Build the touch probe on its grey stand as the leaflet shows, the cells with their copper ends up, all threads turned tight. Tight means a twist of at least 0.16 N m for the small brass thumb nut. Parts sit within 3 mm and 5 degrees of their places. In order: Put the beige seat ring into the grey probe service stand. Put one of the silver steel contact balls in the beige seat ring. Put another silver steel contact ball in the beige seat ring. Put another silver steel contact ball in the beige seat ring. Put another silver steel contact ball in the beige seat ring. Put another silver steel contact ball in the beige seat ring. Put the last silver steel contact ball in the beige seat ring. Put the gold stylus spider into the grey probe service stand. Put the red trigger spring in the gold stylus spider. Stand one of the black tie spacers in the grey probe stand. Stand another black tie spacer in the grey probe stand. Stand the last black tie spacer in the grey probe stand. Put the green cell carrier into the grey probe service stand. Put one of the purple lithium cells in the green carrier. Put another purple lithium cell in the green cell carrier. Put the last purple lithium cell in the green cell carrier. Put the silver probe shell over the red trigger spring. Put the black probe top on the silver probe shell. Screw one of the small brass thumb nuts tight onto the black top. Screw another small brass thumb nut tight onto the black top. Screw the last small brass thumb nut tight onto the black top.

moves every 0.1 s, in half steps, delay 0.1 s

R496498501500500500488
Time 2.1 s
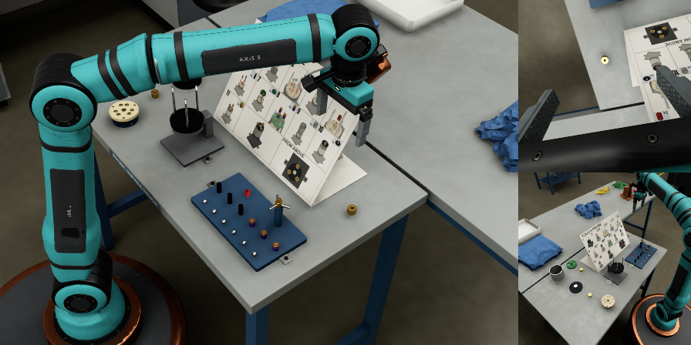C545 R539733511500600500441500580110

R485500508
R469502518
R443506537
R415512554
R393518568
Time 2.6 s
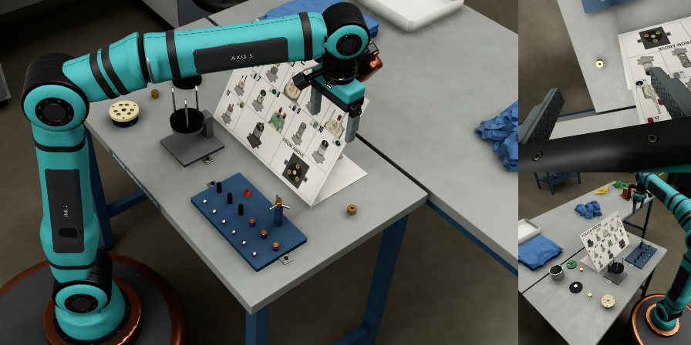C545 R532734516500600500441500580098

R382520574
R381522577
R381522577
R381522577
R381522575
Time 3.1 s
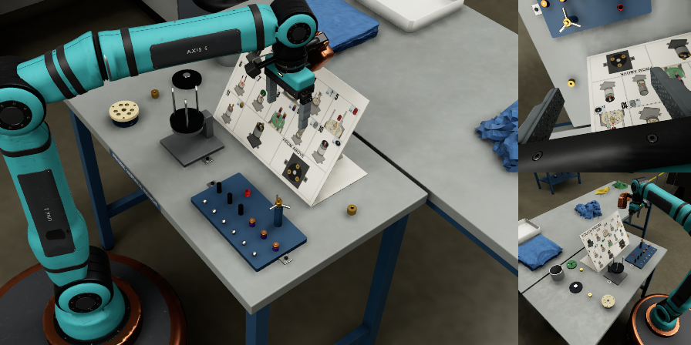C545 R508739533500600499441501580098

R381522575
R381522577
R381522577
R381522577
R381522575
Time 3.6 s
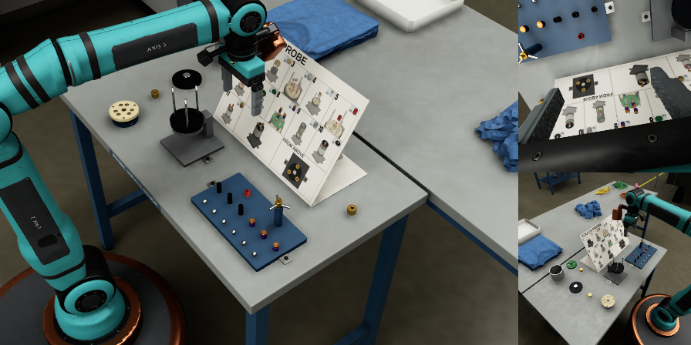C545 R483745549500600499441501580098

R381522575
R381522575
R383520576
R395518567
R416514554
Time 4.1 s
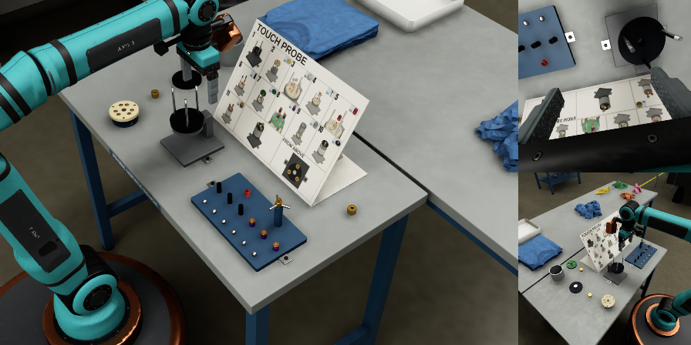C545 R461749564501600499441501580098

R445508534
R471502517
hold
hold
hold
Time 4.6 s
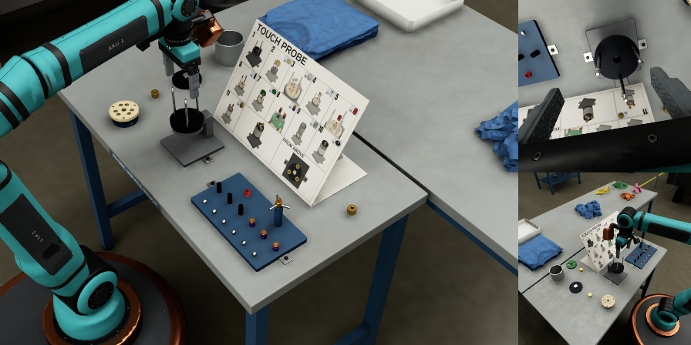C545 R452751570500600500441500580098

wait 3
R498496499
hold
hold
R498498499
hold
hold
R496486501
R489478505
R470494520
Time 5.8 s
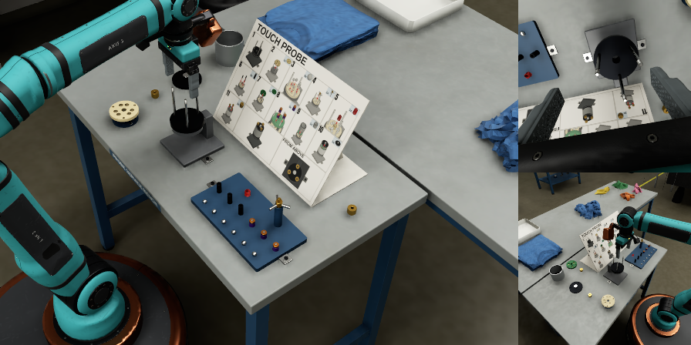C545 R451750570500600500441500580098

R449522535
R428554551
R416572562
R407580566
R406584569
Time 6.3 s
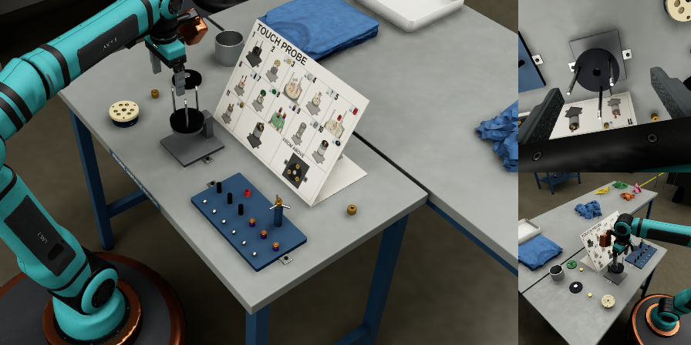C545 R439758579500600500441501580098

R404584569
R404584569
R404584569
R404584569
R407588566
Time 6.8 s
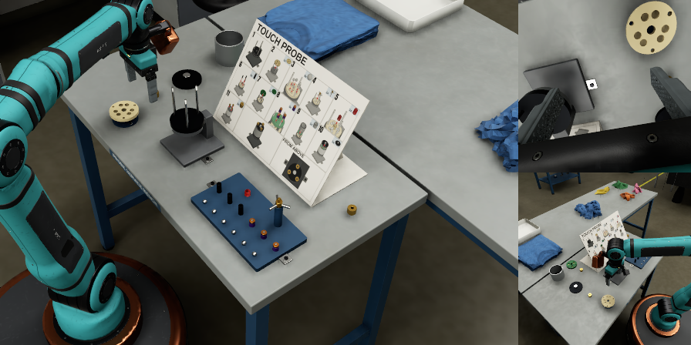C545 R420776594501600499440501580098

R414590560
R436584543
R463570524502498501500
R483544508
R494520501
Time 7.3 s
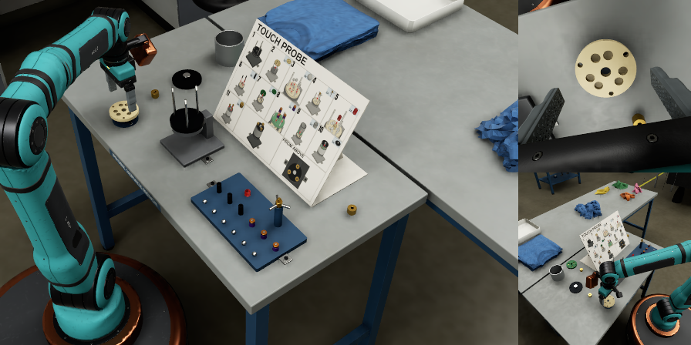C545 R406793604500600500440500580098

hold
hold
hold
R501514498
R505528495
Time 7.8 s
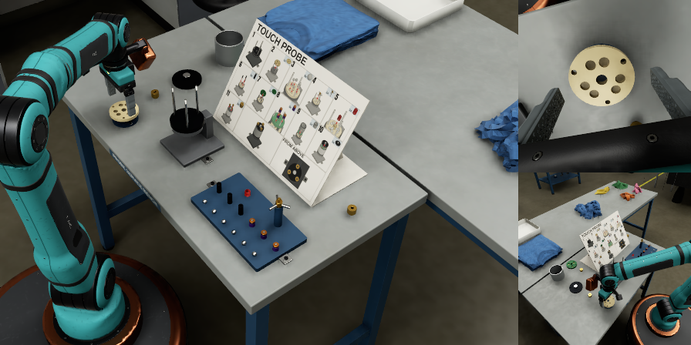C545 R406795605500600500440500580098

R505532495
R503524495
R500514498
R500506498
hold
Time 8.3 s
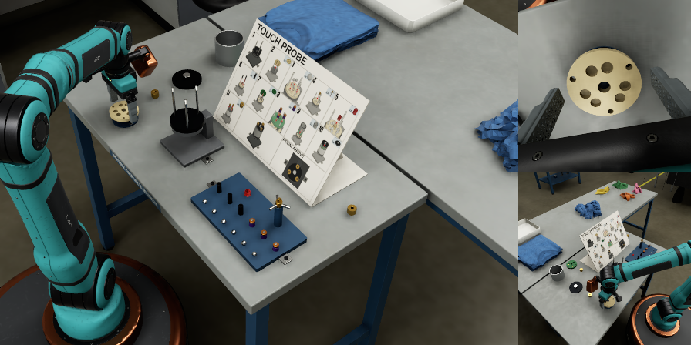C545 R406800604500600500440500580098

R500498498500500500472
hold
hold
hold
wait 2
R500478498
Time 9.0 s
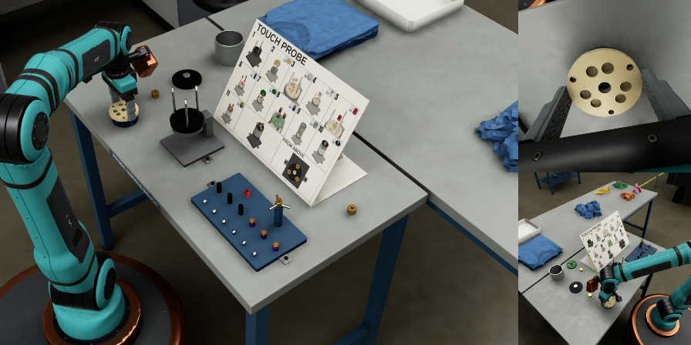C545 R406800604500600500440500580079

R500456498
R501420498
R503394495
R514374488
R524370482
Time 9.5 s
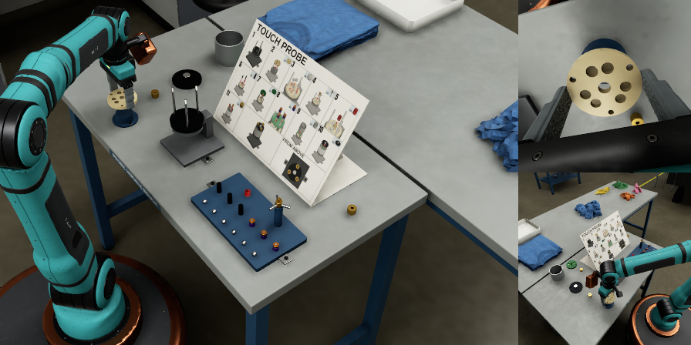C545 R407784604500600500440500580079

R544378471
R561390462
R580408449
R593424442
R603442435
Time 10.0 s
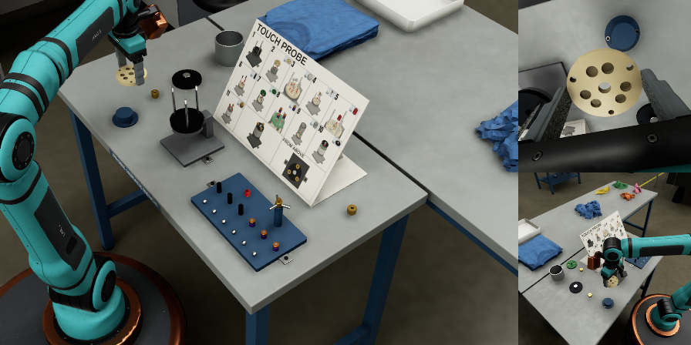C545 R420762595499600501440499580079

R607452432
R611460431
R611464431
R605474435
R594486440
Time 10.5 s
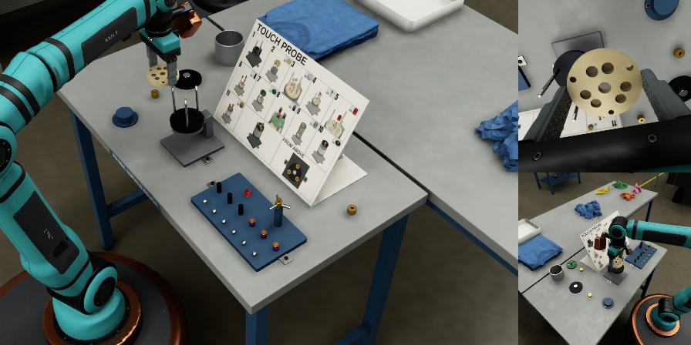C545 R443754582499600501440499580079

R568510456
R539528476
R516528490
hold
hold
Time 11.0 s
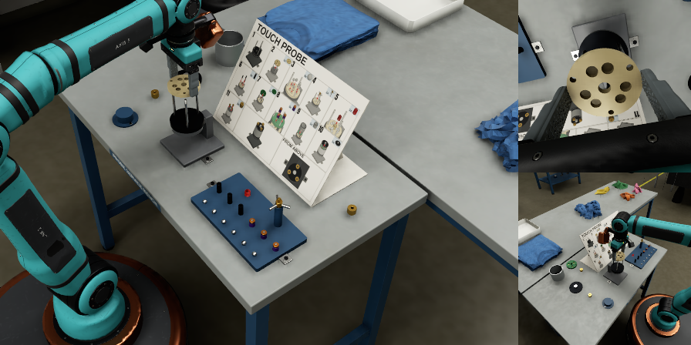C545 R452757576500600500440500580079

R500500498
hold
hold
R500504498
R500508498
R500514498
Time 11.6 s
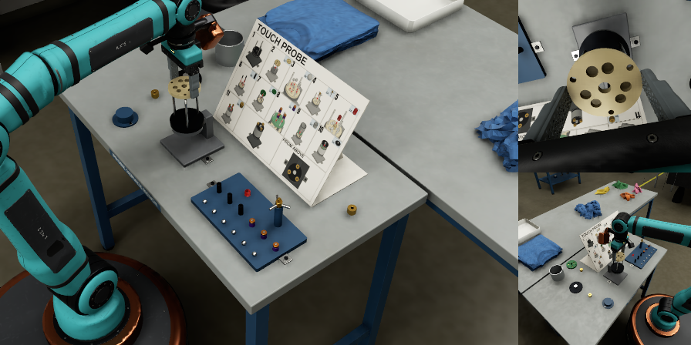C545 R452758576500600500440500580079

R498518499
R498534499
R498552499
R500570500
R500582498
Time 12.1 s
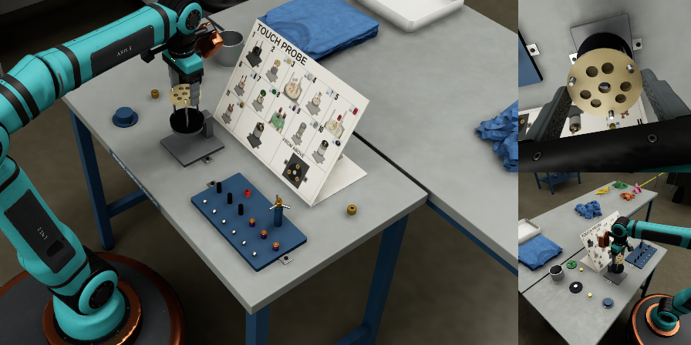C545 R452767576500600500440500580079

R500580498
R498572499
R498550499
R498530499
hold
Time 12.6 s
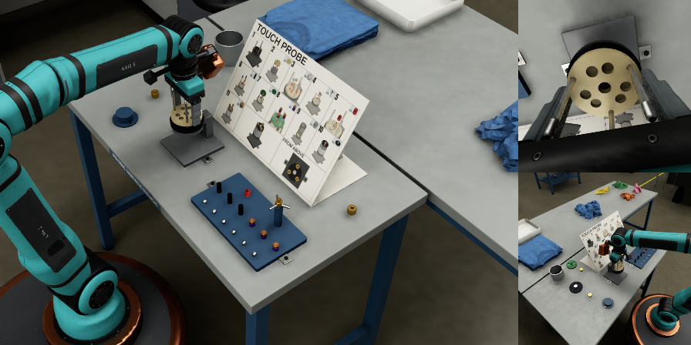C545 R452781576500600500440500580079

hold
hold
R500500498500500500510
R500500498500500500508
hold
hold
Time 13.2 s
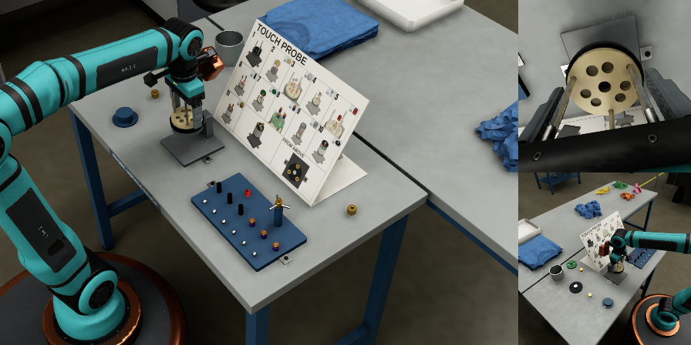C545 R452781576500600500440500580087

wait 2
R498480500
R498458500
R498420499
R499392496500498500500
R501376487500490500500
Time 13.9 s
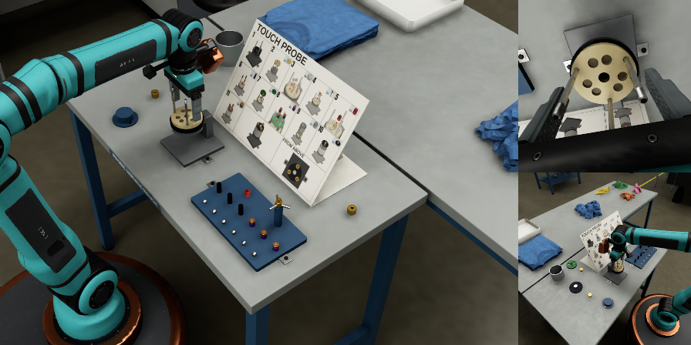C545 R452771576500600500440500580087

R506380474500482500460
R513418443500474500460
R518462415500472500460
R523512393500470500462
R524542387500470500500
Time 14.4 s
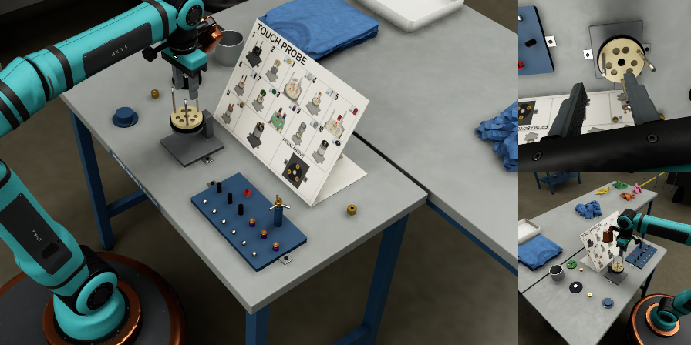C545 R455756564500600501427499568024

R525562387498470499500
R525570385498470499500
R527572384498470499500
R525574387500468498500
R524584395500468498500
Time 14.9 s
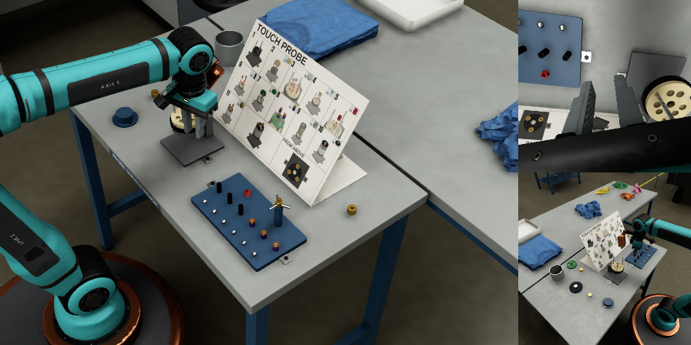C545 R461770540500600501414499550023

R520594404498468499500
R516608422498470499500
R512614441498470499500
R507602463498476500500
R503578481498482500500
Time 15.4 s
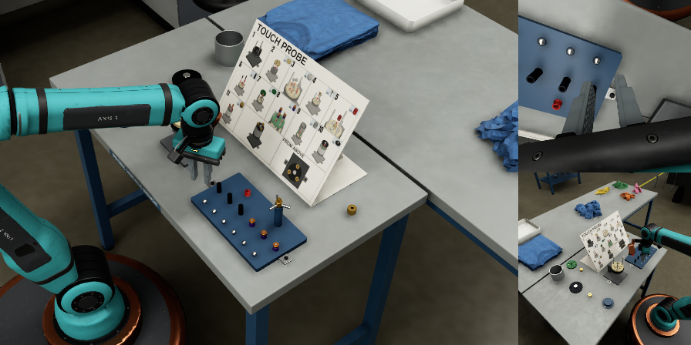C545 R464792525500600500405500530023

R500546492500488500500
R500520498500494498500
hold
hold
R500500498
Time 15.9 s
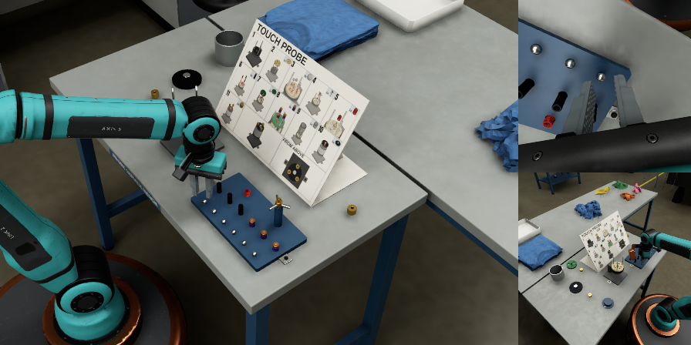C545 R464798524500600500403500526023

hold
R501502498
R505506497
R505516497
R503526497
R500530498
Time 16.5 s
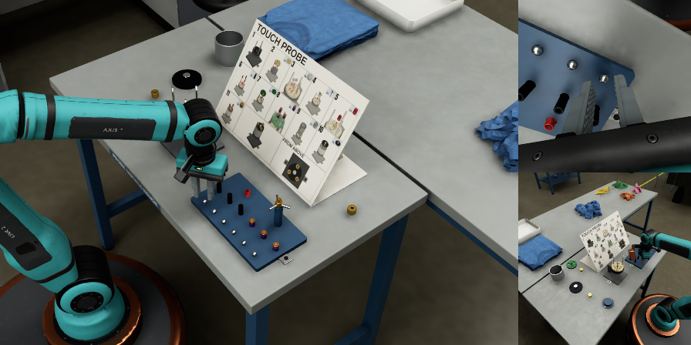C545 R465800523500600500403500526023

R500528498
R500518498
hold
hold
hold
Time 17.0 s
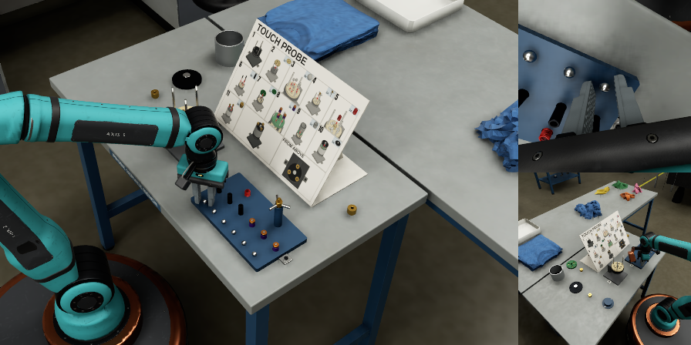C545 R465804523500600500403500526023

R498500500500500500485
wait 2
R500498498
hold
R500498498500500500497
R500498500500500500497
R498498500500500500497
hold
R498498499
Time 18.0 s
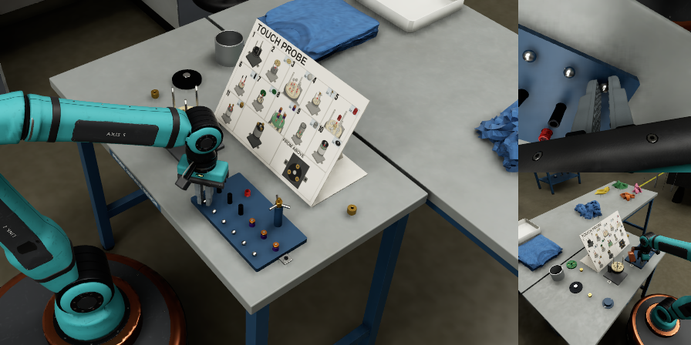C545 R465804523500600500403500526011

R500496498
R500480498
R498458500
R498426509502502500500
R497400521502504500500
R492390543500506500500
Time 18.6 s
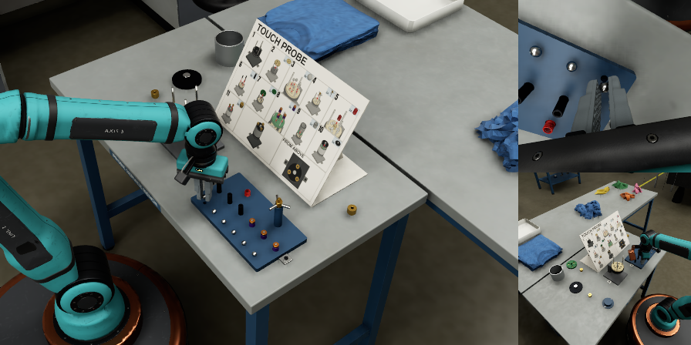C545 R465797524500600500403500526011

R488392567500506500500
R485404588500508500500
R483412599500508500500
R483418605500508502500
R483418607500506502500
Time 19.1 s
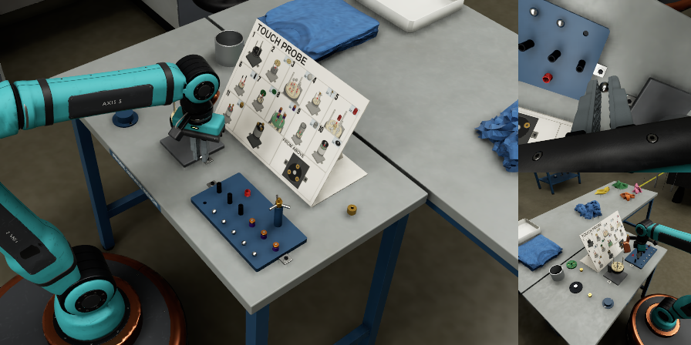C545 R463775540501600499405501531011

R483420607502506501500
R481420608502506501500
R480426610502506501500
R482440610500508500500
R483484597
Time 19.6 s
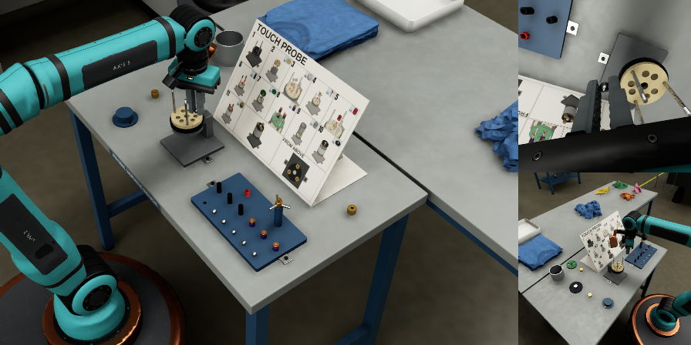C545 R460760560500600500406500535011

R486534578500506500500
R492582549502504501500
R494606526502504501500
R498600509
R498578500
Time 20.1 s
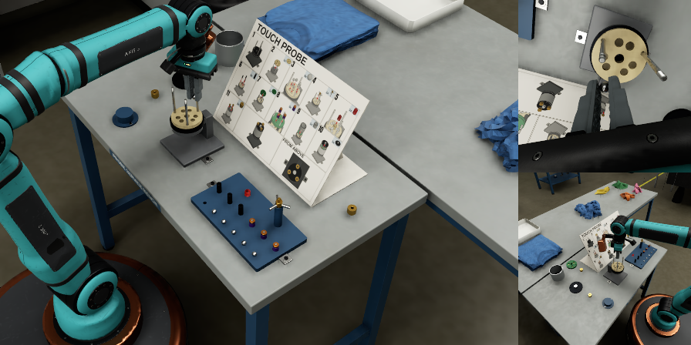C545 R458770576500600499408500539011

R498544499
hold
hold
hold
hold
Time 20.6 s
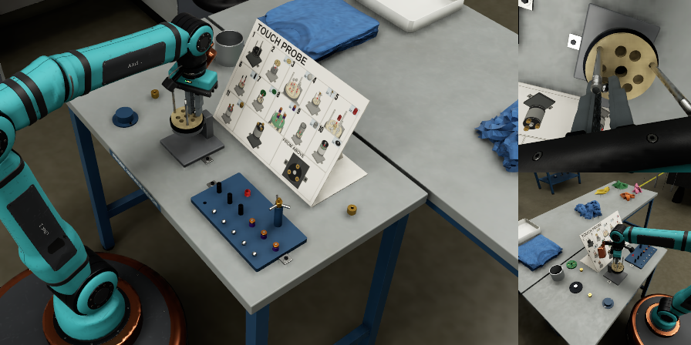C545 R458778576500600500408500539011

R500504500
R500508500
R500512498
R500510498
hold
R498502499
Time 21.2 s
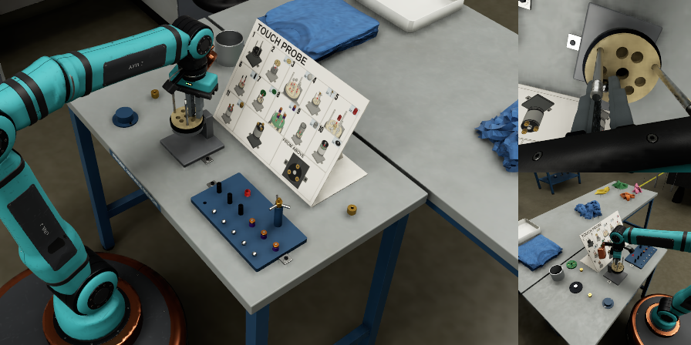C545 R458780576500600500408500539011

R498500499
hold
hold
R500498498500500500507
hold
hold
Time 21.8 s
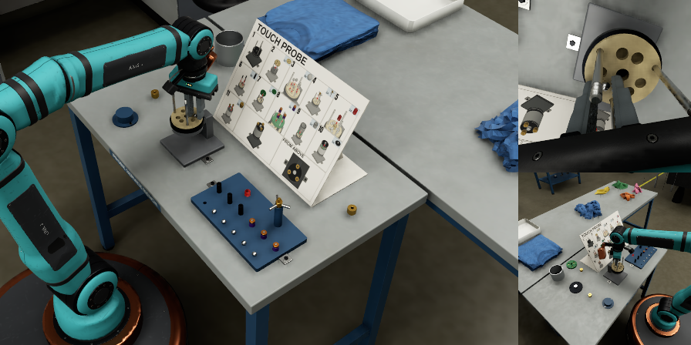C545 R458780576500600500408500539018

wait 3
R498480499
R498456499
R500420498
R500394492
R505384472
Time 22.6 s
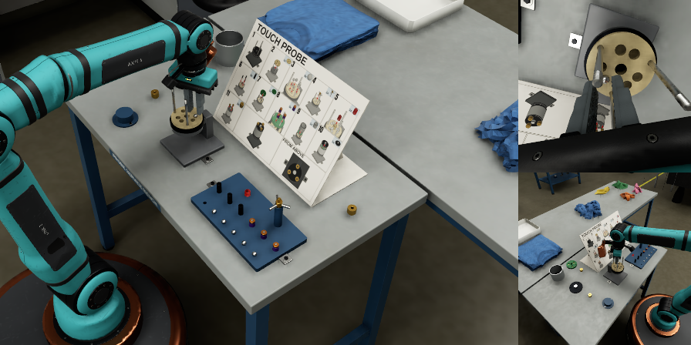C545 R458772576500600500408500539018

R510396448
R517438418
R522486396500500500505
R523530385
R523556383
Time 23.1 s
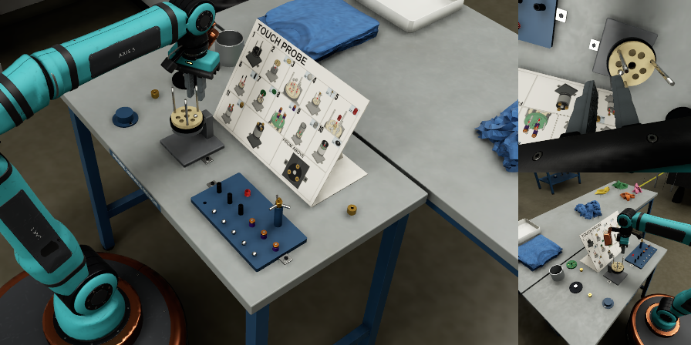C545 R461758561499600501408499539023

R523570385
R524574387
R524576387
R524578387
R524578387
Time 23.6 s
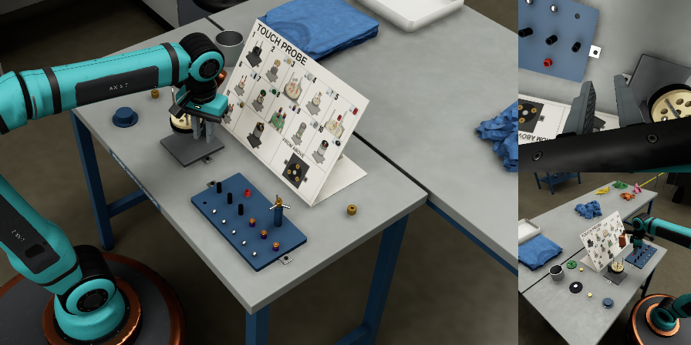C545 R466773538499600501408499539023

R522582389
R520592404
R516602422
R510594448
R503576470498500499500
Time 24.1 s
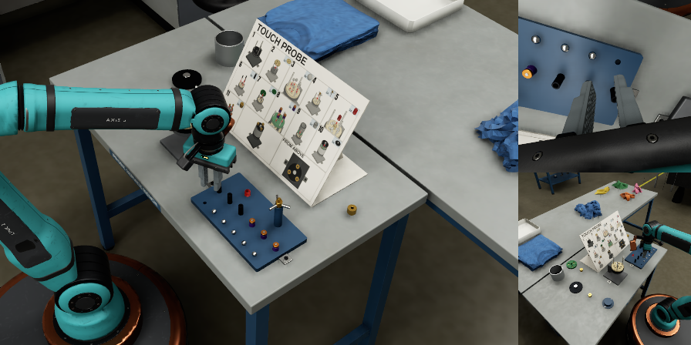C545 R470791518499600501408499539023

R501546487
hold
hold
R498500499
hold
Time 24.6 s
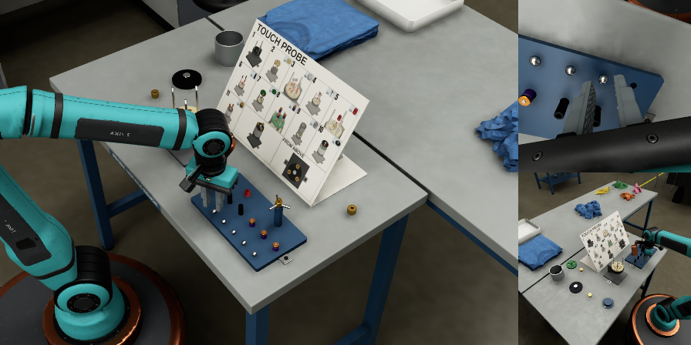C545 R471799515500600500408500539023

hold
R500512498
R501524498
R502528500
R502522500
hold
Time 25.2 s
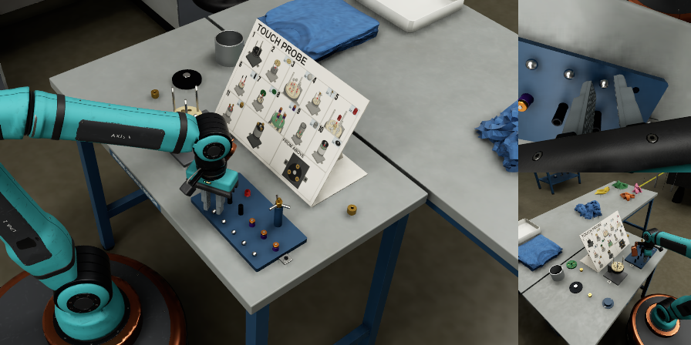C545 R471803515500600500408500539023

hold
hold
R498500499500500500486
hold
hold
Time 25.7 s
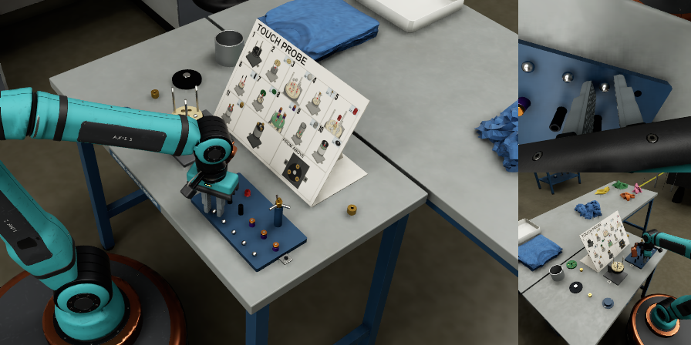C545 R471804515500600500408500539011

R500498500500500500497
hold
R500498498500500500497
R498498499
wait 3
R499480502
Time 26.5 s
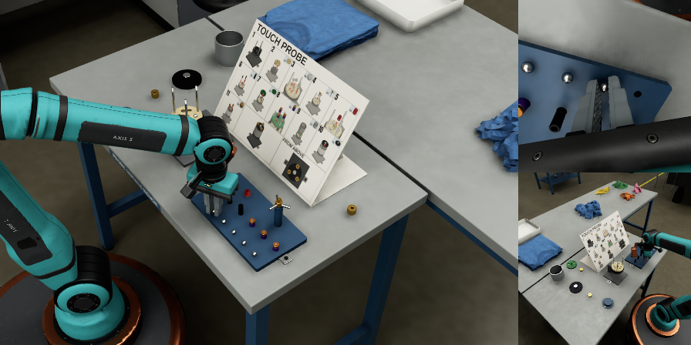C545 R471804515500600500408500539011

R495458512
R487434540
R479420567
R475410589
R473408597
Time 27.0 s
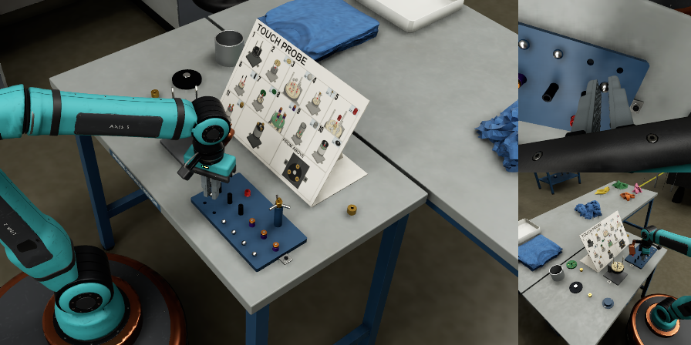C545 R469792525500600499408500539011

R470408602
R470408604
R470406604
R470406604
R470406602
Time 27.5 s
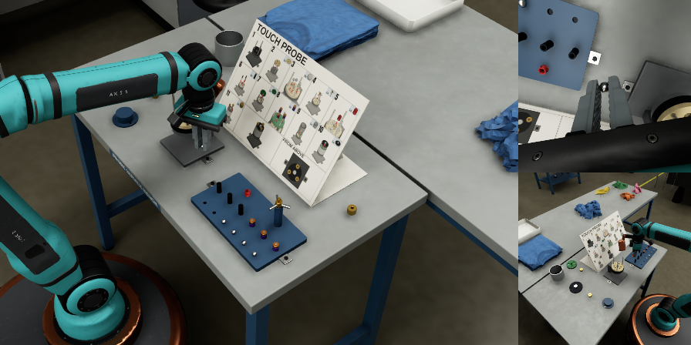C545 R464774544500600499408500539011

R470408602
R470414602
R471428600
R475474582
R482526560
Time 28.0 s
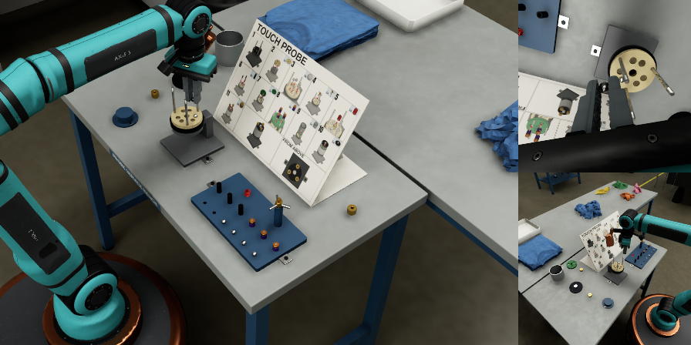C545 R458757566500600499408500539011

R488578534
R494608516
R497604505
R498582499
R500546498
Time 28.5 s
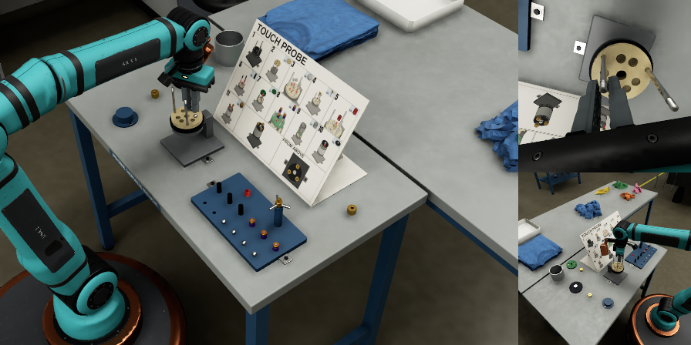C545 R456775572499600499408500539011

hold
R500504498
hold
R498498499
hold
R498502499
R500506498
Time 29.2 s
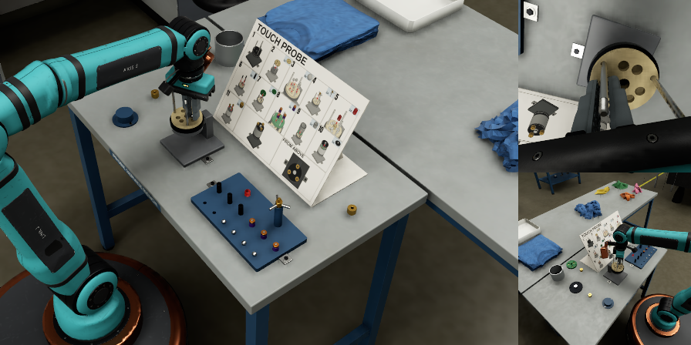C545 R456778572500600500408500539011

R500510498
R500510498
R498508500
hold
hold
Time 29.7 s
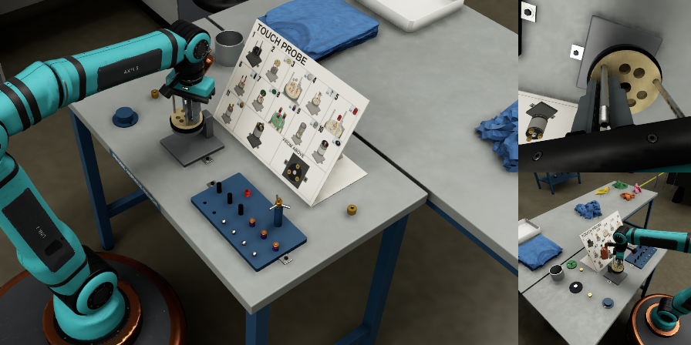C545 R456780572500600500408500539011

hold
R500498498500500500507
hold
hold
hold
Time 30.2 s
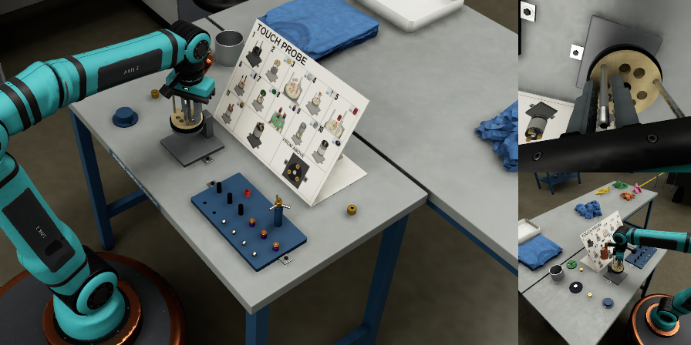C545 R456780572499600500408500539018

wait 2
R498480499
R498458499
R498422499
R499396496
R502382491500504500500
R505388480500508500500
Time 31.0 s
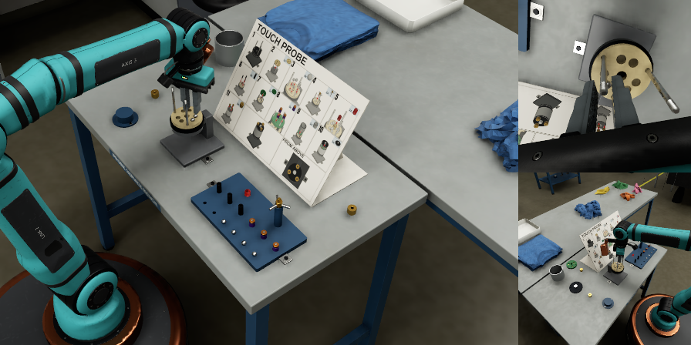C545 R456767572500600500408500539018

R514428455500510500500
R522476429500512500505
R529522408500514500500
R530550398500516500500
R533566391500516498500
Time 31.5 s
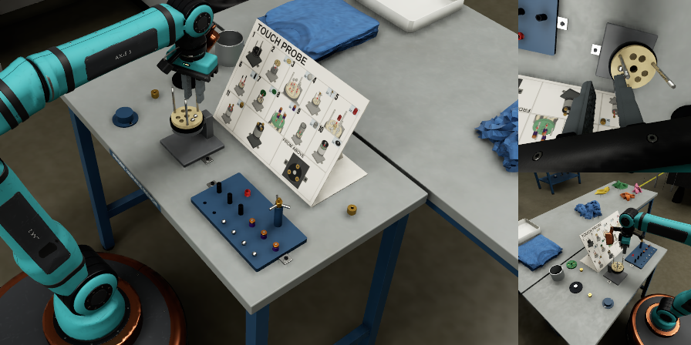C545 R460758560499600501412499547023

R533572391498516499500
R532572389498516499500
R535572390498518499500
R534572389498518499500
R534572389498518499500
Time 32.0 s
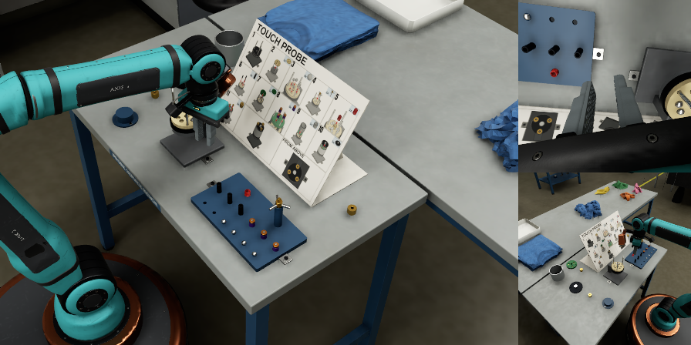C545 R468773537499600501418499558023

R532572389500516498500
R533572391500516498500
R532576395498516499500
R530580404498516499500
R520576431498514499500
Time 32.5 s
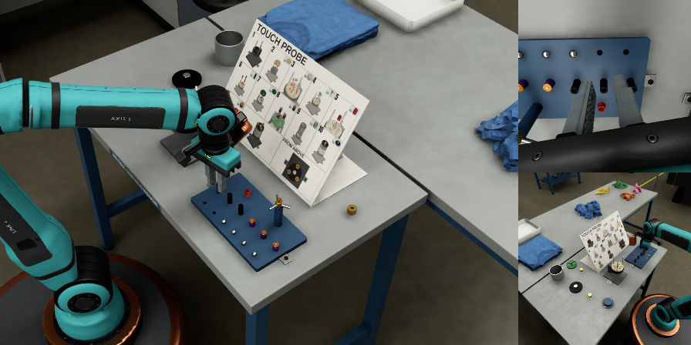C545 R475789515500600501426499567023

R510564458498510499500
R503540481
hold
hold
hold
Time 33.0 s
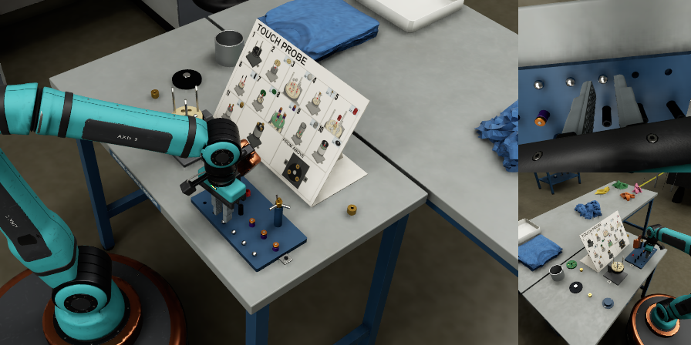C545 R477799507500600500430500571023

hold
R500512498
R501524498
R501528498
R500522500
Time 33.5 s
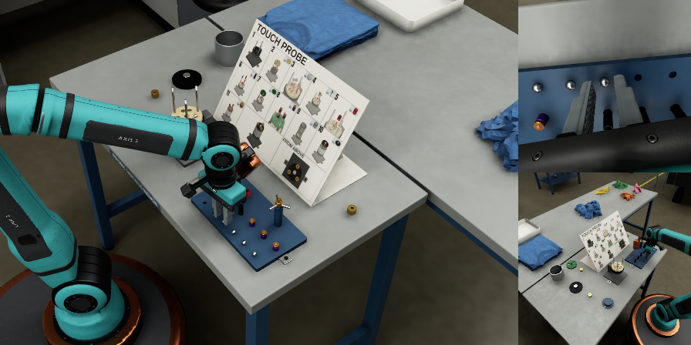C545 R477802507500600500430500571023

R500512500
hold
hold
R498498499500500500486
hold
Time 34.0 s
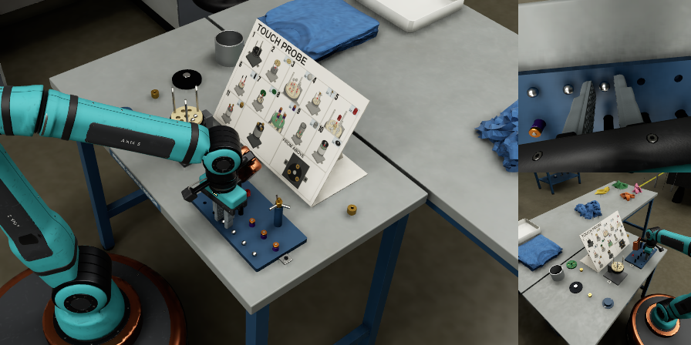C545 R477804507500600500430500571023

hold
R498498499500500500497
hold
R500498498500500500497
R500498498500500500497
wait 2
R497480503500502500500
R493460514500506500500
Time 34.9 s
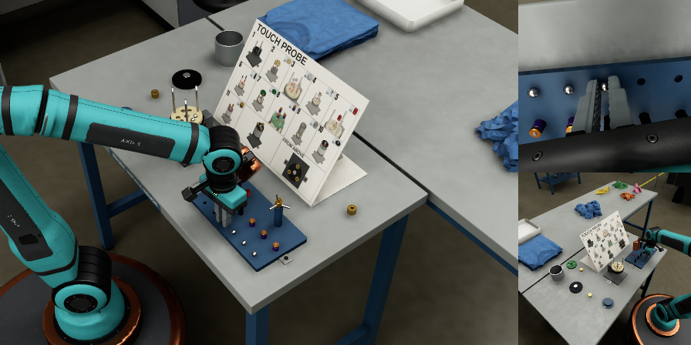C545 R477804507500600500430500571011

R485440541500512500500
R474428570500518500500
R467420593502522500500
R464418604502524500500
R463418608502526500500
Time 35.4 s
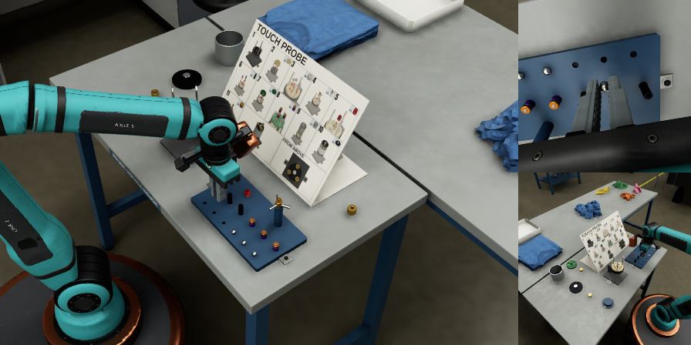C545 R473791519500600500438500578011

R463418608500526502500
R461418609502526501500
R463418608502524501500
R461418609502524500500
R461416609502526500500
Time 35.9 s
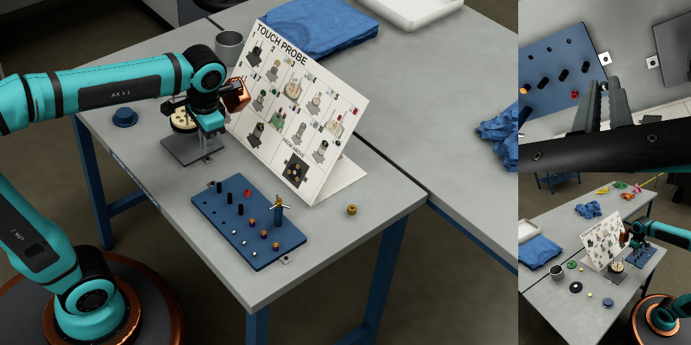C545 R465772544500600499455501589011

R461418611502526501500
R463420610502526501500
R462428612500524502500
R460444615500524502500
R463488608500524502500
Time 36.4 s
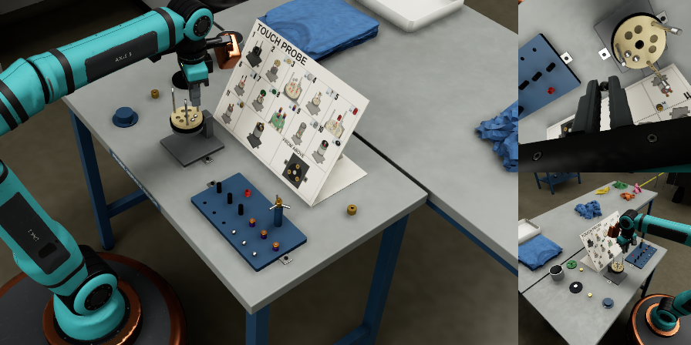C545 R458756568500600499472501596011

R467538593502524501500
R476584562502522501500
R484610535502520500500
R491604515
R497582505
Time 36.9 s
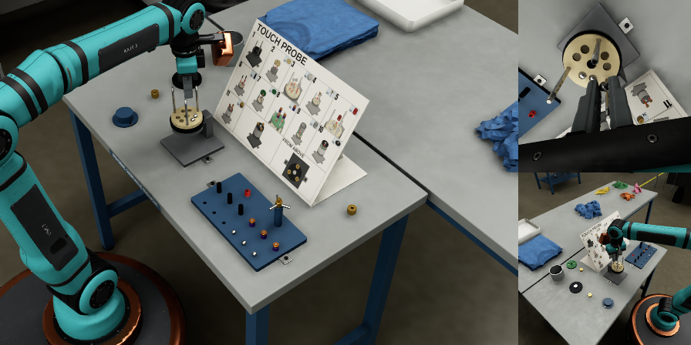C545 R454769581500600499486501599011

R498548500
hold
hold
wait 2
R500502498
R500506498
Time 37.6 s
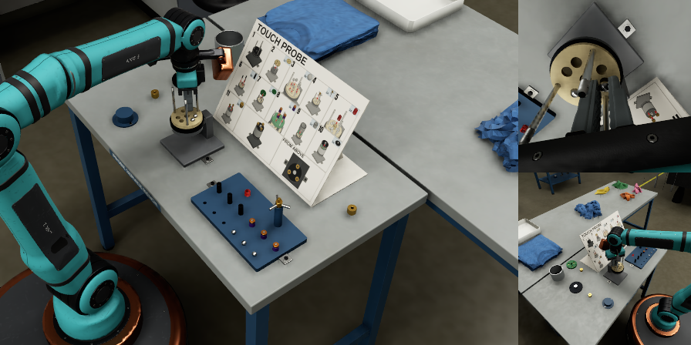C545 R453778581500600500488500599011

R500510500
R498512500
hold
R498504499
hold
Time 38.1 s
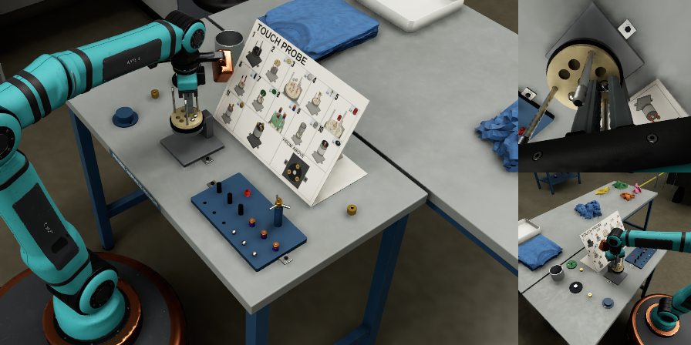C545 R454780582500600500488500599011

hold
hold
R500498498500502500507
hold
hold
hold
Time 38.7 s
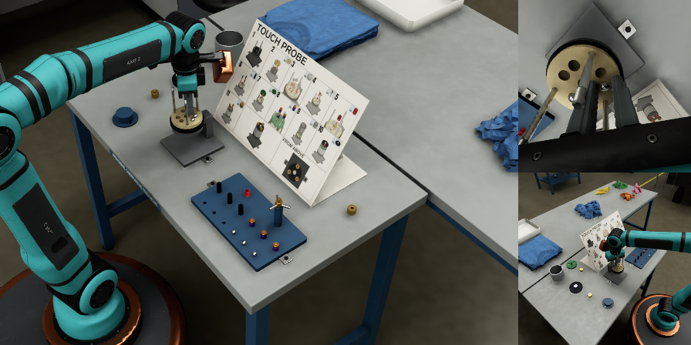C545 R454780581500600500488500599018

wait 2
R498478499
R498454499
R498418499
R500390498
R503378489500506500500
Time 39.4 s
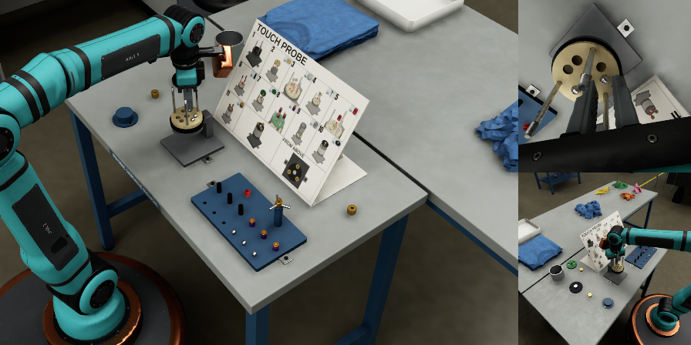C545 R453772581500600500489500599018

R508386473500514500500
R519430444500520500500
R529478417500524500505
R538522394500526500500
R540546385500528500500
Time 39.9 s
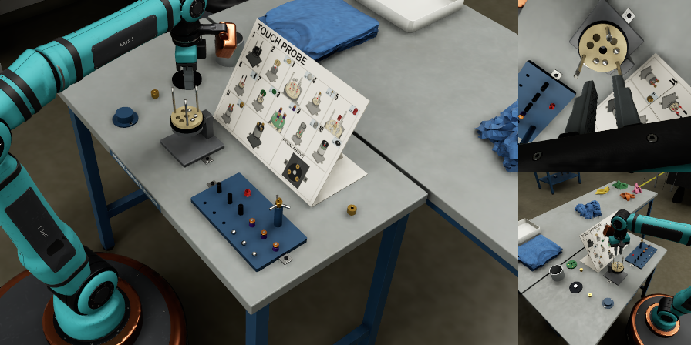C545 R457756572500600500500500600023

R541556381498530500500
R542560380498530500500
R542562380498530499500
R542562380498530499500
R540562379498530499500
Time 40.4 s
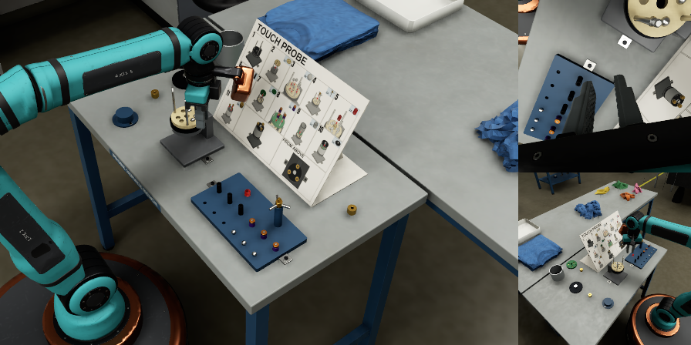C545 R466768547499600501522499598023

R542562378498530499500
R542562378498530499500
R542562380498530499500
R542562380498530499500
R542564380498530499500
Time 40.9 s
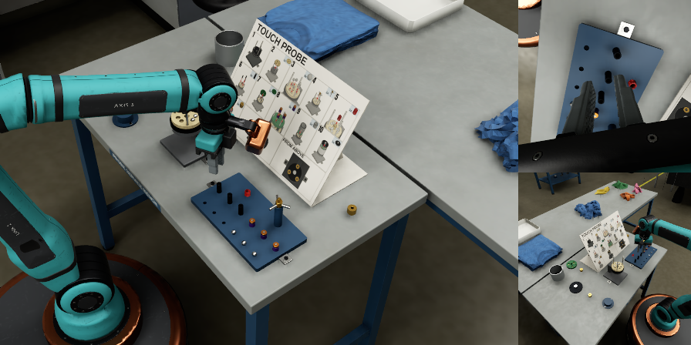C545 R475781522499600501543500590023

R539568383498530499500
R535570392498528499500
R525568420498524499500
R515562451498518499500
R505542478
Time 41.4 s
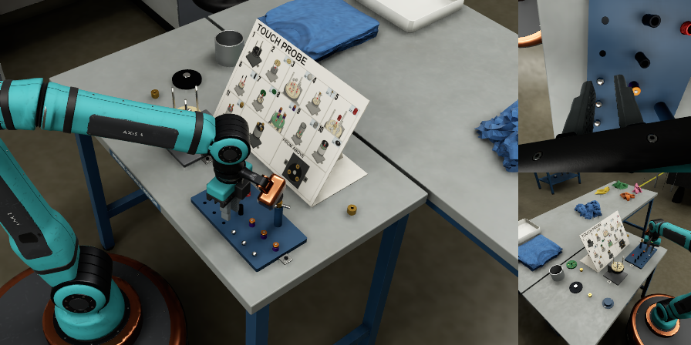C545 R482795501499600501560500580023

hold
hold
R500500498
hold
hold
R500512500
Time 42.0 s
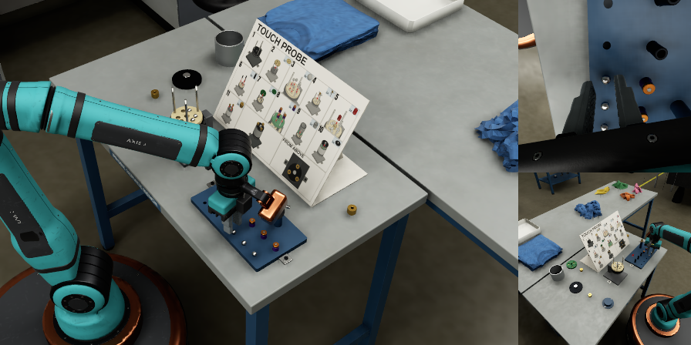C545 R483799499500600500562500578023

R502524500
R502528500
R501522498
R500512498
hold
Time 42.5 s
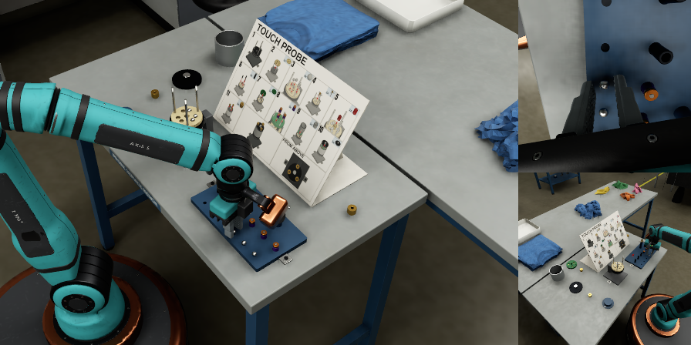C545 R483803499500600500562500578023

hold
R498498499500500500486
hold
hold
R498498500500500500497
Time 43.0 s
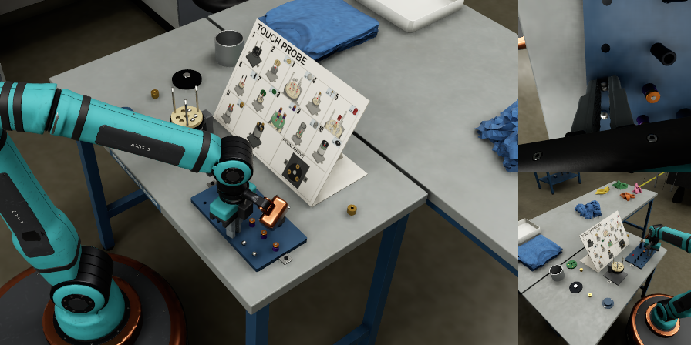C545 R483804499500600500562500578011

R498498500500500500497
R498498500500500500497
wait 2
R497482503500498500500
R493462512500494500500
R481442540500488500500
R470434569500480500500
R459428591500476500500
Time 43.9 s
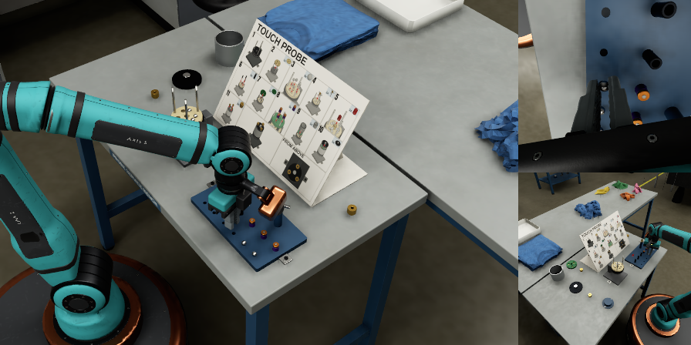C545 R481797505500600499557501582011

R455426602502474500500
R454426606502474500500
R452426607502472500500
R452426607502472501500
R452426607502472501500
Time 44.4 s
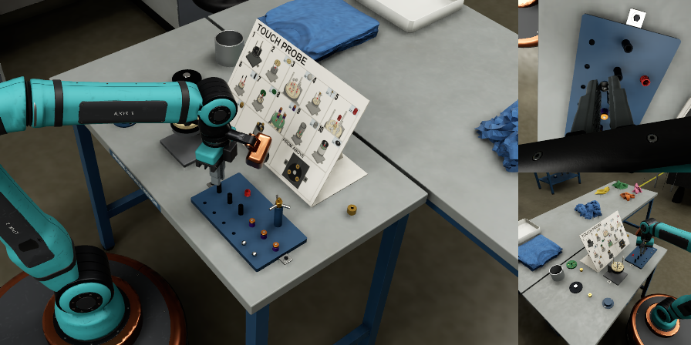C545 R473783525501600499542501591011

R452426607502474501500
R453426609502474501500
R452426607502474501500
R452426607502472501500
R453426609502472501500
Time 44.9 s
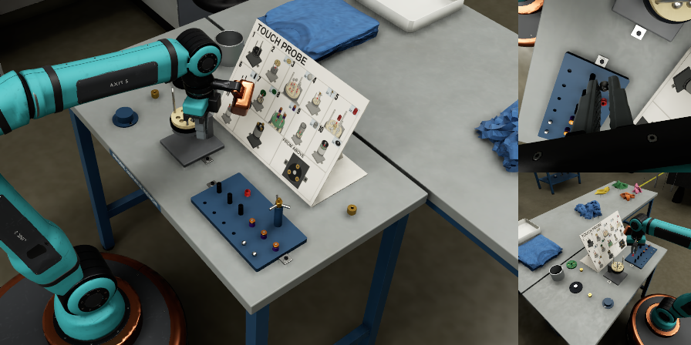C545 R463766550501600499521500598011

R453428609500472502500
R452438613500474502500
R450456613502474501500
R454502604502474501500
R461548586502474501500
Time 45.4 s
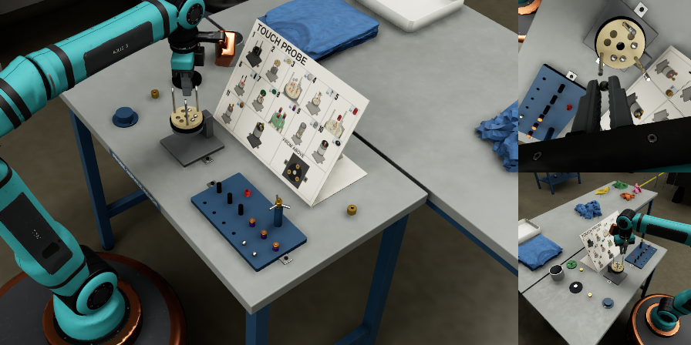C545 R454755571500600499504501600011

R473590558502476501500
R483612533502480501500
R491604513502486501500
R497582503
R498546500500498500500
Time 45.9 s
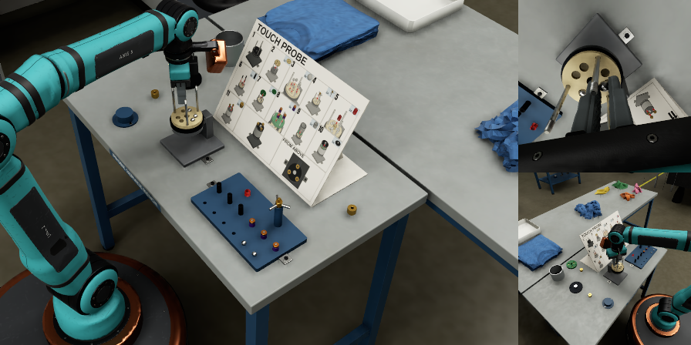C545 R450775581500600500488500599011

hold
hold
R500500498
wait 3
R500502498
R500508498
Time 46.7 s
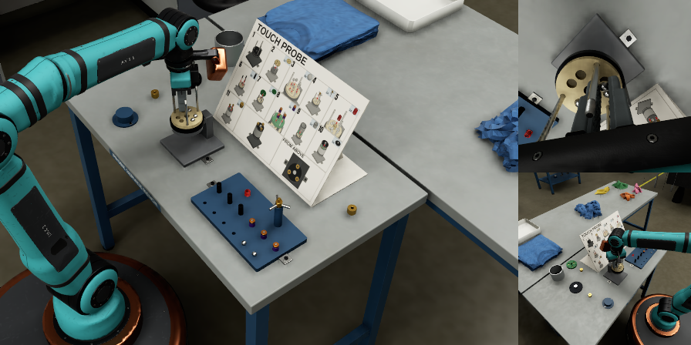C545 R450778581500600500488500599011

R500512500
R498512500
R498508499
R498504499
hold
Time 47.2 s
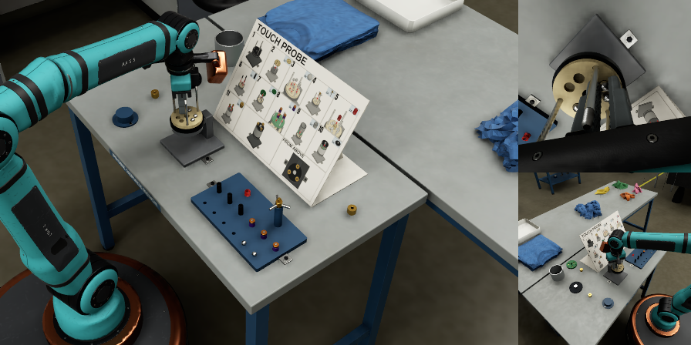C545 R450780581500600500488500599011

hold
hold
R500498498500500500507
hold
hold
hold
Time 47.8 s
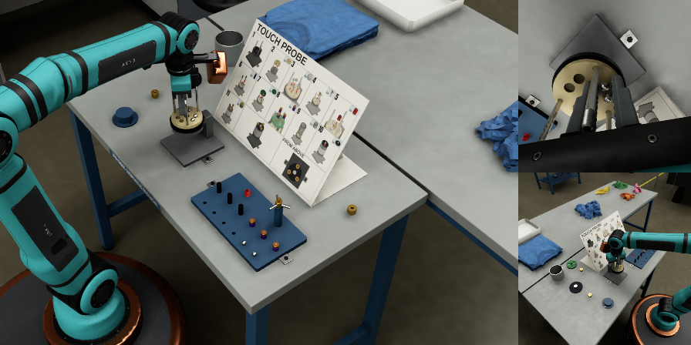C545 R450780581500600500488500599018

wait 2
R498476499
R498452499
R499414496502508500500
R503388489500516500500
R515378468500526500500
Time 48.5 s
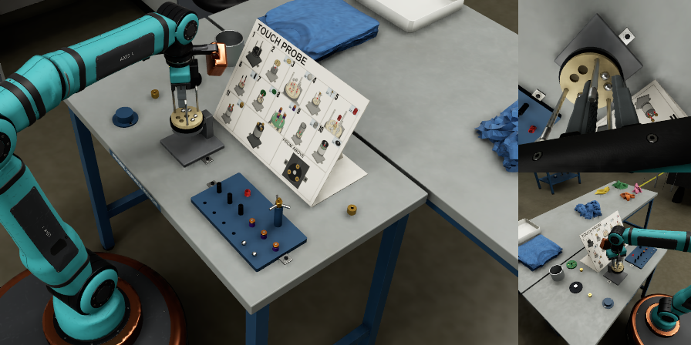C545 R450769580500600500492500600018

R524390440500530500500
R538432410500534500500
R546478388500534500505
R552520378498536500500
R554544375498536499500
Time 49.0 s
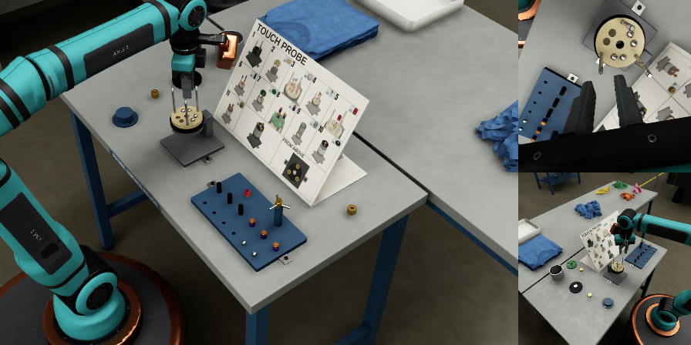C545 R458756563499600501516499599023

R552556378498536499500
R552560378498534499500
R552562378498534499500
R552562378498534499500
R552564378498536499500
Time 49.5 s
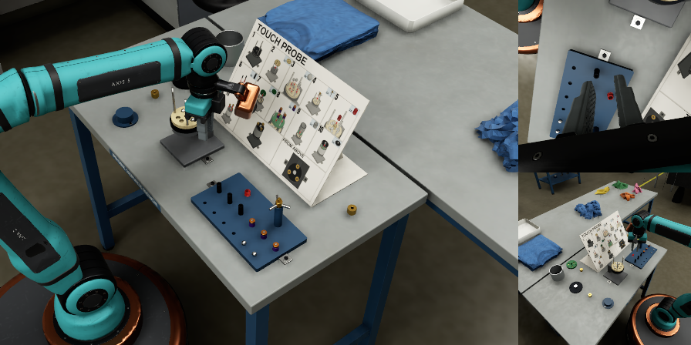C545 R469769538499600501540500592023

R552562378498536499500
R552562376498536499500
R552564376498534499500
R552564376498534499500
R550564378498536499500
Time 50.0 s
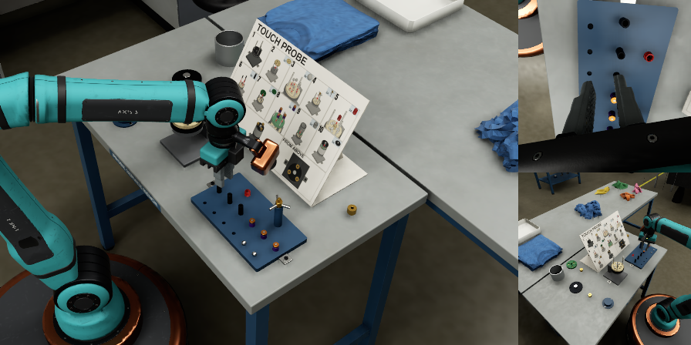C545 R480782512499600501562500578023

R549566381498536499500
R547570390498534499500
R533570418498528499500
R519564450498522499500
R506544476
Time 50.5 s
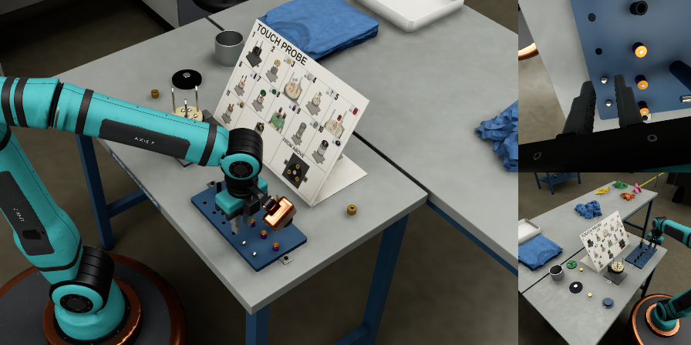C545 R489796493500600501579500562023

hold
hold
hold
hold
R500512500
R502524500
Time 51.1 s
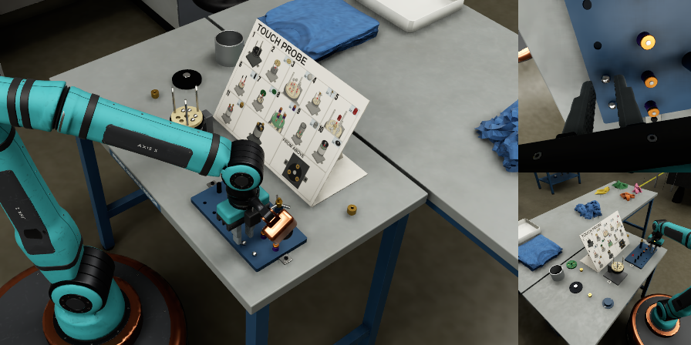C545 R489799491500600500580500560023

R502528500
R500522498
hold
hold
R498500500
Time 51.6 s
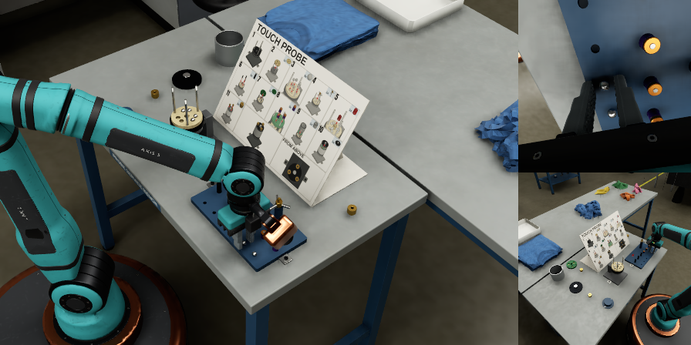C545 R489804491500600500580500560023

R498498500500500500486
R498498500
hold
R498498500500500500497
hold
R498498499500500500497
R498498499500500500497
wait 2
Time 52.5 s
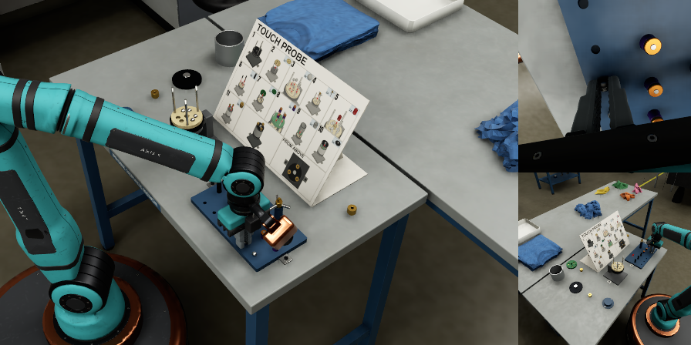C545 R489804491500600500580500560011

R497480505
R491460515
R476440545
R459430574
R448426597
R442424607
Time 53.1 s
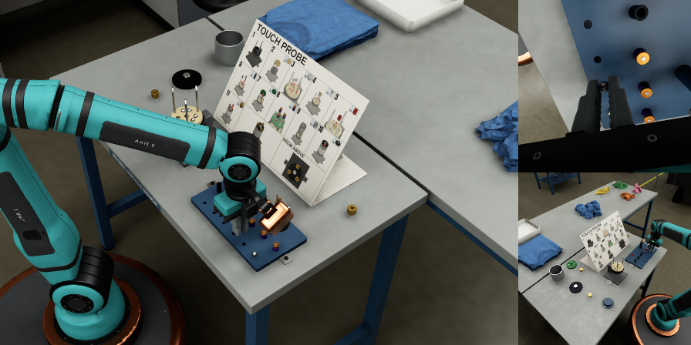C545 R485795500500600500580500560011

R441426611
R441426611
R441426611
R441424611
R441424611
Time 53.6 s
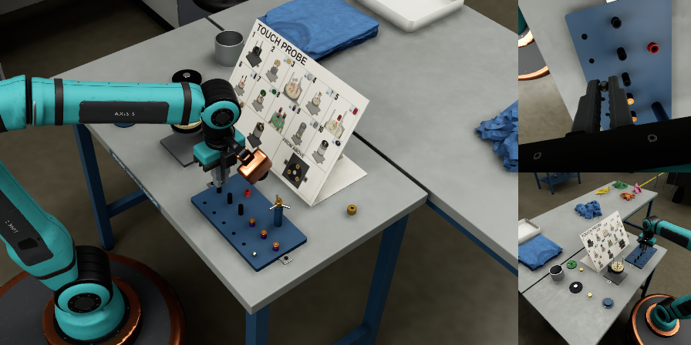C545 R474779523500600499580500560011

R441424611
R441424611
R439426612
R439424612
R441426611
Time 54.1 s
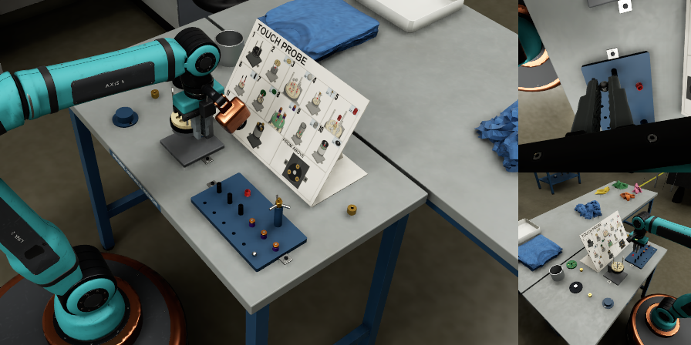C545 R463765544501600499580500560011

R441432611
R444450607
R456498587
R467550560
R481598531
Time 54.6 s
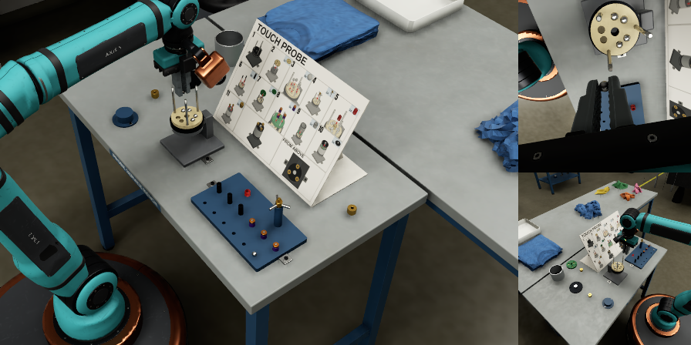C545 R451754568501600499580500560011

R489622515
R495612505
R498586500
R498550499
hold
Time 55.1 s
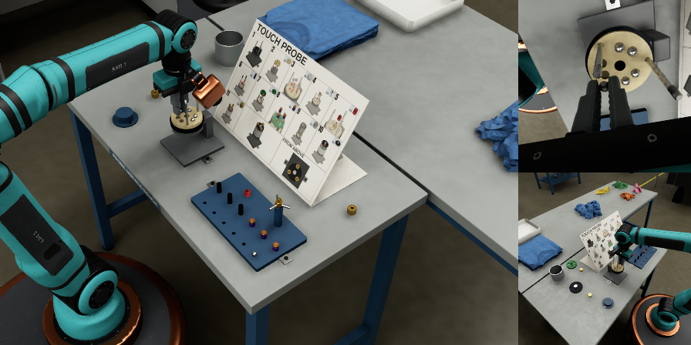C545 R449776571500600500580500560011

hold
R500500498
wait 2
R500504498
R500508498
R500512498
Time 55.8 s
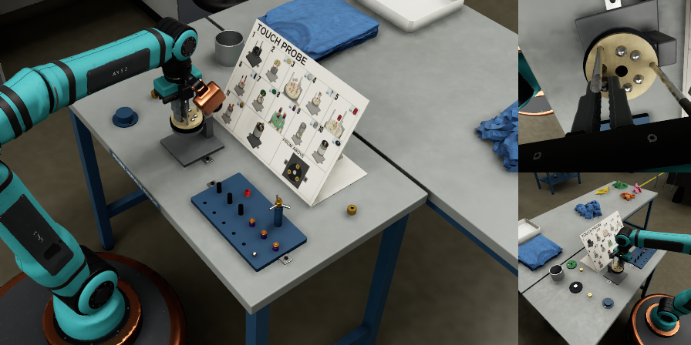C545 R449778571500600500580500560011

R498510500
R498506500
hold
hold
R500498498
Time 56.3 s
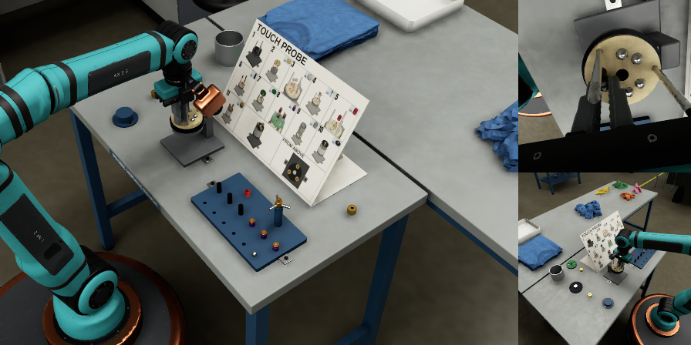C545 R449780571500600500580500560011

hold
hold
R498498499500500500507
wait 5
R500478498
R500456498
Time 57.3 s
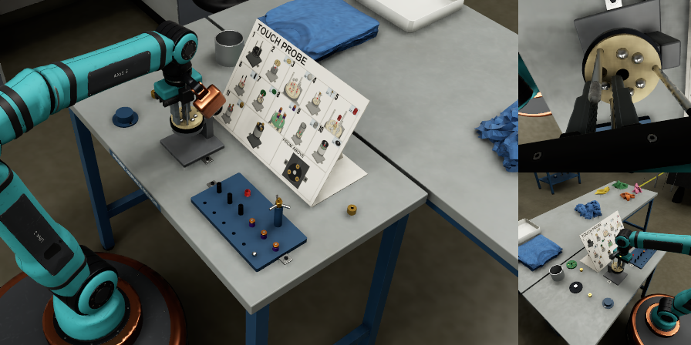C545 R449780571500600500580500560018

R500420498
R500392498
R504378491
R511384477
R524426449
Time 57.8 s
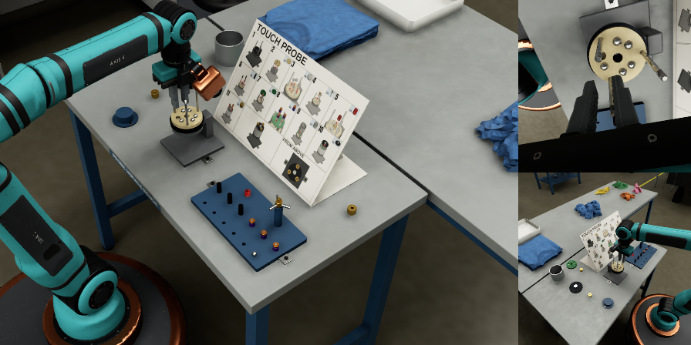C545 R450761570500600500580500560018

R540472420500500500505
R549514399
R555538390
R557550387
R558554387
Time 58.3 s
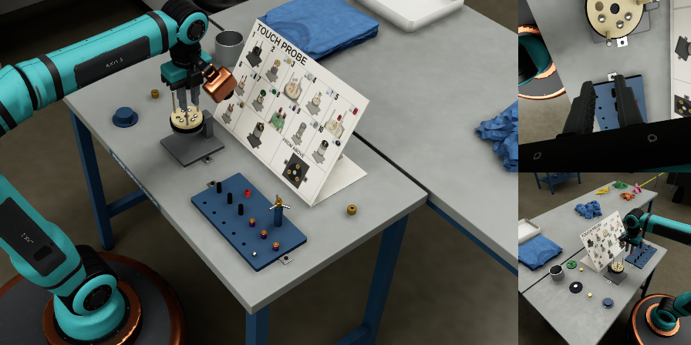C545 R459759553499600501580500560023

R558554385
R558554385
R558556385
R558556385
R558556385
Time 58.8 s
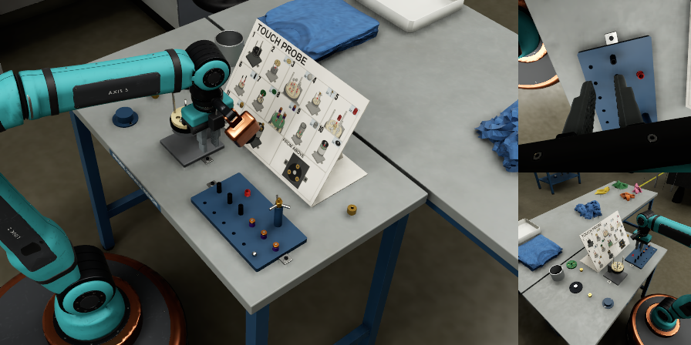C545 R471771529499600501580500560023

R560554384
R559556382
R559556382
R558554383
R556556385
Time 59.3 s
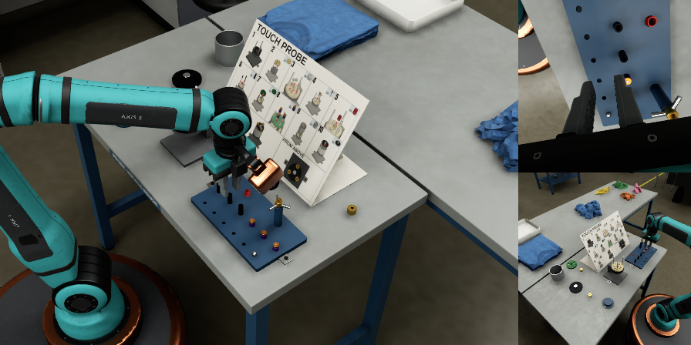C545 R484782505499600501580500560023

R555560390
R551566397
R537566425
R520558454
R507540480
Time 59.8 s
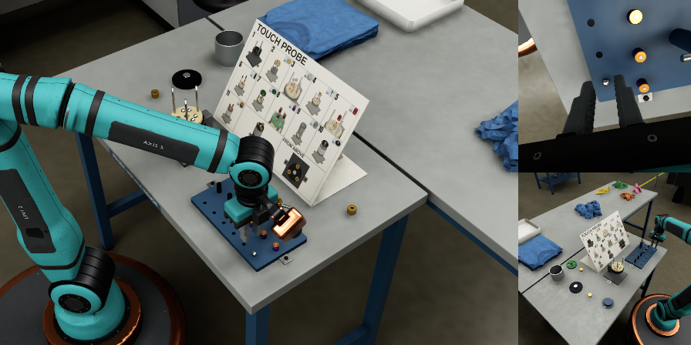C545 R494795485499600501580500560023

hold
hold
hold
hold
R500512500
R502524500
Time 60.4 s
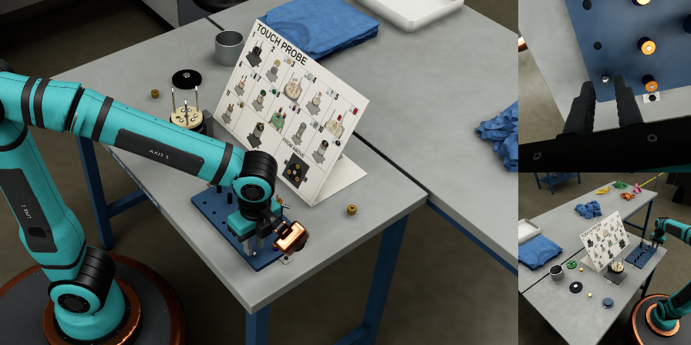C545 R495799483500600500580500560023

R502528500
R500522500
hold
hold
hold
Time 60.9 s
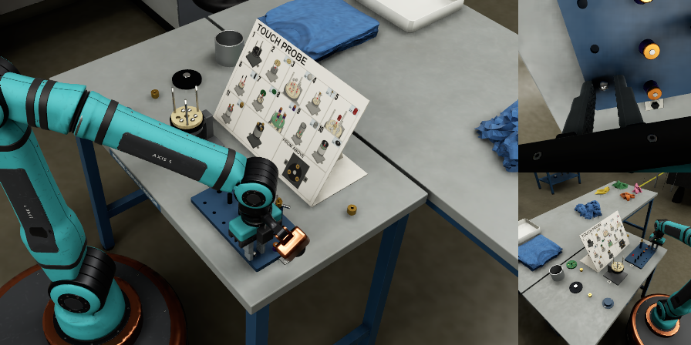C545 R495804483500600500580500560023

R498498499500500500486
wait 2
R498498500500500500497
hold
R498498500500500498497
hold
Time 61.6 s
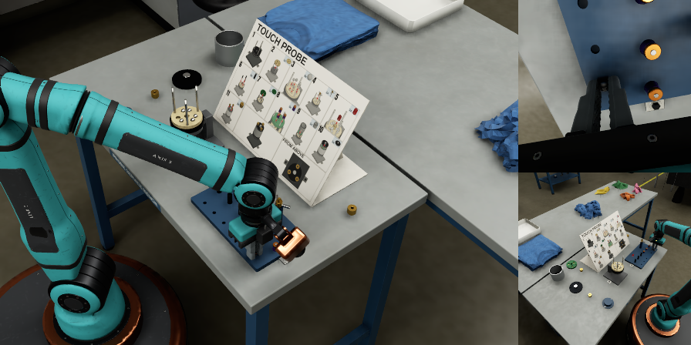C545 R495804483499600500580500560011

hold
R498498500500500500500
hold
hold
R497480503
R491462513
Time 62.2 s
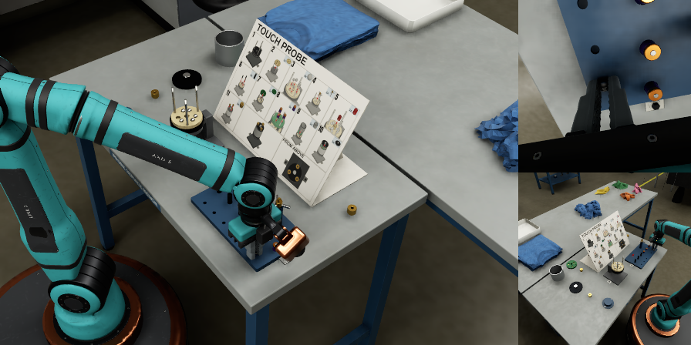C545 R495804483500600500580500560011

R477444539
R460438570
R447434594
R441434603
R442432605
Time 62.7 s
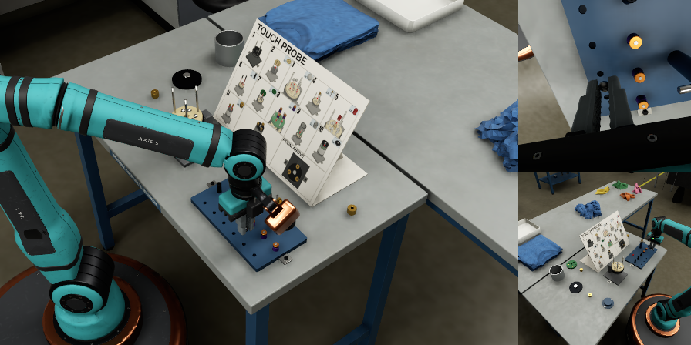C545 R489793495500600499580500560011

R440432608
R440432608
R440434608
R440434608
R440434608
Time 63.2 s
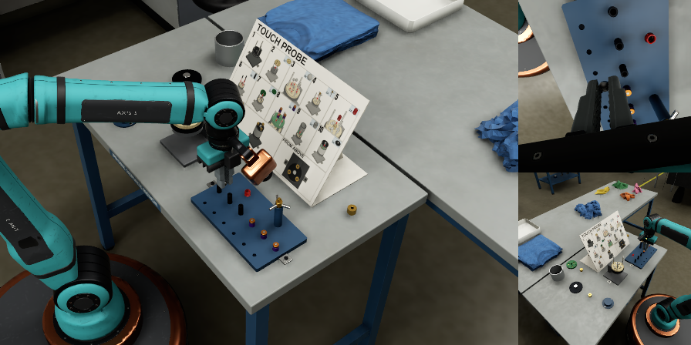C545 R476777520501600499580500560011

R440434606
R440432606
R440432608
R440432608
R440434608
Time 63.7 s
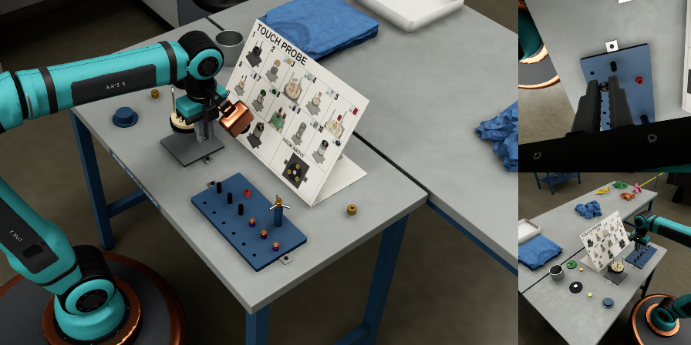C545 R464763543501600499580500560011

R438436608
R437446612
R437466612
R443510603
R452554588
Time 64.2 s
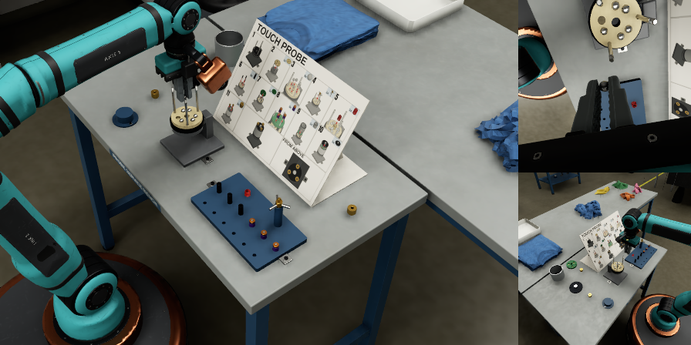C545 R451755566501600499580500560011

R467594560
R480614534
R491606513
R495582503
R498546500
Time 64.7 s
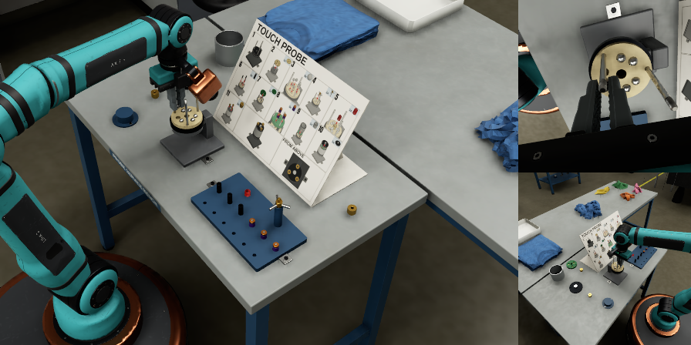C545 R447775574500600500580500560011

hold
R500504498
hold
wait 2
R498504499
R498508499
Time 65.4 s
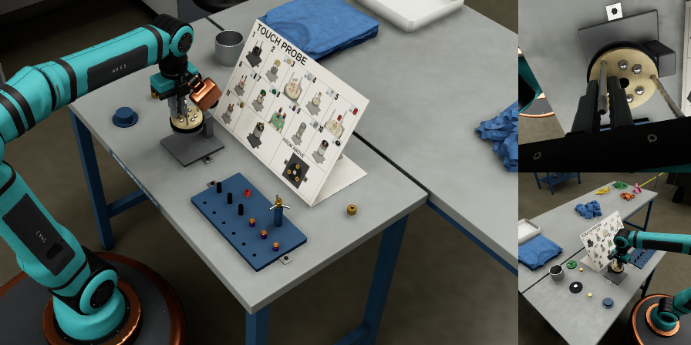C545 R447778574500600500580500560011

R498512499
R498510499
R500506500
R500502500
hold
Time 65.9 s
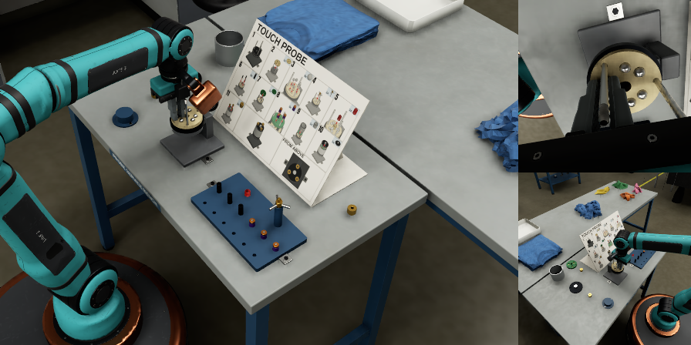C545 R447780574500600500580500560011

hold
R498498499
hold
R498498499500500500507
hold
hold
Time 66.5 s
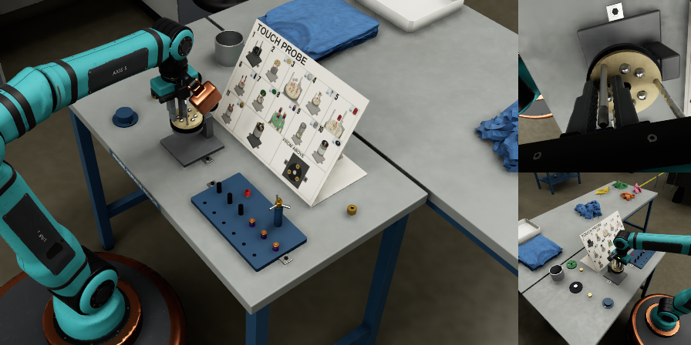C545 R447780574500600500580500560018

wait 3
R500478498
R500452498
R500414498500494500500
R502386493500486500500
R519376477500474500500
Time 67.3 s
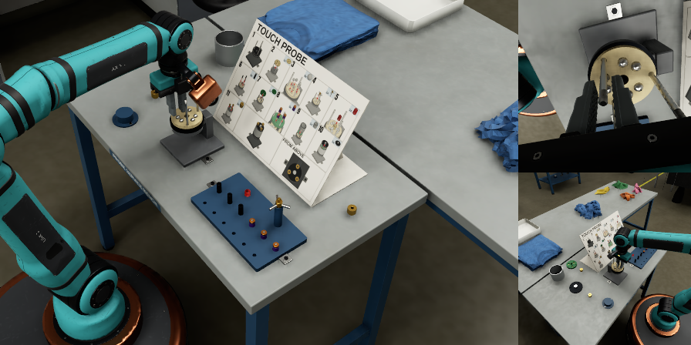C545 R447771574500600500579500561018

R540388453500464500511
R565428428500458500500
R581472410500454500500
R590506399500452500500
R593524394500452500500
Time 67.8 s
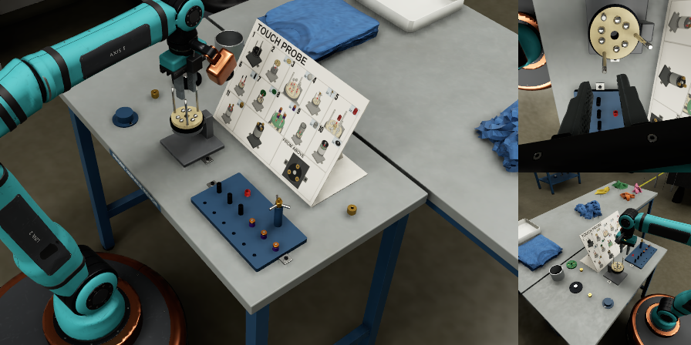C545 R458755562500600501559500580029

R595532394498452499500
R595534394498454499500
R595536394498454499500
R595534392500454498500
R597536392499452496500
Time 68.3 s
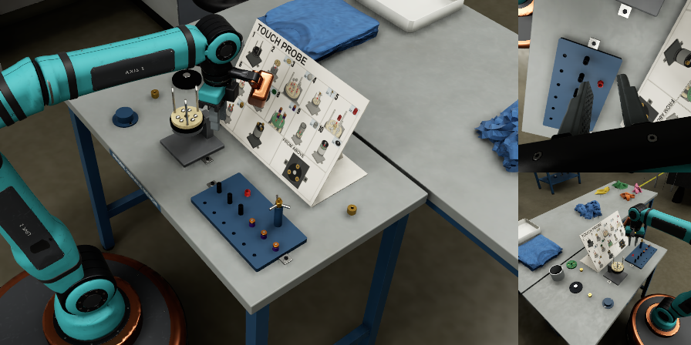C545 R478761541499600501529500596029

R597536392499452496500
R595536394498452499500
R595536394498452499500
R594540396498454499500
R585544403498454499500
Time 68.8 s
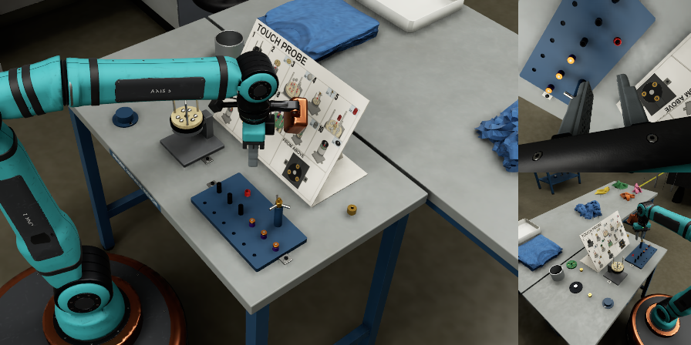C545 R498769519499600501494499600029

R562552427500462498500
R536554454500470498500
R515540478
R504520491498492499500
hold
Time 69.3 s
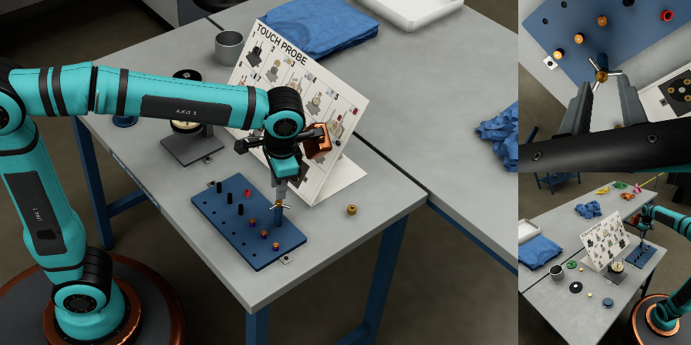C545 R509778507500600501472499596029

hold
hold
hold
R500510500
R502522500
R502530500
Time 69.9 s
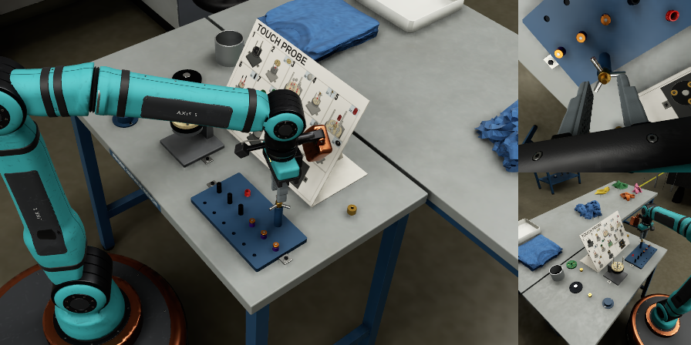C545 R509780506500600500471500596029

R500530498
R498524499
R498516499
hold
R498502500
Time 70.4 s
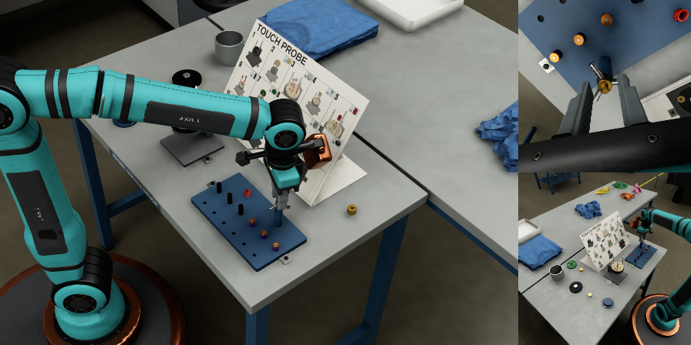C545 R509785506500600500471500596029

hold
R498498500500500500480
hold
hold
hold
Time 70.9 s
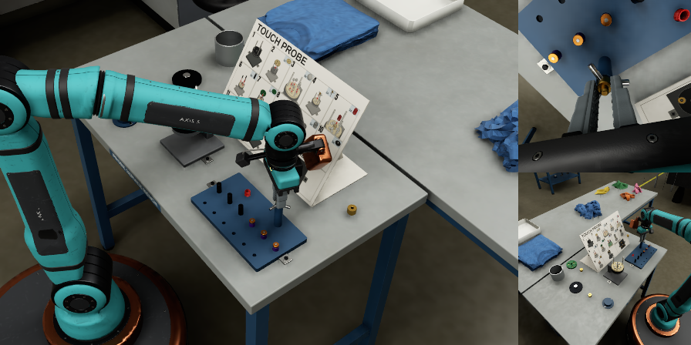C545 R509786506500600500471500596015

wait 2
R498476500
R498450500
R498412500
R494384501
R483378516
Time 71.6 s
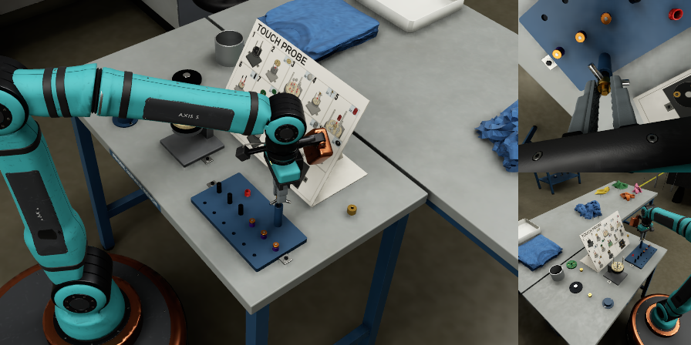C545 R509779506500600500471500596015

R467390535
R444422565
R423450589
R411472605
R406478610
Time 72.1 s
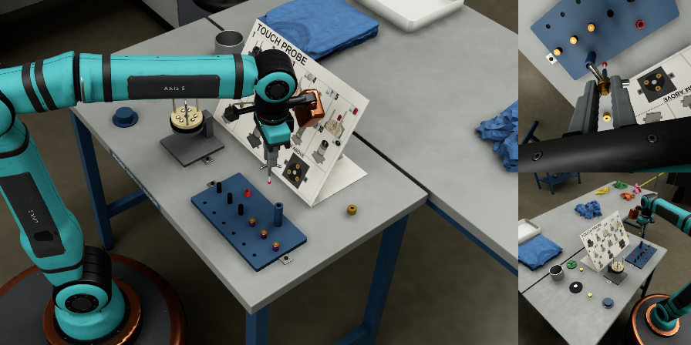C545 R500758518500600499471501596015

R404482610
R404482610
R404482612
R404484612
R404484612
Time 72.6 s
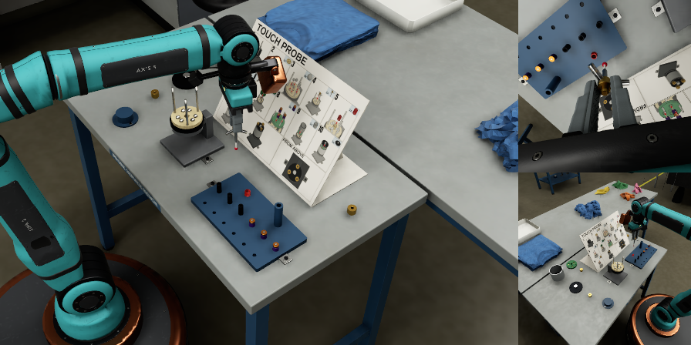C545 R483755539500600499471501596015

R404482610
R404482612
R406488610
R412508604
R422532592
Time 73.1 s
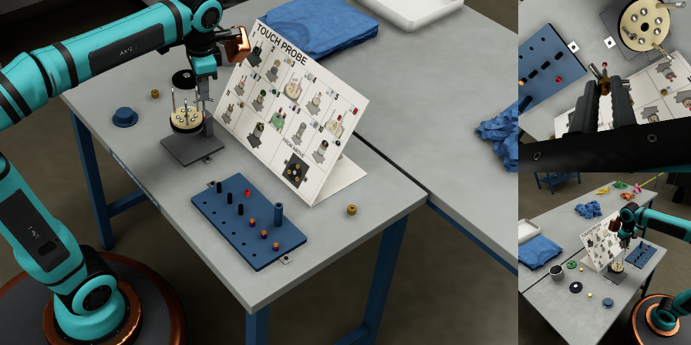C545 R461752565501600499471501596015

R444552563502502501500
R467558535
R487542514
R495522503
R498506500
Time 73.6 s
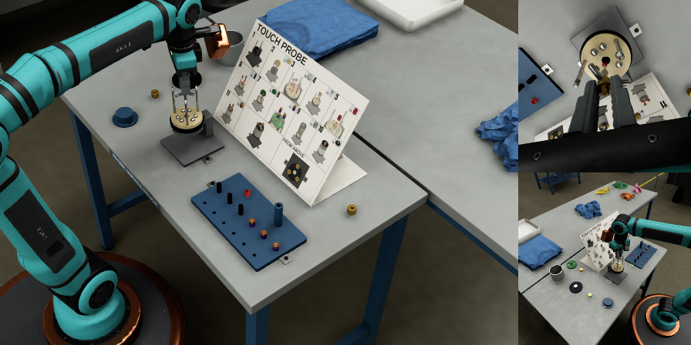C545 R452761576500600500472500596015

hold
hold
R500504500
R500510500
R500514498500502500500
R498518499
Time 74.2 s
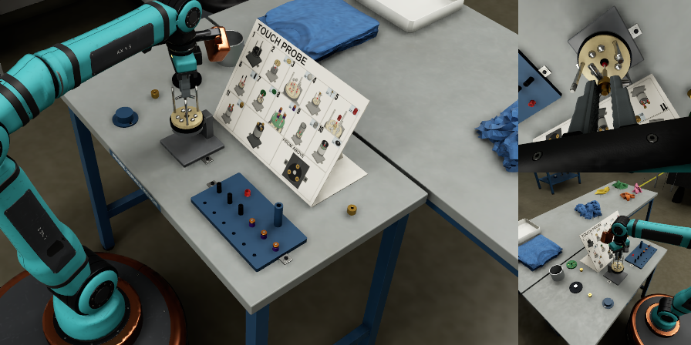C545 R452763576500600500472500596015

R498534499
R498552499
R500564498
R500566498
R498550499
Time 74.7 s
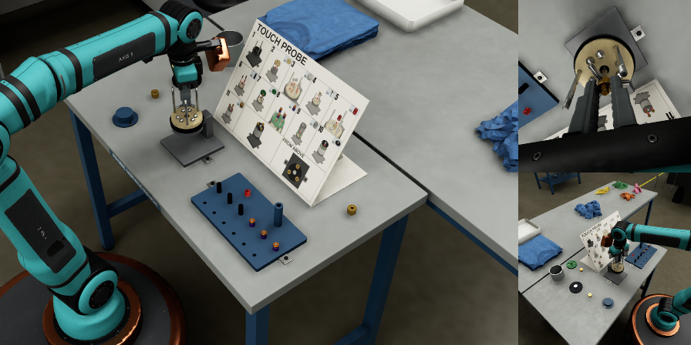C545 R452773576500600500473500596015

R498530499
hold
hold
hold
hold
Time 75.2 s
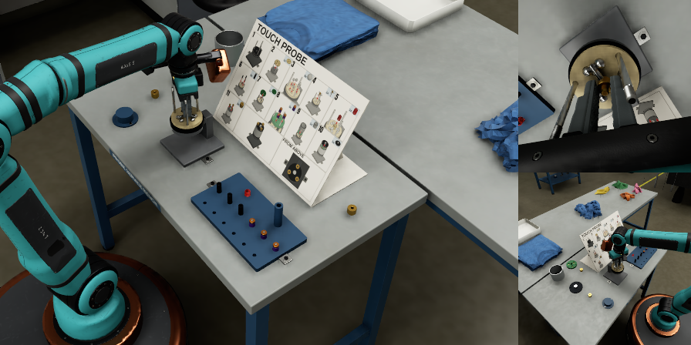C545 R452778576500600500473500596015

R500498498500500500510
R498498499500500500507
hold
hold
hold
hold
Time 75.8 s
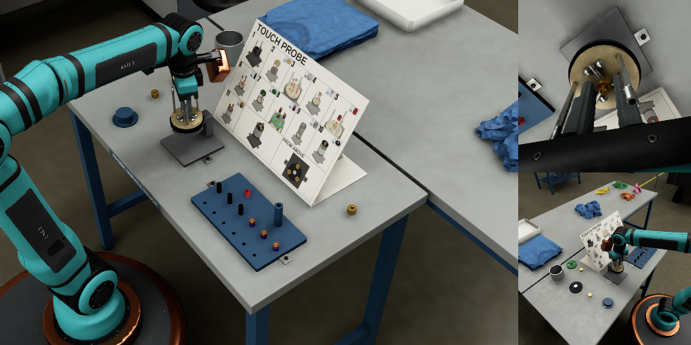C545 R452778576500600500473500596022

R500480498
R500458498
R500420498
R501394498
R508388490500496500500
R517406477500490500500
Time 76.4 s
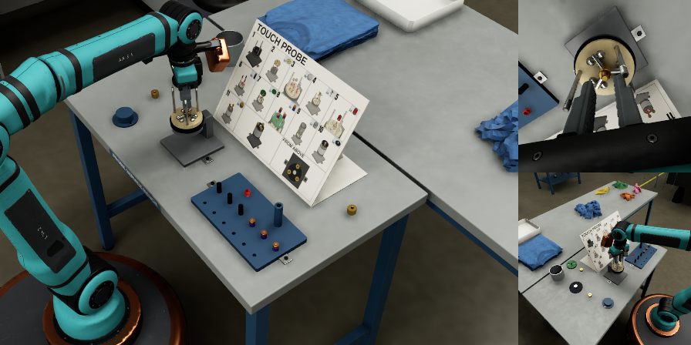C545 R453765576500600500473500596022

R536454454500486500500
R554504435500484500504
R565546422500484500500
R570566417500484500500
R571574412498484499500
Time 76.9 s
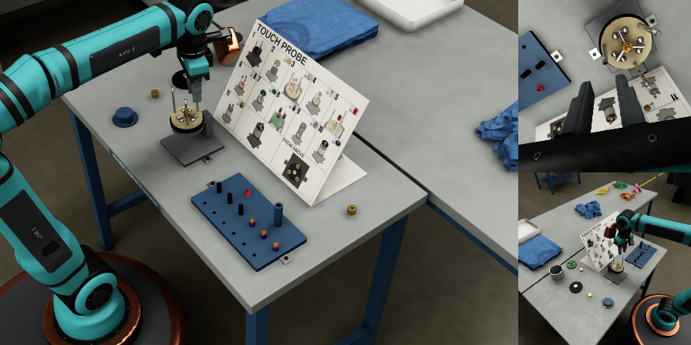C545 R462761565500600501463499593026

R571576412498482499500
R571578412498482499500
R571580414500482498500
R573580412500482498500
R571578414500482498500
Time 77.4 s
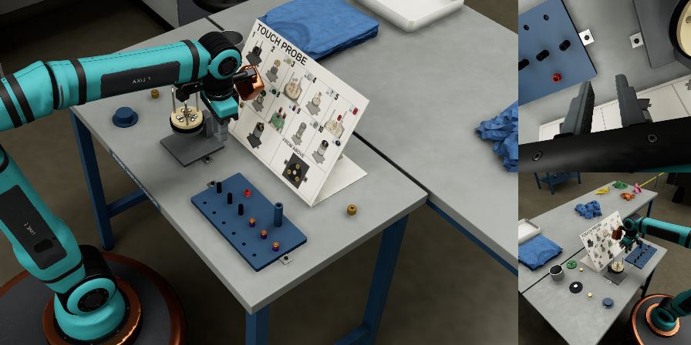C545 R477777547499600501452499587026

R568582417500482498500
R562584425498484499500
R544578444498486499500
R525564467498490499500
R509542485
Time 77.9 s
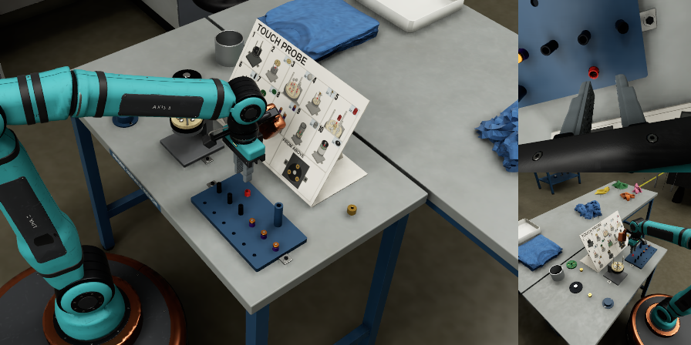C545 R490794532499600500442499581026

hold
hold
hold
hold
R500514498
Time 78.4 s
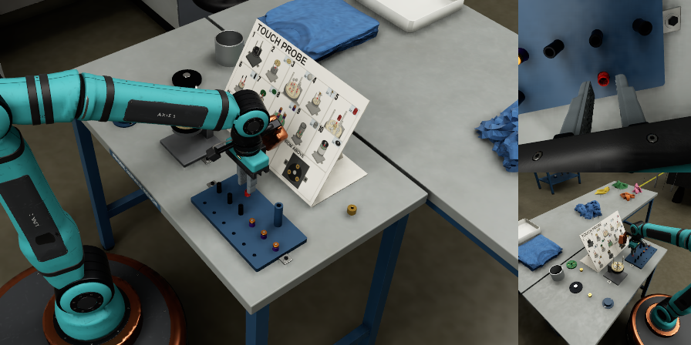C545 R491798530500600500440500580026

R501528498
R501534498
R501526498
R500514498
hold
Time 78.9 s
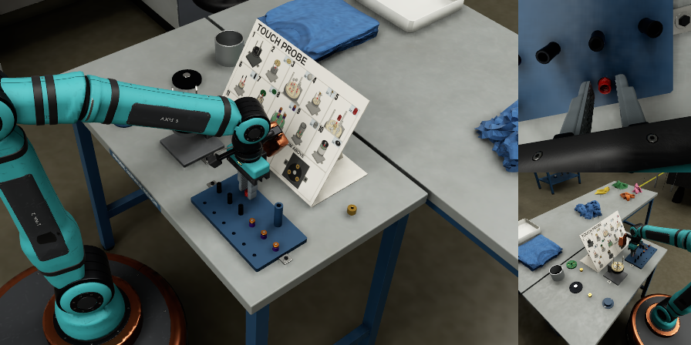C545 R491804530500600500440500580026

R498500500
R498498500500500500481
hold
hold
hold
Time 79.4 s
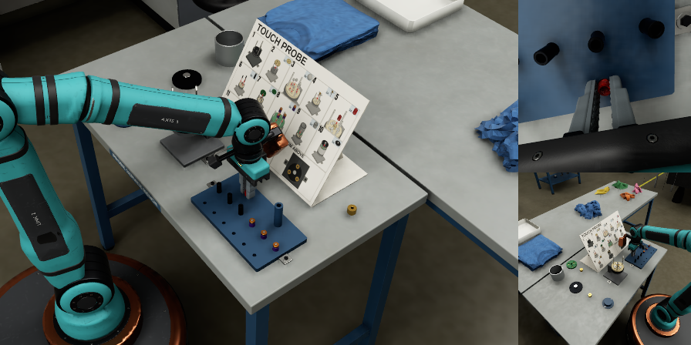C545 R491804530500600500440500580013

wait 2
R498478499
R496454501
R490420509
R481394521
R466384539
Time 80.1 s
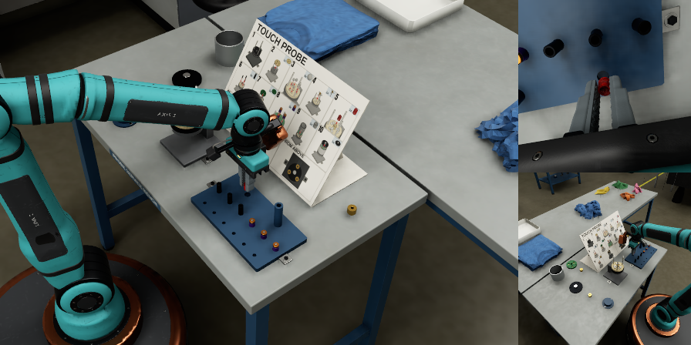C545 R490793532500600500440500580013

R451386553
R435402572
R426416582
R419426590
R417430591
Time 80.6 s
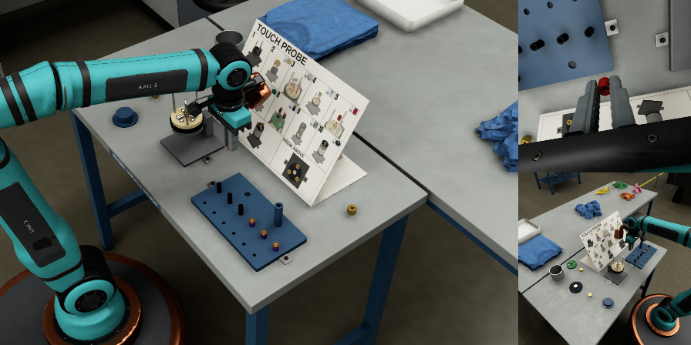C545 R478773547500600499440501580013

R418432592502500501500
R418434592
R416440595
R416452595
R424494585
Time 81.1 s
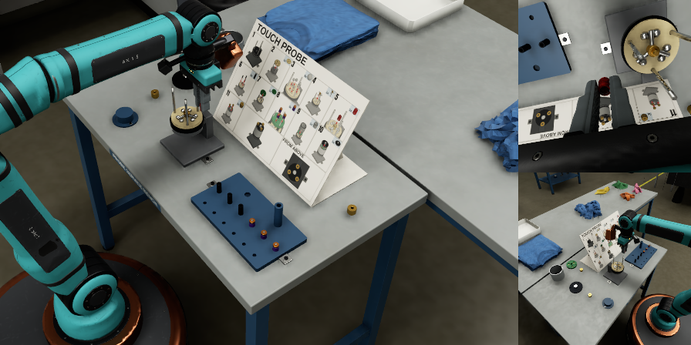C545 R461760566501600499440501580013

R437536569
R459562543
R477564522
R491544506
R496522501
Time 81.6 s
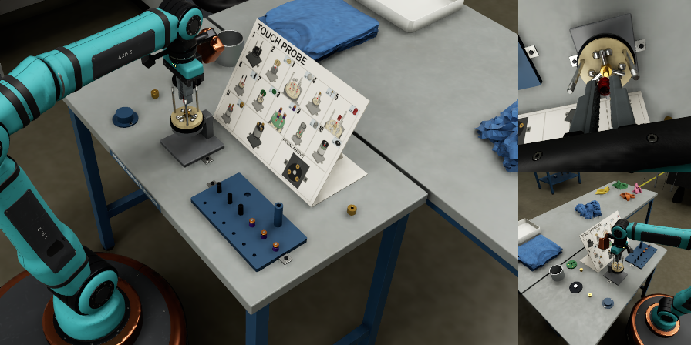C545 R452769576500600500440500580013

hold
hold
hold
R500504500
R500510500
R500514498
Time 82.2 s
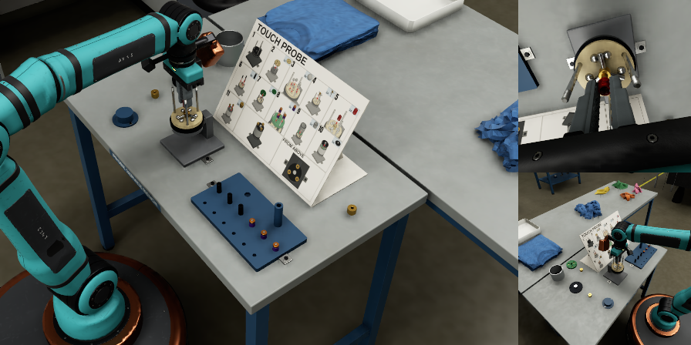C545 R452771576500600500440500580013

R498516499
R498516499
R498514499
hold
hold
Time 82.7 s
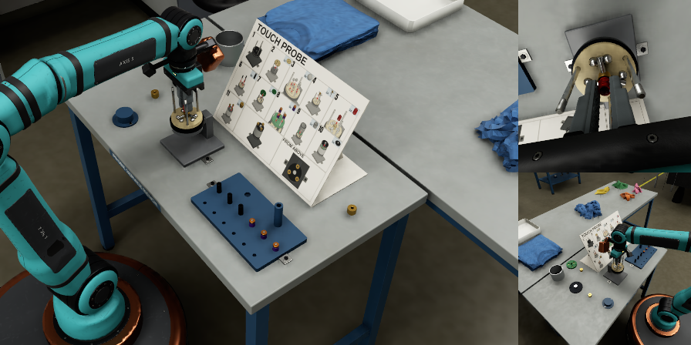C545 R452774576500600500440500580013

hold
hold
R500498498500500500510
R500498498500500500507
hold
hold
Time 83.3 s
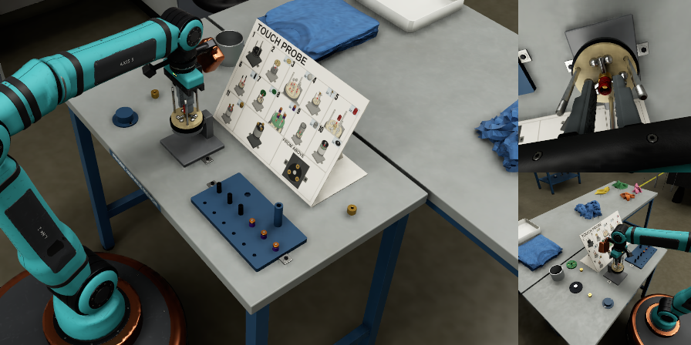C545 R452774576500600500440500580020

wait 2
R498480500
R498458499
R499424496
R503402489
R513402470
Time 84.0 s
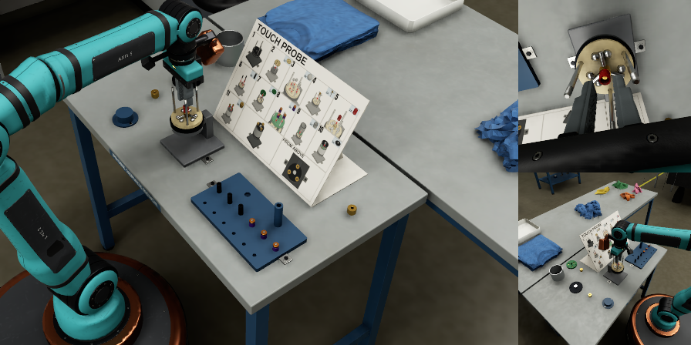C545 R452764575500600500440500580020

R526424446500500500504
R538470421
R546514404
R549546397
R548562395
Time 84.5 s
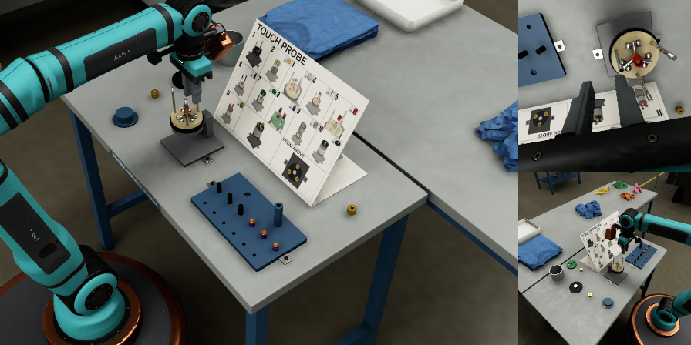C545 R460759560499600501440499580024

R549568397
R549572399
R544582405
R539592414
R531606433
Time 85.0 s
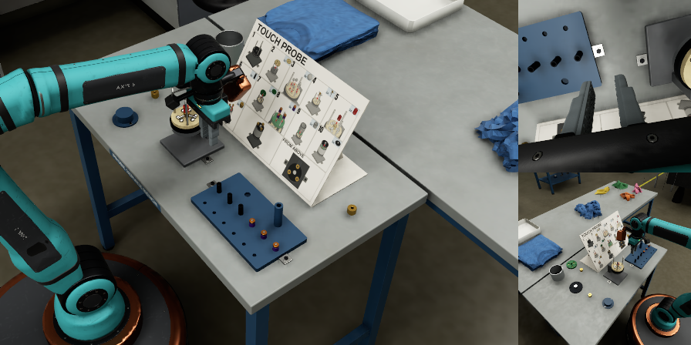C545 R470775540499600501440499580024

R522610449
R513598468
R506574482
R500544494
hold
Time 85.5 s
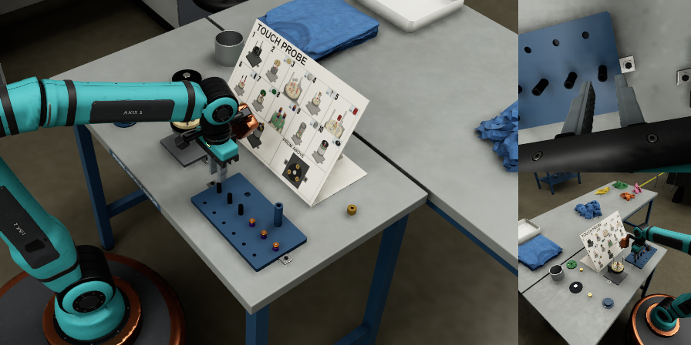C545 R473793533499600500440499580024

hold
hold
hold
R501512498
R501524498
R501534498
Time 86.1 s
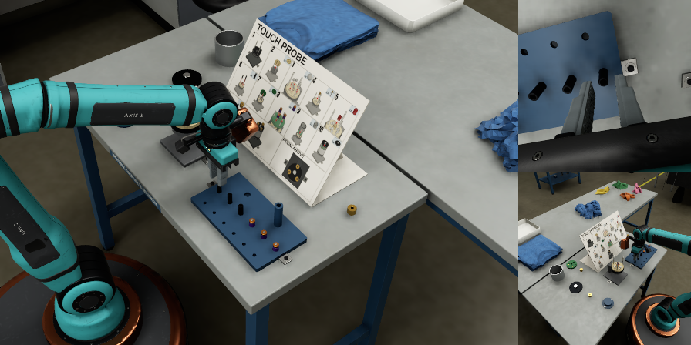C545 R474796533500600500440500580024

R500534498
R500526498
R500518498
R500508498
hold
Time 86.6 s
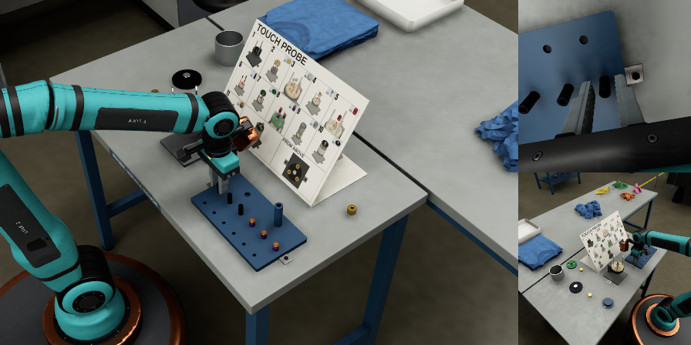C545 R474802533500600500440500580024

hold
R498498499500500500476
hold
hold
hold
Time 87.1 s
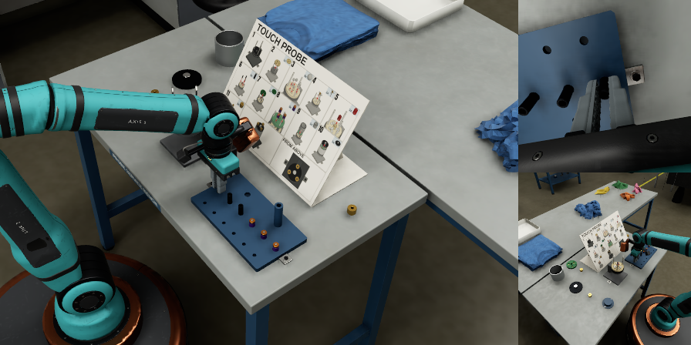C545 R474802533499600500440500580011

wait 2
R498478500
R498454500
R498418500
R495390503
R489372515
R480368528
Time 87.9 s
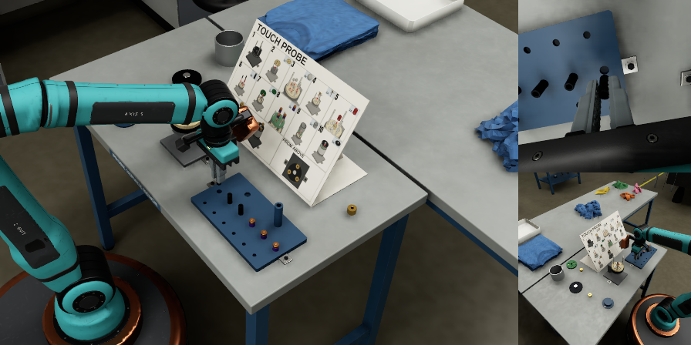C545 R473788533500600500440500580011

R468374545500500500500
R458384562
R447402579
R439418593
R432432601
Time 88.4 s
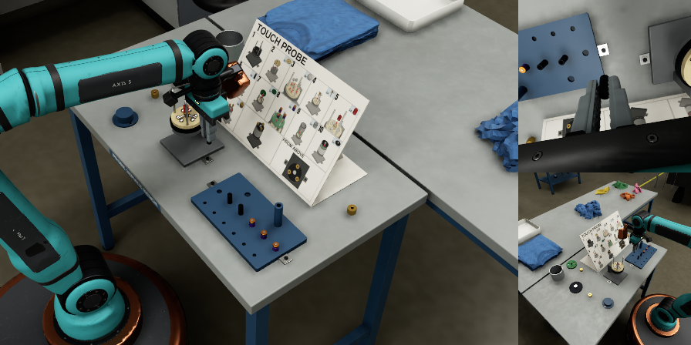C545 R466764545501600499440501580011

R427442607
R427448611
R427454611
R429462606
R437476594
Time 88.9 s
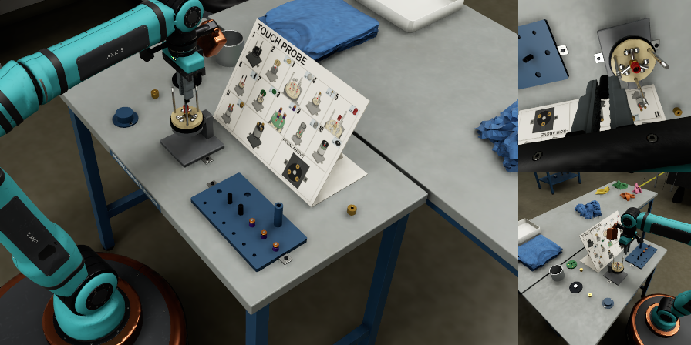C545 R453753565501600499440501580011

R453502567
R471524540
R485526516
R495516505
hold
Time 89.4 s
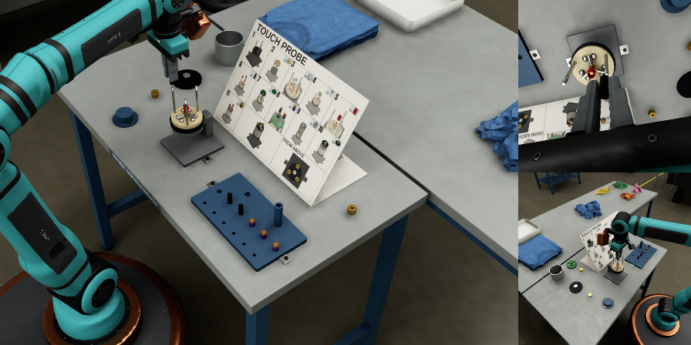C545 R444753579500600500440500580011

hold
hold
R498504499
R498510499
R500514498
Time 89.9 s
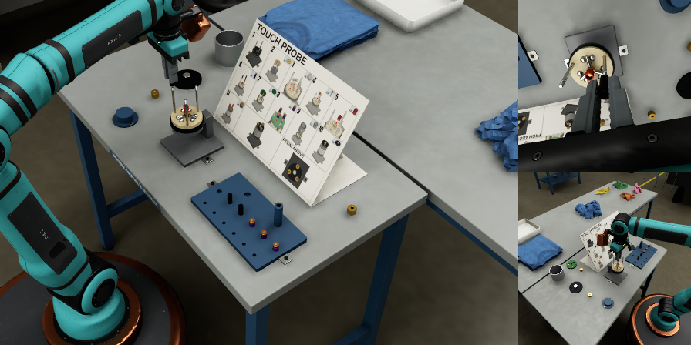C545 R444754579500600500440500580011

R500518498
R500532498
R498546499
R498564499
R498576500
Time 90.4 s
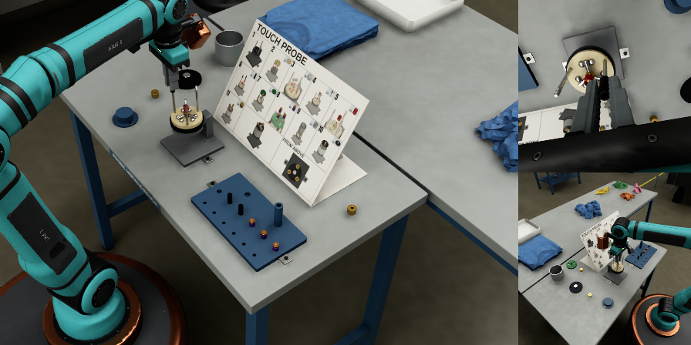C545 R444762579500600500440500580012

R500580498
R498566499
R498546499
R498528499
R498512499
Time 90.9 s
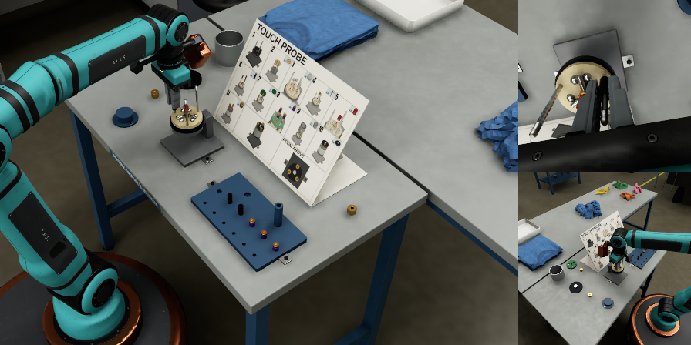C545 R444775579500600500440500580011

hold
hold
hold
R500498498500500500510
R500498498500500500507
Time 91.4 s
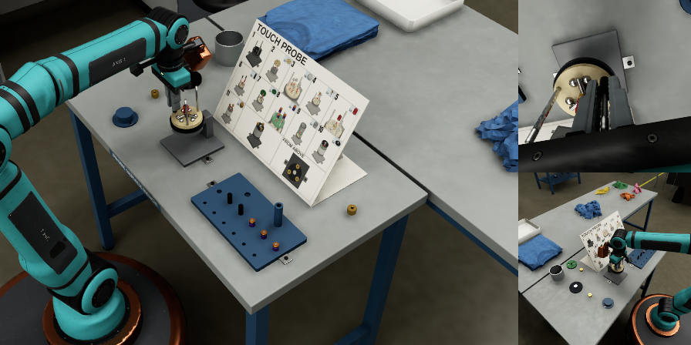C545 R444776579500600500440500580021

hold
hold
R498498499
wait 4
R500476498
R500450498
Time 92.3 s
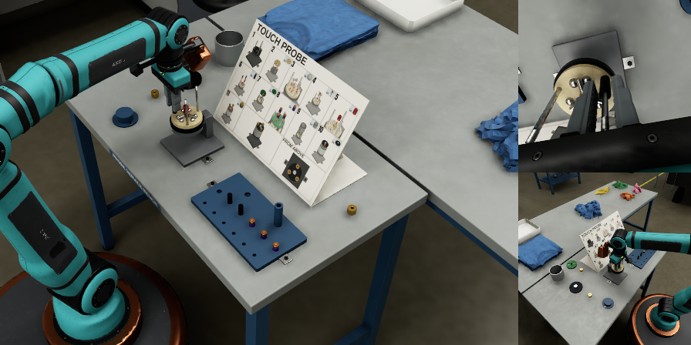C545 R444775579500600500440500580018

R500412498
R501384496
R510372481
R521382462
R541428434
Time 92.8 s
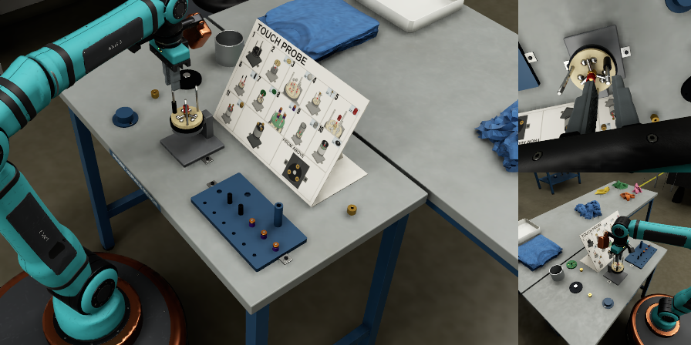C545 R446754577500600500440500580018

R556480412500500500506
R564530400
R565562397
R563580398
R563586398
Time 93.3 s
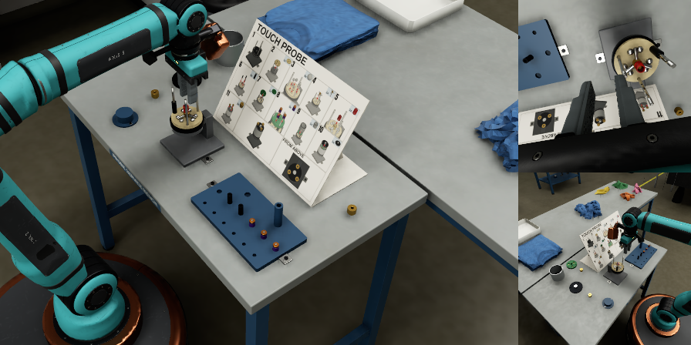C545 R459758557499600501440499580024

R561588398
R562590400
R564590400
R564590400
R560592403
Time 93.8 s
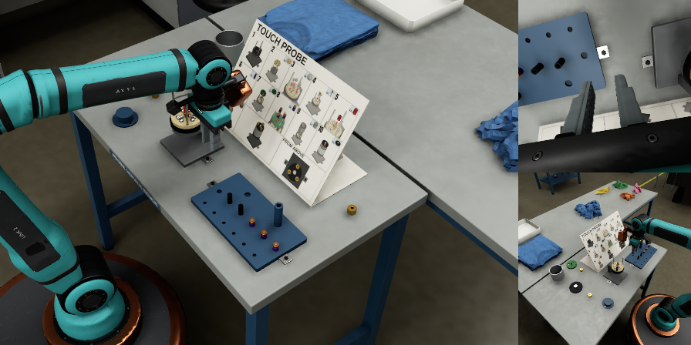C545 R472777537499600501440499580024

R554594410
R539586433
R523574459
R510548481
hold
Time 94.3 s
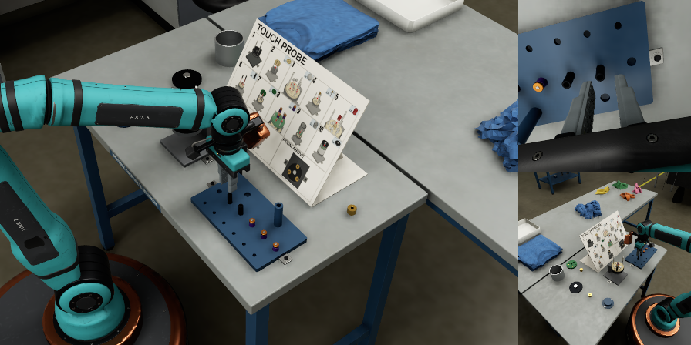C545 R480794524499600501440499580024

hold
R498500499
hold
hold
R500512498
R501524498
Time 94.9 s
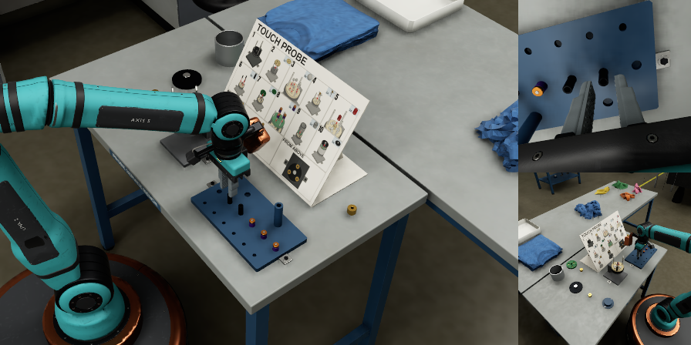C545 R480795524500600500440500580024

R501534498
R500534498
R500526498
R500516498
R500508500
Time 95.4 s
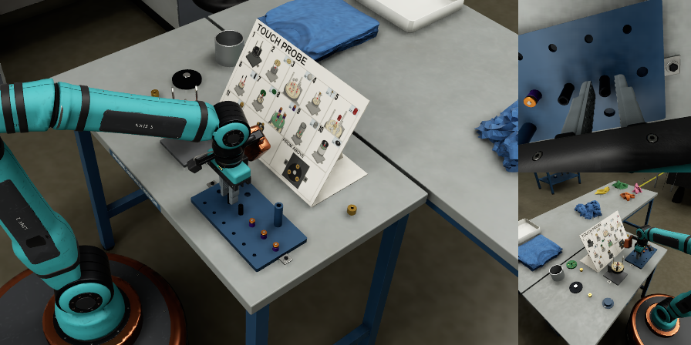C545 R480801524500600500440500580024

hold
hold
R498498499500500500476
hold
hold
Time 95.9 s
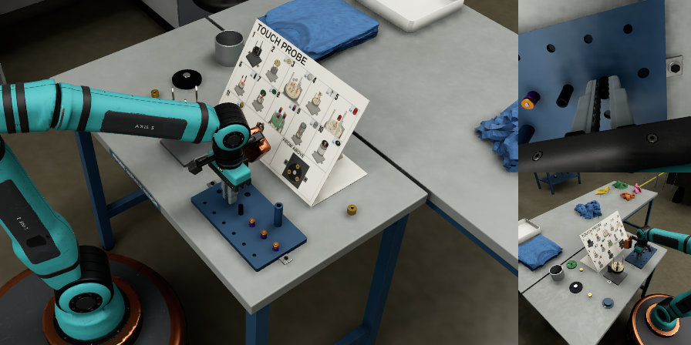C545 R480802524500600500440500580011

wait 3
R498480500
R496460507
R485436532
R476422560
R467414582
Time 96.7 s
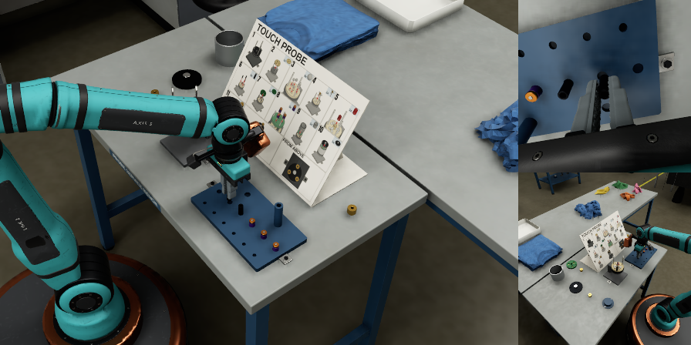C545 R479795527500600500440500580011

R463412594
R460412596
R460412598
R460412598
R460412598
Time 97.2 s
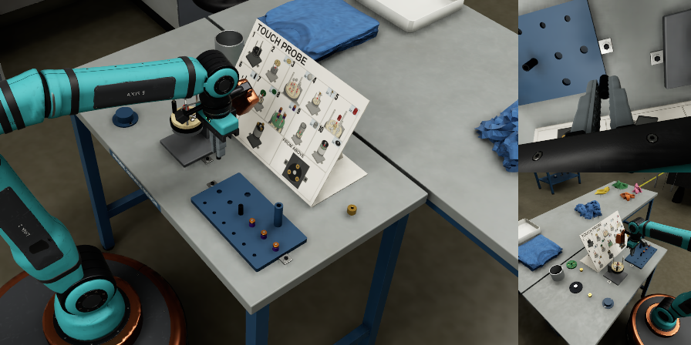C545 R472777546500600499440501580011

R460412598
R459412599
R459412601
R460414598
R465428591
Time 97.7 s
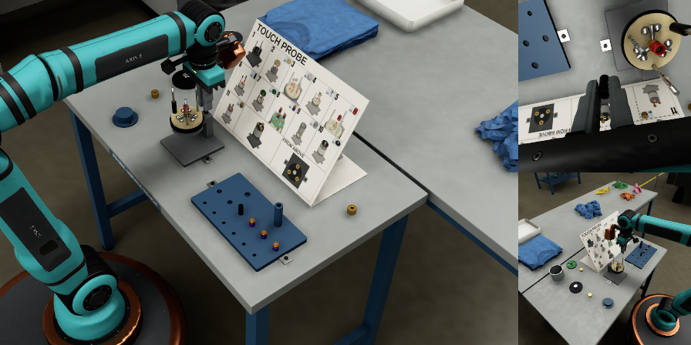C545 R464759567500600500440501580011

R468446578
R477482555
R485510532
R493520514
hold
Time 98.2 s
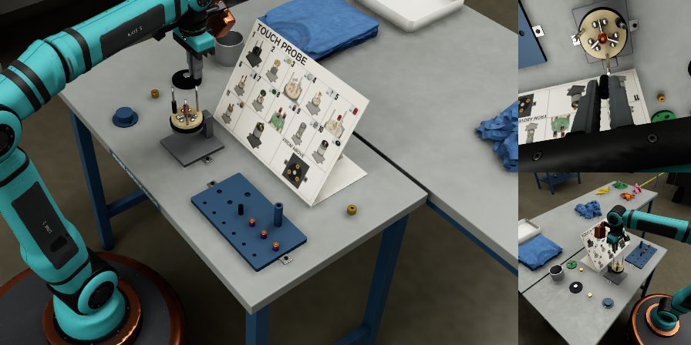C545 R459752581500600500440500580011

hold
hold
hold
R500504498
R500510498
R500514498
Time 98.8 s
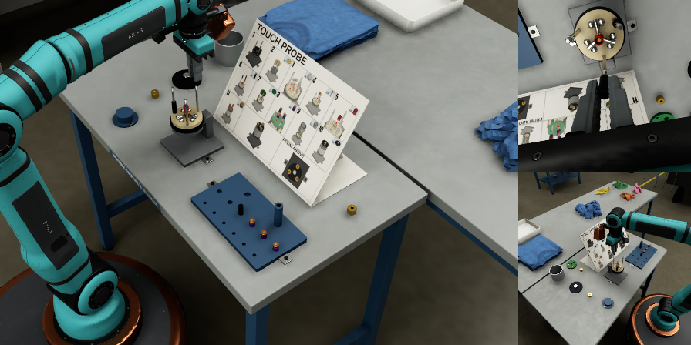C545 R459754581500600500440500580011

R498518499
R498532499
R498548499
R500564498
R500574498
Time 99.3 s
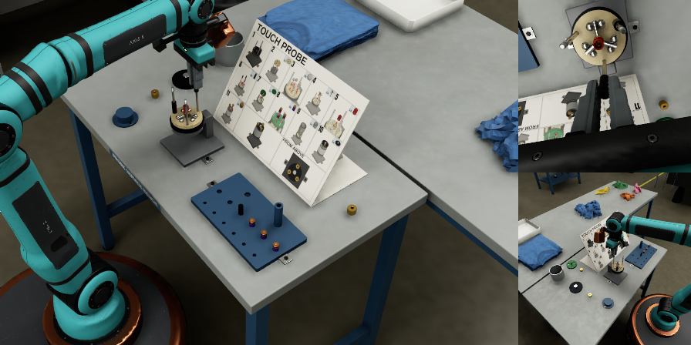C545 R459763581500600500440500580011

R500574498
R498566499
R498546499
R498528499
hold
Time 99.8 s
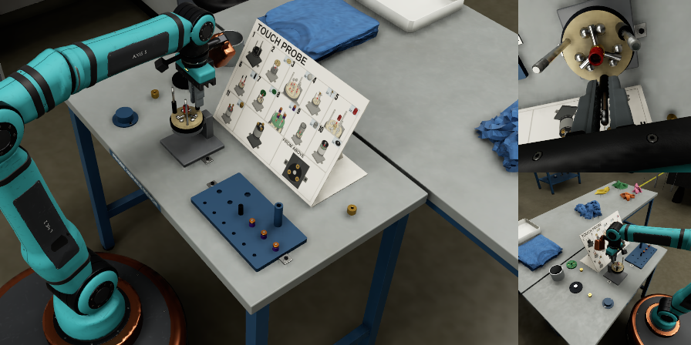C545 R459775581500600500440500580011

hold
hold
R500498498500500500510
R500498498500500500507
hold
hold
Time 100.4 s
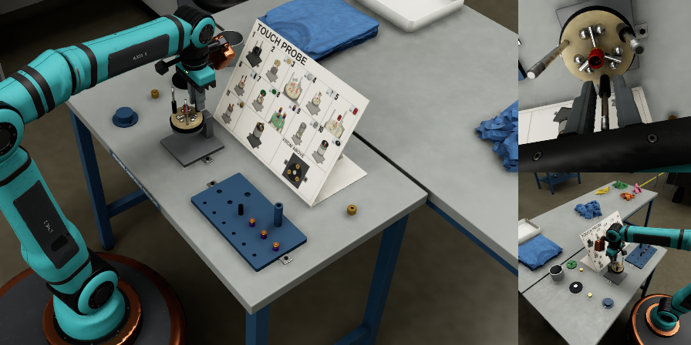C545 R459776581500600500440500580018

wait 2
R498480499
R498458499
R498422499
R500398498
R505388488
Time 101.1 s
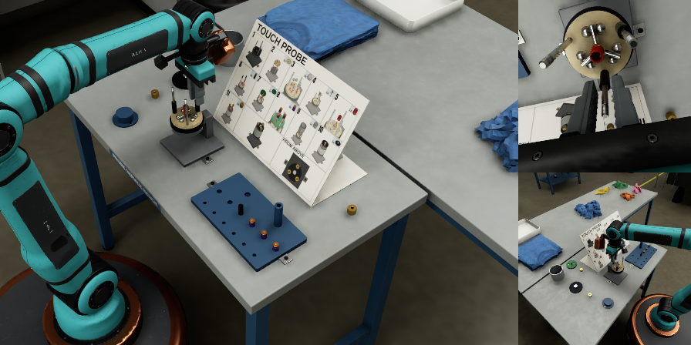C545 R459768581500600500440500580018

R512400472
R521444443
R531490418500500500506
R540530402
R544550394
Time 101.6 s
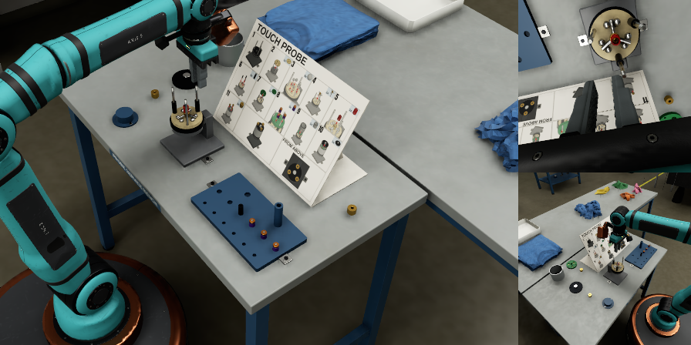C545 R463755571500600501440499580024

R545560392
R545564390
R545564390
R545566390
R545566390
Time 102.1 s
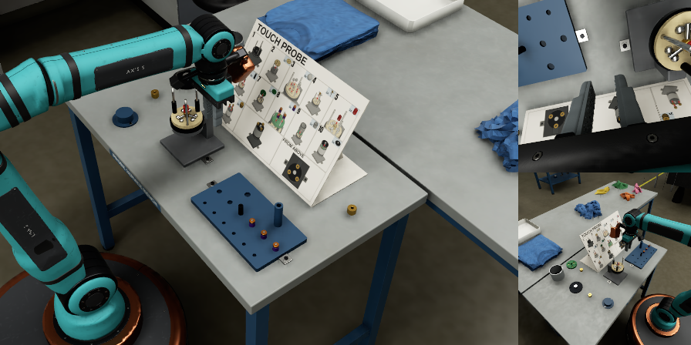C545 R472766551499600501440499580024

R545564390
R545564390
R543566390
R542570395
R538574404
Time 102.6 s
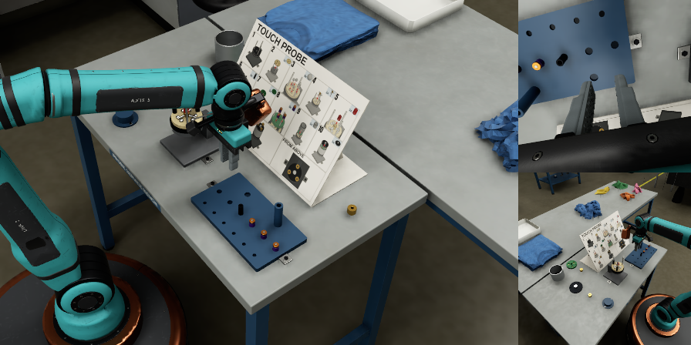C545 R481780528499600501440499580024

R526570432
R515560459
R506538482
hold
R500506498
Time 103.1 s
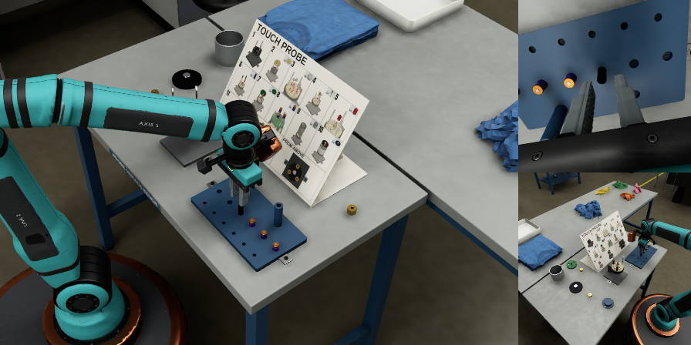C545 R487794515499600501440499580024

hold
hold
hold
R500510500
R502524500
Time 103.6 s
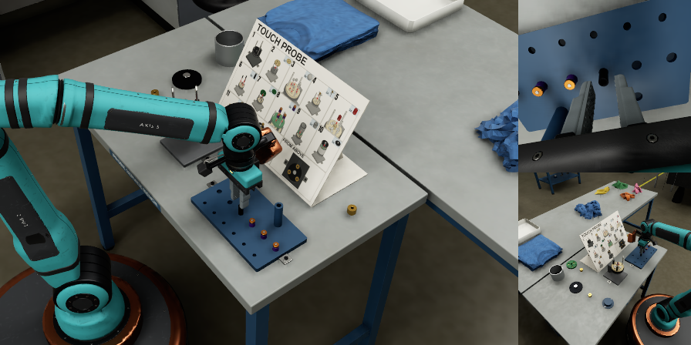C545 R487795515500600500440500580024

R501534498
R501534498
R500526498
R498518500
hold
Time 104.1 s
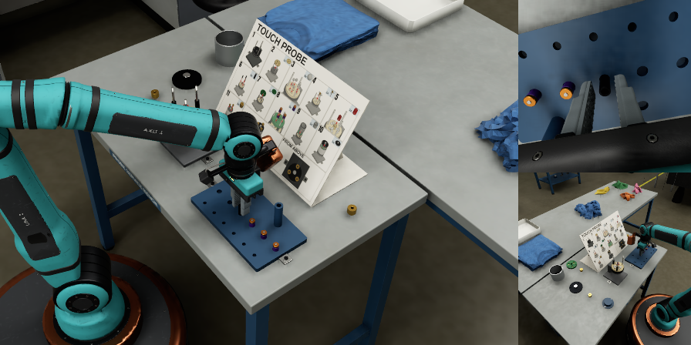C545 R487801515500600500440500580024

hold
hold
R500498498500500500476
hold
hold
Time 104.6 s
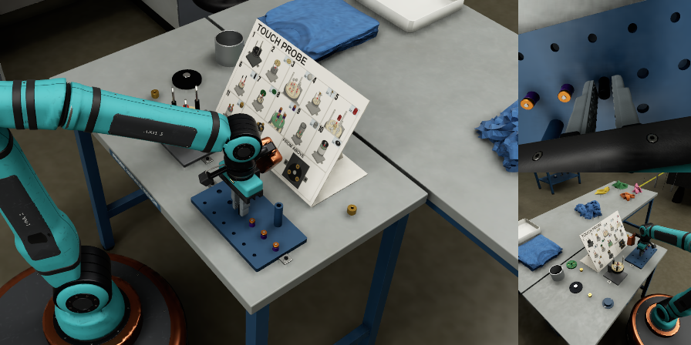C545 R487802515500600500440500580011

hold
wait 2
R496480501
R494458508
R479436530
R462422555
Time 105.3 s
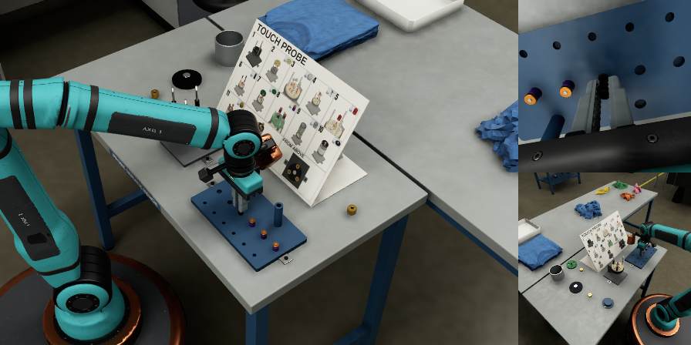C545 R487798515500600500440500580011

R449414577
R441412585
R440412589
R438414590
R438412592
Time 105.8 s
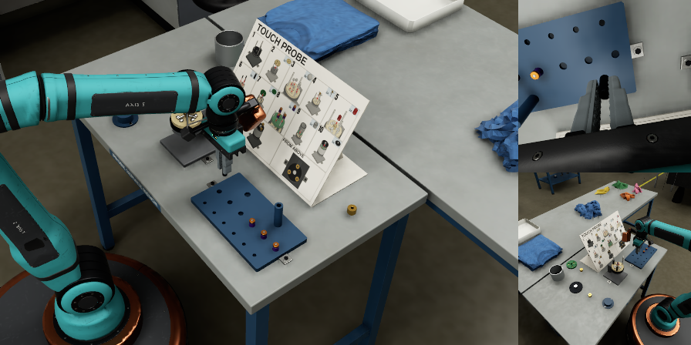C545 R475779534500600499440501580011

R438414592
R438412592
R438412590
R438412590
R440414589
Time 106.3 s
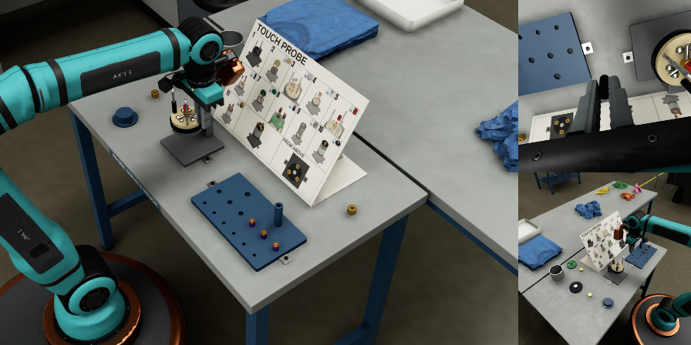C545 R463761553500600499440501580011

R445428584
R450446572
R463482550
R479510530
R489520513
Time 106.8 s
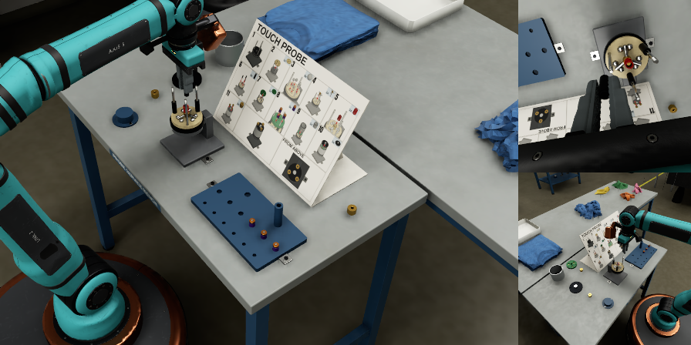C545 R454752567500600500440500580011

R495514505
hold
hold
hold
R500502498
R500508498
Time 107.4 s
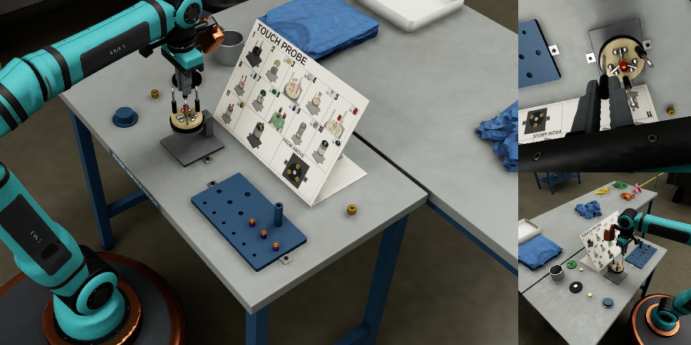C545 R453754568500600500440500580011

R500514498
R498518499
R498532499
R498548499
R500564498
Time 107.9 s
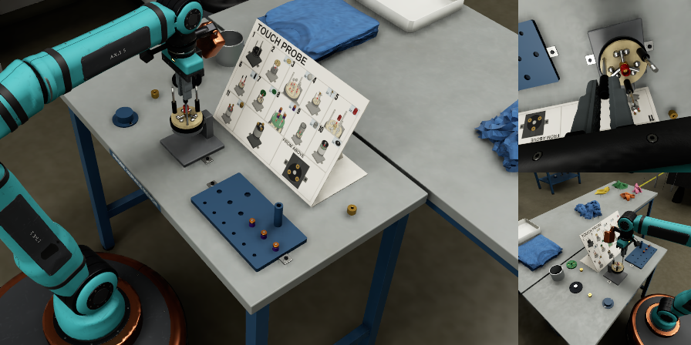C545 R453758567500600500440500580011

R500574498
R498574499
R498566499
R498548499
R500528498
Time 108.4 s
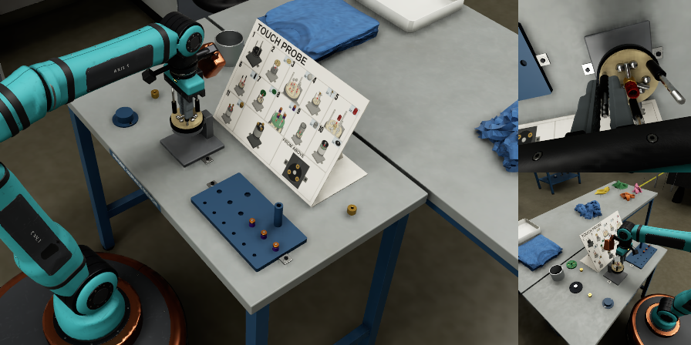C545 R453774567500600500440500580011

hold
hold
hold
hold
R498498499500500500510
R498498499500500500507
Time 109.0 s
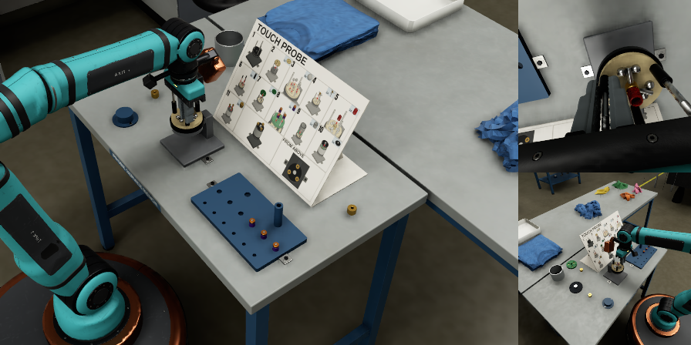C545 R453776567500600500440500580012

hold
hold
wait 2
R500478500
R500454500
R500418498
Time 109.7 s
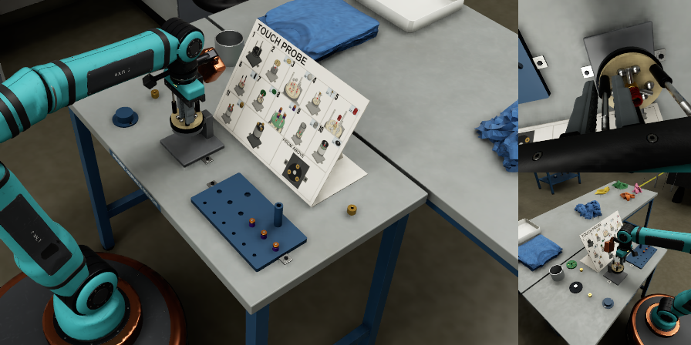C545 R453774567500600500440500580018

R498394499
R498396499
R498418499
R500450498
hold
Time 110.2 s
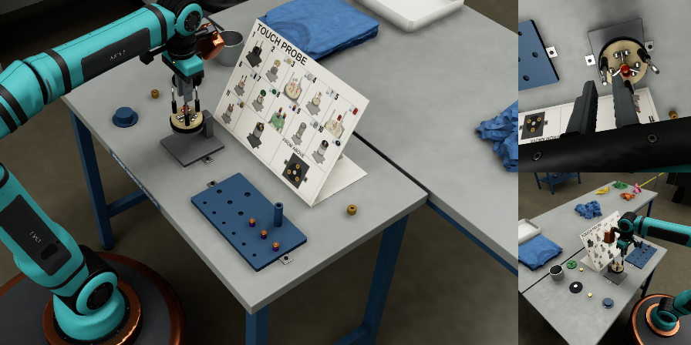C545 R453756567500600500440500580018

hold
hold
hold
B500504500
B500515500
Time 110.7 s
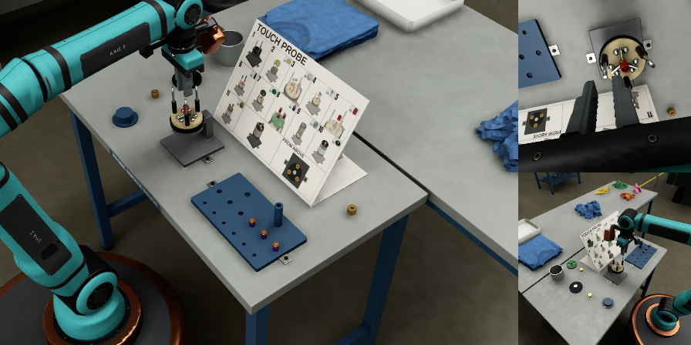C545 R453754568499600500440500580018

B500530500
B500543500
B500552500
B500556500
B500555499
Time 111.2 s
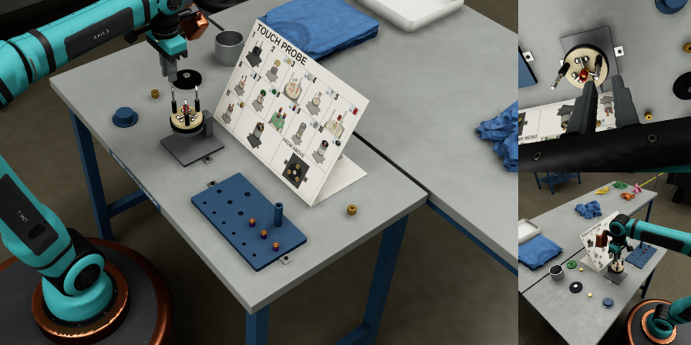C545 R439754586499600500440500580018

B500548499
B500537500
B500522500
hold
hold
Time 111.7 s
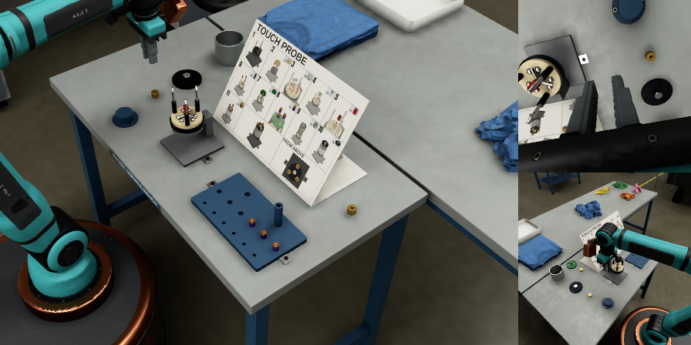C545 R429754600500600500440500580018

hold
hold
hold
hold
R500480500
R505464505
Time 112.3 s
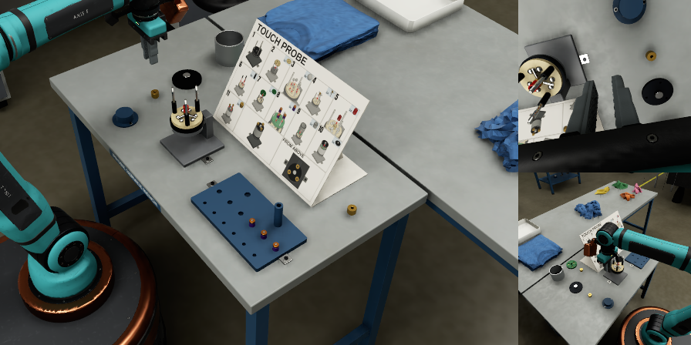C545 R430754599500600500440500580018

R528464520
R553478538500500500514
R577502559
R592522570
R599532576
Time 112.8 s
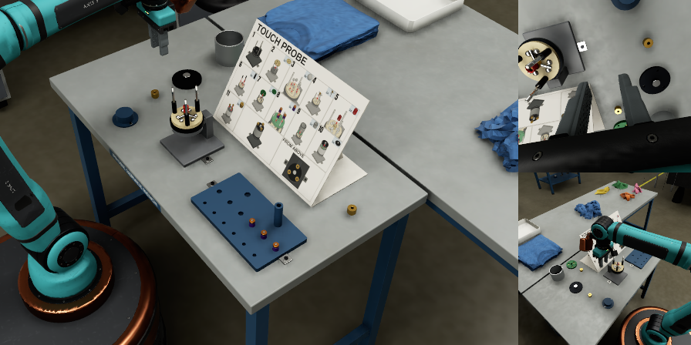C545 R439750607499600500440500580032

R601536576
R602536578
R602538578
R604538577
R604538577
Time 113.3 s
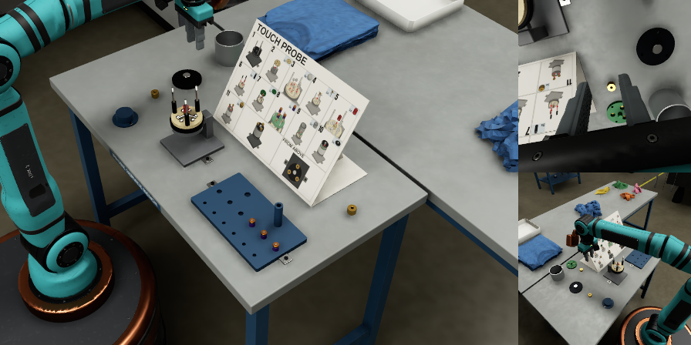C545 R461758623499600500440500580032

R604538577
R602540578
R599548574
R594558572
R584576564
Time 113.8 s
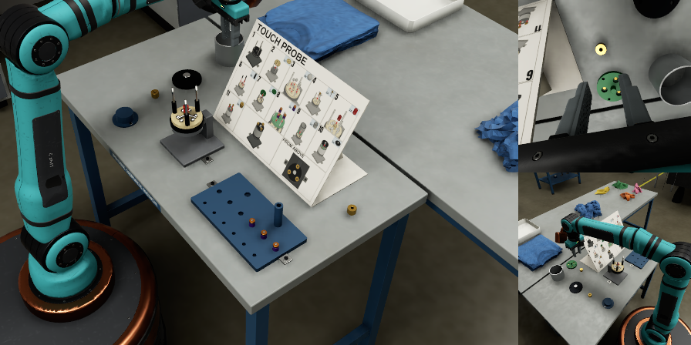C545 R483767640499600500440500580032

R571592554
R555608540
R538614528
R522600515
R510576506
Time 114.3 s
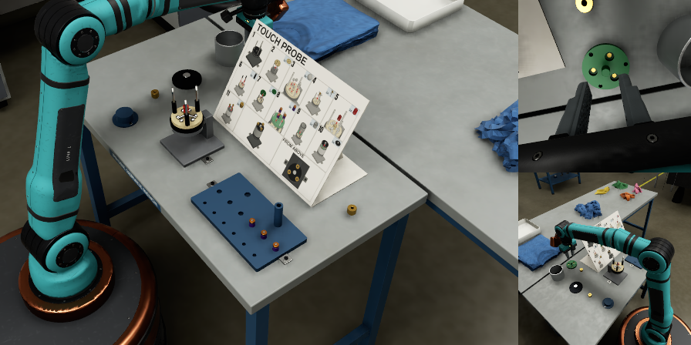C545 R497789650499600500440500580032

R502542501
R500518498
hold
hold
hold
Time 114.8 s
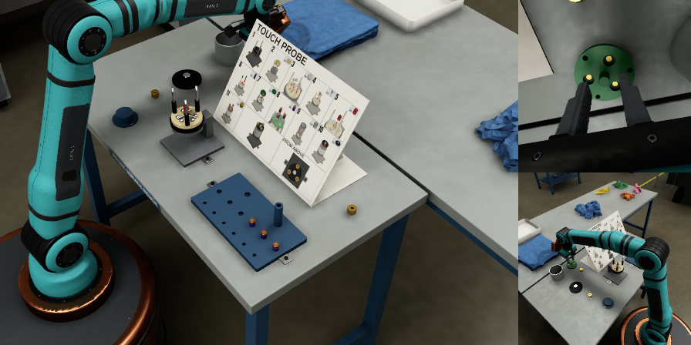C545 R497797650500600500440500580032

R502510500
R504524501
R504536501
R502536501
R500528500
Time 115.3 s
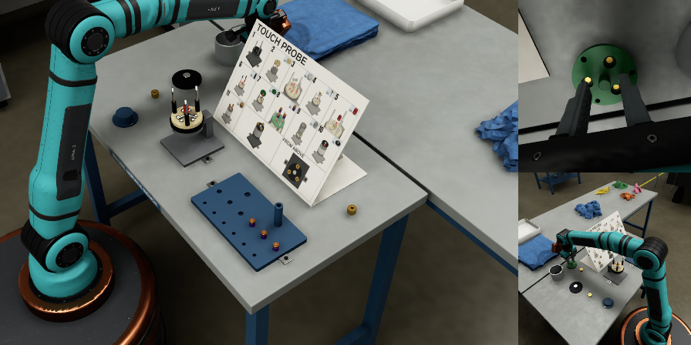C545 R498802651499600500440500580032

R500518498
hold
R500502498
hold
R498498499500500500475
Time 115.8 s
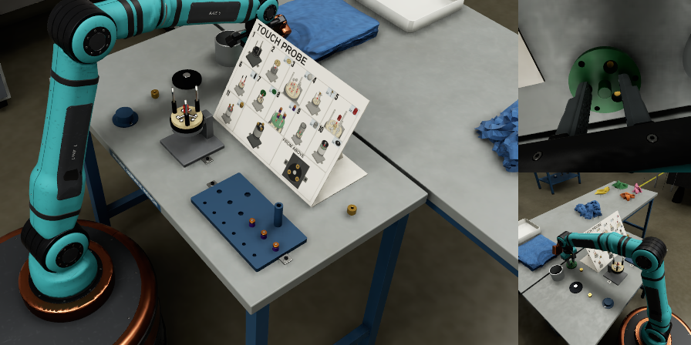C545 R498804651499600500440500580032

hold
hold
hold
R500496500
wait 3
R500476498
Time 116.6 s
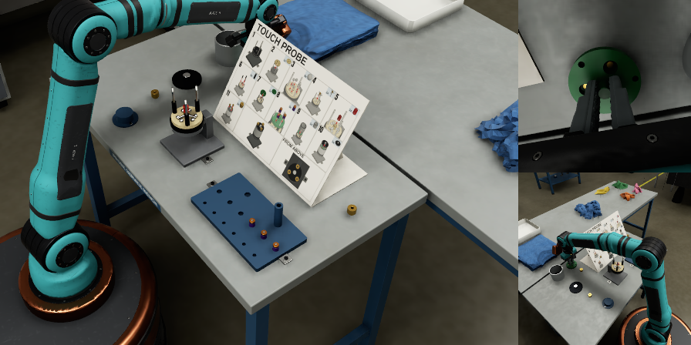C545 R498804651499600500440500580013

R500452498
R500412498
R497384497
R500362498
R500356498
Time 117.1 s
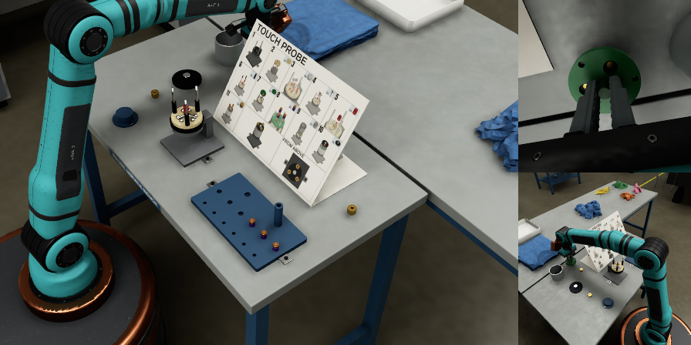C545 R498790651500600500440500580013

R500354498
R499354496500498500500
R494356491500492500500
R489358482500488500500
R479366464500484500500
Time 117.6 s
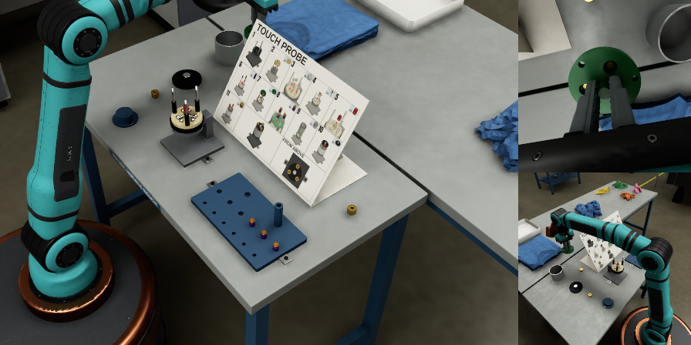C545 R498760650500600500438500579013

R468376444500484500500
R452394421500482500500
R441414403500482500500
R432436391500482500500
R430454383500484500500
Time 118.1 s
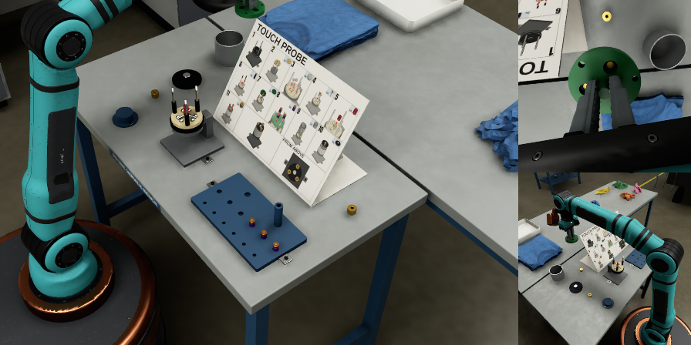C545 R489737636500600501429500570013

R427464380498484500500
R427470378498484500500
R427470378498482500500
R425472379500482500500
R425472379500482500500
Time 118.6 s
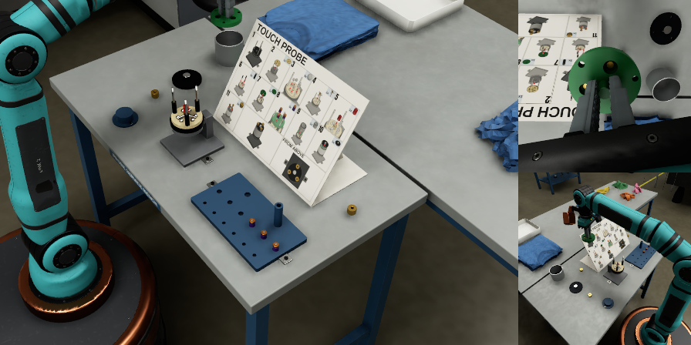C545 R474730611500600500421500561013

R425476379500484500500
R427488378498484500500
R428508382498482500500
R435544397498482500500
R446580415500482500500
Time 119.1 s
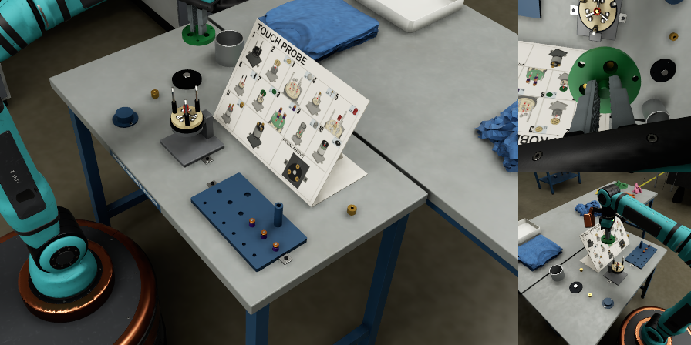C545 R459728586500600500413500550013

R463610443500484500500
R479622466500486500500
R490610484
R494584493
R495548497
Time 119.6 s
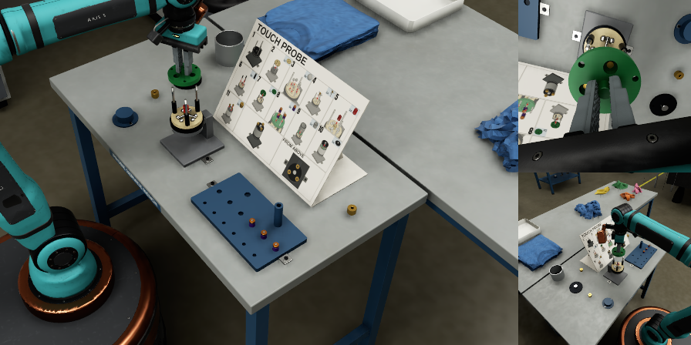C545 R453748576499600500409499541013

R498520499
hold
hold
hold
R498504499
R498510499
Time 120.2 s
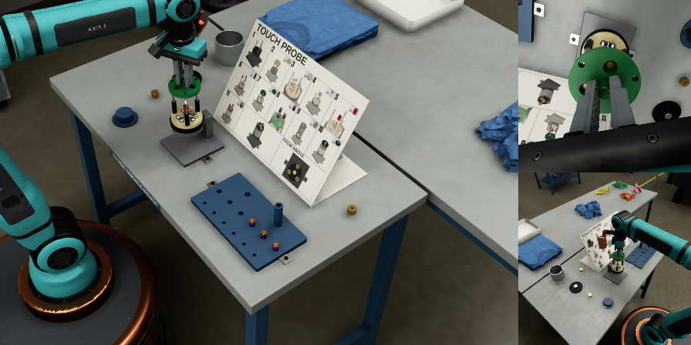C545 R452755576500600500409500541013

R498516499
R498518500
R498526500
R498532499
R498526499
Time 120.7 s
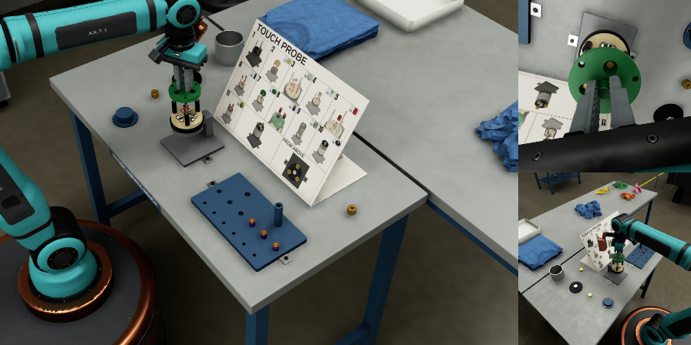C545 R452760576500600500409500541013

hold
hold
hold
hold
R500510498
R500522498
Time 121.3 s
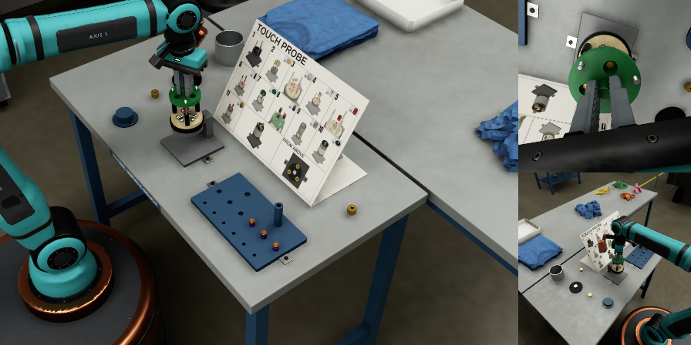C545 R452762576500600500409500541013

R498530499
R498528500
R498520500
R498514499
R500506498
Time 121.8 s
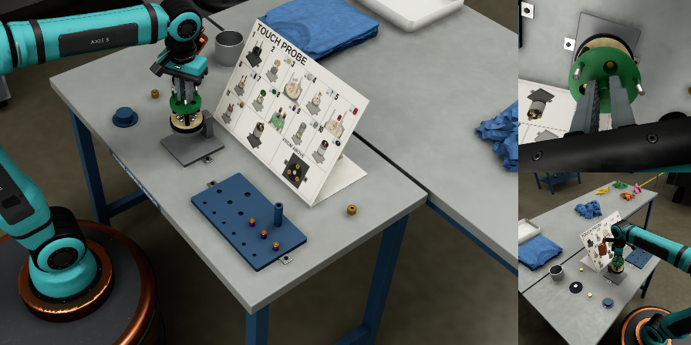C545 R452768576500600500409500541013

hold
hold
hold
R498498500500498500510
R498498499500498500507
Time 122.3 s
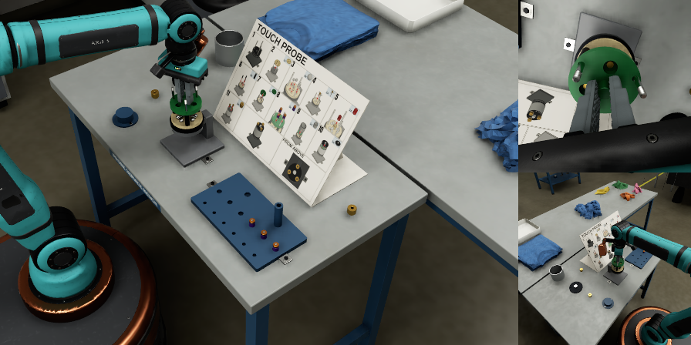C545 R452768576500600500409500541023

hold
hold
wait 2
R498480500
R500458498
R504426491500498500500
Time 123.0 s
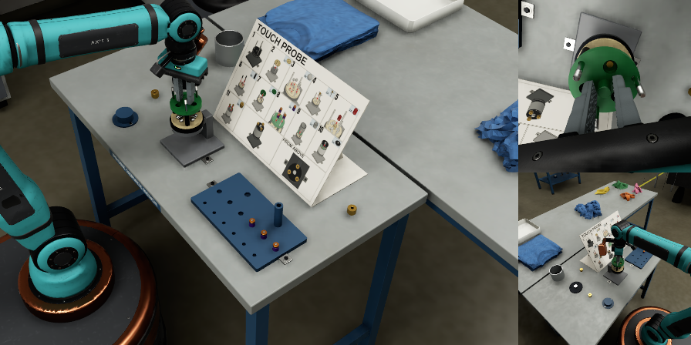C545 R452766576500600500408500540020

R511408479500494500500
R526422454500490500500
R542456428500488500506
R554502408500486500500
R557534399498486500500
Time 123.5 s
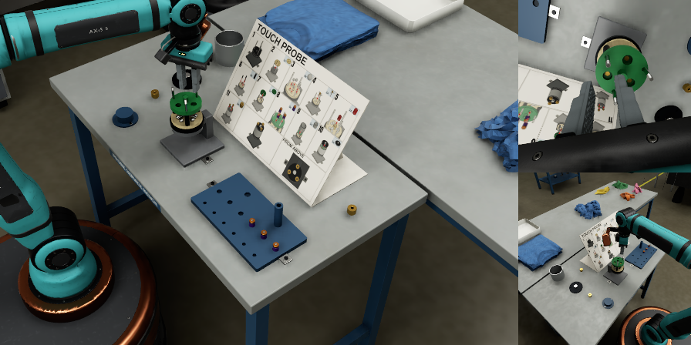C545 R457753568500600501406499535026

R557554397498486500500
R557562397498488499500
R559566397498488499500
R559566397498486499500
R559568397498486499500
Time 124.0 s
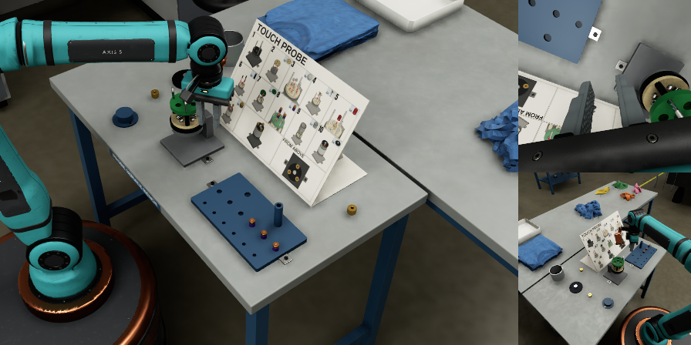C545 R470765547499600501403499526026

R559566397500486498500
R557566397500486498500
R557566397498486500500
R559566397498488500500
R559566397498488499500
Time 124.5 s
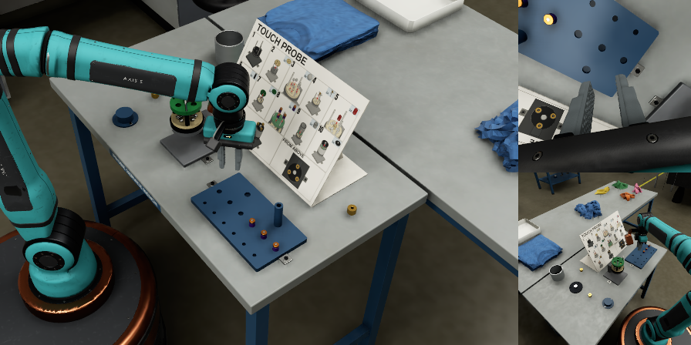C545 R484780523499600501401499515026

R556572402498488499500
R548574412498486499500
R534572436
R519560462500492498500
R506538484
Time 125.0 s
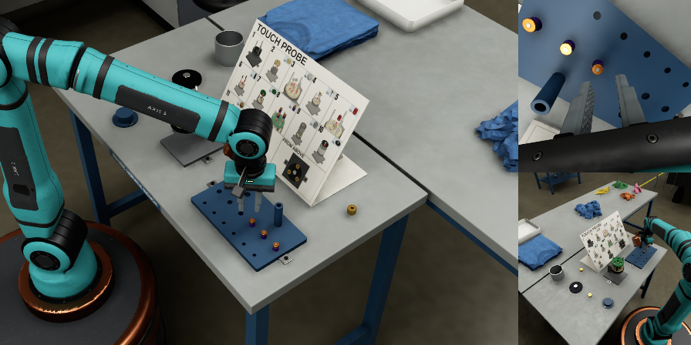C545 R493795506499600501400499507026

R499518496
hold
R498500500
hold
hold
R500514500
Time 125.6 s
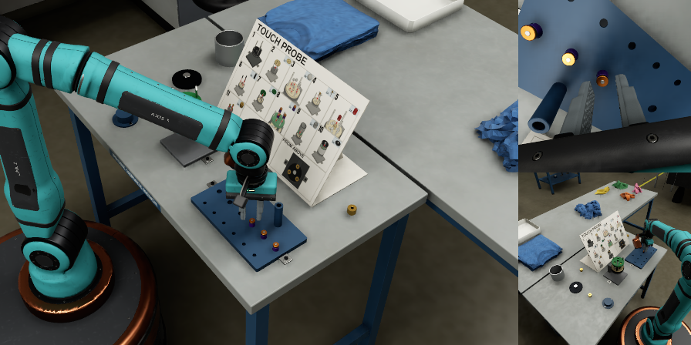C545 R493798506500600500400500506026

R502528500
R502534501
R500528500
R498516500
hold
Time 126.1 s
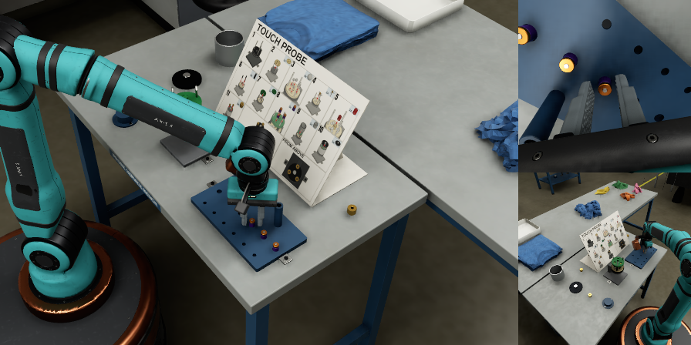C545 R494804506500600500400500506026

hold
R498496500500500500481
hold
hold
hold
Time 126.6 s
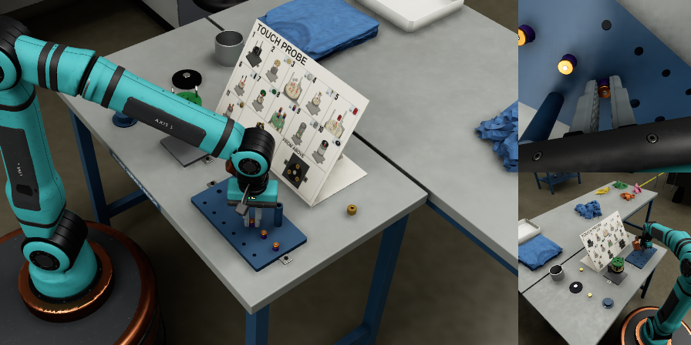C545 R494804506500600500400500506014

hold
hold
R498498500
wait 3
R497478503
R492460510
R478440534
R462432563
R449428585
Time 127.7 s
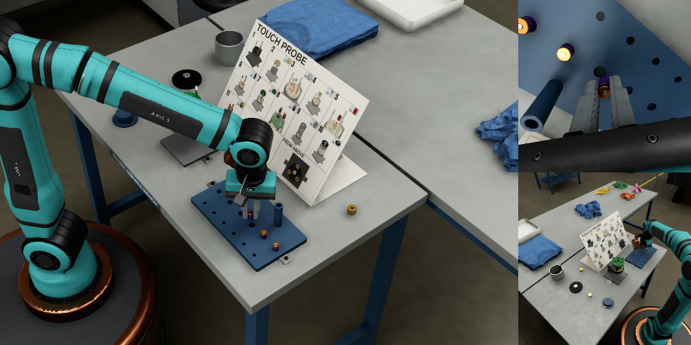C545 R491796511500600500400500506014

R444426596
R441426601
R439426604
R439426604
R439426604
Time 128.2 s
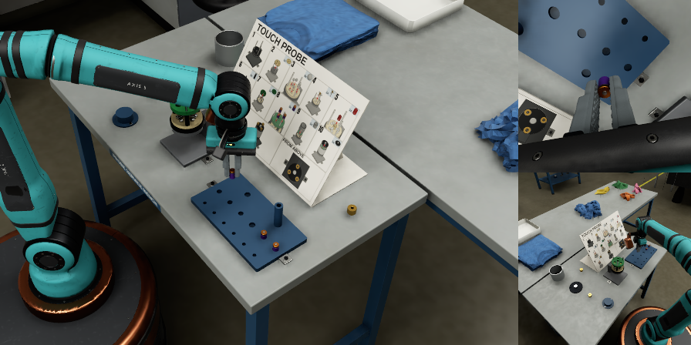C545 R480781532500600500400500506014

R439426604
R439428604
R439428604
R439428604
R439426604
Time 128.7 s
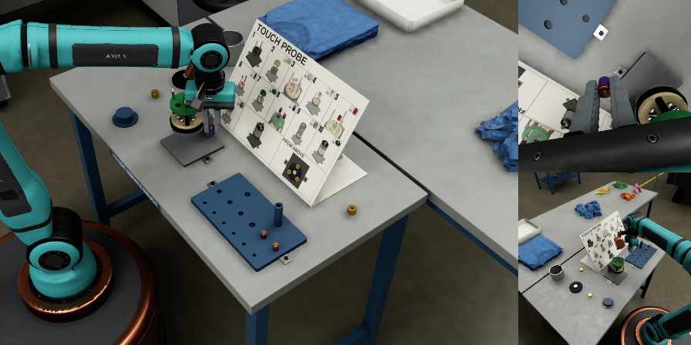C545 R468766554500600499400500506014

R439428604
R437434604
R437448604
R444488592
R455532575
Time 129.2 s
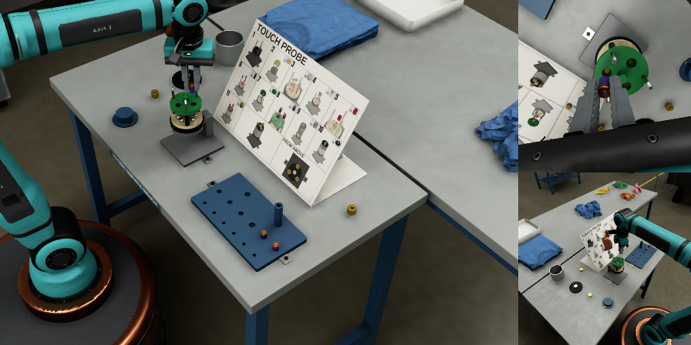C545 R455754575500600499400500506014

R473558548
R483560525
R494542510
hold
hold
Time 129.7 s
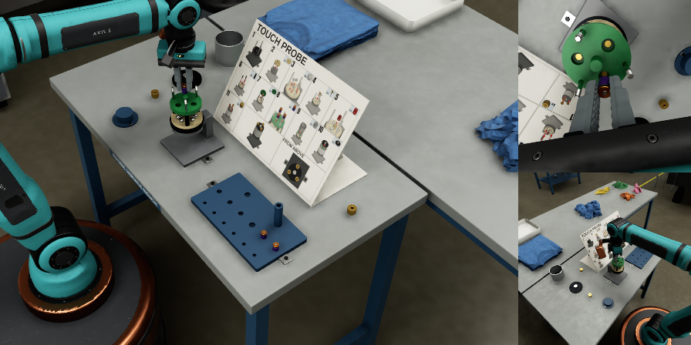C545 R452764582500600500400500506014

hold
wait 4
R499498496
hold
hold
hold
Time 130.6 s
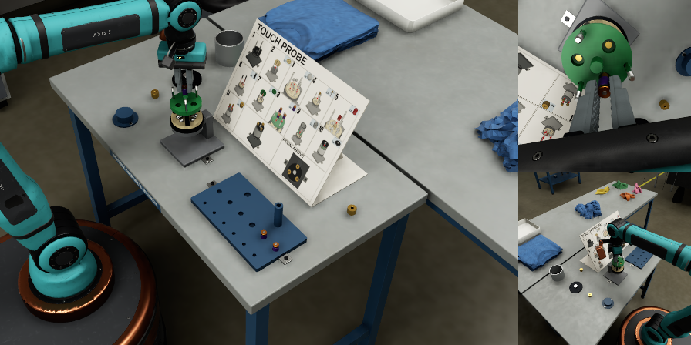C545 R452764581500600500400500506014

R498504499
R498510499
R498518499
R498520499
hold
R500506500
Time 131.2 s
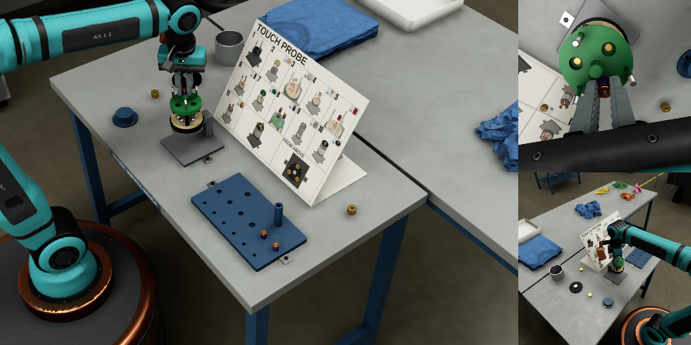C545 R452767581500600500400500506014

hold
hold
R498498499
hold
R498498499500500500510
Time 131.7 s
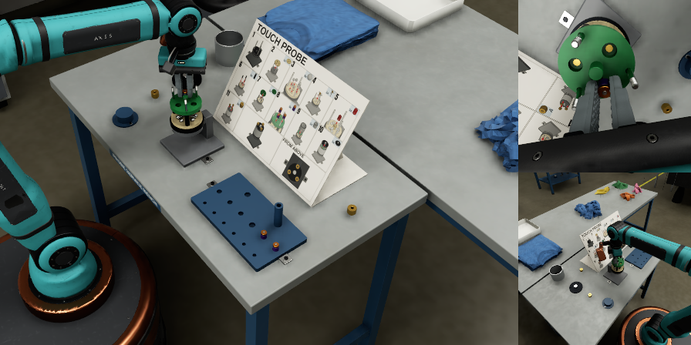C545 R452768581500600500400500506014

R498498499500500500506
hold
hold
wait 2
R500480498
R500456498
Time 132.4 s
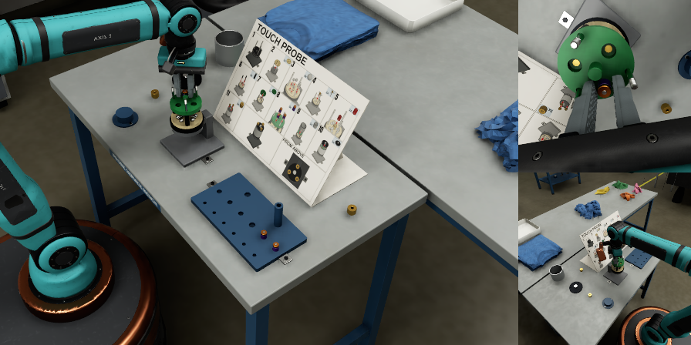C545 R452768581500600500400500506020

R502422493500504500500
R508404484500512500500
R524424457500518500500
R540464430500524500507
R553506406498526500500
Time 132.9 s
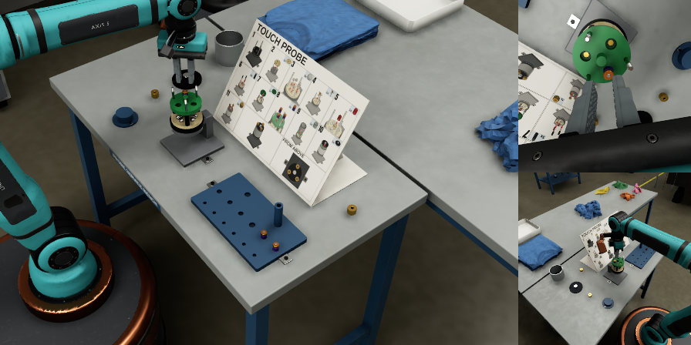C545 R454753577500600501401500513020

R558534395498528500500
R561548388498530500500
R561556388500530498500
R563558388498530499500
R563558388498530499500
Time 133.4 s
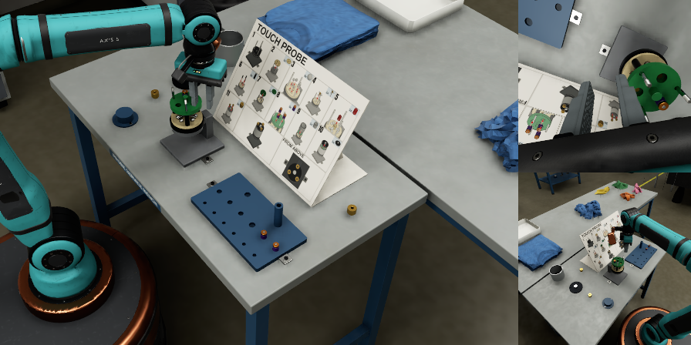C545 R467761556499600501406499533027

R562556386498530499500
R562556386498530499500
R562556386498530499500
R563558388498530499500
R563558388498530499500
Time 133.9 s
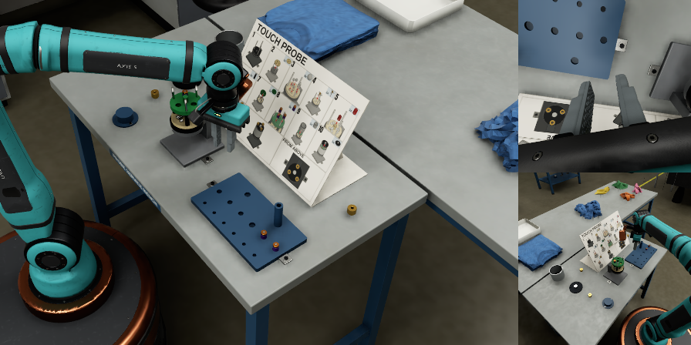C545 R480773532499600501415499553027

R563556388498530499500
R563556388498530500500
R561558388498530500500
R560562392498530499500
R554566400498530499500
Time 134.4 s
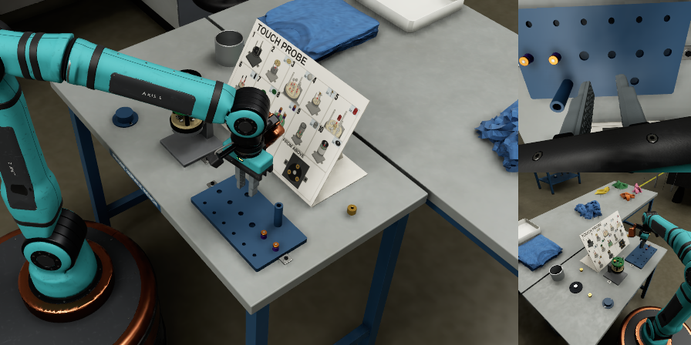C545 R492784511499600501427499569027

R538566427498524499500
R522560457500518498500
R508540482
hold
hold
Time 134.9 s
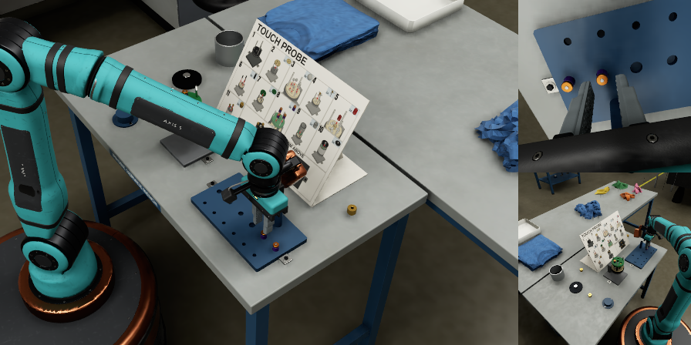C545 R500797497499600501440499580027

hold
hold
R500514502
R502530501
R500534502
R498528500
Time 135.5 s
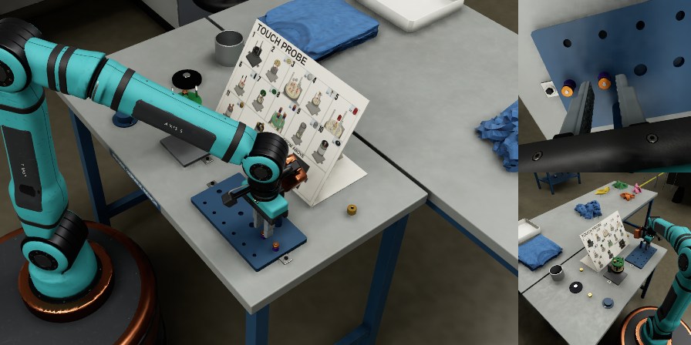C545 R501801497500600500440500580027

R498514500
hold
R498500500
R498498500500502500481
hold
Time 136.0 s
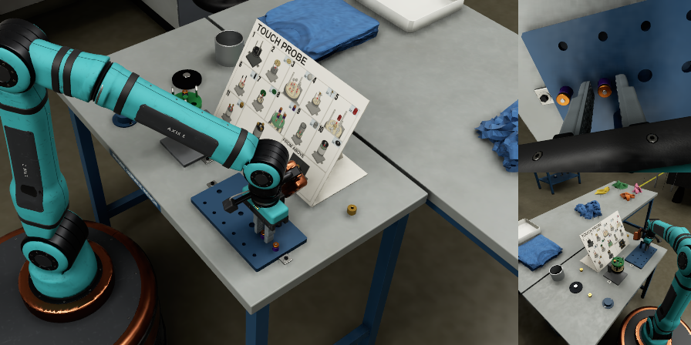C545 R501804497500600500440500580026

hold
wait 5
R496496501
hold
hold
R497476503
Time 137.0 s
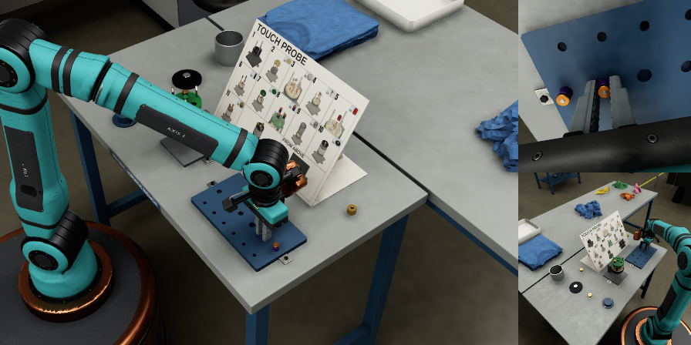C545 R501804497500600500440500580014

R494454508
R477430531
R457418558
R438418583
R428422598
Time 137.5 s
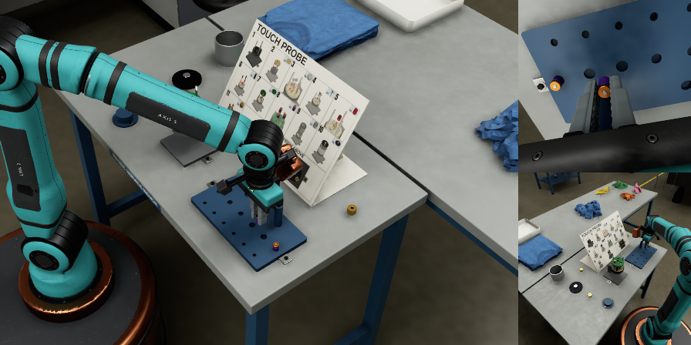C545 R495791505500600500440500580014

R425430605
R423432606
R421432606
R421432606
R422432608
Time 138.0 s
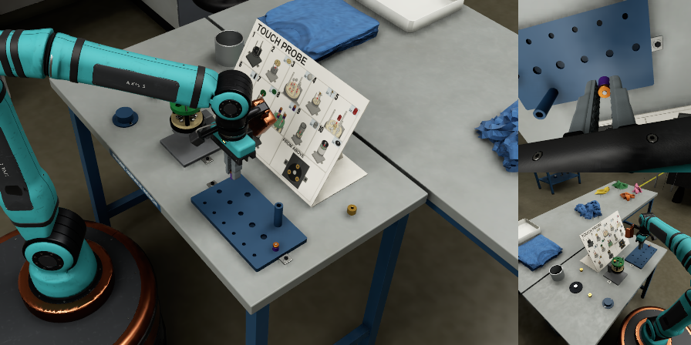C545 R480776527500600500440500580014

R424434608
R424434608
R423432606
R421432606
R421434606
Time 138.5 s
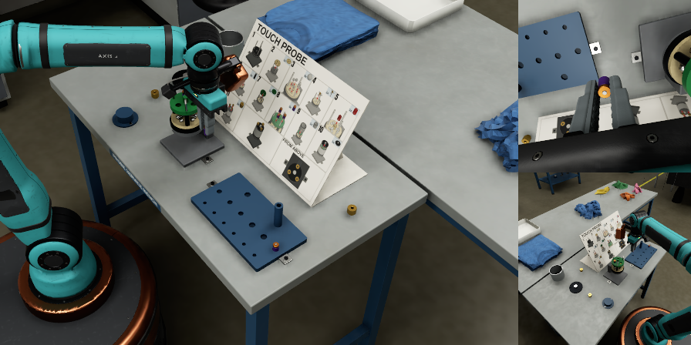C545 R466764548500600499440501580014

R422436608
R425446605
R436484590
R449526570
R469556543
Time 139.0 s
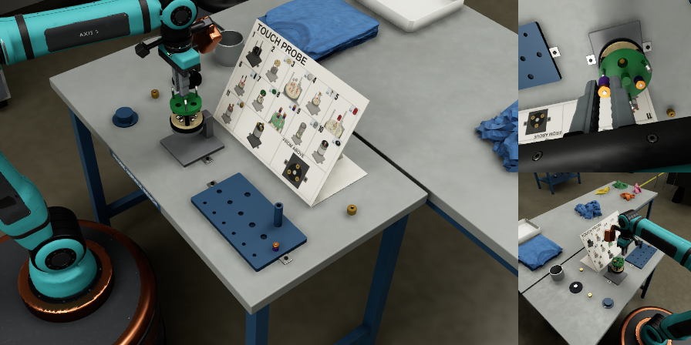C545 R451755569500600499440501580014

R482560521
R493544506
hold
hold
hold
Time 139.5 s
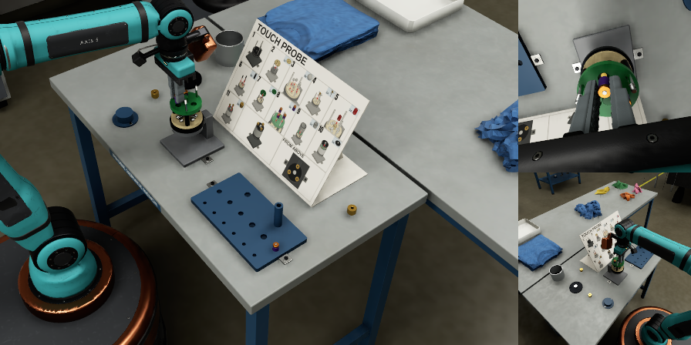C545 R448764573500600500440500580014

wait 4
R500498498
hold
hold
hold
R498504499
R498512499
R498518499
R498520499
R498516499
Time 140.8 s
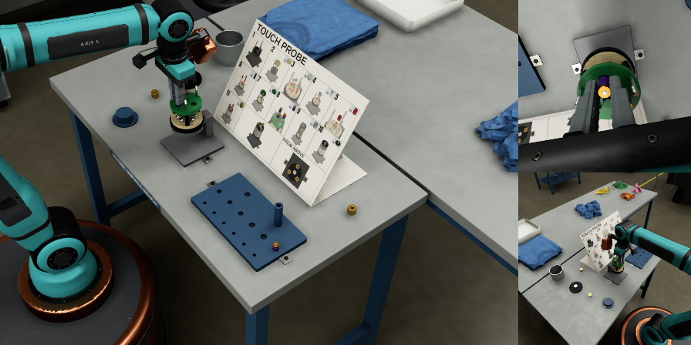C545 R448766573500600500440500580014

hold
hold
R500498500
hold
hold
R498498499500498500510
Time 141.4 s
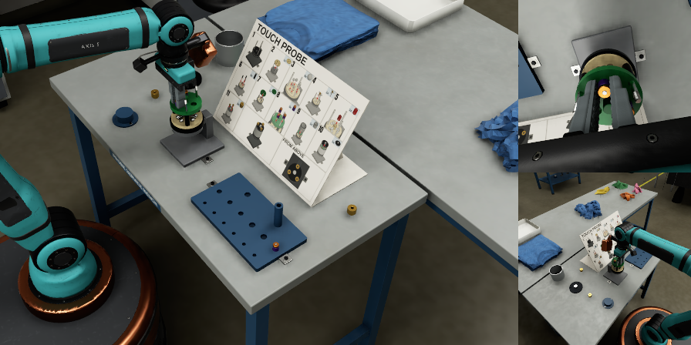C545 R448768573500600500440500580014

R498498499500498500506
R498498499500500500500
hold
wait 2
R500478498
R500452498
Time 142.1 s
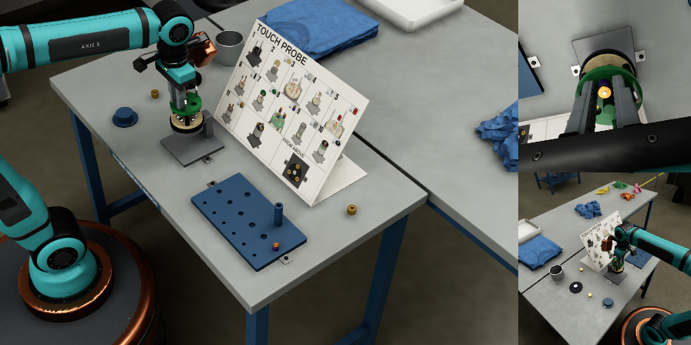C545 R448768573500600500440500580020

R504420493500506500500
R512402481500512500500
R530426453500520500500
R550468426500524500507
R565512406498526500500
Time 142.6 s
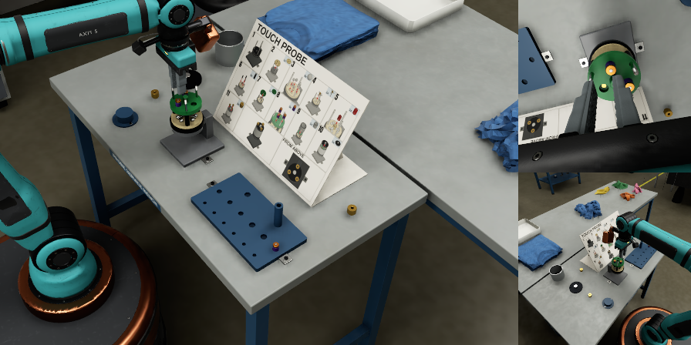C545 R451753568500600501446499584020

R573538393498528500500
R575550389498530500500
R575554389498530499500
R575556389498530499500
R575556389498530499500
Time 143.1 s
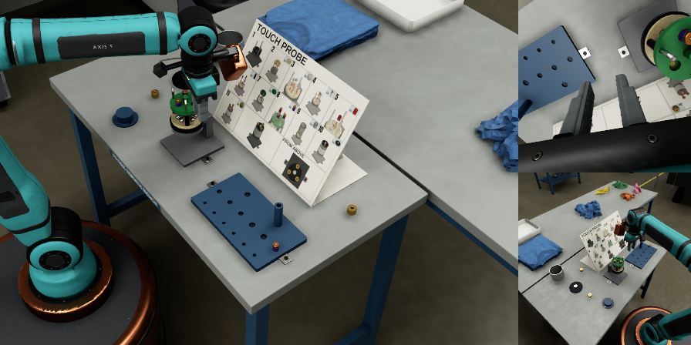C545 R467761547499600501465499594027

R575558387498530499500
R575558387498530500500
R575558387498528500500
R575556389498528499500
R573556389498530499500
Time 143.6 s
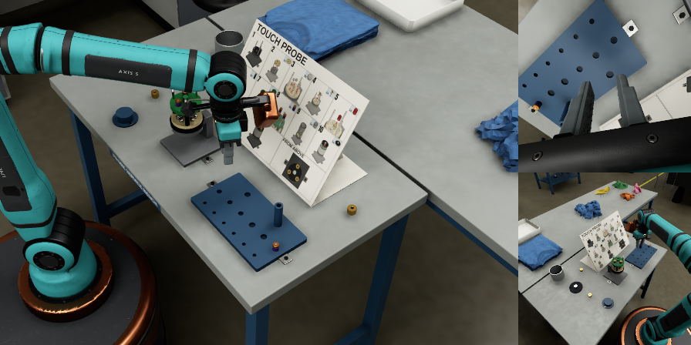C545 R483773523499600501486499599027

R573556389498530499500
R575556389498530499500
R575558389498530499500
R572562392498530499500
R566566401500528500500
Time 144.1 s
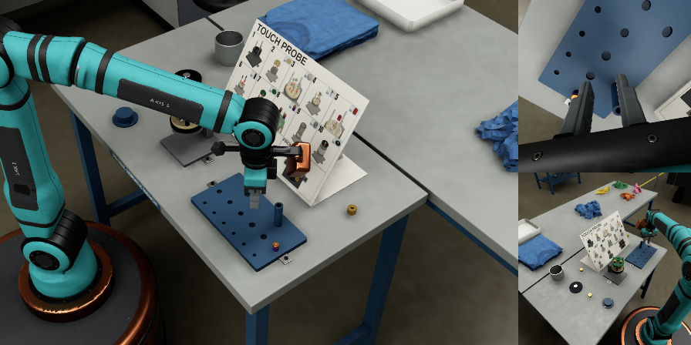C545 R499785500499600501508500600027

R548566426500524498500
R528560456498518499500
R510542481
hold
hold
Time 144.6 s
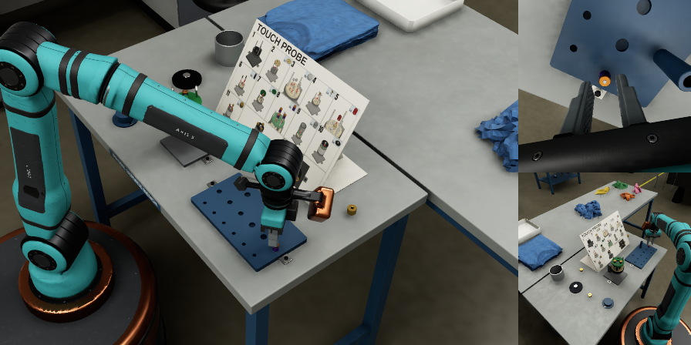C545 R507797488499600500522500597027

hold
hold
R500514500
R502528500
R502534500
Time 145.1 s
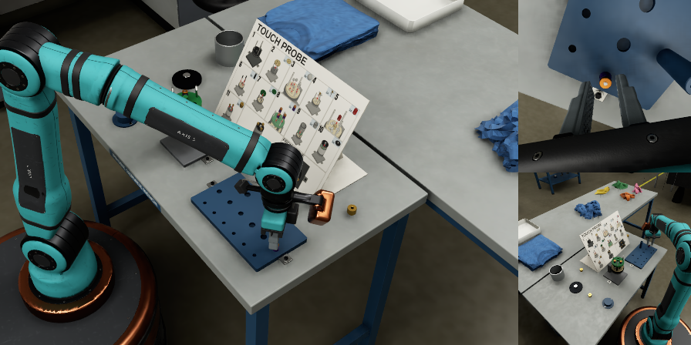C545 R507800488500600500522500597027

R500526500
R498514500
hold
hold
R498498500500500500481
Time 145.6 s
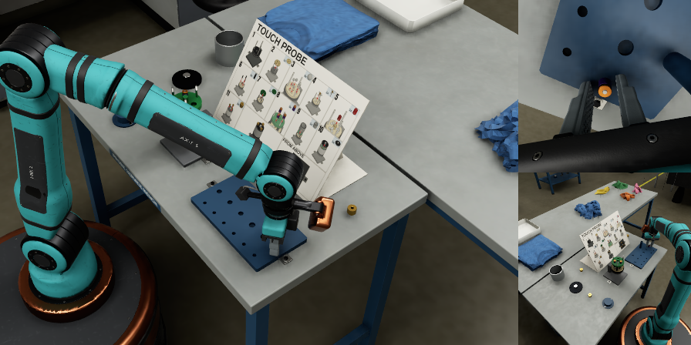C545 R508804488500600500522500597027

hold
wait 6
R496496501
hold
hold
R497478503
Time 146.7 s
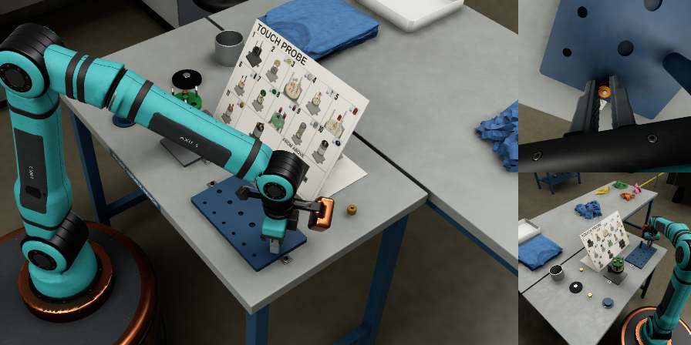C545 R507804488499600500522500597014

R492460510
R476446537
R457442568
R441442595
R434442607
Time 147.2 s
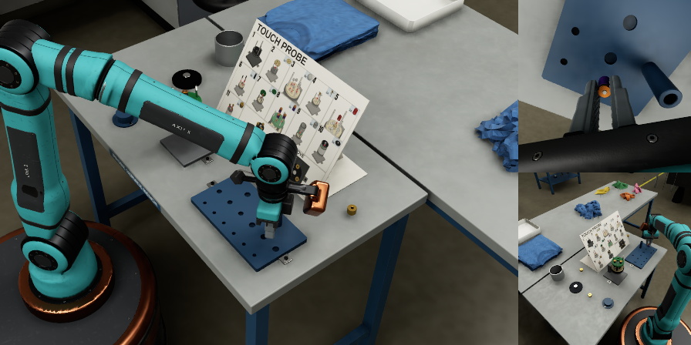C545 R502794497500600499522501597014

R431442612
R431444612
R429444614
R431444614
R429444614
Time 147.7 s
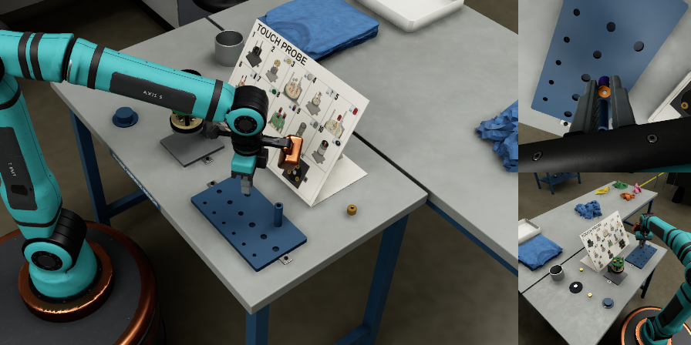C545 R488782521500600499522501597014

R429444614
R429444614
R429442614
R431442614
R431444614
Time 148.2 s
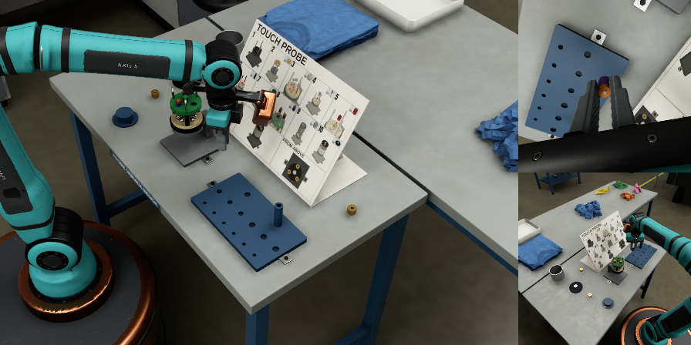C545 R474771546500600499522501597014

R431444612
R431446612
R434454607
R440468597
R458496570
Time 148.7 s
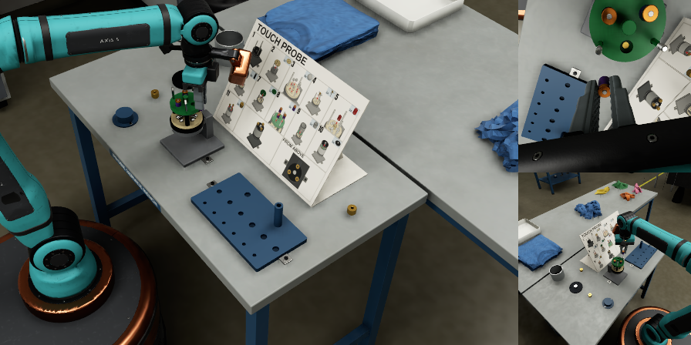C545 R460761569500600499522501597014

R473520542
R488524517
hold
R498504500
hold
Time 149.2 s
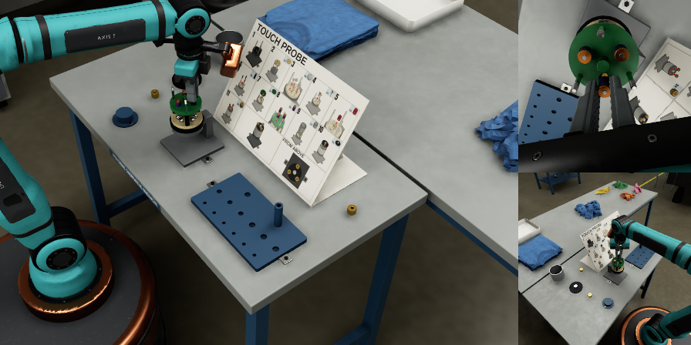C545 R457764574500600500522500597014

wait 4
R500498498
hold
hold
hold
R498504499
R498510500
R498518500
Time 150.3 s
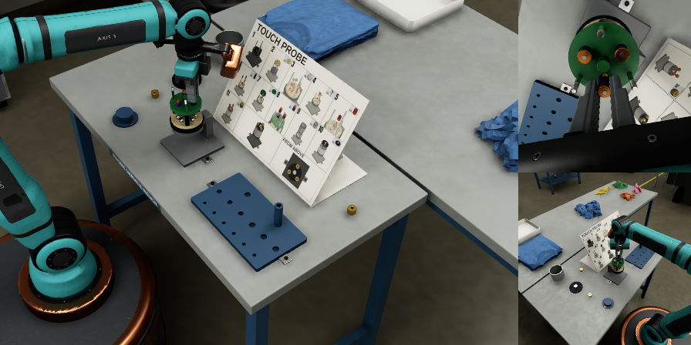C545 R457765574500600500522500597014

R498520500
R498514499
R500506498
hold
hold
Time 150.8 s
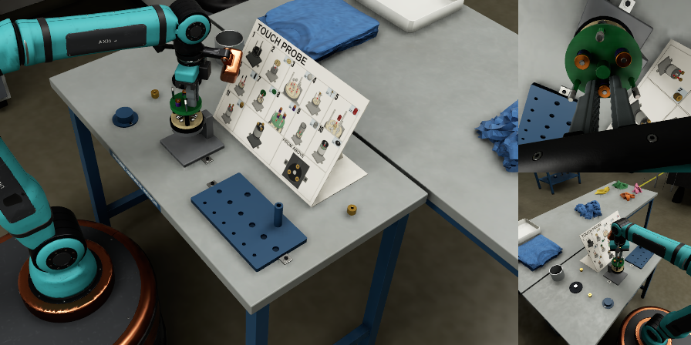C545 R457768574499600500522500597014

hold
R498498499502500500510
R498498499502500500506
hold
hold
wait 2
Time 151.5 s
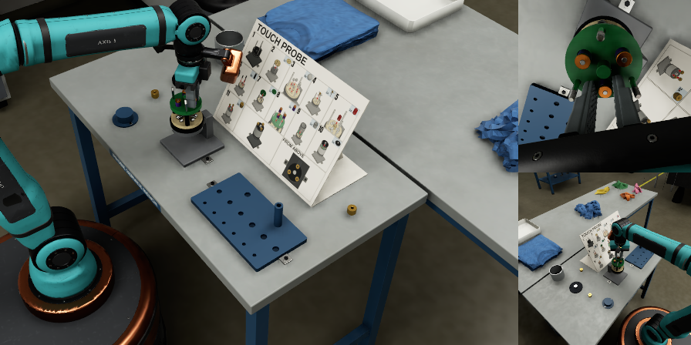C545 R457768574500600500522500597020

R498478500
R499456502
R500428510500496500500
R504416524500490500540
R511436559500482500540
R517470595500476500540
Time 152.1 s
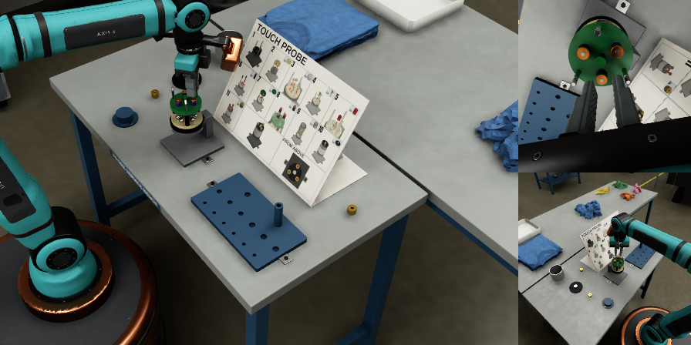C545 R458757576500600500519500598034

R522500622500472500540
R523512634500472500540
R522516639500470500524
R522518641500470500500
R522520641502470501500
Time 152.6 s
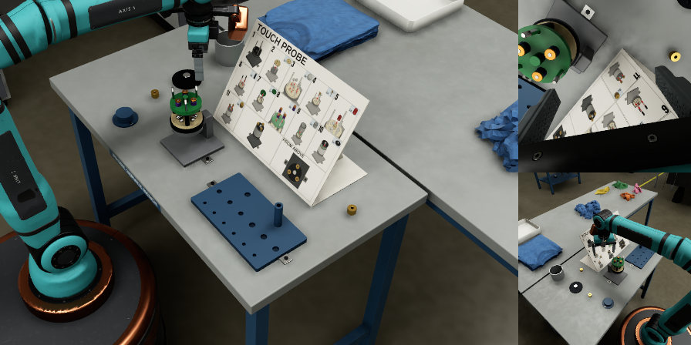C545 R463756602500600499499501600108

R522520641502470501500
R522520639502470501500
R522520639502470500500
R524518638502470500500
R524518640502470500500
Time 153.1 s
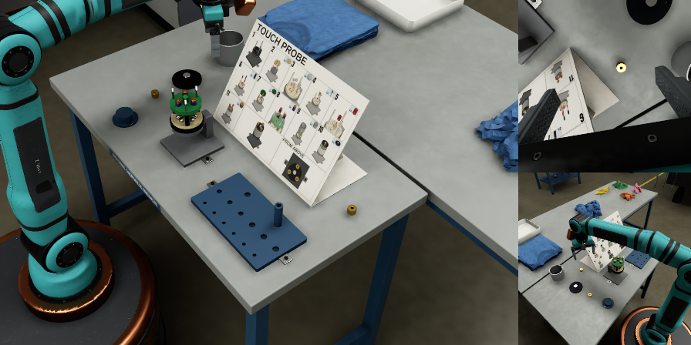C545 R468761632500600499477501597108

R524518640502470500500
R524522638502472500500
R523530634502472501500
R522544629502470501500
R519570609502470500500
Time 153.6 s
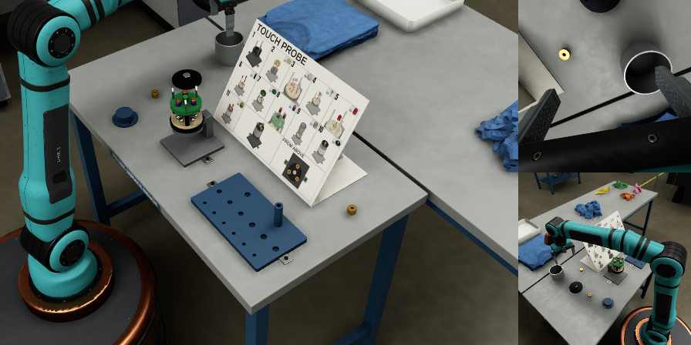C545 R474766661500600499457500590108

R513590585502472500500
R509592551502476500500
R504576526502482500500
R500546508
hold
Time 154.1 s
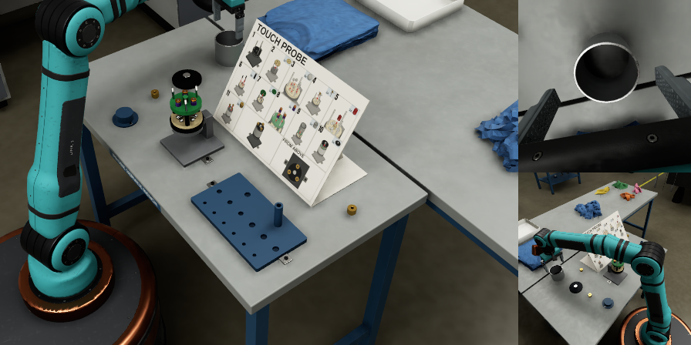C545 R476783676500600500441500581108

R500504498
hold
hold
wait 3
R501496496
hold
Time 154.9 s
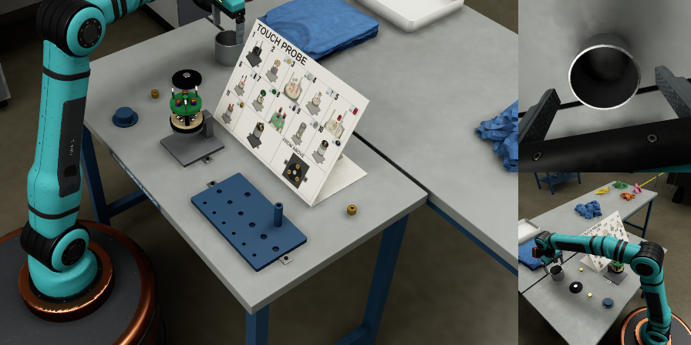C545 R476785676500600500440500580108

hold
hold
hold
R502516500
R502538501
R502552501
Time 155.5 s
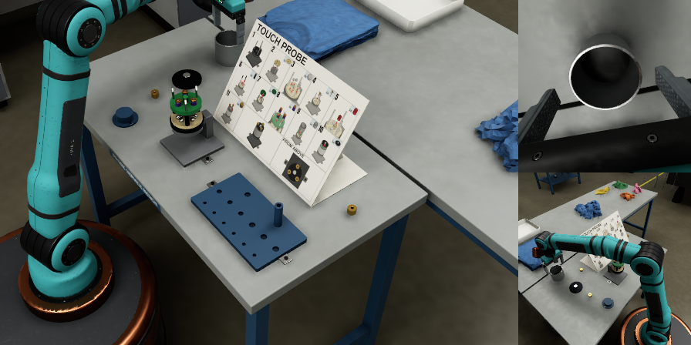C545 R477786676500600500440500580108

R502554500
R500540498500498500500
R500528498
hold
R500504498
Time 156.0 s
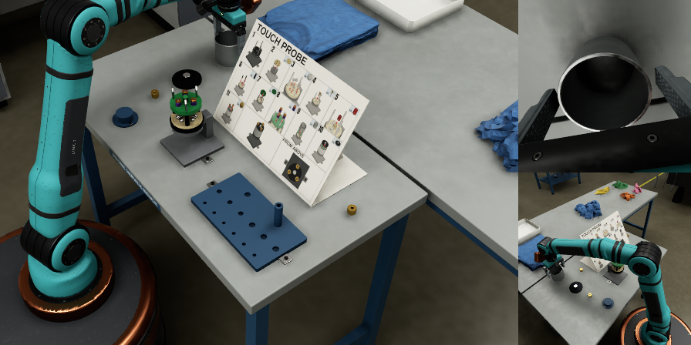C545 R477796676500600500440500580108

hold
R500498498500500500470
hold
hold
hold
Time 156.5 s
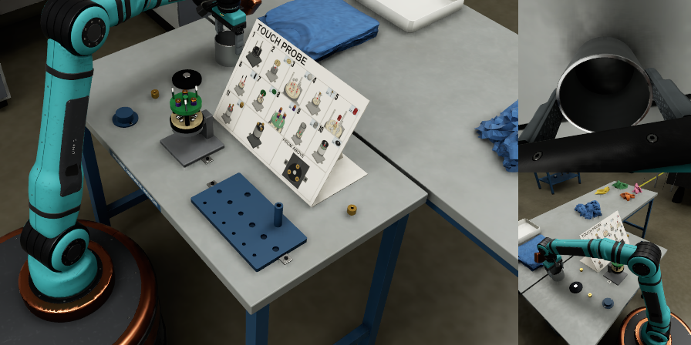C545 R477796676500600500440500580088

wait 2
R499476494
R496454484
R491428455
R483416422
R476414395
R471418382
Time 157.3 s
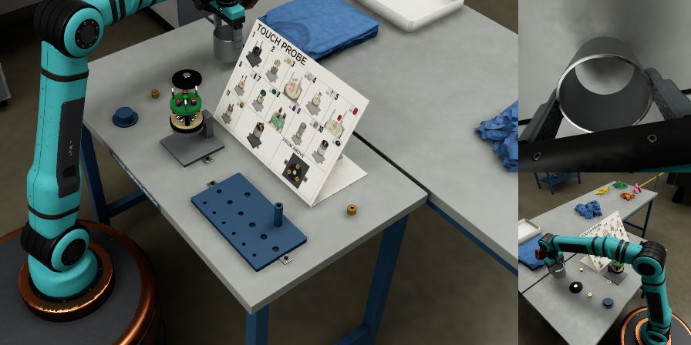C545 R476787670500600500440500580088

R471424375
R469426374
R471428373
R468428372
R469426374
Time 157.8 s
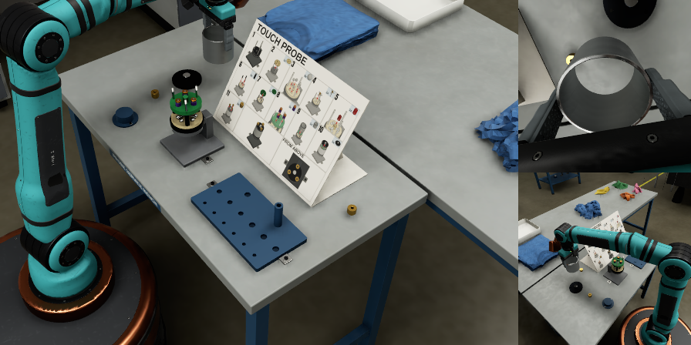C545 R469770642500600500440500580088

R468426372
R471426373
R469428374
R469428374
R469426374
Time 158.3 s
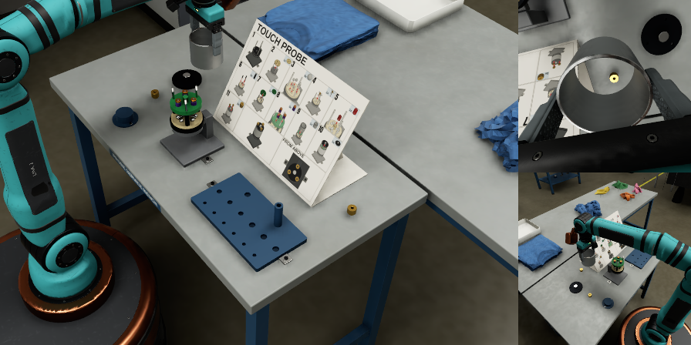C545 R462755616500600500440500580088

R469426374
R469426374
R469428374
R469432376
R474460393
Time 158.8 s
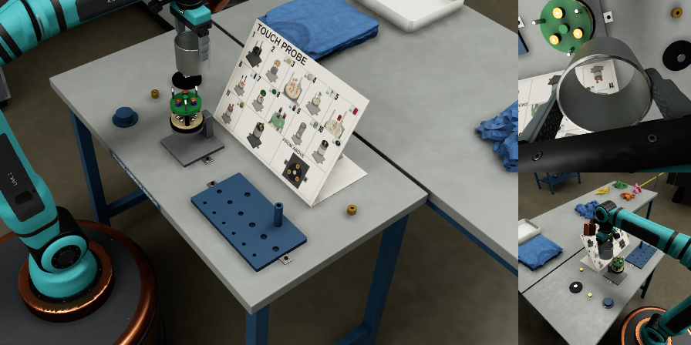C545 R456740589500600501440499580088

R479496417
R488552450
R494592475
R496600491
R497582497
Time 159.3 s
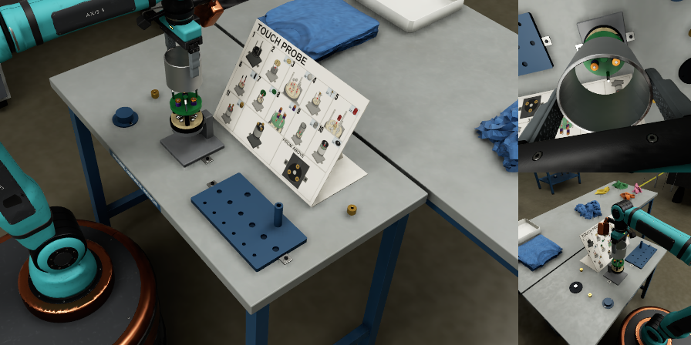C545 R452746576499600500440500580088

R498548499
hold
hold
hold
R500498498
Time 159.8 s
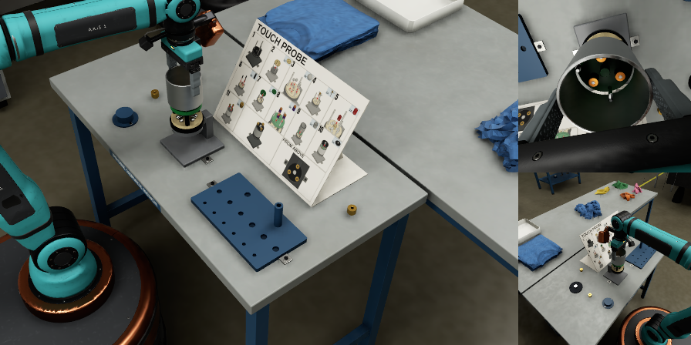C545 R452755576500600500440500580088

hold
hold
hold
R498498500
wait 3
R498502499
R498508499
R498514499
R498518499
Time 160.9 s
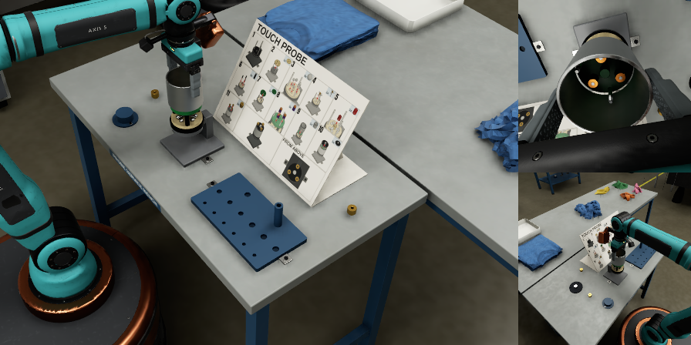C545 R452757576500600500440500580088

R498528499
R498540500
R498548500
R498550500
R498542499
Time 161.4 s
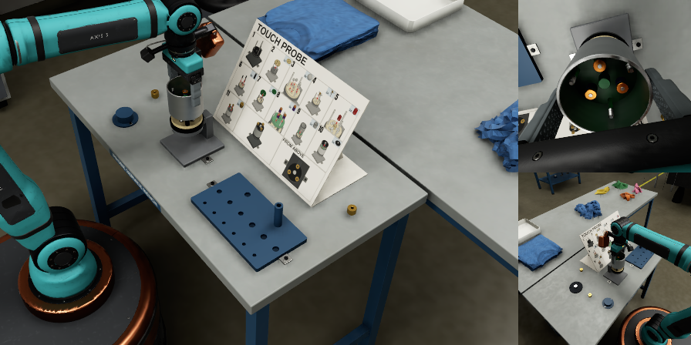C545 R452766576500600500440500580088

R498530499
R498520499
R500514498
hold
hold
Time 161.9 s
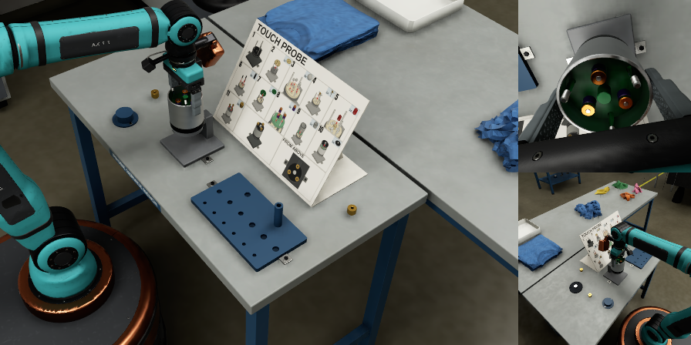C545 R452771576500600500440500580088

hold
R498500499500500500510
R498500500500500500509
hold
hold
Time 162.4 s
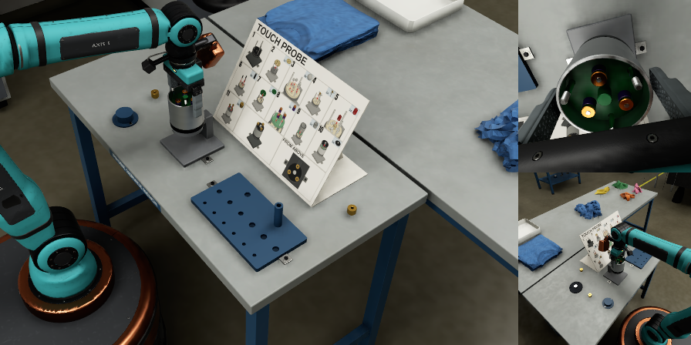C545 R452771576500600500440500580097

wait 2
R498478499
R498454500
R497420511
R497402528500500500460
R493420562500500500460
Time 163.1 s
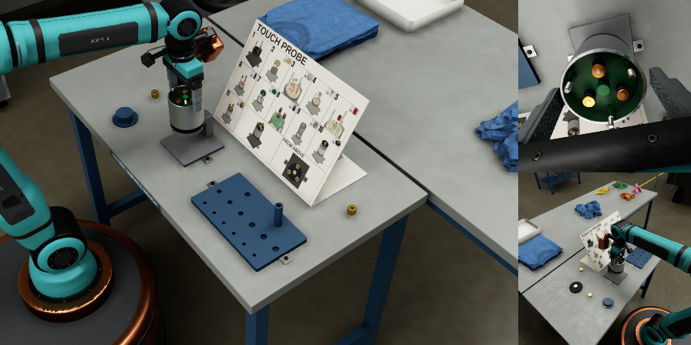C545 R452763577500600500440500580096

R489456596500500500460
R486502619500500502476
R484532628
R484548628
R484554628502500500500
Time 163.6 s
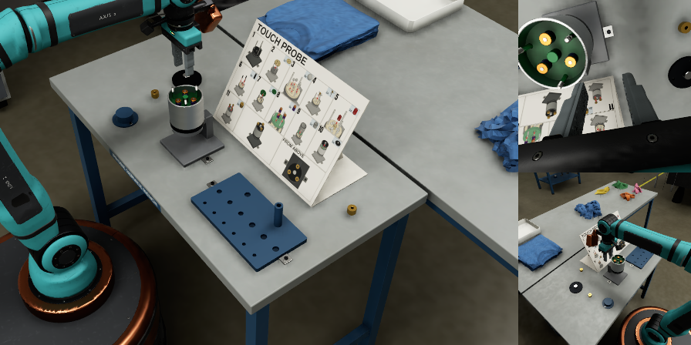C545 R450758598499600499440500580041

R485556629
R485558629
R485558629
R484560628
R485568623
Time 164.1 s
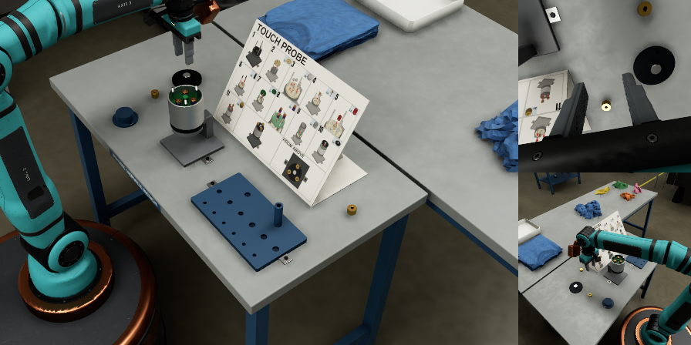C545 R448769623500600499440501580041

R487580613
R488598592
R490610568
R492602543
R497582519
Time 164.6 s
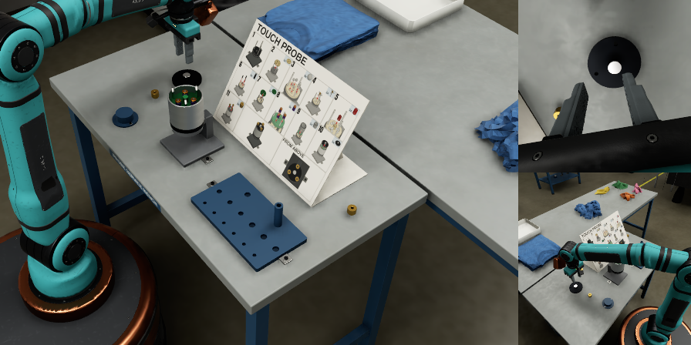C545 R446787645500600499440500580041

R498548507
hold
hold
hold
hold
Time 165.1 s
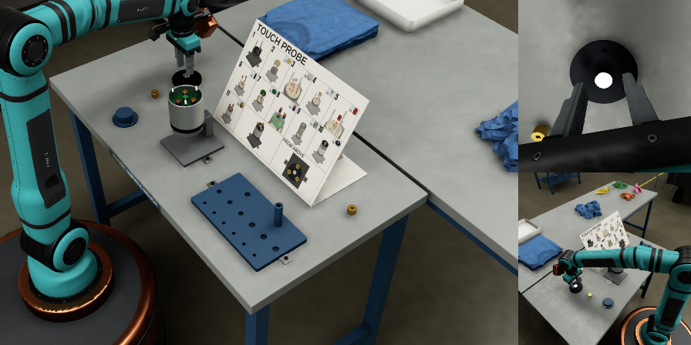C545 R445798648500600500440500580041

R501510498
R504522499
R504532499
R502534500
R500526498
R500516498
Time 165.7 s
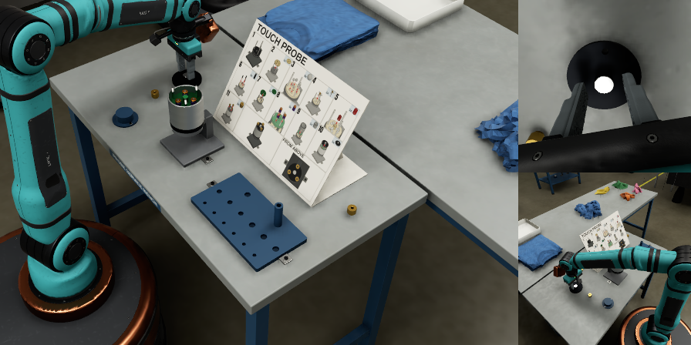C545 R446804648500600500440500580041

R500506498
R500502498
hold
R500498498500500500472
hold
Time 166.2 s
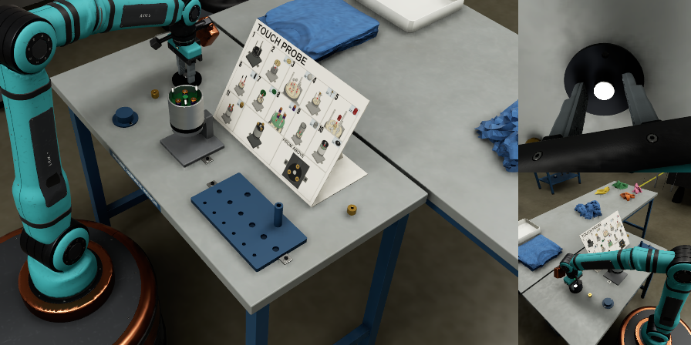C545 R446805648500600500440500580040

hold
hold
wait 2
R500478498
R499452496500504500500
R500414492500512500500
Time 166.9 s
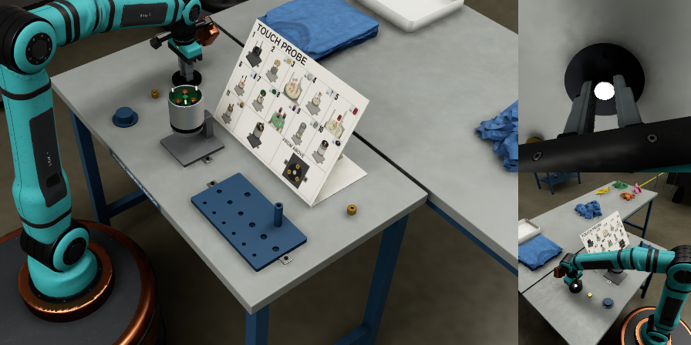C545 R446803648500600500440500580021

R501384481500522500500
R503370464500528500500
R505370445500530500500
R506384422500532500500
R507398403500532500500
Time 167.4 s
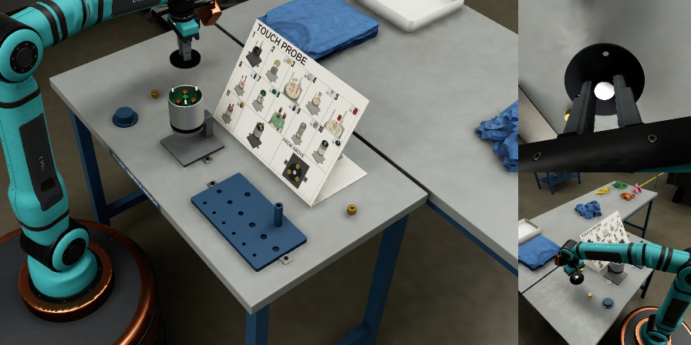C545 R447781642500600500454500589021

R509414387500532500500
R510430376498532500500
R511442370498532500500
R512446365498532499500
R512448365498532499500
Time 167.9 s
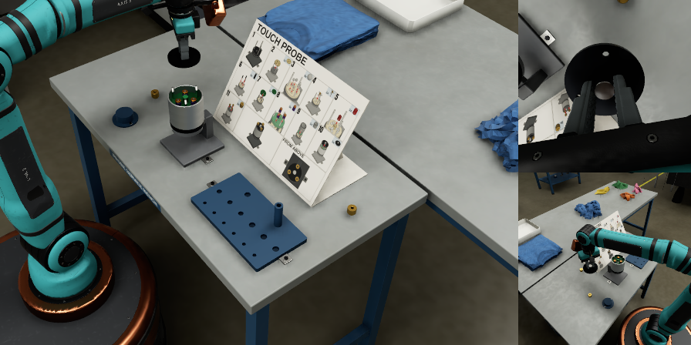C545 R449763615499600501479499598021

R512448365498532499500
R512450365498532500500
R512452365498532500500
R510460372498530499500
R509474385498526499500
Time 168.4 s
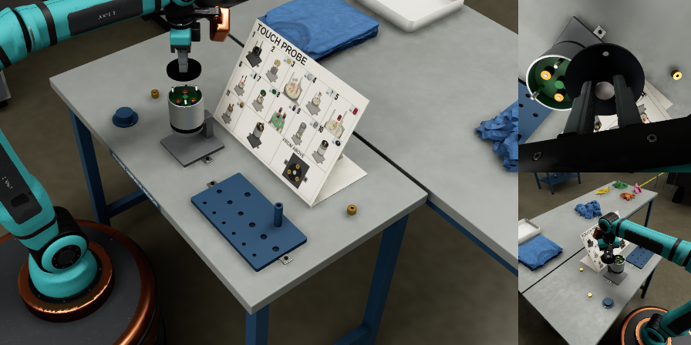C545 R451753587499600501503499600021

R506500416498522499500
R504524450498516500500
R501526477
hold
R499504496
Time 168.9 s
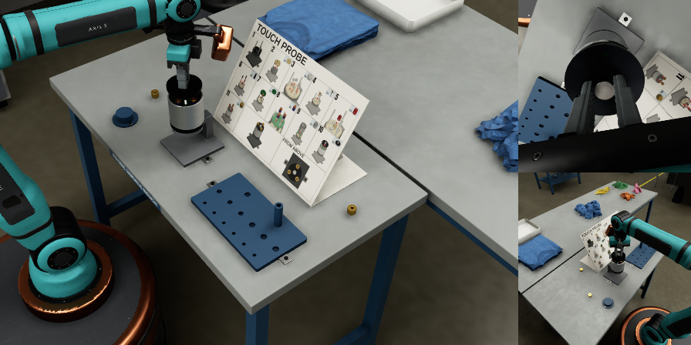C545 R452756576499600500513500599021

hold
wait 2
R498502499
R498508499500502500500
R498514500
R500516500
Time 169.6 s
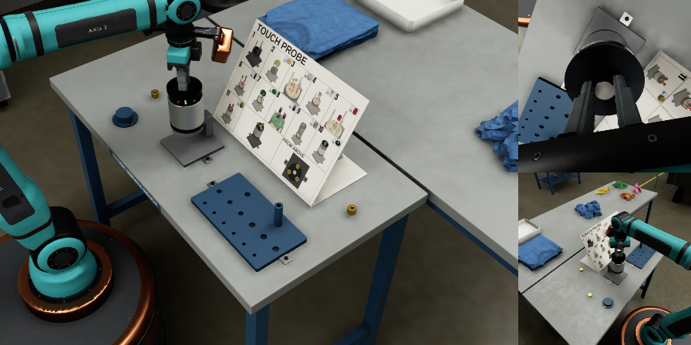C545 R452757576499600500514500599021

R500520498
R498522499
R498516499
hold
hold
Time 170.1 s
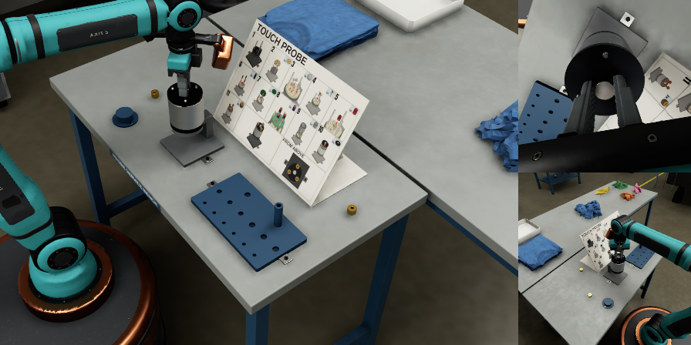C545 R452761576499600500514500599021

hold
R498500499500500500510
R498498499500500500507
hold
hold
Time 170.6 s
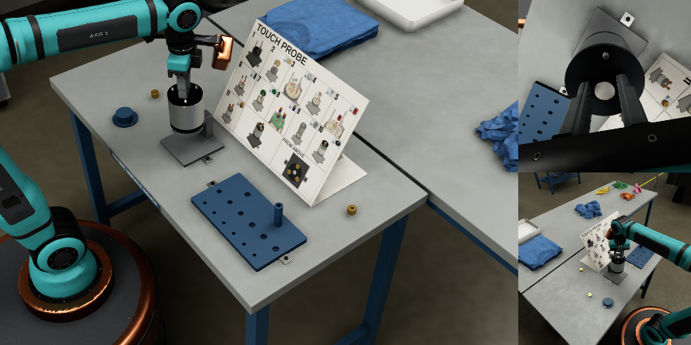C545 R452761576499600500514500599028

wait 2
R498480500500496500500
R497462505500490500500
R487450522501480498500
R474454546501472498513
R458486570500464500500
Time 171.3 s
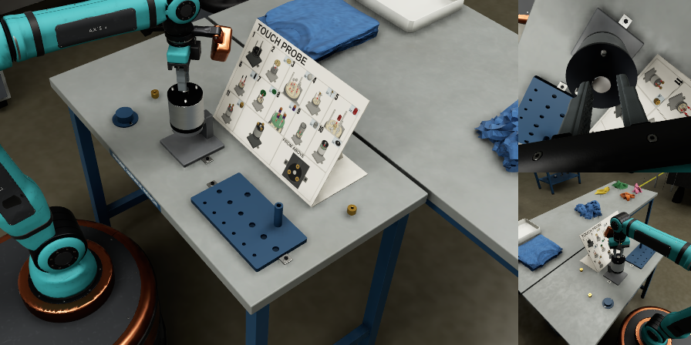C545 R451755579500600500505500600041

R448522591500458500500
R443550601500454502500
R442560605502452501500
R440562606502454501500
R440564606502454500500
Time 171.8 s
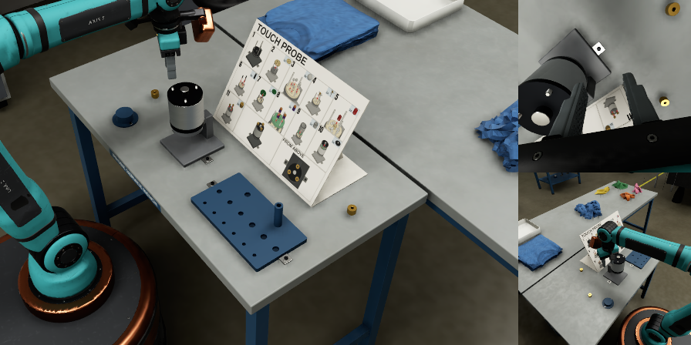C545 R440763600500600499472501596041

R439564604502454500500
R441568603502452501500
R444576596502452501500
R448588589502452501500
R458604570502454501500
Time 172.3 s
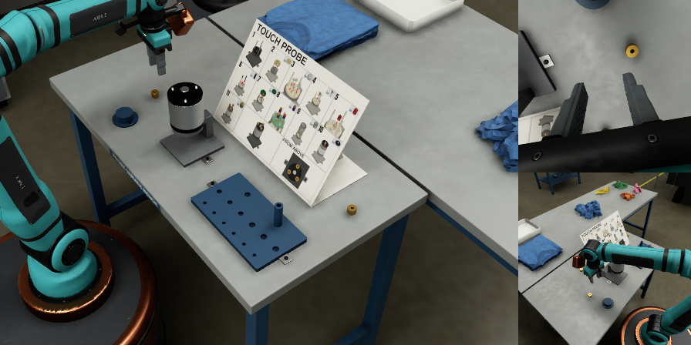C545 R428779621500600499441501581041

R467610551502456501500
R481600530502464501500
R489576515502472500500
R495546505502484500500
hold
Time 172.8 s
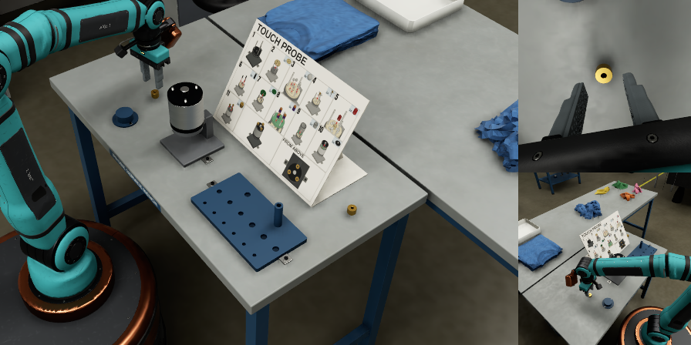C545 R424797628500600500423500564041

hold
hold
hold
R501516498
R505532497
R505538497
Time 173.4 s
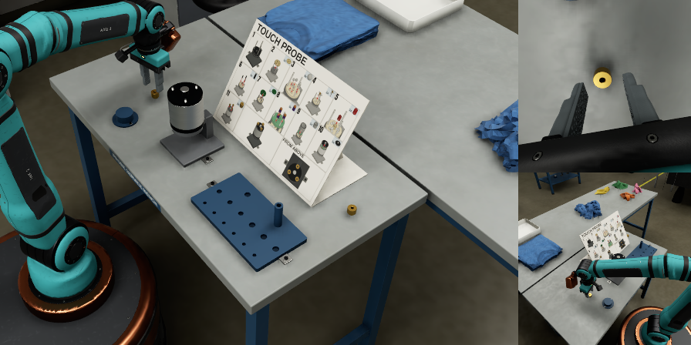C545 R424801629500600500422500563041

R501530498
R500516498
hold
hold
R500498498500500500472
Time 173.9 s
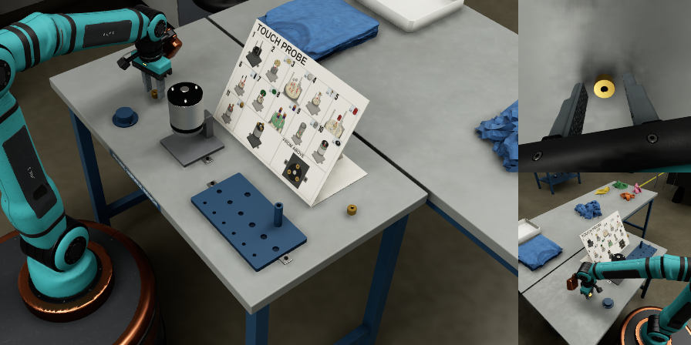C545 R425805628500600500422500563041

hold
hold
hold
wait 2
R501478496
R503454489
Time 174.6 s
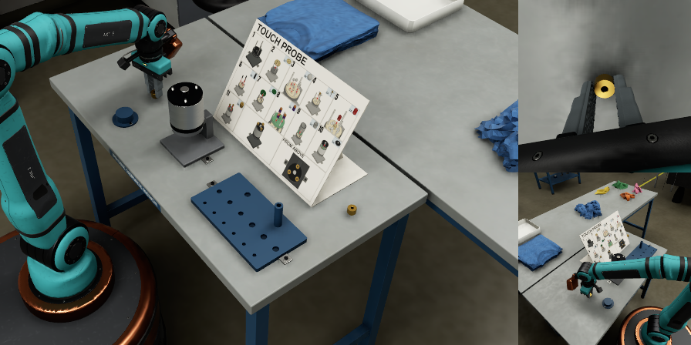C545 R425804628500600500422500563022

R512422466
R522404441
R531394418
R537396406
R538398402
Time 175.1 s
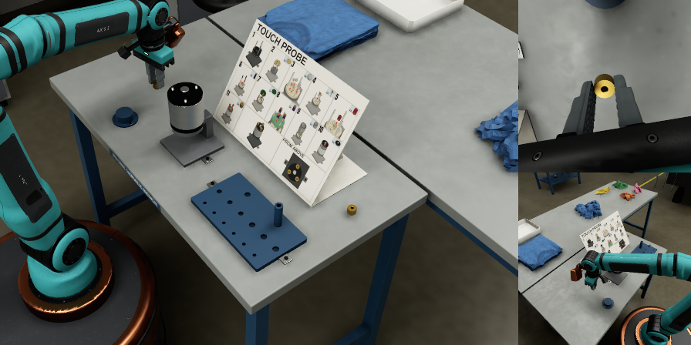C545 R430786616500600501422499563022

R539398400
R541398399
R540398397
R541398399
R539400400
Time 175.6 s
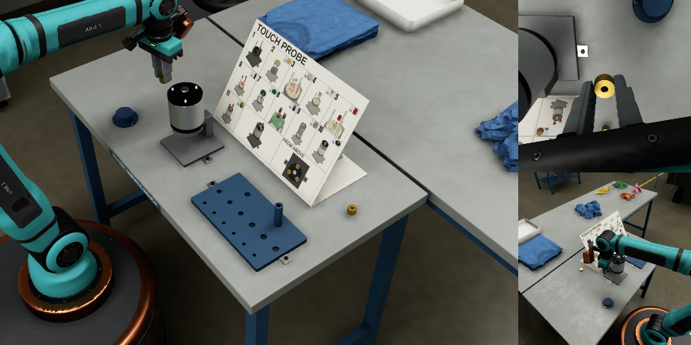C545 R438764595499600501422499563022

R537414406
R531432416
R522470439
R514506464
R506518482
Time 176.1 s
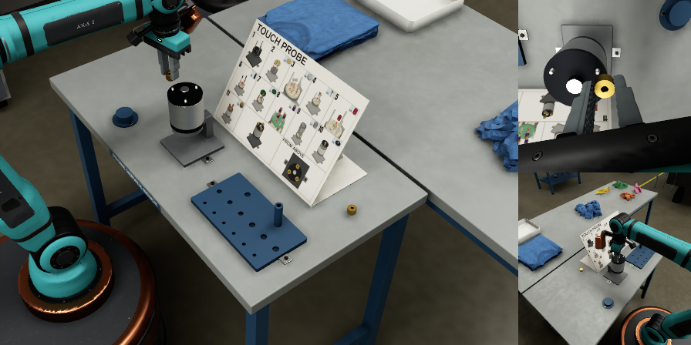C545 R444753580500600501422499563022

hold
hold
hold
hold
R500504500
R500510500
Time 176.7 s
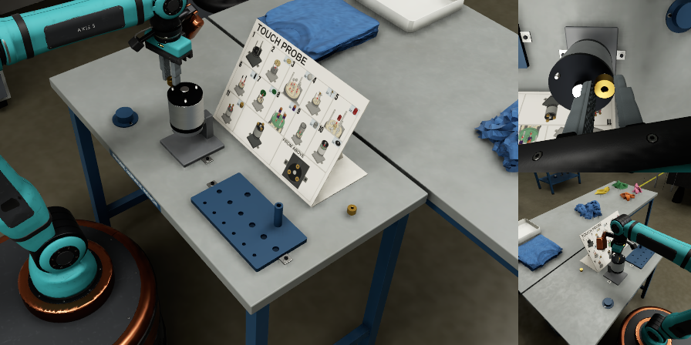C545 R444755579500600500422500563022

R500514498
R498514499
R498510499
hold
hold
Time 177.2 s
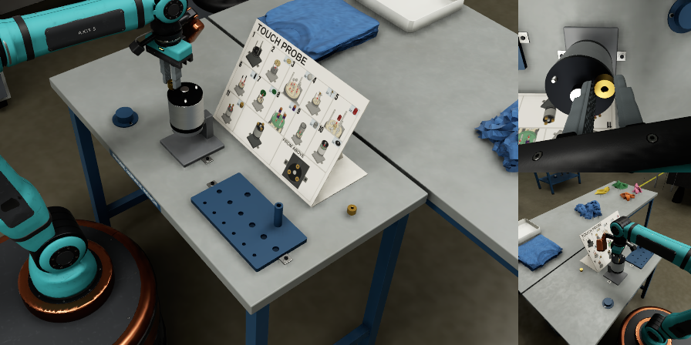C545 R444758579500600500422500563022

R498502499500514500500
R498502499500534500500
R498502499500570500500
R498502499500602500500
R498502499500622500500
R498502499500630500500
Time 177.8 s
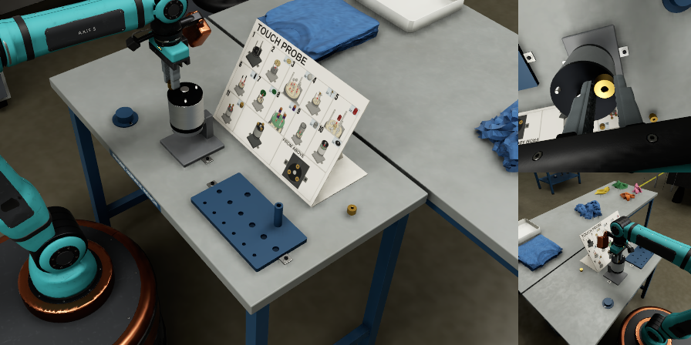C545 R444758579500600500456500590022

R498502499500632500500
R498502499500634500500
R498502499498634500500
R498502499499634502500
R498502499500632502500
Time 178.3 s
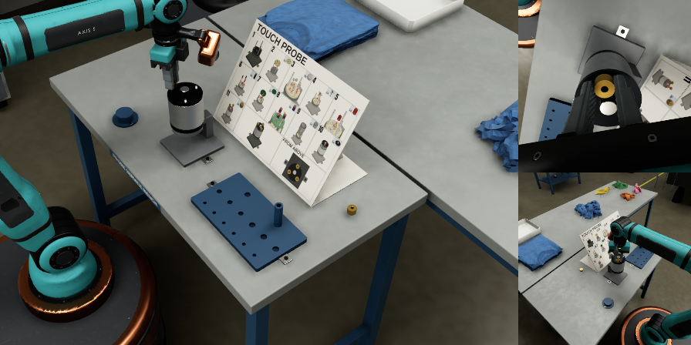C545 R444758579500600500540500592022

R498500499500632500500
R498500499498634500500
R498500499498634500500
R498500499499634502500
R498500499500632502500
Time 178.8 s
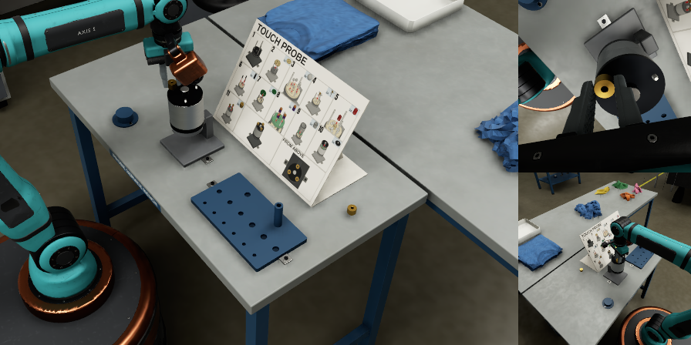C545 R444758579500600500600500508022

R498500499500632502500
R498500499500624500500
R498500499500588502500
R498500499500548502500
hold
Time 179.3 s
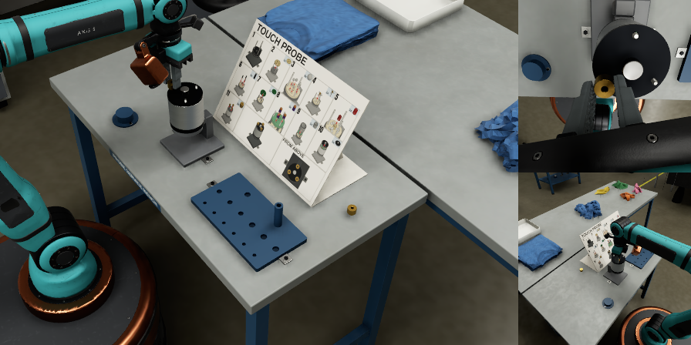C545 R444758579500600500575500434022

hold
hold
hold
R498500499500498500510
R498500499500498500507
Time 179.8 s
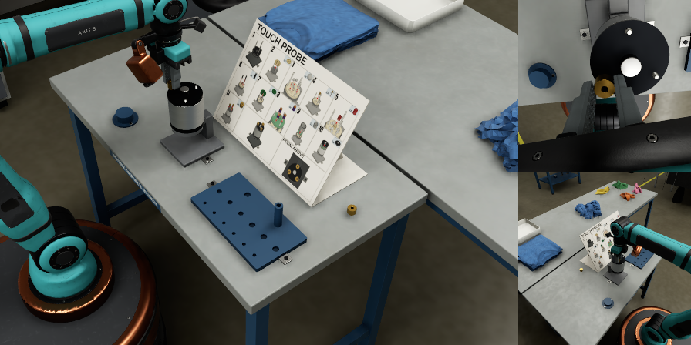C545 R444758579500600500569500428022

hold
hold
R500498500500474500500
R500498500500430500500
R498498499500390500500
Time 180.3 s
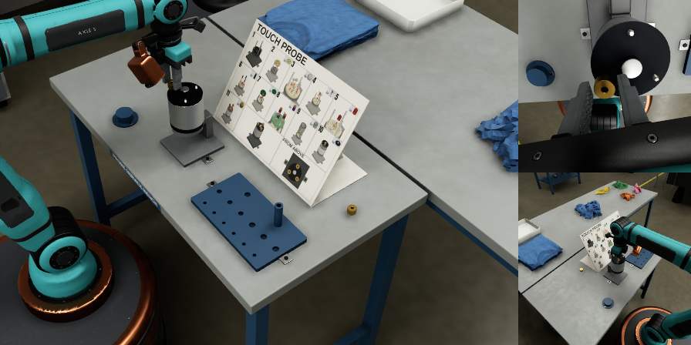C545 R445758579500600500579500439029

R498498499500368500500
R498498499500362500500
R498498499502358500500
R498498499502358500500
R498498499502358500500
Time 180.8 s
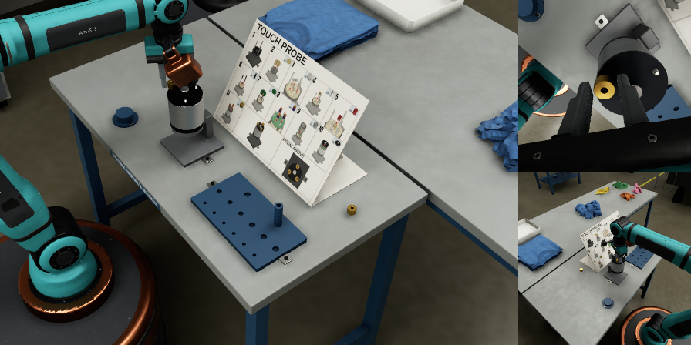C545 R444758579499600500594501534029

R500498498500358498500
R500498498501358498500
R498498499502358500500
R498498499502358500500
R498498499500360500500
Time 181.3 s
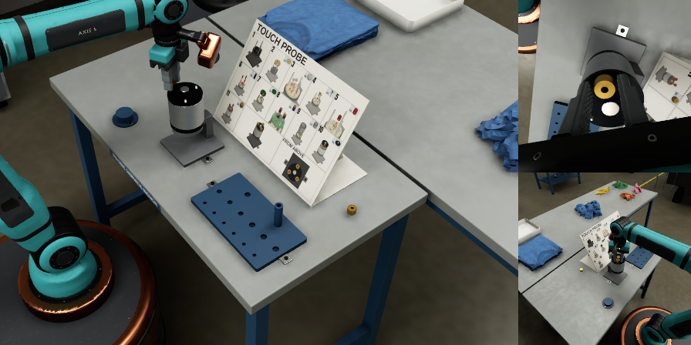C545 R444758579499600500517500599029

R500498498502360500500
R498498499502358500500
R498498500502358500500
R498498499502358500500
R500498498500358500500
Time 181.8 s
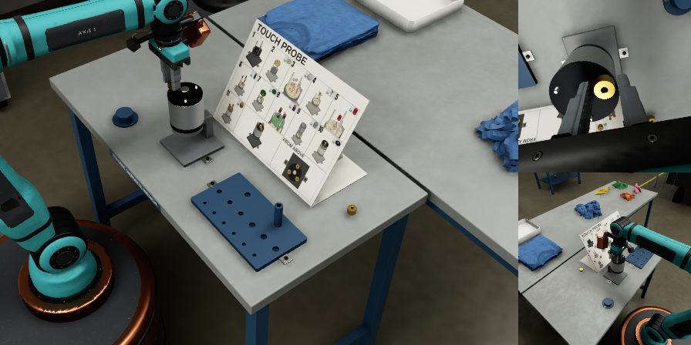C545 R444758579500600500423500564029

R500498498500358500500
R500498500500358500500
R498498500502358500500
R498498499500360500500
R498498499500360500500
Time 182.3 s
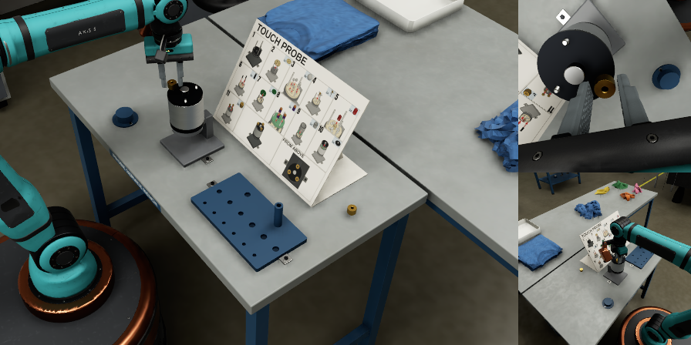C545 R444758579500600500403500476029

R500498498500358500500
R500498498500358500500
R498498499500358500500
R498498499500358500500
R498498500500358500500
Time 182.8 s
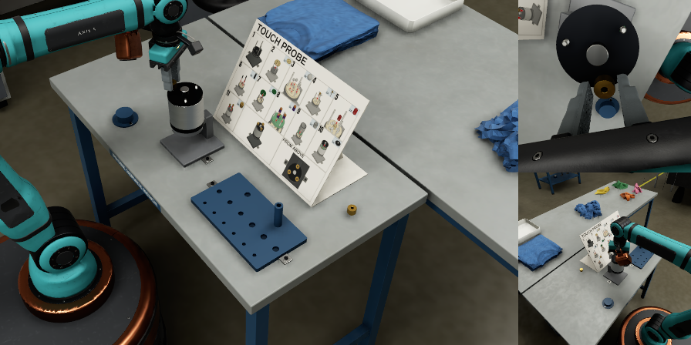C545 R444758579500600500483500402029

R500498500500384500500
R498498499500428500500
hold
hold
R500498498500498500484
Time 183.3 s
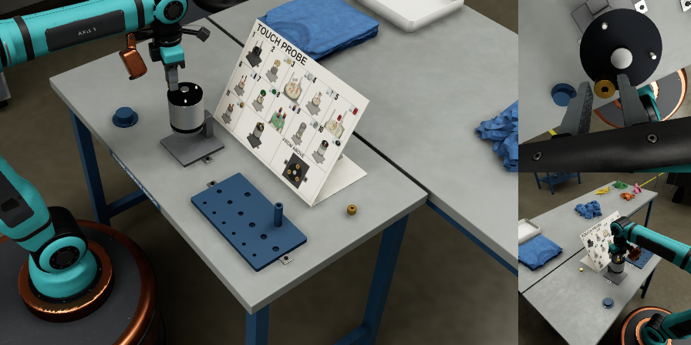C545 R444758579500600500535501406029

hold
hold
hold
R500498500500526500500
R500498500500570500500
R500498500498610500500
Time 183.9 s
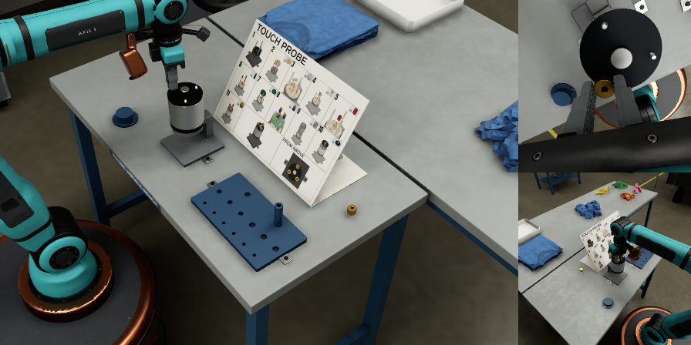C545 R444758579499600500528501404022

R500498498498634500500
R500498498500642500500
R500498498500642498500
R500498498500642498500
R500498498500642500500
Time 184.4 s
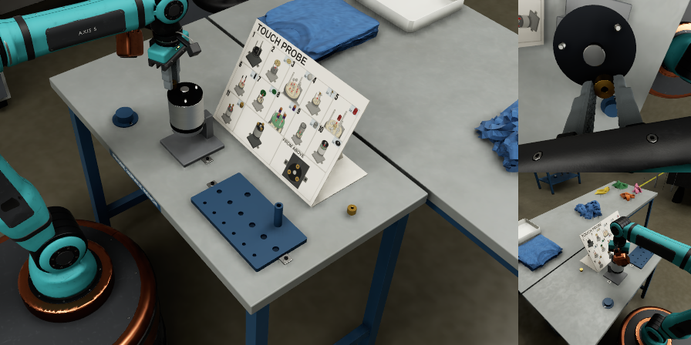C545 R444758579499600500437500422022

R498498499500644500500
R498498499500644500500
R498498499500644500500
R498498499500642500500
R498498499500642500500
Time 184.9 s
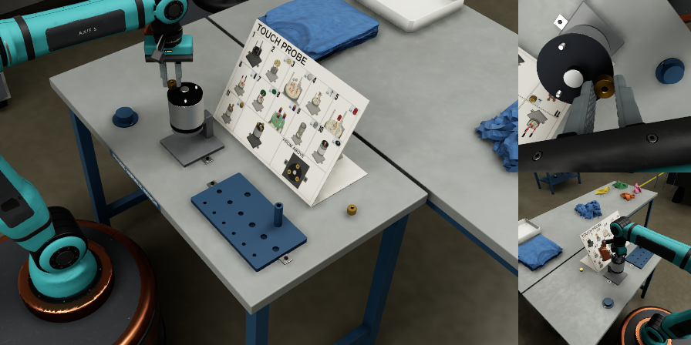C545 R444758579499600500401499517022

R498498499500642500500
R498498499500642500500
R498498499498642500500
R498498499498642500500
R498498499498642500500
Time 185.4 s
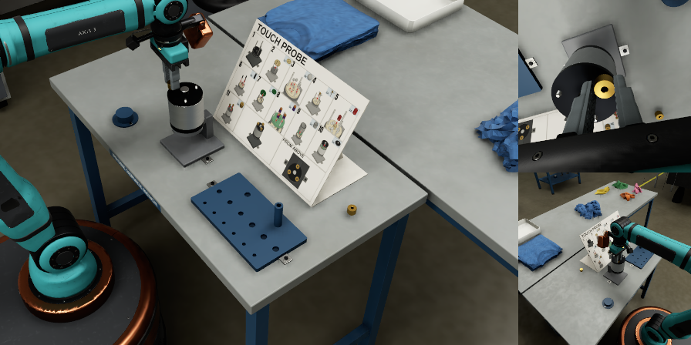C545 R444758579499600500465500594022

R498498499500642500500
R498498499498642500500
R498498499498640500500
R498498499498640500500
R498498499498642500500
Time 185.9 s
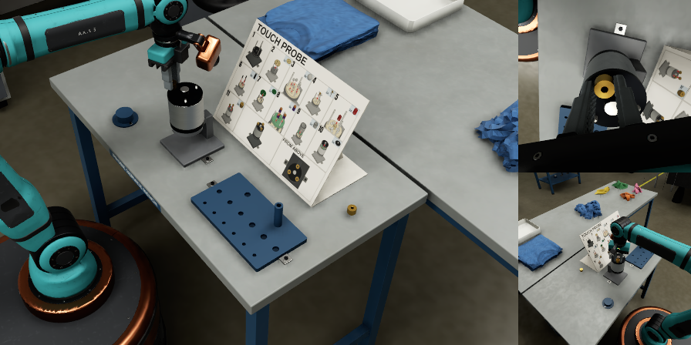C545 R444758579500600501555500583022

R498498499498642500500
R498498499499642502500
R498498499500642502500
R498498500500642502500
R498498500500642502500
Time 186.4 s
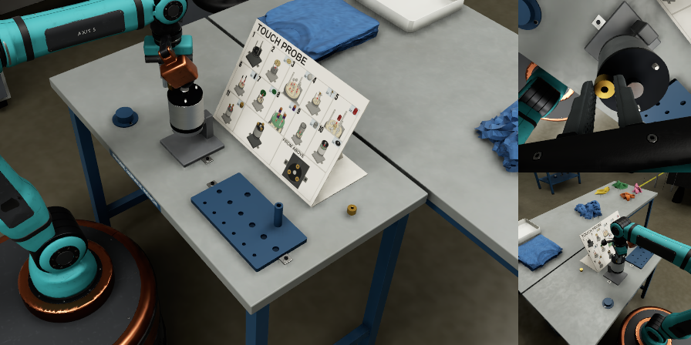C545 R444758579500600500599500483022

R498498500500616502500
R498498500500572502500
hold
hold
R498498499500502500500
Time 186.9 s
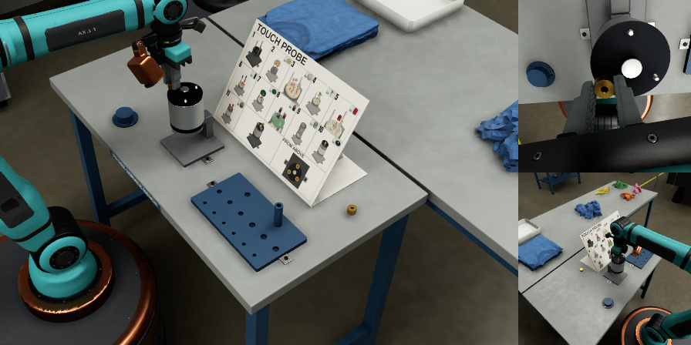C545 R444758579500600500570500429022

hold
hold
R498498499500500500510
R498498500500500500507
hold
hold
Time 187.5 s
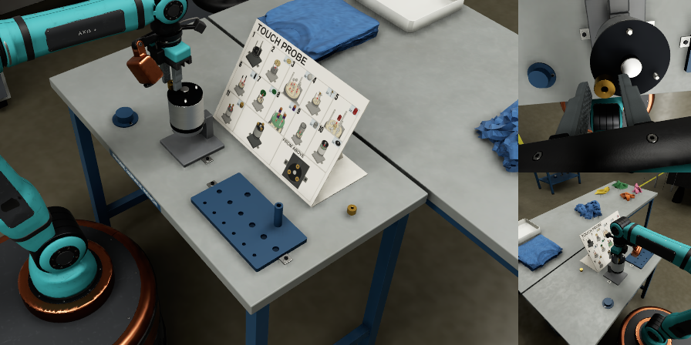C545 R444758579500600500570500428029

R500498498500492500500
R500498498500454500500
R500498498500408500500
R498498499502376500500
R498498499502362500500
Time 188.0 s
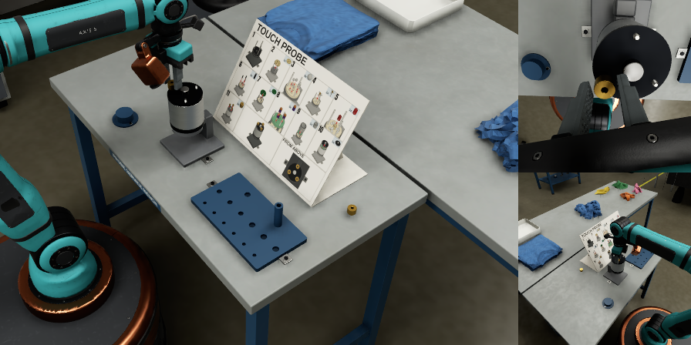C545 R445758579499600500589500454029

R498498499502360500500
R498498499500358500500
R498498499500358498500
R498498499501358498500
R498496499502358500500
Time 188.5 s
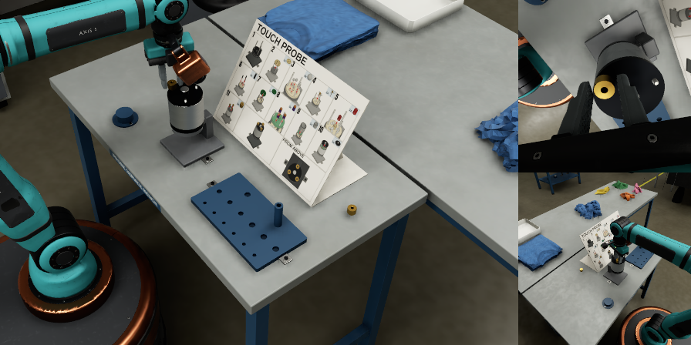C545 R444758579499600500585501553029

R500498498502358500500
R500498498500358500500
R498498499502358500500
R498498499502358500500
R498498499502360500500
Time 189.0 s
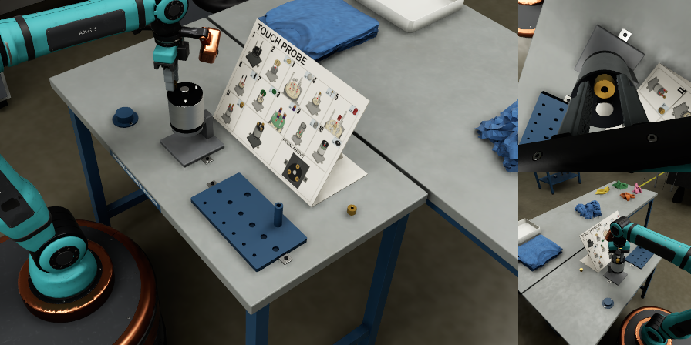C545 R444758579499600500496500600029

R500498498502360500500
R500498498502358500500
R500498498502358500500
R498498499500358500500
R498498499500358500500
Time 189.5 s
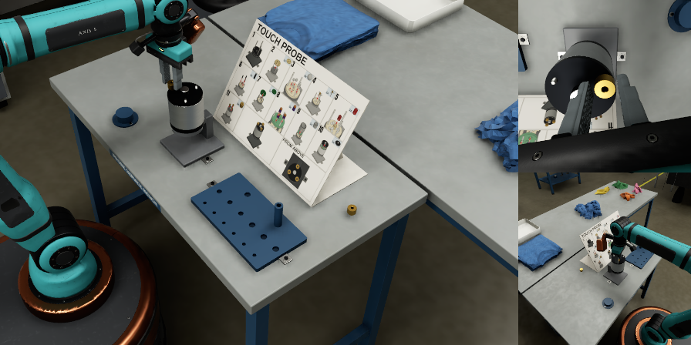C545 R445758579500600500412500547029

R498498500500358500500
R498498500502358500500
R498498500502358500500
R500498498500360500500
R500498498500360500500
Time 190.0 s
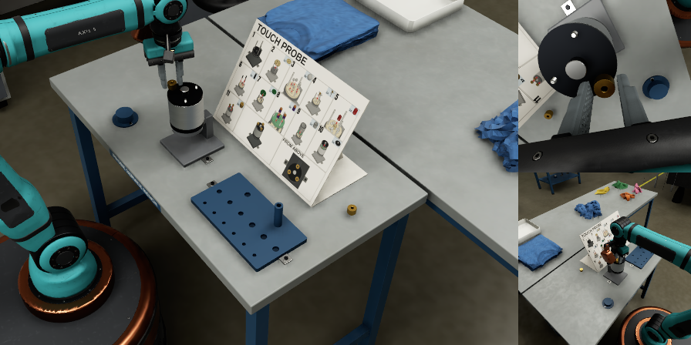C545 R444758579500600500415500447029

R500498498500358500500
R498498499500358500500
R498498499500358500500
R498498499500366500500
R500498498500404500500
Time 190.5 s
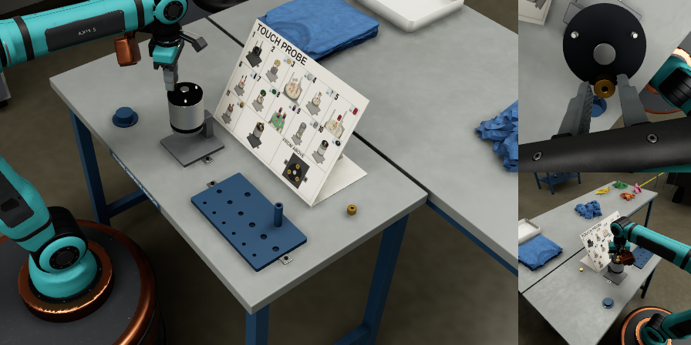C545 R444758579500600501503501400029

hold
R498498499
R498498500500496498484
hold
R498498499500500500500
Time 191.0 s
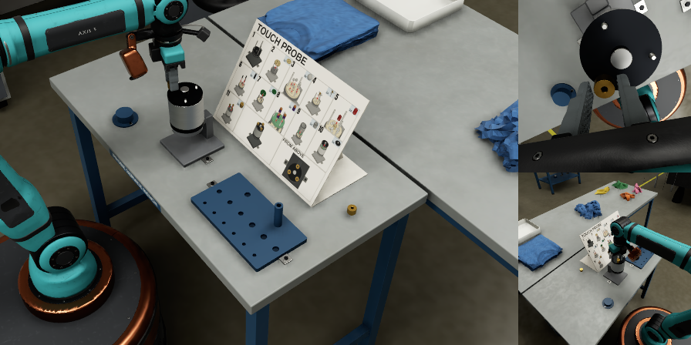C545 R444758579500600500535500406028

hold
R498498499500508500500
R498498499500548500500
R498498499500592500500
R498498499500624500500
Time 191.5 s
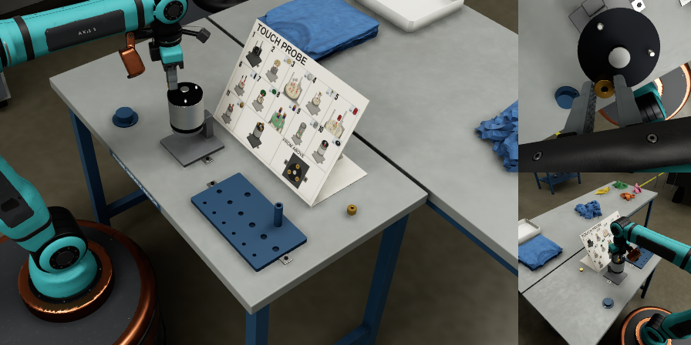C545 R444758579500600500521500402022

R498498499500636500500
R498498499500640500500
R498498499500642502500
R498498499500642502500
R498498499500642500500
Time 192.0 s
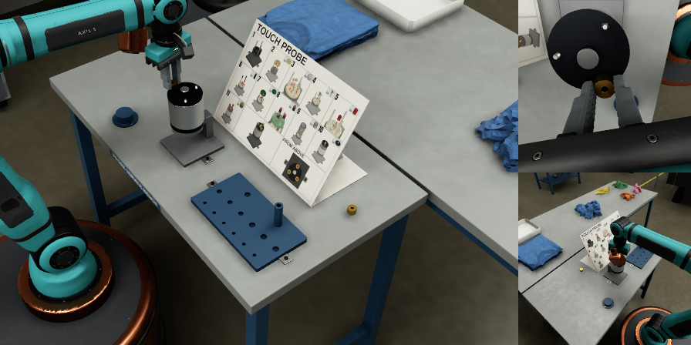C545 R444758579500600500422500438022

R498498499500642500500
R498498499500642500500
R498498499500642500500
R498498499500642500500
R498498499500642500500
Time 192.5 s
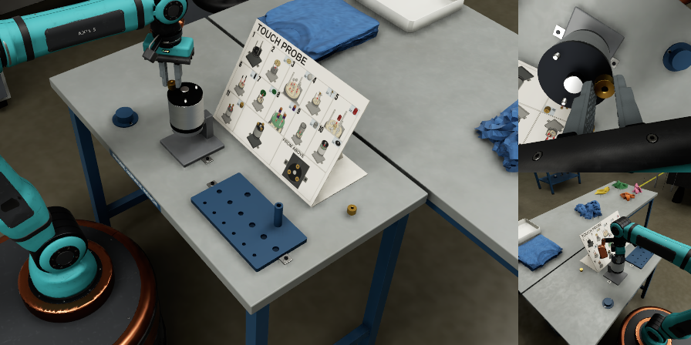C545 R444758579500600500407500537022

R498498499500642500500
R498498499500640500500
R498498499500640502500
R498498499500642502500
R498498499500642502500
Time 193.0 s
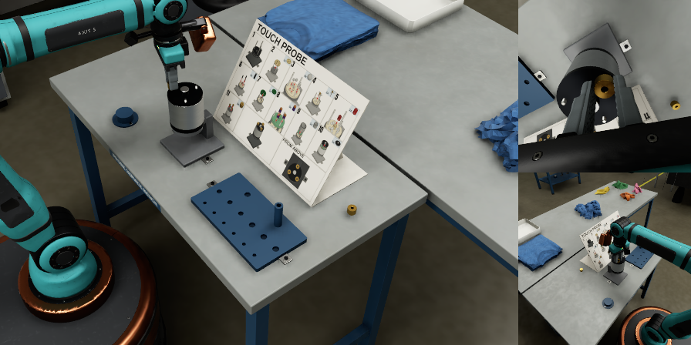C545 R444758579500600500485499599022

R498498499498642500500
R498498499498642500500
R500498498498642500500
R500498498498642500500
R498498499498642500500
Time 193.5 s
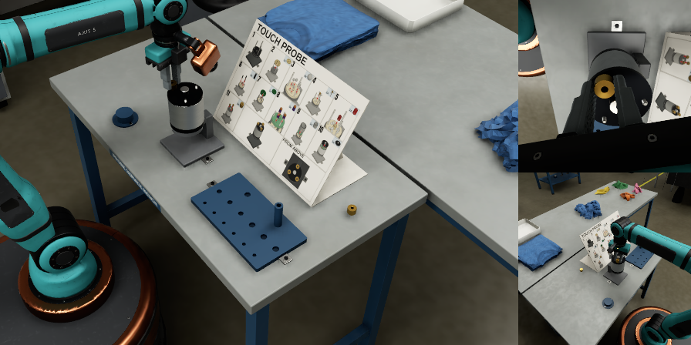C545 R444758579500600501578500562022

R498496499499642502500
R498496499499642502500
R498496499499642502500
R498496499499642502500
R498496499500634502500
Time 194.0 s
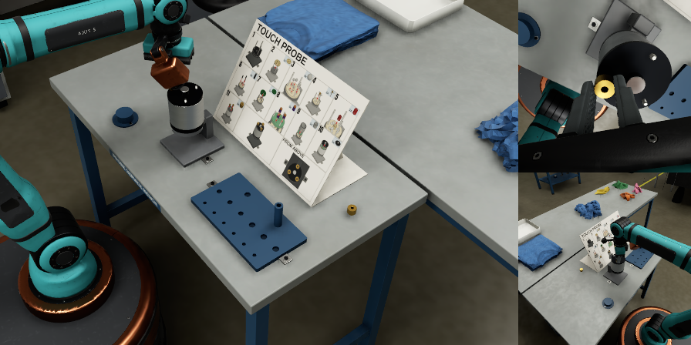C545 R444758579500600500593500463022

R498496499500594502500
R498496499500550500500
hold
hold
hold
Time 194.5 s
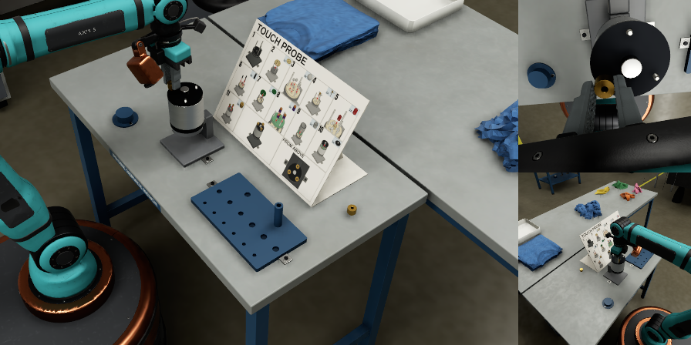C545 R444758579500600500570500428022

hold
R498496499500500500510
R498496499500500500508
hold
hold
R500500500500474500500
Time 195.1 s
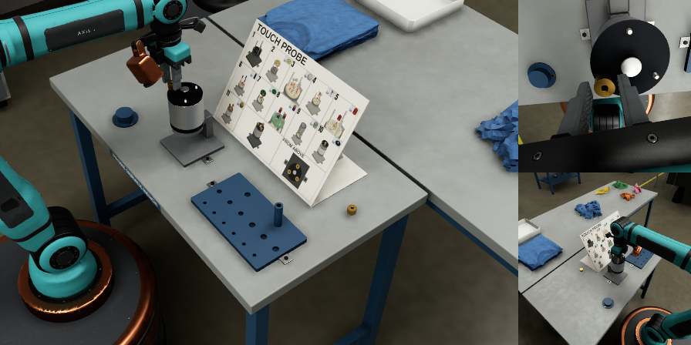C545 R444758579500600500570500428030

R500500500500430500500
R500498498500390500500
R498498499500368500500
R498498499500362500500
R498498499500360500500
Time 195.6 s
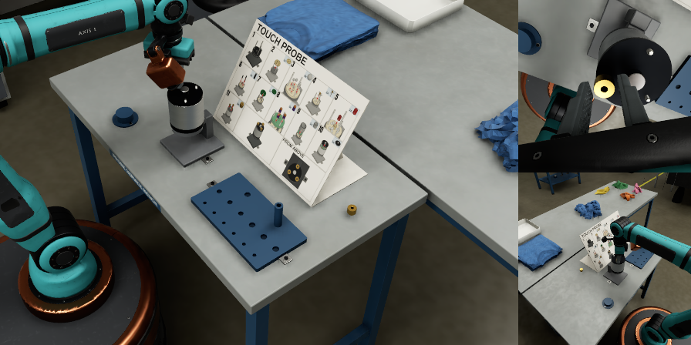C545 R444758579499600500600501493030

R498498499500358500500
R498498499502358500500
R498498499502358500500
R500498498502358500500
R500498498501358498500
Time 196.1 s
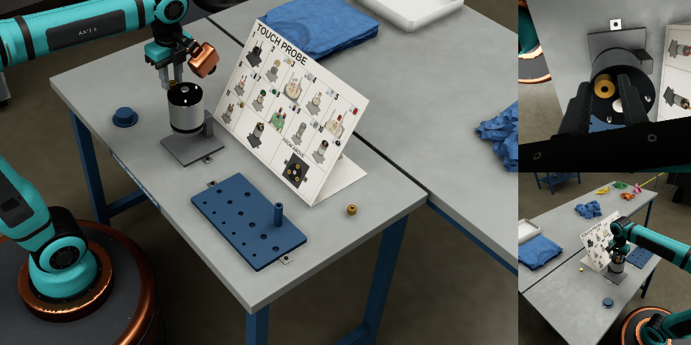C545 R444758579499600500556501583030

R498498499502358500500
R498498499502358500500
R498498499500358500500
R500498500502358500500
R498498500502360500500
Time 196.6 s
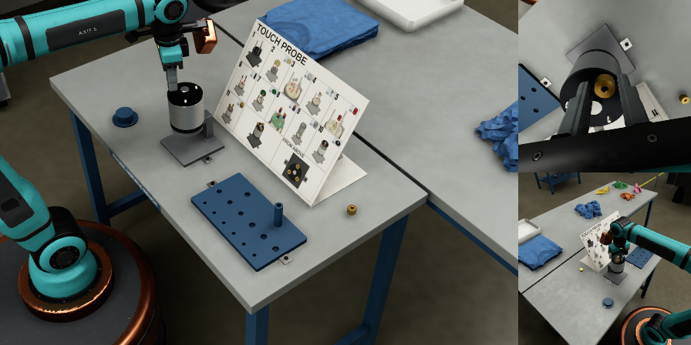C545 R444758579499600500456500590030

R498498499502360500500
R498498499502358500500
R500498498500358500500
R500498498500358500500
R500498498500358500500
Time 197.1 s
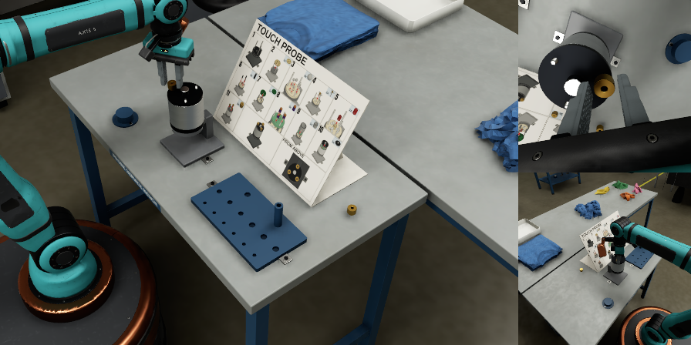C545 R445758579500600500400500507030

R498498499500358500500
R498498499500358500500
R498498500500358500500
R500498500500358500500
R500498498500360500500
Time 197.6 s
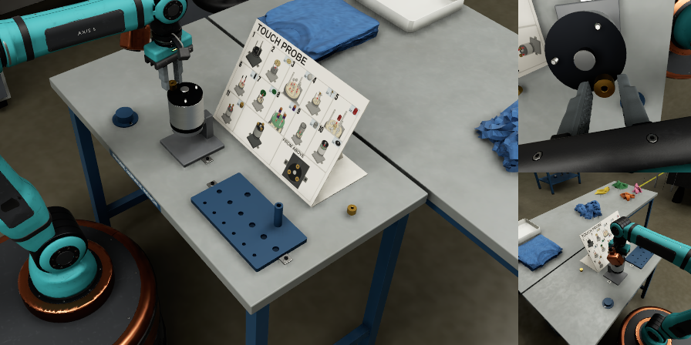C545 R444758579500600500444500417030

R500498498500360500500
R498498499500358500500
R498498499500382500500
R498498499500428500500
hold
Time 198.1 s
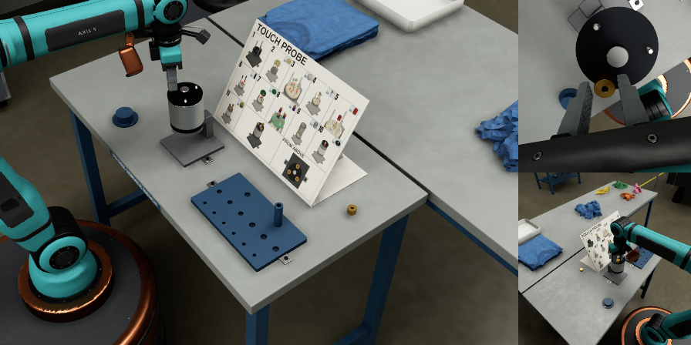C545 R445758579500600500531501405030

hold
R498498499500498500483
hold
hold
hold
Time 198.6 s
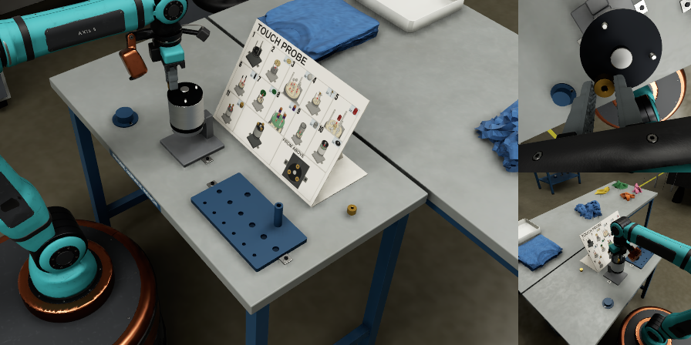C545 R444758579500600500535501406022

R500498500500526500500
R500498500500570500500
R500498500498610500500
R500498498500632500500
R500498498500640500500
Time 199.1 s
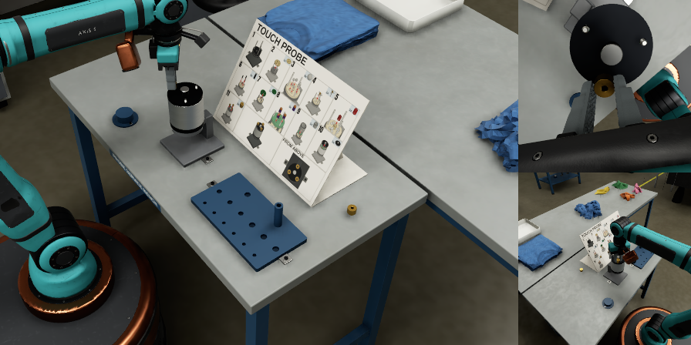C545 R444758579499600500484500401022

R500498498500642500500
R500498498500642500500
R498498499500644500500
R498498499500644500500
R498498499500642500500
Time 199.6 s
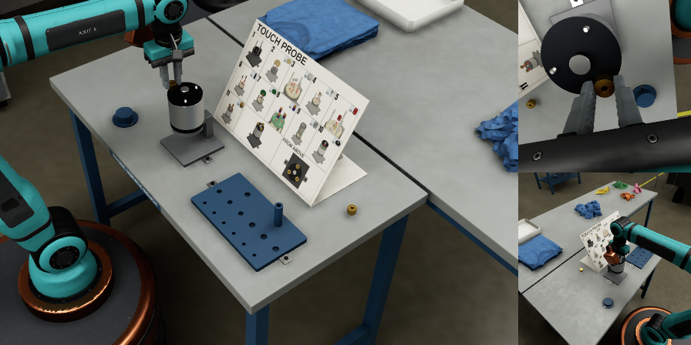C545 R444758579499600500406499465022

R498498499500642500500
R498498499500642500500
R498498499498642500500
R498498499498642500500
R498498499498642500500
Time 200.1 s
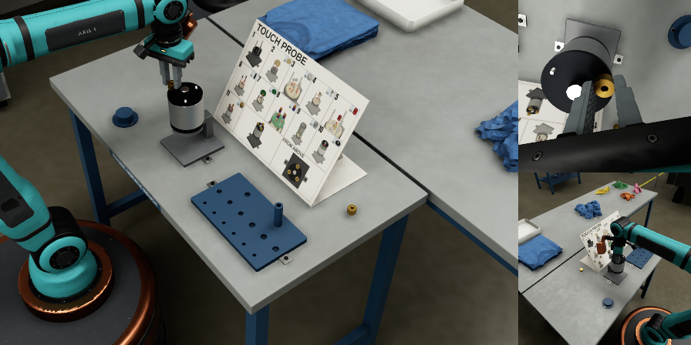C545 R444758579499600500423500564022

R498498499500642500500
R498498499500642500500
R498498499500640500500
R498498499500640500500
R498498499498642500500
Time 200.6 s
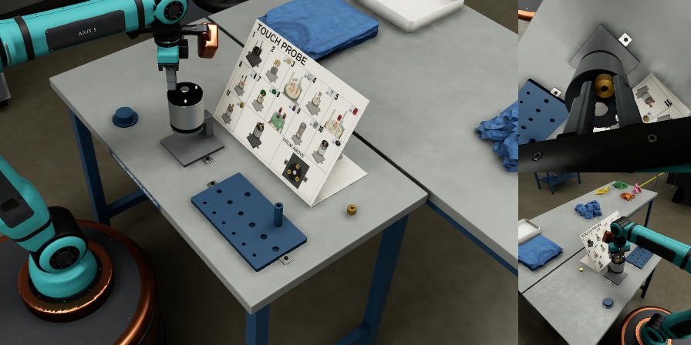C545 R444758579500600501516500599022

R498498499498642500500
R498498499498642500500
R498498499498642500500
R498498499498642500500
R498498499498642500500
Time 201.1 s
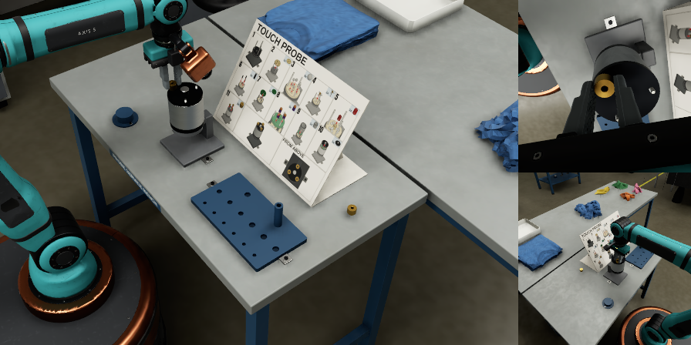C545 R444758579500600500594500535022

R498498499499642502500
R498498499500642502500
R498496499500642502500
R498496499500616502500
R498496499500572502500
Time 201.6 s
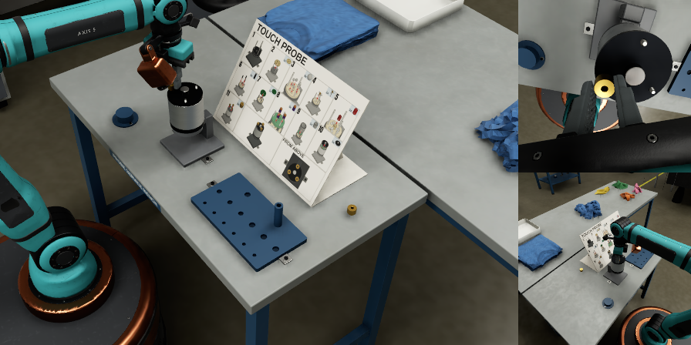C545 R444758579500600500579500439022

hold
hold
hold
hold
R498496499500500500510
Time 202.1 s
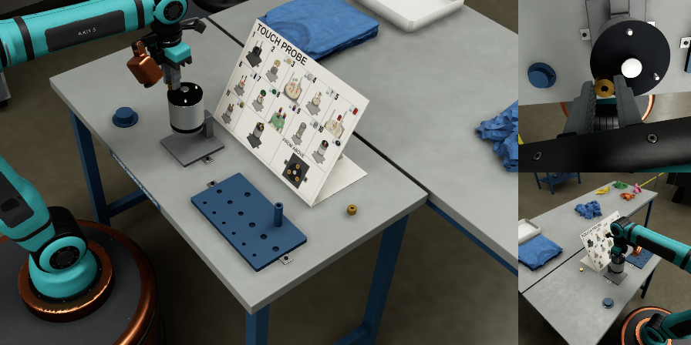C545 R444758579500600500570500428022

R498496499500500500507
hold
R500500500
R500500500500492500500
R500498500500454500500
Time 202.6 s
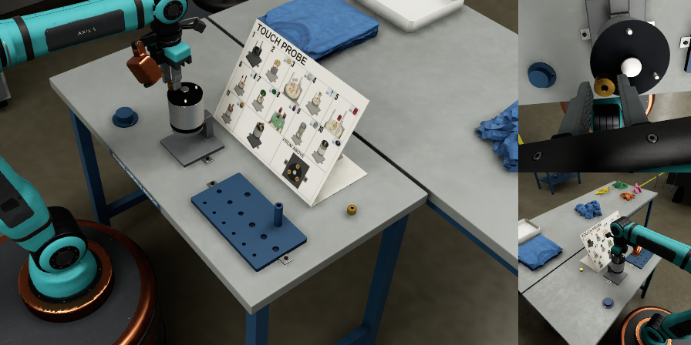C545 R444758579500600500571500429029

R498498499500410500500
R498498499500376500500
R498498499500362500500
R498498499500358500500
R498498499502358500500
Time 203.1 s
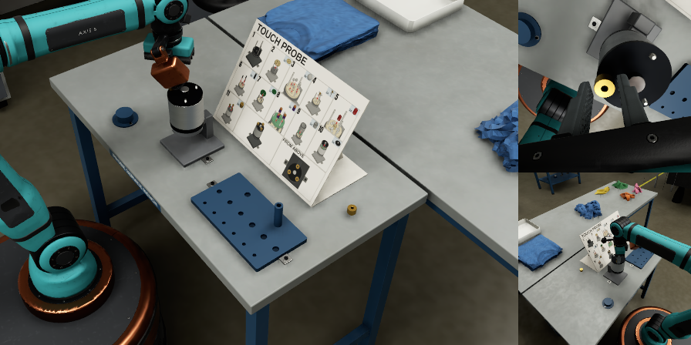C545 R444758579499600500600501504029

R498498499502358500500
R500498498501360498500
R500498498501360498500
R498498499501358498500
R498498499500358500500
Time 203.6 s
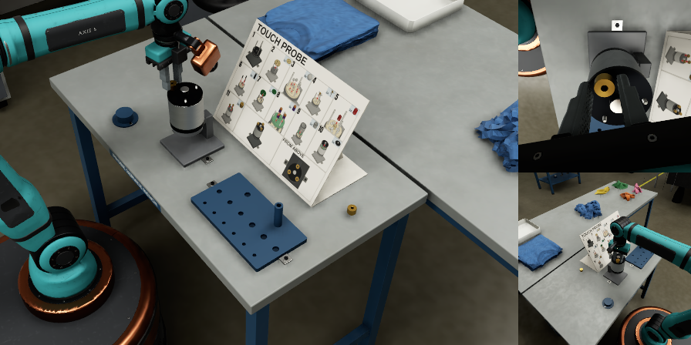C545 R444758579500600500547500588029

R498498499500358500500
R500498500500358500500
R498498500502358500500
R498498499502358500500
R498498499502358500500
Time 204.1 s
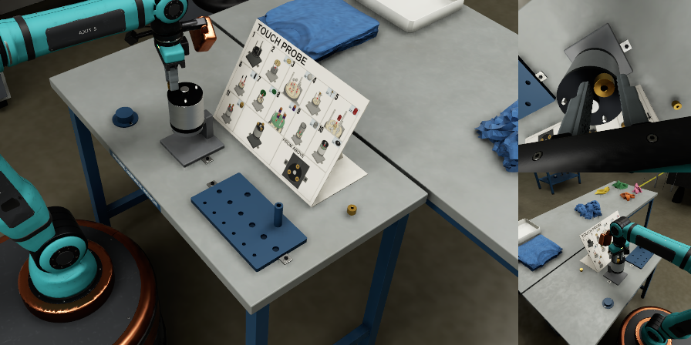C545 R444758579500600500447500585029

R500498498502358500500
R500498498500360500500
R500498498500360500500
R498498499500358500500
R498498499500358502500
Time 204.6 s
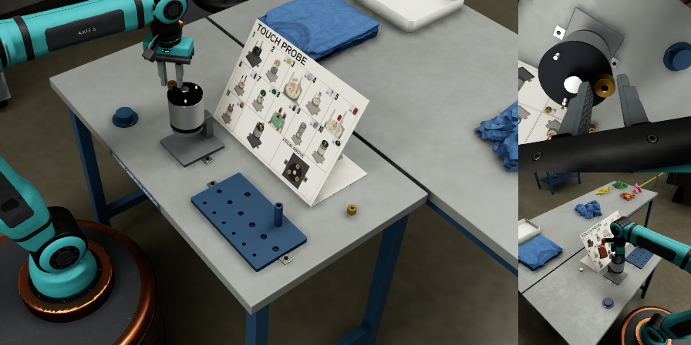C545 R444758579500600500400500497029

R498498499500358500500
R500498500500358500500
R500498500500358500500
R500498500500358500500
R498498499500358500500
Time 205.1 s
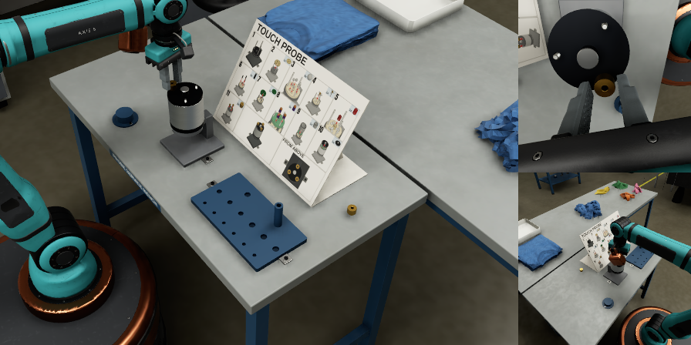C545 R445758579500600500453500412029

R498498499500360500500
R498498499500366500500
R500500498500406500500
R498498499500450500500
R498498499
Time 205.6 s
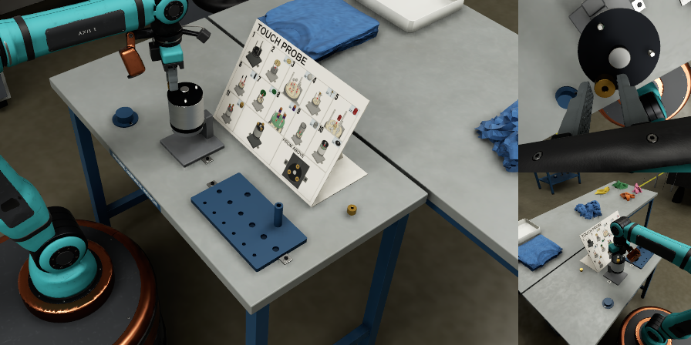C545 R445758579499600500533501405029

R498498499500496500471
hold
hold
hold
R498498499500508500500
R498498499500546500500
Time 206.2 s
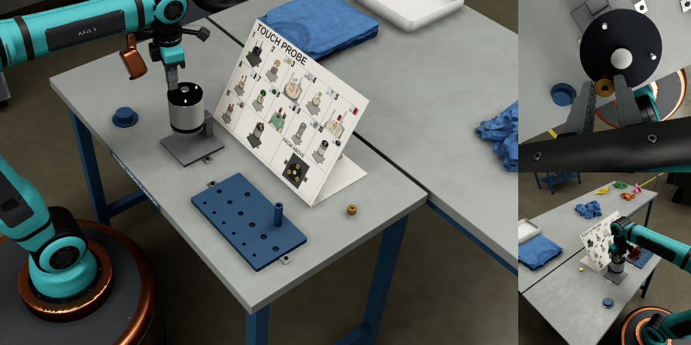C545 R444758579499600500533501406022

R498498499500590500500
R498498499498624500500
R498498499498638500500
R498498499498640500500
R498498499500642500500
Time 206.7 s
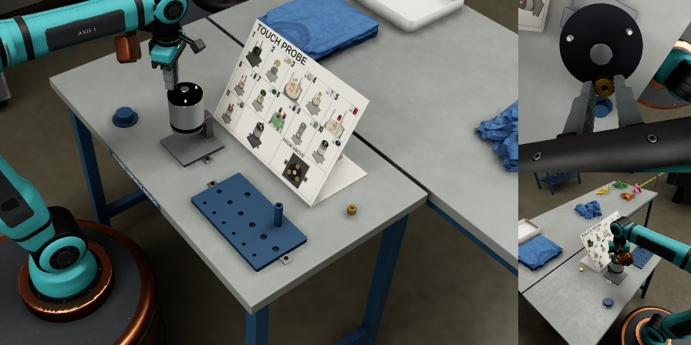C545 R444758579500600500453500411022

R500498498500642500500
R500498498500642500500
R498498499500642500500
R498498499500642500500
R498498499500642500500
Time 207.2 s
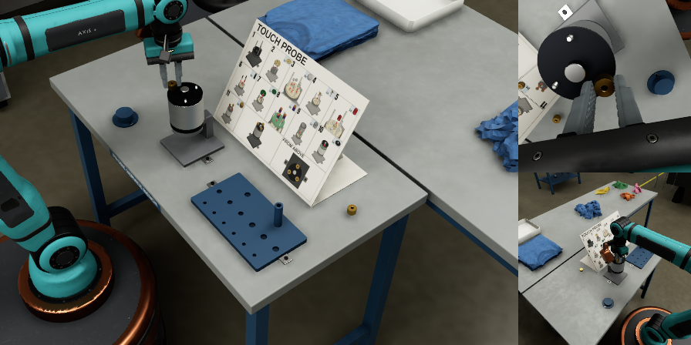C545 R444758579500600500400500496022

R498498499500640500500
R498498499500640500500
R498498499500642500500
R498498499500642500500
R498498499500642500500
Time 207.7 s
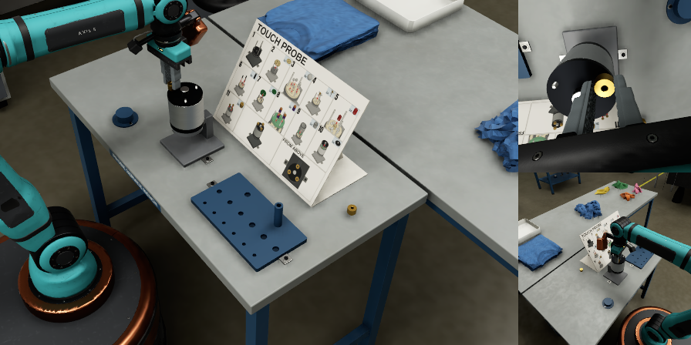C545 R444758579500600500446500584022

R498498499500642502500
R498498499500642502500
R498498499500642502500
R498498499498642500500
R498498499498642500500
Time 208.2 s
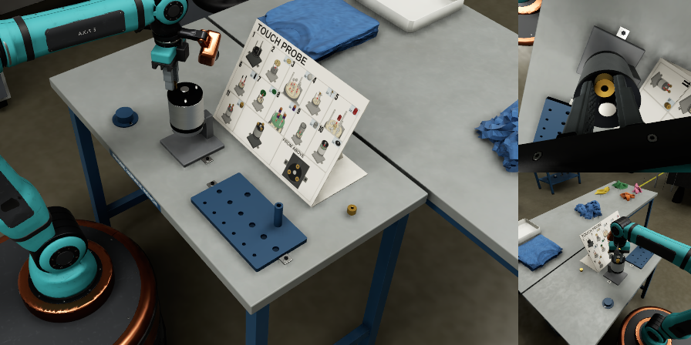C545 R444758579500600501546500589022

R498498499498642500500
R498498499498642500500
R498498499498642500500
R498498499499642502500
R498498499500642502500
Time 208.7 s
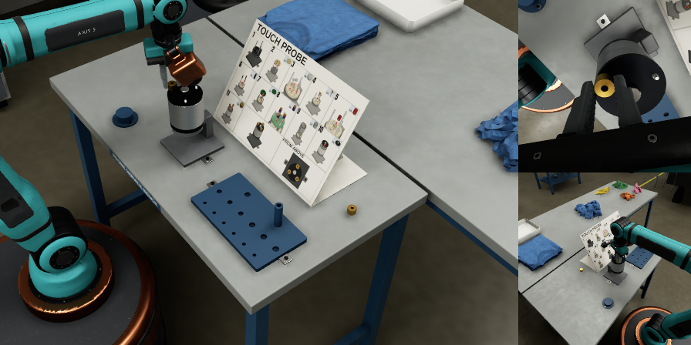C545 R444758579500600500600500505022

R498498499500642502500
R498498499500636500500
R498498500500596500500
R500498500500552502500
R500498500500520502500
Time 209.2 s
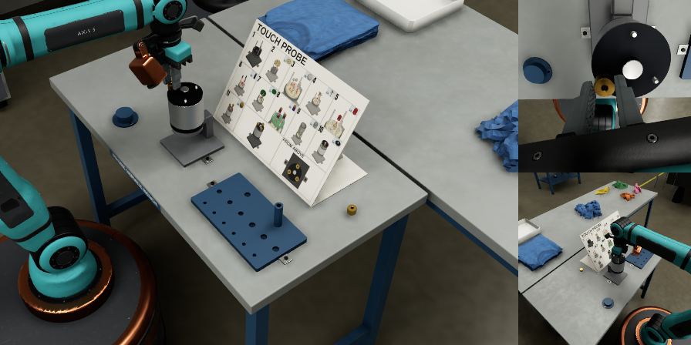C545 R444758579500600500572500430023

hold
hold
hold
R498498499500500500510
R498498499500500500507
hold
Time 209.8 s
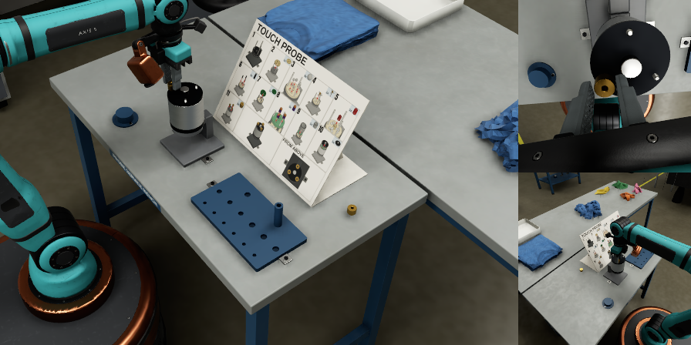C545 R444758579499600500570500429029

hold
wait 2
R500478498500494500500
R505458495500488500500
R525440486500474500500
R549438471500462500512
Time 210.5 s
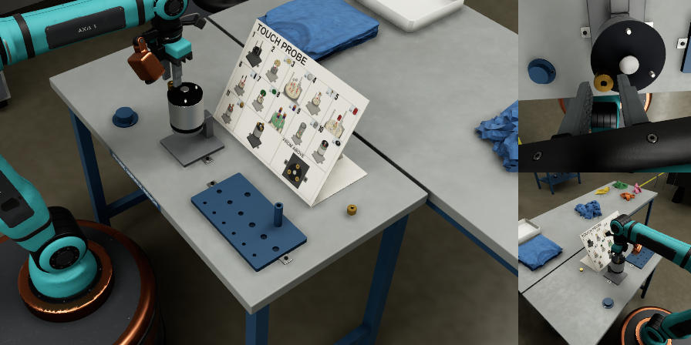C545 R446753579499600500575501433029

R572460459500456500500
R586486450500452498500
R593508444500452498500
R597516443500452498500
R597520441500452498500
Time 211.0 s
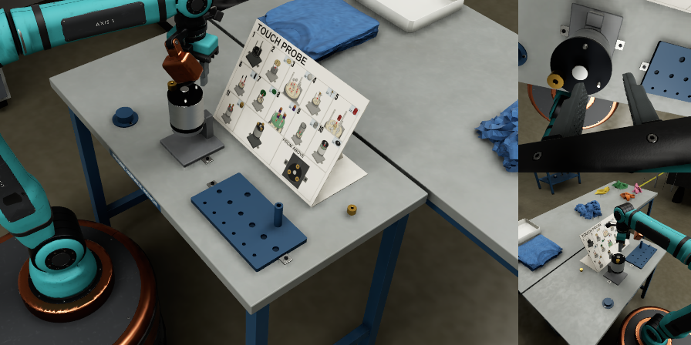C545 R463750569499600500593501463041

R599522442500452498500
R599522442500452498500
R599522442500452498500
R599522442500452498500
R597520443500452498500
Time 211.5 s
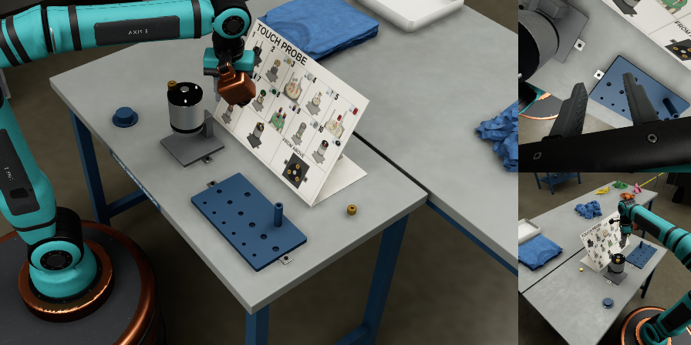C545 R484754557499600501600501497041

R597522443500452498500
R597522443500452498500
R597522443500452498500
R597520443500450498500
R597520443500450498500
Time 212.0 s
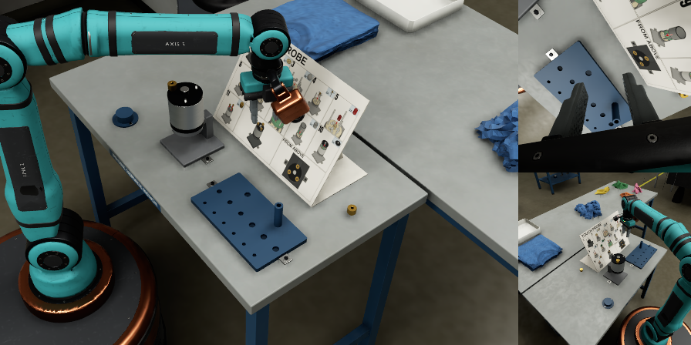C545 R505759545499600501594501533041

R599520442500452498500
R598522445500452498500
R598522445500452498500
R596520445500452498500
R596520445500452498500
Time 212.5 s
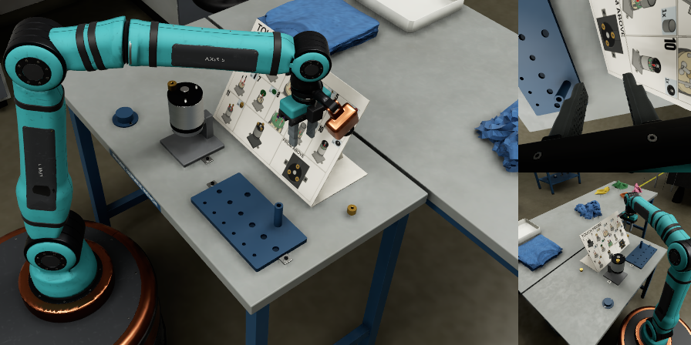C545 R527764533499600501577500564041

R594526446500452498500
R592534446500452498500
R586548450500452498500
R579560454500452498500
R567576463500452498500
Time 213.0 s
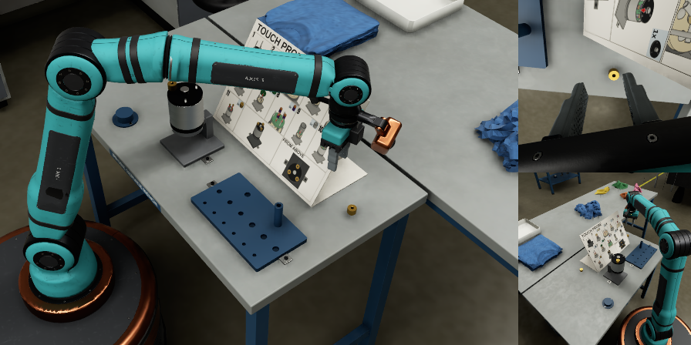C545 R546773521499600501549500587041

R552588469500452500500
R536600479500452500500
R523602486500454498500
R511592493500466498500
R501572498500480498500
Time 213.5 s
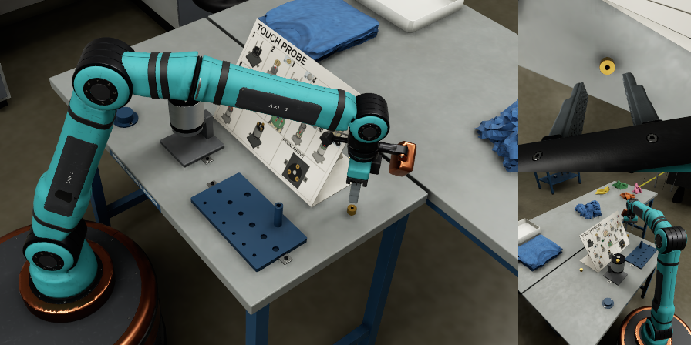C545 R555793517499600500518500598041

R498544499
hold
R498502500
hold
hold
hold
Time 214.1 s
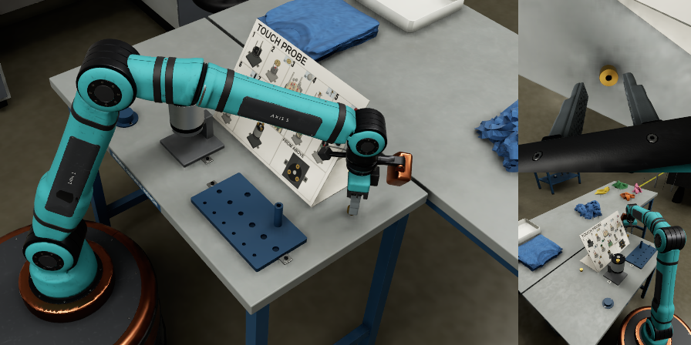C545 R555799517500600500514500599041

hold
R497496503
hold
hold
R498496500
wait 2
R497502505
R498508507
R498520507500498500500
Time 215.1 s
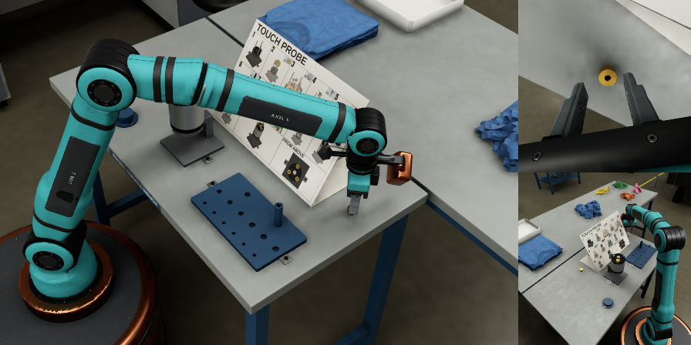C545 R555799517500600500514500599041

R497526505
R497526503
R496518501
R498508500
R498502500
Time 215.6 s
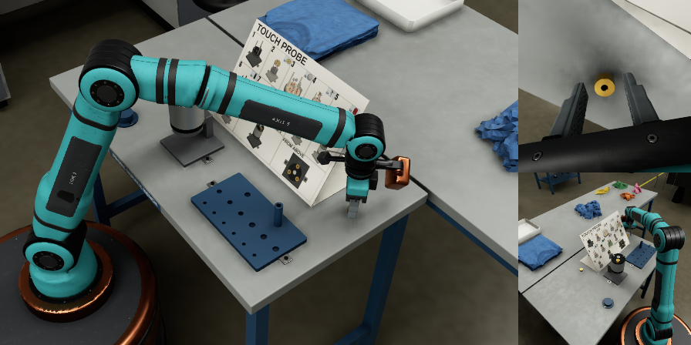C545 R554804518499600500513500599041

hold
R498498500500500500472
hold
hold
hold
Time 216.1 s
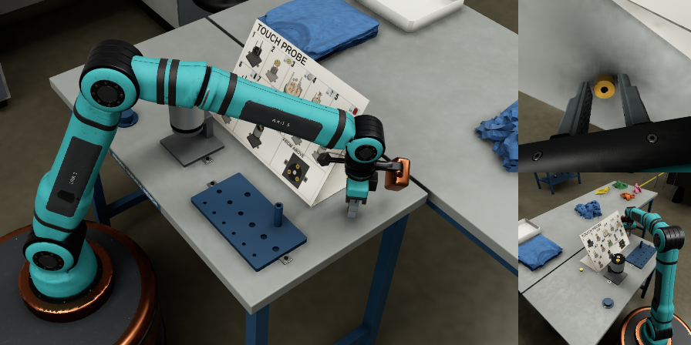C545 R555805518499600500513500599022

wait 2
R498476500
R498452500
R498412500
R496384501
R492366502500494500500
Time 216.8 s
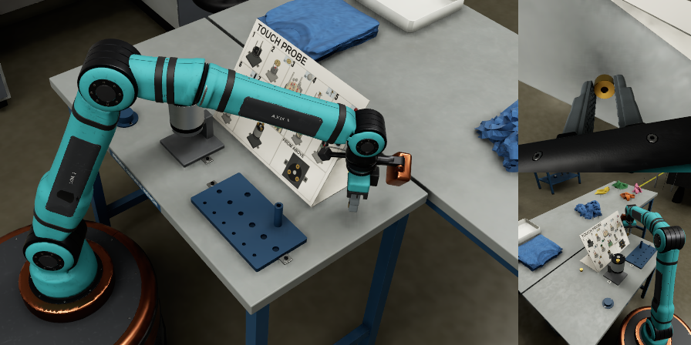C545 R555796518500600500513500599022

R485360506500486500500
R468364514500478500500
R448372523500474500500
R422392536500474500500
R404412544500474500500
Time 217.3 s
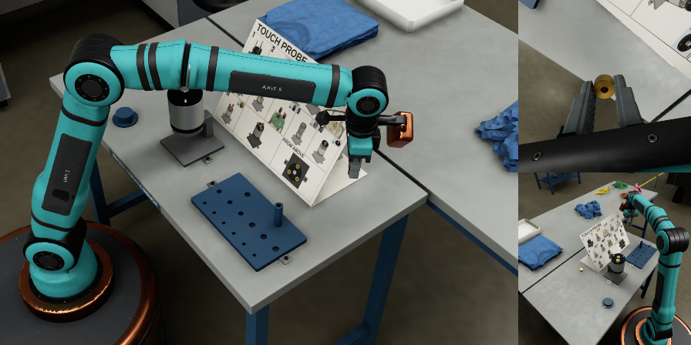C545 R549769521500600500501500600022

R387438553500474500500
R379458559500474500500
R373472560500474502500
R371478561500474502500
R371480561500474502500
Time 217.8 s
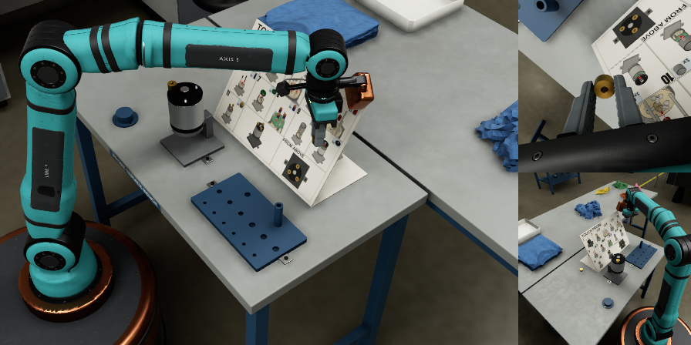C545 R525758532500600500481500598022

R371482561502474500500
R371482561502474500500
R371482561502474500500
R371480561500474502500
R371480561500474502500
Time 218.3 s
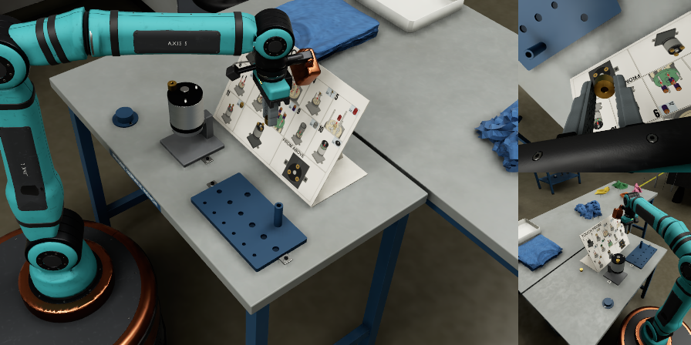C545 R499754545500600500463500593022

R371482561500474502500
R371482561502474500500
R371482561502474500500
R371482561502474501500
R377490559500474502500
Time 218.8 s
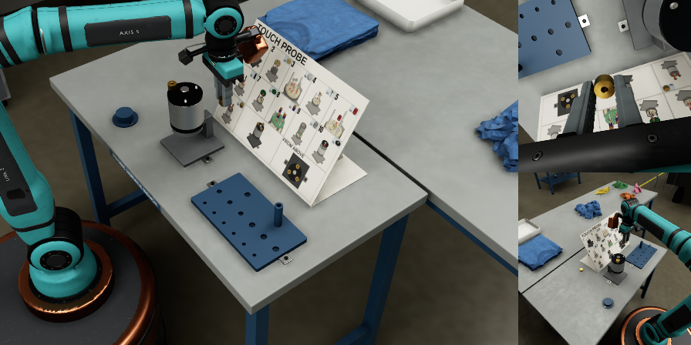C545 R472751559500600500445501584022

R390500554500476502500
R419518539500480502500
R452532522502486501500
R480530509
hold
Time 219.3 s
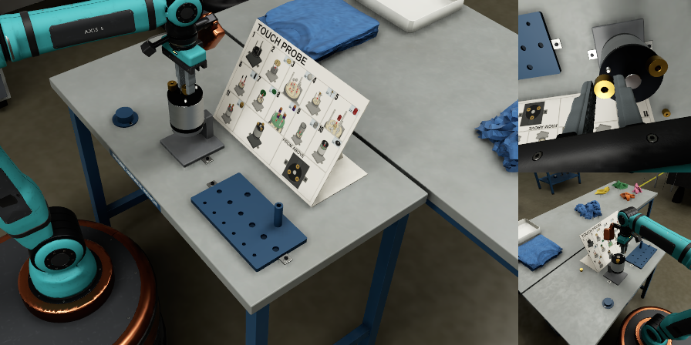C545 R454754567500600500433500574022

hold
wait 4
R500500498
hold
hold
hold
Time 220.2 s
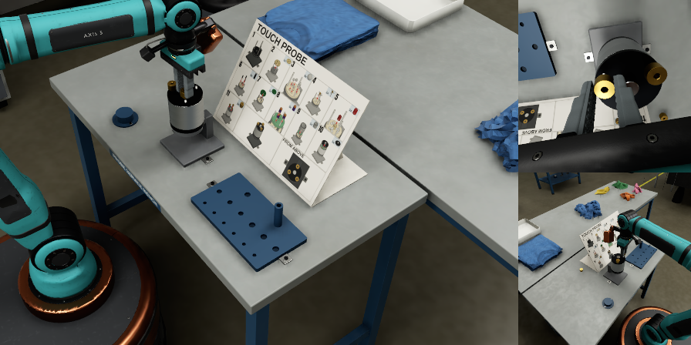C545 R453755568499600500433499574022

R498504499
R498510499
R498514499
R500512498
R500508498
hold
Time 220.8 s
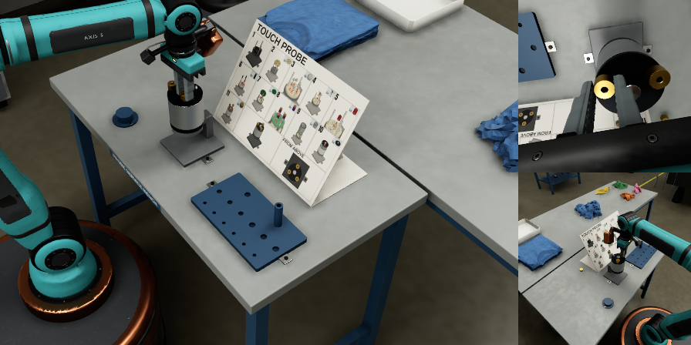C545 R453758568499600500433499574022

hold
R498500499500514500500
R498498499500534500500
R498498499500570500500
R498498499500600500500
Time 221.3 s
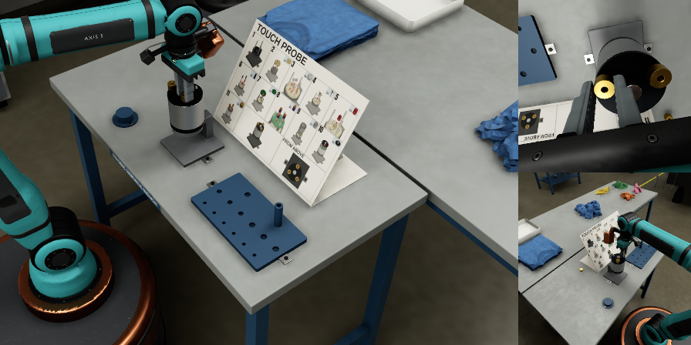C545 R453758568499600500442499581022

R498498499498622500500
R498498499498630500500
R498498499498632500500
R498498499498632500500
R498498499498632500500
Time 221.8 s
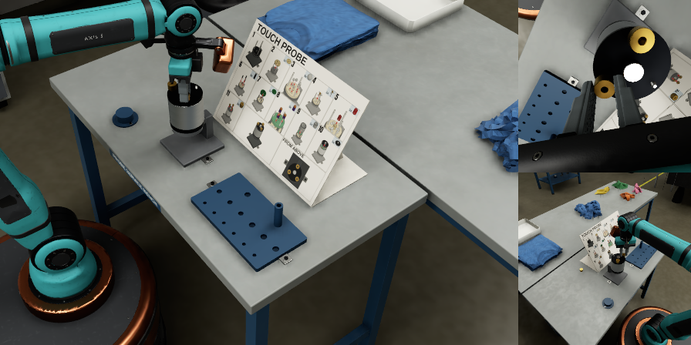C545 R453758568500600501527500596022

R498498499498632500500
R498498499498632500500
R498498499498632500500
R498498499498632500500
R498498500499630502500
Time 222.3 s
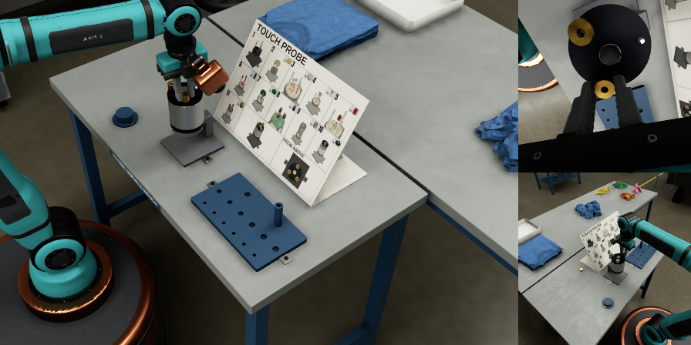C545 R453758568500600500595500531022

R498498500499630502500
R498498500499630502500
R498498500500632502500
R498498500500626500500
R498498500500590500500
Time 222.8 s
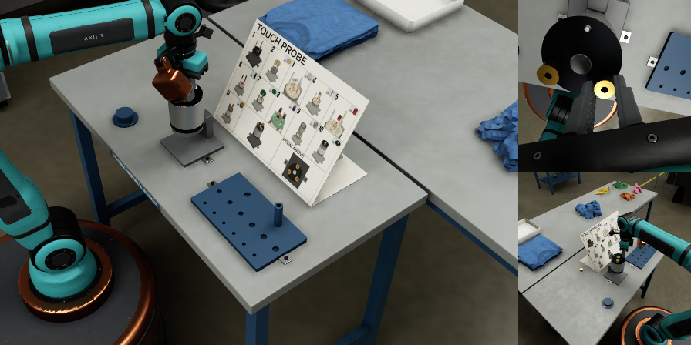C545 R453758568500600500580500440022

hold
hold
hold
hold
hold
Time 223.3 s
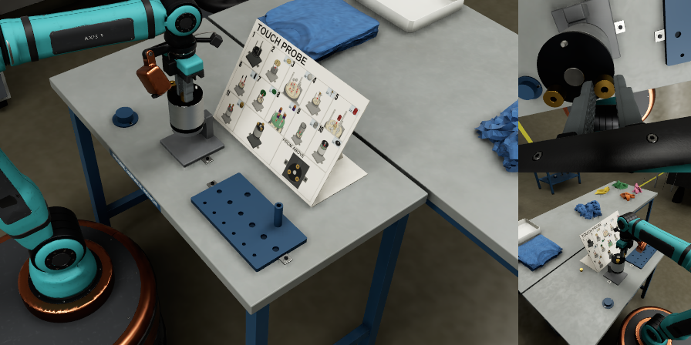C545 R453758568499600500558500419022

R498498500502500500510
R498498500502500500507
hold
hold
R497498497500474500500
R500498498500430500500
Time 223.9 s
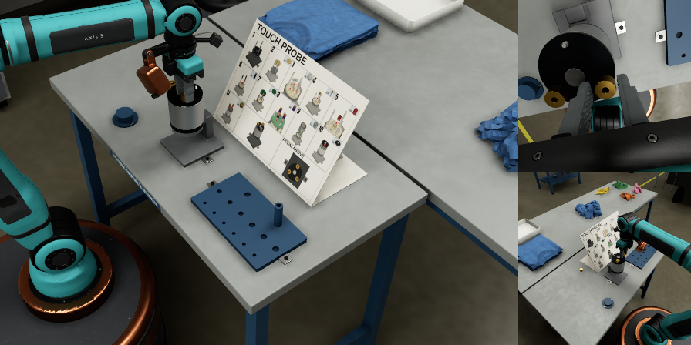C545 R453758568500600500559500419029

R500498498500390500500
R500498498500368500500
R498498499500360500500
R498498499502358500500
R498498500502358500500
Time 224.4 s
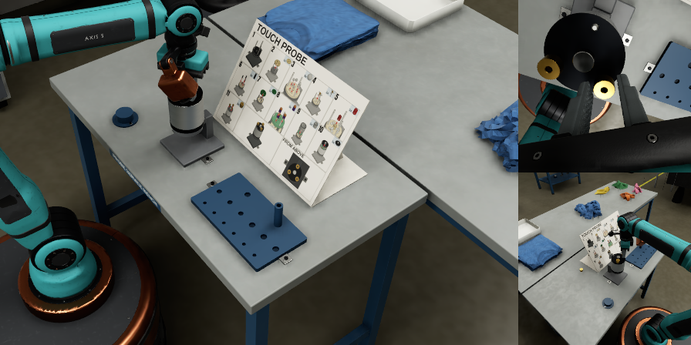C545 R453758568499600500599501489029

R498498499501360498500
R498498499501360498500
R498498499501358498500
R498498499500358500500
R498498499500358500500
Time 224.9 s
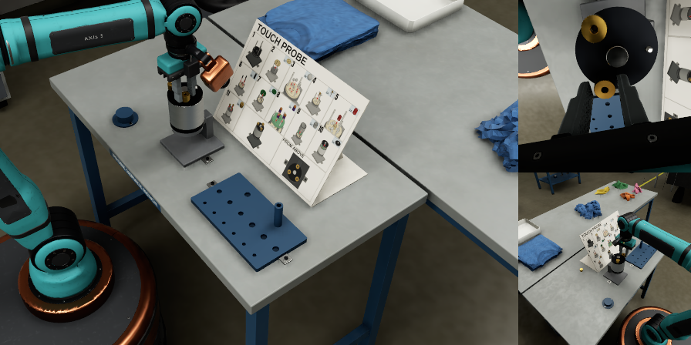C545 R453758568499600500568500573029

R498498499502358500500
R498498499502358500500
R500498498502358500500
R500498500502358500500
R500498500502358500500
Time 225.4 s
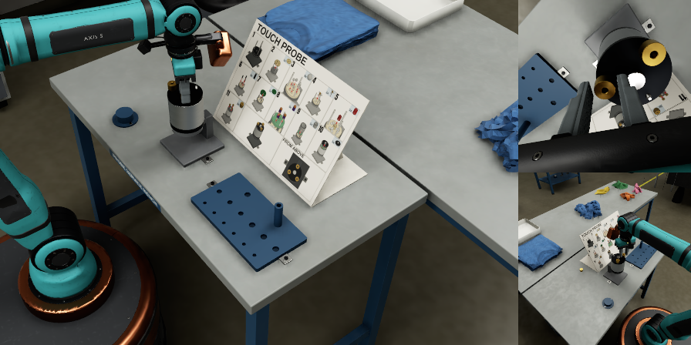C545 R453758568500600500460500592029

R498498499502358500500
R498498499500360500500
R498498499500360500500
R500498500500358500500
R500498500500358500500
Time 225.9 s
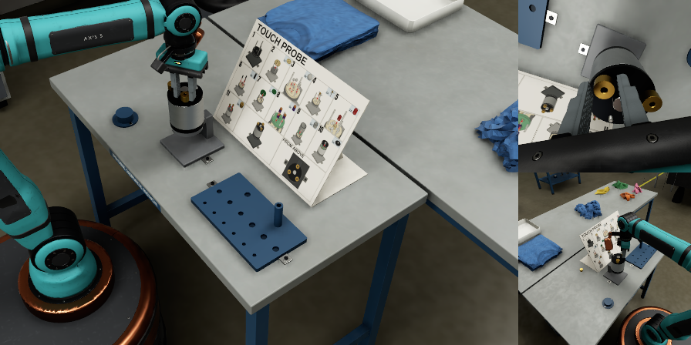C545 R453758568500600500401500512029

R498498499500358500500
R498498499500358500500
R498498499500358500500
R500498498500358502500
R500498500500360500500
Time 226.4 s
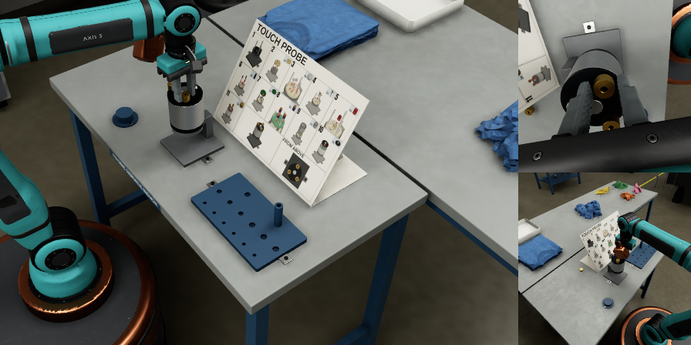C545 R453758568500600500440500420029

R500498500500360500500
R498498499500384500500
R498498499500428500500
R498498499500468500500
hold
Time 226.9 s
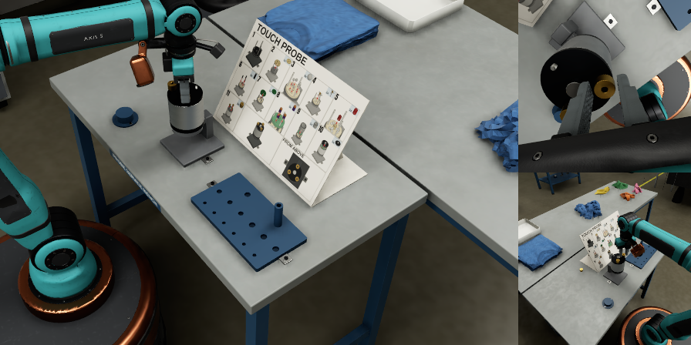C545 R453758568500600500518500402029

R498498499500498500484
hold
hold
hold
R498498499500526500500
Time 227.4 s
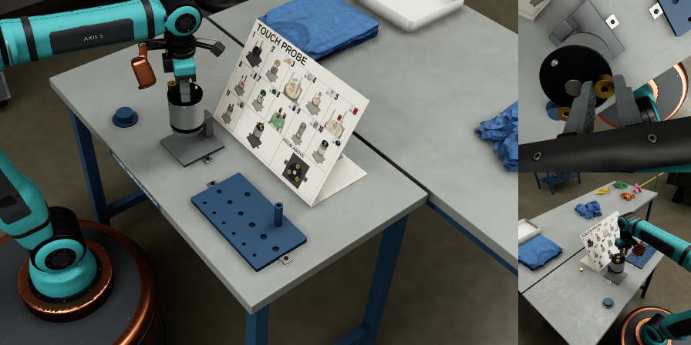C545 R453758568499600500520500402022

R498498499500570500500
R498498499498610500500
R498498499498632500500
R498498499500640500500
R498498499500640500500
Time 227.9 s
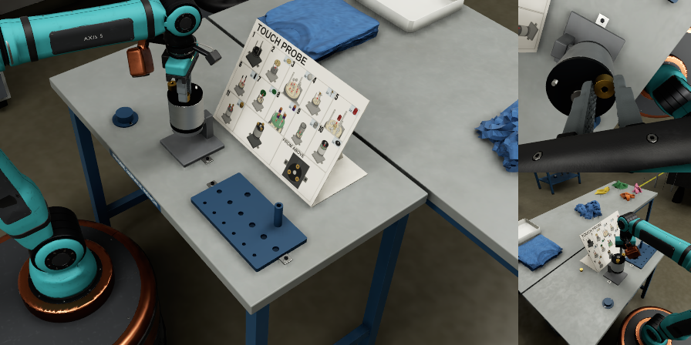C545 R453758568500600500468500405022

R498498499500642500500
R498498499500642500500
R498498499500642500500
R498498499500642500500
R498498499500642500500
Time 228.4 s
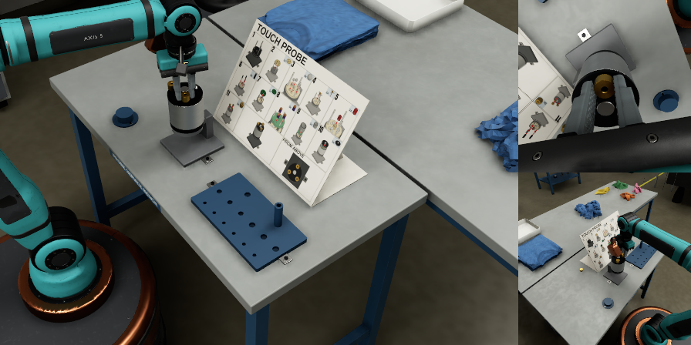C545 R453758568500600500400500490022

R498498499500642500500
R498498499500642500500
R498498499500642500500
R498498499500642500500
R498498499500640500500
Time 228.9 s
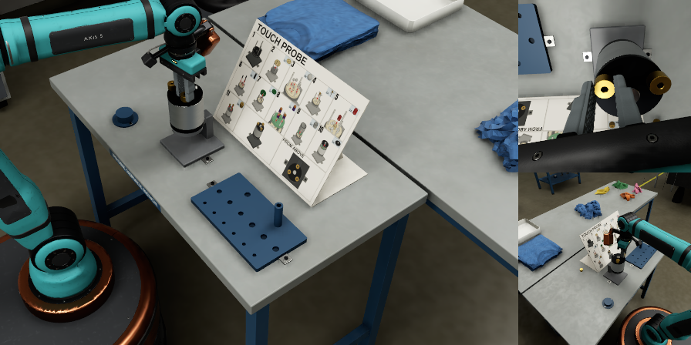C545 R453758568500600500442500581022

R498498499500640502500
R498498499500642502500
R498498499500642500500
R498498499498642500500
R498498499498642500500
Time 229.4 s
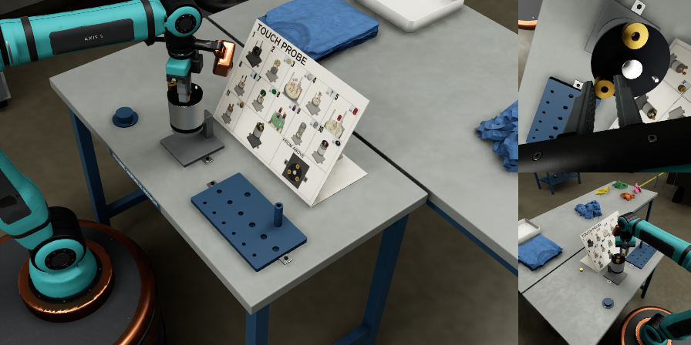C545 R453758568500600501541500591022

R498498499498642500500
R498498499498642500500
R498498500499642502500
R498498500500642502500
R498498500500642502500
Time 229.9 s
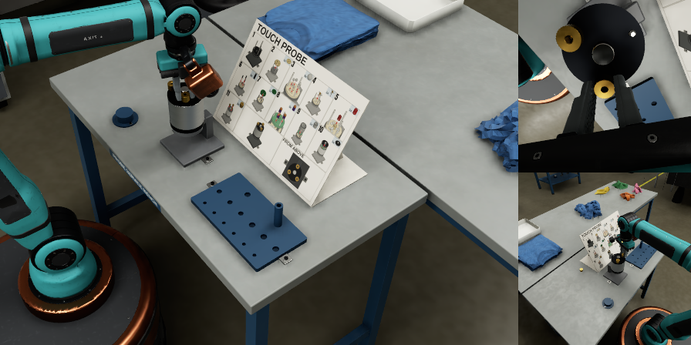C545 R453758568500600500598500520022

R498498500500642502500
R498498500500640502500
R498498500500616502500
R498496500500572502500
hold
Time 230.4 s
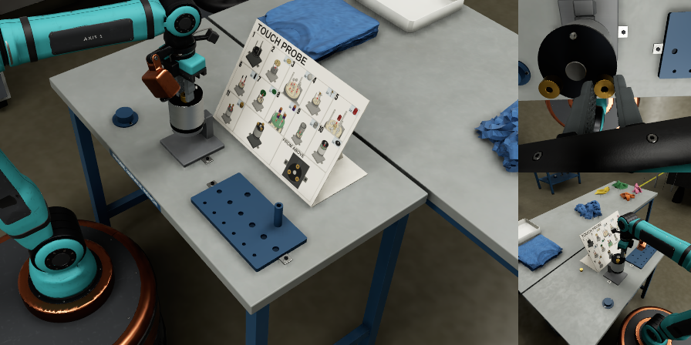C545 R453758568500600500569500428022

hold
hold
hold
R498496500500500500510
R498496500500500500508
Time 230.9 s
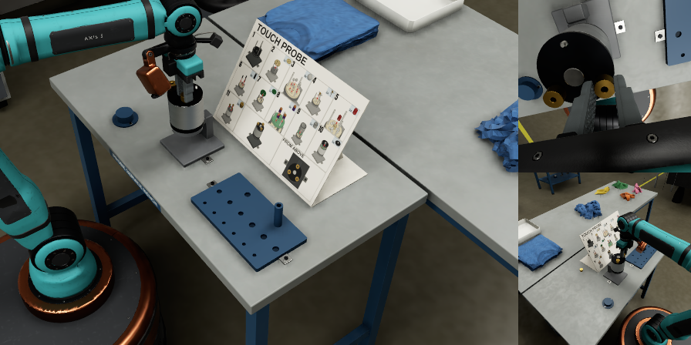C545 R453758568500600500558500418022

hold
R498498499
R497498497502492500500
R498498499502452500500
R500498498502408500500
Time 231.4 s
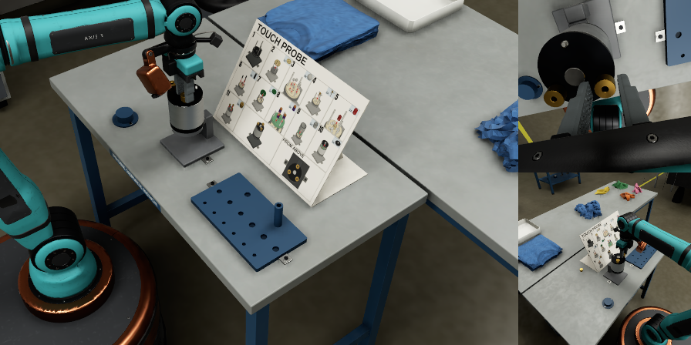C545 R453758568500600500564500423030

R500498498500376500500
R500498498500364500500
R498498499500360498500
R498498500500358498500
R498498499501358498500
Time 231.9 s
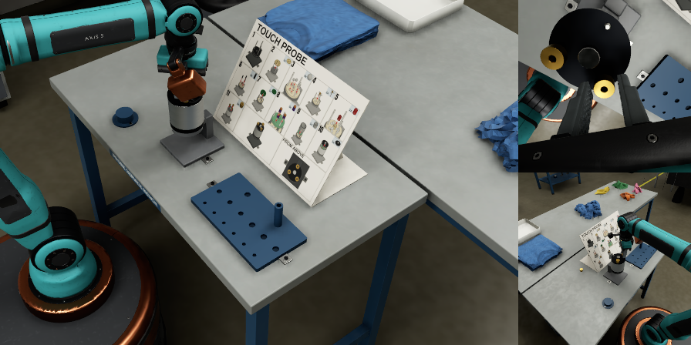C545 R453758568499600500600501509030

R498498499502358500500
R498498499502358500500
R498498499500358500500
R498498500500358500500
R498498499500358500500
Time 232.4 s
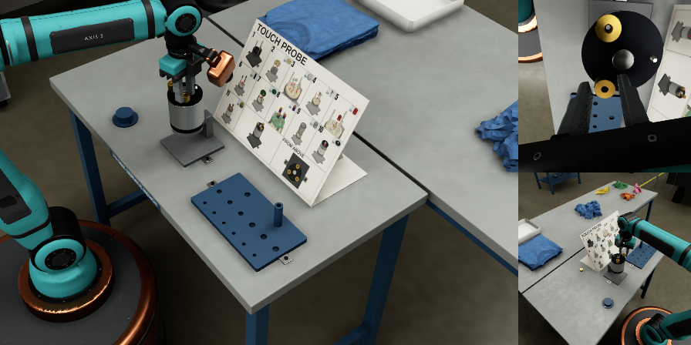C545 R453758568499600500542501591030

R498498499502358500500
R498498499502358500500
R500498498502358500500
R500498500502358500500
R500498498502360500500
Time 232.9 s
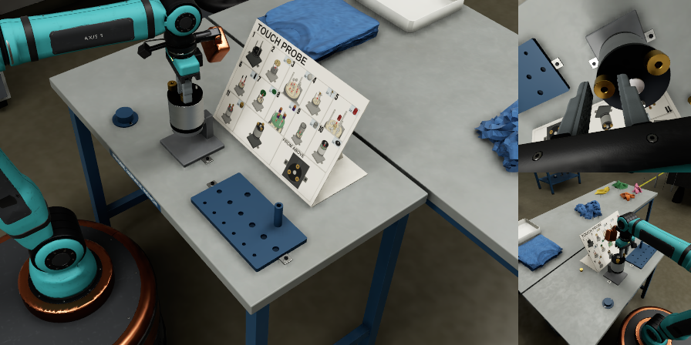C545 R453758568500600500442500582030

R498498499502360500500
R498498499500358500500
R498498500500358500500
R500500500500358500500
R500498498500358500500
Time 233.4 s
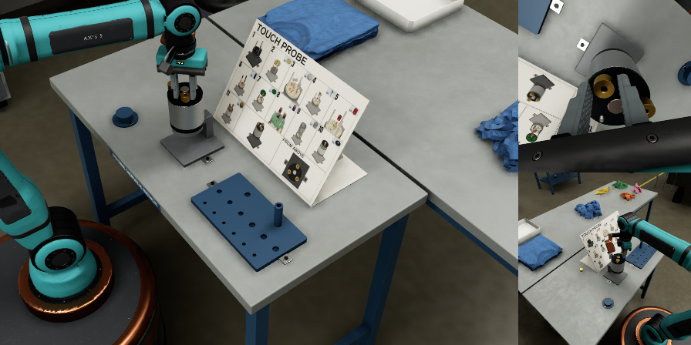C545 R453758568500600500400500491030

R500498498500358500500
R498498499500358500500
R498498500500358502500
R498498500500360502500
R500498498500360500500
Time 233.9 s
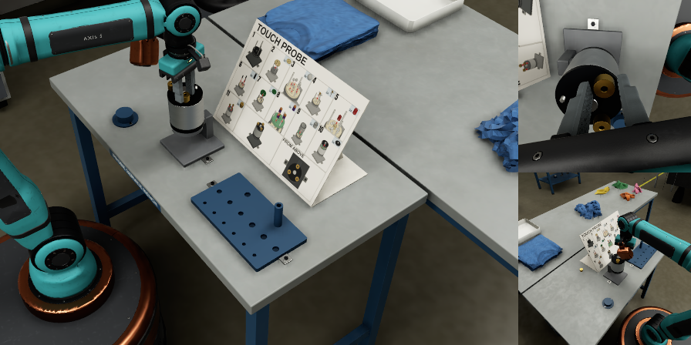C545 R453758568500600500458500409030

R498498499500366500500
R498498499500404500500
hold
R500498498500482500500
R498498499500496500483
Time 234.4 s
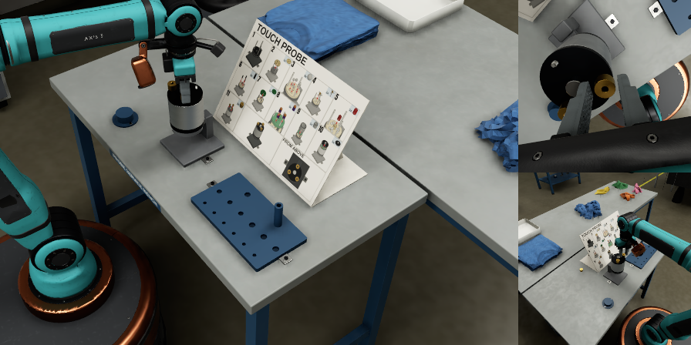C545 R453758568499600500519500402030

hold
hold
hold
R498498499500508500500
R498498499500546500500
R498498499500592500500
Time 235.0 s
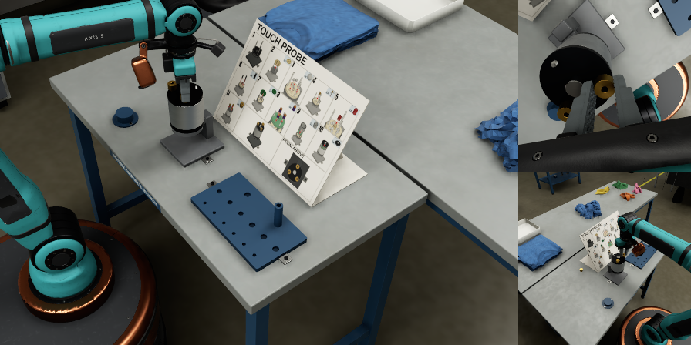C545 R453758568499600500513500401022

R498498499500624500500
R498498499498636500500
R498498499498640500500
R498498499500642500500
R498498499500642500500
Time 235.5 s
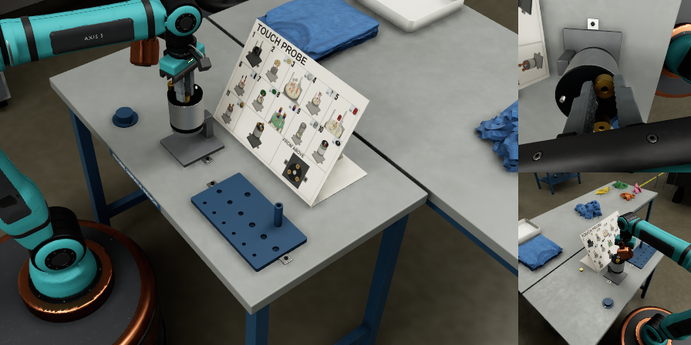C545 R453758568500600500425500434022

R498498499500642500500
R498498499500642500500
R498498499500642500500
R498498499500642500500
R498498499500642500500
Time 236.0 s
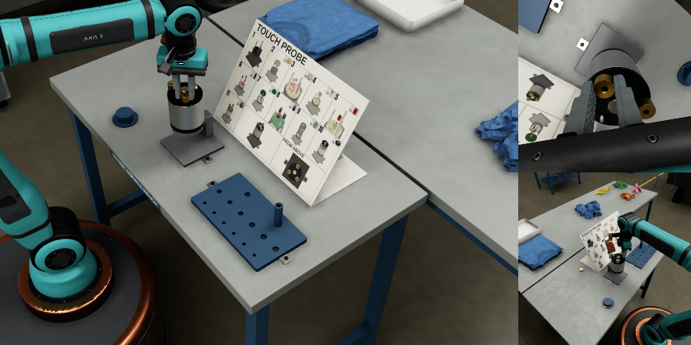C545 R453758568500600500405500532022

R498498499500642500500
R498498499498642500500
R498498499498642500500
R498498499500642500500
R498498499500640500500
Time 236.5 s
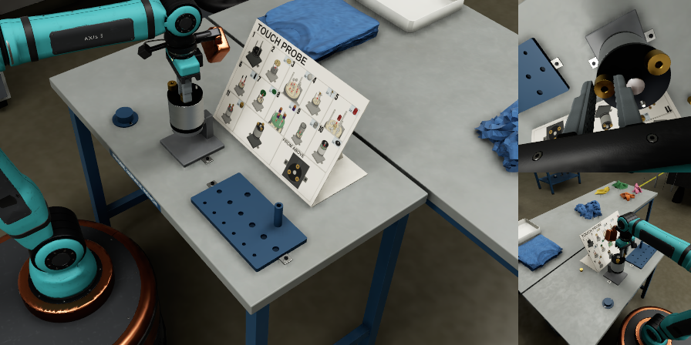C545 R453758568500600500480500598022

R498498499500640500500
R498498499498642500500
R498498499498642500500
R498498499498642500500
R498498499498642500500
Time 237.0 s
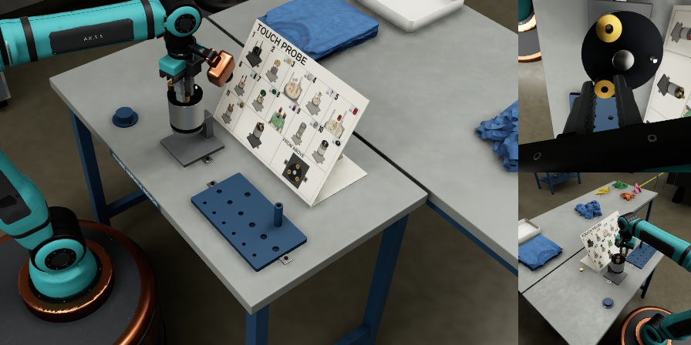C545 R453758568500600500575500567022

R498498499498642500500
R498498499499642502500
R498498499500642502500
R498496499500642502500
R498496499500642502500
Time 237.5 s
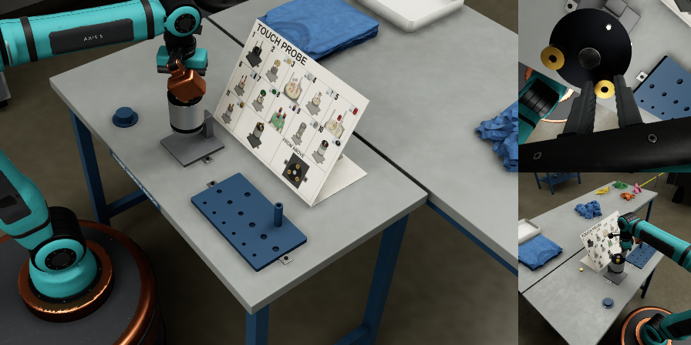C545 R453758568500600500595500469022

R498496499499634502500
R498496499499594502500
R498496499500550502500
hold
hold
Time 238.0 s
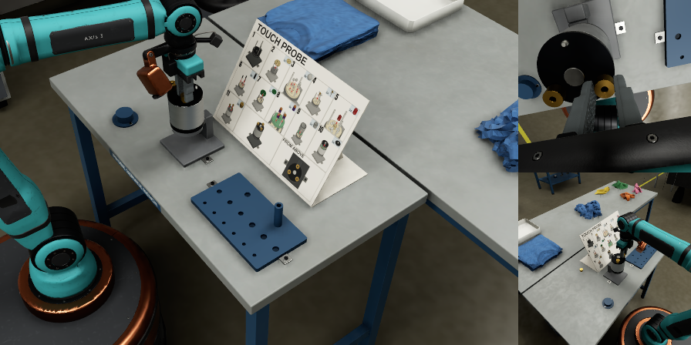C545 R453758568500600500559500419022

hold
R498496499500500500500
hold
R498496499500500500510
R498496499500500500507
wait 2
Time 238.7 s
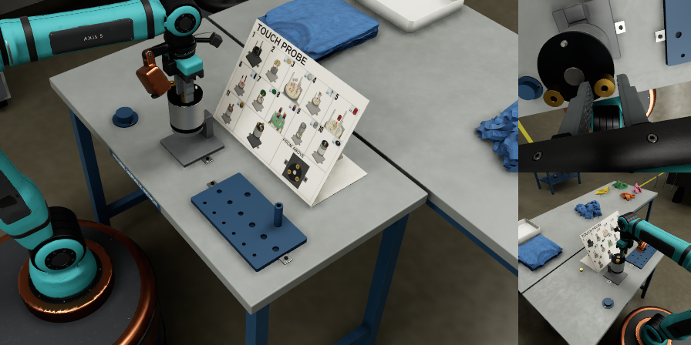C545 R453758567500600500558500419029

R500500500500476500500
R498500500500430500500
R498498499500390500500
R498498499500368500500
R498498499500362500500
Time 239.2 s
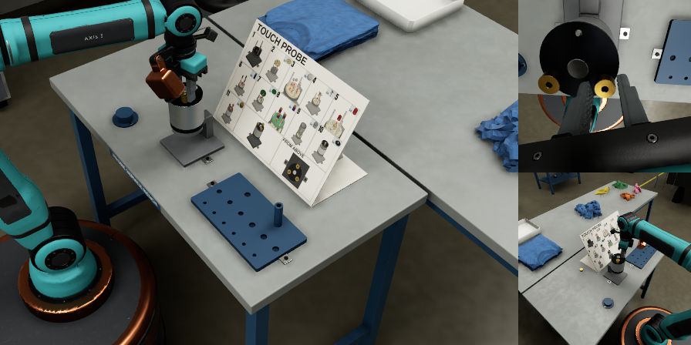C545 R453758568499600500591501458029

R498498499502358500500
R498498499502358500500
R498498499501358498500
R500498498501358498500
R500498498501358498500
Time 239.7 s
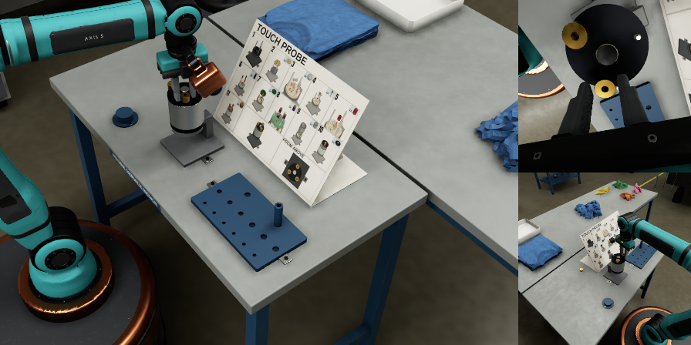C545 R453758568499600500582500558029

R500498500500358500500
R498498500500358500500
R498498500500358500500
R498498499502358500500
R498498499502360500500
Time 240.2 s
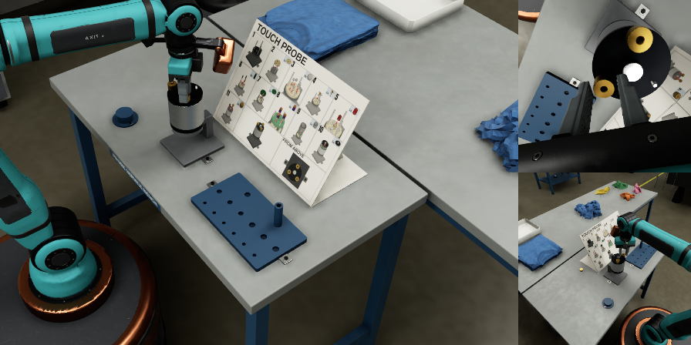C545 R453758568499600500491500600029

R498498499502360500500
R498498499502358500500
R498498499502358500500
R500498498500358500500
R500498498500358500500
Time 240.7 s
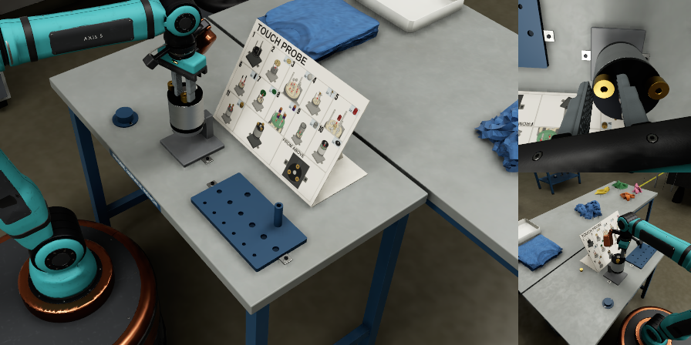C545 R453758568500600500409500542029

R500498500500358500500
R498498499500358500500
R498498499500360500500
R498498499500360502500
R500498500500358502500
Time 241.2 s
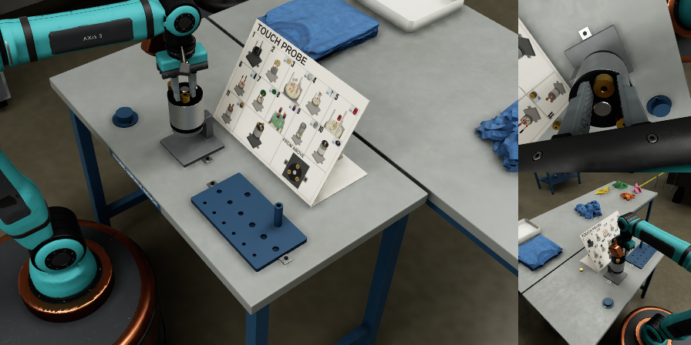C545 R453758568500600500418500443029

R500498500500358500500
R500498498500358500500
R498498499500358500500
R498498499500384500500
R498498500500428500500
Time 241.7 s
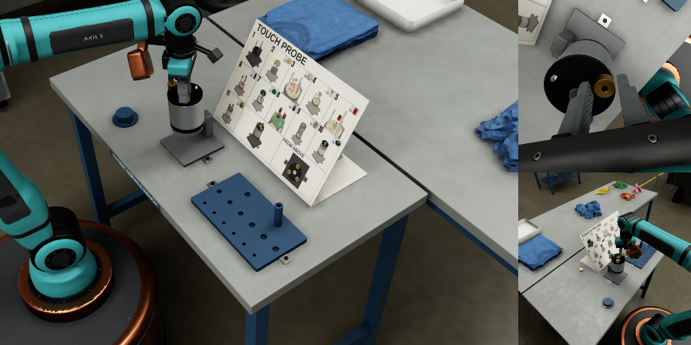C545 R453758568500600500506500400029

hold
hold
R498498499500498500484
hold
hold
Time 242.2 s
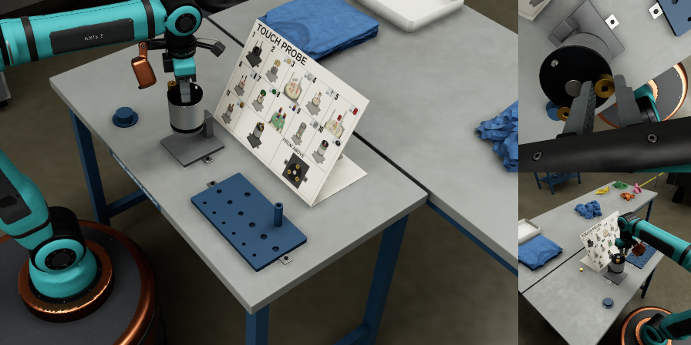C545 R453758568499600500520500402022

hold
R498498499500526500500
R498498499500570500500
R498498499500610500500
R498498499500632500500
R498498499500640500500
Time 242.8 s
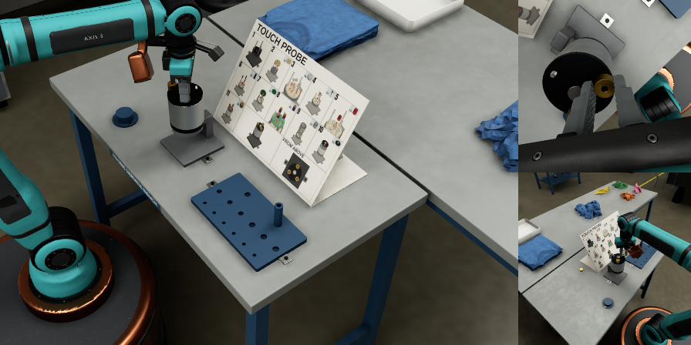C545 R453758568500600500478500402022

R498498499500642500500
R498498499500642500500
R498498499500640500500
R498498499500640500500
R498498499500642502500
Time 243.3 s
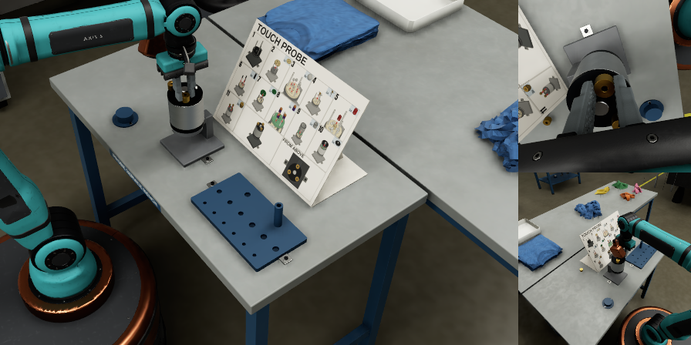C545 R453758568500600500408500460022

R498498499500642502500
R498498499500642502500
R498498499498642500500
R498498499498642500500
R498498499498642500500
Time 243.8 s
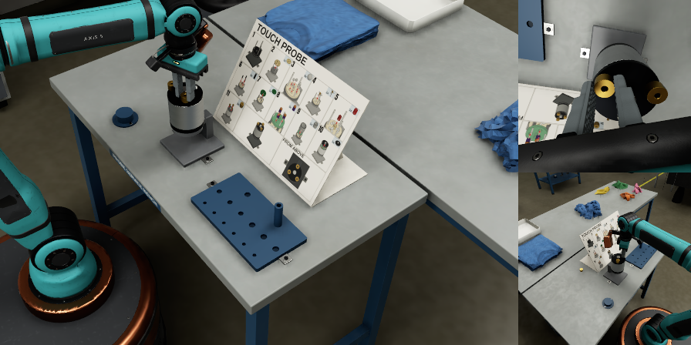C545 R453758568500600500426500567022

R498498499500642500500
R498498499500642500500
R498498499500642500500
R498498499498642500500
R498498499498642500500
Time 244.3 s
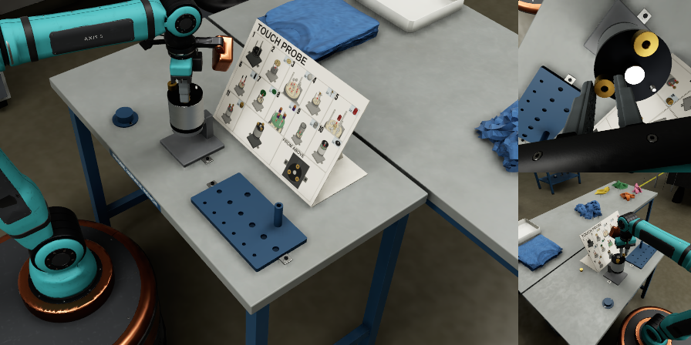C545 R453758568500600501522500598022

R498498499498642500500
R498498499498642500500
R498498499498640500500
R498498499498640500500
R498498499499642502500
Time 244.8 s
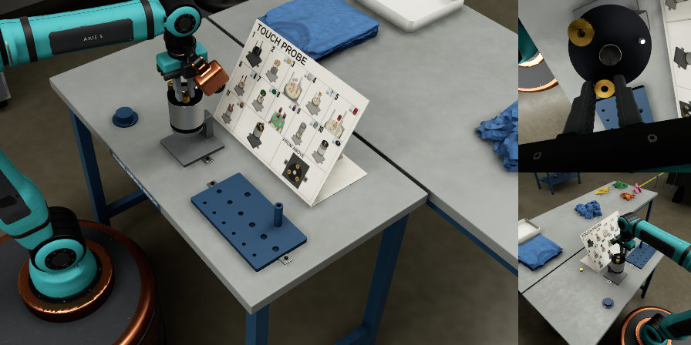C545 R453758568500600500595500530022

R498498499500642502500
R498496499500642502500
R498496499500642502500
R498496499500616502500
R498496499500572502500
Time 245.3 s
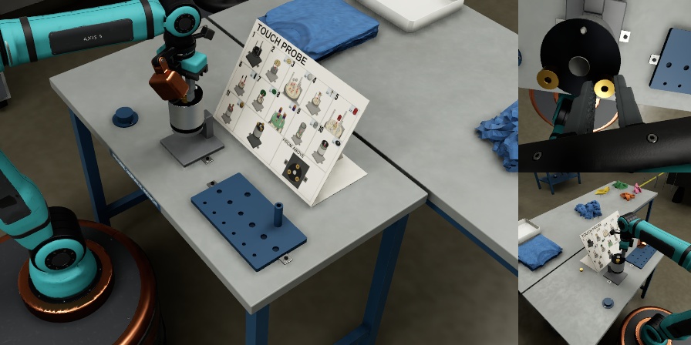C545 R453758568500600500574500433022

hold
hold
hold
hold
R498496499500500500510
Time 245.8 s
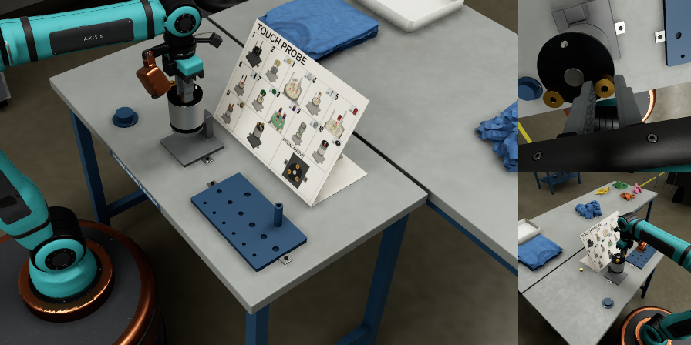C545 R453758568500600500558500419022

R498496499500500500507
hold
hold
R500500500500492502500
R498500500500454500500
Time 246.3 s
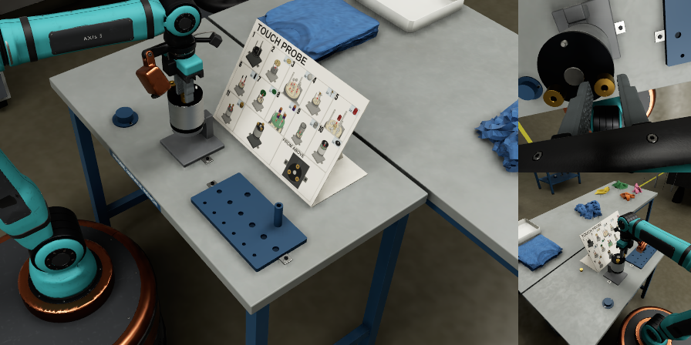C545 R453758568500600500559500419029

R498498500500410500500
R498498499500376500500
R498498499500364500500
R500498498500360500500
R498498499502358500500
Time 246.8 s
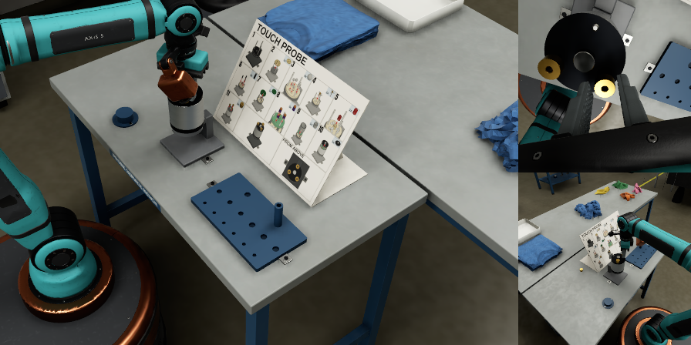C545 R453758568499600500599501488029

R498498499502358500500
R498498499501358498500
R498498499501358498500
R498498499501358498500
R498498499500358500500
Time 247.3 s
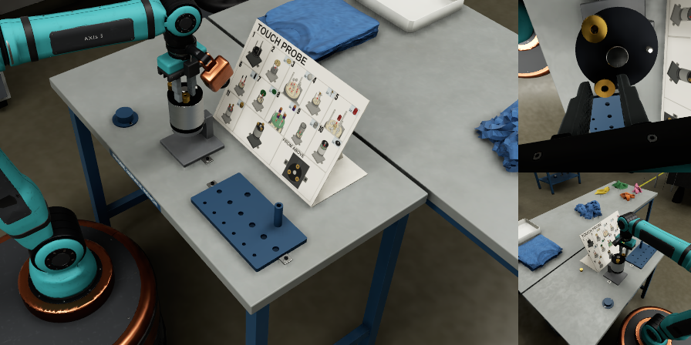C545 R453758568499600500560500580029

R500498498500358500500
R500498500500358500500
R500498500502360500500
R498498499502360500500
R498498499502358500500
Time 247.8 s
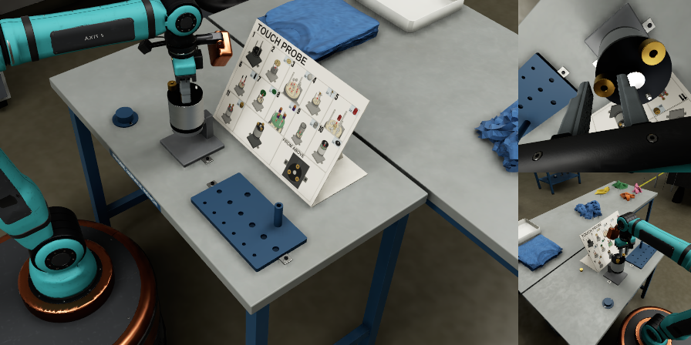C545 R453758568500600500461500592029

R498498499502358500500
R498498499502358500500
R500498498500358500500
R500498498500358500500
R500498500500358500500
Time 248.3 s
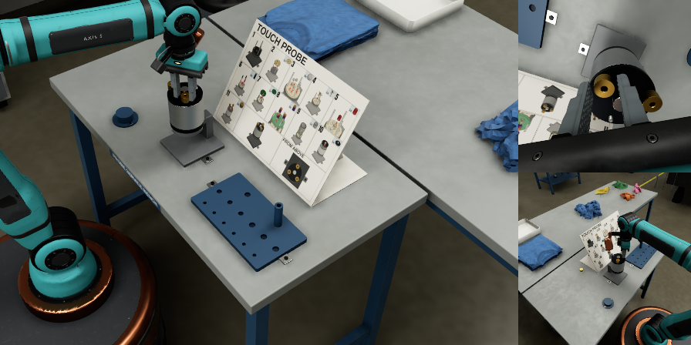C545 R453758567500600500401500512029

R498498500500358500500
R498498500500360500500
R498498499500360500500
R500498498500358500500
R500498498500358500500
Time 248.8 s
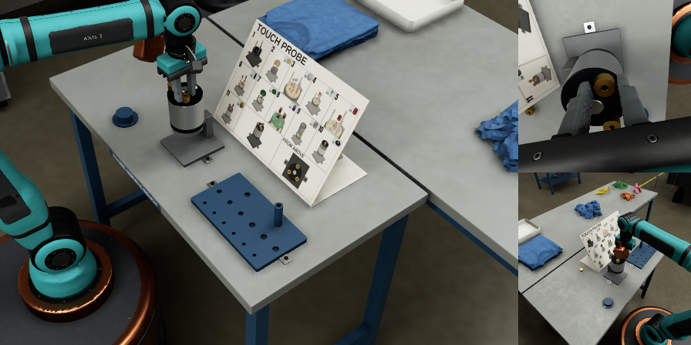C545 R453758568500600500440500420029

R498498499500358500500
R498498499500366500500
R498498499500404500500
hold
hold
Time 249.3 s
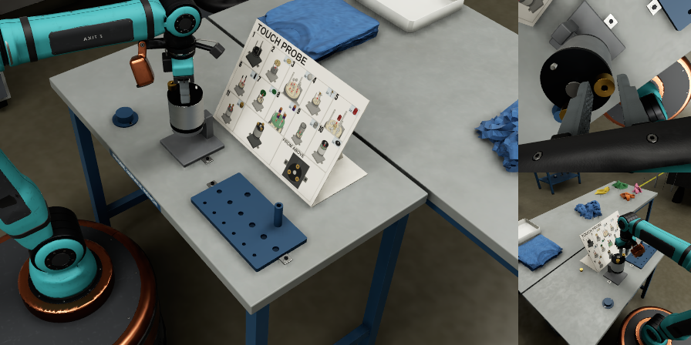C545 R453758568500600501518501402029

R498498500498496500471
hold
hold
hold
R498498500500508500500
R500498498500548500500
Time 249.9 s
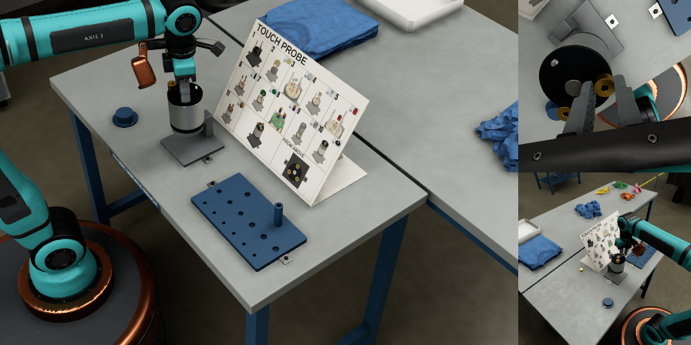C545 R453758568499600500520500402022

R500498498500592500500
R500498498500624500500
R498498499500638500500
R498498499500642500500
R498498499500642500500
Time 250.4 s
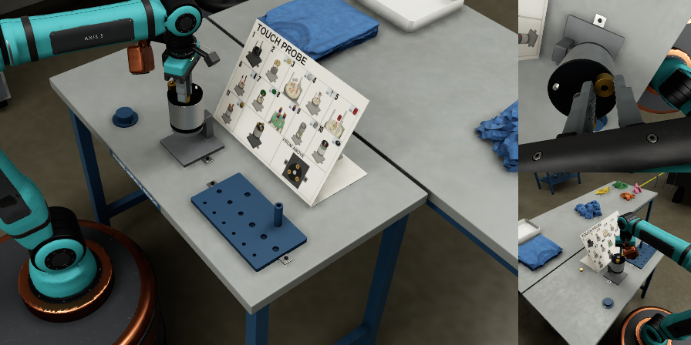C545 R453758568499600500450500414022

R498498499500642500500
R498498499498642500500
R498498499498642500500
R498498499498642500500
R498498499500642500500
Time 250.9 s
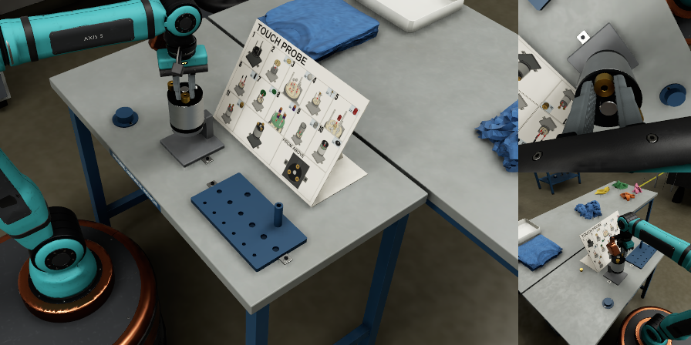C545 R453758568500600500400500501022

R498498499500642500500
R498498499500642500500
R498498499500642500500
R498498499500642500500
R498498499500642500500
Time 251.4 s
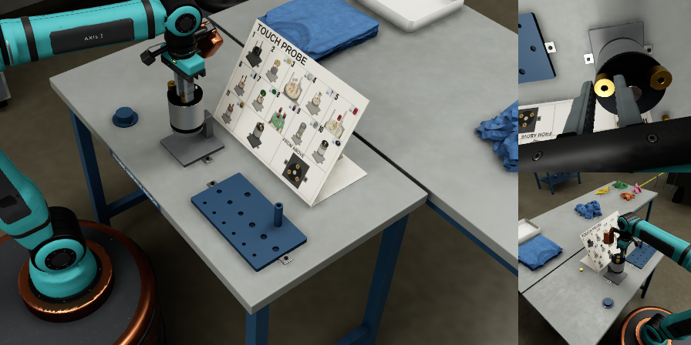C545 R453758568500600500451500587022

R498498499500640500500
R498498499500640500500
R498498499500642500500
R498498499498642500500
R498498499498642500500
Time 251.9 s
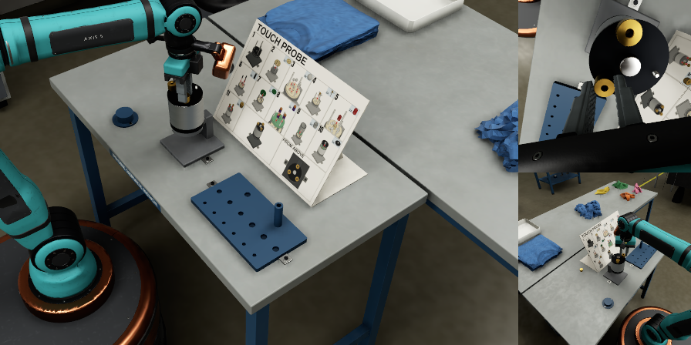C545 R453758568500600500541500591022

R498498499500642502500
R498498500500642502500
R498498500499642502500
R498498500498642500500
R498498499498642500500
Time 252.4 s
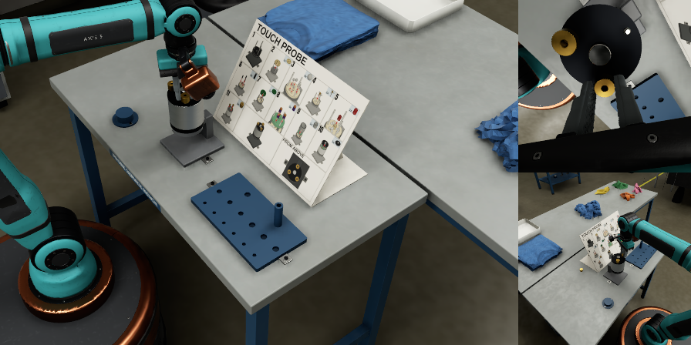C545 R453758568500600500600500500022

R498498499500642500500
R498498499500636502500
R498498499500598502500
hold
R498498500500520500500
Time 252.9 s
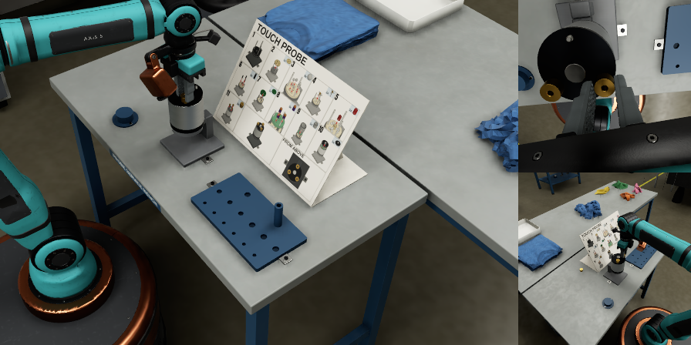C545 R453758568500600500562500422023

hold
hold
hold
R498498499500500500510
R498498499500500500507
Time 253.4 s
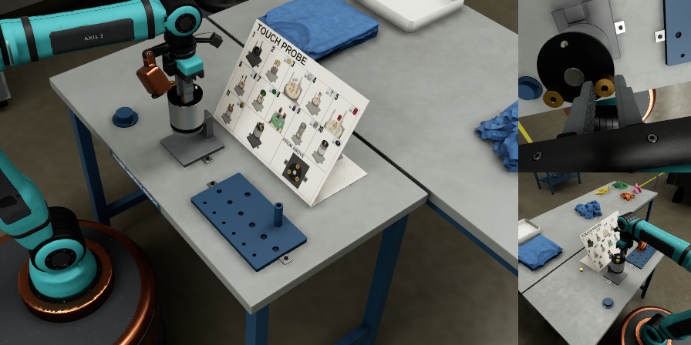C545 R453758568500600500558500419022

hold
hold
R498498500500476500500
R498498500502432500500
R500498498502390500500
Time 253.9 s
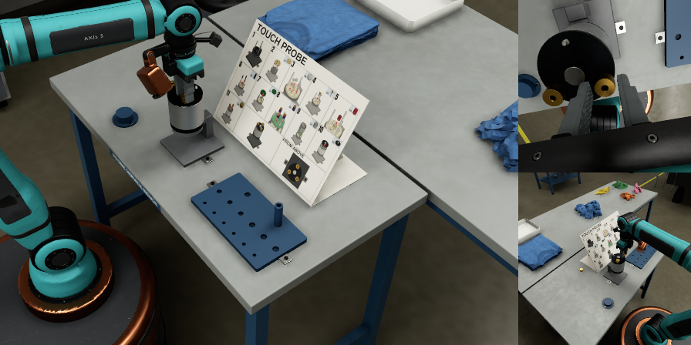C545 R453758568499600500569500428029

R500498498502368500500
R500498498500360500500
R498498499500358498500
R498498499500358498500
R498496499501358498500
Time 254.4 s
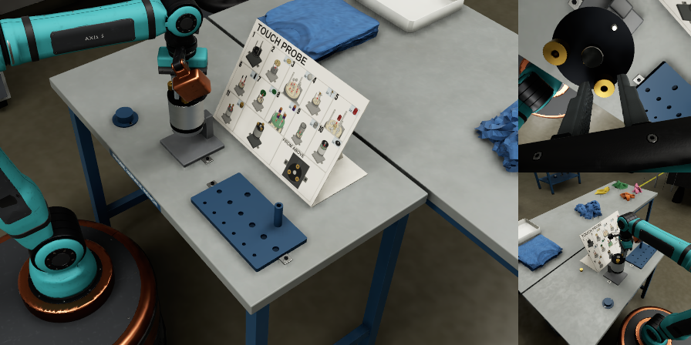C545 R453758568499600500598501520029

R498498500502358500500
R498498500500358500500
R498498499500358500500
R498498499502360500500
R498498499502384500500
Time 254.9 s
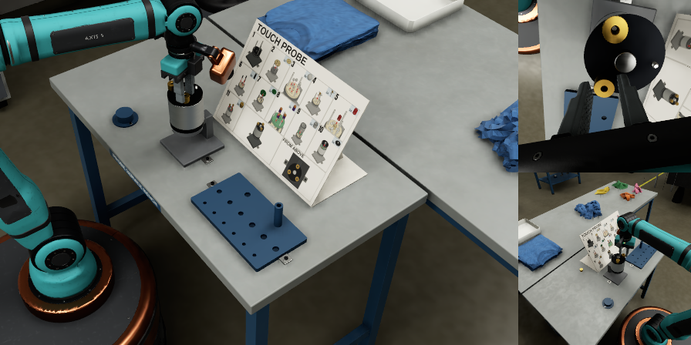C545 R453758568499600500542501591029

R498498499502428500500
hold
hold
R500498498500500500471
hold
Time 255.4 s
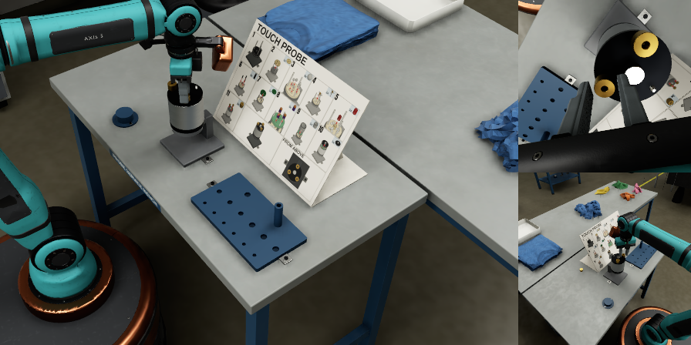C545 R453758568499600500501500600023

hold
hold
R500498500500524498500
R500498500500570498500
R498498499500610500500
R498498499500632500500
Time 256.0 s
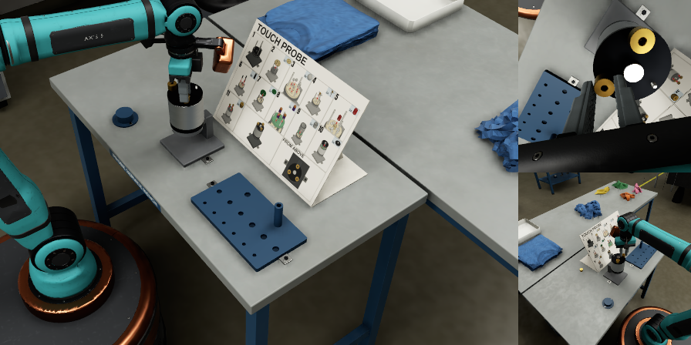C545 R453758568500600500523500597023

R498498499500642500500
R498498499498642500500
R498498499498642500500
R498498499498644500500
R498498499500644500500
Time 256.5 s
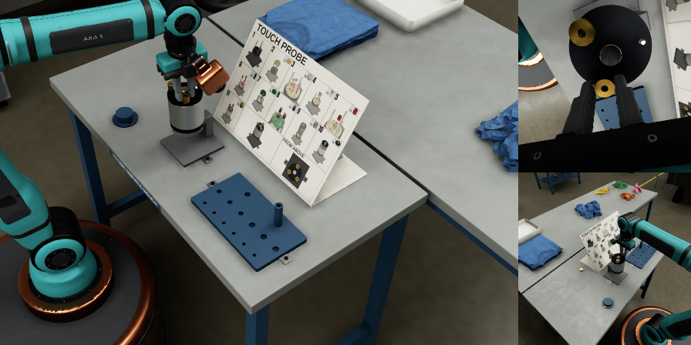C545 R453758568500600500591500541023

R498498499500644502500
R498498499500642502500
R498498500500642502500
R498498500498618500500
R498498500500574500500
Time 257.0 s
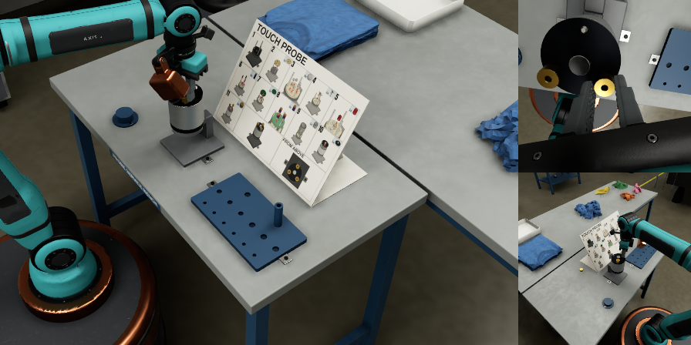C545 R453758568500600500581500441023

hold
R498498499
R498498499500504502500
hold
hold
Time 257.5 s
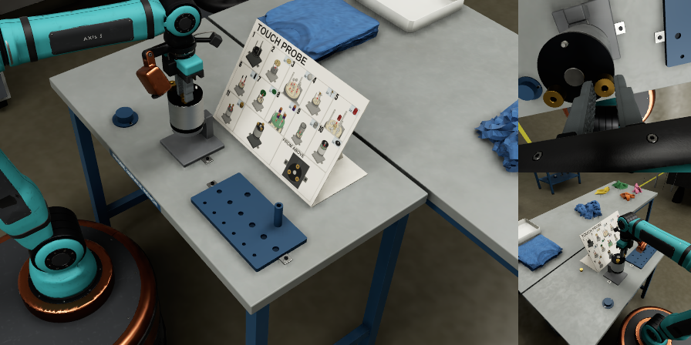C545 R453758568500600500558500419022

R498498499500500500510
R498498499500500500507
hold
hold
hold
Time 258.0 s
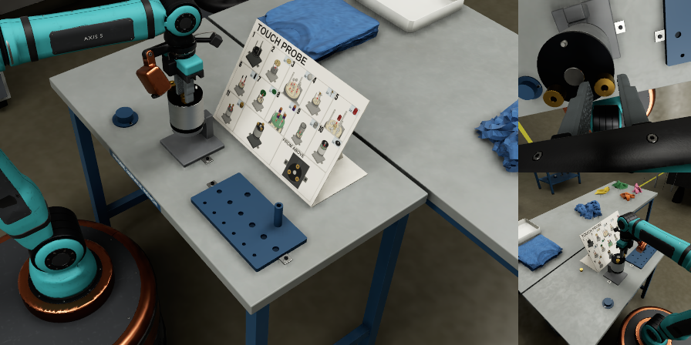C545 R453758568500600500558500419029

hold
R498486500500492500500
R498472500500484500500
R500462500500470500500
R500458500502460500500
R500456502502454500500
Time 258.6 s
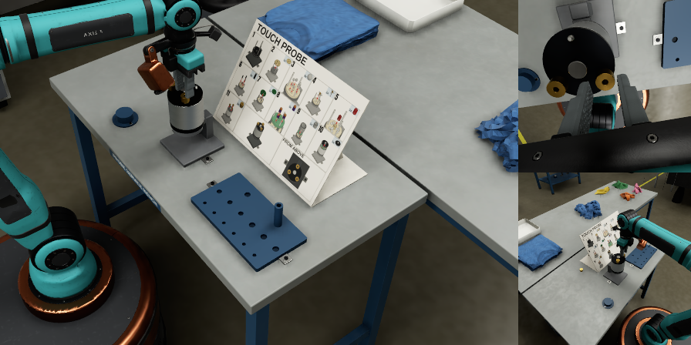C545 R453753568499600500570500428029

R500456506500452500500
R502458508500452500500
R503458512500450500500
R504460516500450500500
R507460519500450500500
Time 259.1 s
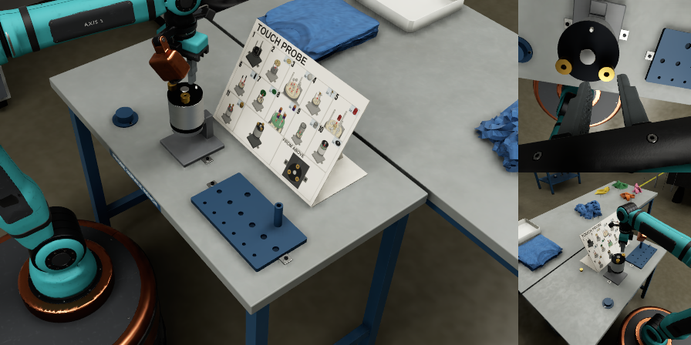C545 R454744570499600500591501458029

R508466523500452500500
R509470527502452500500
R510476531502450500500
R511478534502450500500
R513486536500450500500
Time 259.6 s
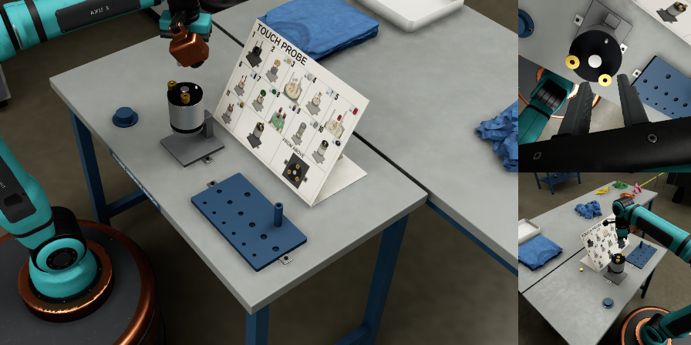C545 R456739575499600500599501489029

R513490538500452500500
R513494538500452500500
R513498538502450500500
R514502540502450500500
R514504540502450500512
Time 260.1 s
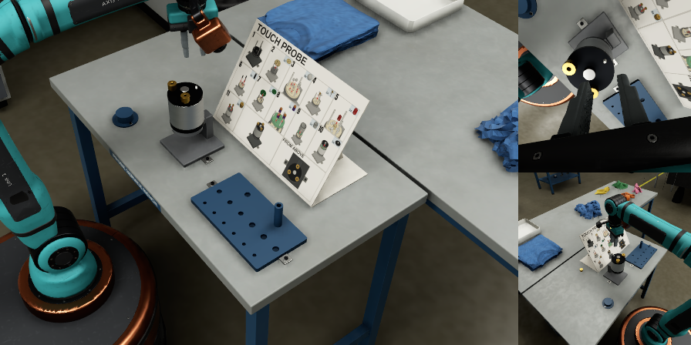C545 R460738584499600500596501530029

R512506538500452498500
R512510538500452498500
R512510538502450500500
R513510538502450500500
R513510536502450500500
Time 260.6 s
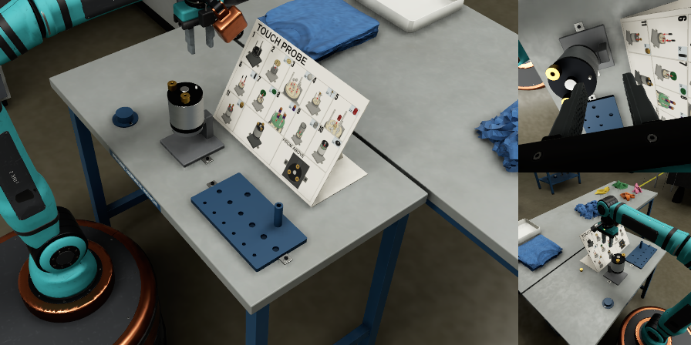C545 R463740593500600500579500562041

R513510536500452500500
R513510536500452500500
R513510538500452500500
R512512538502450500500
R512512538502450500500
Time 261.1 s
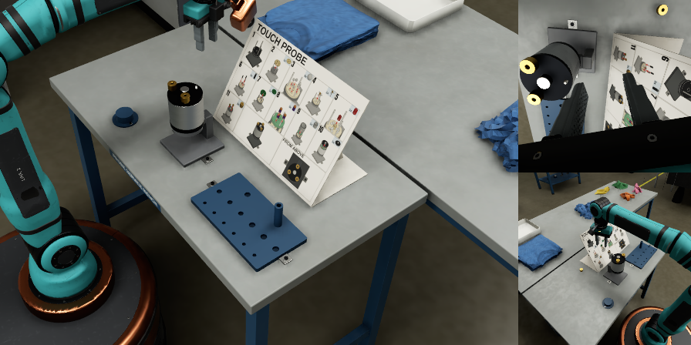C545 R466742600499600499554501584041

R513510536502450500500
R513510536500452500500
R513510538500452500500
R513510538500450500500
R512510538502450500500
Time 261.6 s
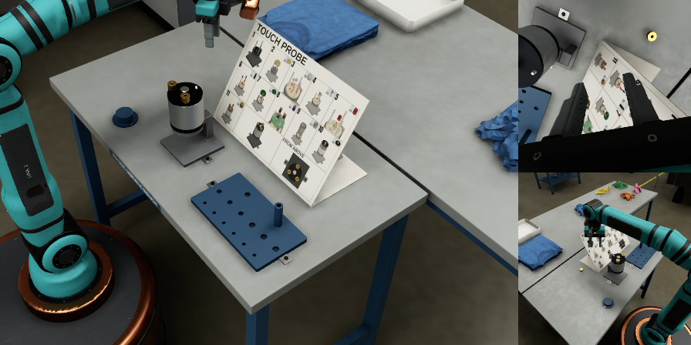C545 R469745609500600499517501599041

R513510536502450500500
R513512538502452500500
R513510538502452500500
R512510538500452500500
R513510536500450500500
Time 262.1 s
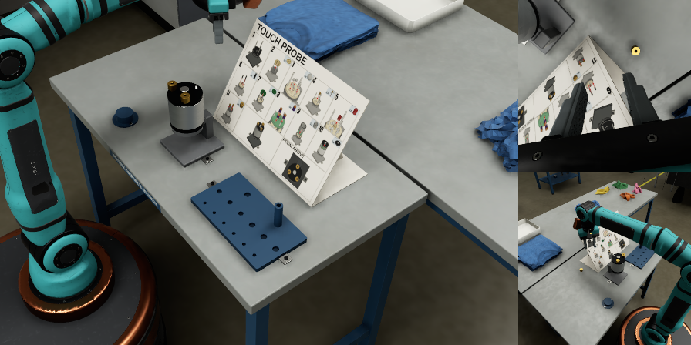C545 R472748616500600500484500599041

R513512536500450500500
R513514536502450500500
R511516536502452500500
R511518534502452500500
R510520531500450500500
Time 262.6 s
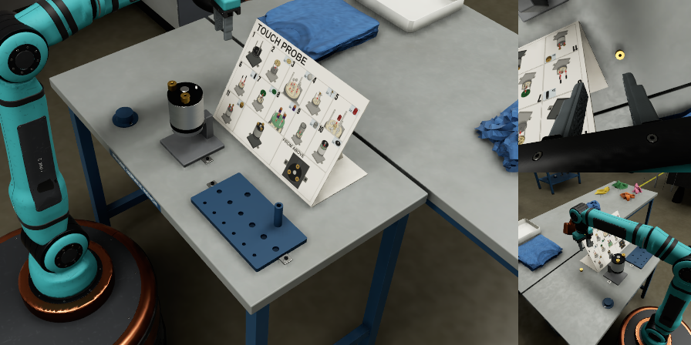C545 R475751625500600500446500584041

R512524530500450500500
R511528528500450500500
R509528527502452500500
R507530521502452500500
R507534519500450500500
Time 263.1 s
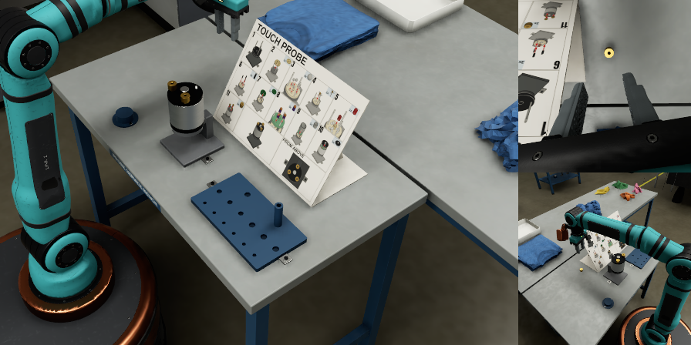C545 R478757631500600500420500560041

R506536515500450500500
R503538514500450500500
R502538510500452500500
R501540506500452500500
R501540504502452500500
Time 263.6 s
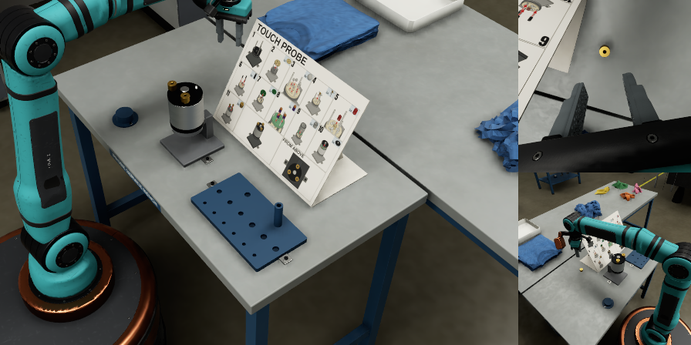C545 R479766634500600500404500527041

R500544502502456500500
R498564500500470500500
R500586500500484500500
R498612499
R498624499
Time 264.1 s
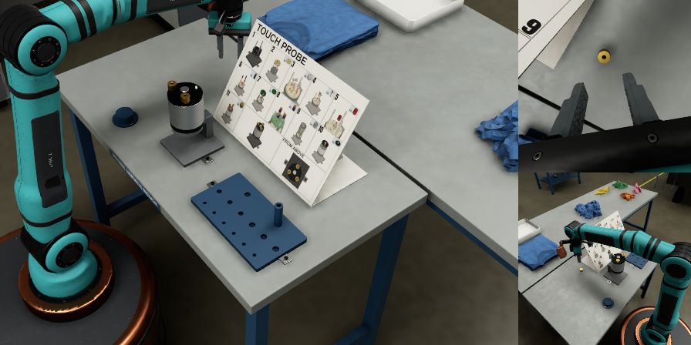C545 R479781635500600500400500506041

R498610499
R498584499
R500548498
hold
hold
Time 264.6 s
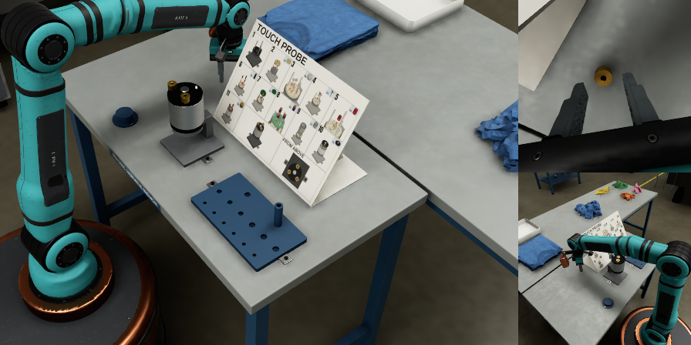C545 R479798635500600500400500506041

hold
R498498499
hold
R500506498
R500524500
R502534500
R500532500
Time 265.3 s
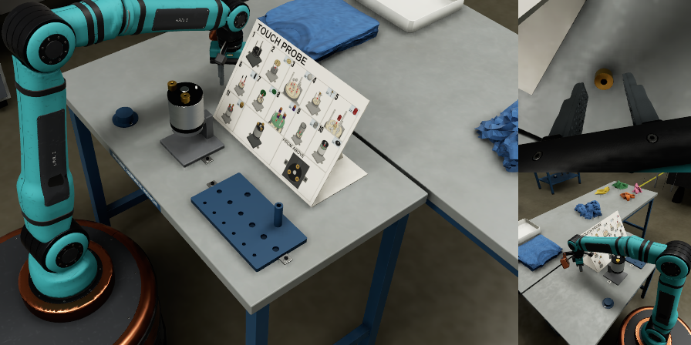C545 R479802635500600500400500506041

R500520500
hold
hold
R500500498
R500498498500500500472
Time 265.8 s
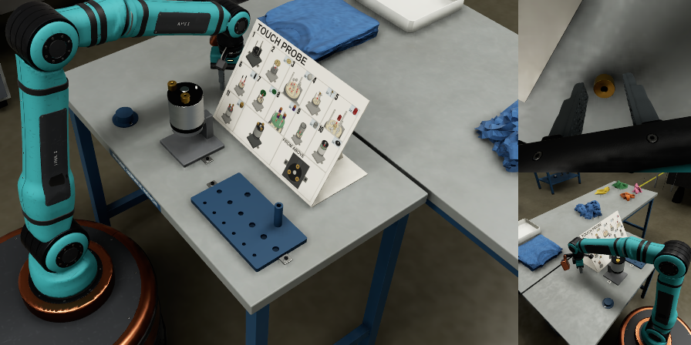C545 R479805635500600500400500506041

hold
hold
hold
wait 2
R498478499
R498456499
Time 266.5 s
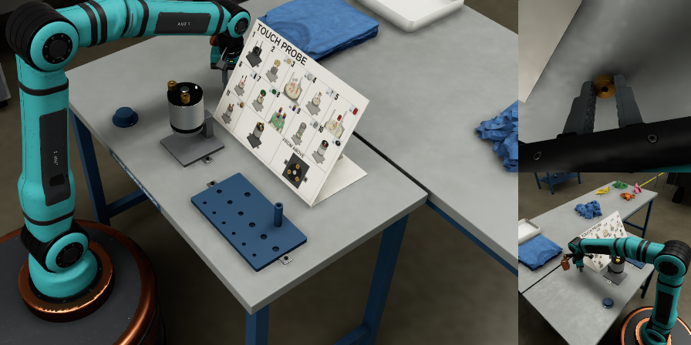C545 R479805635500600500400500506022

R500418498
R500388500
R500368498
R499362496
R495362487
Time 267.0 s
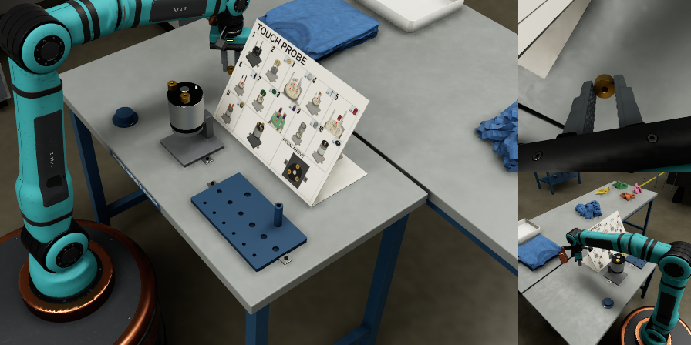C545 R479782635500600500400500506022

R489366474
R481382447
R472400420
R462424396
R455446383
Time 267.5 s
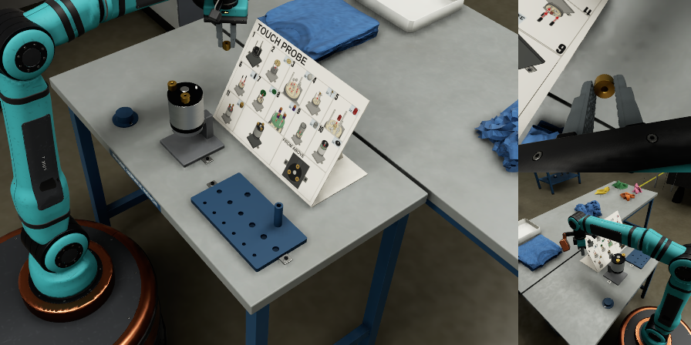C545 R475759623500600500400500506022

R453462376
R452468374
R452470372
R452472372
R453482378
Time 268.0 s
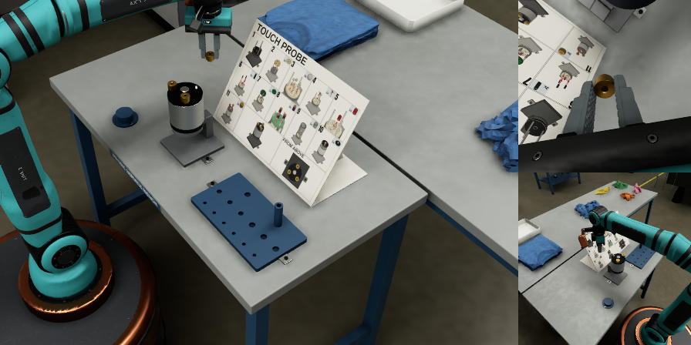C545 R465752597500600501400500506022

R457494391
R469514423
R483530455
R493528479
hold
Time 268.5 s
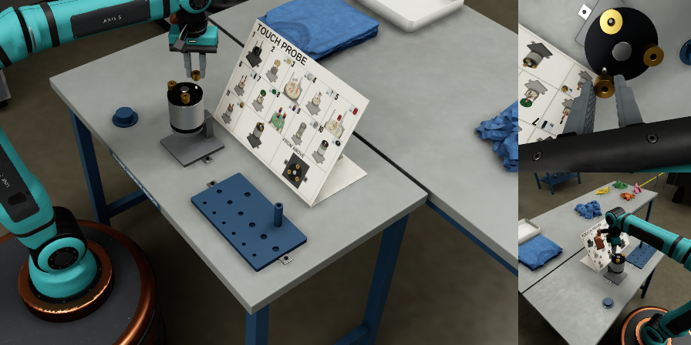C545 R459755581500600500400500506022

R497504497
hold
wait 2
R498504500
R498510500
R498514500
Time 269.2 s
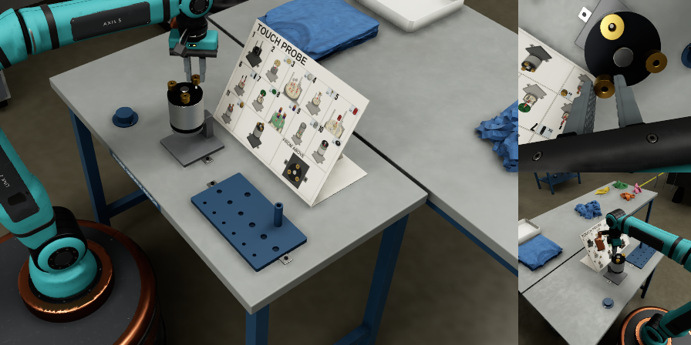C545 R459756581500600500400500506022

R498512499
R498508499
hold
hold
R498500499500516500500
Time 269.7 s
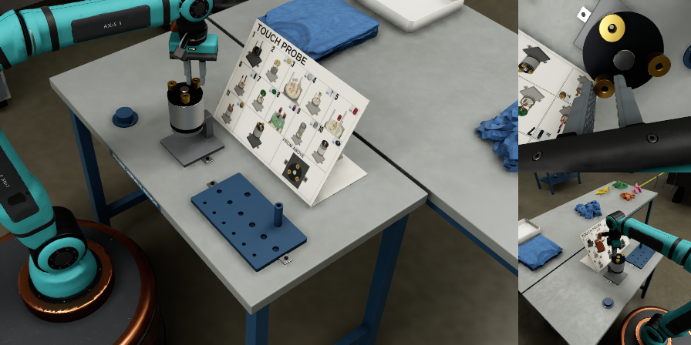C545 R459758581500600500400500506022

R498500499500536500500
R498500499500570500500
R498500499500598500500
R498500499500618500500
R498500499500626500500
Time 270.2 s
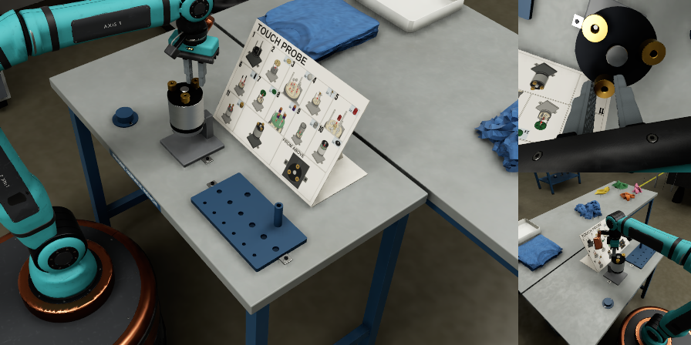C545 R459758581500600500411500546022

R498500499500630500500
R498500499500630500500
R498500499500630500500
R498500499500630500500
R498500499500630500500
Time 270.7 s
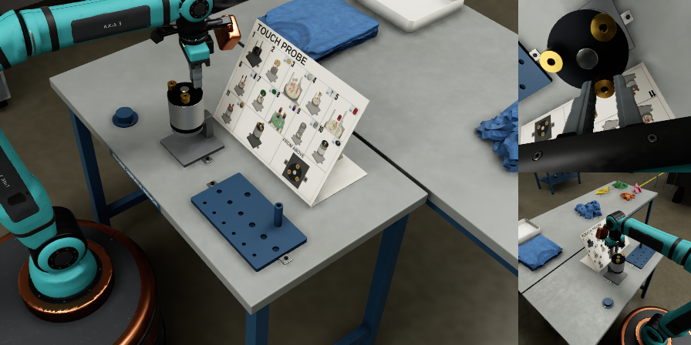C545 R459758581500600500486500599022

R498500499500630500500
R498500499500630502500
R498500499500630502500
R498500500500630502500
R498500500498630500500
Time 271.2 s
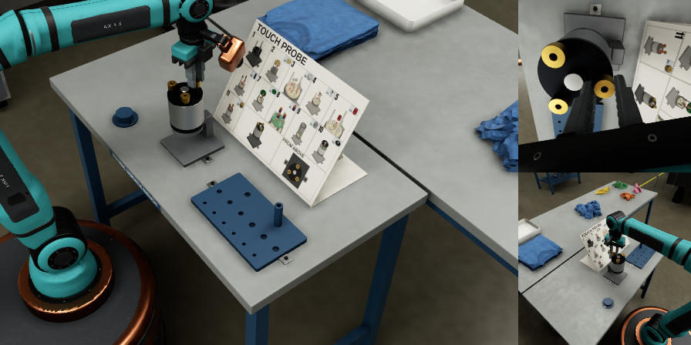C545 R459758581500600501572500569022

R498500500498628500500
R498500500498628500500
R498500500500628502500
R498500500500630502500
R498500500500630502500
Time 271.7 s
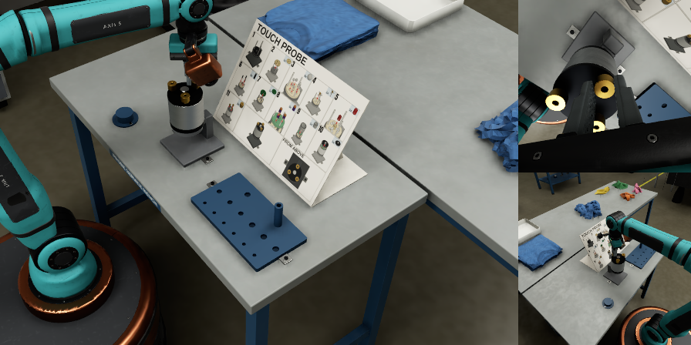C545 R459758581500600500598500482022

R498500500500622502500
R498500500500586502500
R498500500500546502500
hold
hold
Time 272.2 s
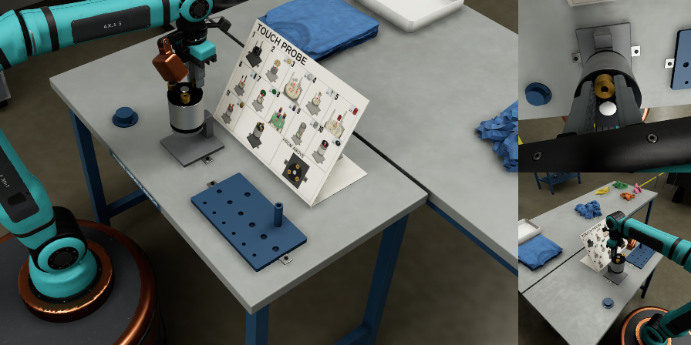C545 R459758581500600500566500425022

hold
hold
R498500500500500500510
R498500500500500500507
hold
hold
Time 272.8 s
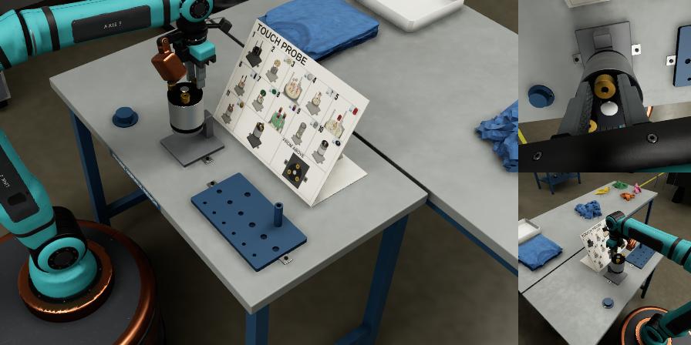C545 R459758581500600500565500424029

R498496499502476500500
R498498499502432500500
R500498498500394500500
R500498498500372500500
R500498498500364500500
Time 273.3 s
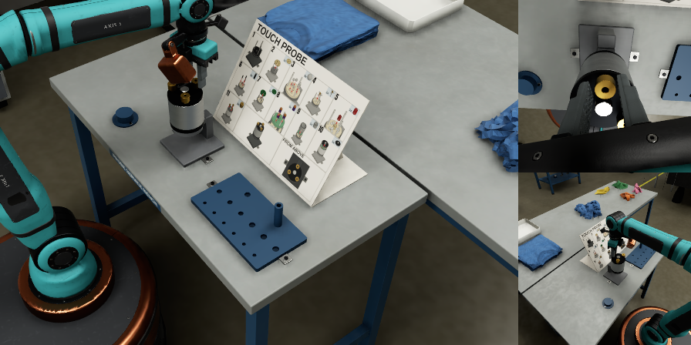C545 R459758581499600500590501456029

R498498499502362500500
R498498499501362498500
R498498499501362498500
R498498499500362498500
R498498499500362500500
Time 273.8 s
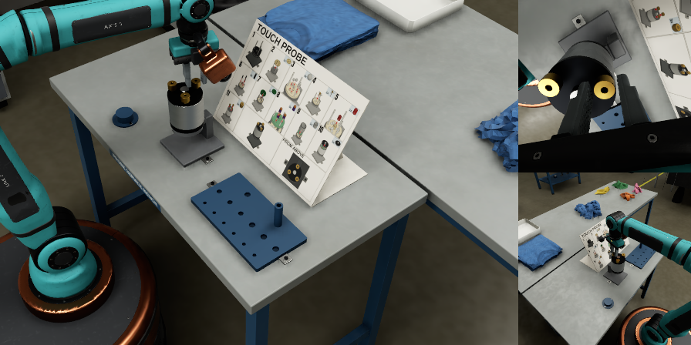C545 R459758581500600500585500553029

R498498500500362500500
R498498500502364500500
R498498499502364500500
R498498499502362500500
R500498498502362500500
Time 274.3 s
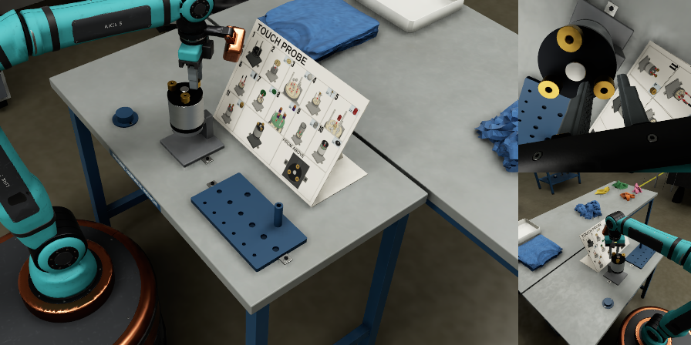C545 R459758581499600500499500600029

R500498498502362500500
R500498498502362500500
R498498499500362500500
R498498499500362500500
R498498500500364500500
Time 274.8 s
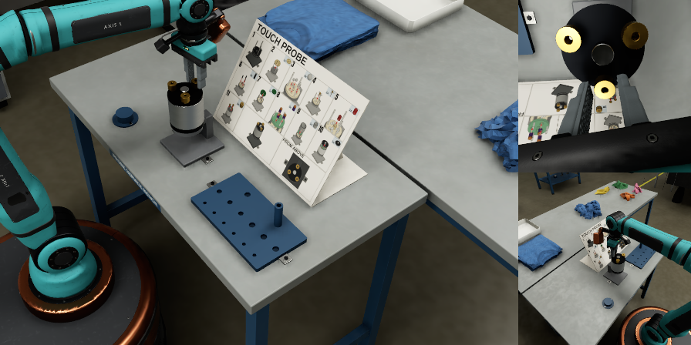C545 R459758581500600500414500552029

R498498500500364500500
R498498499500362500500
R498498499500362500500
R500498498500362502500
R500498498500364502500
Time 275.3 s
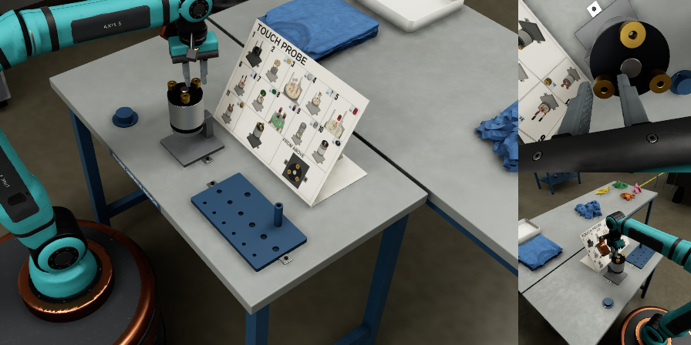C545 R459758581500600500411500454029

R500498500500362500500
R498498500500362500500
R498498499500362500500
R498498499500388500500
R498498499500430500500
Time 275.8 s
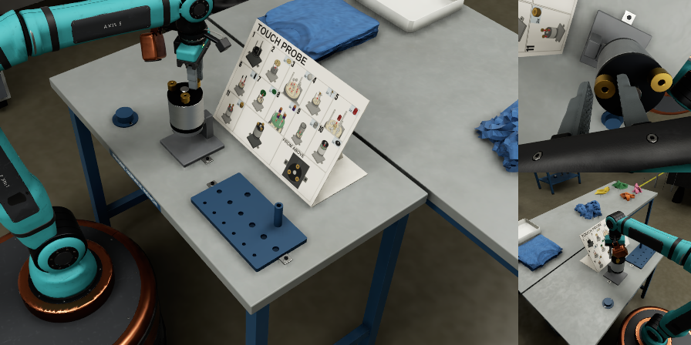C545 R459758581500600500491500400029

hold
hold
R500498498500498500484
hold
hold
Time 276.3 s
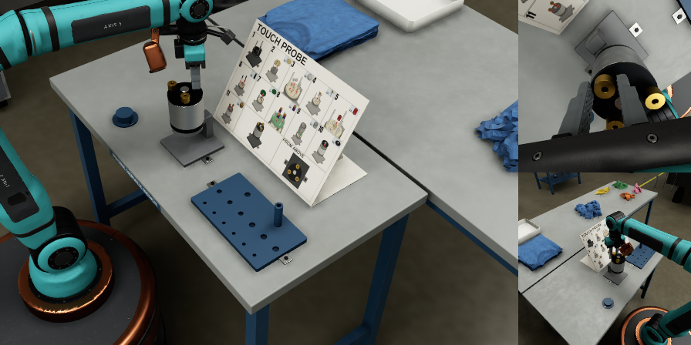C545 R459758581499600500513500401022

hold
R500498500500526500500
R498498500500568500500
R498498500500608500500
R498498500500628500500
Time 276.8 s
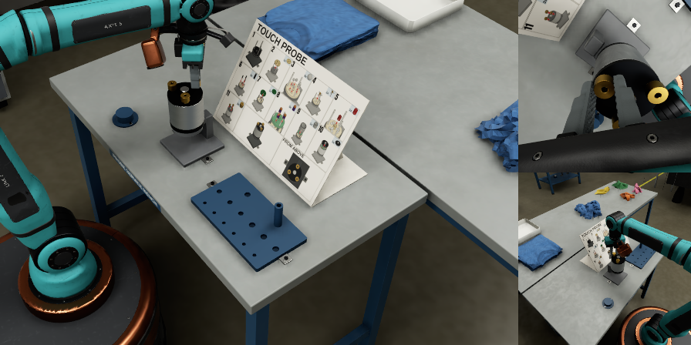C545 R459758581499600500481500402022

R498498499500636500500
R498496499500636500500
R498496499500638500500
R498496499500638500500
R498496499500638500500
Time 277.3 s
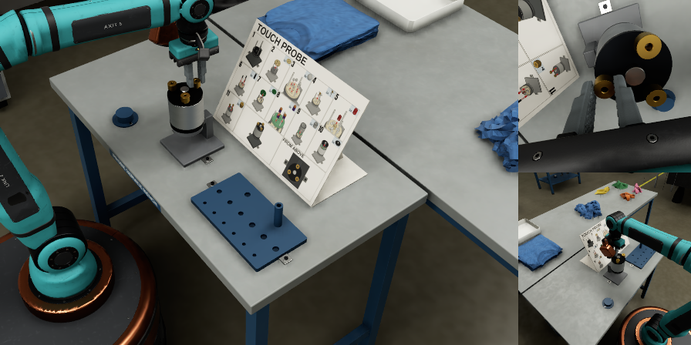C545 R459758581499600500407500463022

R498496499500638500500
R498496499500638500500
R498496499498638500500
R498496499498636500500
R498496499498636500500
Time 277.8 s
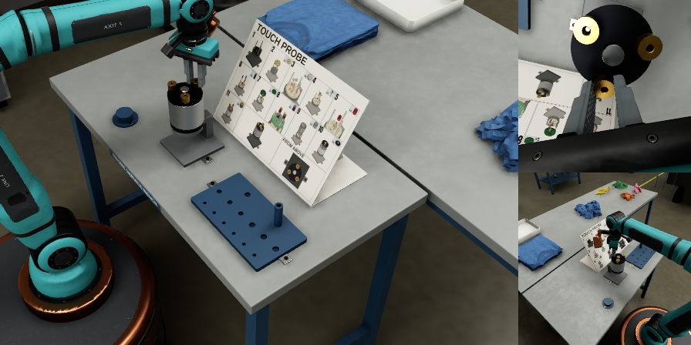C545 R459758581499600500420500560022

R498496499500638500500
R498496499500638500500
R498496499500638500500
R498496499498638500500
R498496499498638500500
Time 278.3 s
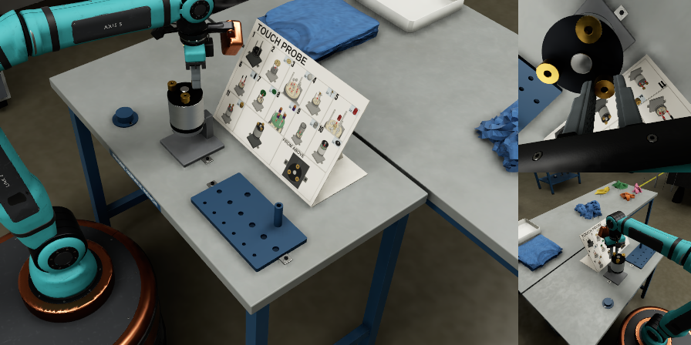C545 R459758581499600500498500600022

R498496499498638500500
R498496499498638500500
R498496500498638500500
R498496500498636500500
R498496500498636500500
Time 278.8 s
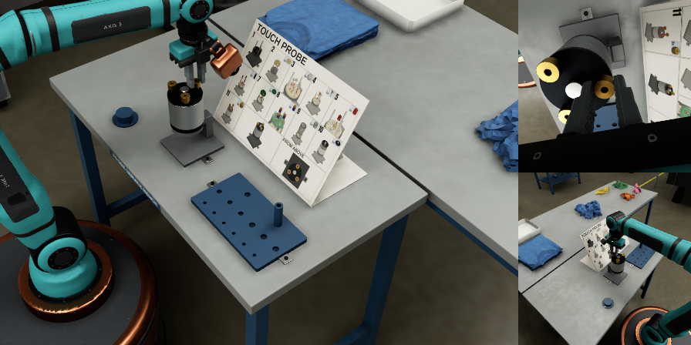C545 R459759581500600500589500545022

R498496500500638500500
R498496500500638500500
R498496500500638500500
R498496500500638502500
R498496500500614502500
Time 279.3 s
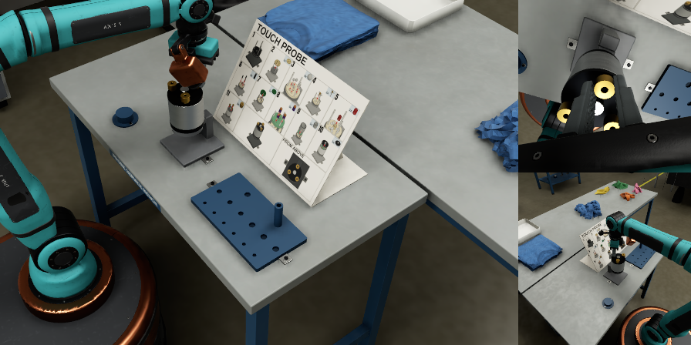C545 R459759581500600500585500448022

R498496500500570502500
hold
R498496500500508500500
hold
hold
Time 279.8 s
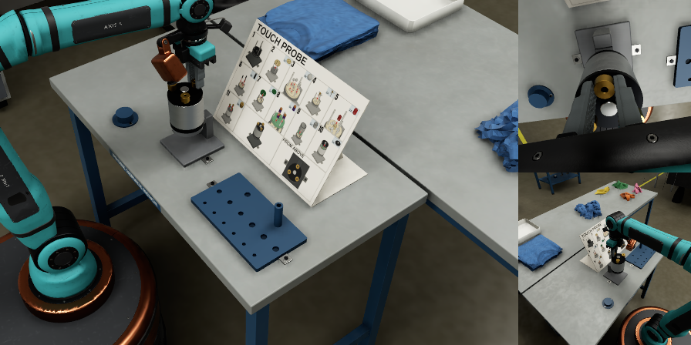C545 R459759581500600500565500424022

R498496500500500500510
R498496500500500500507
hold
hold
R500498498500492500500
R500498498502454500500
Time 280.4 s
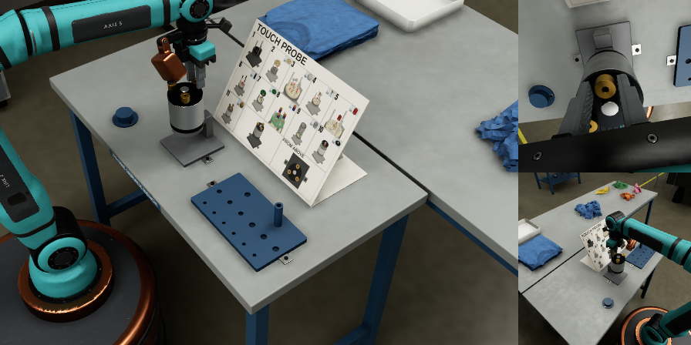C545 R459758581499600500566500425029

R500498498502410500500
R498498499502380500500
R498498499500368500500
R498498499500364498500
R498498499500362498500
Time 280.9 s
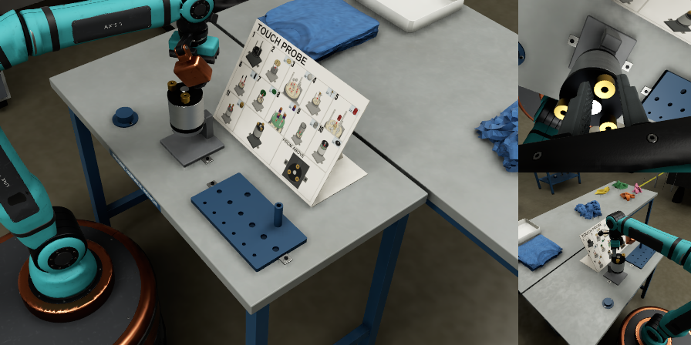C545 R459758581499600500600501495029

R498498499501362498500
R498498499500362500500
R498498500500362500500
R498498500500362500500
R498498500502362500500
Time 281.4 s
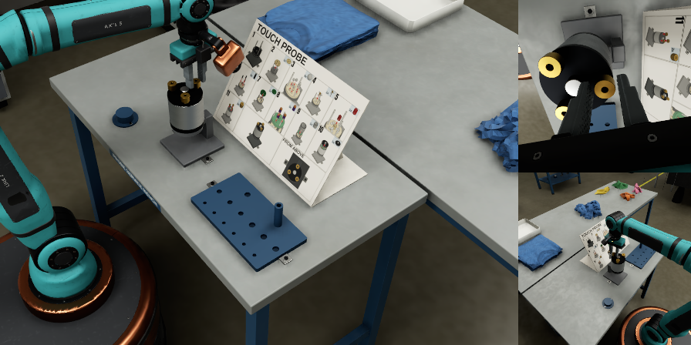C545 R459758581499600499556501583029

R500498498502362500500
R500498498502362500500
R500498498502364500500
R498498499502364500500
R498498499502362500500
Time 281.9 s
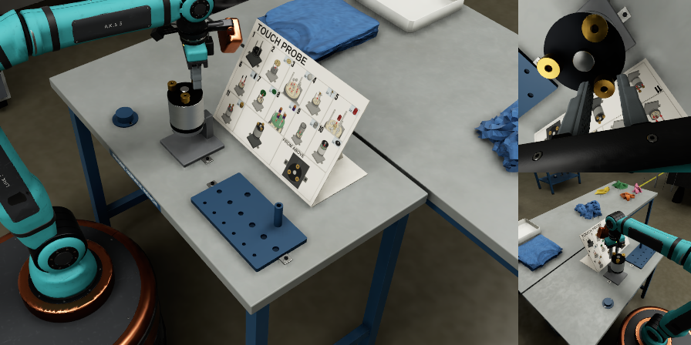C545 R459758581500600500460500592029

R498498499500362500500
R498498499500362500500
R498498499500362500500
R498498499502362500500
R500498498502364500500
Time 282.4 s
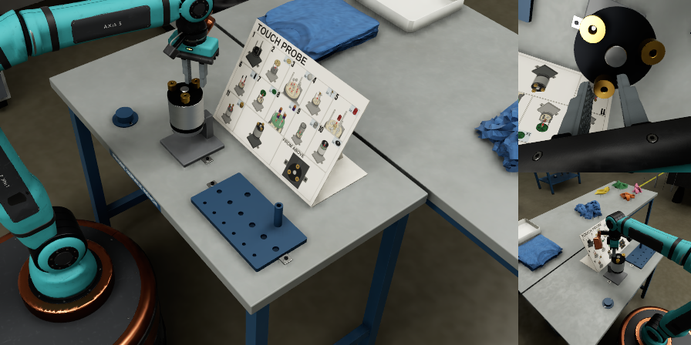C545 R459758581500600500401500513029

R500498498500364500500
R500498500500362500500
R498498500500362500500
R498498500500362500500
R498498499500362500500
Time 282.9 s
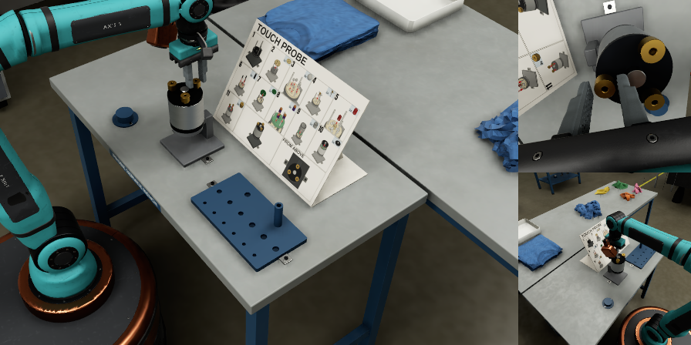C545 R459758581500600501436500423029

R498498499500362500500
R498498499500370500500
R498498499498408500500
hold
R500498500500484500500
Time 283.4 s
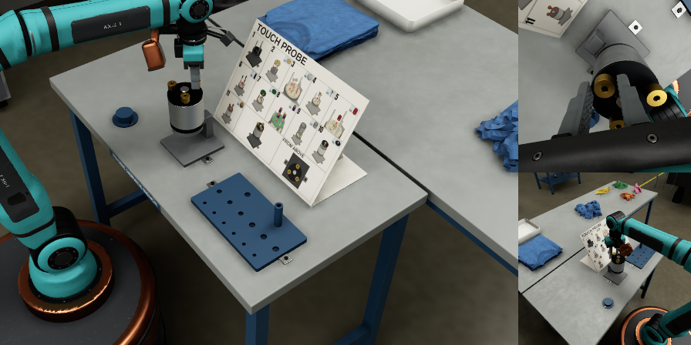C545 R459758581499600500511500401029

R500498500500496500484
hold
hold
hold
R498498499500508500500
R498498499500546500500
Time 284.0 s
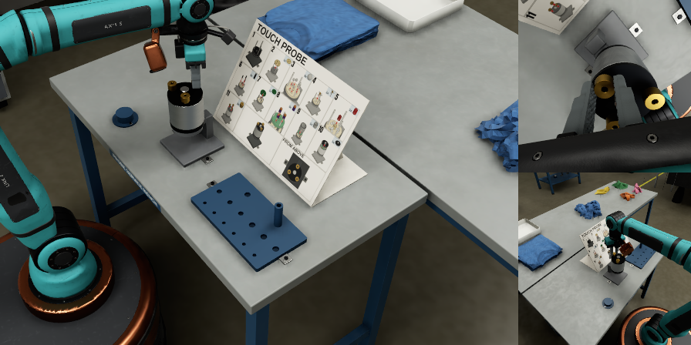C545 R459758581499600500512500401022

R498498499500588500500
R498498499500620500500
R498498499500632500500
R498498499500636500500
R498498499498638500500
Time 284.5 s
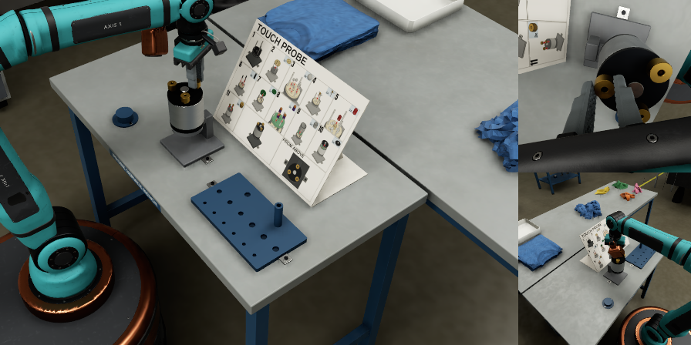C545 R459758581500600500437500422022

R498498499498638500500
R498498499500638500500
R498498500500638500500
R498498500500638500500
R498498500500638500500
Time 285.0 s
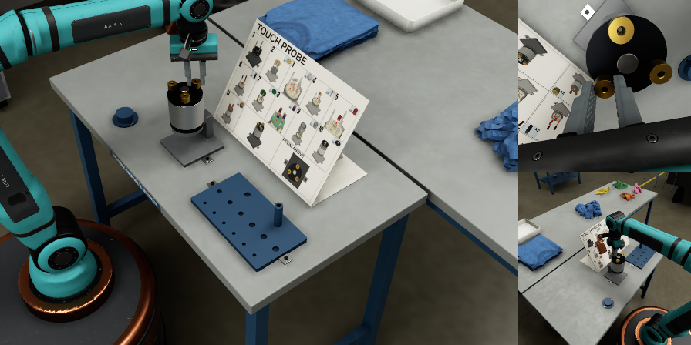C545 R459758581500600500400500503022

R498498500500638500500
R498496499500638500500
R498496499500638500500
R498496499500638500500
R498496499500636500500
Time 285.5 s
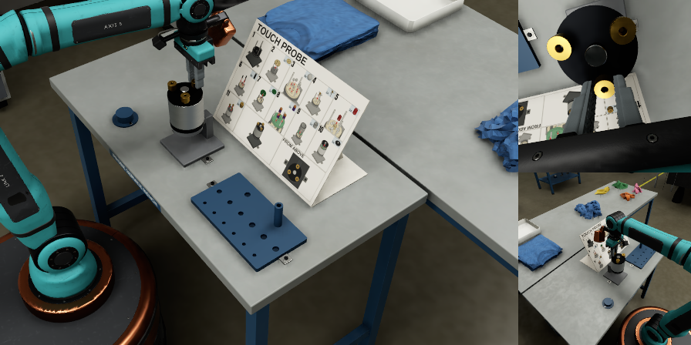C545 R459758581499600500459500591022

R498496499500636500500
R498496499498638500500
R498496499498638500500
R498496499498638500500
R498496499498638500500
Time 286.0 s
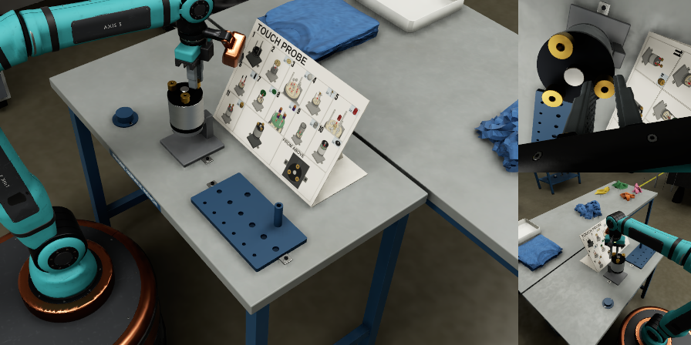C545 R459758581500600501556500583022

R498496499498638500500
R498496499498638500500
R498496499498638500500
R498496499499638502500
R498496499500636502500
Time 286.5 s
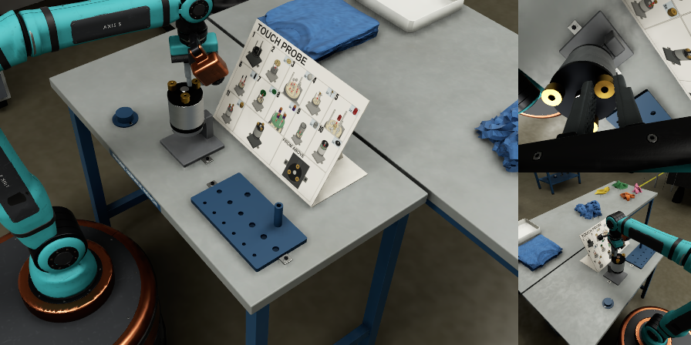C545 R459759581500600500600500496022

R498496499500636502500
R498496499500630502500
R498496499500594502500
hold
hold
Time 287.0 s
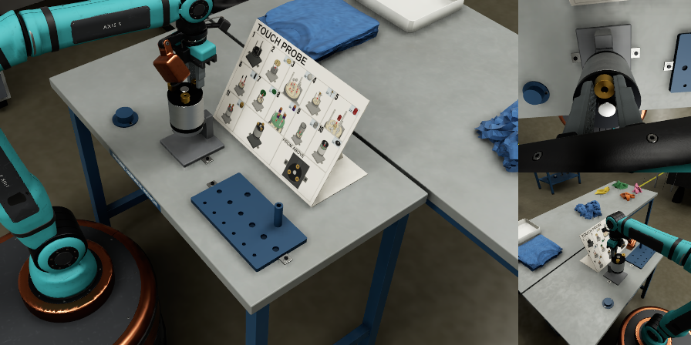C545 R459759581500600500567500426022

hold
hold
hold
R498496499500500500510
R498496499500500500508
hold
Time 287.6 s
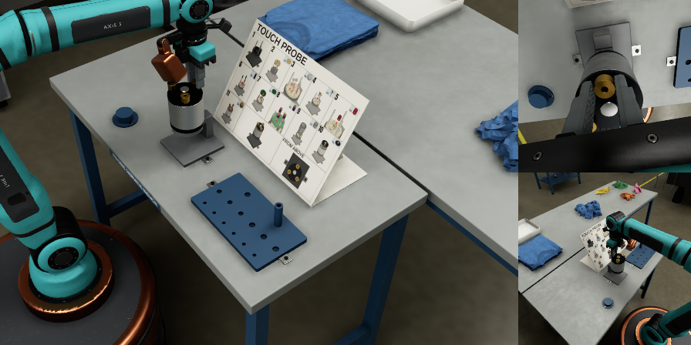C545 R459758581500600500566500425032

hold
R500498500500476500500
R498498500500434500500
R498498500500394500500
R498498499500372500500
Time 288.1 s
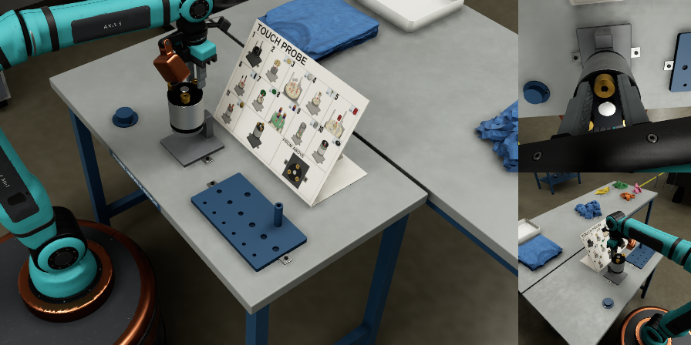C545 R459758581500600500580500440030

R498498499500364500500
R498498499500362500500
R498498499502362500500
R500498498502362500500
R500498498501362498500
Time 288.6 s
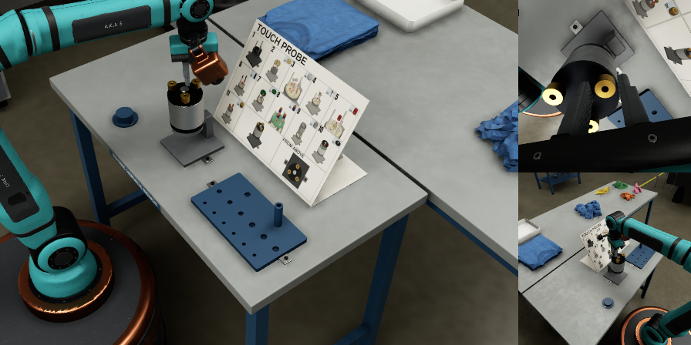C545 R459758581499600500594501535030

R500498500501362498500
R498498500501362498500
R498498499500364500500
R498498499500364500500
R498498499500362500500
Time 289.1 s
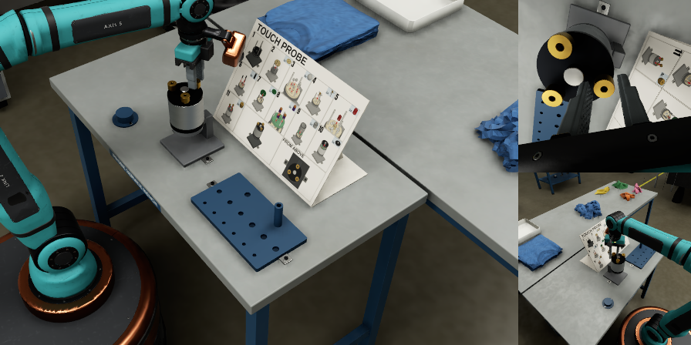C545 R459758581500600500519500598030

R498498499502362500500
R498498499502362500500
R500498498502362500500
R500498498500362500500
R498498499500364500500
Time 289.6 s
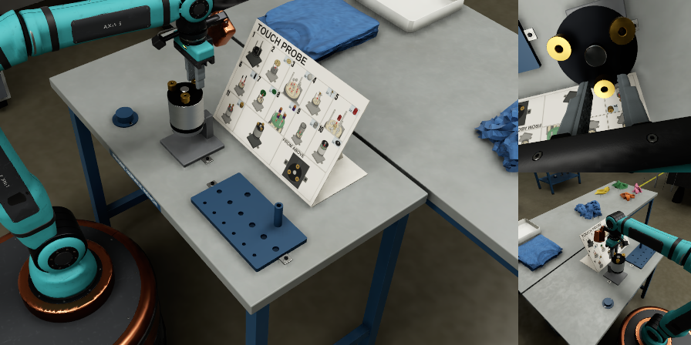C545 R459758581500600500434500575030

R498498500500364500500
R498498500500362502500
R500498500500362502500
R500498498500362500500
R498498499502362500500
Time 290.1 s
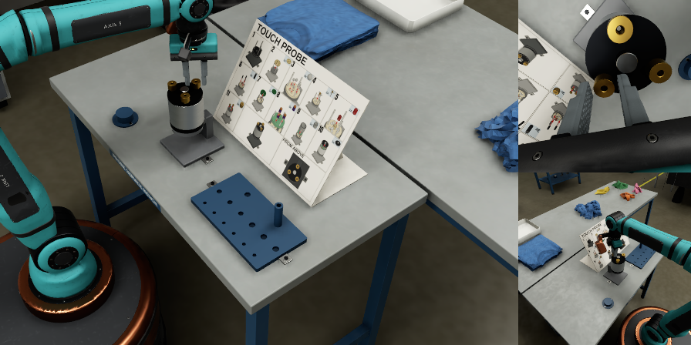C545 R459758581500600500404500473030

R498498499502362500500
R498498499500364500500
R500498498500364500500
R498498499500362500500
R498498499500386500500
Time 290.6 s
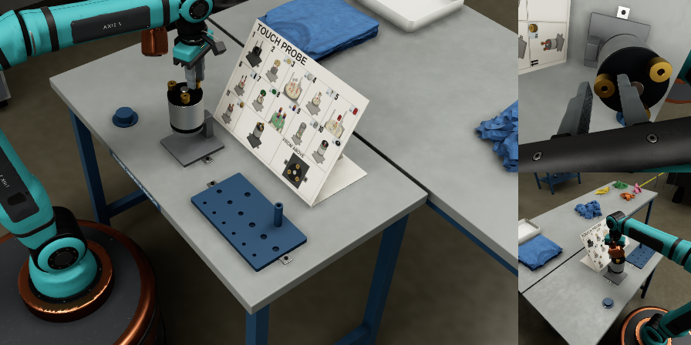C545 R459758581500600500462500408030

R498498500500430500500
hold
hold
R500498498500498500483
hold
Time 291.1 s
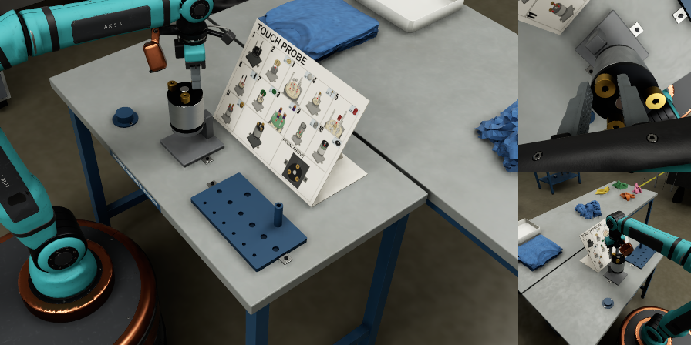C545 R459758581499600501512501401030

hold
hold
R498498499500524500500
R498498499500568500500
R498498499498608500500
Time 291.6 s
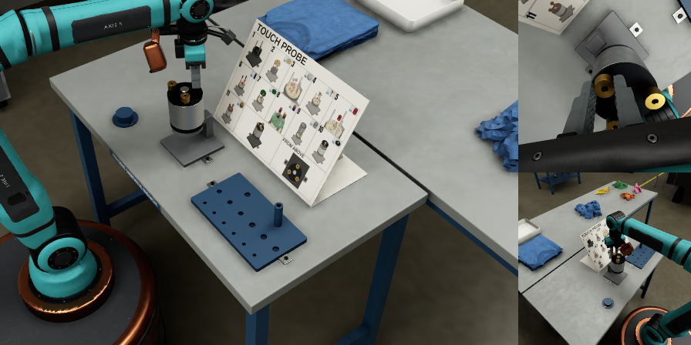C545 R459758581499600500505501400022

R498498499498628500500
R498498499498636500500
R498498499500636500500
R498498499500638500500
R498498499500638500500
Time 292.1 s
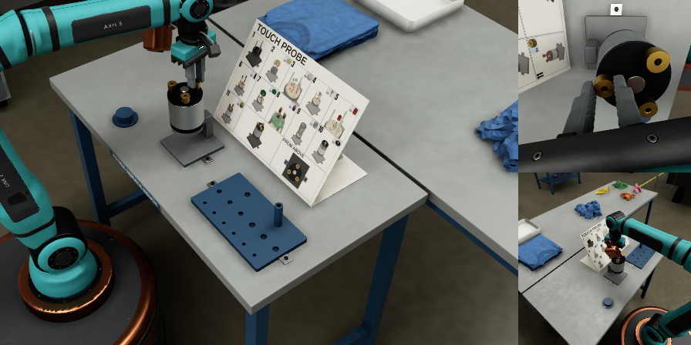C545 R459758581500600500422500437022

R498498499500638500500
R498498499500638500500
R498498499500638500500
R498498499500638500500
R498498499500638500500
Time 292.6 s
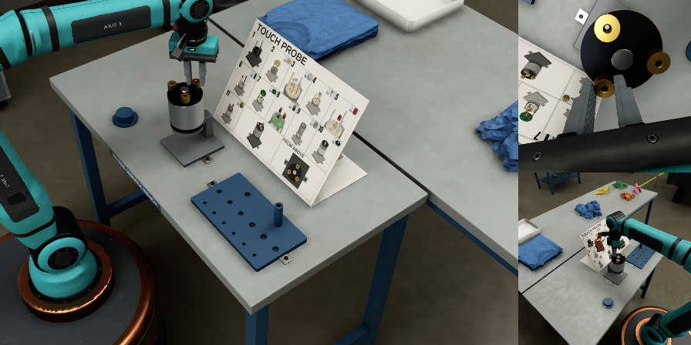C545 R459758581500600500406500533022

R498498499500636500500
R498498499500636500500
R498498499498638500500
R498496499498638500500
R498496499498638500500
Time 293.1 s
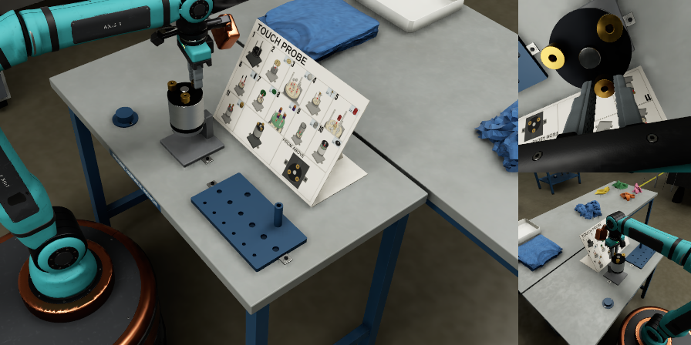C545 R459758581500600500478500598022

R498496499500638500500
R498496499500638500500
R498496499498638500500
R498496499498638500500
R498496499498638500500
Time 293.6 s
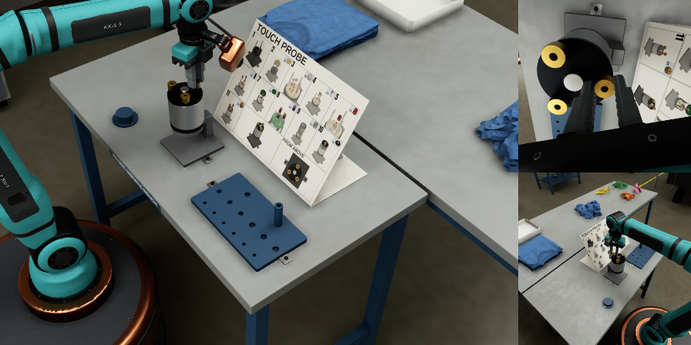C545 R459758581500600500572500570022

R498496499498636500500
R498496499500636502500
R498496499500638502500
R498496499500638502500
R498496499499638502500
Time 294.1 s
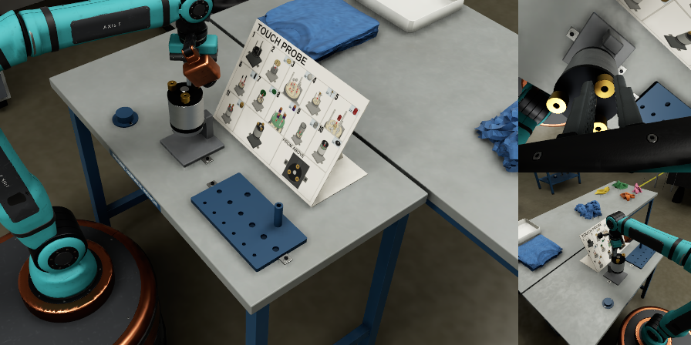C545 R459758581500600501597500476022

R498496499499614502500
R498496499500570502500
hold
R498496500500508500500
hold
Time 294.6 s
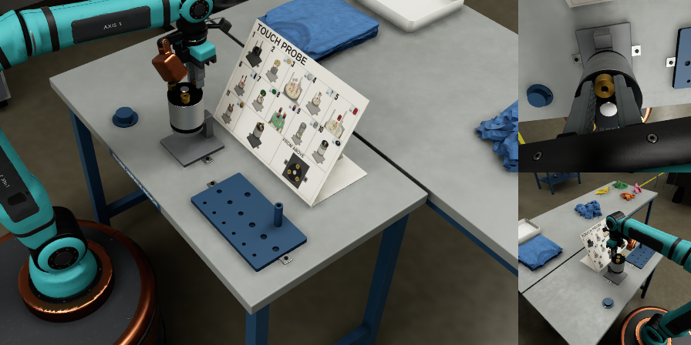C545 R459758581500600500566500425022

hold
R498496499500500500510
R498496499500500500507
hold
hold
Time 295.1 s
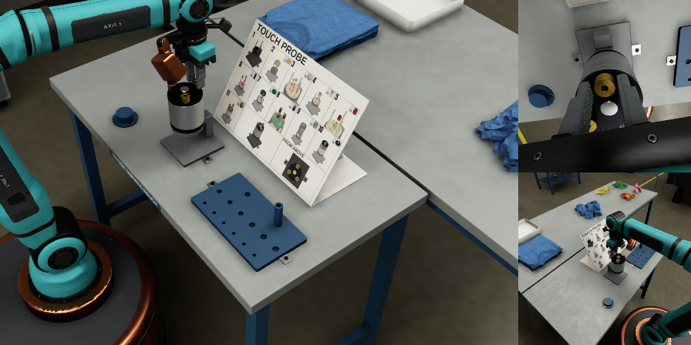C545 R459758581500600500566500425029

R500498500500492500500
R500498500500456500500
R498498500500412500500
R498498499500380500500
R498498499502366500500
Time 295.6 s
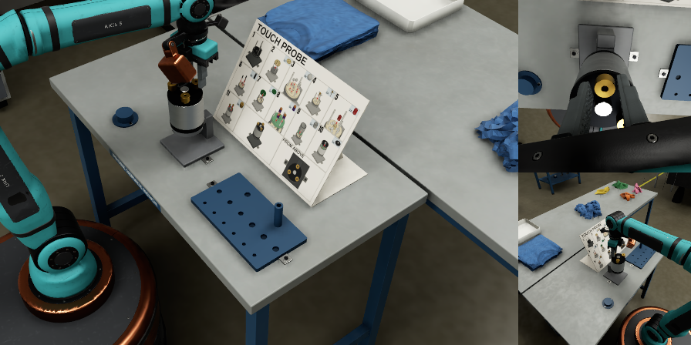C545 R459758581499600500590501457029

R498498499502364500500
R498498499502362500500
R498498499500362498500
R500498498500362498500
R500498498501362498500
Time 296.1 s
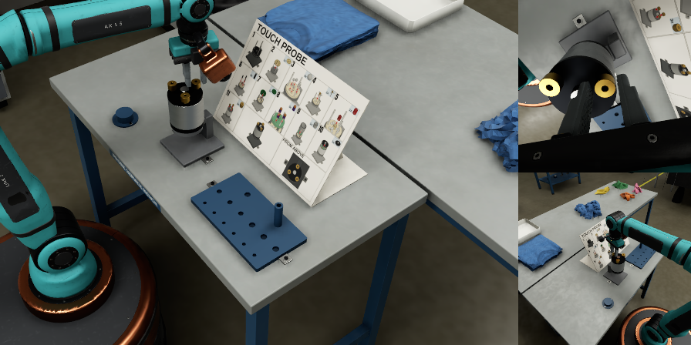C545 R459758581499600500584501554029

R498498500502362500500
R498498499502364500500
R498498499500364500500
R498498499500362500500
R498498500502362500500
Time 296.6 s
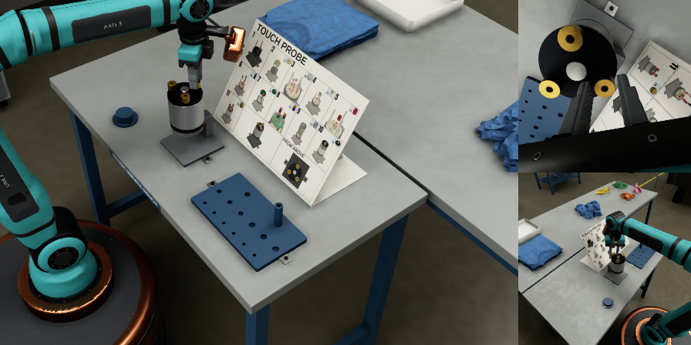C545 R459758581499600500499500600029

R498498500502362500500
R500498498502362500500
R500498498502362500500
R500498498500364500500
R498498499500364500500
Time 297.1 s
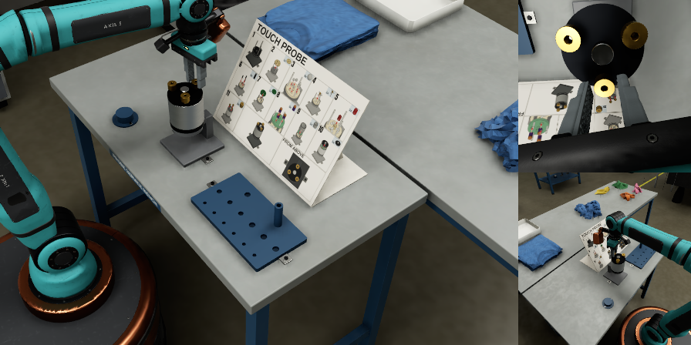C545 R459758581500600500414500552029

R498498499500362500500
R498498499500362500500
R498498499500362500500
R498498500500362502500
R498498500500362502500
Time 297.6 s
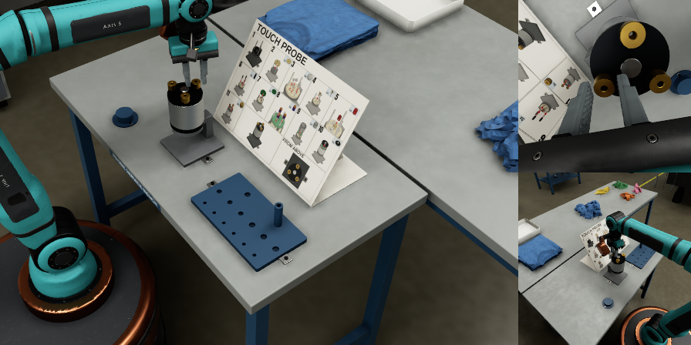C545 R459758581500600500407500464029

R500498500500364500500
R500498498500364500500
R500498498500362500500
R498498499500370500500
R498498499500408500500
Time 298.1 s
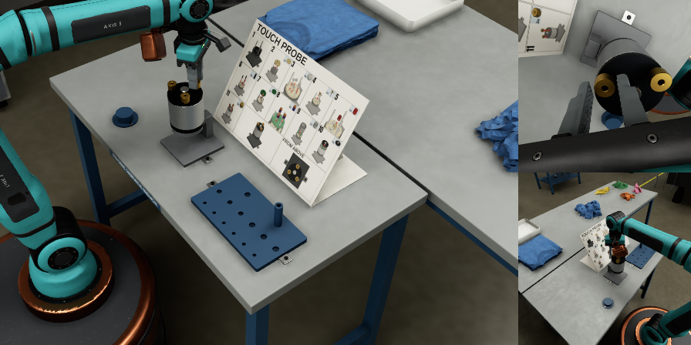C545 R459758581500600500491500400029

R498498499500450500500
hold
R498498500500496500471
hold
R498498499
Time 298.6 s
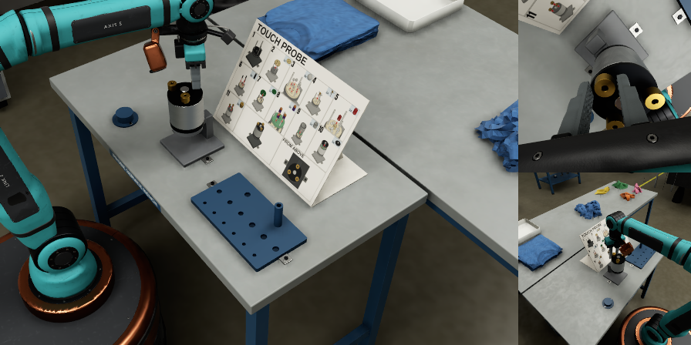C545 R459758581499600500513500401029

hold
hold
hold
R500498500500508500500
R500498500500546500500
R500498500500588500500
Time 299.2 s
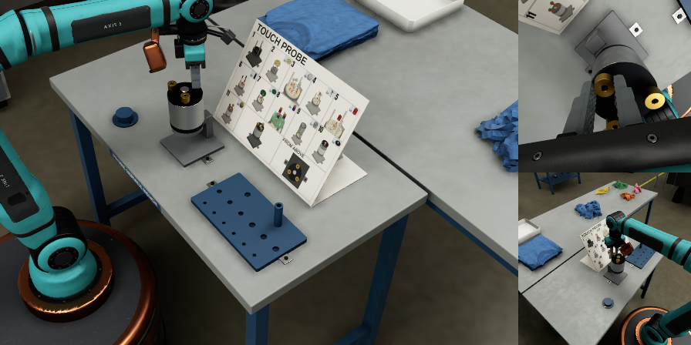C545 R459758581499600500510500400022

R500498500500620500500
R500498498500634500500
R498498499500638500500
R498498499500638500500
R498498499500638500500
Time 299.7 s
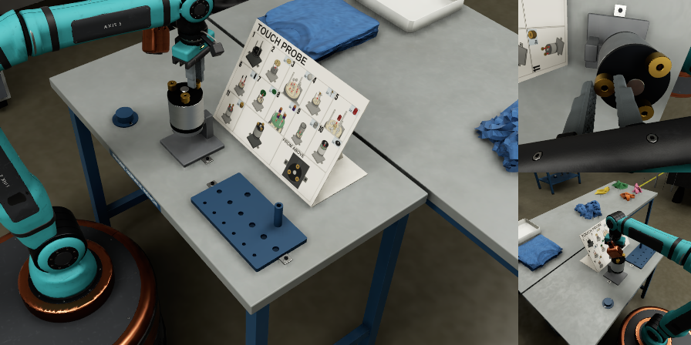C545 R459758581500600500437500422022

R498498499498638500500
R498498499498638500500
R498498499500638500500
R498498499500638500500
R498498499500638500500
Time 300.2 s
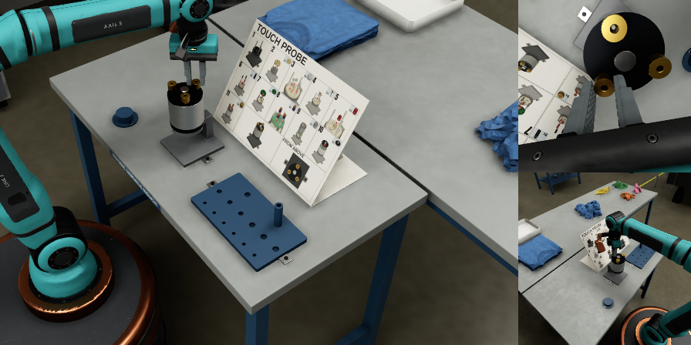C545 R459758581500600500403500523022

R498498499500638500500
R498498499500638500500
R498498499500638500500
R498498499500638500500
R498498499500638500500
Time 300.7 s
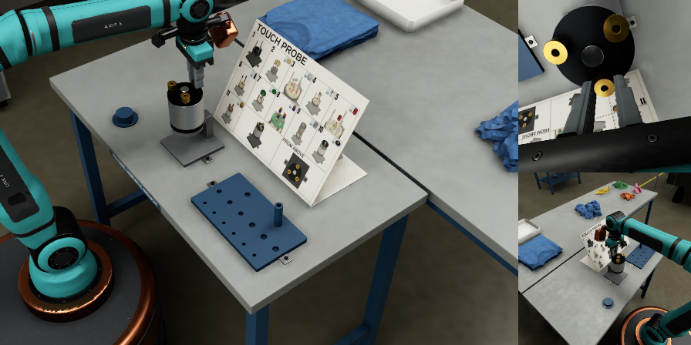C545 R459758581500600500469500595022

R498498499500636500500
R498498499500636500500
R498498499500638500500
R498498499498638500500
R498498500498638500500
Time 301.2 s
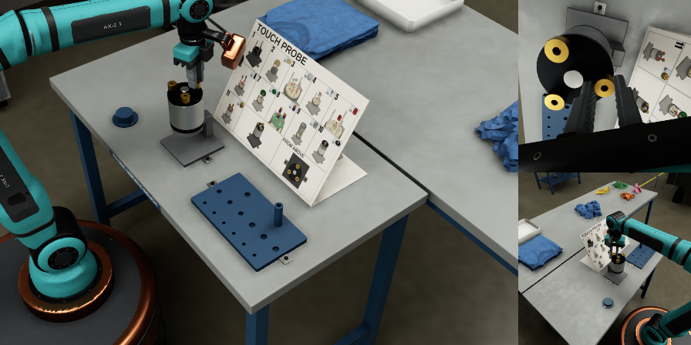C545 R459758581500600500564500577022

R498496500498638500500
R498496500500638502500
R498496500500638502500
R498496500500638500500
R498498499500638500500
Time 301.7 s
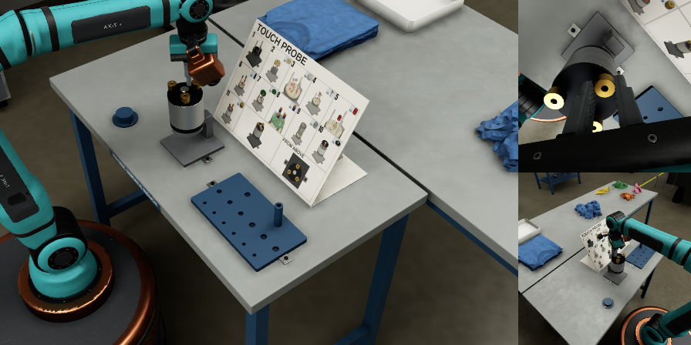C545 R459758581500600500599500486023

R498498499500630500500
R498498499500594502500
R498498499500552502500
hold
hold
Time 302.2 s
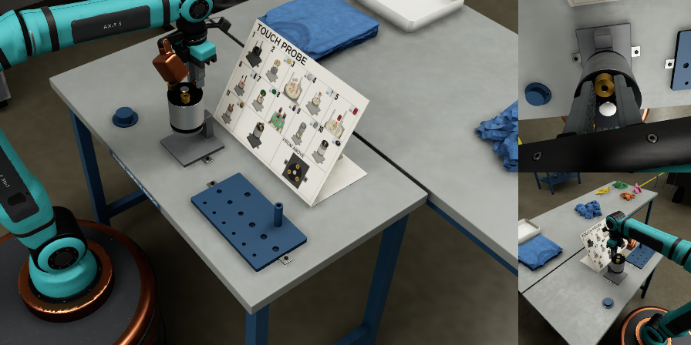C545 R459758581500600500567500426022

hold
hold
R498498500500502500510
R498498500500502500508
hold
R498498499500500500500
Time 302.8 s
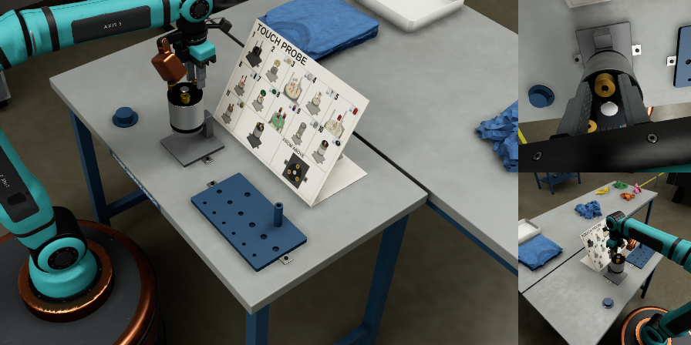C545 R459758581500600500565500424030

hold
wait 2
R500480498
R500460498500500500540
R500430498500500500540
R498410500500500500540
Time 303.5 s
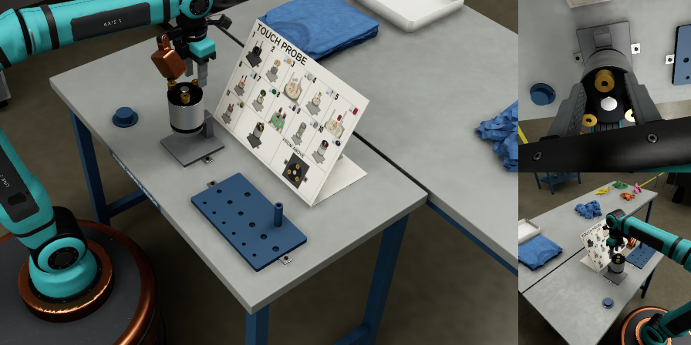C545 R459753581499600500565500424066

R498396500500500500540
R498394500500500500526
R500408498
R500430498
R500458498
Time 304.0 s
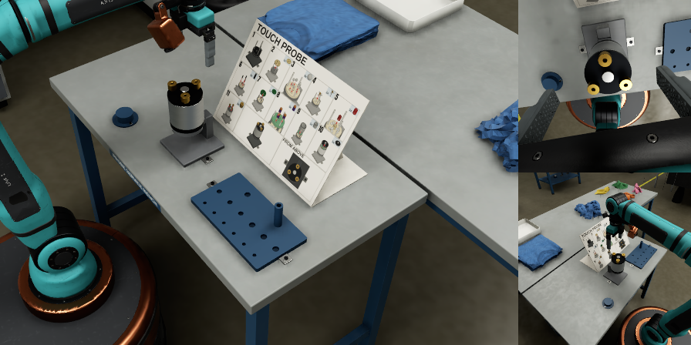C545 R459733581500600500565500424110

hold
R498492499
hold
hold
hold
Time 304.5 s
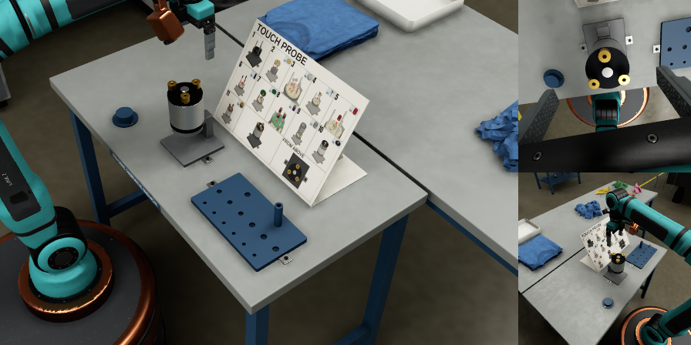C545 R459731581499600500565500424110

hold
hold
hold
hold
hold
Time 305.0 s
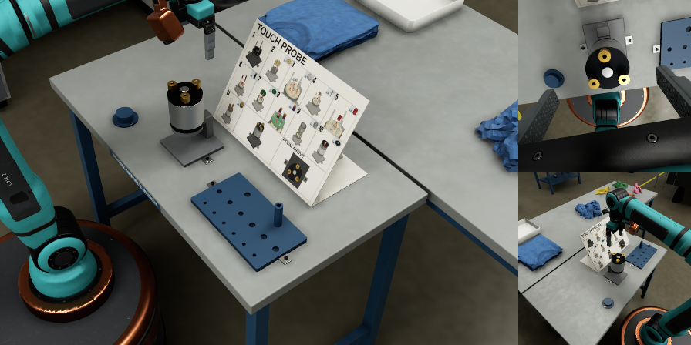C545 R459731581499600500565500424110

done
